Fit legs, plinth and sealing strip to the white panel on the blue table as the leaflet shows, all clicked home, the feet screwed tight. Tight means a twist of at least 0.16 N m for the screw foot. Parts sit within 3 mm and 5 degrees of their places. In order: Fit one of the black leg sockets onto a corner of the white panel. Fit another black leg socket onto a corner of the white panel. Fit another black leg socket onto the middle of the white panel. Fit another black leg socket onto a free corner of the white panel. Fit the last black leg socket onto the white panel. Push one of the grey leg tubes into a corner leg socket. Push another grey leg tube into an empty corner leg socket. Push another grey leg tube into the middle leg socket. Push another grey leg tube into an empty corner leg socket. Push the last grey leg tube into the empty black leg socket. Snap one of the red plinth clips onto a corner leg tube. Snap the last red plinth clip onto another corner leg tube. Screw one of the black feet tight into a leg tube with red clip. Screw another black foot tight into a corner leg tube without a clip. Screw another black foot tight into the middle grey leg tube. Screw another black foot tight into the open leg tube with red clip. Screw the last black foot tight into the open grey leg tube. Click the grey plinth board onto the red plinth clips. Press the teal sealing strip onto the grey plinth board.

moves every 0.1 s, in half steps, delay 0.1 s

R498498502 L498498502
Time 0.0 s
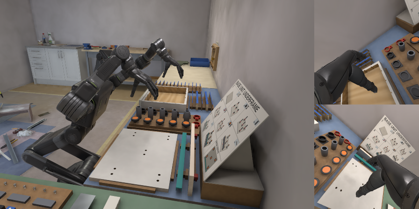C521 R489579475500600500599500488096t515488623i521606624m504606625r487607622l472604602e423574428 L532577569500600500401500512096t515512623i521394624m504394625r487393622l472396602e478565636

hold
Li501500500r500511501l500502501
Li502500500m501500500r500542494l502524507
Li502500500m502500500r502563467l506554496
Lr503549448l507560468
Lr502521458l505537455
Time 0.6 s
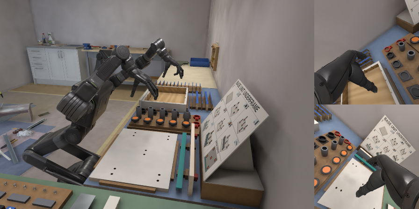C521 R489579475500600500599500488096t515488623i521606624m504606625r487607622l472604602e423574428 L532577569500600500401500512096t515512623i523395624m505394625r489451601l476440605e478565636

Ll501510466
hold
Lr500500498l500498495
Lr500500498l500499497
Ri501500500r500489501l500498501 Lr500500498l501500498
Ri502500500m501500500r500458494l502476507 Lr500500498
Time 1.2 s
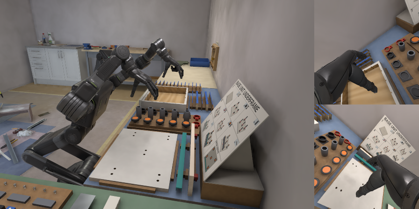C521 R489579475500600500599500488096t515488623i521606624m504606625r487607622l472604602e423574428 L532577569500600500401500512096t515512623i523394624m506394625r490460569l478461561e478565636

Rm502500500r502437467l506446496
Rm502500500r503451448l507440468
Ri501500500r502479458l505463455 Lr500499499
Rl501490466
Rl500501485
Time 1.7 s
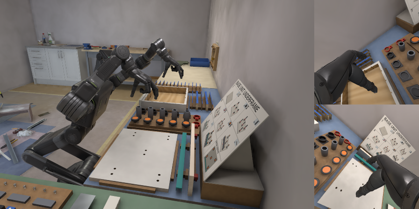C521 R489579475500600500599500488096t515488623i523605624m506606625r490539574l479538576e423574428 L532577569500600500401500512096t515512623i523394624m506394625r490460567l479461560e478565636

Rr500500498l501500496
R496490502r500500498l501500498 L496490502
R492476502500500498500r500500498e514496501 L492474502500500498500e510502491
R490458503r500500498l500501498e516486503 L490456503e511496485
R490444503500500498500l500501499e516472507 L490442503e507486482
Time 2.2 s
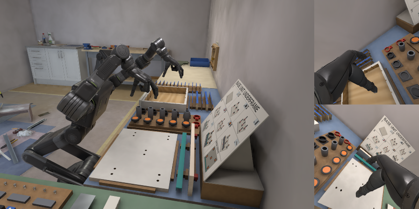C521 R489577475501600500599499488096t515488623i524605624m506606625r490539569l479538561e424574428 L531575569500600500401500512096t515512623i523394624m506394625r490460567l479461560e478565636

R494438502e515464511 L494440502500500498500e503478476
R498444502r500501499e511462511 L498444502e499474478
R500458502e504466508 L500458502e497476484
R500462502r500501499e500466506 L500462502e495474486
R500456502e498462506 L498456502e493470486
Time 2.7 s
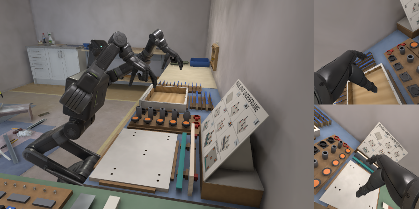C521 R488564475501600500599499488096t515488623i524605624m506606625r490540567l479539560e426565430 L530562570501600500401501512096t515512623i523394624m506394625r490460567l479461560e478560631

R498456502e496460506 L498456502e493468486
R500452502e498458508 L500454502e493466482
R500454502e498458508 L500456502500500502500e493468480
R502456502e500460508 L502458502e495470480
R502460502e498460508 L502462500e495474480
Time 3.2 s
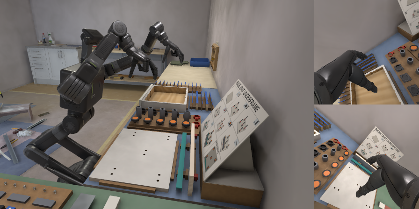C521 R488553475501600500599499488096t515488623i524605624m506606625r490540566l479539560e425555432 L530551570501600500401501512096t515512623i523394624m506394625r490460567l479461560e476551628

R504468502e500468506 L504470502e497482482
R504482502500500502500e502482504 L504486502500500502500e501498482
R502494502e506496504 L504496502e503508486
hold
L498500502
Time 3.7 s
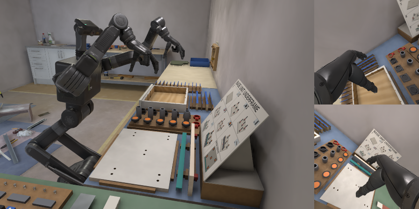C521 R489547475500600500599500488096t515488623i524605624m506606625r490540566l479539560e425549433 L531546569499600500401500512096t515512623i523394624m506394625r490460567l479461560e476548623

hold
hold
hold
R498496502 B500495499
B501486499
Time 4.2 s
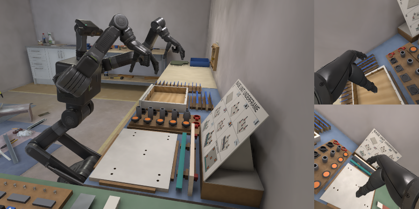C521 R489548475500600500599500488096t515488623i524605624m506606625r490540566l479539560e425550433 L531546569499600500401499512096t515512623i523394624m506394625r490460567l479461560e476549623

B503476498
B504466497
B504458495
B504450494
B505444494
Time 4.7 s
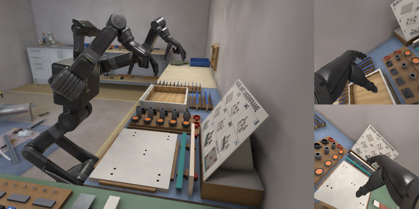C521 R488548461500600500599500487096t515488623i524605624m506606625r490540566l479539560e424550419 L532546555499600500401499513096t515512623i523394624m506394625r490460567l479461560e477549608

B506439494
R498498500 B506437493
B506437493
B506437493
B506438494
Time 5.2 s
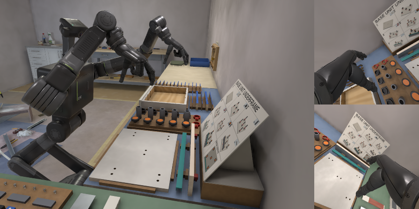C521 R485548426500600500599500484096t515488623i524605624m506606625r490540566l479539560e419550386 L530546518499600500401499515096t515512623i523394624m506394625r490460567l479461560e477549575

B505442494
B505447495
B504455495
B504463496
B503472497
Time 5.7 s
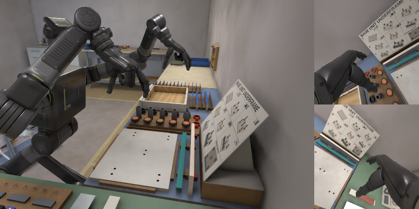C521 R481548394500600500598500482096t515488623i524605624m506606625r490540566l479539560e415550356 L528546485500600500402499517096t515512623i523394624m506394625r490460567l479461560e476549543

B502481498
hold
hold
hold
hold
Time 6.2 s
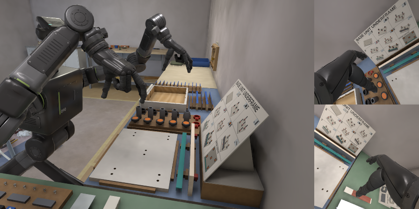C521 R479548385500600500598500482096t515488623i524605624m506606625r490540566l479539560e413549347 L527546476499600500402499518096t515512623i523394624m506394625r490460567l479461560e476549534

hold
hold
hold
hold
hold
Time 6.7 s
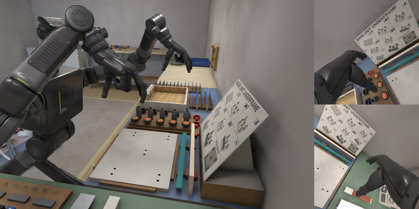C521 R479548385500600500598500482096t515488623i524605624m506606625r490540566l479539560e413550347 L527546476499600500402499518096t515512623i523394624m506394625r490460567l479461560e476549534

R489502489500502500500e481498491 L503510518t500498500i500505501m500502500e499504518
R478510469500504500500e459502480 L510526532t500493501i500510501m500507500e498512536
R463518442500508500500e438514469 L519546551500502500500t500488501i500514501m500512500e497528556
R452524426500512500500 L525560565500504500500t500486501i501512500m500512500e497544564
R445528415500516500500 L532568576500506500500t500488500i501511500m500512500
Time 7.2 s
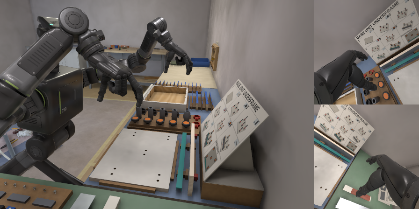C521 R476550380500600500598500479096t515488623i524605624m506606625r490540566l479539560e406551344 L529551481500600500402500518087t515505624i523405626m506401625r490460567l479461560e475551540

R443530413500520500500 L532574582500508500500t500489500i500504500m500512500
R443530409500520500500 L535574584500510500500t500494500i500505500m500505500
R443530409500520500500 L533574584498512500500t500495500m500505500
R445530413498518500500 L532572580498514500500t500497500i500502500m500501500r500500499l500500499
R448526421498516502500 L532574580500514500500t500499500i500501500m500502500l500499500
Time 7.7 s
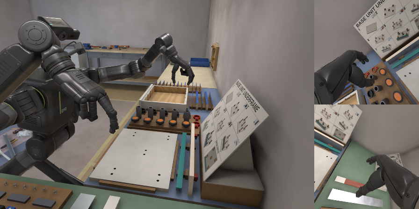C521 R463558358501600501593500464096t515488623i524605624m506606625r490540566l479539560e387559337 L538569500499600500403499526059t515490624i524417626m506415625r490460567l479461560e473565556

R459522436500510502500 L532574582500514500500t500498500i500502500m500502500
R472514455500506500500 L532574582500514498500t500493500i500505500m500504500r500500498l500500499
R485506479 L534574582500514498500t499500500i500501500m500501500r500500501l500501500
L534576582500514500500t500502500i500499500r500500501
L534574582500514500500l500500501
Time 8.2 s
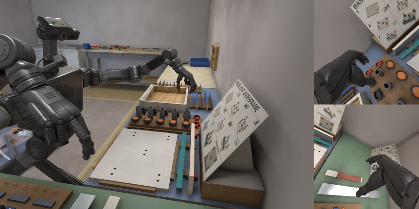C521 R454563343500600500590500457096t515488623i524605624m506606625r490540566l479539560e374564335 L546587519500600500407500537050t515485624i524421626m506419625r490460565l479461559e468575568

L532574580500514500500
L530580575500512498500
L525586563500512498500
R498498500 L516592543500510498500
L507594526500508500500
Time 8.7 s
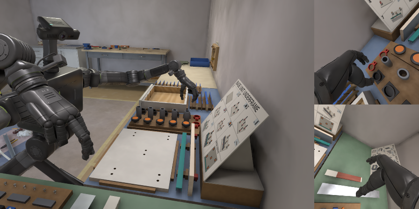C521 R454563344500600500590500457096t515488623i524605624m506606625r490540566l479539560e374564335 L555607537500600500412500547055t515488624i524419626m506418625r490460566l478461560e464583571

L501580510
L498556502500502500500
L498532500
L498518500
hold
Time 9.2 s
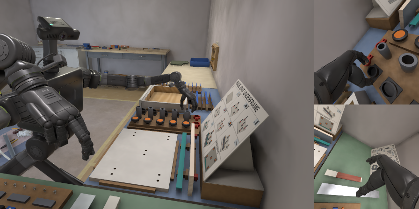C521 R454563343500600500590500457096t515488623i524605624m506606625r490540566l479539560e374564335 L556624541499600500414500551055t515488624i524419626m506418625r490460566l478461560e462590572

hold
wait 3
R496496502 L498496500
hold
hold
hold
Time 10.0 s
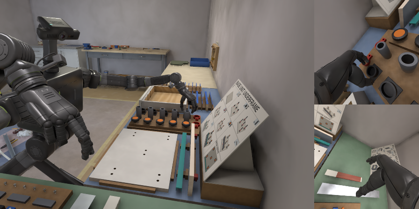C521 R454563343500600500590500457096t515488623i524605624m506606625r490540566l479539560e374564335 L556625540499600500414500551055t515488624i524419626m506418625r490460566l478461560e462591572

L498512500t500497500i500503500m500503500
L498528500t500495500i500505500m500505500
L498536500t500495500i500505500m501505500
L498528500t500495500i500506500m501505500
L498516500t500496500i500505500m500505500
Lt500496500i500506500m500505500
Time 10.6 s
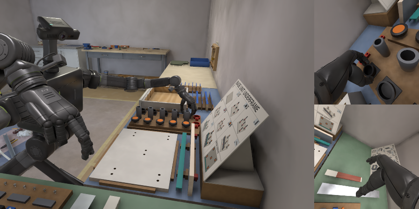C521 R454563343500600500590500457096t515488623i524605624m506606625r490540566l479539560e374564335 L556631540499600500414499551044t515483624i524425626m507424625r490460566l478461560e462593571

Lt500501500i500506500m500505500
L498498500t500498500i500502500m500501500
Lt500491499i499502499m500502499r500500498l501500498
L498496500t501485497i499504498m500504498r500500497
L498486502i499505498m500505498r500500497l501500497
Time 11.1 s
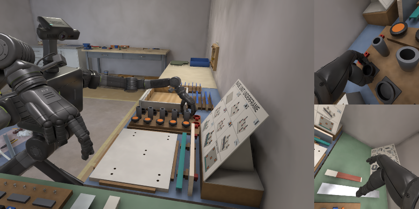C521 R454563343500600500590500457096t515488623i524605624m506606625r490540566l479539560e374564335 L556632540499600500414500551038t515481625i524429626m507428625r490460565l479461559e462594571

L498470502t501486498i499508499m500507498r500500497
L498448500t501487498m499508498r500500497l501500497
L498428500r500500497e508466504
L498406498r500500497l500499498e512456501
L495394490r500500497l500500498e514452497
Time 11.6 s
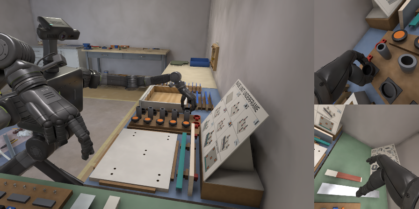C521 R454563343500600500590500457096t515488623i524605624m506606625r490540566l479539560e374564335 L556621540500600500414500551037t515480624i524429626m506428625r490460561l479461555e462590572

L486406463
L476430431r500499498l500499498
L467462404
L462484392
L460496388r499499499l500499499
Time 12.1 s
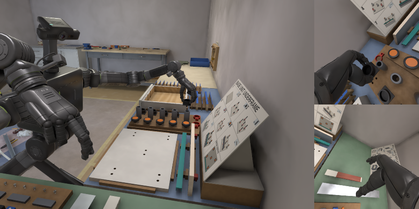C521 R454563343500600500590500457096t515488623i524605624m506606625r490540566l479539560e374564335 L551604526500600500414500551037t515480624i524429626m506428625r490459558l479460552e465583570

L460500390
L462498390
L462498390r500499499l500499499e520502461
L462498390
L462498390
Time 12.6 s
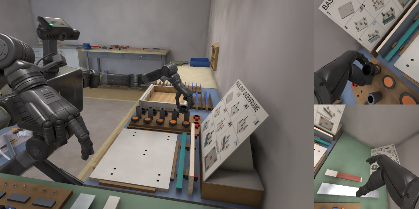C521 R454563343500600500590500457096t515488623i524605624m506606625r490540566l479539560e374564335 L542604499500600500414500551037t515480625i524429626m506428625r490458556l478458551e469586563

L460498390500502500500
L462496390
L462498390
L462498390
R498496504 L460498392e518492427
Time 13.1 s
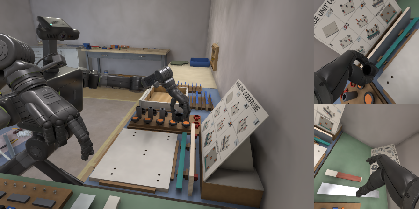C521 R454563343500600500590500457096t515488623i524605624m506606625r490540566l479539560e374564335 L533605471500600500414499551037t515480624i524429626m506428625r490458556l478458551e474586548

L462496392
L462498392
L462498390
L460498390t500486497m501506498r500499500
L460496390498500498500
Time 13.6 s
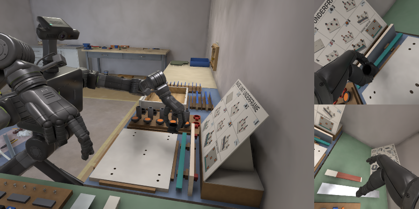C521 R454563343500600500590500457096t515488623i524605624m506606625r490540566l479539560e374564335 L523605444499600500414499551037t515480624i524429626m506428625r490458556l478458551e477585529

L460498392
L462498392e489480404
L462496392e487462405
L462498392e483446409
L460506394e477438411
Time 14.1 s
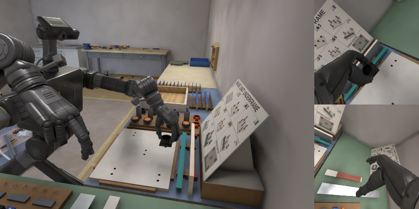C521 R454563343500600500590500457096t515488623i524605624m506606625r490540566l479539560e374564335 L514605417500600500414500551037t514480624i524429626m507428625r490457556l478458551e475580506

L465516404e472444417
L474530429e475464437
L486540461e484486463
L493536486e493496486
L498520498e498498492
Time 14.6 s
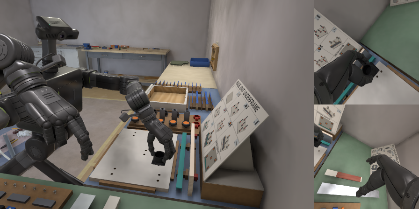C521 R454563343500600500590500457096t515488623i524605624m506606625r490540566l479539560e374564335 L508612399500600500414500551037t514480624i524429626m507428625r490457556l478458551e470570490

L498508502e500498494
hold
hold
hold
hold
Lt502486497m499507498
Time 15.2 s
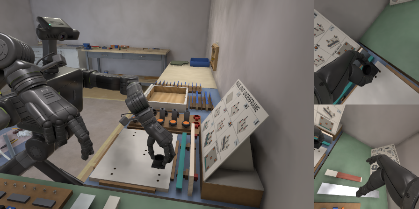C521 R454563343500600500590500457096t515488623i524605624m506606625r490540566l479539560e374564335 L508614399500600500414500551037t514480624i524429626m507428625r490457556l478458551e470569490

hold
L498496504
L498496506
hold
hold
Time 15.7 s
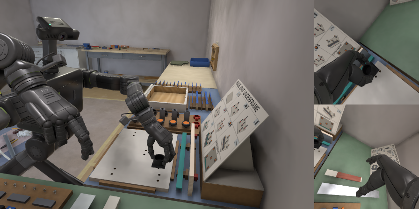C521 R454563343500600500590500457096t515488623i524605624m506606625r490540566l479539560e375564335 L508614399500600500414500551037t515480624i524429626m506428625r490457556l478458551e470569490

L498498502
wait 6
L496510502500500502500
L496524502
L496540502498502502500
L498546502
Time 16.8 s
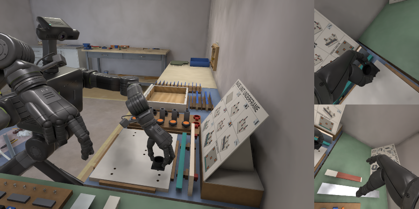C521 R454563343500600500590500457096t515488623i524605624m506606625r490540566l479539560e374564335 L507617399499600500414499551037t515480624i524429626m506428625r490457556l478458551e470571490

L498546504
L498538504
L498530504
L498522502
L498518502
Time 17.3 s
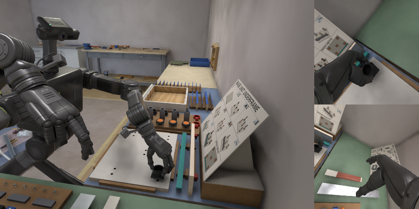C521 R454563343500600500590500457096t515488623i524605624m506606625r490540566l479539560e375564335 L507627399499600499415499552037t515480624i524429626m506428625r490457556l478458551e470577491

L498516502
L498510502
Lt500487498
hold
hold
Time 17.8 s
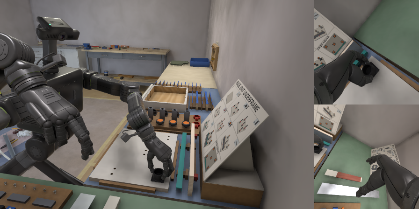C521 R454563343500600500590500457096t515488623i524605624m506606625r490540566l479539560e374564335 L507630399499600499415500552037t515480624i524429626m506428625r490457556l478458551e470579491

L498502502t502475493i499513496m500512496r500500501l501501501
L498506502t504460485i498521493m500519493
L498512502t505453480i497524492m499523491
L498516502t506453479i497525492m499524491r500500499
L498522502t506453479
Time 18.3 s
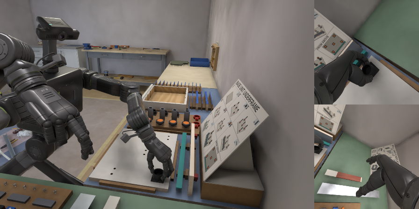C521 R453562344500600500590500457096t515488623i524605624m506606625r490540566l479539560e374564335 L507631399499600499415500552035t514479624i524430625m506429625r490457557l479459551e470580491

L500528504
L500534502m499524490l500499499
L500538502
hold
L498534502
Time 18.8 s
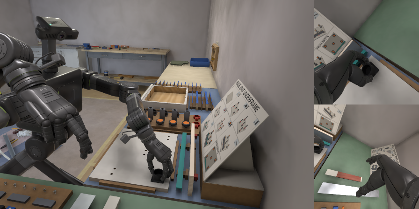C521 R453562344500600500590500457096t515488623i524605624m506606625r490540566l479539560e374564335 L507631399500600498415501552034t515479624i525431625m507429624r490457556l478458551e469580490

L498524502e498502496
L498516504
L498506502502500502500
L498498502
L498498502
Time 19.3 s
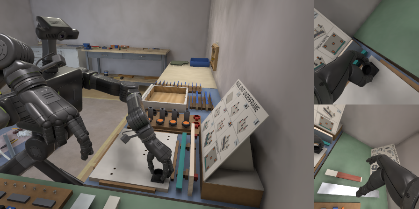C521 R453563343500600500590500457096t515488623i524605624m506606625r490540566l479539560e374564335 L507631399499600499414500552035t515479624i525431625m507429624r490457556l478458551e470579490

L498498502
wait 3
L498498502t502474493i498512497m499512496
L498496502t500501500i500501500m500501500
Li500499500m500499500
L498494502t500501500i500499500m500499500
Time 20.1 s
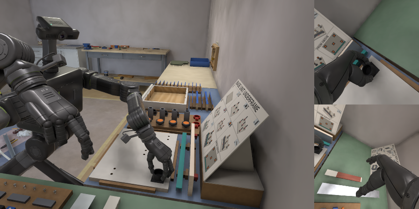C521 R454563343500600500590500457096t515488623i524605624m506606625r490540566l479539560e374564335 L507631399499600499414500552037t515481624i525430626m507429625r490457556l478458551e470579490

L496492502t500501500i500498500m500498500
L498486502t500501500i500498500m500498500
L498472502t500506500i499492500m500491500r500500503l500502503
L498450504t500507500i499490500m500490500r500501504l500501503
L498422504t500505500m499494500r500502507l501502506
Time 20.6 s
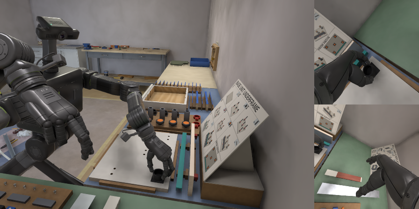C521 R454563343500600500590500457096t515488623i524605624m506606625r490540566l479539560e374564335 L507629399499600499414499552045t515484624i525426626m507423625r490457557l478459551e470578490

L499402510t500501500i499497500m499499500l501501503
L492404538r500499503l500500502e516446533
L488424573r500500502l500500502e528448571
L483458603r500500502e533464600
L480482617r500501502e530484615
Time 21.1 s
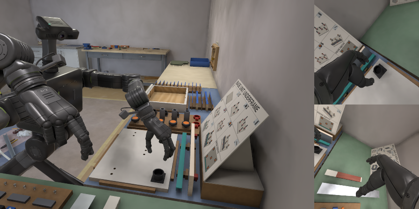C521 R454563343500600500590500457096t515488623i524605624m506606625r490540566l479539560e374564335 L506609405499600499414500552056t515489624i524418626m506418625r490459564l478460557e473567498

L477498623l500500502
L477500623
L477500625
L477500625l501501500e496500618
L477500623
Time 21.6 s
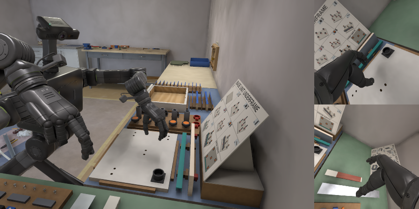C521 R454563343500600500590500457096t515488623i524605624m506606625r490540566l479539560e374564335 L502607434500600499414500552056t515488624i524418626m506418625r490460566l478460559e479566527

L477500623502500500500
L477502625
L479502623
L479500623e452502615
L479500623e442500613
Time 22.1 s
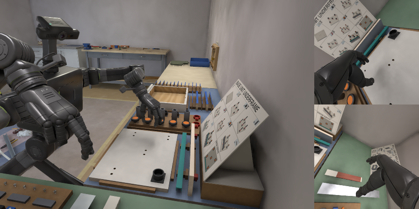C521 R454563343500600500590500457096t515488623i524605624m506606625r490540566l479539560e374564335 L497607463500600499414501552056t515488624i524418626m506418625r490460566l479461559e473567556

L477498623e432502612
L477500623e422506606
L478498621e411506603
L479498623e399506598
L479500623e391504588
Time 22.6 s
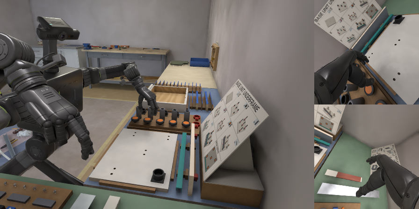C521 R454562343500600500590500457096t515488623i524605624m506606625r490540566l479539560e374564335 L492607493500600499414500552056t515488624i524418626m506418625r490460566l479461559e456568583

L479500623502500500500
L478500621
L478498621
L480498621
L480498621
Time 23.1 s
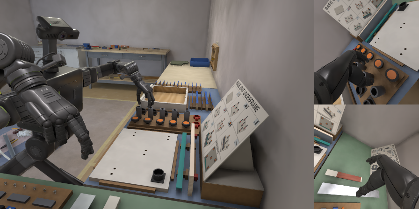C521 R453562344500600500590500457096t515488623i524605624m506606625r490540566l479539560e374564335 L487607522500600500414500552056t515488624i524418626m506418625r490460566l479461559e427569603

L480502619
L480510615e395504514
L485542593
L489572565
L494582532
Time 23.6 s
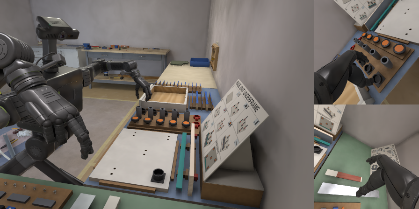C521 R453562344500600500590500457096t515488623i524605624m506606625r490540566l479539560e374564335 L483610550500600500414500552056t515488624i524418626m506418625r490460566l479461559e400570609

L499570512
L502546500
L502526498
L500510500
hold
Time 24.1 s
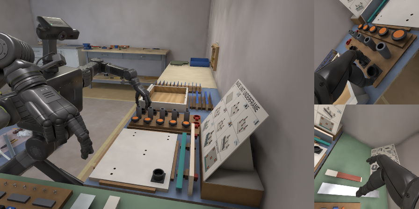C521 R453562344500600500590500457096t515488623i524605624m506606625r490540566l479539560e374564335 L482624554500600500414500552056t515488624i524418626m506418625r490460566l479461559e397569609

L500500500
hold
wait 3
L504500498
hold
hold
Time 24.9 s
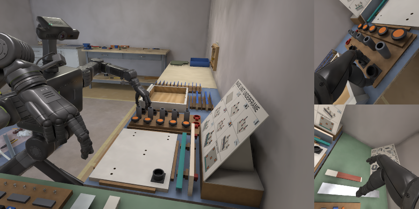C521 R453562344500600500590500457096t515488623i524605624m506606625r490540566l479539560e374564335 L482625554500600500414500552056t515488624i524418626m506418625r490460566l479461559e397569609

L502500500500498500500
hold
hold
L500514500t500495500i500504500m500504500
L500528500i500505500m500505500
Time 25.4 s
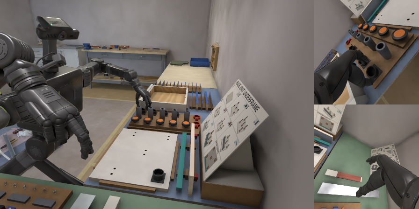C521 R453562344500600500590500457096t515488623i524605624m506606625r490540566l479539560e374564335 L482625554500600500414500551056t515488624i524418626m506418625r490460566l479461559e397569609

L500534502t500495500i500505500m500505500
L500530502t500496500i500506500m500505500
L500518500t500496500i500506500m500505500
Lt500496500i500506500m500505500
Lt500501500i500506500m500505500
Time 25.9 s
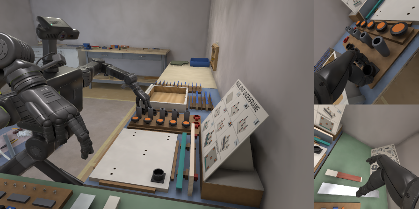C521 R453562344500600500590500457096t515488623i524605624m506606625r490540566l479539560e374564335 L482632554500600500414500551041t515482625i524427626m506426625r490460566l479461559e398568609

Lt500499500i500502500m500501500
Lt501493499i500503499m500501499
L500498502t501487498i499504499m500503499r500500497l500500498
L500488502t501485497i499506498m500505498
L502472500r500500497l501500497
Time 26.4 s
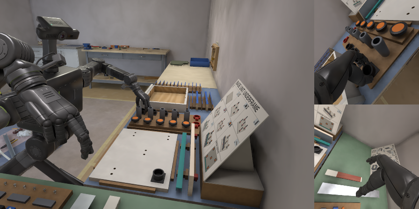C521 R453562344500600500590500457096t515488623i524605624m506606625r490540566l479539560e374564335 L482632554500600500414500551038t515481624i524429626m506428625r490460564l479461558e398568609

L502450498i499508498m500507498r500500497
L502430500t501487498l501499497e492508500
L500408498r500500497
L499396490
L496408460t501486498r500499497l500500498
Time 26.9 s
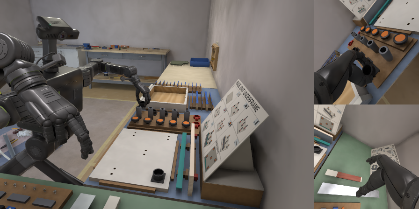C521 R453562344500600500590500457096t515488623i524605624m506606625r490540566l479539560e374564335 L482616554500600500414500551037t515481624i524429625m506428625r491460560l480460554e397569609

L492432426
L489462400
L488484388r499499498l500499499
L486498385
L486500383
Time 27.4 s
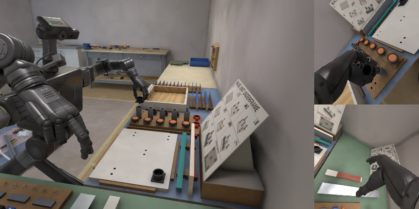C521 R453562344500600500590500457096t515488623i524605624m506606625r490540566l479539560e374564335 L480604534500600500414500551037t515481624i524429625m506428625r490459557l479460552e409569608

L486500385r500498499l500499499
L486498383e628492451
L486498385e631488433
L486498385e630484419
L486500385
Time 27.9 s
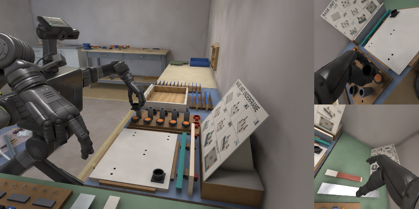C521 R453562344500600500590500457096t515488623i524605624m506606625r490540566l479539560e374564335 L476604505500600501414500551037t515481624i524429625m506428625r490457556l478459551e438568597

L486500387
L484498385
L484498385e593482373
L484498385
L484500387
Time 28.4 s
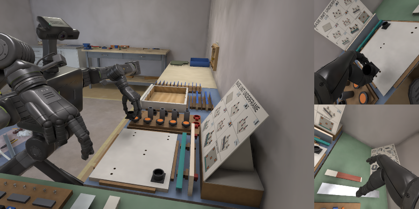C521 R454563343500600500590500457096t515488623i524605624m506606625r490540566l479539560e374564335 L472605477500600501414500551037t515481624i524429625m506428625r490457556l478459551e466565570

L484498387
L484498387
L484498387e525486368
L484498387
L484498387
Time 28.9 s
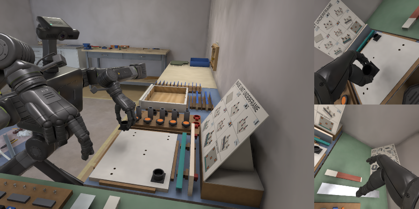C521 R454563343500600500590500457096t515488623i524605624m506606625r490540566l479539560e374564335 L468605449500600501414499551037t515481624i524429625m506428625r490457556l478459551e478562538

L484498389
L484498387
L482498387e480488387
L482506391e472480393
L485516401e471492405
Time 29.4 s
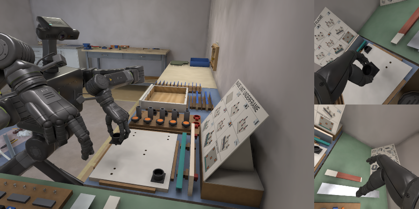C521 R454563343500600500590500457096t515488623i524605624m506606625r490540566l479539560e374564335 L464605421500600501414499551037t515481624i524429625m506428625r490457556l478459551e476560509

L490532428e478510433
L494542460
L497536486
L498522498
L500508502
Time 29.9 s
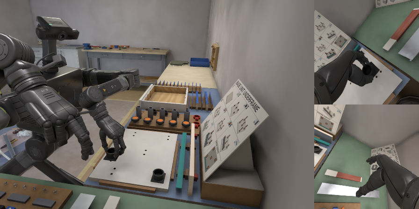C521 R454563343500600500590500457096t515488623i524605624m506606625r490540566l479539560e374564335 L462613407500600501414500551037t515481624i524429625m506428625r490457556l478459551e471562494

hold
hold
hold
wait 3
L496496504
hold
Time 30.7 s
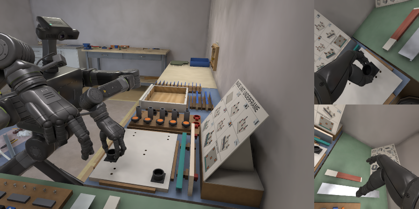C521 R454563343500600500590500457096t515488623i524605624m506606625r490540566l479539560e374564335 L463614407500600500414500551037t515481624i524429625m506428625r490457556l478459551e472563494

hold
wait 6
L496504502502500502500
L496510502504500502500
L496514502504500502500
L498516502
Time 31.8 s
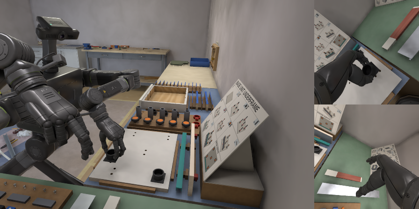C521 R454563343500600500590500457096t515488623i524605624m506606625r490540566l479539560e374564335 L462615408499600502414498551037t515481624i524429625m506428625r490457556l478459551e471563494

L498530502
L498542502e500538494
L498546502e500552496
L498538502e498546494
L498528502e498536496
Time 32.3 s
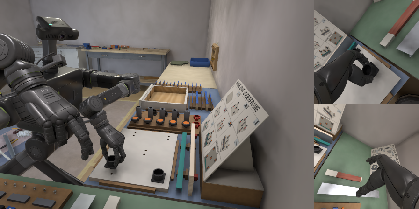C521 R454563343500600500590500457096t515488623i524605624m506606625r490540566l479539560e374564335 L462623408499600503414497551037t515481624i524429625m506428625r490457556l478459551e472570493

L498524502e498532498
L498520502e498532500
L500516502e496528498
Le498518500
L498504504
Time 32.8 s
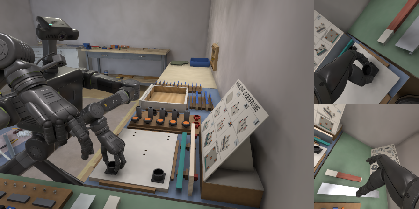C521 R454562343500600500590500457096t515488623i524605624m506606625r490540566l479539560e374564335 L462629407499600502414498551037t515481624i524429625m506428625r490457556l478459551e471578493

hold
hold
hold
L498502502t503474493i499513497m499511497r500501501l500500501
L498508502t505459484i498521494m499519493
L498514502t506452479i497525492m499523491
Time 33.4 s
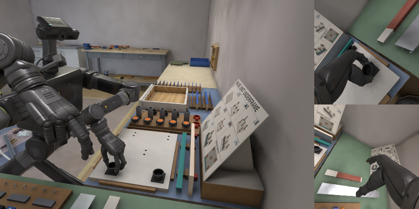C521 R454563343500600500590500457096t515488623i524605624m506606625r490540566l479539560e374564335 L462630408499600503414498551036t515480624i524430625m506429625r490457556l478459551e471579494

L498516502t506453478i496525491m500523490
L498522502r499499499l500500499
L498530502m500523491e494530496
L498534502t506453479i497525492e494540498
L498536504e492542498
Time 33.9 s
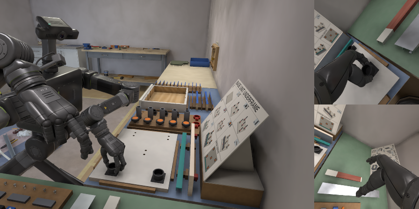C521 R453562344500600500590500457096t515488623i524605624m506606625r490540566l479539560e374564335 L462631407500600501414499551035t514479624i523431625m505429624r490457556l478459551e471581493

L500536504
L500534504
L500524504
L500514504
L500506504
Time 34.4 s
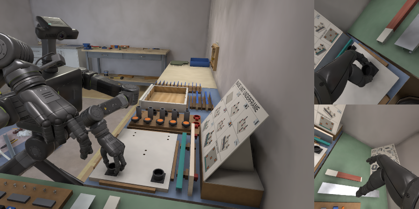C521 R453563344500600500590500457096t515488623i524605624m506606625r490540566l479539560e374564335 L462631407500600502414499551035t514480624i522431625m505429624r489457556l478459551e470584493

L500498504
L498498504
L498498504
hold
hold
Lt502474493i499513497m500512496
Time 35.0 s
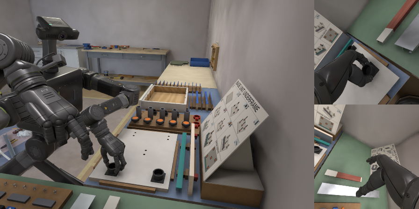C521 R454562343500600500590500457096t515488623i524605624m506606625r490540566l479539560e374564335 L462631407499600502414498551035t514480624i523430625m505429625r489457556l478459551e470584494

Lt499500500i500501500m500501500
L498496502t500501500i500499500m500499500
L498494502t500501500i499499500m500499500
L498492502t500501500i499498500m500498500
L498488502t500502500i499498500m500498500
L500472502t500507500i500492500m501492500r500502503l501501503
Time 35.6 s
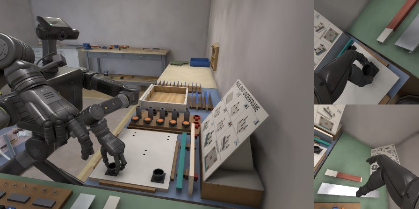C521 R454563343500600500590500457096t515488623i524605624m506606625r490540566l479539560e374564335 L462630408499600503414498551041t514483624i522427626m505426625r489457556l478459551e470583494

L498452502t501507500i501490500m501491500r501503504e502470494
L500424504t501504500i501493500m501494500r500502507l501502506e506434494
L500406508i501498500r500501505e506404500
L510404532r500501503l500500503e511408523
L521422561r500500502l500500502e519446553
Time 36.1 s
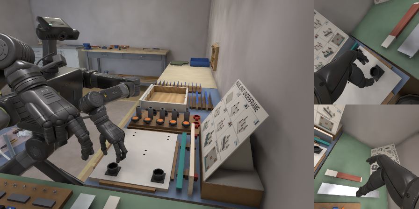C521 R454563343500600500590500457096t515488623i524605624m506606625r490540566l479539560e375564335 L462615408499600502414498551056t515489624i523418626m506418625r490460563l478461557e472572494

L535454590r500500502
L542480604t500499500
L544494612r500500501l501500501
L542500612500500500500r500500501
L540500612e506506618
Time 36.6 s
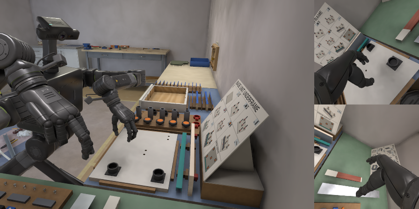C521 R454562344500600500590500457096t515488623i524605624m506606625r490540566l479539560e375564335 L471607431499600502414498551056t515488624i524418626m506418625r490460565l479461559e478566514

L542498612e498504620
L542498612e488502619
L542498612500500500500
L542498612
L542498612
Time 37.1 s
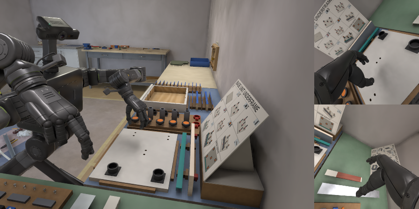C521 R454562343500600500590500457096t515488623i524605624m506606625r490540566l479539560e374564335 L482607457499600502414498551055t515488624i524418626m506418625r490460566l479461559e477568544

L542500612
L542498612e446504609
L542498612500500498500e438500605
L544498612
L542498610
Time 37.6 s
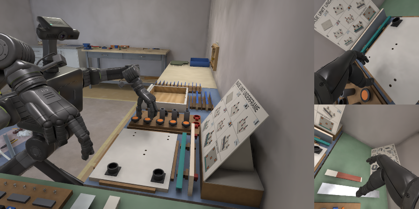C521 R454563343500600500590500457096t515488623i524605624m506606625r490540566l479539560e374564335 L493607484500600502414499551055t515488624i524418626m506418625r490460566l479461559e465570572

L544498612
L542498614498500500500
L544498612
L542500612
L544500612
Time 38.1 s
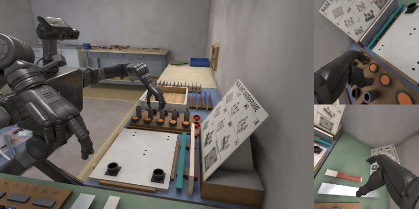C521 R454562344500600500590500457096t515488623i524605624m506606625r490540566l479539560e374564335 L504607511500600501414499551055t515488624i524418626m506418625r490460566l479461559e448572591

L542500612
L544500612
L544502612
L542510606
L530542582e475500513
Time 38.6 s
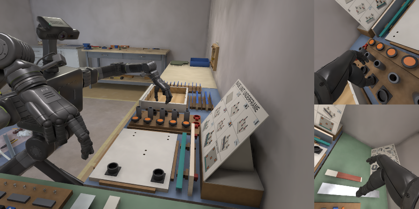C521 R454562344500600500590500457096t515488623i524605624m506606625r490540566l479539560e374564335 L515607537500600500414500551055t515488624i524418626m506418625r490460566l479461559e436572599

L519572553
L509580526
L505566510500500498500
L498544500
L498524500
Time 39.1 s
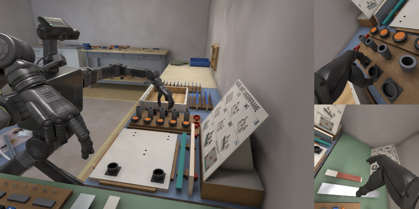C521 R454562344500600500590500457096t515488623i524605624m506606625r490540566l479539560e374564335 L519623547500600500414500551055t515488624i524418626m506418625r490460566l479461559e432574601

L498508500
hold
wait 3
L500498498
hold
hold
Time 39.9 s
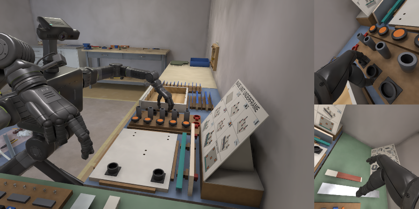C521 R454562344500600500590500457096t515488623i524605624m506606625r490540566l479539560e374564335 L519625547500600500414500551055t515488624i524418626m506418625r490460566l479461559e432574601

L500500498
hold
hold
hold
L498512500t500495500i500505500m500505500
L498528500
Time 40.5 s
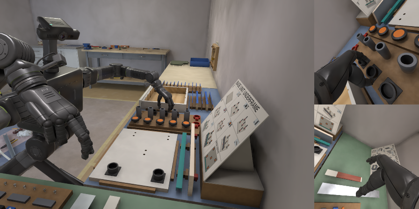C521 R454562344500600500590500457096t515488623i524605624m506606625r490540566l479539560e374564335 L519625547500600500414500551055t515488624i524418626m506418625r490460566l479461559e432574601

L498534502t500495500i500505500m500505500
L500530502t500496500i500506500m500505500
L500518502t500496500i500506500m500505500
Lt500496500i500506500m500505500
Lt500501500i500506500m501505500
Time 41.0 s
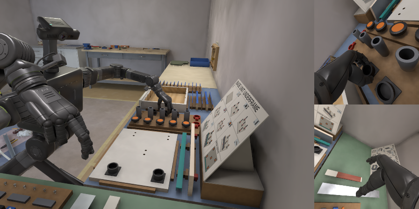C521 R454562344500600500590500457096t515488623i524605624m506606625r490540566l479539560e374564335 L519632547500600500414500551040t515482624i524428626m506427625r490460566l479461559e433576600

L498498500t500497499i500503499m500501499
Lt501491499i499503499m500502499r500499498l500500499
L498496500t501485498i499504499m500504499r500500497l500500497
L500486500i499506499m500505499r500500497
R498498500 L500472500t501487498i499508498m500507498r500500497l501500497
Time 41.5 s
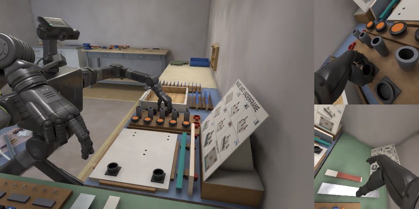C521 R454562344500600500590500457096t515488623i524605624m506606625r490540566l479539560e374564335 L519632547500600500414500551037t515480624i524429626m506427625r490460564l479461557e432576600

L500452500i499509498r500500497
L500434500r500500497l501499498
L500410498r500500497l500500498
L498398492
L490404464t501486497r500499497l500500498
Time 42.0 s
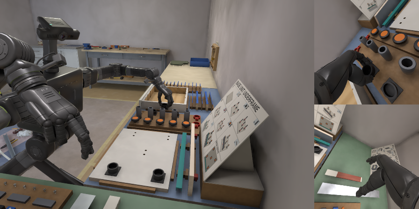C521 R453562344500600500590500457096t515488623i524605624m506606625r490540566l479539560e374564335 L519617547501600500414500551037t515480624i524430625m506428625r490460559l479460554e432574601

L482426433e527482487
L477458407
L474480395r500499499l500499499
L472498387
L474498387
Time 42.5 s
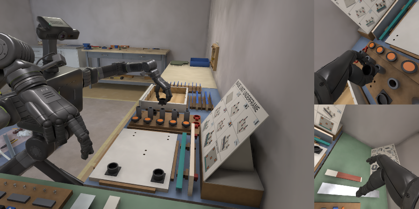C521 R453562344500600500590500457096t515488623i524605624m506606625r490540566l479539560e374564335 L514604528500600501414500551037t515480624i524430625m506428625r490459557l479460552e439571597

L474498387r499499499l500499499
L472498389e561494451
L472498389e563492445
L472498387e567490434
L472500387
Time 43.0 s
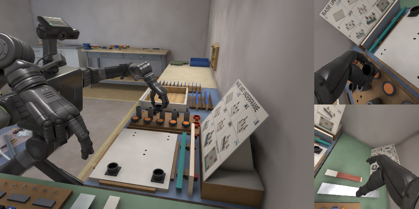C521 R454562344500600500590500457096t515488623i524605624m506606625r490540566l479539560e374564335 L507604500500600501414500551037t515480624i524430625m506428625r490458556l478458551e454570586

L472498389
L472498389
L472498389
L472498391
L472498389e545488399
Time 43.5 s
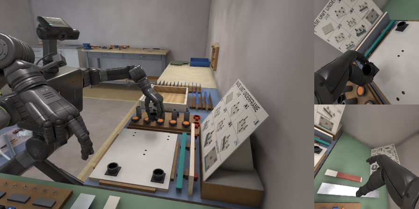C521 R454563343500600500590500457096t515488623i524605624m506606625r490540566l479539560e374564335 L501605473500600501414500551037t515480624i524430625m506428625r490458556l478458551e469570566

L472498389e538486394
L472500391e530488396
L472510397
L475522409
L483536437
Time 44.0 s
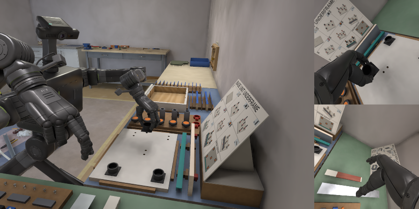C521 R454563343500600500590500457096t515488623i524605624m506606625r490540566l479539560e374564335 L494606446500600501414500551037t515480624i524430625m506428625r490458556l478458551e477567540

L490538468
L496530492
L498518500
hold
hold
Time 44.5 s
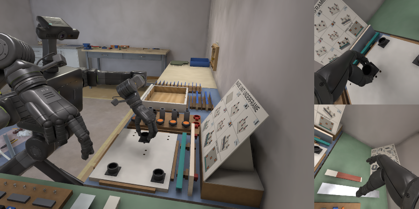C521 R454562344500600500590500457096t515488623i524605624m506606625r490540566l479539560e374564335 L492613440500600500414500551037t515480624i524430625m506428625r490458556l478458551e478572532

hold
hold
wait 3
L498498504
hold
L498498504
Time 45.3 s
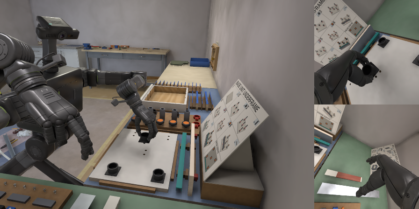C521 R454563343500600500590500457096t515488623i524605624m506606625r490540566l479539560e374564335 L492614440500600500414500551037t515480624i524430625m506428625r490458556l478458551e478572532

hold
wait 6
L498510502502500502500
L496524500i500507499r500499500
L496540500502500502500
L498548502e500520498
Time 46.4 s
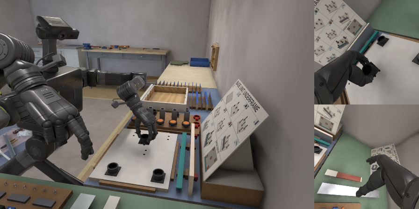C521 R454563343500600500590500457096t515488623i524605624m506606625r490540566l479539560e374564335 L492617440499600501414499551037t515480624i524429626m506428625r490457556l478458551e478573531

L498548504
L498538502
L498528502
L498524502
L498520502
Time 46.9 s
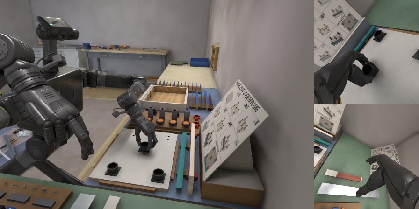C521 R454563343500600500590500457096t515488623i524605624m506606625r490540566l479539560e374564335 L492627440499600502414498551037t515480624i525430626m506428625r490457556l478458551e478578531

L498516502
L498508502
hold
L498498502
L498498502
hold
L498500502t502475493i498513496m499512496r500500501l501500501
L498504502t504460485i497521493m499520492
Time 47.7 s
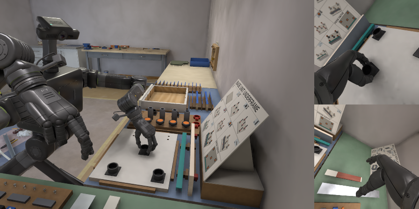C521 R454563343500600500590500457096t515488623i524605624m506606625r490540566l479539560e374564335 L492630440499600502414498551037t515480624i525429626m506428625r490457556l478458551e478581532

L498510502t505453479i496525491m499523490
L498514502i496525491m499524490
L498520502t506453479r500500499
L500526504l500500499
L500532504502500502500m501523491
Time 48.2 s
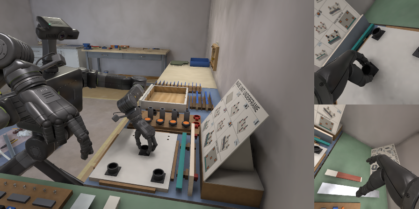C521 R453562343500600500590500457096t515488623i524605624m506606625r490540566l479539560e374564335 L492631440500600501414499551034t515479624i522430625m504429624r490457557l479458552e478582532

L500534504
L500536504
hold
L500530504
L498520504
L498510504
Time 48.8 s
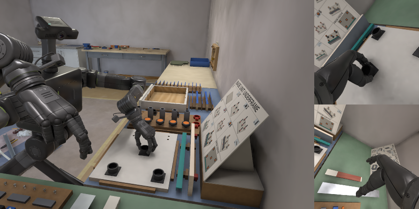C521 R453562344500600500590500457096t515488623i524605624m506606625r490540566l479539560e374564335 L492631439500600501414500551034t515479624i522431625m504430624r490457556l478458551e478582531

L498502504
L498498504
L498498504e502492500
hold
hold
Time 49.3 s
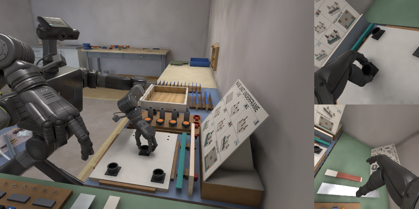C521 R454563343500600500590500457096t515488623i524605624m506606625r490540566l479539560e374564335 L492631440499600502414498552035t515480624i522431625m504429624r490457556l478458551e478581531

hold
L498498504t503463487i499519495m501518494
L498496504t501487498i500507499m500506499
Lt500501500i499500500m499500500
L498496502t500501500i499499500m499499500
L498494502t500501499i499499499m500499499
L498488502t500502499i500498499m500498499
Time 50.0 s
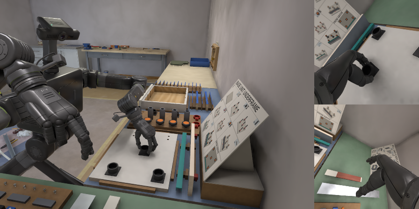C521 R454563343500600500590500457096t515488623i524605624m506606625r490540566l479539560e374564335 L492631440499600502414498551039t516482625i523429626m504427625r490457556l478458551e478581531

L498472502t500506500i500495500m500495500r500501501l500501501
L498452502t500509500i500488500m501489500r500503503
L500424502t500506500i501491500m502492500r500502506l501502505
L502404508t500502500i501496500m502497500l501501504
L512404529t500499500r500500503e499446524
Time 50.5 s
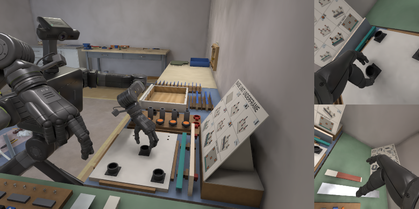C521 R454562343500600500590500457096t515488623i524605624m506606625r490540566l479539560e374564335 L492623440499600502414498551057t515490624i523418625m505417625r490460559l478460553e478577531

L521422559r500500502l500500502e495456552
L535452586r500500502e488476581
L542480602r500500502l500500502e481498595
L546494610498500500500r500500502l500500502e473506602
L544498610r500500502e467508600
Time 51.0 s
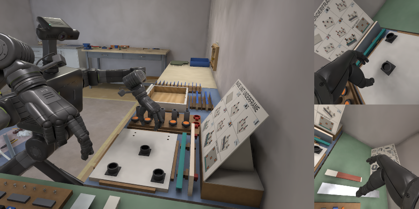C521 R454563343500600500590500457096t515488623i524605624m506606625r490540566l479539560e374564335 L498607454499600502414498551056t515489624i524418625m506418625r490460564l478461557e477569545

L544500610l500500501e463508594
L544500610l501500501e459506586
L546498612e454506583
L546498612e454506575
L544500610e454506569
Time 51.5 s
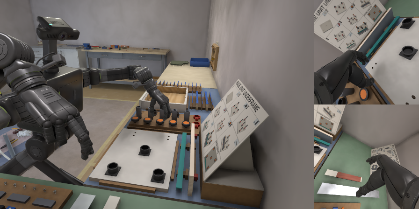C521 R454562343500600500590500457096t515488623i524605624m506606625r490540566l479539560e374564335 L510607480499600501414499551056t515489624i524418625m506418625r490460566l479461559e467570568

L544500610500500498500e451504565
L546496610
L546496612
L544498610
L544500610498500500500
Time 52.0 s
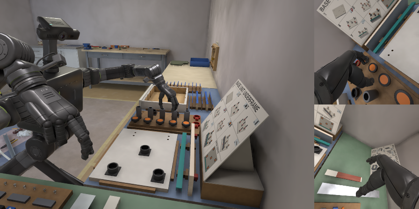C521 R454562343500600500590500457096t515488623i524605624m506606625r490540566l479539560e374564335 L522607507500600501414499552056t515489624i524418625m506418625r490460566l479461559e456572583

L544500610
L546500610
L544506608e479500517
L542518602e487502511
L530548576e488510509
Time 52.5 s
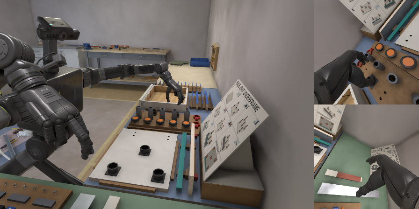C521 R454562344500600500590500457096t515488623i524605624m506606625r490540566l479539560e374564335 L533607533500600500414500552056t515489624i524418625m506418625r490460566l479461559e450573589

L516576543e494520504
L505578516
L500560504
L500536502
L498520500
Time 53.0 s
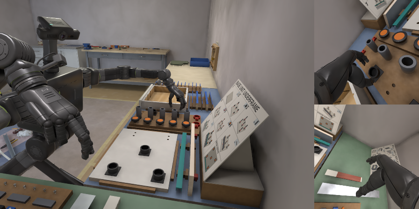C521 R454562344500600500590500457096t515488623i524605624m506606625r490540566l479539560e374564335 L538622544499600500414500552056t515489624i524418625m506418625r490460566l479461559e448576591

hold
hold
hold
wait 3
L498498498
hold
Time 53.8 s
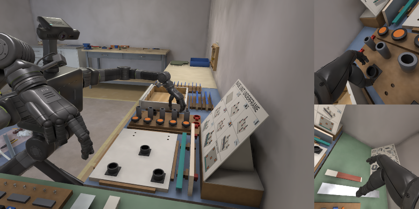C521 R454562344500600500590500457096t515488623i524605624m506606625r490540566l479539560e374564335 L537625544500600500414500552056t515489624i524418625m506418625r490460566l479461559e448577591

hold
hold
L498514500t500497500i500503500m500502500
L498528500t500495500i500505500m500505500
L498536502t500495500i500505500
L500528502t500495500i500505500m500504500
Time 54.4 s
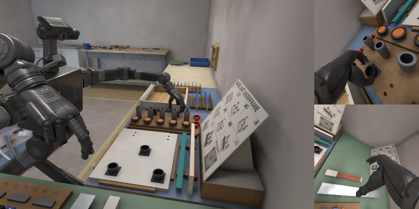C521 R454562344500600500590500457096t515488623i524605624m506606625r490540566l479539560e374564335 L537628543500600500414500552051t515486624i524421625m506420625r490460566l479461559e448578591

L498518502i500505500m500504500
L498506500t499496500i500505500m500504500
Li500505500m500504500
Lt500501500i500505500m500504500
Lt500499500i500501500m500500501
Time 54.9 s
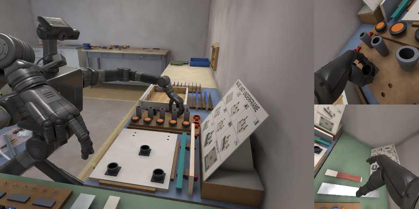C521 R454562344500600500590500457096t515488623i524605624m506606625r490540566l479539560e374564335 L537632543500600500414500552040t515481624i524428625m506426625r490460566l479461559e448580590

L498496500t501493499i500501499m500501499r500500499l500500499
L498484500t501487498i499503499m500504498r500500497l500500497
L498468500t501487498i499505499m500505498
L500446502t501488498i499507499m500506499r500500497l501500497
L500426500r500500497
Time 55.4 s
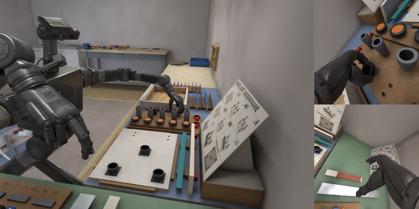C521 R454562344500600500590500457096t515488623i524605624m506606625r490540566l479539560e374564335 L537630543500600500414500552037t515480624i524428625m506427625r490460563l479461557e448579591

L498404496l501499498
L495390484r500500497l500500498e508464496
L487406453
L482436419t500488498r500499497l500500498
L476470395
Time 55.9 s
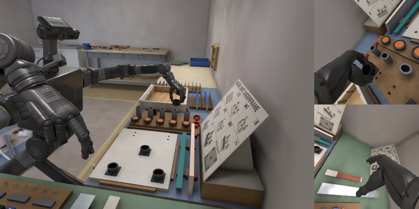C521 R454562344500600500590500457096t515488623i524605624m506606625r490540566l479539560e374564335 L537608540500600500414500552037t515480624i524429625m506427625r490460559l479460554e449572590

L476486383
L474496381r499499499l500499499e538494464
L472498381e542492458
L472498381e543494452
L472498381t501488498r500499499l500499499e545496446
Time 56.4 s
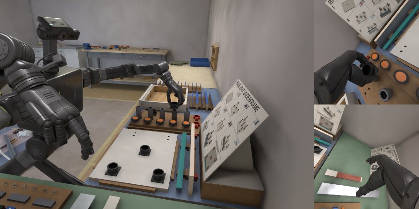C521 R454563343500600500590500457096t515488623i524605624m506606625r490540566l479539560e374564335 L531605512500600500414500552037t515480624i524429625m506427625r490459557l479459552e458571582

L474500381e547496437
L474500383e546496431
L474506385e544498428
L474518397e536504432
L480534425e525512449
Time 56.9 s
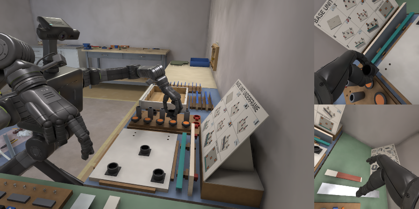C521 R454563343500600500590500457096t515488623i524605624m506606625r490540566l479539560e374564335 L524605483500600500414500552037t515480624i524429625m507427625r490458556l478458551e469570566

L488540457
L495536486
L498522498
hold
L498502502
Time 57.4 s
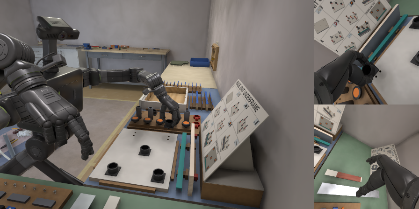C521 R454563343500600500590500457096t515488623i524605624m506606625r490540566l479539560e374564335 L522613472500600500414500552037t515480624i524429625m507427625r490458556l478458551e472573559

hold
hold
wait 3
L498496504
hold
hold
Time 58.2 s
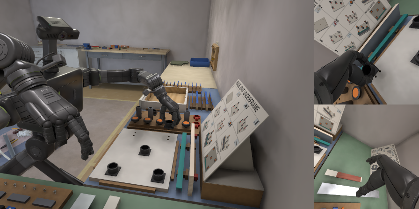C521 R454563343500600500590500457096t515488623i524605624m506606625r490540566l479539560e374564335 L522614472500600500414500552037t515480624i524429625m507427625r490458556l478458551e472573559

hold
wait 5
L498512502
L496528500502500500500
L496544502
L498546500
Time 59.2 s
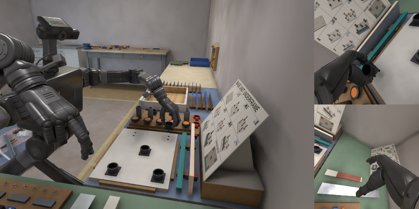C521 R454563343500600500590500457096t515488623i524605624m506606625r490540566l479539560e374564335 L521617472500600501414499552037t515480624i524429625m507427625r490458556l478458551e472574559

L498546502
L498538502
L498530502
L498524504
L498520502
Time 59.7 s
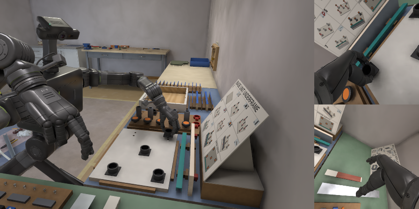C521 R454563343500600500590500457096t515488623i524605624m506606625r490540566l479539560e374564335 L521627472500600501414499552037t515480624i524429625m507427625r490458556l478458551e472580559

L498516502
L500508502
hold
L498498502
hold
hold
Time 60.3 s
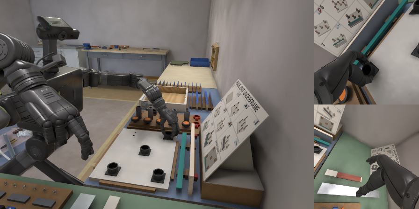C521 R454563343500600500590500457096t515488623i524605624m506606625r490540566l479539560e374564335 L521630472500600501414499552037t515480624i524429625m507427625r490458556l478458551e471582559

L498502502t503476494i499512497m499511497r500500501l500500501
L498508502t505461486i498520494m499519493e502498498
L498514502t506454480i497524492m499522491r500499500
L498518502t505453479i497524492m499523491
L500524502i497524492l501500499
L500530502
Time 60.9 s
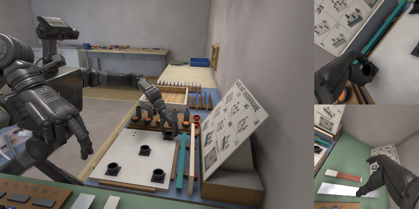C521 R453562343500600500590500457096t515488623i524605624m506606625r490540566l479539560e374564335 L521631472500600501414500552034t515479624i524430625m505428625r490457557l478458552e471581559

L500536504r500500499
L500540504
hold
hold
L500528504
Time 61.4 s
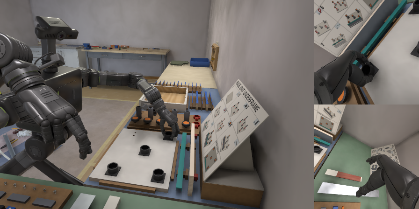C521 R453562344500600500590500457096t515488623i524605624m506606625r490540566l479539560e374564335 L521631472501600500414501552034t515479624i524431625m505429624r490457556l478458551e471582559

L498518506
L498508504
L498500504
L498500504
hold
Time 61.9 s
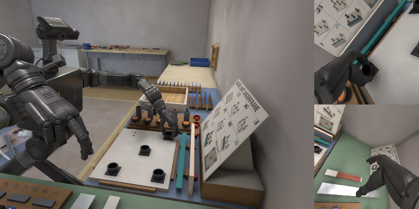C521 R453563343500600500590500457096t515488623i524605624m506606625r490540566l479539560e374564335 L521631472500600501414499552034t515479624i524431625m505429625r490457556l478458551e471582559

hold
L500500502t504463487i498518495m501518494
L500498502t501487498i499506499m500506499
Lt500501500i500499500m499500500
L498496502i500499500m499499500
L498494504t500501500i500498500m500498500
L498488504t500501500i500498500m500498500
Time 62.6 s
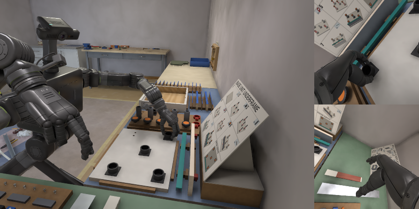C521 R454563343500600500590500457096t515488623i524605624m506606625r490540566l479539560e374564335 L521631472500600501414499552039t515482624i524429625m505427625r490457556l478458551e471582559

L498472502t500506500i500495500m500495500r500501501l500501501
L498452502t500508500i500489500m501490500r500503503
L498422502t500506500i500492500m501492500r500502506l500501504e504460500
L498404508t500502500m501497500r500501504l501503505e502450504
L492404532r500500503l501501505e491452525
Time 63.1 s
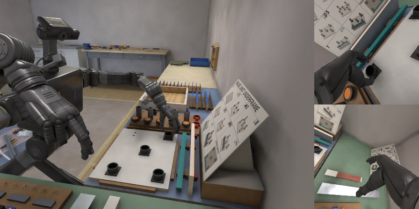C521 R454562343500600500590500457096t515488623i524605624m506606625r490540566l479539560e374564335 L521623473500600501414499552056t515489624i524418625m505418625r490460559l478459552e472578559

L481424563r500500502l500500503e475466553
L473454594r500500502l500499503
L470480610r500500502l500500502
L466496618r500500502
L466500618r500500502
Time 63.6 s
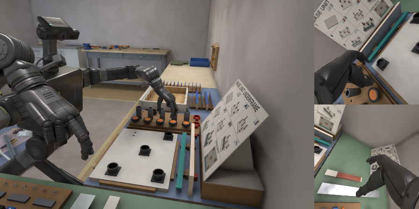C521 R454563343500600500590500457096t515488623i524605624m506606625r490540566l479539560e374564335 L517607488500600501414500552056t515489624i524418625m506418625r490460564l479460559e465571573

L468500616500498500500r500500502l500500501
L468498616
L466498618
L466498616498500500500
L468500618
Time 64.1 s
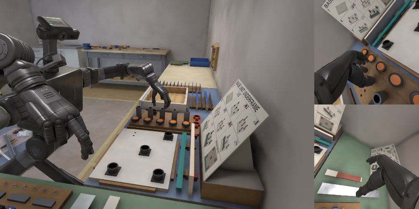C521 R454562343500600500590500457096t515488623i524605624m506606625r490540566l479539560e374564335 L510607517500600501414500551056t515489624i524418625m506418625r490460566l478461560e445572593

L468500616
L468506616
L470518608
L478548579
L488576547
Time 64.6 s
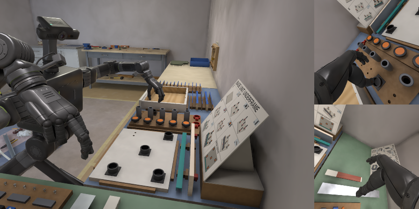C521 R453562344500600500590500457096t515488623i524605624m506606625r490540566l479539560e374564335 L502609545501600500414501551056t515489624i524418625m506418625r490460566l478461560e421570605

L495580518
L500564506
L500538500
L500520500
L500508500
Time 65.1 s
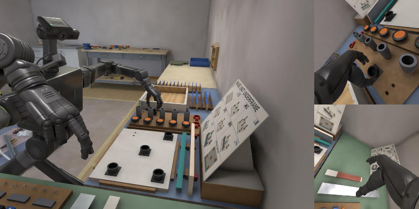C521 R453562344500600500590500457096t515488623i524605624m506606625r490540566l479539560e374564335 L501624551500600500414500551056t515489624i524418625m506418625r490460566l478461560e415570607

hold
hold
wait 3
L500498498
hold
hold
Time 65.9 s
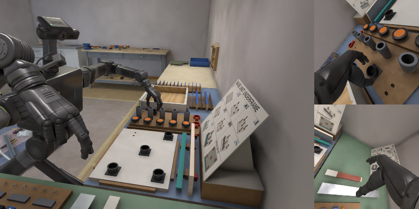C521 R453562344500600500590500457096t515488623i524605624m506606625r490540566l479539560e374564335 L501625551500600500414500551056t515489624i524418625m506418625r490460566l478461560e416570607

hold
L500514498t500495500i500505500m500505500
L500528498
L500536500t500495500i500505500m500505500
L500530500t500496500i500505500m500505500
L498518500t500496500i500505500m500505500
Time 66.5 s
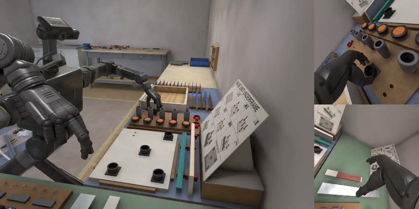C521 R453562344500600500590500457096t515488623i524605624m506606625r490540566l479539560e374564335 L501629550500600500414500551047t515484624i524423625m506423625r490460566l478461560e416571606

L500506500t500496500i500505500m500505500
Lt500501500i500505500m500505500
L500500500i500505500m501500500
Lt500497500i500501500m500501500
L500498500t501490499i499501500m500502499r500500499l501500499
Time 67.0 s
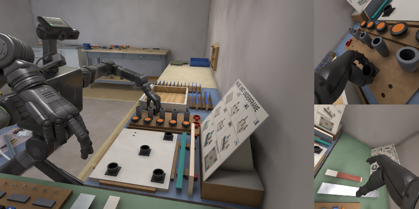C521 R453562344500600500590500457096t515488623i524605624m506606625r490540566l479539560e374564335 L501632550500600500414500551040t515484625i524430626m506428626r490460566l478461560e417571606

L500486502t501487498i499502499m500505498r500500497l501500497
L500470502t500491498m500504498
L500446500t500491499i500504499m500505499r500500497l501500497
L500426498m500505499r500500497
L500402494r500500497l500500498
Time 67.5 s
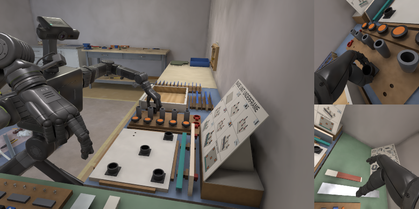C521 R453562344500600500590500457096t515488623i524605624m506606625r490540566l479539560e374564335 L501627550500600500414500551038t515481624i524429625m506428625r490460563l479461557e416571607

L495392486r500500497l500500498
L483408453
L472438419r500499497l500499498
L464470394t500490498i499504499m500506498l500499498
L462488386t501488498i499505499l500499498e559500483
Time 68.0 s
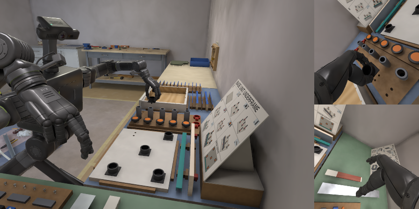C521 R453562344500600500590500457096t515488623i524605624m506606625r490540566l479539560e374564335 L498606542500600500414500551038t515481625i524429625m506428625r491460559l479460554e419570606

L462498384t501487498i499506499m500507498r499499499e569496474
L460500384r499499499l500499499e576494470
L460500384
L460500384r500499499l500499499
L462498384
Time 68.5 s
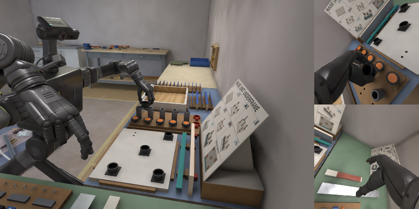C521 R453563344500600500590500457096t515488623i524605624m506606625r490540566l479539560e374564335 L488605514500600500414500551037t515481625i524430625m507428625r490459557l478459551e436570599

L460500384
L460508386
L462518396
L472534427
L484542459t500489498i499504499m499506498r500499500e530516460
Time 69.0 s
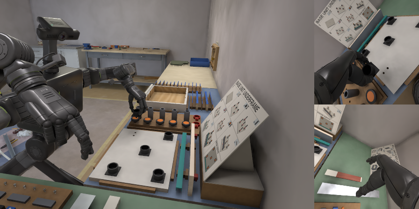C521 R453562343500600500590500457096t515488623i524605624m506606625r490540566l479539560e374564335 L478606487500600500414500551037t515481625i524430625m507428625r490458556l478458551e461570578

L493536486t500492499m499505499
L498522498m500505499
L498510502
hold
hold
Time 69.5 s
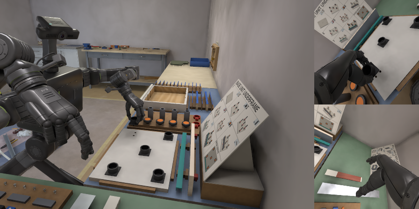C521 R453562344500600500590500457096t515488623i524605624m506606625r490540566l479539560e374564335 L476614481500600500414500551037t515481625i523430625m506428625r490457556l478458551e465573572

hold
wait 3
L500498504
L498498506
hold
hold
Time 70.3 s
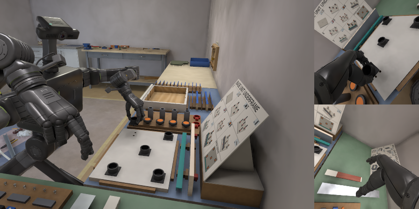C521 R453563343500600500590500457096t515488623i524605624m506606625r490540566l479539560e374564335 L476614481500600500414500551037t515481625i523430625m506428625r490457556l478458551e465573573

L500498502
Li500503500
hold
hold
hold
hold
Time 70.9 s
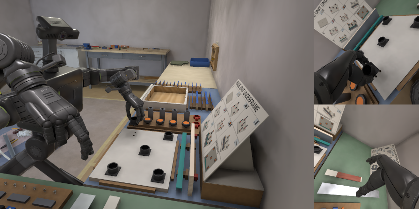C521 R453563343500600500590500457096t515488623i524605624m506606625r490540566l479539560e374564335 L476614481500600500414500551038t515481625i524429626m506428625r490457556l478458551e464573573

hold
L498510500500500502500
L496524500
L496540500500502502500
L498548502
L500548502
L500540502
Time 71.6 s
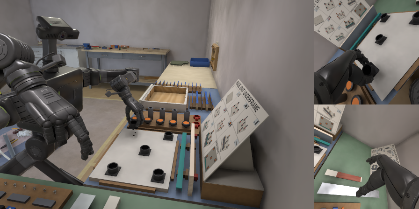C521 R453563343500600500590500457096t515488623i524605624m506606625r490540566l479539560e374564335 L476620481499600500414499552038t515481625i524429626m506428625r490457556l478458551e464577573

L500530502
L498524502
L498520502
L498516502
L498510502
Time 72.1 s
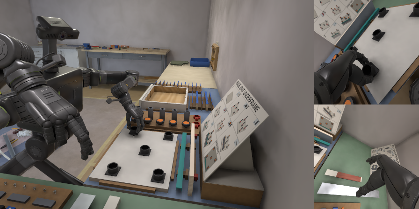C521 R453563343500600500590500457096t515488623i524605624m506606625r490540566l479539560e374564335 L476628481499600500414499551038t515481625i524429626m506428625r490457556l478458551e463582573

hold
hold
hold
L500502502t500482496i500508498m499508497r500500501l500501501
L500508502t501471491i499513496m499514495
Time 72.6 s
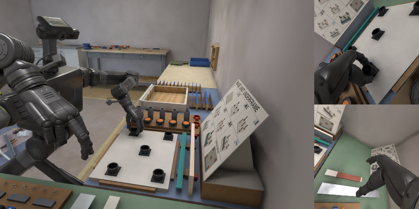C521 R453563343500600500590500457096t515488623i524605624m506606625r490540566l479539560e374564335 L476630481499600500414499551037t515481625i524429626m506428625r490457556l478458551e463583573

L500514502t502466489i498516495m499517494
L498518502t503464488i498517495m500518494r500500499e500504500
L498522502t504460485i498518495m500520493l501499499
L500528504t505456482i497520494m500522492
L500534502500500504500t506452479i496523492m499524490
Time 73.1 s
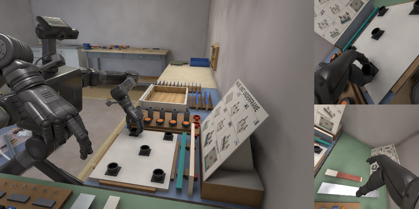C521 R453562343500600500590500457096t515488623i524605624m506606625r490540566l479539560e374564335 L476631481500600500414500551035t514480624i525431625m506429625r490457556l478458551e463583573

L500536504
L500536504
L500532506m501523491
L500524506
L500514506
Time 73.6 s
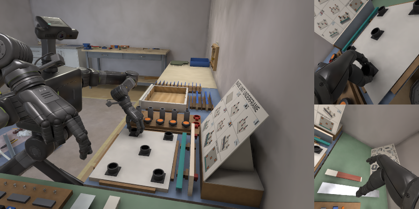C521 R453562343500600500590500457096t515488623i524605624m506606625r490540566l479539560e374564335 L476632481500600499414500552034t513480624i523432624m505430624r490457556l478458551e463583573

L498504504
L498498504
L498496504
hold
hold
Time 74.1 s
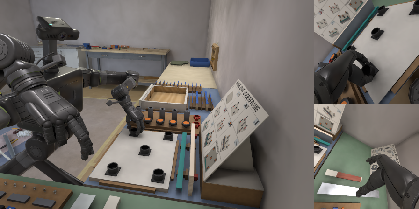C521 R453562343500600500590500457096t515488623i524605624m506606625r490540566l479539560e374564335 L476631481499600500414499552034t514480624i523432625m505429625r490457556l478458551e463583573

Lt504463487i498518495m500518494
L500496502t501487498i499506499m500507499
Lt500501500i500499500m500500499
L500494502t500501500m500499500
L498492504t500501500i500498500m500498500
L498488502t500501500i500498500m500498500
L498472502t500505499i500495500m500495500r500501501l500501501
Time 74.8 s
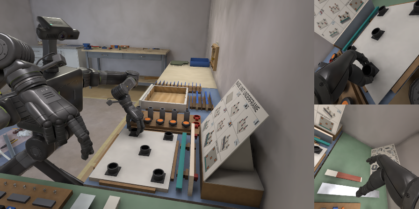C521 R454562343500600500590500457096t515488623i524605624m506606625r490540566l479539560e374564335 L476630481499600500414499551041t514483625i524428625m505427625r490457556l478458551e463582573

L498452502i500491500m500493500r500503503
L500424502t501503500i500494500m501495500r500502506l500502505e508454498
L506404506t501500500i500498500m501499500r500500505l500501504e506442498
L531406516t501499500r500500503l501502504e495446512
L560426533t500498500r500500502l501502503
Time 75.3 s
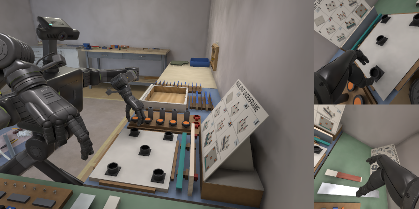C521 R453563343500600500590500457096t515488623i524605624m506606625r490540566l479539560e374564335 L477615481499600500414499552051t515487624i524421625m506421625r490459562l478460555e464575573

L587456547r500500502l501501503
L601482555r500500502
L607496556500500498500r500500502
L607500556r500500502l500499501
L607500556
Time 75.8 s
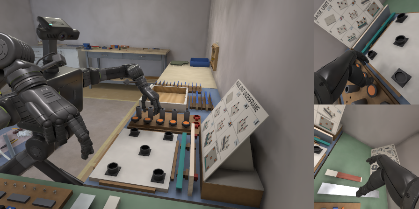C521 R454562344500600500590500457096t515488623i524605624m506606625r490540566l479539560e374564335 L499607492499600500414499552049t515485624i524421625m506421625r490460565l479462559e459571580

L607500556e494500506
L605498556e502498498
L605498556e508498492
L605500556e513502485
L607498556500498496500
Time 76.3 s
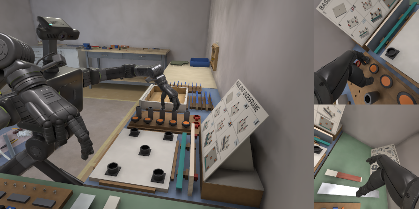C521 R454563343500600500590500457096t515488623i524605624m506606625r490540566l479539560e374564335 L525607505498600500414499552049t515485624i524421625m506421625r490459566l479461559e458571581

L605498554
L599500553
L578506542
L556512531
L531512516
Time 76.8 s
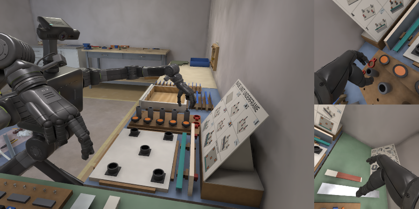C521 R454563343500600500590500457096t515488623i524605624m506606625r490540566l479539560e374564335 L549608517500600500414500551049t515485624i524421625m506421625r490459566l479461559e464572573

L515510509
L502506504
L498502502
hold
hold
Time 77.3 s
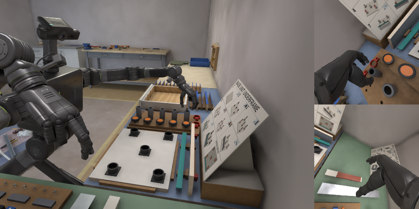C521 R454562344500600500590500457096t515488623i524605624m506606625r490540566l479539560e374564335 L552610518500600500414500551049t515485624i524421625m506421625r490459566l479461559e465573571

hold
hold
L498498500
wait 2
L498514500t500495500i500505500m500505500
L496532500
L496546502i500505500m500505500
L498548502t500496500i500505500m500505500
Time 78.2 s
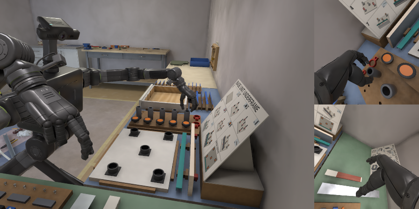C521 R454563343500600500590500457096t515488623i524605624m506606625r490540566l479539560e374564335 L552614518500600500414500551041t515481624i524426625m506426625r490459566l479461559e465575571

L498540502i500504500m500505500e498510502
L498530502t500496500i500505500m500505500
L498512502t500496500i500504500m500505500
Lt500496500i500504500m500505500
Lt500501500i500505500m500499500
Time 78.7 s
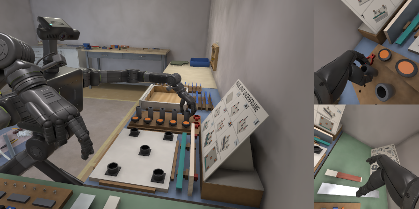C521 R454562343500600500590500457096t515488623i524605624m506606625r490540566l479539560e374564335 L552622518500600500414500551030t515477624i524433625m506432625r490459566l479461559e465578572

Li500505500m500499500
Lt500496499i500500499m500502499
Lt501490498i500501499m500505499r500500499l500500499
L498486502t501490498r500500497l500500497
L498470502t501493499
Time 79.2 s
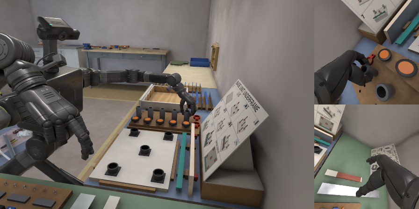C521 R454563343500600500590500457096t515488623i524605624m506606625r490540566l479539560e374564335 L552622518500600500414500551028t515476624i524434625m506433625r490459565l479461559e465578572

L498446500t501492499i499504499m500505498r500500497l501500497
L498428500t500491499m500506498r499500497
L498404496l501499498
L495392490t500490498r500500497l500500498
L484404461i499504499l500500498e511456481
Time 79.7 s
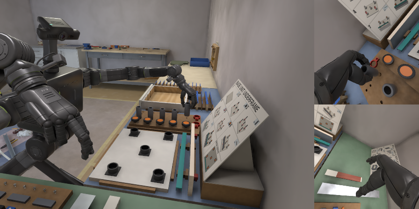C521 R454562344500600500590500457096t515488623i524605624m506606625r490540566l479539560e374564335 L551606518500600500414500551028t515476625i524434625m506433625r490460561l479460555e465573572

L472432429r500499497l500500498e515464475
L463462402t501490498l500499498e514476471
L460486392t501489498r500499498
L458496390i500505499m500506498r500499498l500499499
L458500390l500499499
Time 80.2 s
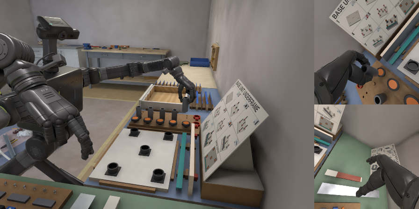C521 R454562343500600500590500457096t515488623i524605624m506606625r490540566l479539560e374564335 L544595498500600500414500551027t515476624i523434625m506433625r490459557l478459552e469565565

L458498390r499499499
L458496388t500488497i499505499m499507498r499499499e523488443
L458498390e523484437
L458498390e520486433
L458498392t501488497e520490425
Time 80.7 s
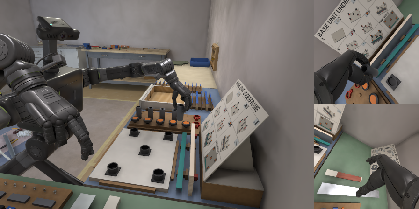C521 R454563343500600500590500457096t515488623i524605624m506606625r490540566l479539560e374564335 L534595471500600500414500551027t515475624i524434625m506433626r490457556l478459551e474563552

L458496390e516488421
L458498390i499506498m500508497
L458498390
L458498390
L458496390
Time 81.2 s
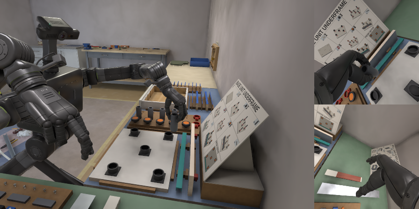C521 R454563343500600500590500457096t515488623i524605624m506606625r490540566l479539560e374564335 L524595443500600500414500551027t515476624i524435625m506433625r490457556l478459551e478561533

L458496392e493488404
L458498390e487488399
L458498390e478486397
L458500392e470478393
L460506396e464484396
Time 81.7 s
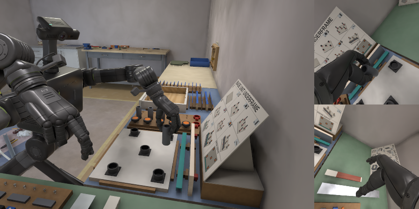C521 R454563343500600500590500457096t515488623i524605624m506606625r490540566l479539560e374564335 L514595416500600500414500551027t515476624i524435625m506434625r490457556l478459551e476558508

L465516408e463498408
L473532435e474516431
L486536467e486520463
L495530490e495516486
L498516500
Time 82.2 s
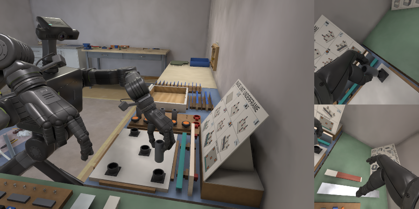C521 R454563343500600500590500457096t515488623i524605624m506606625r490540566l479539560e374564335 L508601399500600500414500551027t515476624i524435625m506434625r490457556l478459551e469558490

hold
hold
hold
hold
hold
hold
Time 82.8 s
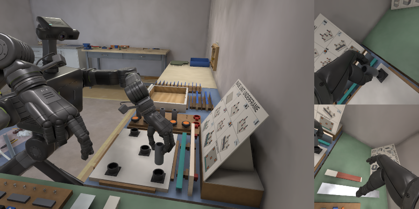C521 R454563343500600500590500457096t515488623i524605624m506606625r490540566l479539560e374564335 L508603399500600500414500551027t515476624i524435625m506434625r490457556l478459551e469559489

hold
L498498504
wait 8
L496508502500500502500
L494520500502500502500
L496532500
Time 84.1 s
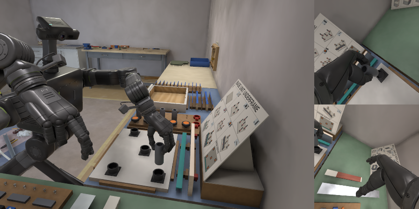C521 R454563343500600500590500457096t515488623i524605624m506606625r490540566l479539560e374564335 L508603399500600500414500551027t515476624i524435625m506434625r490457556l478459551e469560490

L498536500
L498536502
L498532504
L498528504
L498526504
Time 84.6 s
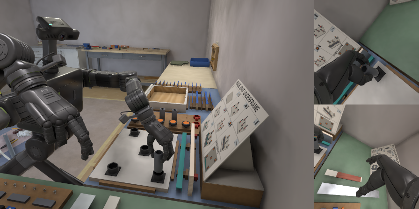C521 R454563343500600500590500457096t515488623i524605624m506606625r490540566l479539560e374564335 L507612399499600501414499551027t515476624i524435625m506434625r490457556l478459551e469565489

L498528502
L500526502
L498518502
hold
hold
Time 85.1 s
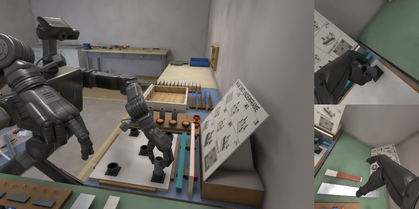C521 R454563343500600500590500457096t515488623i524605624m506606625r490540566l479539560e374564335 L507619399499600501414499551027t515476624i524435625m506434625r490457556l478459551e470568489

hold
L498502502t501475493i498510498m500513495r500500501l501500501
L498508502t503461484i497518494m499520491
L498514502t505455478i497522491m499523488
L498520502t506454477i497523491m500524488
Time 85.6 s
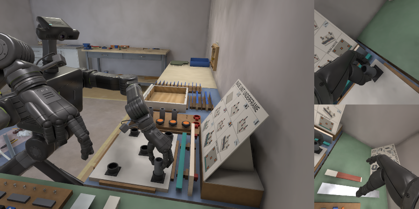C521 R453562343500600500590500457096t515488623i524605624m506606625r490540566l479539560e374564335 L507620399500600501414499551025t514474624i523435625m505434625r490457557l479459552e470569489

L500526504m501524488r500499499
L498532504502500502500l500500499e498510494
L500536504i497522491m498523490
L502540504
L500540504
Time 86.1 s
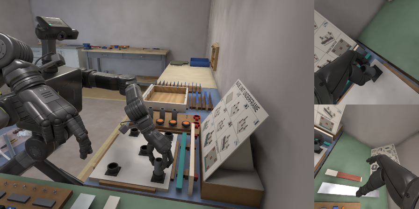C521 R453562344500600500590500457096t515488623i524605624m506606625r490540566l479539560e374564335 L507621399500600501414500551024t514474624i523436625m505435624r490457556l478458551e469569489

L498538502
L496530500
L496520500
L496510500
L496502502
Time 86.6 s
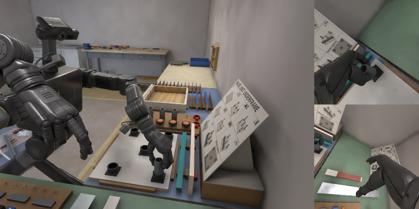C521 R453563344500600500590500457096t515488623i524605624m506606625r490540566l479539560e374564335 L508621399500600501414500550025t515475624i524437625m508435624r490457556l478458551e469569489

L496502502
hold
hold
L496502500
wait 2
Lt503474492i498511497m498512496
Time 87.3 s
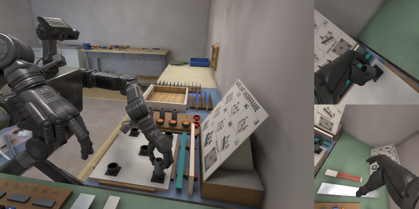C521 R453562343500600500590500457096t515488623i524605624m506606625r490540566l479539560e374564335 L508621399499600501414499551025t514475624i524437625m509435625r490457556l478458551e469569489

L496500500t501500500i500501500m500501500
Lt500501500i500499500m500499500
L496498500t500501500i499498500m501499500
L494496502t500501500i499498500m501498500
L494490502t500501500i500497500m501498500
L496472502t501506500i500491500m499492500r500502503l500501503
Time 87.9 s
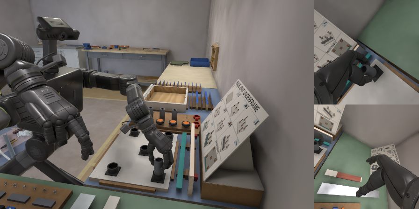C521 R454563343500600500590500457096t515488623i524605624m506606625r490540566l479539560e374564335 L507620399499600502414498551031t514479624i524434625m509432625r490457556l478458551e469569489

L496454506t501508500i500487500m499487499r500501503
L493436526t501506500i499490501m498490500r500502506l501502506
L489432555t500502500i499496500m498496500r500501504l501501504e519456555
L482448583m499501500r500500504l500500502
L476476605r500500502l500500502
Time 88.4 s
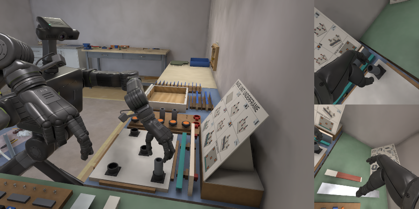C521 R453563343500600500590500457096t515488623i524605624m506606625r490540566l479539560e374564335 L506610403499600501414499551050t515486624i524421626m507420625r490459562l479461556e472563494

L472496618m500501500r500500502
L472498620r500500502e520494617
L472498618500500500500r500500502l501500501e512494614
L472500618r500501501l501500501e504496612
L472500618r500501501e496500614
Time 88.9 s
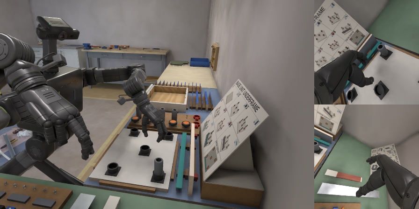C521 R454563343500600500590500457096t515488623i524605624m506606625r490540566l479539560e374564335 L501607429500600501414500551049t515486624i524422625m507421625r490459565l478461559e478559522

L472498618e488500613
L472498618e480502613
L472502618500500502500e472504614
L474500618e462502616
L472500618
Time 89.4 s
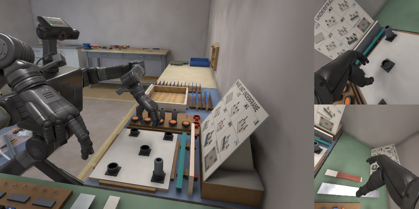C521 R454562343500600500590500457096t515488623i524605624m506606625r490540566l479539560e374564335 L494607457500600500414500551049t515486624i524422625m507421625r490460566l479461559e475560550

L472498618
L472500618500502500500
L472500618
L472498618
L472498616
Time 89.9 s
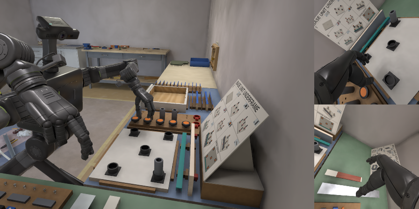C521 R454563343500600500590500457096t515488623i524605624m506606625r490540566l479539560e374564335 L488607486500600500414500552049t515486624i524422625m507421625r490460566l479461559e460563578

L472498616
L472500616
L474500618
L476500613
L478500605
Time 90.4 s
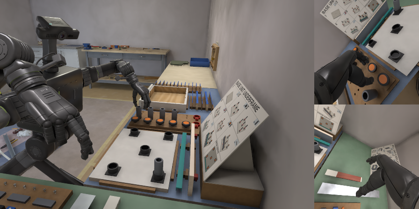C521 R453562344500600500590500457096t515488623i524605624m506606625r490540566l479539560e374564335 L482607514500600500414500552049t515486624i524422625m507421625r490460566l479461559e433567600

L480506583
L487512559
L494514532
L499512514
L500508504
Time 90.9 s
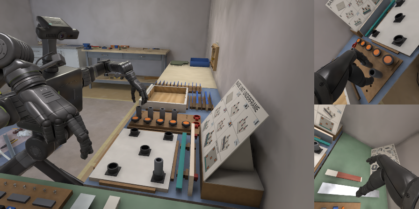C521 R453562344500600500590500457096t515488623i524605624m506606625r490540566l479539560e374564335 L478609532500600500414500552049t515486624i524422625m507421625r490460566l479461559e411570608

hold
L500500500
hold
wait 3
L504500498
hold
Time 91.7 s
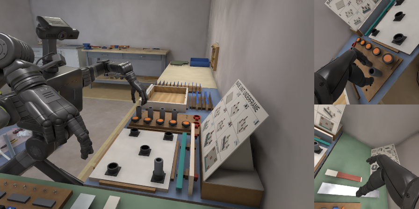C521 R453562344500600500590500457096t515488623i524605624m506606625r490540566l479539560e374564335 L478610533500600500414500552049t515486624i524422625m507421625r490460566l479461559e410570608

hold
hold
L500518500t500498500i500502500m500502500
L500534500t500495500i500505500m500505500
L500548500t500495500
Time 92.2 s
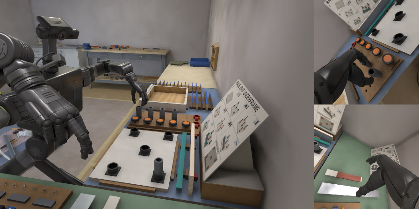C521 R453562344500600500590500457096t515488623i524605624m506606625r490540566l479539560e374564335 L478612532500600500414500552047t515485625i523423625m507422625r490460566l479461559e411570608

L500548502t500495500i500505500m500505500
L500542500t500495500i500504500m500505500
L500530500t500496500i500504500m500505500
L500516500t500496500i500504500m500505500
Lt500495500i500504500m500505500
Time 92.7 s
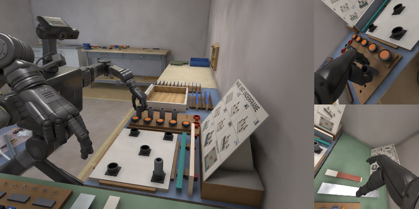C521 R453562344500600500590500457096t515488623i524605624m506606625r490540566l479539560e374564335 L478622532500600500414500552032t515477625i523430625m507431625r490460566l479461559e410570608

Lt500500499i500504500m500502500
Lt500501500i500504500m500499500
Lt500498500i500499500m500501500
L502498500t500492499i500501500m499503499r500500499
L502486500t501487497i500503499m499505498r500500497l500500498
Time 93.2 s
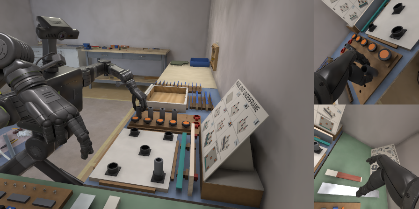C521 R453562344500600500590500457096t515488623i524605624m506606625r490540566l479539560e374564335 L478622532500600500414500552030t515477625i524433625m507432625r490460566l479461559e410570608

L502472500t500491498m500504499
L500448500t500491498i499504499m500505498r500500497l501500497e498504502
L500430500m500506498r500500497e502502500
L500408498r500500497l501499498e512498497
L499394490t501491498i499505499r500500497l500500498
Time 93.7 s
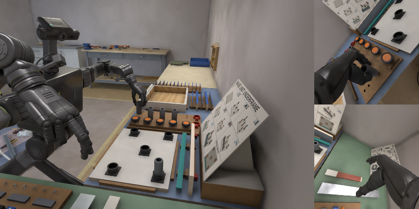C521 R453562344500600500590500457096t515488623i524605624m506606625r490540566l479539560e374564335 L478612532500600500414500552027t515475624i523433625m506432625r490460562l479461556e410570608

L496406460t501489498r500500497l500500498
L492432426t501488497i500506498m500507498l500500498
Re500502500 L489464398t501487497r500499498l500499498e608466464
L488484386r500499498l500499498e618458452
Re498498502 L488496382i499505499e621456439
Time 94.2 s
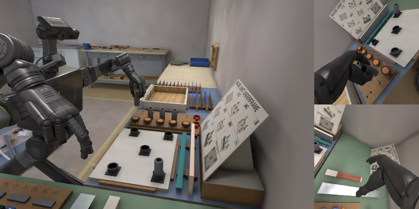C521 R453562344500600500590500457096t515488623i524605624m506606625r490540566l479539560e374564335 L476594517500600500414500552027t515475624i524434625m506432625r490460558l479460552e426566603

L486500381498500500500e622460419
L486500381r499499499l500499499e617462408
L484500383e608460394
L486498383e600462384
L486498385r500498499e587466375
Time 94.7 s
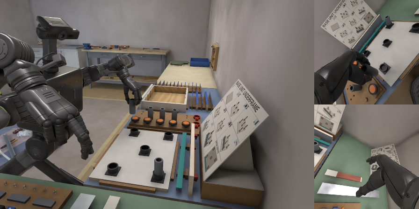C521 R453562344500600500590500457096t515488623i524605624m506606625r490540566l479539560e374564335 L473595488500600500414500552027t515475624i524434625m506432625r490459556l478458551e454556583

L484498385e573466372
L484498385
L484498383
L484500385
L484500385
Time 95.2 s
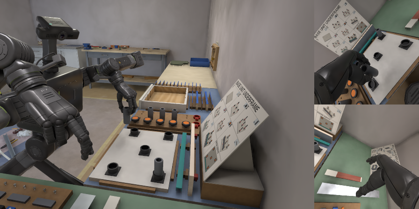C521 R453563343500600500590500457096t515488623i524605624m506606625r490540566l479539560e374564335 L469595460500600500414500552027t515475624i524434625m506432625r490457556l478458551e472548552

L486498385e513482371
L484498387
L484496387
L484496385
L484500387
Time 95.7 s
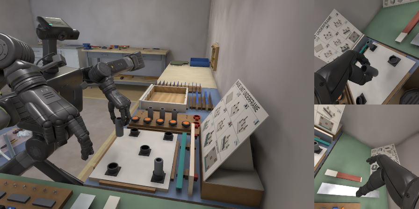C521 R454563343500600500590500457096t515488623i524605624m506606625r490540566l479539560e374564335 L465595431500600500414500552027t515475624i524434625m506432625r490457556l478458551e475545521

L484508393e476500395
L487520405
L490530434
L494536464
L499528490
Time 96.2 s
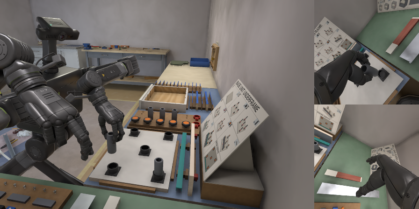C521 R453563343500600500590500457096t515488623i524605624m506606625r490540566l479539560e375564335 L462599408500600500414500552027t515475624i524434625m506432625r490457556l478458551e469547497

L500516500
L498506502
L498502502
hold
hold
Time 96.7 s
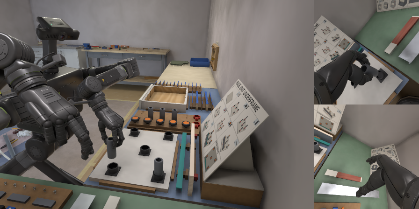C521 R454562343500600500590500457096t515488623i524605624m506606625r490540566l479539560e375564335 L462603407500600500414500552027t515475624i524434625m506432625r490457556l478458551e469549495

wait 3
L496496504
hold
L496496504
L498496504
hold
hold
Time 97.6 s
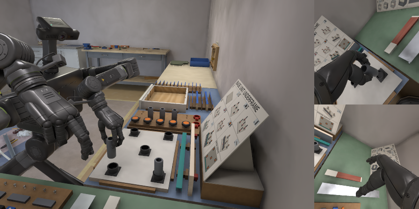C521 R454563343500600500590500457096t515488623i524605624m506606625r490540566l479539560e375564335 L462603408500600499414500552027t515475624i524434625m506432625r490457556l478458551e470549496

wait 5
L498510500
L498524500502500500500
L498536500
L498538502e504530492
L498536502e506538494
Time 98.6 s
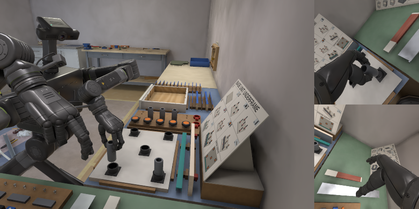C521 R454563343500600500590500457096t515488623i524605624m506606625r490540566l479539560e375564335 L462608407500600501414500552027t515475624i524434625m506432625r490457556l478458551e470551495

L498530504e506540496
L498528502e504540492
L498526502t500488497i499506498e504538496
L498528502e502542492
L498528502e502536496
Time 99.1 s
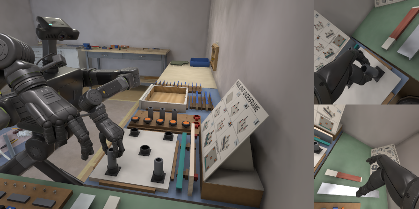C521 R454563343500600500590500457096t515488623i524605624m506606625r490540566l479539560e375564335 L462616407500600501414500552027t515475624i524434625m506432625r490457556l478458551e471561494

L498518502
hold
hold
hold
L498502502t502476493i498511497m499513495r500500501l501500501
L500508502t504461484i497519494m499520491
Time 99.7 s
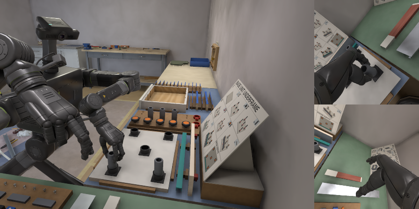C521 R454563343500600500590500457096t515488623i524605624m506606625r490540566l479539560e375564335 L462619407500600501414500552027t515475624i524434625m506433625r490457556l478458551e472565494

L498516502t506455478i497523491m499523488l500500501
L498520502t506454477m499523488e500528496
L500526504m499523489r500500499e500538496
L500534504m499522490l500500499e500542498
L502538504e498534498
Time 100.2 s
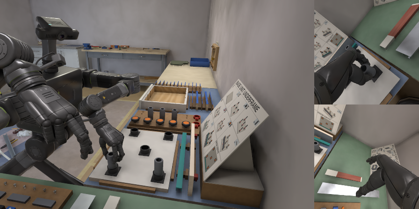C521 R453562344500600500590500457096t515488623i524605624m506606625r490540566l479539560e375564335 L461621407500600499414501552024t515474624i524436625m506434624r490457556l478458552e472569494

L500540504
L502538504
L502536506
L502526506
L502516506
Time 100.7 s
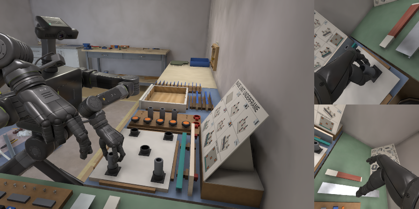C521 R453562344500600500590500457096t515488623i524605624m506606625r490540566l479539560e374564335 L461622407501600499414501552023t514474624i523437624m501435623r490457556l478458551e472571494

L502506506
L500498506
L500498506
hold
hold
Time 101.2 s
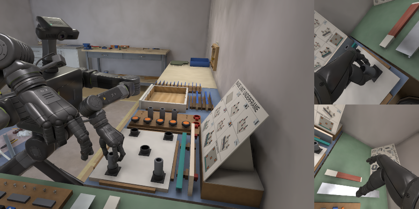C521 R453563343500600500590500457096t515488623i524605624m506606625r490540566l479539560e374564335 L461621407500600500415500552023t514474624i523436624m501435624r490457556l478458551e472571494

L500498504t504464485i498516494m503517493
Lt501487497i499506499m502506499
Lt500501500i500499500m499500500
L500496504t500501500m499499500
L500494504t500501500i500498500m499498500
L500488504t500501500i500498500m500498500
L498472502t500506499i499494500m500494500r500501501l500501501
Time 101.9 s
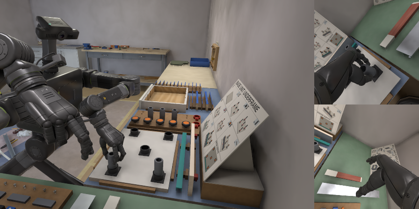C521 R454562343500600500590500457096t515488623i524605624m506606625r490540566l479539560e374564335 L462621407500600500414500552029t515477624i524434625m501433624r490457556l478458551e472571494

L500454506t500511499i500488500m502488500r500501502
L509436526t500508500m503490501r500502506l501502505e507458520
L521432551i500495501m504495501r500501504l501501504e515446547
L534450582t500500501i500499501e522458577
L542476602t500499500m502500500r500502503l501501503
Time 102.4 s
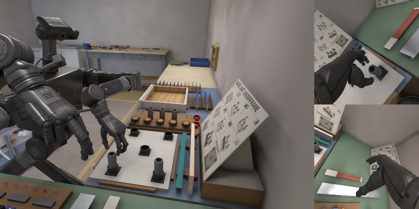C521 R453563343500600500590500457096t515488623i524605624m506606625r490540566l479539560e375564335 L464610412500600500414500552050t515487624i524421625m504421625r490459561l478460555e473563498

L546496614r500502503
L548498612500500500500r500501503
L546498610l500500502e506504616
L546498612r500499501e499504622
L546498614r500499501e489504623
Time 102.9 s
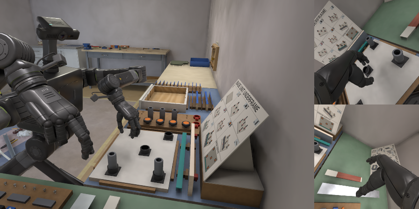C521 R454562344500600500590500457096t515488623i524605624m506606625r490540566l479539560e375564335 L475607437500600500414500552049t515486624i524422626m506422625r490461564l479462558e478563526

L548498614r500499501e478506621
L548498612
L548500614
L546500612
L548498612500498500500
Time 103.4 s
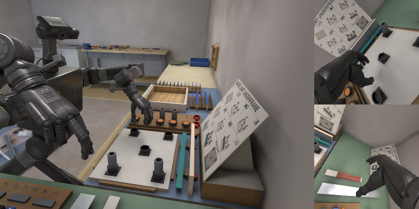C521 R454562343500600500590500457096t515488623i524605624m506606625r490540566l479539560e374564335 L487607464500600500414500552049t515486624i524422626m506422625r490460566l479461559e473565556

L546498610
L546498612e439504589
L548498612e436504582
L548498614e434504574
L548498612e437506561
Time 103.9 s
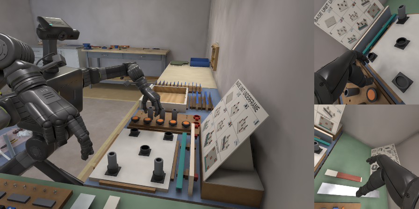C521 R453563343500600500590500457096t515488623i524605624m506606625r490540566l479539560e374565335 L499607491500600500414500551049t515486624i524422626m506422625r490460566l479461559e459567580

L548500614e439506555
L546500610e444504545
L544500604
L537506586
L525512561
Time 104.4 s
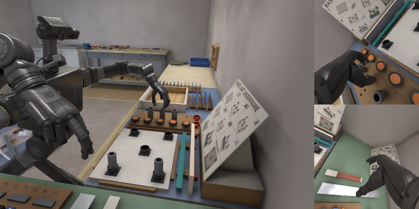C521 R454562344500600500590500457096t515488623i524605624m506606625r490540566l479539560e374564335 L511607517500600500414500551049t515486624i524422626m506422625r490460566l479461559e445569593

L514512533
L507510514
L502506504
hold
hold
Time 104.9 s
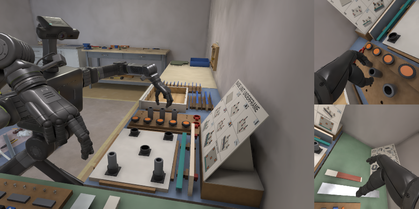C521 R453562344500600500590500457096t515488623i524605624m506606625r490540566l479539560e374564335 L515610525500600500414500551049t515486624i524422626m506422625r490460566l479461559e441570596

hold
hold
hold
L498500498
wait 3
L500516500t500497500i500504499m500503500
L498532500t500495500i500506499m500505500
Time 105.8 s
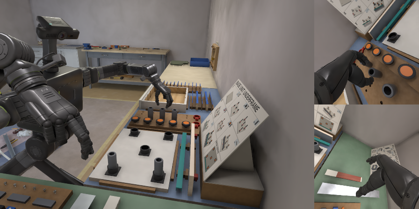C521 R453562344500600500590500457096t515488623i524605624m506606625r490540566l479539560e374564335 L515610525500600500414500551049t515486624i524422626m506422625r490460566l479461559e442570595

L498548502t500495500i500505500
L498546502t500496500i500504500m500505500
L498542502t500496500i500504500m500505500
L498528500t500496500i500505500m500505500
L498516500t500496500i500504500m500505500
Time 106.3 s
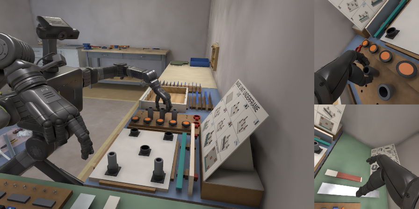C521 R453562344500600500590500457096t515488623i524605624m506606625r490540566l479539560e374564335 L515620525500600500414500551036t515479624i524429625m506429625r490460566l479461559e441573596

Lt500496500i500504500m500505500
Lt500501500i500505500m500502500
Lm500499500
L500500502t500498500i500499500m500501500
L500498502t501491499i499500500m500503499
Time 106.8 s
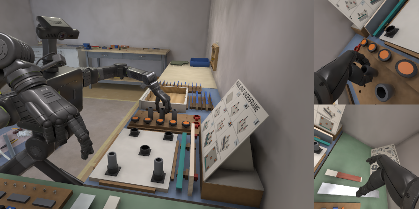C521 R453562344500600500590500457096t515488623i524605624m506606625r490540566l479539560e374564335 L515622525500600500414500551030t515479624i524436625m506433625r490460566l479461559e441573596

L500488502t501488498i499503499m500505498r500500497l501500498
L500472500m500505498
L500450500i500506498m500507498r500500497l501499497
L498432500t500490498r500500497
L498410500r500500497l500500497
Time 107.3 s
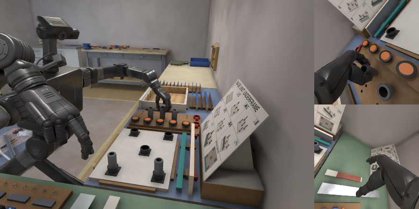C521 R454562344500600500590500457096t515488623i524605624m506606625r490540566l479539560e374564335 L515618525500600500414500551027t515476624i524435625m506433625r490460563l479461557e441572596

L498398492t500489498i499504499r500500497l500500498e514468491
L492404466r500500497l500500498
L482424435r500499497l500499498
L475456407t501488497l500499498
L472482395i499505499
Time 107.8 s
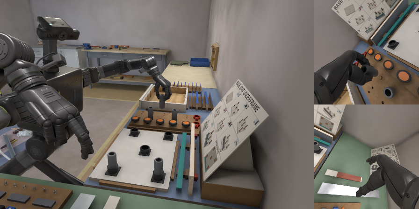C521 R453562344500600500590500457096t515488623i524605624m506606625r490540566l479539560e374564335 L513597519500600500414500551027t515476624i524435625m506433625r491460558l479460553e446566592

L470496389r499499499l500499499
L470498387m500507498l500499499e561482437
L470498387t501488497r499499499e560480431
L470498389r500499499l500499499e558480425
L470500387t500487497r500498499e558486417
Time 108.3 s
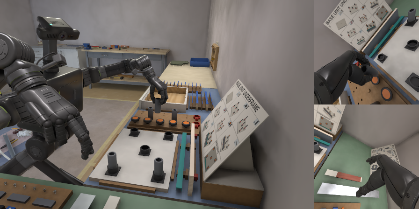C521 R454562343500600500590500457096t515488623i524605624m506606625r490540566l479539560e374564335 L506594492500600500414500551027t515476624i524435625m507433626r490458556l478459551e460562578

L470498389i499506498m499508497e553484409
L470498389e549484403
L468498390e543482400
L470498391e536484396
L470500391e530488394
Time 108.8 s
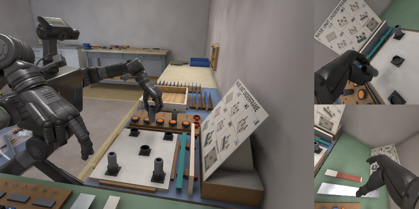C521 R454563343500600500590500457096t515488623i524605624m506606625r490540566l479539560e374564335 L499595465500600500414500551027t515476624i523435625m506433626r490457556l478458551e472558556

Re496494500 L473510399e523494399
L475520409e517504405
L481530439e511512435
L488536469e506516466
L495528490
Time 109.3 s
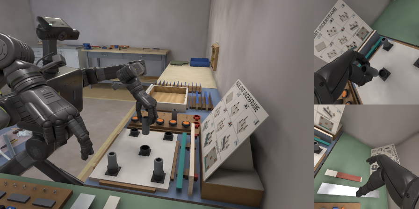C521 R453563343500600500590500457096t515488623i524605624m506606625r490540566l479539560e374564335 L493599441500600501414500551027t515476624i523435625m506433626r490457556l478458551e477557533

L498516500
L498506502
hold
hold
hold
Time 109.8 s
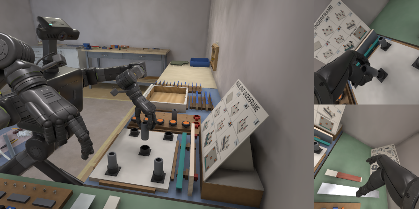C521 R454563343500600500590500457096t515488623i524605624m506606625r490540566l479539560e374564335 L492603440500600500414500551027t515476624i523435625m506433626r490457556l478458551e478559532

L498498504
hold
hold
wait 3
L498510500502500500500
L498522498504500500500
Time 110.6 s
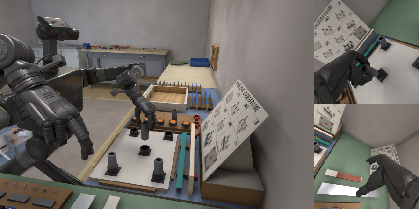C521 R454563343500600500590500457096t515488623i524605624m506606625r490540566l479539560e374564335 L492603440500600500414500551027t515476624i523435625m506433626r490457556l478458551e478559532

L498534498
L498536500
L498536502
L498532502
L498528502
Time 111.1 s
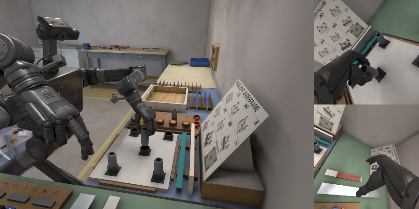C521 R454563343500600500590500457096t515488623i524605624m506606625r490540566l479539560e374564335 L492611439500600502414499551027t515476624i523435625m506433626r490457556l478458551e478563531

L498526502
L498528502
L498528502
L498518502
hold
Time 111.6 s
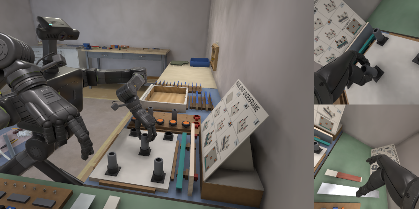C521 R454563343500600500590500457096t515488623i524605624m506606625r490540566l479539560e374564335 L492618439500600502414499551027t515476624i523435625m506433626r490457556l478458551e479568531

hold
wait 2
L498496504
hold
hold
Lt499487497i500505499
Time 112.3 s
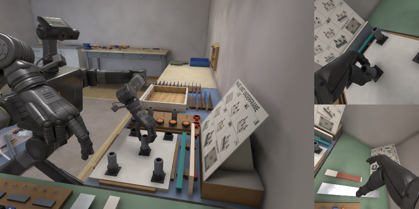C521 R454563343500600500590500457096t515488623i524605624m506606625r490540566l479539560e374564335 L492619439500600502414499551027t515476624i523435625m506433625r490457556l478458551e479568531

hold
hold
L500504502t501476493i498511497m500514494r500501501l501501501e500496498
L500510502t504461484i497518493m500521490
L498514504t506454478i497522491m499524487
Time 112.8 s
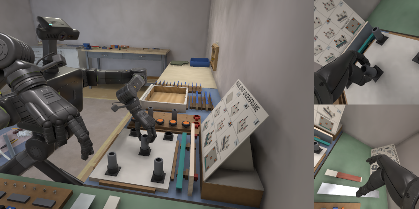C521 R454563343500600500590500457096t515488623i524605624m506606625r490540566l479539560e374564335 L492619439500600502414499551026t514475624i524436625m506433625r490457556l478458551e479568531

L498520504m498525488
L498526504m500524488r500499499
L500532504l500499499
L498538502t508454477i494520492m496523490
L498542504
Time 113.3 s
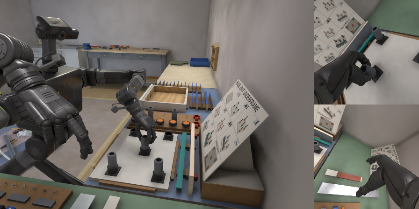C521 R453562344500600500590500457096t515488623i524605624m506606625r490540566l479539560e374564335 L492620439501600501414501551024t512475624i526439624m508434624r490457556l478459551e479569531

hold
hold
L502528508
L502520508
L502510508
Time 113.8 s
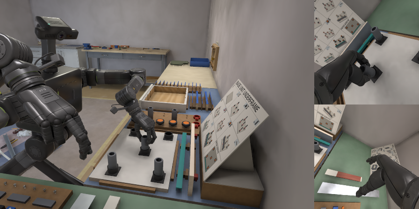C521 R453562343500600500590500457096t515488623i524605624m506606625r490540566l479539560e374564335 L492621439502600501414501551024t509475623i522438624m504434624r490457556l478458551e479569531

L502502508
L502502506
hold
L500502506
hold
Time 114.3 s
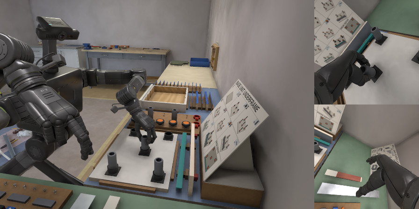C521 R453562343500600500590500457096t515488623i524605624m506606625r490540566l479539560e374564335 L492620439501600501414500551024t510475624i522438625m504434625r490457556l478458551e479569531

hold
Lt505475492i499511496m501512495
L502502506t499500500i500501500m500501500
L502500506t500501500i500499500m500499500
L500498506t500501500i499498500m500499500
L500496506t500501500i499498500m500498500
L500490504i499498500m500497500
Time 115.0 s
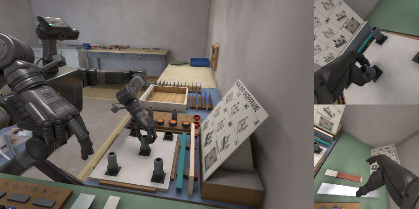C521 R454563343500600500590500457096t515488623i524605624m506606625r490540566l479539560e374564335 L492620439500600502414499551029t510478624i523436625m504433625r490457556l478458551e479569531

L500474504t502507500i500491500m500492500r500502504l500502503
L500456506t503508500i501485500m501489500l500501503e498470502
L507436524t503506500i501488500m502493500r500502507l501502506
L521432547t502502500i501495500m502497500l500501503
L534452576t502500500m501499500r500500504l500500503
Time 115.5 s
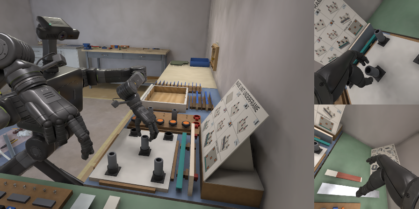C521 R454562343500600500590500457096t515488623i524605624m506606625r490540566l479539560e374564335 L493613441500600502414499551049t513485624i523421625m505422625r490459561l478460555e478564533

L545476598r500500502l500500502
L550494609i500501500r500500502e477504597
L552498609498500500500e471508596
L550498607r500500501l501500501e465508594
L550498607e462510584
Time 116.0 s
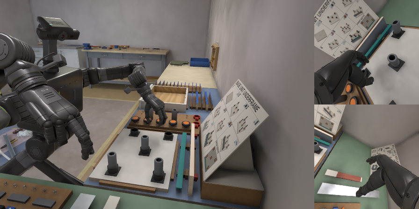C521 R454563344500600500590500457096t515488623i524605624m506606625r490540566l479539560e374564335 L504607463500600502414499551049t515485624i524421625m506421625r490460565l478460558e474563554

L550498609e460508578
L550500609l500501501e460510570
L552498609e457508566
L552498607498500500500e457508560
L550498607
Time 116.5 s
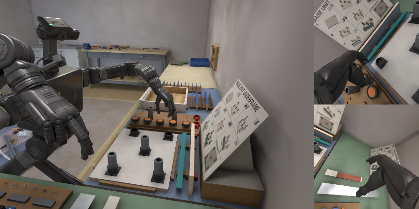C521 R454563343500600500590500457096t515488623i524605624m506606625r490540566l479539560e374564335 L517607489500600501414500551049t515485624i524421625m506421625r490460566l479461560e464565573

L550498609
L548500608
L547502602
L538506582
L527512559
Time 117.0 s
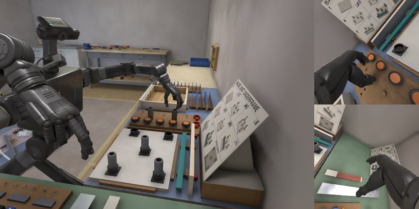C521 R454562344500600500590500457096t515488623i524605624m506606625r490540566l479539560e374564335 L529607514500600500414500551049t515485624i524421625m506421625r490460566l479461560e456568584

L514512531500500500500
L505510514
hold
L498502502
hold
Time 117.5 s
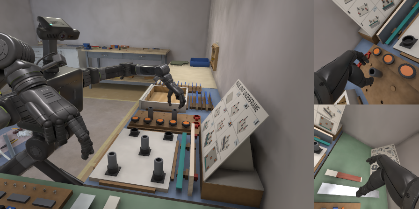C521 R454562344500600500590500457096t515488623i524605624m506606625r490540566l479539560e374564335 L533610522500600500414500551049t515485624i524421625m506421625r490460566l479461560e454569586

hold
hold
hold
L498500500
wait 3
L498514500t500497500i500502500m500503500
L498532500t500495500i500505500m500505500e498504502
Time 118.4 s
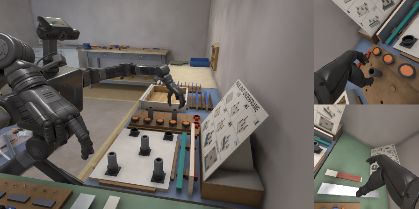C521 R454562344500600500590500457096t515488623i524605624m506606625r490540566l479539560e374564335 L533610522500600500414500551049t515485624i524421625m506421625r490460566l479461560e454570586

L498546502
L498546502t500496500i500504500m500505500
L498540502t500496500i500504500m500505500
L498530500i500504500m500505500
L498516502t500497500i500504500m500505500
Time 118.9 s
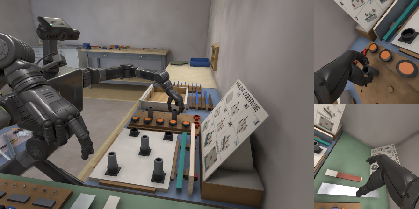C521 R454562344500600500590500457096t515488623i524605624m506606625r490540566l479539560e374564335 L533621522500600500414500551035t515479624i524428625m506429625r490460566l479461560e454572586

Lt500497500i500504500m500505500
Lt500496500i500504500m500505500
L498498500t500501500i500504500m501500500
Li500504500m500499500
L498496500t500496499i500500499m500502499
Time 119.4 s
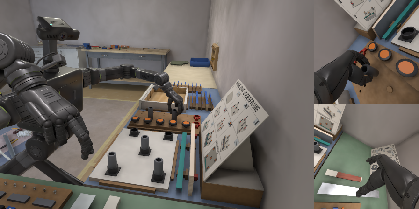C521 R454562344500600500590500457096t515488623i524605624m506606625r490540566l479539560e374564335 L533622522500600500414500551030t515478624i524434625m506433626r490460566l479461560e454573586

L498486500t501490498i500501499m500505498r500500498l500499498
L498472500m500505499r500500497l501500497
L500454502t500493499m500504499l501500497
L498438502t500493499i499503500m500505499r500500497l501500497
L498414500t500491499i499504499r500500497
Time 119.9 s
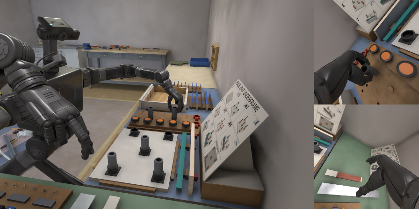C521 R454562344500600500590500457096t515488623i524605624m506606625r490540566l479539560e374564335 L533616522500600500414500551028t515476624i524433625m506433626r490460563l479461557e454572586

L496400494m500506498r500500497l500500498e508464492
L493402472r500500497l500500498e517460481
L485420445t501490498l500499498e526464471
L479452415r500499497l500499498e532472462
L477478399
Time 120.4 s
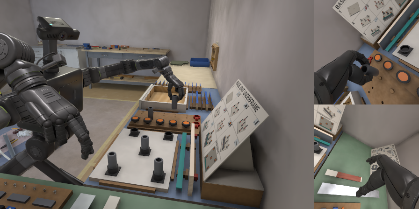C521 R453563344500600500590500457096t515488623i524605624m506606625r490540566l479539560e374564335 L531596515500600500414500551028t515476624i524434625m507434625r491460559l479460553e456564583

L474494391t501489498l500499499
L472498389i499504500m499506498r499499499l500499499
L472498389
L472500393i499505499m500507498r499499499l500499499
L475512403r500498499e533488440
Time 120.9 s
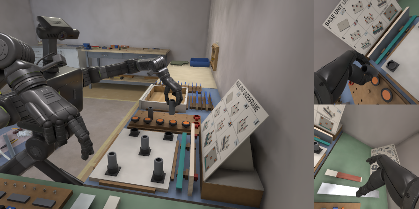C521 R454563343500600500590500457096t515488623i524605624m506606625r490540566l479539560e374564335 L525595488500600500414500551027t515476624i523433626m506434626r490458556l478459551e466561570

L477524415t501489497
L485532443
L491532472
L496526492
L498516500
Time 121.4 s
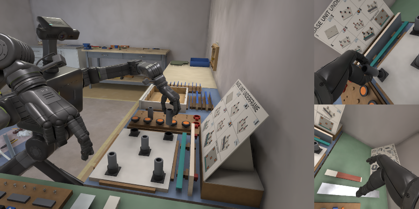C521 R454563343500600500590500457096t515488623i524605624m506606625r490540566l479539560e374564335 L522601473500600501414500551027t515476624i523434625m507434626r490457556l478458551e472561559

hold
hold
hold
hold
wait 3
L498498504
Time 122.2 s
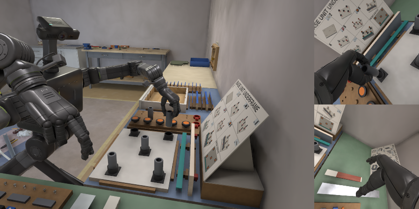C521 R454563343500600500590500457096t515488623i524605624m506606625r490540566l479539560e374564335 L521603473500600500414500551027t515476624i523434625m507434626r490457556l478458551e472562559

hold
L498498504
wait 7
L500508502
L500522500
L500536500
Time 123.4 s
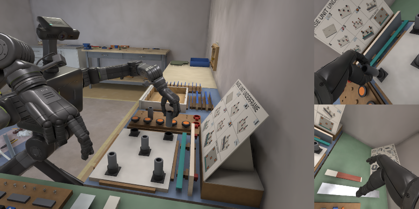C521 R454563343500600500590500457096t515488623i524605624m506606625r490540566l479539560e374564335 L522604473500600500414500551027t515476624i523434625m507434626r490457556l478458551e472562559

L498540500
L498536502t500489498i500505499m499507497
L498532504
L498528504
L498526502
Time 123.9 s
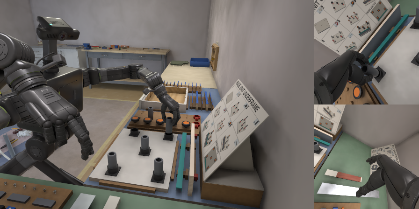C521 R454563343500600500590500457096t515488623i524605624m506606625r490540566l479539560e374564335 L522613473500600500414500551027t515476624i524434625m506435625r490457556l478458551e472567559

L498528500
L498528502
L498518502
hold
L498498502500500498500
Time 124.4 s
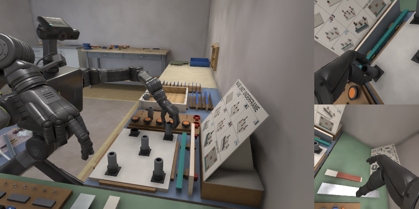C521 R454563343500600500590500457096t515488623i524605624m506606625r490540566l479539560e374564335 L522619473500600500414500551027t515476624i524434625m506435625r490457556l478458551e472570559

L498498502
hold
hold
L500502502t501478494i499509497m500511496r500501501l501501501
L500508502t503464486i498516494m500518492e502496496
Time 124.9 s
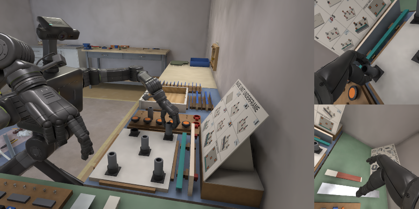C521 R454563343500600500590500457096t515488623i524605624m506606625r490540566l479539560e374564335 L522619473501600500414500551027t515476624i524434625m506435625r490457556l478458551e472570559

L498516502t504458481i497520492m499521489l500500501
L498520502t505456479i497520492m499522489
L498526502t506455478i496521492r500499499l500499500
L500534504m501522489l500500499
L500538504
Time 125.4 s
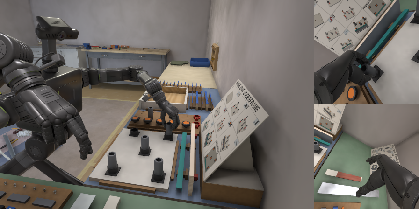C521 R453562343500600500590500457096t515488623i524605624m506606625r490540566l479539560e374564335 L522620472502600500414502551024t514474624i524436625m505435625r490457556l478458552e472570559

L500542504
L500542506
L502538506
L502530506
L500520506
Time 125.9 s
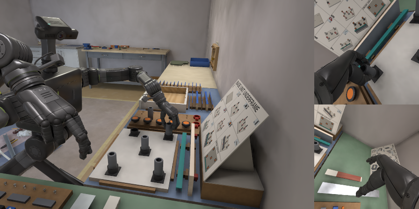C521 R453562344500600500590500457096t515488623i524605624m506606625r490540566l479539560e374564335 L521621472502600499414502551024t513475624i523436624m502436624r490457556l478458551e472571559

L500510506
L500502506
L500502506
hold
hold
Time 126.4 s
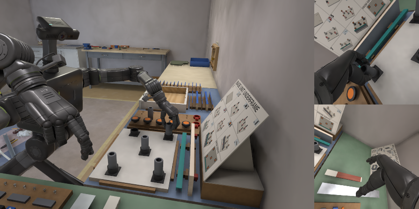C521 R453563343500600500590500457096t515488623i524605624m506606625r490540566l479539560e374564335 L521621472501600500414501551024t513475624i523436624m502436624r490457556l478458551e472571559

L500502506t505465486i499516494m502517493
L502500506t501487497i500506498m501506498
Lt500501500i499500500m500499500
L500498504i499499500
L500496504t499501500i499498500m499498500
L500490504t499501499i500498500m499498500
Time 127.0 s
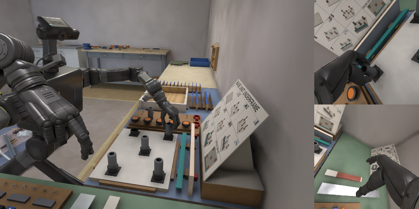C521 R454563343500600500590500457096t515488623i524605624m506606625r490540566l479539560e374564335 L522620472501600500414500551029t514478624i523434625m502435624r490457556l478458551e472571559

L500476504t500505499i500494500m500494500r500501501l500501501
L496458504t501510500i500486501m502488501r500500503
L489440519t501507501i501489501m503490501r500501504l501502505
L480432539t501503501i501495501m503493501r500503505l501501504e482464533
L470446568i501500500r500502506
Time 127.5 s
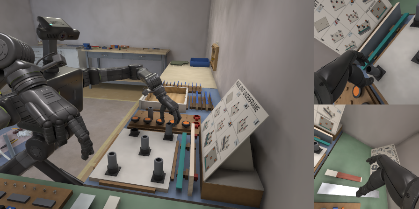C521 R454563343500600500590500457096t515488623i524605624m506606625r490540566l479539560e374564335 L521612475501600500414500551050t514487624i523421626m504423625r490458559l478460554e471568560

L459474588t501499500m502499500l500500502
L453494601r500499503
L453498603r500500502l500500502
L453498603
L453498601l501500502
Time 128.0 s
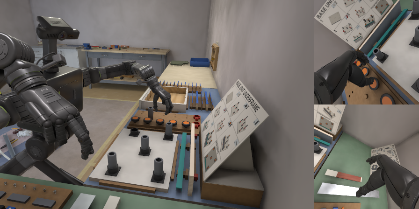C521 R454562344500600500590500457096t515488623i524605624m506606625r490540566l479539560e374564335 L511607496501600500414501551049t515486624i524422626m506422625r490459565l478461557e460565579

L451500603500500502500
L451500603
L455500599l500500501
L461502588
L470508568
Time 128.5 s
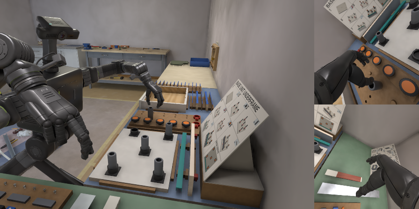C521 R453562344500600500590500457096t515488623i524605624m506606625r490540566l479539560e374564335 L500607520501600500414500551049t515486624i524422626m507422625r490460566l479461559e439568597

L478512547
L489512525
L495510512
L498506504
hold
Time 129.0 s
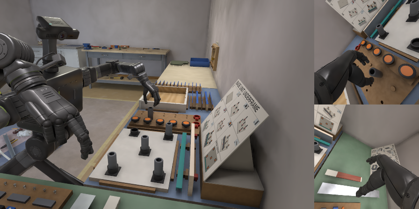C521 R453562344500600500590500457096t515488623i524605624m506606625r490540566l479539560e374564335 L497610529500600500414500551049t515486624i524422626m507422625r490460566l479461560e427569603

L500500500
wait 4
L502500498
hold
hold
hold
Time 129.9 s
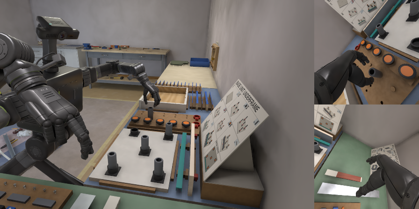C521 R453562344500600500590500457096t515488623i524605624m506606625r490540566l479539560e374564335 L497610529500600500414500551049t515486624i524422626m507422625r490460566l479461560e428569603

L500516500t500497500i500503500m500503500
L498534500t500495500i500506500m500505500
L498548500t500495500m500505500
L498548502t500495500i500506500m500505500
L500540500t500496500i500506500m500505500
L500530500t500496500i500506500m500505500
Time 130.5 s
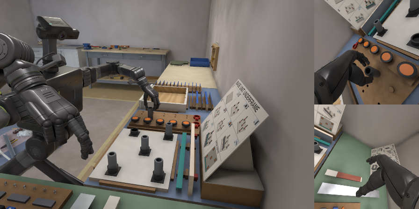C521 R453562344500600500590500457096t515488623i524605624m506606625r490540566l479539560e374564335 L497618529500600500414500551038t515480625i524428626m506427625r490460566l479461560e427570603

L500516500t500496500i500506500m500505500
Lt500495500i500506500m500505500
Lt500500499i500506500m500502500
Lt500495499i499502499
Lt501489497i499503498m500503498r500500498l500500498
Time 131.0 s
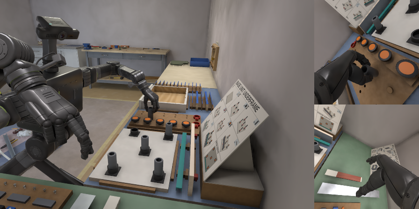C521 R453562344500600500590500457096t515488623i524605624m506606625r490540566l479539560e374564335 L497622529500600500414500551029t515478625i524436626m506433626r490460566l479461560e427571603

Lt501484497i499504498m500505498r500500497
L500488500i499506498l501500497
L500472500i499507498m499506498r500500497
L500452500t501488497r500500497l501499498
L500436500l500500498
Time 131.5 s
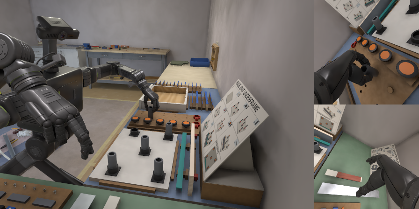C521 R453562344500600500590500457096t515488623i524605624m506606625r490540566l479539560e374564335 L497620529500600500414500551027t515476624i524435625m506433625r490460563l479461557e427571603

L500414500r500500497l500500498
L498400494e514478497
L486406471r500499497l500499498e527474489
L475422441
L463454414
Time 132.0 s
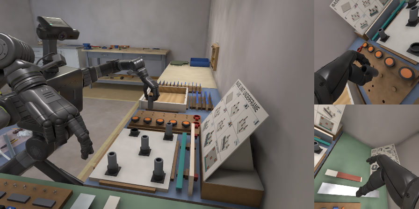C521 R453562344500600500590500457096t515488623i524605624m506606625r490540566l479539560e374564335 L496600527500600500414500551027t515476624i524435625m506433625r491460559l479460553e430567602

L459480402r499499499l500499498
L456496396
L456498396
L454498394r500499499e579468438
L454502398
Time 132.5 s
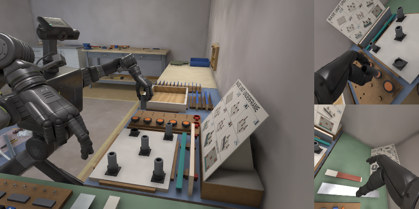C521 R453562344500600500590500457096t515488623i524605624m506606625r490540566l479539560e374564335 L486594504500600500414500551027t515476624i524435625m506433625r490458557l478458551e446562592

L459512404498502500500
L464526418
L475534445
L487534475
L496526494
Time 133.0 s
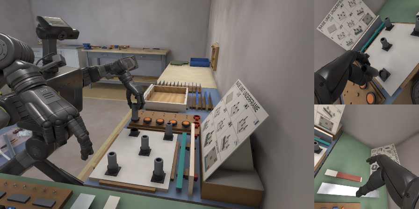C521 R453563343500600500590500457096t515488623i524605624m506606625r490540566l479539560e374564335 L477599482500600500414500552027t515476624i524435625m506433625r490458556l478458551e462558575

L498516500
L498508502
hold
hold
hold
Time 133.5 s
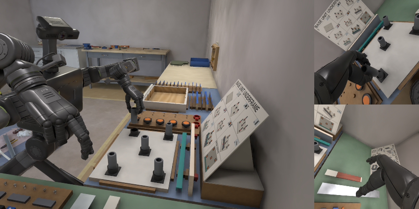C521 R453562343500600500590500457096t515488623i524605624m506606625r490540566l479539560e374564335 L476603481500600500414500551027t515476624i524435625m506433625r490458556l478458551e463560573

hold
hold
hold
L498496504
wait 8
L500512500502498500500
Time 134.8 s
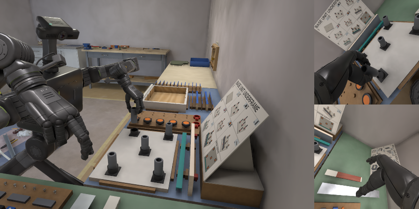C521 R453563343500600500590500457096t515488623i524605624m506606625r490540566l479539560e374564335 L476603481500600500414500552027t515476624i524435625m506433625r490458556l478458551e463560574

L500526498502498498500e508506492
L498536498502500498500e508512492
L498538500e504516498
L498536502
L498532504
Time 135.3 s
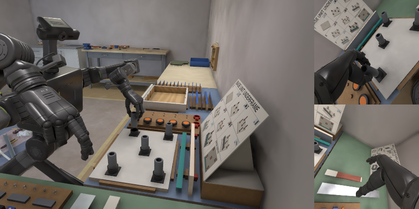C521 R454563343500600500590500457096t515488623i524605624m506606625r490540566l479539560e374564335 L476610481501600501414500551027t515476624i524435625m506433625r490458556l478458551e464562572

L498530504
L500528502
L500530502
L500528502
L498518502
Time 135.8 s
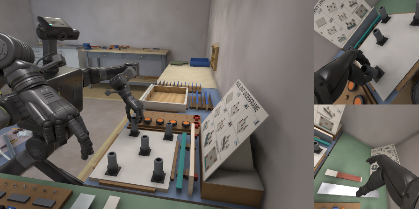C521 R453563343500600500590500457096t515488623i524605624m506606625r490540566l479539560e374564335 L476618481501600501414500551027t515476624i524435625m506433625r490458556l478458551e465567572

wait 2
L500498502
hold
L500502502t502476493i498513496m500512495r500500501l500500501
L498506502t504462484i497521492m500519491
L498512502t506455479i496524490m499522489
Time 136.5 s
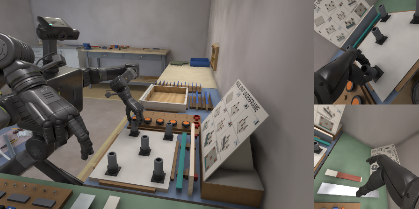C521 R453563343500600500590500457096t515488623i524605624m506606625r490540566l479539560e374564335 L476620481501600501414500551026t515475624i524436625m506434625r490458557l478458551e465568572

L498518502t506455478i496524490m499523489r500499499
L500524504t507455478l500500499
L500532504
L500536502i492520491m497521490
L498540500
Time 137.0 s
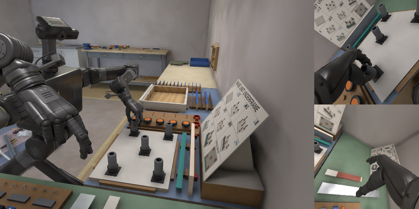C521 R453562344500600500590500457096t515488623i524605624m506606625r490540566l479539560e374564335 L476621481502600500414502551023t514476624i529440624m509435624r490457556l478458551e465570573

L498542502
hold
L498532506
L498522506e500500500
L498512506
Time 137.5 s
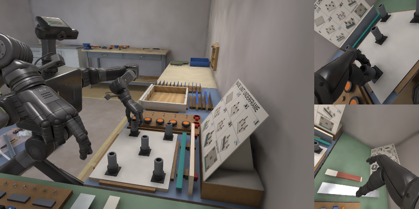C521 R453563343500600500590500457096t515488623i524605624m506606625r490540566l479539560e374564335 L476622480503600500414502551024t512477624i525440623m508436622r490457556l478458551e465571572

L498504506
L498500504
hold
hold
L498500504t505463486i496515494m498515494
Lt502486497i498505498m499505498
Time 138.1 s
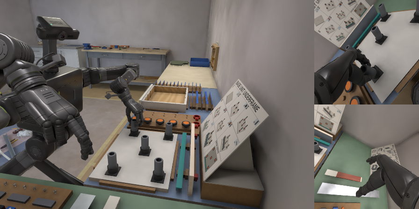C521 R453562343500600500590500457096t515488623i524605624m506606625r490540566l479539560e374564335 L476621481502600500414501551024t513477624i526440624m508436623r490457556l478458551e465569572

L498498504t500501500i500499500m501500500
Lt500501500i500499500m501499500
L498496502t500502500i500499500m500499500
L498490502t500502500i500499500m500499500
L498474502t501505499i500494500m500495500r500501501l500501501
L502456504t501507500i501486501m499486501r500500503
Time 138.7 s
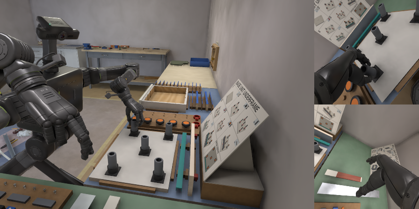C521 R454562343500600500590500457096t515488623i524605624m506606625r490540566l479539560e374564335 L476620481501600501414500551030t513480624i526436624m508433623r490457556l478458551e465568572

L521438509500494500500t502509500i498482501m499483502r500502506l501502505
L543432518500488500500t501505500i498488500m499490501r500501503l501501504
L574448526500482500500t501502500i498495500m499498500r500503504
L594476535500480500500i499499500m499502500r500502504l500500502e489490515
L606496540500480500500e491500513
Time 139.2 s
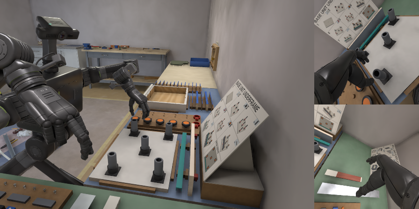C521 R453562343500600500590500457096t515488623i524605624m506606625r490540566l479539560e374564335 L484608483501600501411501545056t514488624i525418625m507417625r490459561l478460555e463562574

L610500542500480500500l500500502e496504504
L610498538498480500500r500499501e502508498
L608500538498478500500r500499501l500500502e506504494
L606498538500478498500
L606498540500478498500l501500501
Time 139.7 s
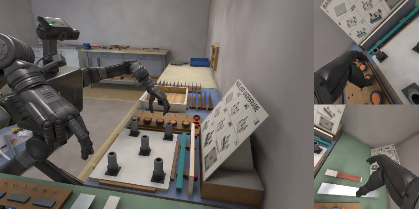C521 R454563343500600500590500457096t515488623i524605624m506606625r490540566l479539560e374564335 L510607492500600500404499529055t515488624i524418625m506418625r490460565l478461558e463563575

L608498540500478498500l501500501
L608500540500478498500
L606500538500480498500e522500465
L606498538500480498500e524496459
L608498540500478498500
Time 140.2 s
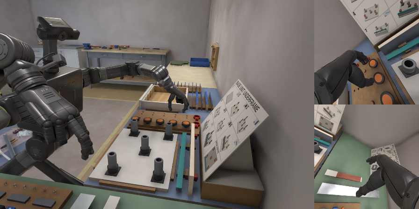C521 R454562343500600500590500457096t515488623i524605624m506606625r490540566l479539560e374564335 L537607501500600501401500512055t515488624i524418625m506419625r490460566l479461560e467564569

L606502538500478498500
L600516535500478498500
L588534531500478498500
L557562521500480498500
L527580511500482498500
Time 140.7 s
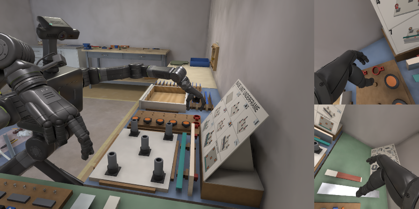C521 R454563343500600500590500457096t515488623i524605624m506606625r490540566l479539560e374564335 L562610510499600500400499493055t515488624i524418625m506419625r490460566l479461560e474566555

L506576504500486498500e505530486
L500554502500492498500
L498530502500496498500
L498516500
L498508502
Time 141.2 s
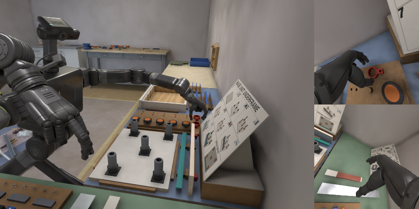C521 R454563343500600500590500457096t515488623i524605624m506606625r490540566l479539560e374564335 L566625511500600500401500483055t515488624i524418625m506419625r490460566l479461560e475572551

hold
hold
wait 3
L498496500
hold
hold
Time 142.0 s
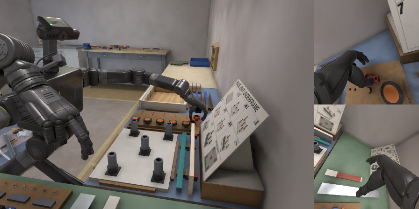C521 R454563343500600500590500457096t515488623i524605624m506606625r490540566l479539560e374564335 L566627511500600500401500483055t515488624i524418625m506419625r490460566l479461560e475573551

hold
L489494513500488500500
L479492523500474500500
L474492529500466500500
L475498527500466500500
L483502519500476500500
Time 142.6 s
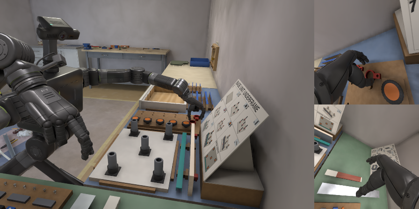C521 R454563343500600500590500457096t515488623i524605624m506606625r490540566l479539560e374564335 L563626514500600500405500470055t515488624i524418625m506419625r490460566l479461560e474572553

L489504513500486500500
L494504506500494502500
hold
hold
L498498502
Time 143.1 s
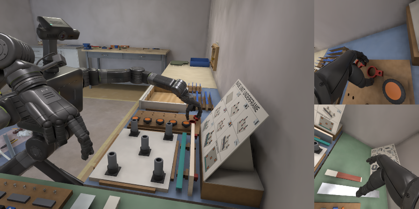C521 R454563343500600500590500457096t515488623i524605624m506606625r490540566l479539560e374564335 L561627516500600500409500459055t515488624i524418625m506419625r490460566l479461560e474572554

hold
L498506502t500495500i500505500m500505500
L498520504
L498532504t500495500i500505500m500505500
L498532502t500496500i500505500m500504500
L498522502t500496500i500505500m500504500e500504498
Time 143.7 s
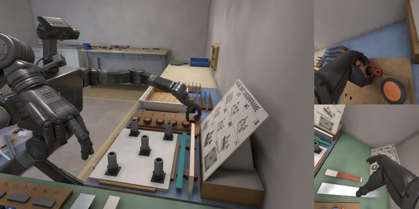C521 R454563343500600500590500457096t515488623i524605624m506606625r490540566l479539560e374564335 L560631517499600500409500459045t515483624i524424625m506424625r490460566l479461560e474574554

Lt500496500i500505500m500504500
L498500502t500500501i500505500m500504500
Li499500500m501500500
Lt501494499i499501500m500501500l500500499
Lt501487497i499502499m500503499r500500497l500500497
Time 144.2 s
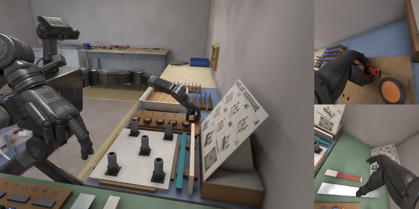C521 R453563343500600500590500457096t515488623i524605624m506606625r490540566l479539560e374564335 L560633517500600500409500459040t515483625i524428625m506427625r490460566l479461560e474574553

L498492502t501486497i500505499m500505498
L498478502t501488498i500506499m500506498r500500497l501500497
L498456502i499508499m500508498r500500497l501499498
L498434502t500488498l501499498
L498410502500504500500i499507499r500500497l500500498
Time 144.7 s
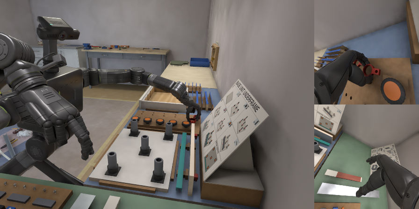C521 R454563343500600500590500457096t515488623i524605624m506606625r490540566l479539560e374564335 L560628517500600500409500459037t515480624i524429625m506428625r491460561l479460555e474573554

L498392500500514500500
L485390487500524500500r500500497l500500498e491450517
L466404464500530500500e489454519
L443436441500534500500e489468521
L428468422500534500500r499499499l500499499e491488519
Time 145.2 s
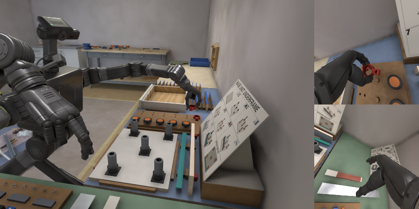C521 R454563343500600500590500457096t515488623i524605624m506606625r490540566l479539560e374564335 L556605512500600501404500474037t515480624i524429625m506428625r491460558l479460553e473563557

L421490412498534500500e495498512
L419498410498534500500e496498506
L417496412498536502500t501487498r500499499l500499499e500494498
L415498410500536502500
L417500410500536500500
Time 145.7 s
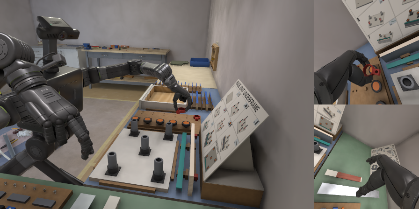C521 R454562343500600500590500457096t515488623i524605624m506606625r490540566l479539560e374564335 L537603491500600500400500503037t515480624i524429625m506428625r490459557l478458551e471560560

L419498410500534500500r500498499
L419500412498534502500e511496473
L419498412498534502500e512490465
L419498412500534500500
L417496410500536500500
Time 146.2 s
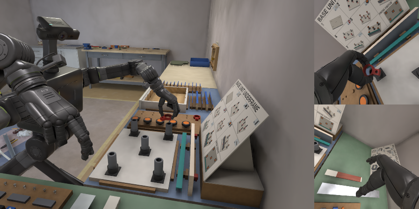C521 R454563343500600500590500457096t515488623i524605624m506606625r490540566l479539560e374564335 L517603469500600500405500531037t515480624i524429625m506428625r490457556l478458551e473560555

L417498410500536500500
L419498412498534500500
L419498412498534500500e513496441
L417498412498534500500e511492437
L417498410500536500500
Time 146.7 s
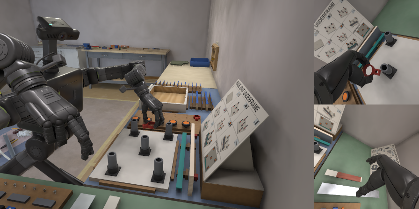C521 R454563343500600500590500457096t515488623i524605624m506606625r490540566l479539560e374564335 L498603447500600500418500558037t515480624i524429625m506428625r490457556l478458551e476559542

L417498410500536502500
L417498410500534502500
L419496410498534500500
L419498412498534500500e498500420
L419498414498534500500e492494416
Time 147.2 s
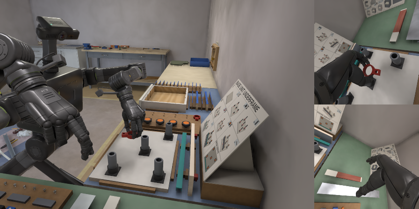C521 R454563343500600500590500457096t515488623i524605624m506606625r490540566l479539560e374564335 L478603425500600500439500579037t515480624i524429625m506428625r490457556l478458551e478559524

L426500422500530500500
L438502435500524500500
L455508454498516500500
L475508475498508500500
L490506493
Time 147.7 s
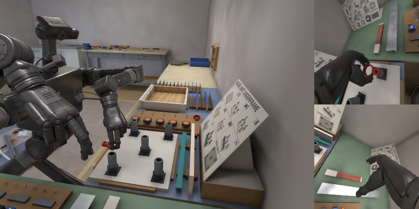C521 R453563343500600500590500457096t515488623i524605624m506606625r490540566l479539560e374564335 L463604408500600500456500590037t515480624i524429625m506428625r490457556l478458551e475559507

hold
hold
hold
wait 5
L496506502
L496514502498498500500
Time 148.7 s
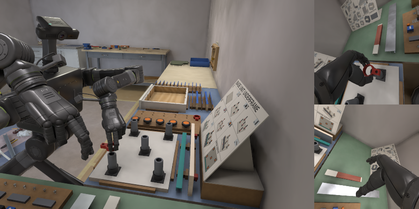C521 R454563343500600500590500457096t515488623i524605624m506606625r490540566l479539560e374564335 L462605408500600500456500590037t515480624i524429625m506428625r490457556l478458551e475560506

L496522502
L496522502
L496522502
L498520502
L498520502
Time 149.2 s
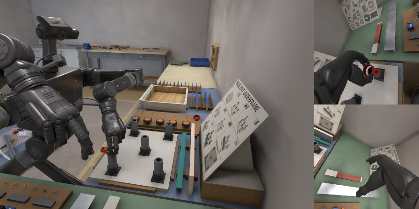C521 R454563343500600500590500457096t515488623i524605624m506606625r490540566l479539560e374564335 L462610408500600499456500590037t515480624i524429625m506428625r490457556l478458551e476563506

L498522502
L498530502
L498538502
L498542502i500506499m499506499e500520496
L498540502e500518496
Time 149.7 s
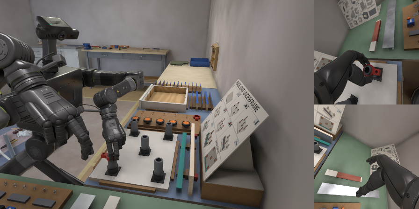C521 R454563343500600500590500457096t515488623i524605624m506606625r490540566l479539560e374564335 L462617408500600500456500590037t515480624i524429625m506428625r490457556l478458551e476567506

L500532502
L500524502
L498514502
L498508502
L498502502
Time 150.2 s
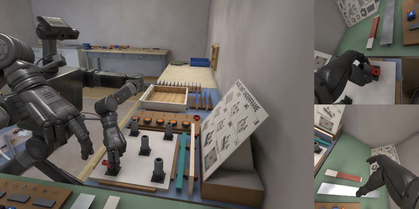C521 R454563343500600500590500457096t515488623i524605624m506606625r490540566l479539560e374564335 L462625408500600499456500590037t515480624i524429626m506428626r490457556l478458551e476571506

hold
hold
Lt501490498i500504499m500505498
L498496502t500497500i500501500m500502500
L498494502t500501500i500499500m500499500
Lt500501500i500499500m500499500
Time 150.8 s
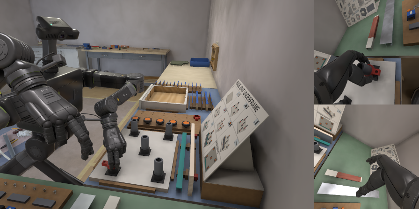C521 R454563343500600500590500457096t515488623i524605624m506606625r490540566l479539560e374564335 L462625408500600500456500590038t515480624i525429626m506427625r490457556l478458551e476571506

L498492502t500501500i500498500m500498500
L500488502t500502500i500497500m500497500
L500472502t500505500i500493500m500495500r500501501l500501501
L500454504t500506500i499492500m500493500r500501502l500500503
L505426512500494502500r500502506l500501504
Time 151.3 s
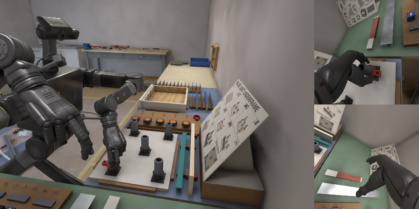C521 R454563343500600500590500457096t515488623i524605624m506606625r490540566l479539560e374564335 L462623407500600500456500590046t515484625i525424626m506423626r490457556l478458551e476570506

L515412523500486500500r500501504l501503504e501446516
L539428548500480500500r500501507l501502505e506456544
L558458573500478500500e510474568
L573486592500476500500r500501503l500500502e511492586
L577494594500476500500r500500502l500500501
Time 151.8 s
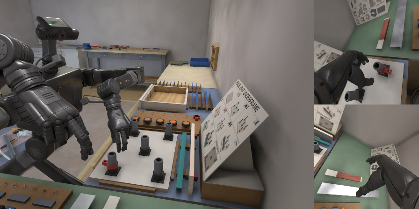C521 R453563343500600500590500457096t515488623i524605624m506606625r490540566l479539560e374564335 L468608415500600499446500584055t515488625i524418626m506418626r490459564l479461558e477561514

L577498594500476500500l500500501
L575498592500478500500
L575498594502478500500
L575498594502478500500e490500579
L575498594500476500500e486498575
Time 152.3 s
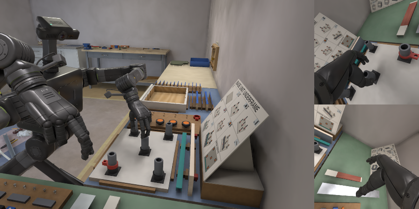C521 R454563343500600500590500457096t515488623i524605624m506606625r490540566l479539560e374564335 L488607438500600499430500572055t515488625i524418626m506418626r490459566l478461559e478562536

L575498592500476500500e484500571
L575498594500476500500e483506563
L575498594502476500500e481504561
L575498594500476500500e481504555
L575496592500478498500e479502553
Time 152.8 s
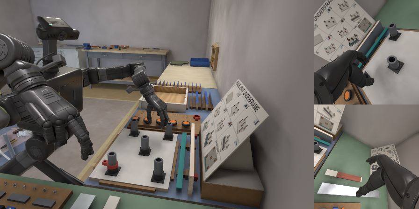C521 R454563343500600500590500457096t515488623i524605624m506606625r490540566l479539560e374564335 L506607460499600499417500557055t515488625i524418626m506418626r490459566l478461559e474563553

L573500592500478498500e480504545
L575496592502478500500
L575498594502476500500
L577498594500476500500
L577498594500476498500
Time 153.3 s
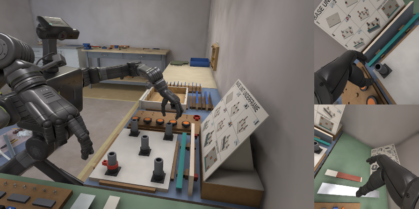C521 R453562343500600500590500457096t515488623i524605624m506606625r490540566l479539560e374564335 L525607482500600500408500540055t515488625i524418626m506418626r490459566l478461559e469564564

L575498594500476498500
L573498594500476498500e493500514
L575498594500476500500e496496506
L577496594500476500500e502498498
L575496592500476500500e504500492
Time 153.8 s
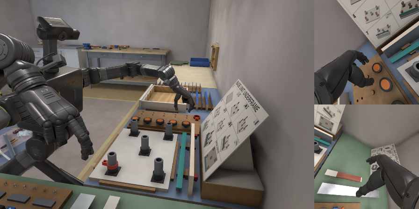C521 R454563343500600500590500457096t515488623i524605624m506606625r490540566l479539560e374564335 L545607505500600500402500520055t515488625i524418626m506418626r490459566l478461559e467565568

L575500594500476498500e507502488
L575498594500476498500
L575506592502478498500
L571516586502478498500
L551550563502478498500
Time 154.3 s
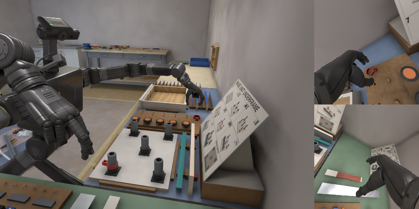C521 R454563343500600500590500457096t515488623i524605624m506606625r490540566l479539560e374564335 L564608527500600500400500501055t515488625i524418626m506418626r490459566l478461559e470565564

L528580537500478500500
L511586515500482500500
L502568504500486498500
L498542502
L498524500
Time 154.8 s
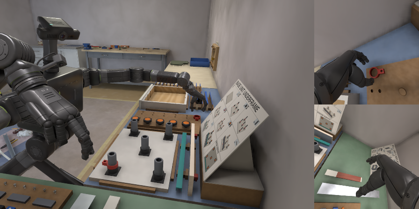C521 R454563343500600500590500457096t515488623i524605624m506606625r490540566l479539560e374564335 L571623536500600500401500485056t515488625i524418626m506418626r490459566l478461559e472573558

hold
hold
L498498500
hold
hold
L498512502t500495500i500505500m500506500e502500496
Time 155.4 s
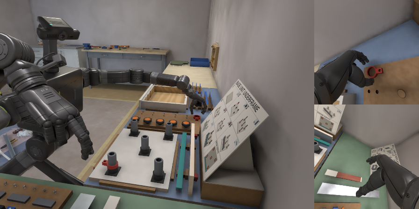C521 R454563343500600500590500457096t515488623i524605624m506606625r490540566l479539560e374564335 L571627536500600500401500484056t515488625i524418626m506418626r490459566l478461559e472574558

L498528502e502506496
L498534502t500495500i500505500m500506500
L498530502t500496500i500506500m500506500
L498514500t500496500i500506500m500506500
L498504500t500496500i500506500m500506500
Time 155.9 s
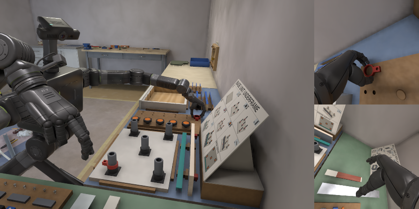C521 R454563343500600500590500457096t515488623i524605624m506606625r490540566l479539560e374564335 L571633536500600500401500484041t515482625i524426626m506427626r490459566l478461559e472576558

Lt500499500i500501500m500501500
L498500502t501494499i500502499m500502499r500500499
Lt501489498i500504499m500504498r500500497l501500497
L498498502t501486497i499507498m500506497
L498486502r500500497
L498472502t501487498i499508499m500507498r500500497l500500498
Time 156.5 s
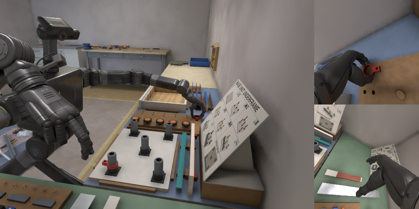C521 R454563343500600500590500457096t515488623i524605624m506606625r490540566l479539560e374564335 L571633536500600500401500484037t515481624i524428625m506429625r490460564l479461557e472576558

L498450502l500500498
L498432500500502500500r500500497l500499498
L498410502500508500500
L496400500500516500500t501486497r500500497l500499498
L486398495500526500500
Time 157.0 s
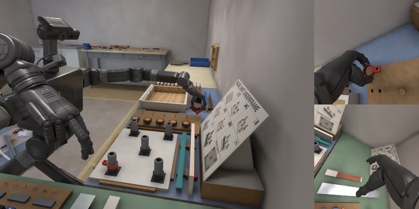C521 R454563343500600500590500457096t515488623i524605624m506606625r490540566l479539560e374564335 L571619536500600500401500487037t515481624i524429626m506430625r491460560l479460554e472571559

L469410484500536500500e486462529
L444436469500540500500r499499498l500499498
L424466458500540500500
L411488453500538502500
L409496451498538502500t500486498r500498499
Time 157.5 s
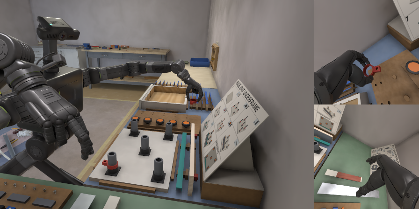C521 R453563343500600500590500457096t515488623i524605624m506606625r490540566l479539560e374564335 L560603529501600500401501516037t515481624i524429626m506429625r490459557l478458551e467564568

L409500449498540502500
L409500447498540500500e468502542
L407500447500540500500
L407500449500538502500
L409498449498538502500
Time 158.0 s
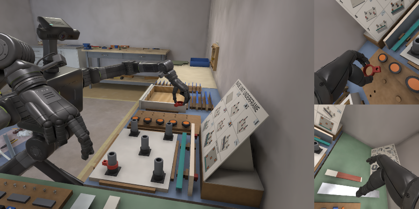C521 R454563343500600500590500457096t515488623i524605624m506606625r490540566l479539560e374564335 L538603517501600501412501547037t514481624i524429626m506429625r490457556l478458551e459565580

L411500449498538502500
L411500449498540500500
L411498449500540500500
L409498449500540502500
L409498449500538502500e492496508
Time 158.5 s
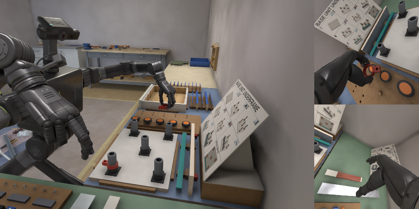C521 R454562344500600500590500457096t515488623i524605624m506606625r490540566l479539560e374564335 L516603504501600500432500573037t514481624i524429626m506429625r490457556l478458551e455567585

L411498451498538502500
L411498451498538500500
L409500451500540502500
L411500449500538502500t502486497
L411498449500538502500
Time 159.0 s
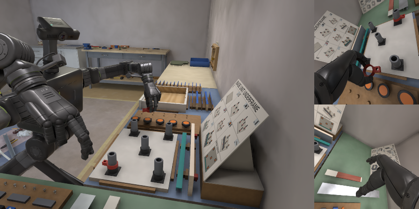C521 R453562343500600500590500457096t515488623i524605624m506606625r490540566l479539560e374564335 L494603492500600500459500591037t514481624i524429626m506429625r490457556l478458551e454567585

L415500452498536500500
L430502462498530500500e513494483
L446506471500520500500e511496487
L469508484500510500500
L484510493
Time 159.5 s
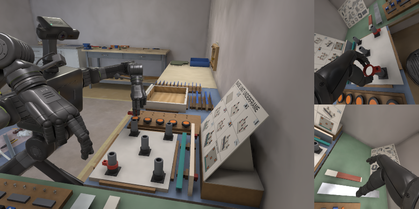C521 R453562343500600500590500457096t515488623i524605624m506606625r490540566l479539560e374564335 L477604482501600500483500598037t515481624i524429626m506429625r490457556l478458551e458567581

L494504500
hold
hold
L500498502
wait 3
L500500502
hold
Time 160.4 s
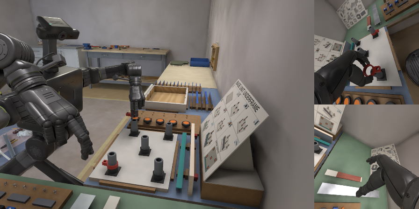C521 R453563343500600500590500457096t515488623i524605624m506606625r490540566l479539560e374564335 L476605481500600500483500599037t515481624i524429626m506429625r490457556l478458551e458567581

hold
hold
hold
Lt501486498i499508498m500506499
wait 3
L498502502498500504500
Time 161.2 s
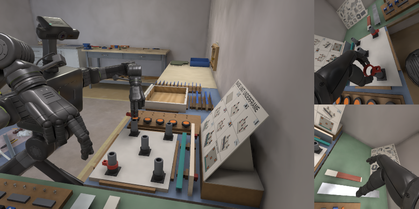C521 R453563343500600500590500457096t515488623i524605624m506606625r490540566l479539560e374564335 L476605481500600500483500599037t515481624i524429625m506430626r490457556l478458551e458567581

L496506502498498508500
L498510502498498506500
L498510502
L500516502
L498520502
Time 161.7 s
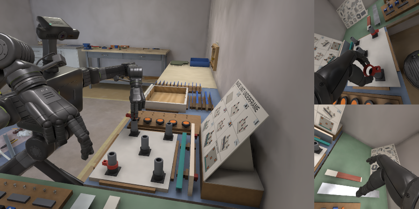C521 R453563343500600500590500457096t515488623i524605624m506606625r490540566l479539560e374564335 L476607481497600499483500598037t515481624i524429625m506430626r490457556l478458551e458569581

L498522502
L498520502
L500520502
L498524502
L498532502
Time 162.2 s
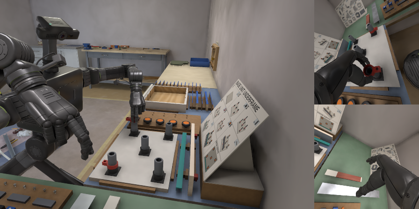C521 R453563343500600500590500457096t515488623i524605624m506606625r490540566l479539560e374564335 L476613481497600499483500598037t515481624i524429625m506430626r490457556l478458551e458571581

L498540502
L500542502
L500540502
L498532502
L498524502e498504504
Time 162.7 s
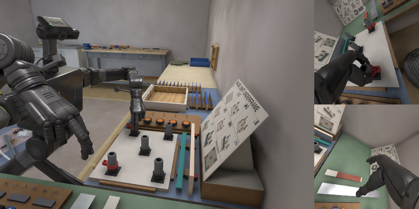C521 R453563343500600500590500457096t515488623i524605624m506606625r490540566l479539560e374564335 L476622481497600499482500598037t515481624i524429625m506430626r490457556l478458551e457575582

L498516502
L500508502
L500504502
hold
hold
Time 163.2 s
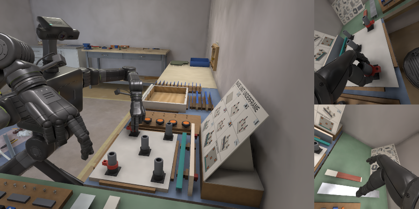C521 R453563343500600500590500457096t515488623i524605624m506606625r490540566l479539560e374564335 L476626481497600499482500598037t515481624i524429625m506430626r490457556l478458551e457576582

hold
L498496502t501493499i499504499m500503499
Lt500499500i500501500m500501500
L498496502t500501500i500499500m500499500
L498496502t500501500i500498500m500498500
L498492502t500502500i500498500m500498500
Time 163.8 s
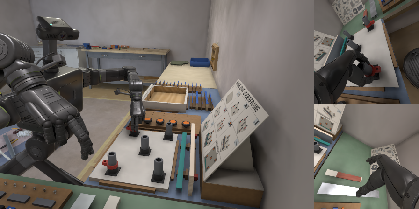C521 R454563343500600500590500457096t515488623i524605624m506606625r490540566l479539560e374564335 L476625481497600499483500598039t515483625i524428626m506429626r490457556l478458551e457576582

L500488502t500503500i500497500m500497500
L500476502t500507500i500492500m500491500r500501504l500501503
L500458502t500509500i500489500m500488500
L498432502500496500500t500506500r500503504l501502506
L498412508500490500500r500501505
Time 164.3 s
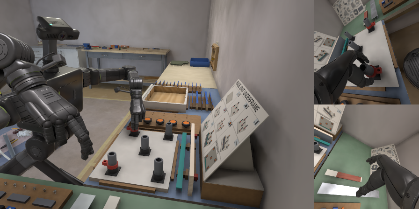C521 R454563343500600500590500457096t515488623i524605624m506606625r490540566l479539560e374564335 L476621481497600499483500598056t514489625i524419626m506419626r490458559l478459553e457574582

L496416534500482500500r500501505l500500503
L496432566500476498500r500499503l500500502
L493460595502470498500r500500502
L492484609502468498500r500500502
L492506609502468500500l500500501
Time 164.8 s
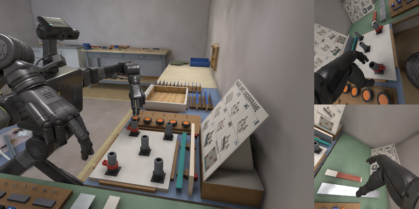C521 R454563343500600500590500457096t515488623i524605624m506606625r490540566l479539560e374564335 L475604492498600499467501595063t514492625i524415626m506415626r490459565l478461559e449568590

L493524600502470500500
L496550570502474500500
L496570540502480498500
L499568514502488498500
L500550504500494500500
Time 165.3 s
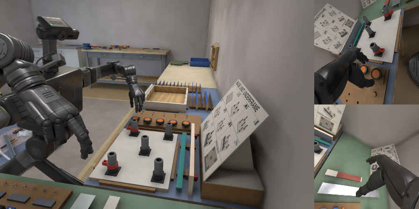C521 R453562344500600500590500457096t515488623i524605624m506606625r490540566l479539560e374564335 L474612512499600500446500584063t514492625i524415626m506415626r490460566l478461559e428570603

L502528500
L500516500
hold
hold
hold
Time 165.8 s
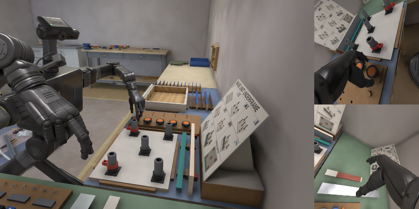C521 R453562344500600500590500457096t515488623i524605624m506606625r490540566l479539560e374564335 L474620512499600500444500583063t514492625i524415626m506415626r490460566l478461559e427572603

L500514500t501498500i500502500m500503500
L500528500t501496500i500504500m500505500
L500536502t500496500i500504500m500505500
L500530502t500496500i500505500m500506500
L500518502t500496500i500505500m500506500
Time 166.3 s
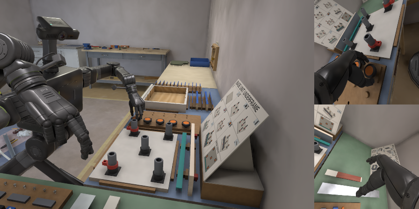C521 R453562344500600500590500457096t515488623i524605624m506606625r490540566l479539560e374564335 L474625512499600500444500583055t515489625i524419626m506420626r490460566l478461559e427573603

Lt500496500i500505500m500506500
L500500500t500496500i500506500m500506500
Lt500501500i500506500m501501500
Li500503500
L498498502t500494499m500504498r500500499
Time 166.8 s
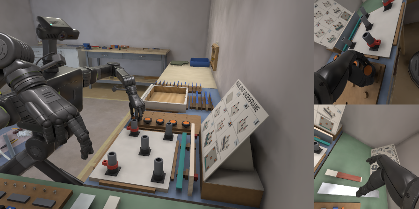C521 R453562344500600500590500457096t515488623i524605624m506606625r490540566l479539560e374564335 L474627512500600500444500583047t515487625i524426626m506425626r490460566l478461559e427573603

L500488502t501487499i499503499m500506498r500500497l501500498
L500474502t501484498i499505499m500507498
L500464500t501486498i499506498m500507498r500500497l501499497
L500462500t501486498i499508499m500509498r500500497
L500454500r500500497l500500498
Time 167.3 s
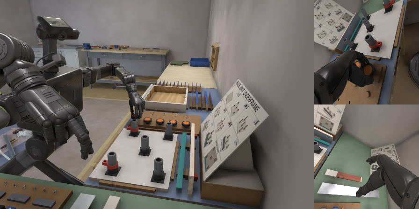C521 R453562344500600500590500457096t515488623i524605624m506606625r490540566l479539560e374564335 L474622512500600500444500583044t515485624i524426625m507426625r490460563l479460557e427572603

L500442500500498500500t500486498r500500497l500500498e502482502
L500420498500492500500
L500406492500484500500m499508498r500499497l500499498
L502410470500474500500
L503430444500468500500r500499498l500499498
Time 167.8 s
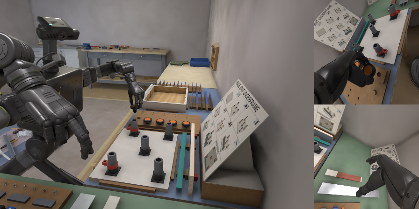C521 R453562344500600500590500457096t515488623i524605624m506606625r490540566l479539560e374564335 L474605511500600499438500579044t515485624i524426626m506427626r490459559l479459553e428569602

L506458420500464500500
L507482407500462500500r499499498l500499498
L507498401500464500500
L507502405500470500500e605470396
L504506426500480500500
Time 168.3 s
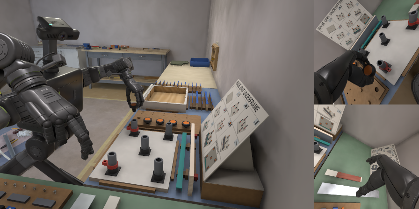C521 R453562343500600500590500457096t515488623i524605624m506606625r490540566l479539560e374564335 L475598491500600500418500557044t515485624i523426626m506427626r490458556l478458551e452563587

L503508450500488500500
L501510476
L500508492
L498504500
L498502500
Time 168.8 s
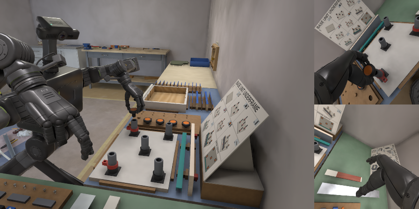C521 R454563343500600500590500457096t515488623i524605624m506606625r490540566l479539560e374564335 L476600482500600500414500551044t515485624i523426626m506427626r490458556l478458551e464560573

hold
hold
hold
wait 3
Lt499486498m501507498r500499500
hold
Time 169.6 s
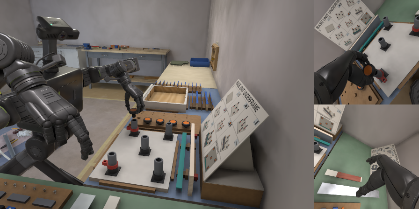C521 R453563343500600500590500457096t515488623i524605624m506606625r490540566l479539560e374564335 L476600481500600500414500551044t515485624i523426626m506427626r490458556l478458551e464560573

L500500504498500500500
L502504504496500502500
L502508504
L502510502498500502500
L500512502
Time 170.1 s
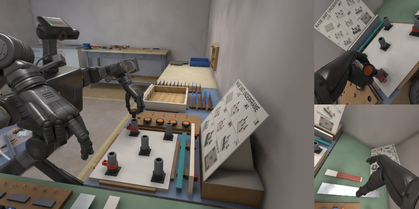C521 R453563343500600500590500457096t515488623i524605624m506606625r490540566l479539560e374564335 L476602481499600499414500551044t514485624i524427626m507427626r490457556l478458551e463561574

L500518502
L498522502
L498526502
L498524502
L498518502t502486498m499507498
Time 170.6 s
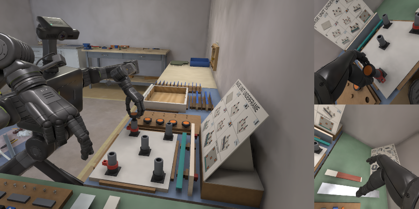C521 R453563343500600500590500457096t515488623i524605624m506606625r490540566l479539560e374564335 L476607481498600498414499551044t514485624i524427626m507427626r490457556l478458551e463564574

L500510502500518500500
L500504502500554500500
L498502502500586500500e464508546
L498502502498600500500
L500500502498586500500
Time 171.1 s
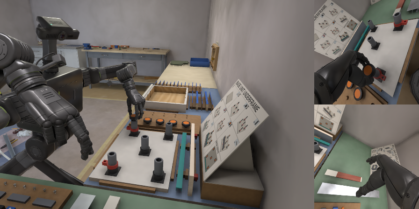C521 R453563343500600500590500457096t515488623i524605624m506606625r490540566l479539560e374564335 L476609481498600500439499580044t515485624i523426626m506427625r490457556l478458551e460567579

L500500502498552500500
hold
Lt498486498
hold
Lt498488499i500506499m500506499
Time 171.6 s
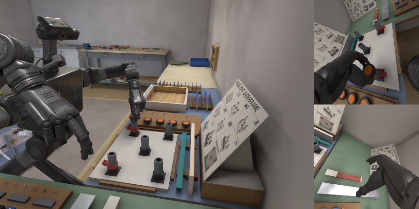C521 R453563343500600500590500457096t515488623i524605624m506606625r490540566l479539560e374564335 L476609481498600500467500594044t516485624i523426626m506427625r490457556l478458551e458568581

L502500498t500495500i500502500m500502500
L502500494t501500500i500499500m500499500
L503500490500500498500t501501500
L505500488t501500500i500497500m500497500
L523500487500498498500t500499500i500497500m500497500
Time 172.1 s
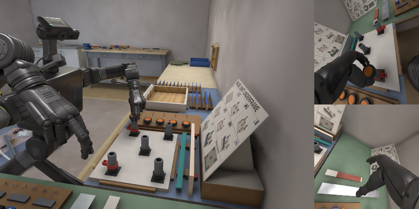C521 R453562344500600500590500457096t515488623i524605624m506606625r490540566l479539560e374564335 L477609480498600500466500594050t516491624i524426626m506426625r490457556l478458551e459568580

L547500483500494498500t500499500i500495500m500495500
L554502469500492496500t498502500i500489500m500489500r500502503l500500503
L548502453498492498500t498500500i500488500m500488500r500502506l501502505
L521500443498492500500r500501504l501503506
L497500442498490500500t504498501r500500502l500501503e531490450
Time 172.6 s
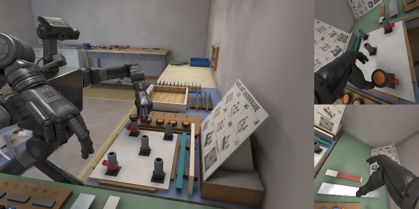C521 R454562344500600500590500457096t515488623i524605624m506606625r490540566l479539560e374564335 L487609473499600500462500592073t511500624i524413626m506413626r490459560l478459555e464568574

L471498453500490498500t506498501r500500502l500500502
L452500473500490498500t509499501l501501502
L442500499500490500500t511502501r500500502l501501503
L445502523500488500500t510506500r500500502l500500502
L462502546498488500500t506510500r500500502l500500501
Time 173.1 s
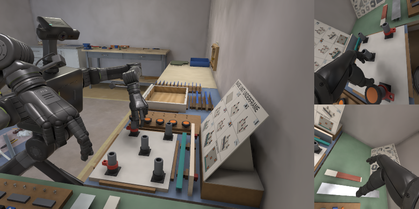C521 R453563343500600500590500457096t515488623i524605624m506606625r490540566l479539560e374564335 L479609465500600500456500590063t517489625i524411626m506411626r490459563l479461559e469566566

L485502561498490500500t501512499r500500502
L511500561500490500500t497511499
L535500552500492500500t493508499
L552500529500492500500t492504499
L558500507500492500500t491499500
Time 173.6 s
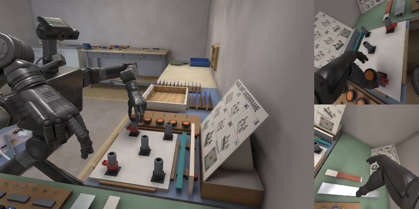C521 R453562344500600500590500457096t515488623i524605624m506606625r490540566l479539560e374564335 L479610478499600499448500585079t522505624i524411626m506411626r490459566l479461560e462567577

L553500479500492500500t492496500e521494473
L540498460500492500500t494493500
L515498449500490498500t499492501
L491498446500490498500t503493501
L466498460500490498500t506494501
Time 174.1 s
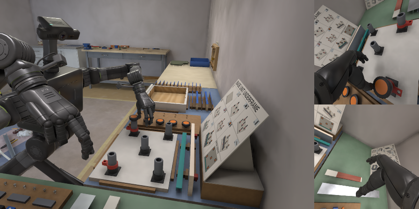C521 R454563343500600500590500457096t515488623i524605624m506606625r490540566l479539560e374564335 L489610471500600500442500581075t507500623i524411626m506411626r490459566l479461560e466567571

L449498477500490500500t510497501
L442500505500490500500t511502501
L447502529500490500500t509508500
L467502552498490500500t504512500
L489500563500490500500t499513499
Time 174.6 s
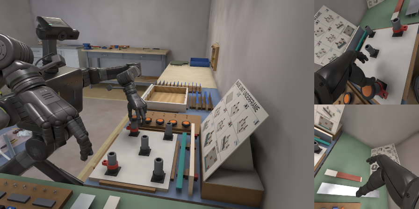C521 R453563343500600500590500457096t515488623i524605624m506606625r490540566l479539560e374564335 L478610469500600500436500577064t521490625i524411626m506411626r490459566l479461560e468566567

L517500559500490500500t495511499e467496550
L541500548500492500500t491507499
L555498525500492500500t490502500
L560498501500492500500t490497500
L551498475500492500500t493494501
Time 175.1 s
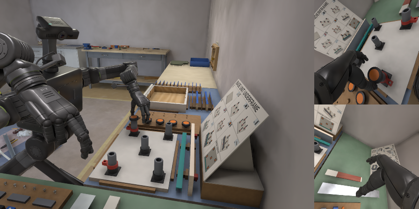C521 R453562344500600500590500457096t515488623i524605624m506606625r490540566l479539560e374564335 L484611480499600500430500572081t516507623i524411626m506411626r490459566l479461560e462567577

L536498456500492498500t498493501
L509498449500490498500t501493501
L485498449500490500500t505492501
L460500464500490500500t508495501
L445500481498490500500t512499501
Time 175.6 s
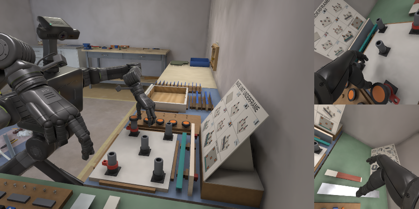C521 R454563343500600500590500457096t515488623i524605624m506606625r490540566l479539560e374564335 L489611470499600500426499567067t506493624i524411626m506411626r490459566l479461560e468566567

L443500511498490498500t511505501
L450502535500490500500t508511500e487492525
L471502556500490500500t503513500
L495502562500490500500t497513499
L521502559500490500500t493509499
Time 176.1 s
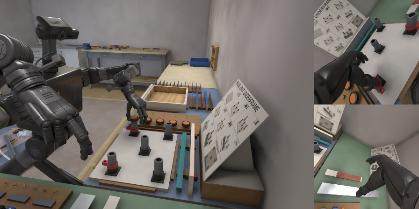C521 R453562343500600500590500457096t515488623i524605624m506606625r490540566l479539560e374564335 L479611474500600499420500561071t526497625i524411626m506411626r490459566l479461560e467565568

L543500546500492500500t491504499
L555500521500492500500t490499500
L560498495500492500500t491495500
L548498469500490500500t495492501
L529498452500490498500t500492501
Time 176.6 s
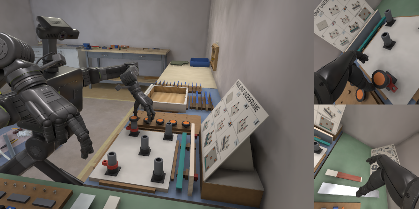C521 R453562344500600500590500457096t515488623i524605624m506606625r490540566l479539560e374564335 L489611480499600500416500555079t510505623i524411626m506411626r490459566l479461560e464567574

L501498448500490498500t504493501
L477498451500490498500t508494501e531490444
L456500468498490500500t513497501e520490461
L443498487498490500500t513503501
L443500517500490500500t509509501
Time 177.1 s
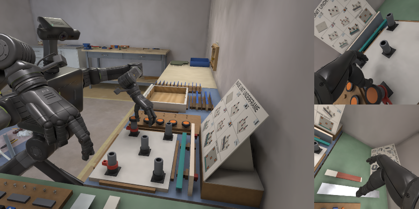C521 R454563343500600500590500457096t515488623i524605624m506606625r490540566l479539560e374564335 L488612470500600499412500548061t512487624i524411626m506411626r490459566l479461560e470566563

L452500541500490500500t505513500
L475502559500490500500t499513499
L498500566500490500500t494512499
L525500559502492500500t492510499
L544498544502492500500t491504500
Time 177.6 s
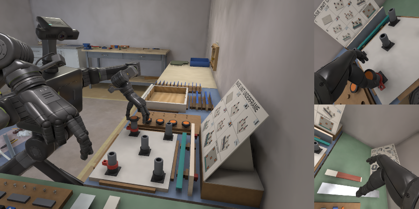C521 R453562343500600500590500457096t515488623i524605624m506606625r490540566l479539560e374564335 L481612480500600499409500541078t525504624i524411626m506411626r490459566l479461560e467566569

L536498534500492500500t489498500
L512496529500492500500t488493501
L470496506500494500500t491491500e500490498
L434494473t500493501e524484465
L438494467t503494501
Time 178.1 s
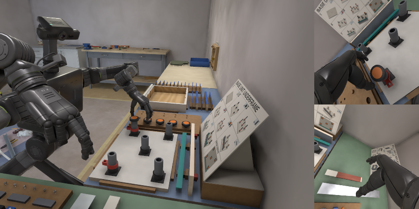C521 R454562344500600500590500457096t515488623i524605624m506606625r490540566l479539560e374564335 L482612485500600500406500535075t511500624i524411626m506411626r490459566l479461560e463566575

L465496482
L492498498t502498500
hold
hold
Lt500497500i500503500m500504500
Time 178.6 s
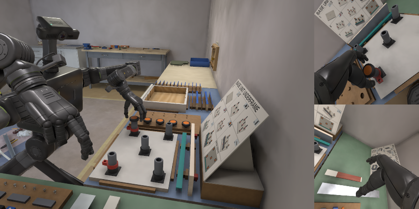C521 R454563343500600500590500457096t515488623i524605624m506606625r490540566l479539560e374564335 L476611482500600500406500535070t515496624i524411626m506411626r490459566l479461560e467565569

L500500500t500495500m500505500
Li500503500m500505500
Lt500496500i500503500m500505500
Lt500496500i500504500m500505500
Lt500496500m500505500
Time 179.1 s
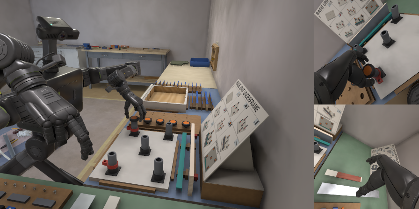C521 R453563343500600500590500457096t515488623i524605624m506606625r490540566l479539560e374564335 L476611481500600500406500535059t515490624i524415626m506418626r490459566l479461560e467565569

Lt500496500i500504500m500505500
Lt500496500i500504500m500505500
Lt500496500i500504500m500505500
L498498502500502500500t500496500i500505500m500506500
L498498502500514500500t500501500i500505500m500500499
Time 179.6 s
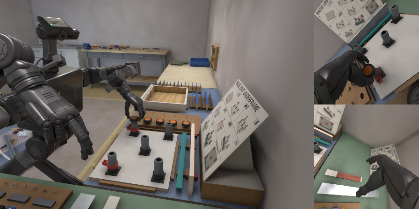C521 R453563343500600500590500457096t515488623i524605624m506606625r490540566l479539560e374564335 L476611481500600500406500535048t515486625i524421626m506425626r490459566l479461560e467565569

L498498502498526500500i500506500
L498498502498534500500i500506500
L498498502500536500500t500498500i500502500
L498500502500536500500t500490499i500505499m500504500r500500499l500500499
L498500502500536500500t501482498i499508498m500508499r500500497l501500497
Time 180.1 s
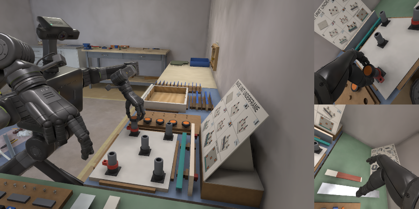C521 R454563343500600500590500457096t515488623i524605624m506606625r490540566l479539560e374564335 L476611481500600500417500556046t516486625i524426626m506424625r490459566l479461560e464566574

L498498504498534500500t500479496i499511497m500510497
L500498502498536500500m500509497r500500497l501499497
L500498502498536500500t497479496i499513497m500510497r500500497l501500497e483498519
L500498502500536498500l500500498
L500498502500536498500m501509498r500500497l500500498
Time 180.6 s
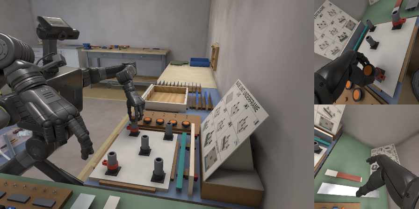C521 R453562343500600500590500457096t515488623i524605624m506606625r490540566l479539560e374564335 L476612481499600500437500578043t519484624i524427625m505427625r490459561l479461555e460567579

L500498502500536500500
L500498502498528500500t494478496i499512498r500499497l500499498
L498498502498520500500
L498498502500514500500
L500498502500500500500t492479495r500499499l500499499
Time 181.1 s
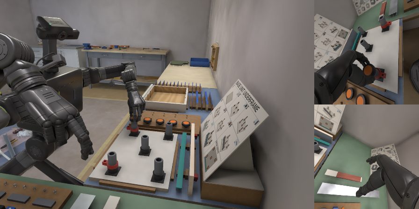C521 R453563343500600500590500457096t515488623i524605624m506606625r490540566l479539560e374564335 L476611481500600500456500590043t520484625i524427626m506427625r490459557l479460553e458568582

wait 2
Lt492479495r499499499l500499499
hold
Lt494480496
Lt496490499i500505499m500504499
L500496502t500501500i500499500m500499500r501500500l500501501
hold
L498496502t500501500i500499500m500498500
L498494502t499501500i500498500m500498500
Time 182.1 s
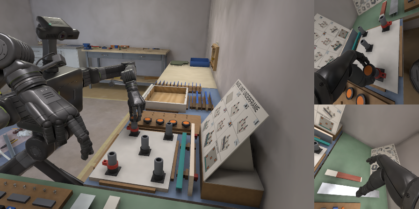C521 R453563343500600500590500457096t515488623i524605624m506606625r490540566l479539560e374564335 L476611481500600500454500589046t519486624i524425626m506426625r490457556l478459552e458568582

L498492502t499503500i500497500m500497500
L502482504t498508500i500490500m500491500r499501502l501500501
L508468506t498506500m500491500r500502506l500500503
L533462514t497502500r500502506l501502505
L562468527500498500500m501498500r500501502l500501503
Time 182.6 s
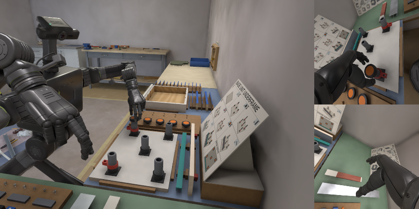C521 R453563343500600500590500457096t515488623i524605624m506606625r490540566l479539560e374564335 L477608482500600500455500589061t517493625i524416626m506417625r490459559l478459553e458566582

L586482537500496500500r500500502
L598490543500496500500r500500502l500500502
L604498542500494500500r500501503e502500498
L604500542500494500500r500500502
L602498543500492498500r500500502l501500501
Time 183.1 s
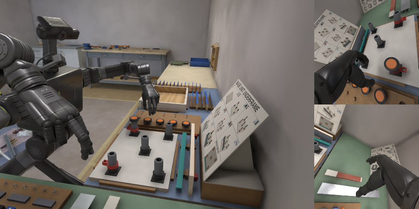C521 R453562343500600500590500457096t515488623i524605624m506606625r490540566l479539560e374564335 L497604489499600500452500588063t515492625i524415626m507415625r490460564l478460558e457566582

L602498543500492498500l501501502
L602502543500492498500l501500501
L600510543500492498500l500500501
L582534534
L553562523500494498500e511520487
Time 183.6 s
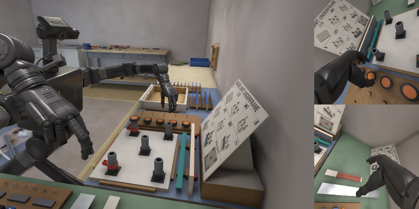C521 R454563343500600500590500457096t515488623i524605624m506606625r490540566l479539560e374564335 L522605499499600500447500585063t515492625i524415626m507415625r490460566l479461559e461568578

L523572511
L506560506
L500538502
L498524502
L498510502
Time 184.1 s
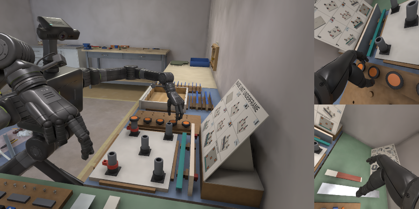C521 R454562343500600500590500457096t515488623i524605624m506606625r490540566l479539560e374564335 L530619502500600500445500583063t515492625i524415626m507415625r490460566l479461560e462573576

hold
hold
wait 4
L496496502
hold
hold
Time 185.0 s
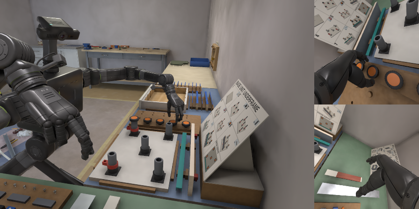C521 R454563343500600500590500457096t515488623i524605624m506606625r490540566l479539560e374564335 L530620502500600500445500583063t515492625i524415626m507415625r490460566l479461560e462574577

hold
L498514500t500497500i500502500m500503500
L498528500t500496500i500504500m500505500
L496536502t500496500m500505500
L498528502t500496500i500504500m500505500
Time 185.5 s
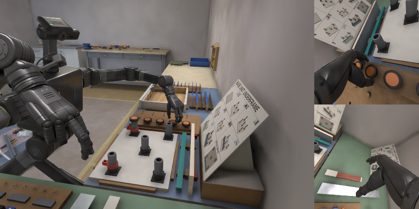C521 R454563343500600500590500457096t515488623i524605624m506606625r490540566l479539560e374564335 L530624502500600500445500583057t515489625i524417626m507419625r490460566l479461560e462575577

L498516502t500496500i500505500m500505500
Lt500496500i500505500m500505500
Lt500496500i500506500m500505500
Lt500501500i500506500m500501500
L498498502i500506500
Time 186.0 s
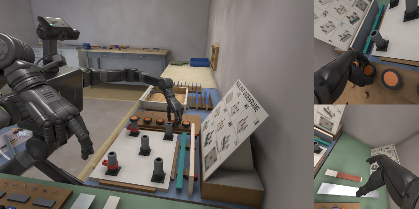C521 R454563343500600500590500457096t515488623i524605624m506606625r490540566l479539560e374564335 L529627502500600500445500583046t515486625i524425626m507425626r490460566l479461560e462576577

L498496502t500494499i499502499m500502499l500500499
L498486502t500487499i499503499m500505499r500499498l500500498
L498474502t501483498i499505499m500507499r500500497l501500497
L498464502t501486498
L498462502t501486498i499508499m499508498r500500497l501499497
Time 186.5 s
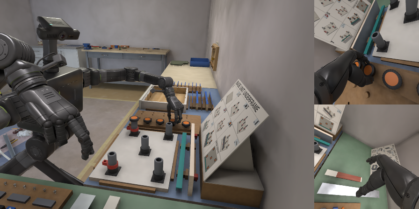C521 R454563343500600500590500457096t515488623i524605624m506606625r490540566l479539560e374564335 L529624502500600500445500583044t515484624i524425626m507425626r490460563l479461557e462576577

L498452500r500500497
L498440500500498500500l500500498e502470498
L498418498500492500500r500500497l500500498
L496404494500484500500
L491410472500474500500r499499497l500499498
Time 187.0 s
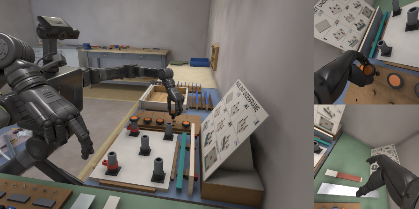C521 R454562344500600500590500457096t515488623i524605624m506606625r490540566l479539560e374564335 L529610502500600500442500581044t515484624i524426626m506426625r491460559l479460554e462570577

L485430447500468500500
L478458423500464500500
L475480415500462500500r500499499l500499499e528468454
L475496409500464500500e531470444
L475500413500470500500
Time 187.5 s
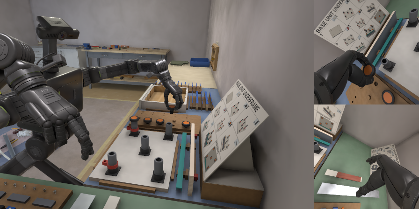C521 R454563343500600500590500457096t515488623i524605624m506606625r490540566l479539560e374564335 L525598486500600500422500562044t515484624i524426626m506426625r490459557l478458552e466562570

L480504431500480500500r500499499l500500499
L483508453500488500500
L491510476
L495508490
L498504498
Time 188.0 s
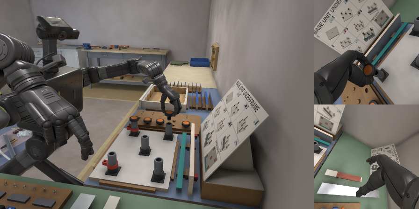C521 R454563343500600500590500457096t515488623i524605624m506606625r490540566l479539560e374564335 L522600473500600500414500552044t515484624i524426626m506426625r490458556l478458551e471559559

hold
L498498502
hold
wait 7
L498506502
L498516502502500498500t499486498r500499500
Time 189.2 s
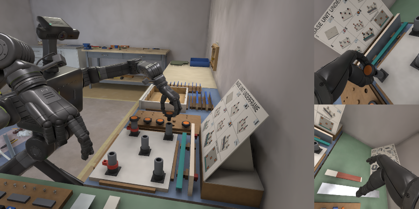C521 R454563343500600500590500457096t515488623i524605624m506606625r490540566l479539560e374564335 L521600473500600500414500552044t515484624i524426626m506426625r490458556l478458551e471559559

L498522502
L498522502
L498524502
L498526504
L498522502
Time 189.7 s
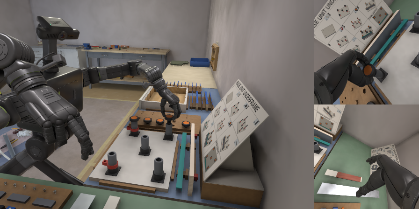C521 R454563343500600500590500457096t515488623i524605624m506606625r490540566l479539560e374564335 L522605473501600501414500552044t514484624i524426626m506426625r490457556l478458551e472561559

L498514502500506500500
L498506502500538500500
L498500502500572500500t502486498e491512521
L498500504500590500500
L498500504498594500500
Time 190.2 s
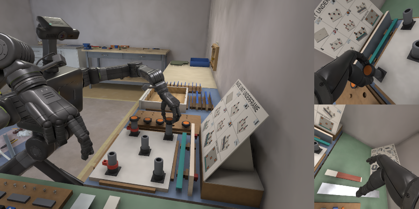C521 R454563343500600500590500457096t515488623i524605624m506606625r490540566l479539560e374564335 L522609473501600501428500569044t514484624i524426626m506426625r490457556l478458551e471564561

L498500502498570500500
L498500502498538500500
hold
hold
L500500498t499488498i500507499
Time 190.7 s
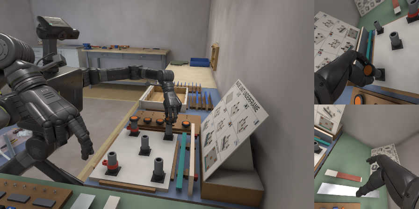C521 R454563343500600500590500457096t515488623i524605624m506606625r490540566l479539560e374564335 L522609473501600500468501595044t516484625i524426626m506426625r490457556l478458551e472569560

L502502492t500494499i500503499m500503499
L503502490500500502500t500499500i500499500m500499500
L509502487t500499500i500497500
L529502484500496502500t500499500i500496500m500496500
L549502479500494500500t500498500i500497500m500496500
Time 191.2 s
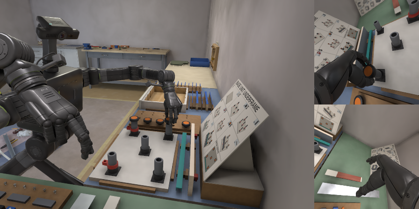C521 R453562344500600500590500457096t515488623i524605624m506606625r490540566l479539560e374564335 L522609471500600500468500595049t516490624i524426626m506426625r490457556l478458551e472569558

L554500465498492500500t499496500i500496500m500495500
L541500448498492500500t500497500i500490500m500490500r500502503l501501504
L515500439498490500500t502500501i500488500m500488500r500503504l500501503e515490447
L489498443500490498500t504501501r500501505l501502506
L464498458500490498500t507500501r500501503l500501503
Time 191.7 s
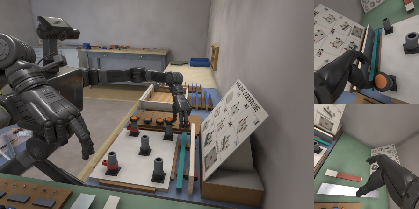C521 R454563343500600500590500457096t515488623i524605624m506606625r490540566l479539560e374564335 L532610462499600500463499593067t510497624i524414626m506415625r490459559l478459553e477569545

L449498477498490498500t509502501l500500503
L444498507498488500500t510505500m501500500r500500502l500500502
L452500531500488500500t507508500r500500502
L471500552500488500500t503509499r500500502
L493500560500490500500t499510499r500500502l501500501
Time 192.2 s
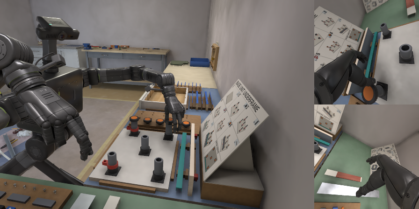C521 R453563343500600500590500457096t515488623i524605624m506606625r490540566l479539560e374564335 L522610458500600500455500590066t520492625i524411625m506411625r490460563l478460558e476566549

L519498557500490500500t497507499r500500502e488496533
L539498546500490500500t493505499r500500502e493496516
L553498525500492500500t492501499
L558498505500492500500t491496500
L551496475500492500500t492494500
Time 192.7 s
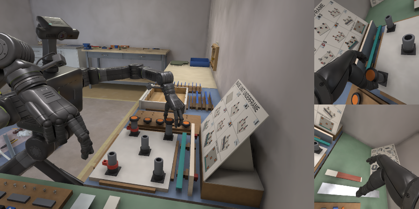C521 R453562344500600500590500457096t515488623i524605624m506606625r490540566l479539560e374564335 L526610469500600500448500585080t520505623i524411625m507411625r490460566l479460559e473566556

L534496456500490498500t496492501
L509496445500490498500t500493501
L483496449498490498500t504493501
L462496462498490498500t507495501
L447498483500490500500t511500501e497484510
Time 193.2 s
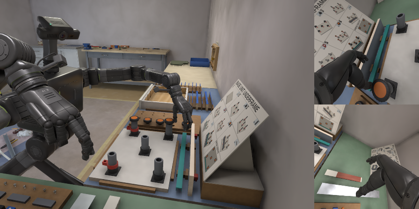C521 R454563343500600500590500457096t515488623i524605624m506606625r490540566l479539560e374564335 L533610461500600500442500582069t505495624i524411625m507411625r490460566l479460559e476566545

L445498511500490500500t511505501e490482533
L454500537500488500500t508510500
L475500555500488500500t503511500
L497500562500490500500t499511499
L523500557500490500500t495509499
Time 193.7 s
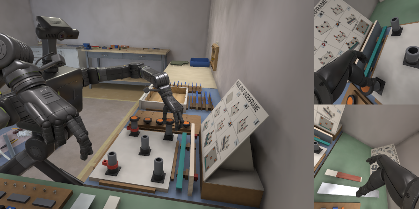C521 R453562343500600500590500457096t515488623i524605624m506606625r490540566l479539560e374564335 L523610462500600500436500577068t522493625i524411625m507411625r490460566l479460559e474563553

L545500546500490500500t492505499
L557498521500490500500t491500500
L558498497500492500500t491496500
L546498469498492498500t494493500
L529498452498492498500t499492500e517492447
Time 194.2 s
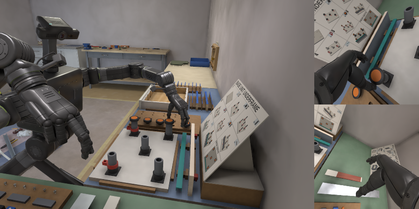C521 R454562344500600500590500457096t515488623i524605624m506606625r490540566l479539560e374564335 L532611471499600500430499572080t513505623i524411625m507411625r490460566l479460559e474565554

L501496448500490498500t503493501
L477496451500490498500t506495501
L456496468500490500500t509498501
L443498489498488500500t511504501
L445500519500488500500t509508501
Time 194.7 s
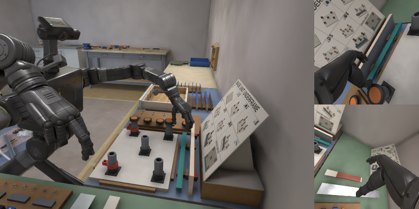C521 R454563343500600500590500457096t515488623i524605624m506606625r490540566l479539560e374564335 L533611460500600500426500567063t510488624i524411625m507411625r490460566l479460559e476563545

L456500542500488500500t505512500
L481500557500490500500t500511499
L503498562500490500500t497510499
L529498555500490500500t494507499
L546498542500490500500t492502500e496498508
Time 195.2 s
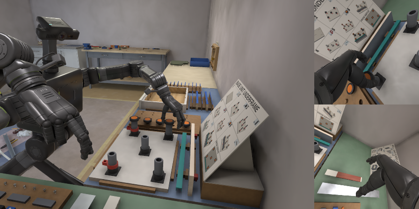C521 R453562343500600500590500457096t515488623i524605624m506606625r490540566l479539560e374564335 L525611468500600500420500560075t523500624i524411625m507411625r490460566l479460559e473562555

L557498515500492498500t491497500e505498484
L558496491500492498500t492493501e512498463
L542498466500492498500t497492501e517500449
L523498451498490500500t502491501e517498445
L495498448498490498500t505491501
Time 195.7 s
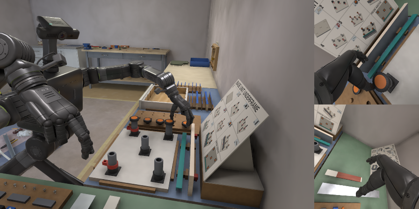C521 R454562344500600500590500457096t515488623i524605624m506606625r490540566l479539560e374564335 L536612470500600500416499554078t508503623i524411625m507411625r490460566l479460559e475562551

L471496453498490498500t509494501
L450498473500490498500t512500501
L444500495500488500500t511506501
L447502525500488500500t508511500
L460500546500490500500t503512500
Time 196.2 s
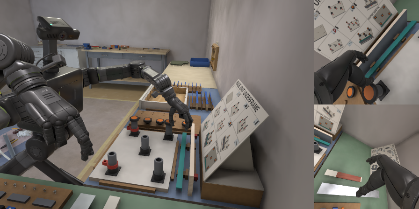C521 R453563343500600500590500457096t515488623i524605624m506606625r490540566l479539560e374564335 L531612461500600500412500548061t517487625i524411625m507411625r490460566l479460559e476561546

L483498561500490500500t499510499
L505498564500490500500t495509499e484494543
L531498554500490500500t492505499
L546496542500492500500t490500500
L534496534500492500500t490496500
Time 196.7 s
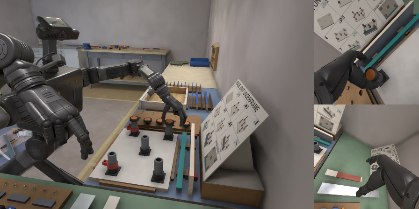C521 R453562344500600500590500457096t515488623i524605624m506606625r490540566l479539560e374564335 L527612473500600500408500540079t523505623i524411625m507411625r490460566l479460559e473560556

L508494530500492498500t490492501
L460494498500494498500t496493500
L428492470t501494501
L438492467
L471496486t503498500
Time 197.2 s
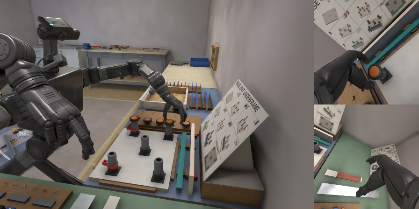C521 R454563344500600500590500457096t515488623i524605624m506606625r490540566l479539560e374564335 L525612475500600500406500535072t512497624i524411625m507411625r490460566l479460559e472560558

L496498500
Lt501500500
hold
hold
L498498502t500497500i500502500m500503500
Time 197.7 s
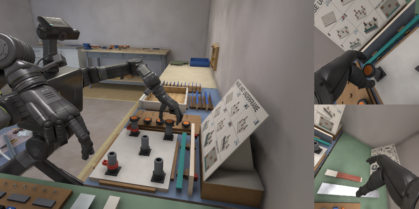C521 R454563343500600500590500457096t515488623i524605624m506606625r490540566l479539560e374564335 L522611473500600500406500535070t515496624i524411625m507411625r490460566l479460559e472560557

L498500502t500495500i500505500m500505500
Lm500505500
Lt500495500i500505500m500505500
Lt500496500i500505500m500505500
Lt500496500i500505500m500505500
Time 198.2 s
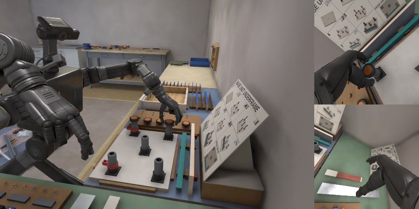C521 R454563343500600500590500457096t515488623i524605624m506606625r490540566l479539560e374564335 L522612473500600500406500535060t515490624i524416625m507416625r490460566l479460559e472560557

Lt500496500i500505500m500505500
Lt500496500i500505500m500505500
Lt500496500i500505500m500505500
L498498502500502500500t500496500i500505500m500505500
L498498502500514500500t500498500i500502500m500501500
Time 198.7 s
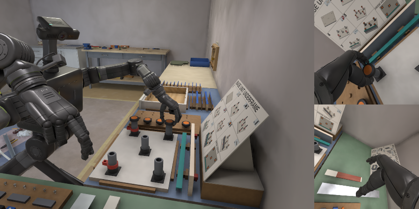C521 R454563343500600500590500457096t515488623i524605624m506606625r490540566l479539560e374564335 L522612473500600500406500535047t515485624i524423626m507424625r490460566l479460559e472560557

L498498502500526500500t500490499i499505499m500504499r500500498l500500499e495498512
L498498502498534500500t501482497i499508499m499508498r500500497l500500497
L498498502498536500500t500480496i499509498m500509497
L498498500500536500500t498479496i499512498m500511497r500500497l501500498
L498498500500534500500r500500497l501499498
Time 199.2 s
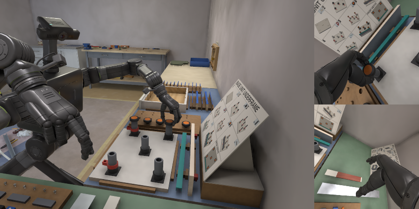C521 R454563343500600500590500457096t515488623i524605624m506606625r490540566l479539560e374564335 L522612473500600500415500553043t518483624i523425625m506426625r490460563l479460557e471560560

L498496500500528500500t496480496l500499498
L498496500498520500500i500511498r500500497l500500498
L498496500500514500500t495479496m501509498l500500498
L498498502500514500500r500499497l500499498
L498498500500514500500
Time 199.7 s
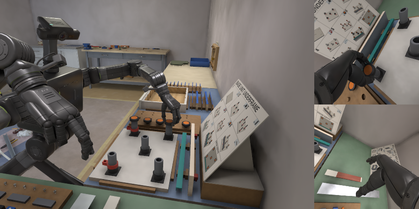C521 R454563343500600500590500457096t515488623i524605624m506606625r490540566l479539560e374564335 L522612473500600500428500569042t518483625i524425625m505426625r491460559l479460553e471562561

L498498502498514500500t494479495l500499498
L496498502498512500500t493479495r499499499
L496498502500514500500
L498498502500496500500
Lt492479495r500499499
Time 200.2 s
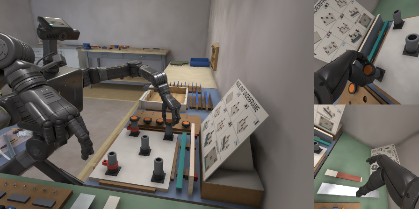C521 R454563343500600500590500457096t515488623i524605624m506606625r490540566l479539560e374564335 L522612473500600500434500576042t519483624i524425625m505426625r490458557l478458551e471563562

hold
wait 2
L500496502t496489498i500505499m501505498
Lt499500500i499500500m500501500
Lt500501500i500499500m500499500
L498494502t499501500i500498500m500498500
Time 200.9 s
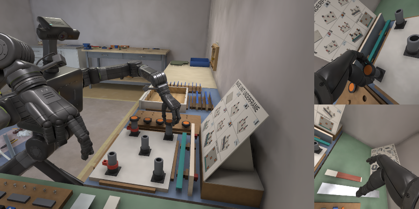C521 R454563343500600500590500457096t515488623i524605624m506606625r490540566l479539560e374564335 L522612473500600500431500573044t518484624i524425625m506426625r490458556l478458551e471563562

L498492502t499501500i500498500m500497500
L498488502t499502500i500497500m500497500
L494476506t499507500i500492500m500492500r500500503l500501503
L487464515t498506500i500492500m501492500r500501504
L468462540500502500500r500503504l500502506
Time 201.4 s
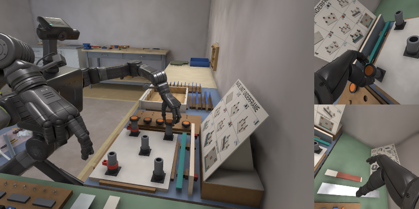C521 R454563343500600500590500457096t515488623i524605624m506606625r490540566l479539560e374564335 L522609473500600500432500573053t517488625i524420626m505420625r490458557l478459552e470562562

L449472563500504500500r500501505
L436484582500508500500t499500500r500501504l500500503
L429492588500510500500r500499503l501500502e437502588
L427498588500510500500r500500502e430504584
L426500586500512500500r500500502
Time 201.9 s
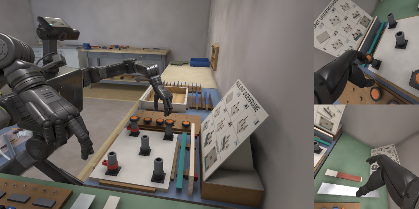C521 R453562344500600500590500457096t515488623i524605624m506606625r490540566l479539560e374564335 L510604487500600500435500576063t515492625i524415625m506415625r490460564l478460558e461561577

L428508586502512502500l500500501
L432518584502512502500
L451544561500510502500
L470568536500508502500
L487572515500506502500
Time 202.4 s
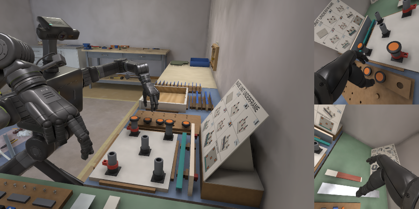C521 R453562344500600500590500457096t515488623i524605624m506606625r490540566l479539560e374564335 L494607507501600500442500582063t515492625i524415625m506415625r490460566l478461559e442565595

L496556506
L500534502
L500518500
hold
hold
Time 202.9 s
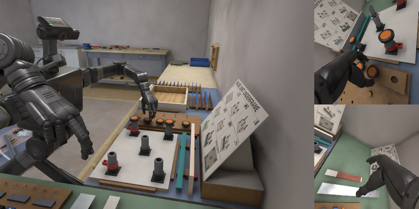C521 R453562344500600500590500457096t515488623i524605624m506606625r490540566l479539560e374564335 L493620509500600500445500583063t515492625i524415625m506415625r490460566l478461559e440569596

hold
hold
hold
L500500502
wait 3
L500514500t500498500i500503500m500503500
L500528500t500496500i500505500m500505500
L500536502t500496500i500505500m500505500
L500528502t500496500i500505500m500505500
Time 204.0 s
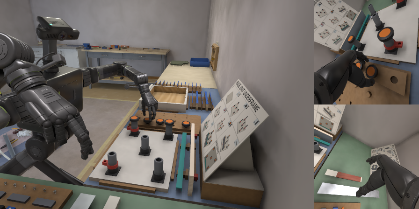C521 R453562344500600500590500457096t515488623i524605624m506606625r490540566l479539560e374564335 L493623509500600500445500583058t515490625i524417625m506418625r490460566l478461559e441570596

L498518502t500496500i500505500m500505500
Lt500496500i500505500m500505500e500494500
Lt500496500i500505500m500505500
Lt500501500i500505500m500505500
Lt500498500i500501500m500501500
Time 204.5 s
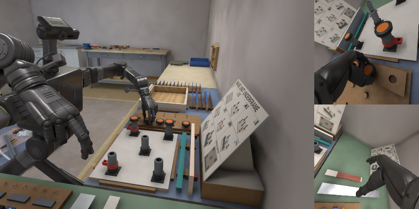C521 R453562344500600500590500457096t515488623i524605624m506606625r490540566l479539560e374564335 L493627509500600500445500583046t515486625i524424626m506425626r490460566l478461559e441570596

L500496500t500491499i500502499m500502499r500500499l500500499
L500486500t501485498i499503499m500503498r500500497l501500497
L500474500t501485498i499506499m500505498
L500464502i499508499m500507498r500500497l501499497
L500458502r500500497
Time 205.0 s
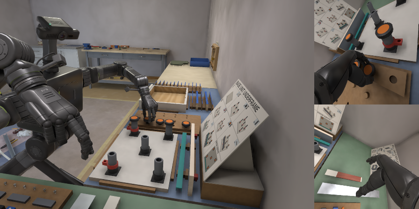C521 R453562344500600500590500457096t515488623i524605624m506606625r490540566l479539560e374564335 L493625509500600500444500583044t515484624i524425625m506425625r490460563l479460557e441570596

L498450502r500500497l500500498
L500436500r500500497l500500498
L500416496500496500500
L499402488500492500500r500499497l500499498
L498412460500488500500e535466474
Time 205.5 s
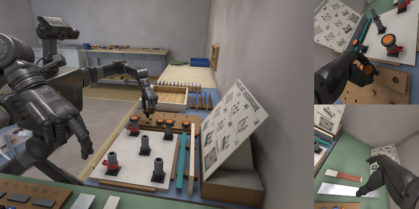C521 R453562344500600500590500457096t515488623i524605624m506606625r490540566l479539560e374564335 L493611509500600500444500583044t515484624i524425625m506426625r490460559l479460554e441567596

L500434428500484500500e558460455
L501466402500482500500r499499499l500499499e575462436
L500486390500480500500e580464422
L500498388500478500500
L500498386500478500500r500499499l500500499
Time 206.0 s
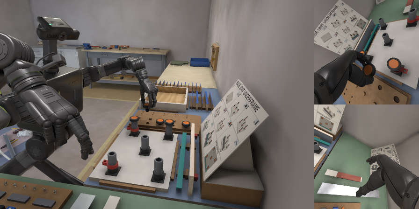C521 R453562343500600500590500457096t515488623i524605624m506606625r490540566l479539560e374564335 L493598491500600500433500575044t515484624i524425625m506426625r490458557l478458552e454558584

L498500388500476500500
L498500388500478500500e562472389
L498498388498478498500e552472383
L500498390498480498500e542474380
L500496394500482498500
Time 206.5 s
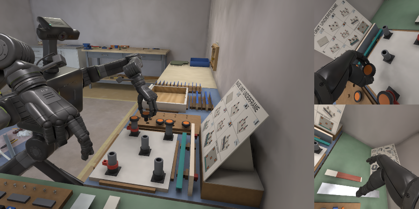C521 R454563343500600500590500457096t515488623i524605624m506606625r490540566l479539560e374564335 L493598463499600501421499561044t515484624i524425625m506426625r490458556l478458551e470551557

L499500404500486500500
L498504426
L497508452498496500500
L499508476
L497508490
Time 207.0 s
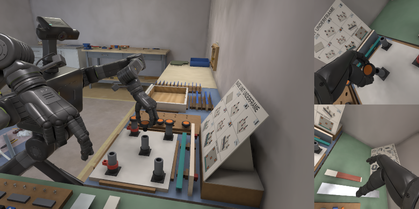C521 R454563343500600500590500457096t515488623i524605624m506606625r490540566l479539560e374564335 L493599441499600501415499553044t515484624i524425625m506426625r490458556l478458551e476549534

L498504498
hold
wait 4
L498498504
hold
hold
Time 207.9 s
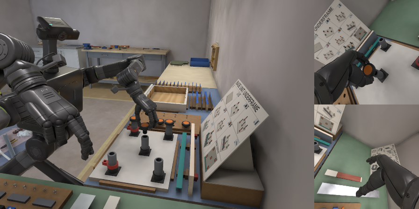C521 R454563343500600500590500457096t515488623i524605624m506606625r490540566l479539560e374564335 L493601440500600500415500552044t515484624i524425625m506426625r490458556l478458551e476550533

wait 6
L498506504
L498516504498500502500
L498524506
L500524504
L498524502
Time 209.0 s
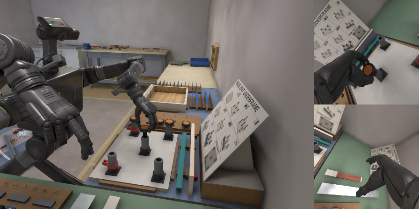C521 R454563343500600500590500457096t515488623i524605624m506606625r490540566l479539560e374564335 L493604440499600499415499552044t515484624i524425625m506426625r490458556l478458551e476552534

L498524502e502508500
L498520502e502506498
L500512502498506500500e500504502
L500506502500538500500
L498500502500574500500
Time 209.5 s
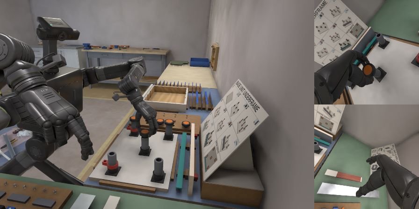C521 R454563343500600500590500457096t515488623i524605624m506606625r490540566l479539560e374564335 L493609440498600499416499555044t515484624i524426625m506426625r490458556l478458551e477555534

L498500502500594500500
L500500502498594500500
L500500502498568500500
hold
L498498502
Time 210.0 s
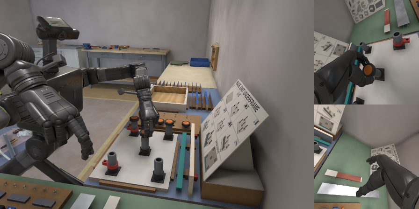C521 R454563343500600500590500457096t515488623i524605624m506606625r490540566l479539560e374564335 L493609440498600500467499594044t516484625i524425625m506426625r490458556l478458551e477561541

L498498502500502500500t499486498m500505499r500499500
hold
hold
hold
L500498496t499492499i500504500m500504500
L500498492500500498500t500499500i500501500m500501500
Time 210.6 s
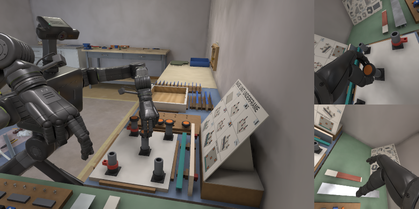C521 R454563343500600500590500457096t515488623i524605624m506606625r490540566l479539560e374564335 L493609440498600500468499595044t516484625i524425625m506426625r490457556l478458551e477562541

L501498488t500501500i500499500m500499500e501490488
L505498486i500497500m500497500e501490488
L525498485498496498500t500499500i500496500m500496500
L547498479498494496500t500497500i500496500m500496500
L554500465498492496500t499497500i500492500m500492500r500502502l500501502
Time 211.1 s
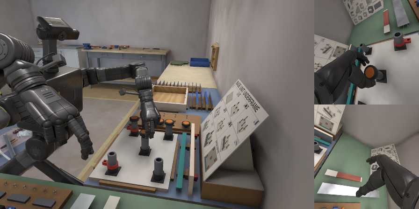C521 R453562344500600500590500457096t515488623i524605624m506606625r490540566l479539560e374564335 L496609438499600500467500594059t516497624i524423625m506424625r490457556l478458551e477561539

L541500448500492498500t500498500i500488500m500488500r500503504l500501503
L515500441500490500500r500502507l501502506
L487498445498490500500t504498501i500495500l501501504
L462498460498490500500t506498501m500498500r500501503l500500503
L447498479498490498500t508500501r500500502l500500502
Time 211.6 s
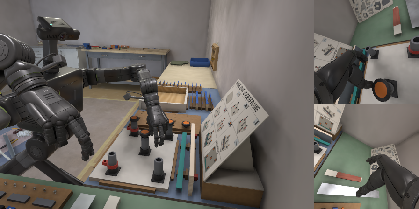C521 R454563343500600500590500457096t515488623i524605624m506606625r490540566l479539560e374564335 L502609426500600500461500592068t509494624i524411626m506411625r490460563l478460556e478561527

L444500505500490498500t509504500r500500502e498482504
L451500529500490500500t507507500r500500502e497480524
L471500550500490500500t504510500r500500502l501500501
L491500561500490500500t500511499
L517502559500490500500t496510499
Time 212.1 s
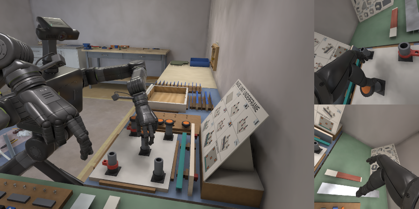C521 R453562343500600500590500457096t515488623i524605624m506606625r490540566l479539560e374564335 L492609429501600500454501589068t523493625i524411626m506411625r490460566l479460558e478558529

L539500548500490500500t492507499l500501501
L555500525500490500500t491502500
L558498501500492500500t490497500
L549498475500492500500t492494500
L534498456500492500500t496492500e503496448
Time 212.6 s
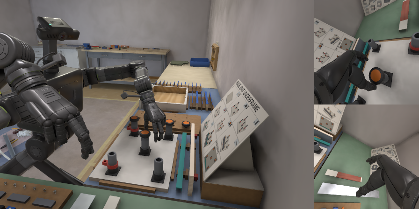C521 R454562344500600500590500457096t515488623i524605624m506606625r490540566l479539560e374564335 L502610436500600500447500585079t513505624i524411626m506411625r490460566l479461560e477559536

L507498448500490500500t500492500
L483496449498490498500t503493501
L460498464498490498500t506496501
L445498483500490500500t509500501
L445500511500490500500t510504501
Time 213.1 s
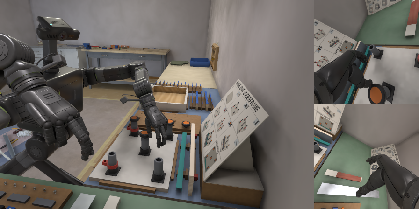C521 R454563343500600500590500457096t515488623i524605624m506606625r490540566l479539560e374564335 L501610425501600500441501580063t509489624i524411626m506411625r490460566l479461560e478558525

L452502535500490500500t508509501
L473502556500490500500t503511500e496486544
L495500562500490500500t498511499
L523498557500490500500t495509499
L544500544500490500500t491505499
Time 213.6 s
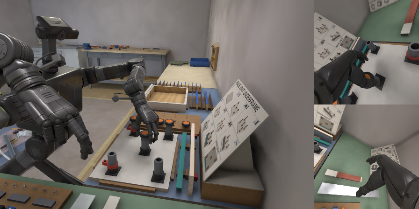C521 R453562343500600500590500457096t515488623i524605624m506606625r490540566l479539560e374564335 L494610434501600500434501575073t524499624i524411626m506411625r490460566l479461560e477555531

L557500521500492500500t490500500
L560498497500492500500t490495500
L546498469500492500500t494493500
L527498452500490500500t499492501
L501498448500490498500t502493501
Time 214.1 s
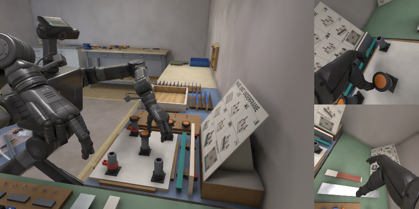C521 R454563344500600500590500457096t515488623i524605624m506606625r490540566l479539560e374564335 L506611435500600500429500570076t508501623i524411626m506411625r490460566l479461560e477557532

L477498453500490498500t506494501e499490448
L454498468500492498500t509497501e498488464
L443500489500490500500t511502501e497486484
L445500517500490500500t509507500e497484510
L454502541498490500500t505511500
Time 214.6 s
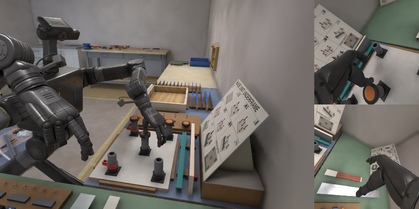C521 R454563343500600500590500457096t515488623i524605624m506606625r490540566l479539560e374564335 L500611427501600500424500565061t516487625i524411626m506411625r490460566l479461560e477555523

L477500557500490500500t500512499
L501500562500490500500t496511499
L529500555500490500500t493508499
L548500541500490500500t490502500
L557498515500492500500t490497500
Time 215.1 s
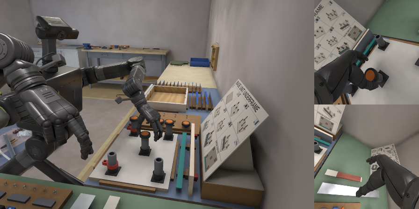C521 R453562344500600500590500457096t515488623i524605624m506606625r490540566l479539560e374564335 L498611439500600500419500558080t522505623i524411626m506411625r490460566l479461560e477554532

L558498491500492500500t492493501
L542500464500492500500t497491501
L521498451500490500500t502492501e503500440
L493498448500490498500t505492501e499490440
L470498456498490498500t509495501
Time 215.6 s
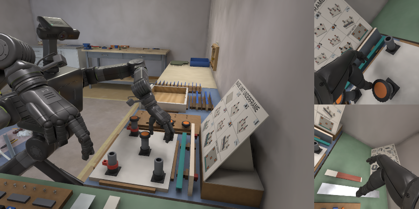C521 R454563343500600500590500457096t515488623i524605624m506606625r490540566l479539560e374564335 L509612434500600501415500552071t505496623i524411626m506411625r490460566l479461560e477556527

L450498473498490498500t511500501
L442500497500490500500t510505500
L445500523500490500500t507509500
L458500544500490500500t502512500
L483500561500490500500t498511500
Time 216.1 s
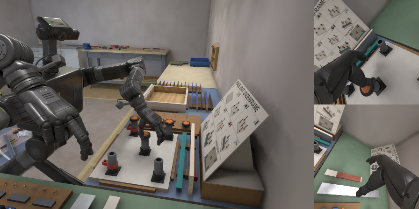C521 R453563343500600500590500457096t515488623i524605624m506606625r490540566l479539560e374564335 L498611431501600500411501545065t522490624i524411626m506411625r490460566l479461560e477553521

L505500564500492500500t494509499
L531498556500492500500t491506499e498496540
L546498542500492500500t490500500
L534498534500490500500t489496500
L507496528500490500500t490491500
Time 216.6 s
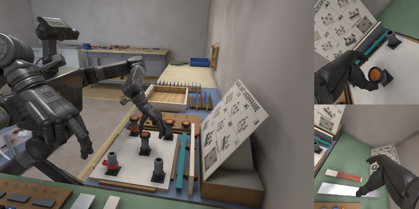C521 R453562344500600500590500457096t515488623i524605624m506606625r490540566l479539560e374564335 L501612443500600500408500538081t518507623i524411626m506411625r490460566l479461560e477553531

L460496498t495492500
L428492470t501495501
L438492467t503497501
L471496486t503499501
hold
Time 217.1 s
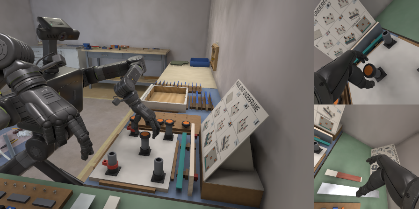C521 R453563343500600500590500457096t515488623i524605624m506606625r490540566l479539560e374564335 L492611440500600500406500535071t514496624i524411626m506411625r490460566l479461560e477552528

L500500504500500500500t501500500
hold
Lt501497500i500504500m500505500
Lt500496500
L498500502t500496500i500504500m500505500
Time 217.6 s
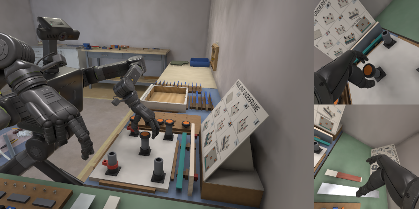C521 R454563343500600500590500457096t515488623i524605624m506606625r490540566l479539560e374564335 L492611440500600500406500535067t515495625i524413626m506413625r490460566l479461560e477552528

Lt500496500i500504500m500505500
Lt500496500i500505500m500505500
Lt500496500i500505500m500505500
Lt500496500i500505500m500505500
Lt500496500i500505500m500505500
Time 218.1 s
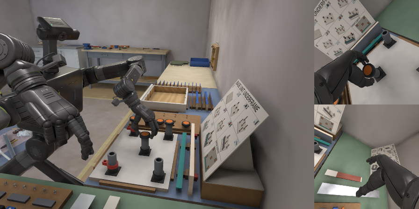C521 R454563343500600500590500457096t515488623i524605624m506606625r490540566l479539560e374564335 L492612440500600500406500535053t515489625i524420626m506421625r490460566l479461560e477552528

Lt500496500i500505500m500505500
Lt500496500i500505500m500505500
L498496502500508500500t500500499i500506500m500500499
L498496502500520500500t500495499i500502499m500502499e499498512
L498498502500530500500t501487498i499505499m500506498r500500497l500499498
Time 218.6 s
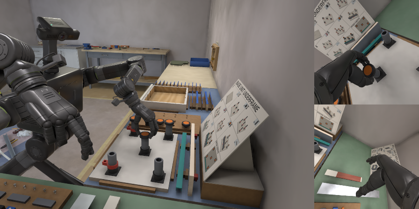C521 R454563343500600500590500457096t515488623i524605624m506606625r490540566l479539560e374564335 L493611440500600500407500538046t515486624i524425626m506425625r490460566l479461560e477552528

L498498502500534500500t501480497i499508498m500510498l501500497
L498498502500536500500t500480496i499509498r500500497l501499497
L498496502498538500500t498480496i499511498m500511497r500500497l501499497
L498496500498532500500t496480496r500500497
L498496500498524500500r500500497l500500498
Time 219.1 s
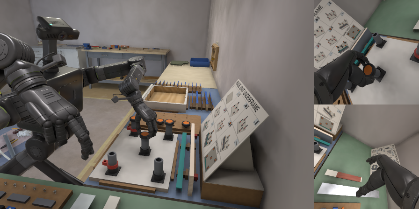C521 R454563343500600500590500457096t515488623i524605624m506606625r490540566l479539560e374564335 L493612440500600500422500562043t519483624i524426625m506426625r490460562l479460555e477554534

L498496500500516500500t495480496r500500497l500500498e499496510
L498496502500514500500
L498496502500514498500t494480496r500499497l500499498
L498496502498514500500
L498496502498512500500
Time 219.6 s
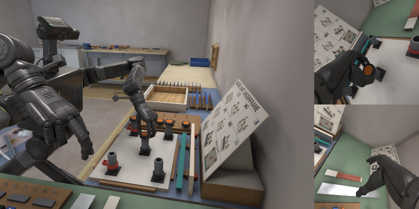C521 R454563343500600500590500457096t515488623i524605624m506606625r490540566l479539560e374564335 L493612440501600500430500572043t519484624i523426625m505427625r490459558l479459552e476554537

L498498502500500500500t493480496r499499499l500499499
hold
Lt492480496r500498499
hold
hold
Lt494483497i500508499m501508498
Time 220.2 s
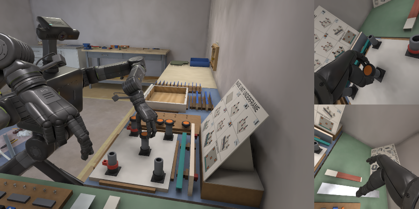C521 R454563343500600500590500457096t515488623i524605624m506606625r490540566l479539560e374564335 L493612440501600500431500572043t517484624i523426625m506427625r490457556l478458551e476554537

L498496504t497493499i500503499m500503499
L498494504t500501500i500499500m500499500
Lt500501500
L498492502t499502500i500499500m500499500
L498486502t499502500i500498500m500498500
L500474508t499504500i500495500m500495500r500501501
L503464520t499507500i500491500m500491500r500501502l500500503
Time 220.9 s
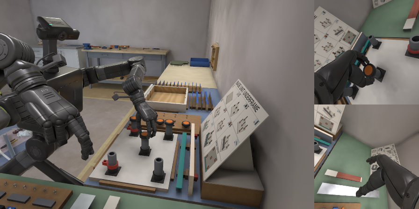C521 R454563343500600500590500457096t515488623i524605624m506606625r490540566l479539560e374564335 L493610440501600500431500572048t517486624i524423625m505424625r490457556l478458551e476554538

L511464548t499505500i500493500m501492500r500502506l501502505
L520472575500502500500t499502500r500501504l500501503
L525484599500504500500t499500500l500502504e475500591
L528492609500506500500r500500502e467504600
L528498611500508500500l501501503
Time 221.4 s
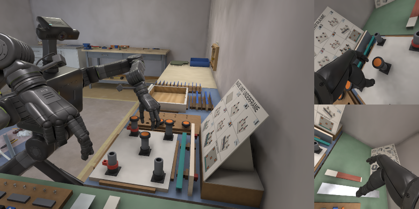C521 R454563343500600500590500457096t515488623i524605624m506606625r490540566l479539560e374564335 L496604453501600500432501573062t516492624i524415625m506415625r490459561l478460556e473552550

L528500609500508500500r500500502
L528498607500508500500r500500502l500500502
L528498609500508502500l500500501
L528498611500508502500r499500502e448518577
L528500611500508500500e448518569
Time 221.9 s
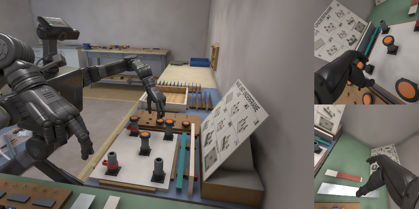C521 R454563343500600500590500457096t515488623i524605624m506606625r490540566l479539560e374564335 L504604479501600500437501578062t515492624i524415625m506414625r491459564l478461559e463557573

L528504609500508500500e449520561
L527516601500508500500e457524548
L520542577500508500500e468524534
L513570547
L503570520502504500500
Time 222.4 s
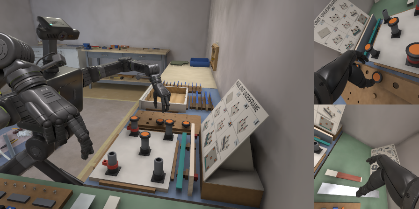C521 R453562344500600500590500457096t515488623i524605624m506606625r490540566l479539560e374564335 L511607503500600499442501582062t515492624i524415625m506414625r490459565l478461559e452562587

L500556506
L500532502
L498518500
hold
hold
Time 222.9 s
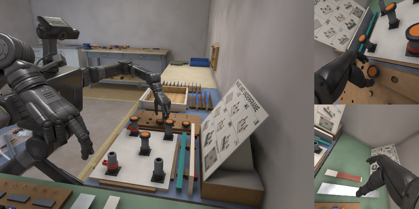C521 R454563343500600500590500457096t515488623i524605624m506606625r490540566l479539560e374564335 L511620506500600500444500583062t515492624i524415625m506414625r490459565l478461559e451566588

hold
hold
hold
L500498500
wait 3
L498514500t500495500i500505500m500505500
L498528500
L498536500t500495500i500505500m500505500
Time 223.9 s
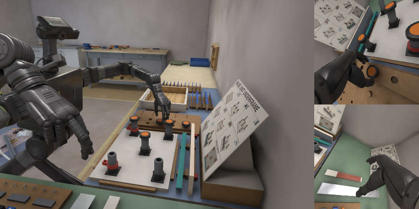C521 R453562343500600500590500457096t515488623i524605624m506606625r490540566l479539560e374564335 L511622505500600500444500583057t515490624i524418625m506417625r490459565l478461559e452567588

L500528502t500496500i500505500m500505500
L498518502t500496500i500505500m500505500
Lt500496500i500505500m500505500
Lt500501500i500505500m500505500
Lt499500500i500501500m500501500
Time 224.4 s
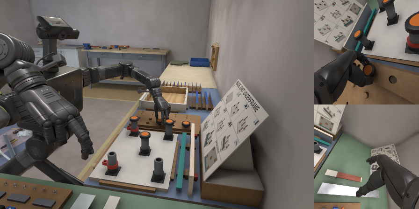C521 R454562344500600500590500457096t515488623i524605624m506606625r490540566l479539560e374564335 L511627505500600500444500583046t515485625i524424626m506424626r490459565l478461559e452569587

Lt500494499i500502499m500502499
L498496502t501487499i499503500m500503499r500500497l501500497
L500486502t501485498i499505499m500505498
L500472502i499506499r500500497
L500462500t501487498i499509498m500508498r500500497l501500497
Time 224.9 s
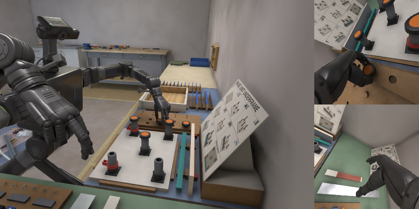C521 R454563344500600500590500457096t515488623i524605624m506606625r490540566l479539560e374564335 L511625505500600500444500583044t515484624i524424625m506425625r490459563l479461557e452569587

L498456500
L498444500i499508499r500499497
L498428500t501486498m500506499r500499497l500500498e498472500
L496408494498498500500e500466498
L491400484500496500500e505458490
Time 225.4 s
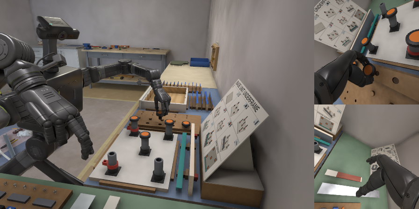C521 R454563344500600500590500457096t515488623i524605624m506606625r490540566l479539560e374564335 L511612505500600500444500583044t515484624i524425625m506425625r490459559l479461553e451565588

L476416455500492500500r500499498l500499498
L462440424500490500500
L449476405500488502500
L448490397500488500500r500499499l500499499
L446498395500486500500e547468435
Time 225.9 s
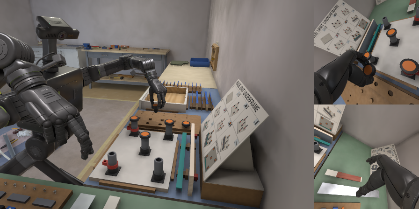C521 R453563343500600500590500457096t515488623i524605624m506606625r490540566l479539560e374564335 L503598490500600500437500578044t515484624i524425625m506425625r490458556l478460551e456557582

L448498395500486500500e546464427
L446498397498484500500e546464417
L446498395498484500500e545468409
L446498397498484500500e540466396
L446498397500484500500
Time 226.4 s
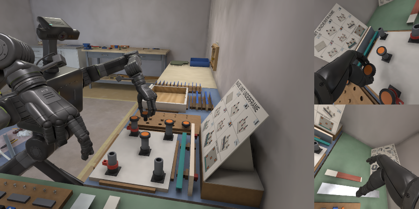C521 R454563343500600500590500457096t515488623i524605624m506606625r490540566l479539560e374564335 L491598464500600500428500570044t515484624i524425625m506425625r490457556l478459551e467549563

L446498397500484500500
L446498397498486500500
L446496397498486500500e511474373
L447498399500486500500
L446498397500486498500
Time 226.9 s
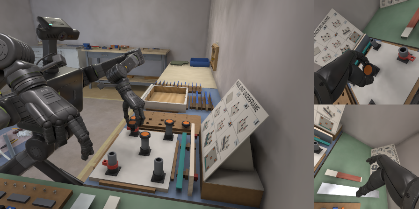C521 R454563343500600500590500457096t515488623i524605624m506606625r490540566l479539560e374564335 L478598438500600500420500560044t515484624i524425625m506425625r490457556l478459551e473542535

L444498397498488500500
L447498401498490500500
L451500404498492500500e482520385
L460504422500494498500e483526405
L469508446500496500500e484522431
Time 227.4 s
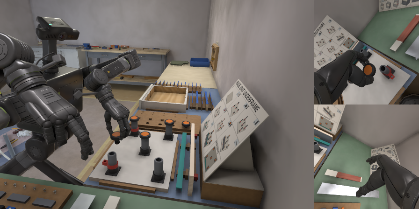C521 R453562343500600500590500457096t515488623i524605624m506606625r490540566l479539560e374564335 L465598414500600500415500553044t515484624i524425625m506425625r490457556l478459551e470541505

L482508471e488510459
L491508488e493506476
L498504498
hold
hold
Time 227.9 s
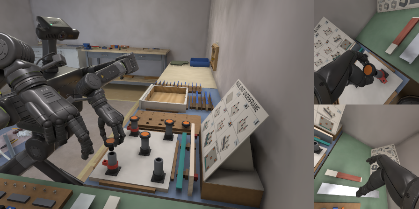C521 R454562343500600500590500457096t515488623i524605624m506606625r490540566l479539560e374564335 L462600408500600500414500551044t515484624i524425625m506425625r490457556l478459551e468544496

hold
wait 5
L498504504
L498514506498500500500
L498522506
L500524504e508526498
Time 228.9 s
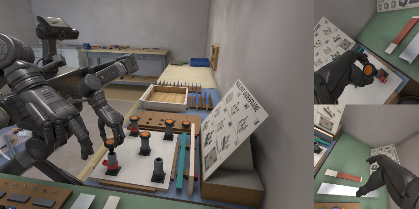C521 R453563343500600500590500457096t515488623i524605624m506606625r490540566l479539560e374564335 L462602408500600500414500552044t515484624i524425625m506425625r490457556l478459551e468545496

L500524502e508536492
L498524502e508538492
L498516502
L496514502500506500500
L498506502500538500500
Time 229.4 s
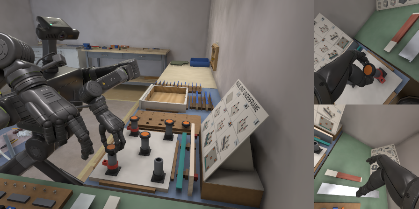C521 R454563343500600500590500457096t515488623i524605624m506606625r490540566l479539560e374564335 L462608408500600499414500552044t515484624i524425625m506426625r490457556l478459551e470551496

L500502502500574500500
L500500502500598500500e528528567
L500500502500598500500
L500498502498566500500
L500498502498530500500
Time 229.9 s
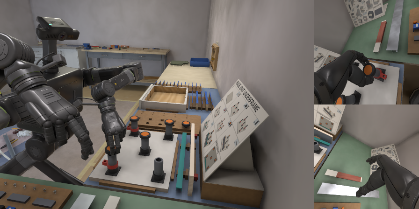C521 R454563344500600500590500457096t515488623i524605624m506606625r490540566l479539560e374564335 L462609408500600500455500589044t516484624i523425625m506426625r490457556l478459551e475556506

Lt499486498i500507499l500499500
hold
hold
L500500498t499493499i500504499m500503499
L502502492t501500500i499500500m500501500l500501500
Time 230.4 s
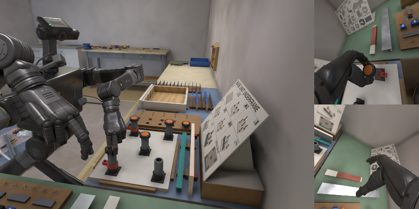C521 R453563343500600500590500457096t515488623i524605624m506606625r490540566l479539560e374564335 L462609408500600500467500594044t516484624i524425625m506426625r490457556l478458551e476558508

L501502488t500501500i499499500m500499500
L507500488i500497500m500497500
L527500485500498500500t500498500i500496500m500496500
L549500481500494500500t500497500i500496500m500496500
L554502467500490498500t499498500i500491500m500490500r500501504l500500502
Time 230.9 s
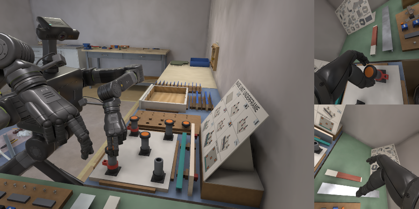C521 R453562344500600500590500457096t515488623i524605624m506606625r490540566l479539560e374564335 L464609406500600500467500594057t517495624i524423625m506424625r490457556l477459551e475559506

L541500452498490498500t500499500i500489500m500488500l501501503e485498453
L513500441498492500500t502499501r500502507l501502506
L489498443498492500500t504499501l501501503
L464500458498490500500t506498501r500500503
L447500477498490500500t508500501r500500502l500500502
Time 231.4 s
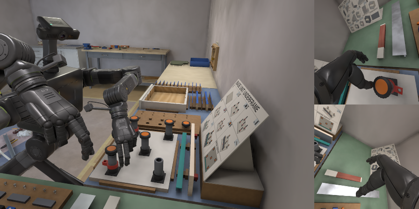C521 R454563343500600500590500457096t515488623i524605624m506606625r490540566l479539560e374564335 L473609395500600500460500592070t509496624i523411625m507411625r490460563l478461556e472559496

L442500505500490500500t510504500r500500502
L447500529500490500500t508508500
L467500550500490498500t504511499r500500501l501500502
L489500561500490498500t499511499r500500501e514486541
L517500559500490500500t496509499e514490543
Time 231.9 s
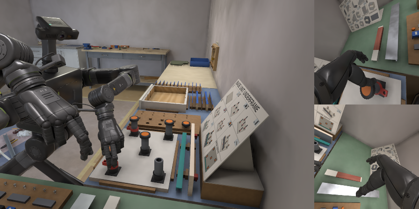C521 R453563343500600500590500457096t515488623i524605624m506606625r490540566l479539560e374564335 L461609395500600500453500588067t522493625i523411625m507411625r490459565l478461558e471557495

L539500548500490500500t493506499e512494537
L553498525500490500500t491502499
L560500503500492500500t490498500
L551498475500492500500t492494500
L536498458500492500500t496492501
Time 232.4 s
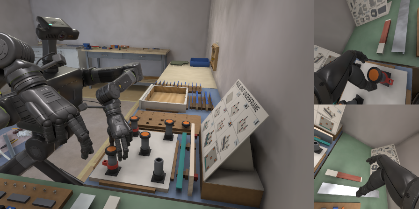C521 R453562344500600500590500457096t515488623i524605624m506606625r490540566l479539560e374564335 L470610404500600499446500584080t515505623i523411625m507411625r490459566l479461559e474557503

L507498448500490500500t500493501
L483498451500490500500t504493501
L460498464500490500500t506495501
L445498483500490500500t510499501
L443498511500490498500t510504501
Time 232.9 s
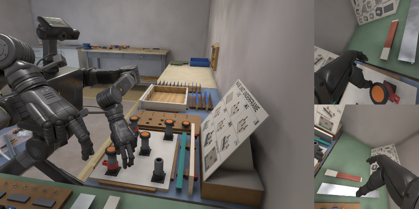C521 R454563343500600500590500457096t515488623i524605624m506606625r490540566l479539560e374564335 L472610394500600500440500580065t507491624i523411625m507411625r490459566l479461559e470558493

L448500535500490500500t508510500e507510512
L471500554500490500500t503513499
L497502562500490500500t498513499
L523500557500492500500t495510499
L545500546500492500500t492505499
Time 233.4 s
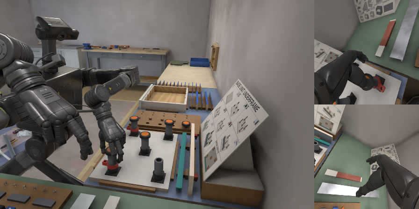C521 R453562343500600500590500457096t515488623i524605624m506606625r490540566l479539560e374564335 L463610400500600500434500575072t524497624i523411625m507411625r490459566l479461559e472558496

L555498521500492500500t491500500
L560498497500490498500t491496500
L549498471500490498500t494493501
L528500454500490500500t499492501
L499498448500492500500t502492501
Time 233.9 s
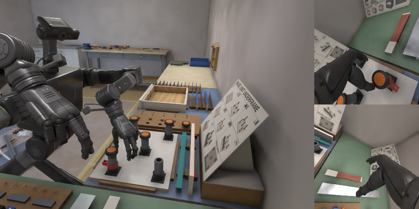C521 R454562344500600500590500457096t515488623i524605624m506606625r490540566l479539560e374564335 L475611404500600500428500570078t510503623i523411625m507411625r490459566l479461559e473560500

L477498453500492500500t506493501e475494443
L456498468498490500500t509496501
L443500489498490500500t511502501
L443500517500490500500t509506500
L452502541500490498500t506511500
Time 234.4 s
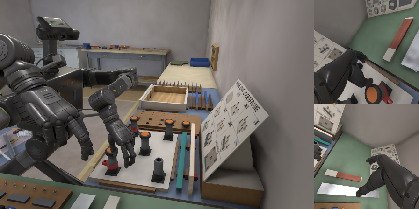C521 R454563343500600500590500457096t515488623i524605624m506606625r490540566l479539560e374564335 L471611394500600500424500565060t513486624i523411625m507411625r490459566l479461559e469559489

L477500557500490498500t500513499
L499500562500490500500t496512499
L529500557500490500500t492509499
L546500542500492500500t490503500e512496531
L557500517502492500500t490498500
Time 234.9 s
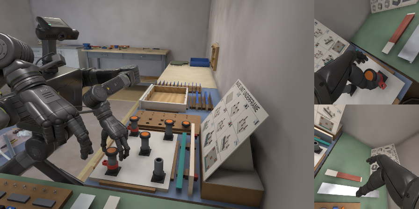C521 R453562344500600500590500457096t515488623i524605624m506606625r490540566l479539560e374564335 L466611405500600499419501558078t523503623i523411625m507411625r490459566l479461559e472558496

L558498491502492500500t492493501
L544500466500490500500t497492501
L524498453498490500500t501491501
L495498450498490500500t505491501
L472498455500492498500t509494501
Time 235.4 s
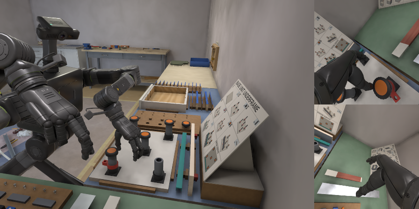C521 R454563343500600500590500457096t515488623i524605624m506606625r490540566l479539560e374564335 L478611403500600500415500552074t506500623i523411625m507411625r490459566l479461559e471559495

L450500473500492498500t511499501
L440500495500490498500t510504501e485492475
L443500523498490500500t507509500e496488494
L456500544500490500500t502513500
L481498561500490500500t497512499
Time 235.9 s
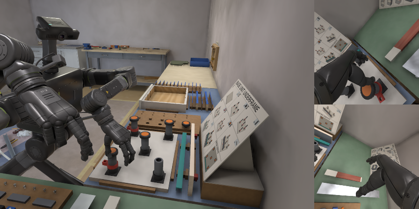C521 R453563343500600500590500457096t515488623i524605624m506606625r490540566l479539560e374564335 L469612397500600500411500546062t521488625i523411625m507411625r490459566l479461559e467558487

L503500564500492500500t492512499
L531498558500492500500t491510499
L547498546502492500500t490503500
L536498538502490500500t488497500
L509498528502490500500t487491501
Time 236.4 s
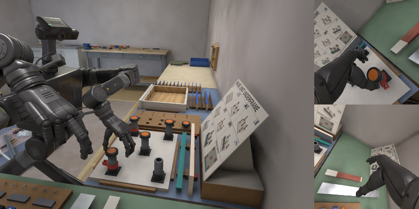C521 R453562344500600500590500457096t515488623i524605624m506606625r490540566l479539560e374564335 L470612409500600499408500539083t525508623i523411625m507411625r490459566l479461559e472557496

L462496498t490491500e489490477
L428494470t499493500e475490445
L438494467t503496500e475492447
L469496486t504498501
hold
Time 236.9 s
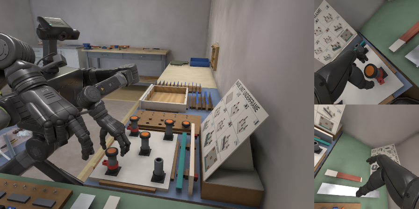C521 R454563343500600500590500457096t515488623i524605624m506606625r490540566l479539560e374564335 L462611408500600500406500535071t513496624i523411625m507411625r490459566l479461559e469556491

hold
hold
hold
L498498500t500499500i500503500m500503500
Lt500496500i500506500m500505500
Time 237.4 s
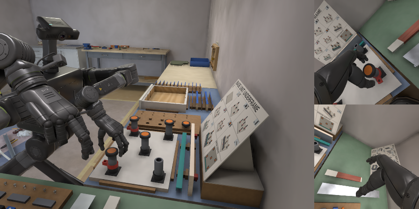C521 R454563343500600500590500457096t515488623i524605624m506606625r490540566l479539560e374564335 L462611408500600500406500535070t515496625i523411625m507411625r490459566l479461559e469556491

L500500502m500505500
Lt500496500i500505500m500505500
Lt500496500i500505500m500505500
Li500505500m500505500
Lt500496500i500505500m500505500
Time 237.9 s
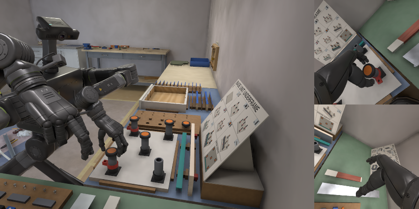C521 R454563343500600500590500457096t515488623i524605624m506606625r490540566l479539560e374564335 L462612408500600500406500535058t515491625i523419625m506418625r490459566l479461559e469556491

Lt500496500i500505500m500505500
Lt500496500i500505500m500505500
L498496502500502498500t500496500i500505500m500505500
L498496502500514498500t501500500i500499500m500505500
L498498502500526500500t501495499i500502499m500502499
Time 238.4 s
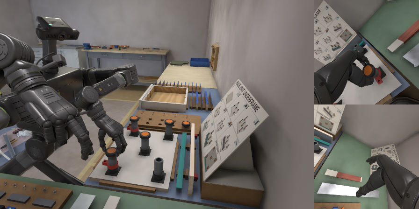C521 R454563343500600500590500457096t515488623i524605624m506606625r490540566l479539560e374564335 L462611408500600500406500535046t515486625i524425625m506425625r490459566l479461559e469556491

L498498504498534500500t501487498i500506499m500504498r500500497l500500498
L496498502498536500500t500480496i499509498m500508497
L498496502500536500500t498480497i499509499r500500497l501500497
L498496500500536500500t496480496i499511498m500510497r500500497
L498496500500536500500l501499498
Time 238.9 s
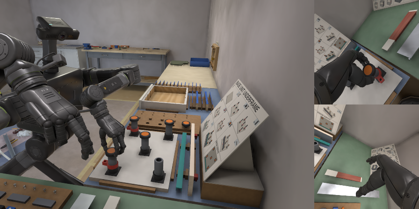C521 R454562344500600500590500457096t515488623i524605624m506606625r490540566l479539560e374564335 L462612408500600500418500558043t518484624i523426625m506426625r490460563l479461557e472557496

L498496502498536500500t495480496r500500497l500500498e509504526
L498496502498530500500m501509498l500500498
L498496502500520500500t494480496r500500497l500500498
L498496502500514500500
L498498502500498500500t492480496r499499498l500499498
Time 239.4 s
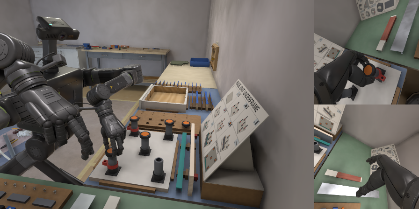C521 R454563343500600500590500457096t515488623i524605624m506606625r490540566l479539560e374564335 L462612408500600500435500576042t519484624i523426625m505427625r491460559l479460554e474558502

hold
Lt490480495r500499498
hold
Lr500499499l500499499
Lt493487498i500507499m501506498
L498496502t498497500i500502500m500501500l500500501
Lt500501500i500499500m500499500r500501501l500501501
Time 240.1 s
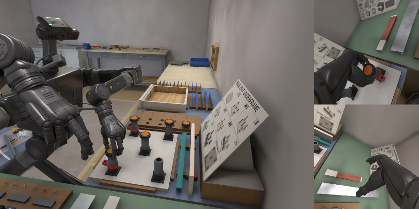C521 R454563343500600500590500457096t515488623i524605624m506606625r490540566l479539560e374564335 L462611408500600500433500575044t519485624i524426625m505427625r490458556l478459552e474558501

L498494502t500501500i500499500m500499500
Lt500501500i500498500m500498500
L498492502t499502500i500498500m500498500
L500486504t499506500i500493500m500491500r500500502l501500502
L505470510t498507500i500492500m501490500r500500504
L517460523t497504500i500493500l501501505
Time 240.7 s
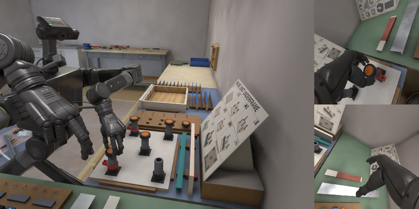C521 R453563343500600500590500457096t515488623i524605624m506606625r490540566l479539560e374564335 L462610408500600500434500575056t518490624i524420625m505419626r490459558l478459553e474558502

L541464548t497501500r500499504l500501503
L564476573t498499500r500500504l500500503e516492581
L577488586498502500500r500500502l500500502e515498597
L581494590r500500502e511506600
L581498590500504500500r500500502l500500501
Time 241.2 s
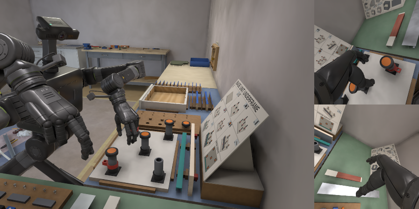C521 R454562344500600500590500457096t515488623i524605624m506606625r490540566l479539560e374564335 L476604422500600499435501576062t515492624i524415625m506414625r490459564l479460558e477555517

L581498592l500500501
L581498590500504500500r500501501
L581498592500504500500
L581498592500504500500l501501501e486512581
L581498592500504500500e484510573
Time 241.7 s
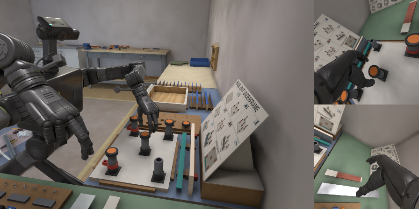C521 R454563343500600500590500457096t515488623i524605624m506606625r490540566l479539560e374564335 L496604443500600499437501578062t515492624i524415625m506414625r490460566l478460559e477560540

L581498592500504500500e483510563
L583500592500504500500
L581498590500504500500
L581498590500504500500
L581496592500504500500
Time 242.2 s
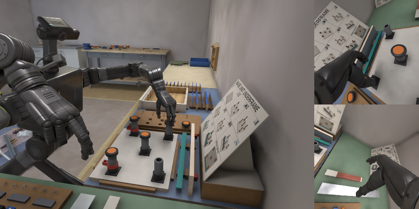C521 R454563343500600500590500457096t515488623i524605624m506606625r490540566l479539560e374564335 L516604465500600499440500580062t515492624i524415625m506414625r490460566l479461560e473563556

L581498592500504500500
L581498592500504498500e493508518
L581500592502504498500e496506508
L581498590502504498500e502506498
L577510584500504500500e505512490
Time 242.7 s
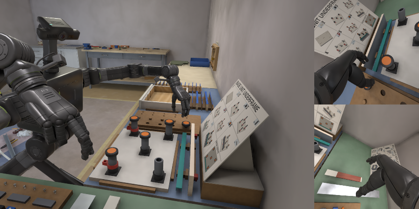C521 R454562343500600500590500457096t515488623i524605624m506606625r490540566l479539560e374564335 L537604486500600500442500582062t515492624i524415625m506414625r490460566l479461560e471566562

L560544567500504500500
L541568546
L519572525
L507558512
L498536502
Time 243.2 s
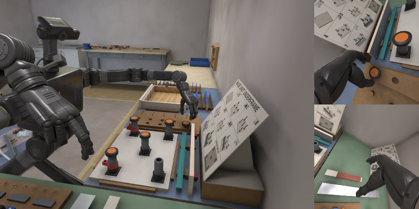C521 R454563343500600500590500457096t515488623i524605624m506606625r490540566l479539560e374564335 L548616498499600500444500583062t515492624i524415625m506414625r490460566l479461560e471573561

L496520500
hold
hold
hold
L498514502t500496500i500504500m500504500
L498528502t500495500i500505500m500505500
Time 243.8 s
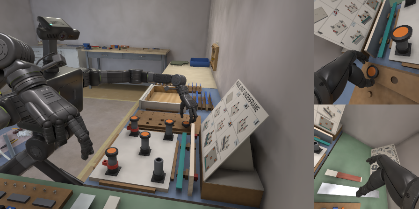C521 R454563343500600500590500457096t515488623i524605624m506606625r490540566l479539560e374564335 L548620498500600500444500583062t515492624i524415625m506414625r490460566l479461560e471575561

L498534502t500495500i500505500m500505500
L498526502t500496500i500505500m500505500
L498516502t500496500i500505500m500505500
Lt500496500i500505500m500505500
Lt500496500i500505500m500505500
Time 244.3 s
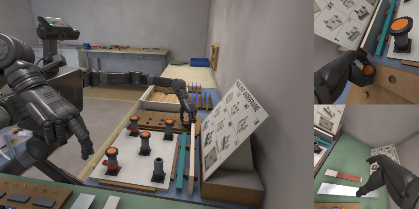C521 R454563343500600500590500457096t515488623i524605624m506606625r490540566l479539560e374564335 L548627498500600500444500583048t515485624i524423625m506422626r490460566l479461560e471579561

Lt500499500i500501500m500501500
Lt500494499i500502500m500502499r500500499l500500499
L498496502t501488498i499504499m500504498r500500497l500500497
L498486502t501486498i499506499m500506498
L498472502t501488498r500500497l501500497e502482500
L500462502t501487498i500508499m500507498r500500497l501499497e502476500
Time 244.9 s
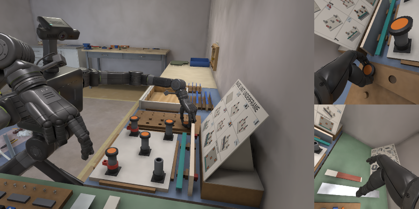C521 R454563343500600500590500457096t515488623i524605624m506606625r490540566l479539560e374564335 L548626498500600500444500583044t515483624i523424625m506424625r491460564l479461557e471578561

L498456502
L498446502t500487498m500507499r500500497l500500498
L498430500i499507499l500500498
L498410496500498500500r499500497l500500498
L491400486500494500500
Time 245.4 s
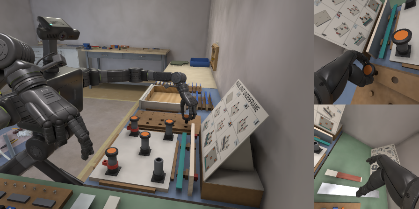C521 R454563343500600500590500457096t515488623i524605624m506606625r490540566l479539560e374564335 L548615498500600500444500583044t515483624i524425625m506425625r491460559l479461554e471573561

L476414457500490500500e503454490
L460440426500488500500t501487498r500499499l500499499e503460486
L451470404500488500500e509472477
L448486397500486500500e510480469
L446498397500484500500r500498499l500499499e512486465
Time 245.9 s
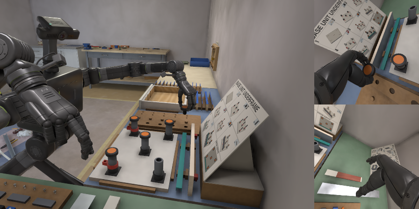C521 R453562343500600500590500457096t515488623i524605624m506606625r490540566l479539560e374564335 L542598486500600500438500578044t515483624i524425625m506425625r490460557l479460552e472563558

L446496395498484500500e514480455
L446500397498482500500e515480447
L446496397498482500500e515478439
L446498397500482500500e514480431
L446498397500482500500e512478423
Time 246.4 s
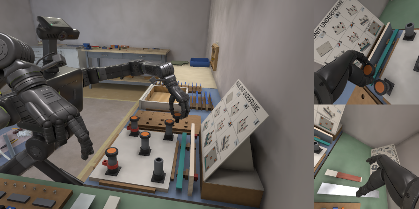C521 R454563343500600500590500457096t515488623i524605624m506606625r490540566l479539560e374564335 L529598460500600500427500569044t515483624i524425625m506425625r490458556l478459551e475558547

L446498397500484500500
L446496397498484500500
L446498397500484500500
L447498399500486500500e495482402
L449498401500488500500
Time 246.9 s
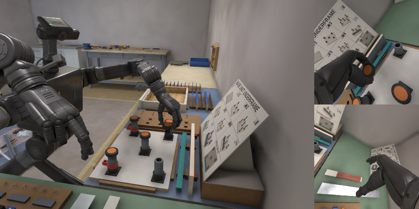C521 R454563343500600500590500457096t515488623i524605624m506606625r490540566l479539560e374564335 L516598435500600500419500558044t515483624i524425625m506425625r490458556l478459551e477554526

L453500410498490500500
L462504430
L473508453500496498500
L485508477
L494508492
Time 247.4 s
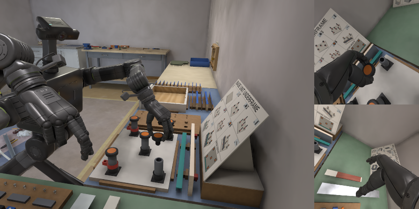C521 R454563343500600500590500457096t515488623i524605624m506606625r490540566l479539560e374564335 L506599414500600500415500552044t515483624i524425625m506425625r490458556l478459551e474553507

L498504500t502487498r499499499
hold
hold
hold
hold
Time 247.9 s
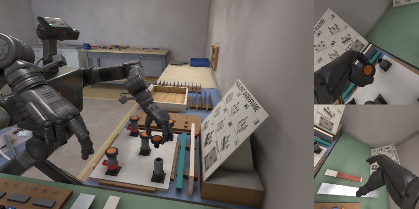C521 R454563343500600500590500457096t515488623i524605624m506606625r490540566l479539560e374564335 L505600413501600500414501552044t516483624i524425625m506425625r490457556l478458551e474553506

hold
hold
L498496504
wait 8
B501497500
B505487500
L498498500 B509474500
Lt500487498 B512467501
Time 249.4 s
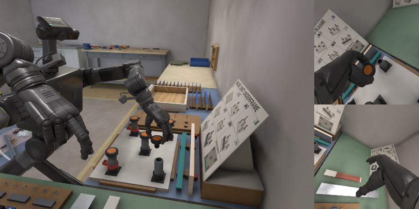C521 R454562342500600499590499457096t515488623i524605624m506606625r490540566l479539560e374564333 L506600411501600499414501551044t516483624i524425625m506425625r489457556l478458551e474553504

B511470501
B507481500
hold
hold
L497492514498500500500
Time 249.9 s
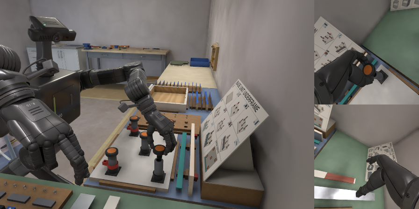C521 R456563328500600500590500457096t515488623i524605624m506606625r490540566l479539560e377564321 L508601398501600500414500552044t516483624i524425625m506425625r489457556l478458551e477553492

hold
hold
hold
hold
hold
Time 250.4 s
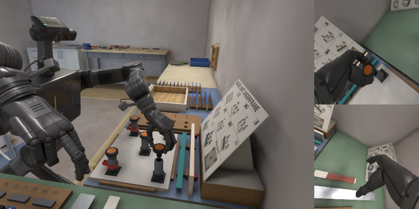C521 R456563329500600500590500457096t515488623i524605624m506606625r490540566l479539560e376564321 L507601399500600500414500552044t516483624i524425625m506425625r489457556l478458551e476553491

hold
hold
hold
hold
hold
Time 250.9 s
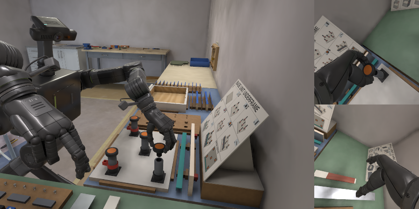C521 R456563329500600500590500457096t515488623i524605624m506606625r490540566l479539560e377564321 L508600399500600500414500552044t516483624i524425625m506425625r489457556l478459551e476553492

hold
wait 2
L496506502
L496516502
L496522502
L498522504
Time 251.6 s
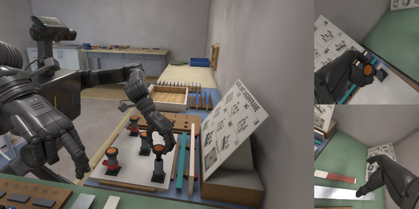C521 R456563329500600500590500457096t515488623i524605624m506606625r490540566l479539560e377564321 L507602399500600500414500552044t516483624i524425625m506425625r489457556l478458551e477554492

L498524504
L498524504
L498520502
L500514502500506500500
L498508502500538500500
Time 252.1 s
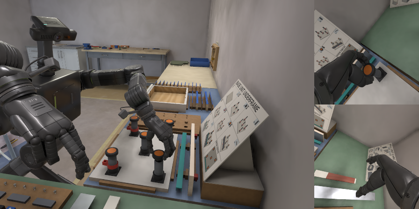C521 R456563329500600500590500457096t515488623i524605624m506606625r490540566l479539560e377564321 L507608399500600500414500552044t516483624i524425625m506425626r489457556l478458551e477557492

L498502502500574500500e510524538
L498500502498596500500
L498500502498598500500
L498500504498568500500
L498498502500534500500
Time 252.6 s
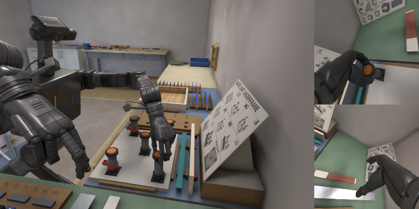C521 R456563329500600500590500457096t515488623i524605624m506606625r490540566l479539560e376564321 L507609399500600500460500592044t516483624i524425625m506425625r489457556l478458551e479564498

Lt499487498
hold
hold
L500500498t500492499i499504499m500504499
L502500492t500499500i500501500m500501500
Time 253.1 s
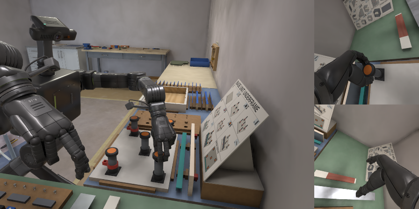C521 R456563329500600500590500457096t515488623i524605624m506606625r490540566l479539560e376564321 L507609399500600500468500595044t515483624i524425625m506425625r489457556l478458551e479566498

L503500488t500501500i500499500m500499500
L509500487i500497500m500497500
L529500486500496500500t500498500i500496500m500496500
L549500481500492500500t500497500i500496500m500497500
L552500465498490500500t499498500i500493500m500492500r500502502l500501502
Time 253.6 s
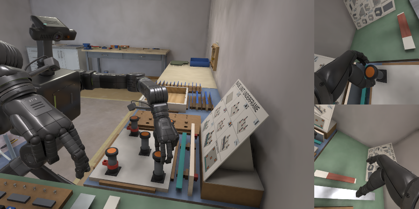C521 R456562330500600500590500457096t515488623i524605624m506606625r490540566l479539560e376564321 L511609397500600501466499594058t516495624i524422625m506422625r489457556l478459551e479567494

L539500448498492500500t500500501i500489500m500489500r500501504l500501503
L513500441498492498500r501503505l501502506
L489498443500490498500t504499501m500495500r500501506l501500504
L466496458500490498500t507497501l500500502e484488467
L449496475498490500500t509499500r500499503l500500502e498486498
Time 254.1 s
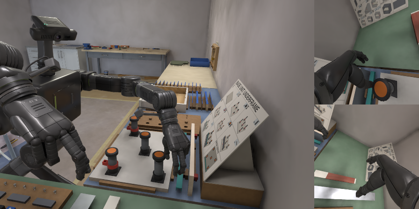C521 R456563329500600500590500457096t515488623i524605624m506606625r490540566l479539560e376564321 L517610385500600501460499591069t508495624i524411625m506411625r490460562l478460556e473567478

L444498503498490500500t510503500r500500502
L449498529498490500500t508507500r500500502
L469500552500490500500t504509499l501500501
L491500561500490500500t500510499r500500501
L519500559500490500500t496509499l500500501
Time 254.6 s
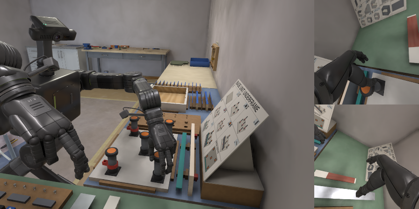C521 R456562329500600500590500457096t515488623i524605624m506606625r490540566l479539560e376564321 L507610388500600500453500588068t523493624i524411625m506411625r490460565l479460558e476564485

L539498548500490500500t493506499
L554498527500490500500t491502500l500501501
L560498505500490500500t490497500e493500474
L551498475500492500500t490493501
L534498456500492498500t495492501
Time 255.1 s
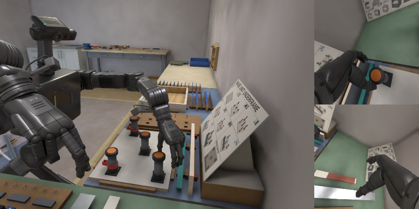C521 R456562330500600500590500457096t515488623i524605624m506606625r490540566l479539560e377564321 L517610395499600500446500584079t514504623i524411625m506411625r490460566l478461560e478564491

L507498448500492498500t499492501
L483496451500490498500t503492501
L460496464498490500500t506493501
L447498483498490500500t509498501
L445498511500490500500t509503500
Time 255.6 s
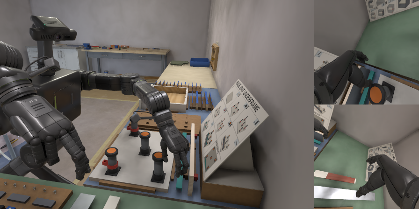C521 R456563329500600500590500457096t515488623i524605624m506606625r490540566l479539560e376564321 L516610384500600500440500580063t509488624i524411625m506411625r490460566l478461560e473564478

L454500535500490500500t507508500e516478545
L473500556500490500500t503511499e519480559
L497500564500490500500t499512499e519496557
L525498559500490500500t495511499e514516543
L547498546500490500500t491507500e509522524
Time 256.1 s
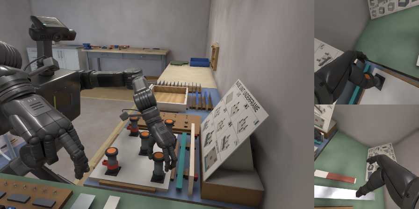C521 R456562329500600500590500457096t515488623i524605624m506606625r490540566l479539560e377564321 L509611393500600500434500575072t524498624i524411625m506411625r490460566l478461560e477561488

L557498523500492500500t490501500e500512498
L560498499500492500500t489496500e492508468
L549498471500492498500t493492500
L527498452500490498500t498492500
L499496448500490498500t502493501
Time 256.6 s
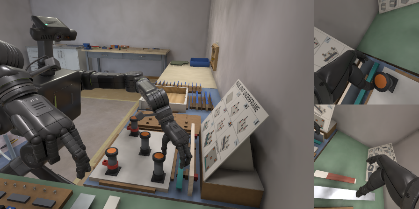C521 R456563329500600500590500457096t515488623i524605624m506606625r490540566l479539560e377564321 L521611394500600500429500570075t509500623i524411625m506411625r490460566l478461560e477564487

L475496453500490500500t504495501
L454498470498490500500t507498501
L443498489498490500500t509503501e502506502
L445498517500490500500t509509501
L456500540500490500500t506514500
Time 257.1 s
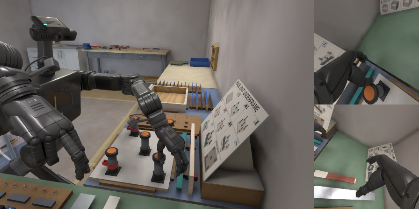C521 R456563329500600500590500457096t515488623i524605624m506606625r490540566l479539560e376564321 L514611386500600500424500565060t515485625i524411625m506411625r490460566l478461560e473564478

L479500559500490498500t501514499
L501500564500490500500t497511499
L529500557500490500500t493507499
L548498541500492500500t491502500
L557498517500492500500t491498500
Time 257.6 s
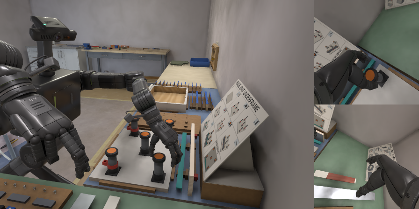C521 R456562330500600500590500457096t515488623i524605624m506606625r490540566l479539560e377564321 L513611397500600500419500558080t521505624i524411625m506411625r490460566l478461560e478564490

L556498491500492500500t493493500
L540498466500490500500t497491500
L522498453500490500500t502492501
L493496448500490498500t504494501
L470496456498490498500t508496501
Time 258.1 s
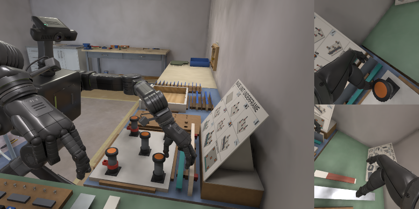C521 R456563329500600500590500457096t515488623i524605624m506606625r490540566l479539560e377564321 L524612393499600501415499552071t506496623i524411625m506411625r490460566l478461560e475566482

L450498473498490498500t510500501e489488481
L442500495500490500500t510506501
L445500523500490500500t507510500
L456500544500490500500t502515500
L483498561498490500500t498512499
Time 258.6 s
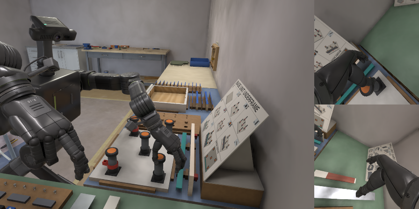C521 R456563329500600500590500457096t515488623i524605624m506606625r490540566l479539560e376564321 L513612390500600500411500546065t522490625i524411625m506411625r490460566l478461560e473564478

L505498564500492500500t494510499
L533498556500492500500t492505499
L546496544502490500500t491499500
L532496534500490500500t492496500
L503496528500490500500t493492500
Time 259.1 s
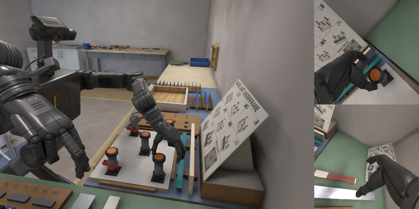C521 R456562330500600500590500457096t515488623i524605624m506606625r490540566l479539560e377564321 L517612402500600500408500539080t516505623i524411625m506411625r490460566l478461560e477564489

L458494500t498493500e498484502
L430492472t501495501
L438492469t503497501
hold
L496496500
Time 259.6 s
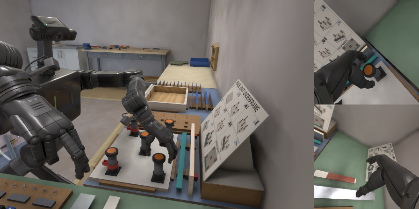C521 R456563329500600500590500457096t515488623i524605624m506606625r490540566l479539560e376564321 L507611399500600500406500535071t514496624i524411625m506411625r490460566l478461560e477561488

hold
hold
Lt500495500i500506500m500505500
L496500500
Li500506500m500505500
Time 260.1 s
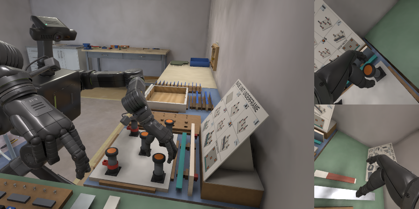C521 R456563329500600500590500457096t515488623i524605624m506606625r490540566l479539560e377564321 L507611399500600500406500535065t515493624i524414625m506413625r490460566l478461560e477561488

Lt500496500i500505500m500505500
Lt500496500i500505500m500505500
Lt500496500i500505500m500505500
Lt500496500i500505500m500505500
Lt500496500i500505500m500505500
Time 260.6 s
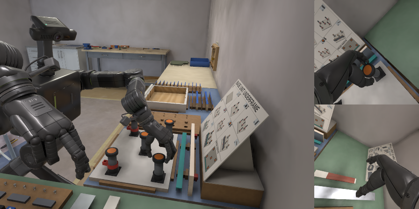C521 R456563329500600500590500457096t515488623i524605624m506606625r490540566l479539560e376564321 L507612399500600500407500535051t515488624i524422625m506421626r490460566l478461560e477561488

Lt500496500i500505500m500505500
L498496504500502500500t500496500i500499500m500501500
L498496504500514500500i500501500m500502499
L498498502500526498500t501489498i499506499m500506498r500500498l501499498
L498498502500534498500t501483497i499511498m500510497r500500497
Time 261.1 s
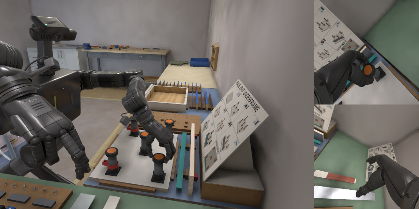C521 R456563329500600500590500457096t515488623i524605624m506606625r490540566l479539560e376564321 L507611399500600500409500541045t516484625i524424625m506424625r490460566l478461560e477561489

L498498502500536500500t500481496i499511498m500510497r500500497l501500497
L498496502500536500500t498480496i499512498m500511497r500500497l501500497
L498496502498536500500t497480496r500500497
L498496502498536500500t496480496r500500497l500500498
L498496502498536500500r500500497l500500498
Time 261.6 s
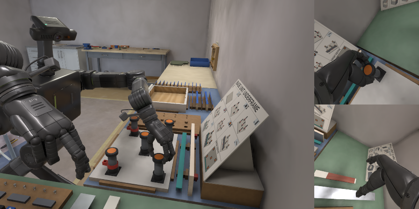C521 R456563329500600500590500457096t515488623i524605624m506606625r490540566l479539560e376564321 L508612399500600500424500565043t518483624i523425625m505426625r490460561l479460555e479564494

L498496502500528500500
L498496502500520500500t494480496r500499497l500499498
L498496502500514500500e500498502
L496496502498514500500
L498498502500500500500t493480496m501509498r500499499l500499499
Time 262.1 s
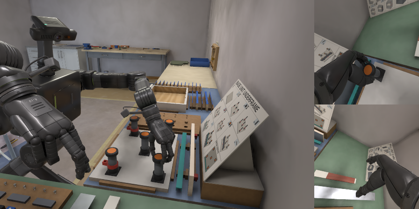C521 R456563329500600500590500457096t515488623i524605624m506606625r490540566l479539560e376564321 L508612399500600500437500578043t519483624i523426625m505426625r490459557l479460552e479566497

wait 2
Lt492480495i500511498r499499499l500499499
hold
Ri500498501 Lt494481496i500510498
R507502510t500506501i500491501m500494500 L498496502t496491499i500505499m500504499
R519508523t500511501i500486501m500488500 Lt500500501i499500500m500499500r501500500l500501501
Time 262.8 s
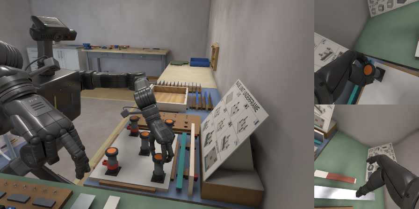C521 R456563329500600500590500457096t515488623i524605624m506606625r490540566l479539560e376564321 L508612399500600500436500577043t518483624i524426625m506426625r490458556l478458551e479565496

R540518542t500512501i500488500m500488500 L498494502t500501500i499499500
R559528559500498500500t500513500i500490500m500488500 Lt500501500i500498500m500498500
R572534570500496500500t500512500i500490500m500488500 L498492504t499502499i500498500m500498500
R578536574500494500500t500506500i500496500m500489500 L498490504t499503500i500497500m500497500
R580538578500494500500t500505500i500496500m500495500 L502480506t498503500i500496500m500495500r499500503l501500501
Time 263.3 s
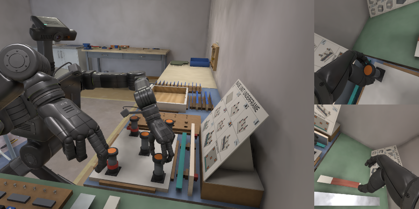C521 R467568339500600500591500458066t515506624i524585626m506588625r490540566l479539560e385563322 L507611399500600500436500577048t518486625i523423625m505423625r491458556l478459552e479565497

R580540578500494500500t500502500i500499500m501500500 L507466512t498501500m501496500r499501504l501503503
R578538578500492498500t500507500i500496500m500499500r500500498l500500499 L522460535500494500500t498500500r500502507l501502505
R578538576500492498500t499500500i500500499m500499500r500500499l500500499e575498524 L539468564500484500500l500501503
R578538576500492498500t500504500i500498500m500496500 L557480585500476500500r500500504l500500502
R580536578498492498500t500499500i500501500m500499500r500500501l500500501 L565490597500470500500r500500502l500500502
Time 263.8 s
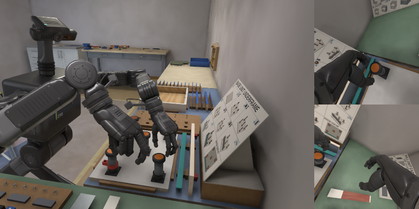C521 R487578357500600500593500464054t515513624i524581625m506582625r490540565l479539559e405563326 L512605405500600500433500574054t516488625i523419625m506419625r490460563l478461556e480562501

R580538578500490500500 L569496598500466500500r500500502
R580538576500490500500t500499500 L569498598500466500500r500500502l501500502e499496556
R578538574500490498500 L567498599500466498500l501500502e499494552
R578538576500492498500 L567496601500466498500e497496550
R578540578500492498500 L567500601500466500500e496502544
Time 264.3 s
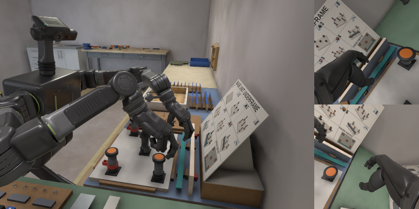C521 R507588375500600500596500471054t515512624i524582625m506581625r490540566l478539560e424563335 L529604428500600500416500554054t516488625i523419625m506418625r490460566l479461559e480561516

R580536578500492498500 L569498598500466500500e496500536
R578538576500492498500 L565506595500468500500e498506530
R578538576500492498500 L561514589500468500500e496508528
R576542574500492498500 L546526570500474500500
R572548568 L526534543502482498500
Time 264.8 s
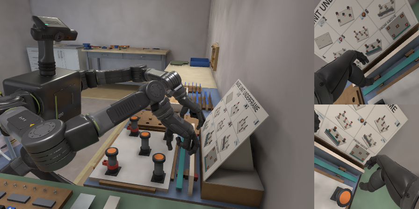C521 R527598393500600500597500478054t515512624i524582625m506581625r490540566l478539560e442567351 L546605451500600500404500528054t516488625i523419625m506418625r490460566l479461560e480562525

R555554553500496498500 L509534518502490498500
R534552532 L502522504
R513544511500498498500 L498508500
R504528502 L496502498500500500500
R498512500
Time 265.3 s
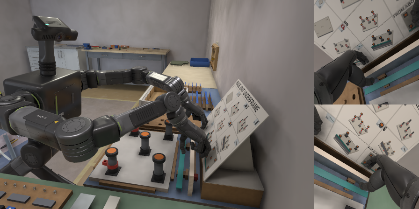C521 R540610404500600500598500481054t515512624i524582625m506581625r490540566l478539560e450571364 L550612457501600500402500520054t516488625i523419625m506418625r490460566l479461560e480565527

hold
hold
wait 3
L498496498
R498496500
L498496498
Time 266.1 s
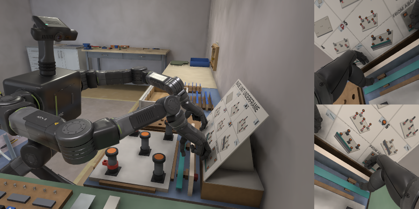C521 R540612404500600500598500481054t515512624i524582625m506581625r490540566l478539560e450573363 L550612456500600500402500520054t516488625i523419625m506418625r490460566l479461560e480565527

hold
hold
R498498500t500501500i500499500m500499500 L498500500t499499500m500501500
R498506500t500505500i500495500m500495500 L498506500t499495500i500505500m500505500
R498514500 L498514500
R498520500t500505500i500495500m500495500 L498520500t500495500i500505500m500505500
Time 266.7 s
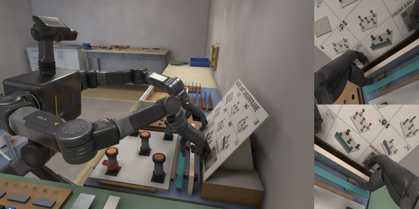C521 R540613404500600500598500481049t515515624i524579625m506578625r490540566l478539560e450573363 L550613456500600500402500520049t515485625i523422625m506421625r490460566l479461560e480566527

R498520500t500504500i500495500m500495500 L498522500t500496500i500505500m500505500
R498522500t500504500i500495500m500495500 L496522500t500496500i500505500m500505500
R496522500t500504500i500495500m500495500 L496520500t500496500i500505500m500505500
Rt500504500i500495500m500495500 L498512500t500495500i500505500m500505500
R498504500t500504500i500495500m500495500 Lt500495500i500505500m500505500
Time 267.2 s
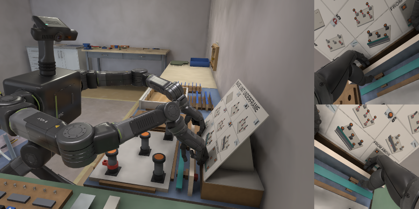C521 R540619404500600500598500481035t515521624i524571625m506570625r490540566l478539560e450575363 L549619456500600500402500520035t515479625i523430625m506429625r490460566l479461560e480568527

Rt500504500i500495500m500495500 Lt500495500i500505500m500505500
Rt500505500i500495500m500495500 Lt500495500i500505500m500505500
Rt500505500i500495500m500495500 Lt500495500i500505500m500505500
Rt500505500i500495500m500495500 Lt500495500i500505500m500505500
Rt500505500i500495500m500495500 Lt500495500i500505500m500505500
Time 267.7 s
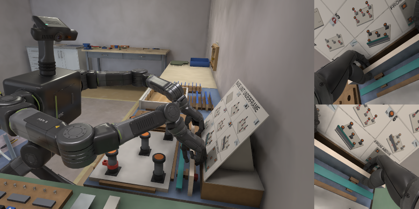C521 R540619404500600500598500481020t515528625i524563626m506562625r490540566l478539560e450576363 L550619456500600500402500520019t515472625i523438625m506437626r490460566l479461560e480569527

Rt500505500i500494500m500495500 Lt500494500i500505500m500506500
Rt500505500i500494500m500494500 Lt500499500i500506500m500506500
Rt500502499i500499499m500499499 Lt500496499i500502499m500501499
Rt500508498i499498499m500497498r500500499l500500499 Lt501490497i499503498m500503498r500500498l500500499
Rt501513496i499496498m500496497r500500497l501500497 Lt501484495i499504498m500504497r500500497l500500497
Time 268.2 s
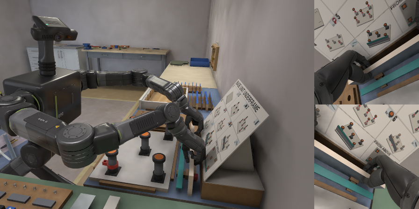C521 R540619404500600500598500481013t515530625i524558626m506558626r490540566l478539560e450576363 L550619456500600500402500520013t515470625i524442626m506442626r490460566l479461560e480569526

Rt501515496i499493498m499493497 Lt501485495i499506498m499506497l501500497
R496494500r500500497l501501497 L496496502r500500497
R498486500r500500497 L498486502t501487496i499507498r500500497l501499497
R498474500r500500497l500500498 L498474502r500500497
R498462500r500500497l500500498 L498462500
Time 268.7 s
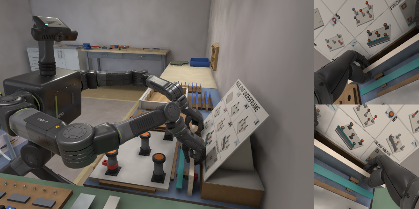C521 R540618404500600500598500481011t515532625i524558626m506559626r490540562l479540556e450575363 L550618456500600500402500520012t515468624i524441626m506441625r490460561l479460555e480569527

R496456500 L496456500r500500497l500500498
R494444500r500501497l500501498 L494442500e500468494
R490428501 L490430503
R476414503 L476416505r499499498l500499499
R460412506i498493497r500501498l500501498 L460412508
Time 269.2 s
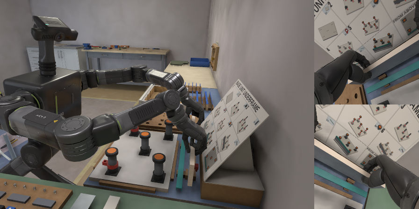C521 R539605404500600500598500481011t515532625i524558626m506559626r490541558l478541553e450570363 L549605456500600500402500520012t515468624i524441626m506441625r491460558l479460553e479563527

R444416509 L445414511
R433424512 L431424512i498507497r500499499l500499499
R421438514r499502499 L421440514e484468537
R413454515 L413454517e482474541
R405472515 L405472517r500498499e480480545
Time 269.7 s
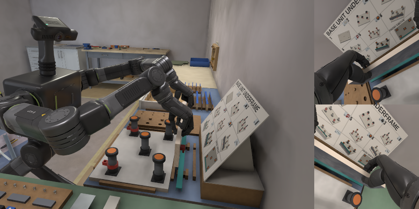C521 R524588407501600500598499481011t515532625i523558625m506558626r490543556l478542551e446561358 L534588459501600500402501520012t515468624i523441625m506441625r490458557l478458551e476554534

R401484517500500502500 L403486517e480486545
R399494517 L399494519
R401498517 L401498519
R401498517 L401498519
R399498517 L401498517
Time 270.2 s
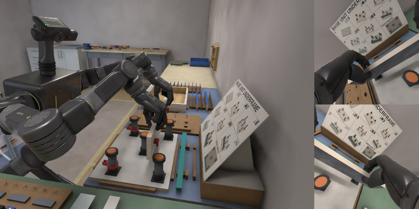C521 R501586412501600500598499481011t515532625i523558625m506558626r490543556l478542551e440559350 L510586464501600500402501520012t515468624i523441625m506441625r490457556l478458551e472551545

R399498517 L399498517e485490525
R403496515 L401498517e483486521
R411496515e483472489 L409498517e487484517
R421498514e481460491 L421498514e489486515
R441500511e482456495 L441500511
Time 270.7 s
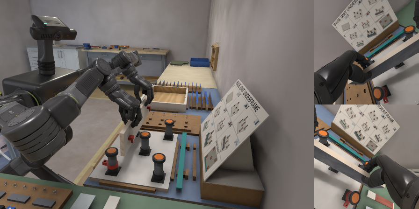C521 R478585416501600500598499481011t515532625i523558625m506558626r490543556l478542551e435556346 L488586468501600500402501520012t515468624i523441625m506441625r490457556l478458551e468548551

R456498506e486470495 L458496508
R470498504e494486500 L472498505
R480498503e498494500 L482498503
hold
hold
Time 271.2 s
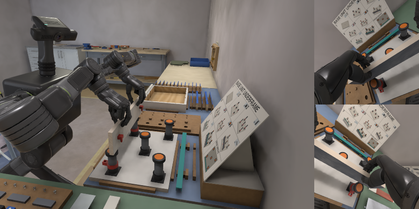C521 R470586418500600500598500481011t515532625i523558625m506558626r490543556l478542551e433550345 L480586469501600500402501520012t515468624i523441625m506441625r490457556l478458551e467546552

L496498500
hold
hold
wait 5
B496500500
B485501500
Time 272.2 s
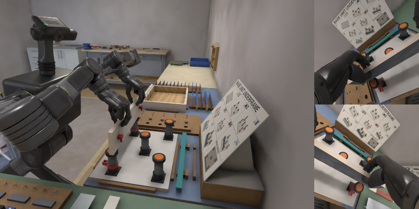C521 R470586418500600500598500481011t515532625i523558625m506558626r490543556l478542551e433550345 L479586469500600500402500520012t515468624i523441625m506441625r490457556l478458551e467546552

B469503500
B457504500
B455504499
Lt500487496 B463503499
B479502500
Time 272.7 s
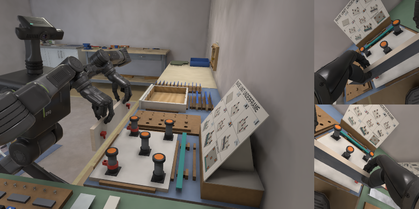C521 R450585423501600500598499481011t515532625i523558625m506558626r490543556l478542551e417549349 L460585474501600500402501520012t515468624i523441625m506441625r490457556l478458551e451545556

hold
hold
hold
hold
hold
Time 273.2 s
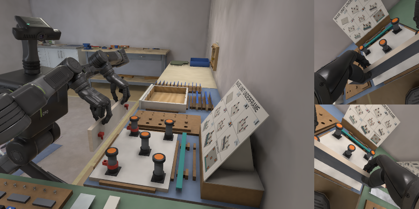C521 R451586423499600500598501481011t515532625i523558625m506558626r490543556l478542551e412550351 L460586475500600500402500520012t515468624i523441625m506441625r490457556l478458551e446546558

hold
hold
hold
hold
Rt500514496i499493498m500492497
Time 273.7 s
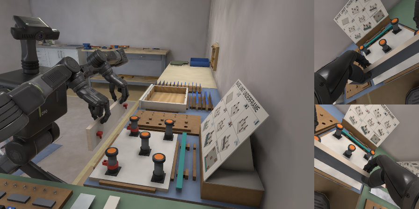C521 R449586423500600500598500481011t515532625i523558625m506558626r490543556l478542551e412550351 L459586475500600500402500520012t515468624i523441625m506441625r490457556l478458551e446546558

hold
R498502500 L498502500
R502512500 L504512498
R504528498 L506528498500502500500
R502540498 L504540500
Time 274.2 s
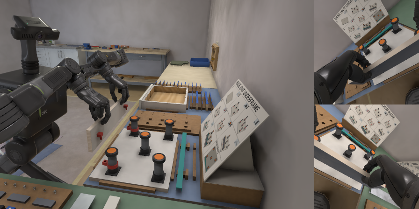C521 R450587423500600500598500481011t515532625i523558625m506558626r490543556l478542551e412551351 L460587475500600500402500520012t514468624i523441625m506441625r490457556l478458551e447547558

R498552500 L500552500
R496558500 L498558500
R496560500500502498500 L496560500
R498556500 L498556502
R500548500 L500548502
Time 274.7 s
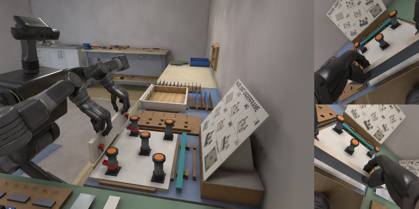C521 R450601423500600500598500481011t515532625i523558625m506558626r490543556l478542551e413558349 L460601474500600500402500521012t515468624i523441625m506441625r490457556l478458551e449554558

R504536500 L504534500e504518498
R504522498 L504522500e502510496
R504512498 L504512500e500502498
R502506498 L502504498502500498500
R500510498504500500500 L498502498504500498500
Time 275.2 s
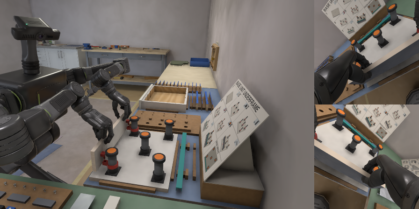C521 R451608423501600500598499481011t515532625i523558625m506558626r490543556l478542551e414563349 L461609474500600500402500520012t515468624i523441625m506441625r490457556l478458551e449558558

R498512496 L498502496
R496510496504500500500 L498504498504500500500
R498508498 L498504498m500507497
R498506498502500498500 L498502500
R500504496 L498500498502498500500
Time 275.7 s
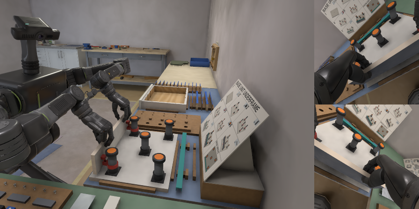C521 R451612422501600502598500481011t515532625i523558625m506558626r490543556l478542551e413565348 L461610474501600503402501521012t515468624i523441625m506441625r490457556l478458551e451558556

R500500494502498500500 L498498494
R500498494 L498498494500498500500
R500496496500498500500 L498500498
R500498500498500500500 L498502502498500500500
R500498502496500500500 L498504504496500500500
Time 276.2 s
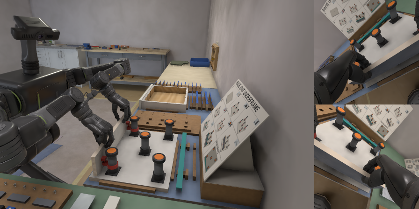C521 R452612421501600503598500482011t515532625i523558626m506558626r490543556l478542551e411566346 L461611473501600503402500519012t515468624i523441625m506441625r490457556l478458551e451558554

R498498502494500500500 L498506502494500500500
R496498500 L498508500
R494502498496502500500 L498508498498502500500
R496504498 L498506498
R496506500 L498506500
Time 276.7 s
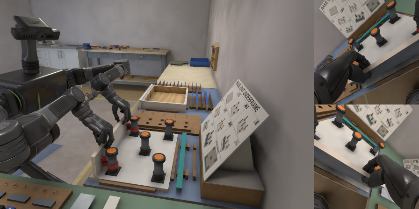C521 R451613421501600500598499481011t515532625i523558625m506558626r490543556l478542551e413566348 L461613473501600500402500520012t515468624i523441625m506441625r490457556l478458551e451561555

R498506502 L498506504
hold
hold
hold
Rt501510497i500496498m500495497 Lt500491498i499505499m500505498
Rt500503499i500499499m500498499 Lt500497499i500501499m500502499
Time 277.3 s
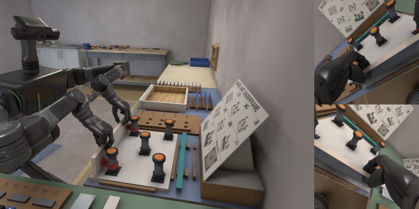C521 R451614421500600500598500481011t515532625i523558625m506558626r490543556l478542551e413567348 L461614473501600500402501520012t515468624i523441625m506441625r490457556l478458551e451562556

Rt500499500i500501500m500501500 L498496500t500501500i500499500m500499500
R498494500t500499500i499501500m500501500 Lt500501500i500498500m500498500
R498492500t500499500i500502500m500502500 L500492500t500501500i500498500m500498500
R498488500t500498500i500503500m500502500 L500488500t500502500i500498500m500498500
R502472500t500494500i500507500m500507500r500499502l500499501 L502472500t500506500i500494500m500493500r500501502l500501501
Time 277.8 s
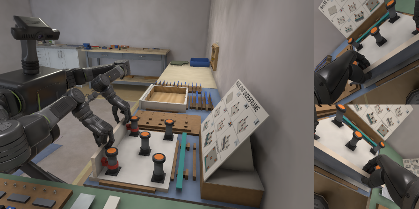C521 R451614421501600500598499481016t515529625i523560625m506560626r490543556l478542551e413566348 L461614473501600500402500520016t515470625i523439625m506439625r490457556l478458551e451561556

R510456497t500490499i500511500m500512499r500498504l500498504 L510458499t500509500i500489500m500489500r500502504l500502504
R540448492t500493499r501497505l501497504 L542450496r500503505l500501503
R571454484t500497500r500499506l501499505 L574456490t500503500r500501506l501501505e498482498
R599472477i500502500 L603470486e502490496
R611488472r500500504l500501503 L613488486r500500504l501501504e507500488
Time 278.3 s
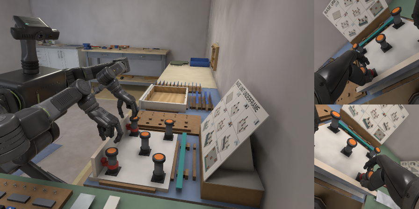C521 R461604419500600500598500481036t515521624i524572625m507572625r490541562l478539556e413562348 L471605472500600500402500520036t515479625i523428625m506428626r490460563l479460556e450558556

R617498470r500500502l500500502 L619498486l500500502e513510479
R617498472r500500502 L619500486498498498500l500500502e516510469
R617498472r500500501 L619498486r500500501
R617498472l501500501 L619498486
R617500472 L619498486
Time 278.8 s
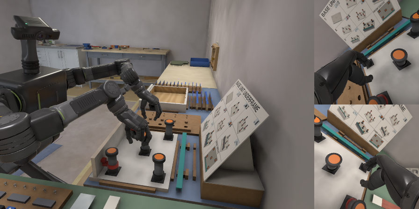C521 R489603412500600500598500481037t515521625i524572625m507573625r490541566l478539559e417563352 L500604468500600500402500519036t515479625i523428625m506428626r490460566l479461560e453558550

R615500472502498498500 L617498484e521508443
R617500472 L619498484e522504431
R615502472 L617502484
R607518476 L609518486500498498500
R595540479 L596540489
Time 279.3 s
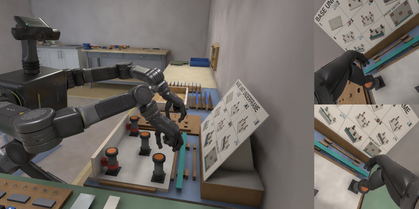C521 R518604404499600500598501482037t515521625i524572625m507573625r490541566l479539560e426564364 L530604464500600500402500519036t515479625i523428625m506428626r490460566l479461560e458560535

R561574487 L562574493
R528596495 L526596497
R502592500 L502592500e502544492
R496570502 L496570500
R496540500 L496540500
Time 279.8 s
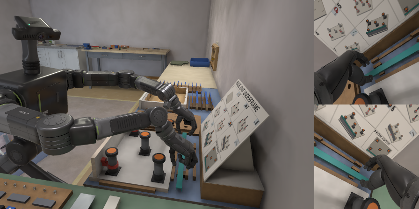C521 R529623402500600500598500482037t515521625i524572625m507573625r490541566l479539560e432573373 L541623462500600500402500519036t515479625i523428625m506428626r490460566l479461560e460570524

R498522500 L496522500500500500500
R498508502 L498508498
hold
hold
hold
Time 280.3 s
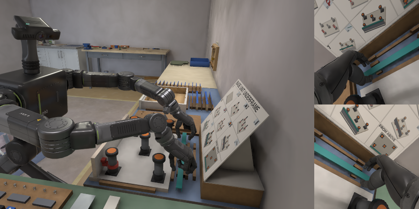C521 R529627402500600500598500482037t515521625i524572625m507573625r490541566l479539560e432576373 L541627462500600500402500519036t515479625i523428625m506428626r490460566l479461560e460573524

R498510500t500504500i500498500m500498500 L496508502t500496500i500502500m500503500
R498522500t500506500i500495500m500496500 L496520502t500494500i500504500m500506500
R496528500t500506500m500496500 L498526502t500494500i500504500
R498522500t500505500i500495500m500496500 L498520500t500495500i500504500m500506500
R496512500t500505500i500495500m500496500 L498510500t500495500i500504500m500506500
R496506500t500505500i500496500m500496500 Lt500495500i500505500m500506500
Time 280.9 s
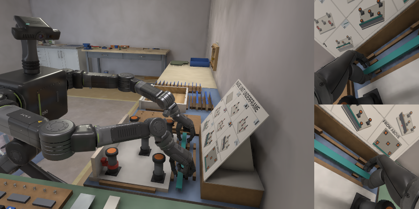C521 R529631402500600500598500482025t515528625i523567625m506568625r490541566l479539560e432578374 L541632462500600500402500519024t515472625i523432625m506434626r490460566l479461560e460575523

Rt500505500i500495500m500496500 L498502500t500500499m500501499
Rt500500499i500494500m500495501 Lt500500499i500505500m500500499
Rt500502499i500498500m500499500 Li500505500
R496506500t501508498i499497499m500499499r500500499l500500499 L496500500i500505500
R494496500t501513497i499496498m500497498r500500497l500500497 L496492500t500498499i500502499m500501499
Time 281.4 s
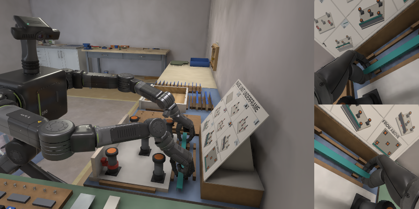C521 R529631402501600500598499481020t515530625i524564626m507564626r490541566l479539560e432578374 L541632462501600500402501519020t515472624i524437626m506436625r490460566l479461560e460576523

R494484500t501513497i499494498m499495498 L496480500t501493499i500503499m500503499r500500499l500500499
R496468500r500500497l501500497 L496464500t501488497i499505498m500505498r500500497l500500497
R498452500m499494497r500500497 L496452500t501488497l501500497
R496436500l501501498 L496438502i499506498m500506498r500500497
R496422500m500494498r500500497l500500498 L498422500r500500497l501499498e500460496
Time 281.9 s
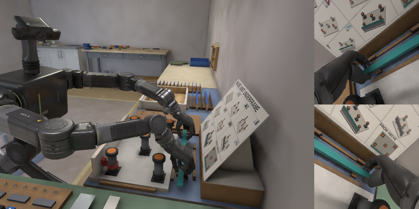C521 R529627402500600500598500482017t515532624i523565626m506565625r490540562l479539556e432575373 L540627462500600500402500519018t515470624i524438626m507438625r490460564l479461557e460573524

R496408500 L496408500r500500497l500500498
R490402503r500501497l500500498 L490402503r500500497l500500498
R468410506 L466412506t501489497r500500497l500500498
R441430511 L441430511
R417458516r499501498l500501499 L417458516r500499498l500499498e486472567
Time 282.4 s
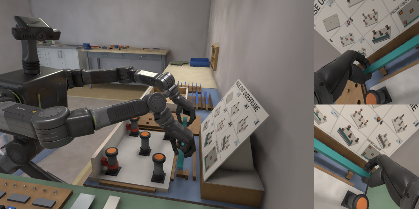C521 R527607402500600500598500481017t515532625i523564626m506565625r490541558l479540553e431565371 L538607463500600500402500519017t515470624i524438625m507438625r490460559l479460554e460563526

R405480517 L405480517
R399496519 L397496520500500502500
R397500518r500501499l500501499 L397500518r499499499l500499499
R397502520 L397500520
R397500520 L399500517e479494553
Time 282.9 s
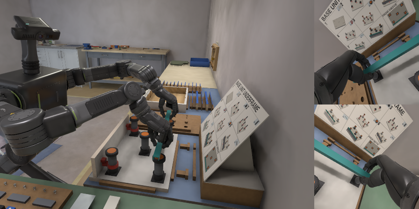C521 R505601406501600500598499481017t515532625i523564626m506565625r490542556l478541551e421562357 L516601467501600500402501519017t515470624i524438625m507438625r490459557l479459552e456559543

R397500520 L397500520r500499499e478490547
R397498520 L397500520e480490539
R399498517 L397498518e482494535
R399500519 L399500517e482494535
R399500519 L397500518
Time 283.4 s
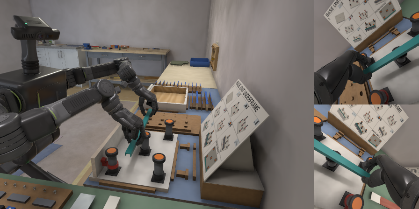C521 R480601411501600500598499482017t515532625i523564626m506565625r490543556l478542551e413562348 L492601472501600500402501519017t515470624i524438625m507438625r490458556l478458551e451557555

R399500519 L399500519
R405498517 L405500517
R415500517 L417500514
R435500514 L437498511
R452500509 L454498508
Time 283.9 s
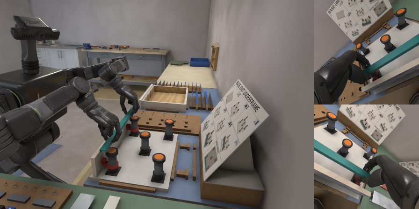C521 R457601415501600500598499482017t515532625i523564626m506565625r490543556l478542551e408561344 L469602476501600500402501519017t515470624i524438625m507438625r490458556l478458551e448556560

R470498506 L470498506
R480498503 L480498503
L488498503
Le498494500
L498498500
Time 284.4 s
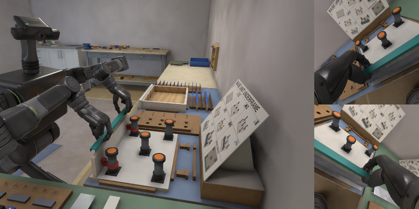C521 R450602417501600500598499482017t515532625i523564626m506565625r490543556l478542551e407560344 L462602477500600500402500519017t515470624i524438625m507438625r490458556l478458551e447556561

hold
hold
hold
R498498502
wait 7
R498500500
R494504502 L496502500
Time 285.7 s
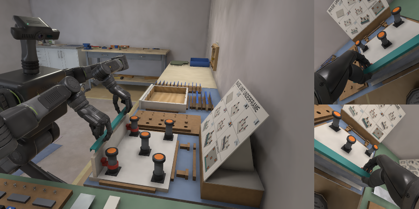C521 R450602417500600500598500482017t515532625i523564626m506565625r490543556l478542551e408560344 L462602477500600500402500519017t515470624i524438625m507438625r490458556l478458551e447555561

R488514503498502500500 L490514503
R486520503 L488522503500502500500
R492524502 L494524502
R500520500 L502520500
R504516500 L504514500
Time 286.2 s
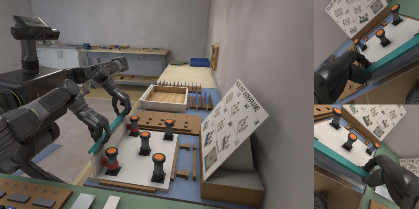C521 R449605417500600500598500481017t515532625i523564626m506565625r490543556l478542551e408562345 L461605478500600500402500519017t515470624i524438625m507438625r490458556l478458551e447557562

R504508498 L504510500
R502506500 L502506500
R500506500t500511497m500494497 L500506500
R500506500 L500506500
R500506500 L500506500
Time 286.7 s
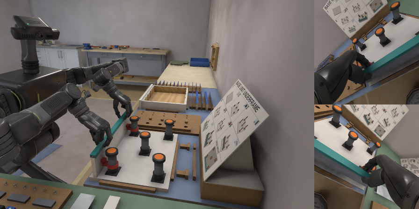C521 R450609417500600500598500481017t515532625i523564625m506565625r490543556l478542551e409564344 L462608478500600500402500519017t515470624i524438625m507438625r490458556l478458551e447559562

R500506500 L500504500
R498504500 L498504500
hold
hold
hold
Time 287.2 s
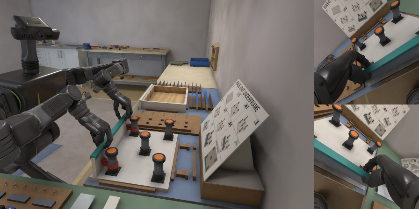C521 R450610417500600500598500481017t515532625i523564625m506564625r490543556l478542551e409565344 L462610478500600500402500520017t515470624i524438625m507438625r490458556l478458551e448560561

R500506500t501515495i499493498m500493497 L498506500t501485496i499507498m499507497
R500514500t502525490i498487496m499488495r500500501l501500501 L498514500t503475491i498512496m499512495r500500501
R498518500t504534485i498483494m499484493e500504500 L498518500t504467486i497516494m499516493
R496520500t504534484 L498516500t504467485i497517493m499516492r500499500
R498526500r500501499 L498520500m498516492
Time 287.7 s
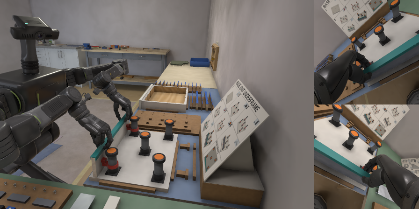C521 R450611417501600500598498481016t514533624i523563625m506563624r490542557l479542552e409565344 L462612478500600500402500520016t515469624i523438625m507439625r490458557l478458551e448561561

R500528498l500500499 L500522500
Rt505534484 L502522500i499516494
L502520502
R502512498 L502508502e500496500
R502502498 L502498502e498488502
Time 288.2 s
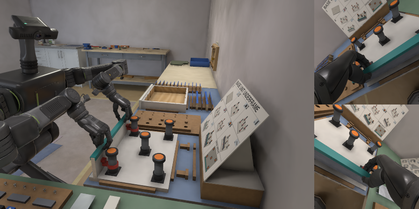C521 R449612417503600499598497481015t514533624i524563625m507563624r490543556l478542551e409565344 L462612477502600499402502520015t514470624i524439625m506440623r490457557l478458551e448562561

R502500498 L502496500
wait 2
Rt503527489i498488496m499489496 L500498500t503473490i497512496m500511496r500500499
R502500498t501509498i499496499m500496499 Lt501491498i499504499m500504499
Rt500499500i500501500m500501500 L500496500t500501500i501500500m500500499r500500501
R500500498t500499500 Lt500501500i501499500m500499500r500500501
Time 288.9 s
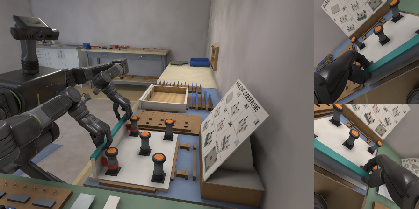C521 R450612417501600500598499481016t514532624i523563625m507563624r490543556l478542551e409565344 L462612478500600500402500520017t515470624i524439625m506439624r490457556l478459551e448560561

R500496500t500499499i500502500m500503500 L500494500t500501500i500498500m500498500
R498492500t500499499i500503500m500504500 L500488500t500501500i500497500m500497500
R498474500t500494499i500506500m500507500r500499501l500499501 L500474500t500505499i500494500m500493500r500501501l500501501
R498454498t500489500i500510500m500513501r500499502 L498454502t500509500i500490500m500489501r500501502l500501504
R496426492t501491500i500507500m500509501r500498506l501498505 L498428508t500507500r500503504l500501503
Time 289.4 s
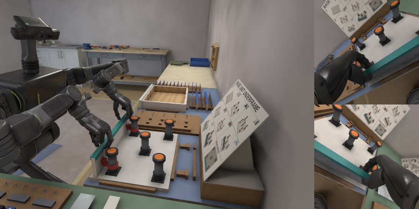C521 R450610417500600500598500481025t514527624i524567625m507567624r490543556l478541551e409564344 L462610477500600500402500520025t515474624i525435625m506435624r490457557l478459552e448559561

R493408482t501496500m500503500r500499504l501499504 L499408520i499495500r500502507l501501506
R488404461m499499500r500499507 L504406544
R485412437l500500502 L508414566m501499500
R484424421r500499503 L512426581i500499500r500500502e434490574
R484436419r500500502l500500502 L512436581l500500501
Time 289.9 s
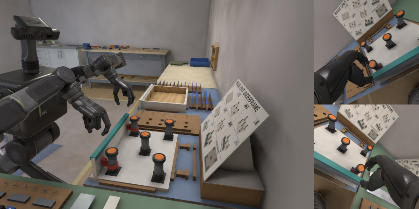C521 R448590410500600500598500481040t515519624i524574625m506575625r490541564l479540556e400555340 L463590485500600500402500519040t514481624i524426625m506426625r490460565l479461559e441552569

R486452431l500500502 L512452567
R489466450 L507466548t501499500
R495482474 L503482526
R497492490500500500500l501500501
hold
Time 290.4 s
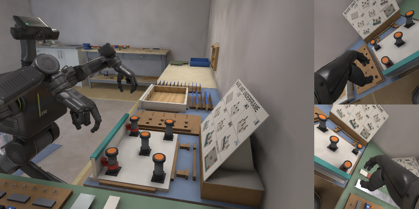C521 R445579395500600500598499481040t515519624i524574625m506575625r490541566l478540558e386555333 L466579499500600500402500520041t515481624i524426625m507425625r490460566l479461559e430552580

hold
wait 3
L500500500
hold
hold
hold
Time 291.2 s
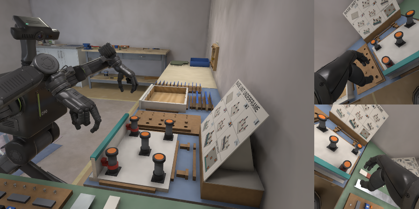C521 R445579395500600500598500481040t515519624i524574625m506575625r490541566l479540559e386555333 L466580500500600500402500520040t515481624i524426625m507425625r490460566l479461559e430552580

hold
hold
hold
hold
hold
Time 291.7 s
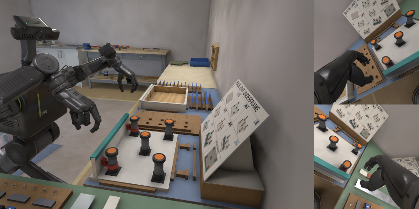C521 R445579395500600500598500481040t515519624i524574625m506575625r490541566l479540559e386555333 L466580500500600500402500520040t515481624i524426625m507425625r490460566l479461559e430552580

hold
hold
hold
hold
hold
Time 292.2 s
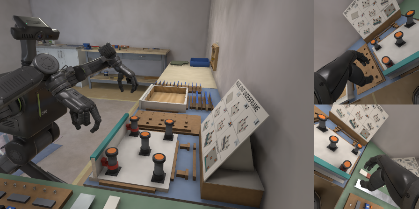C521 R445579395500600500598500481040t515519624i524574625m506575625r490541566l479540559e386555333 L466580500500600500402500520040t515481624i524426625m507425625r490460566l479461559e430552580

done
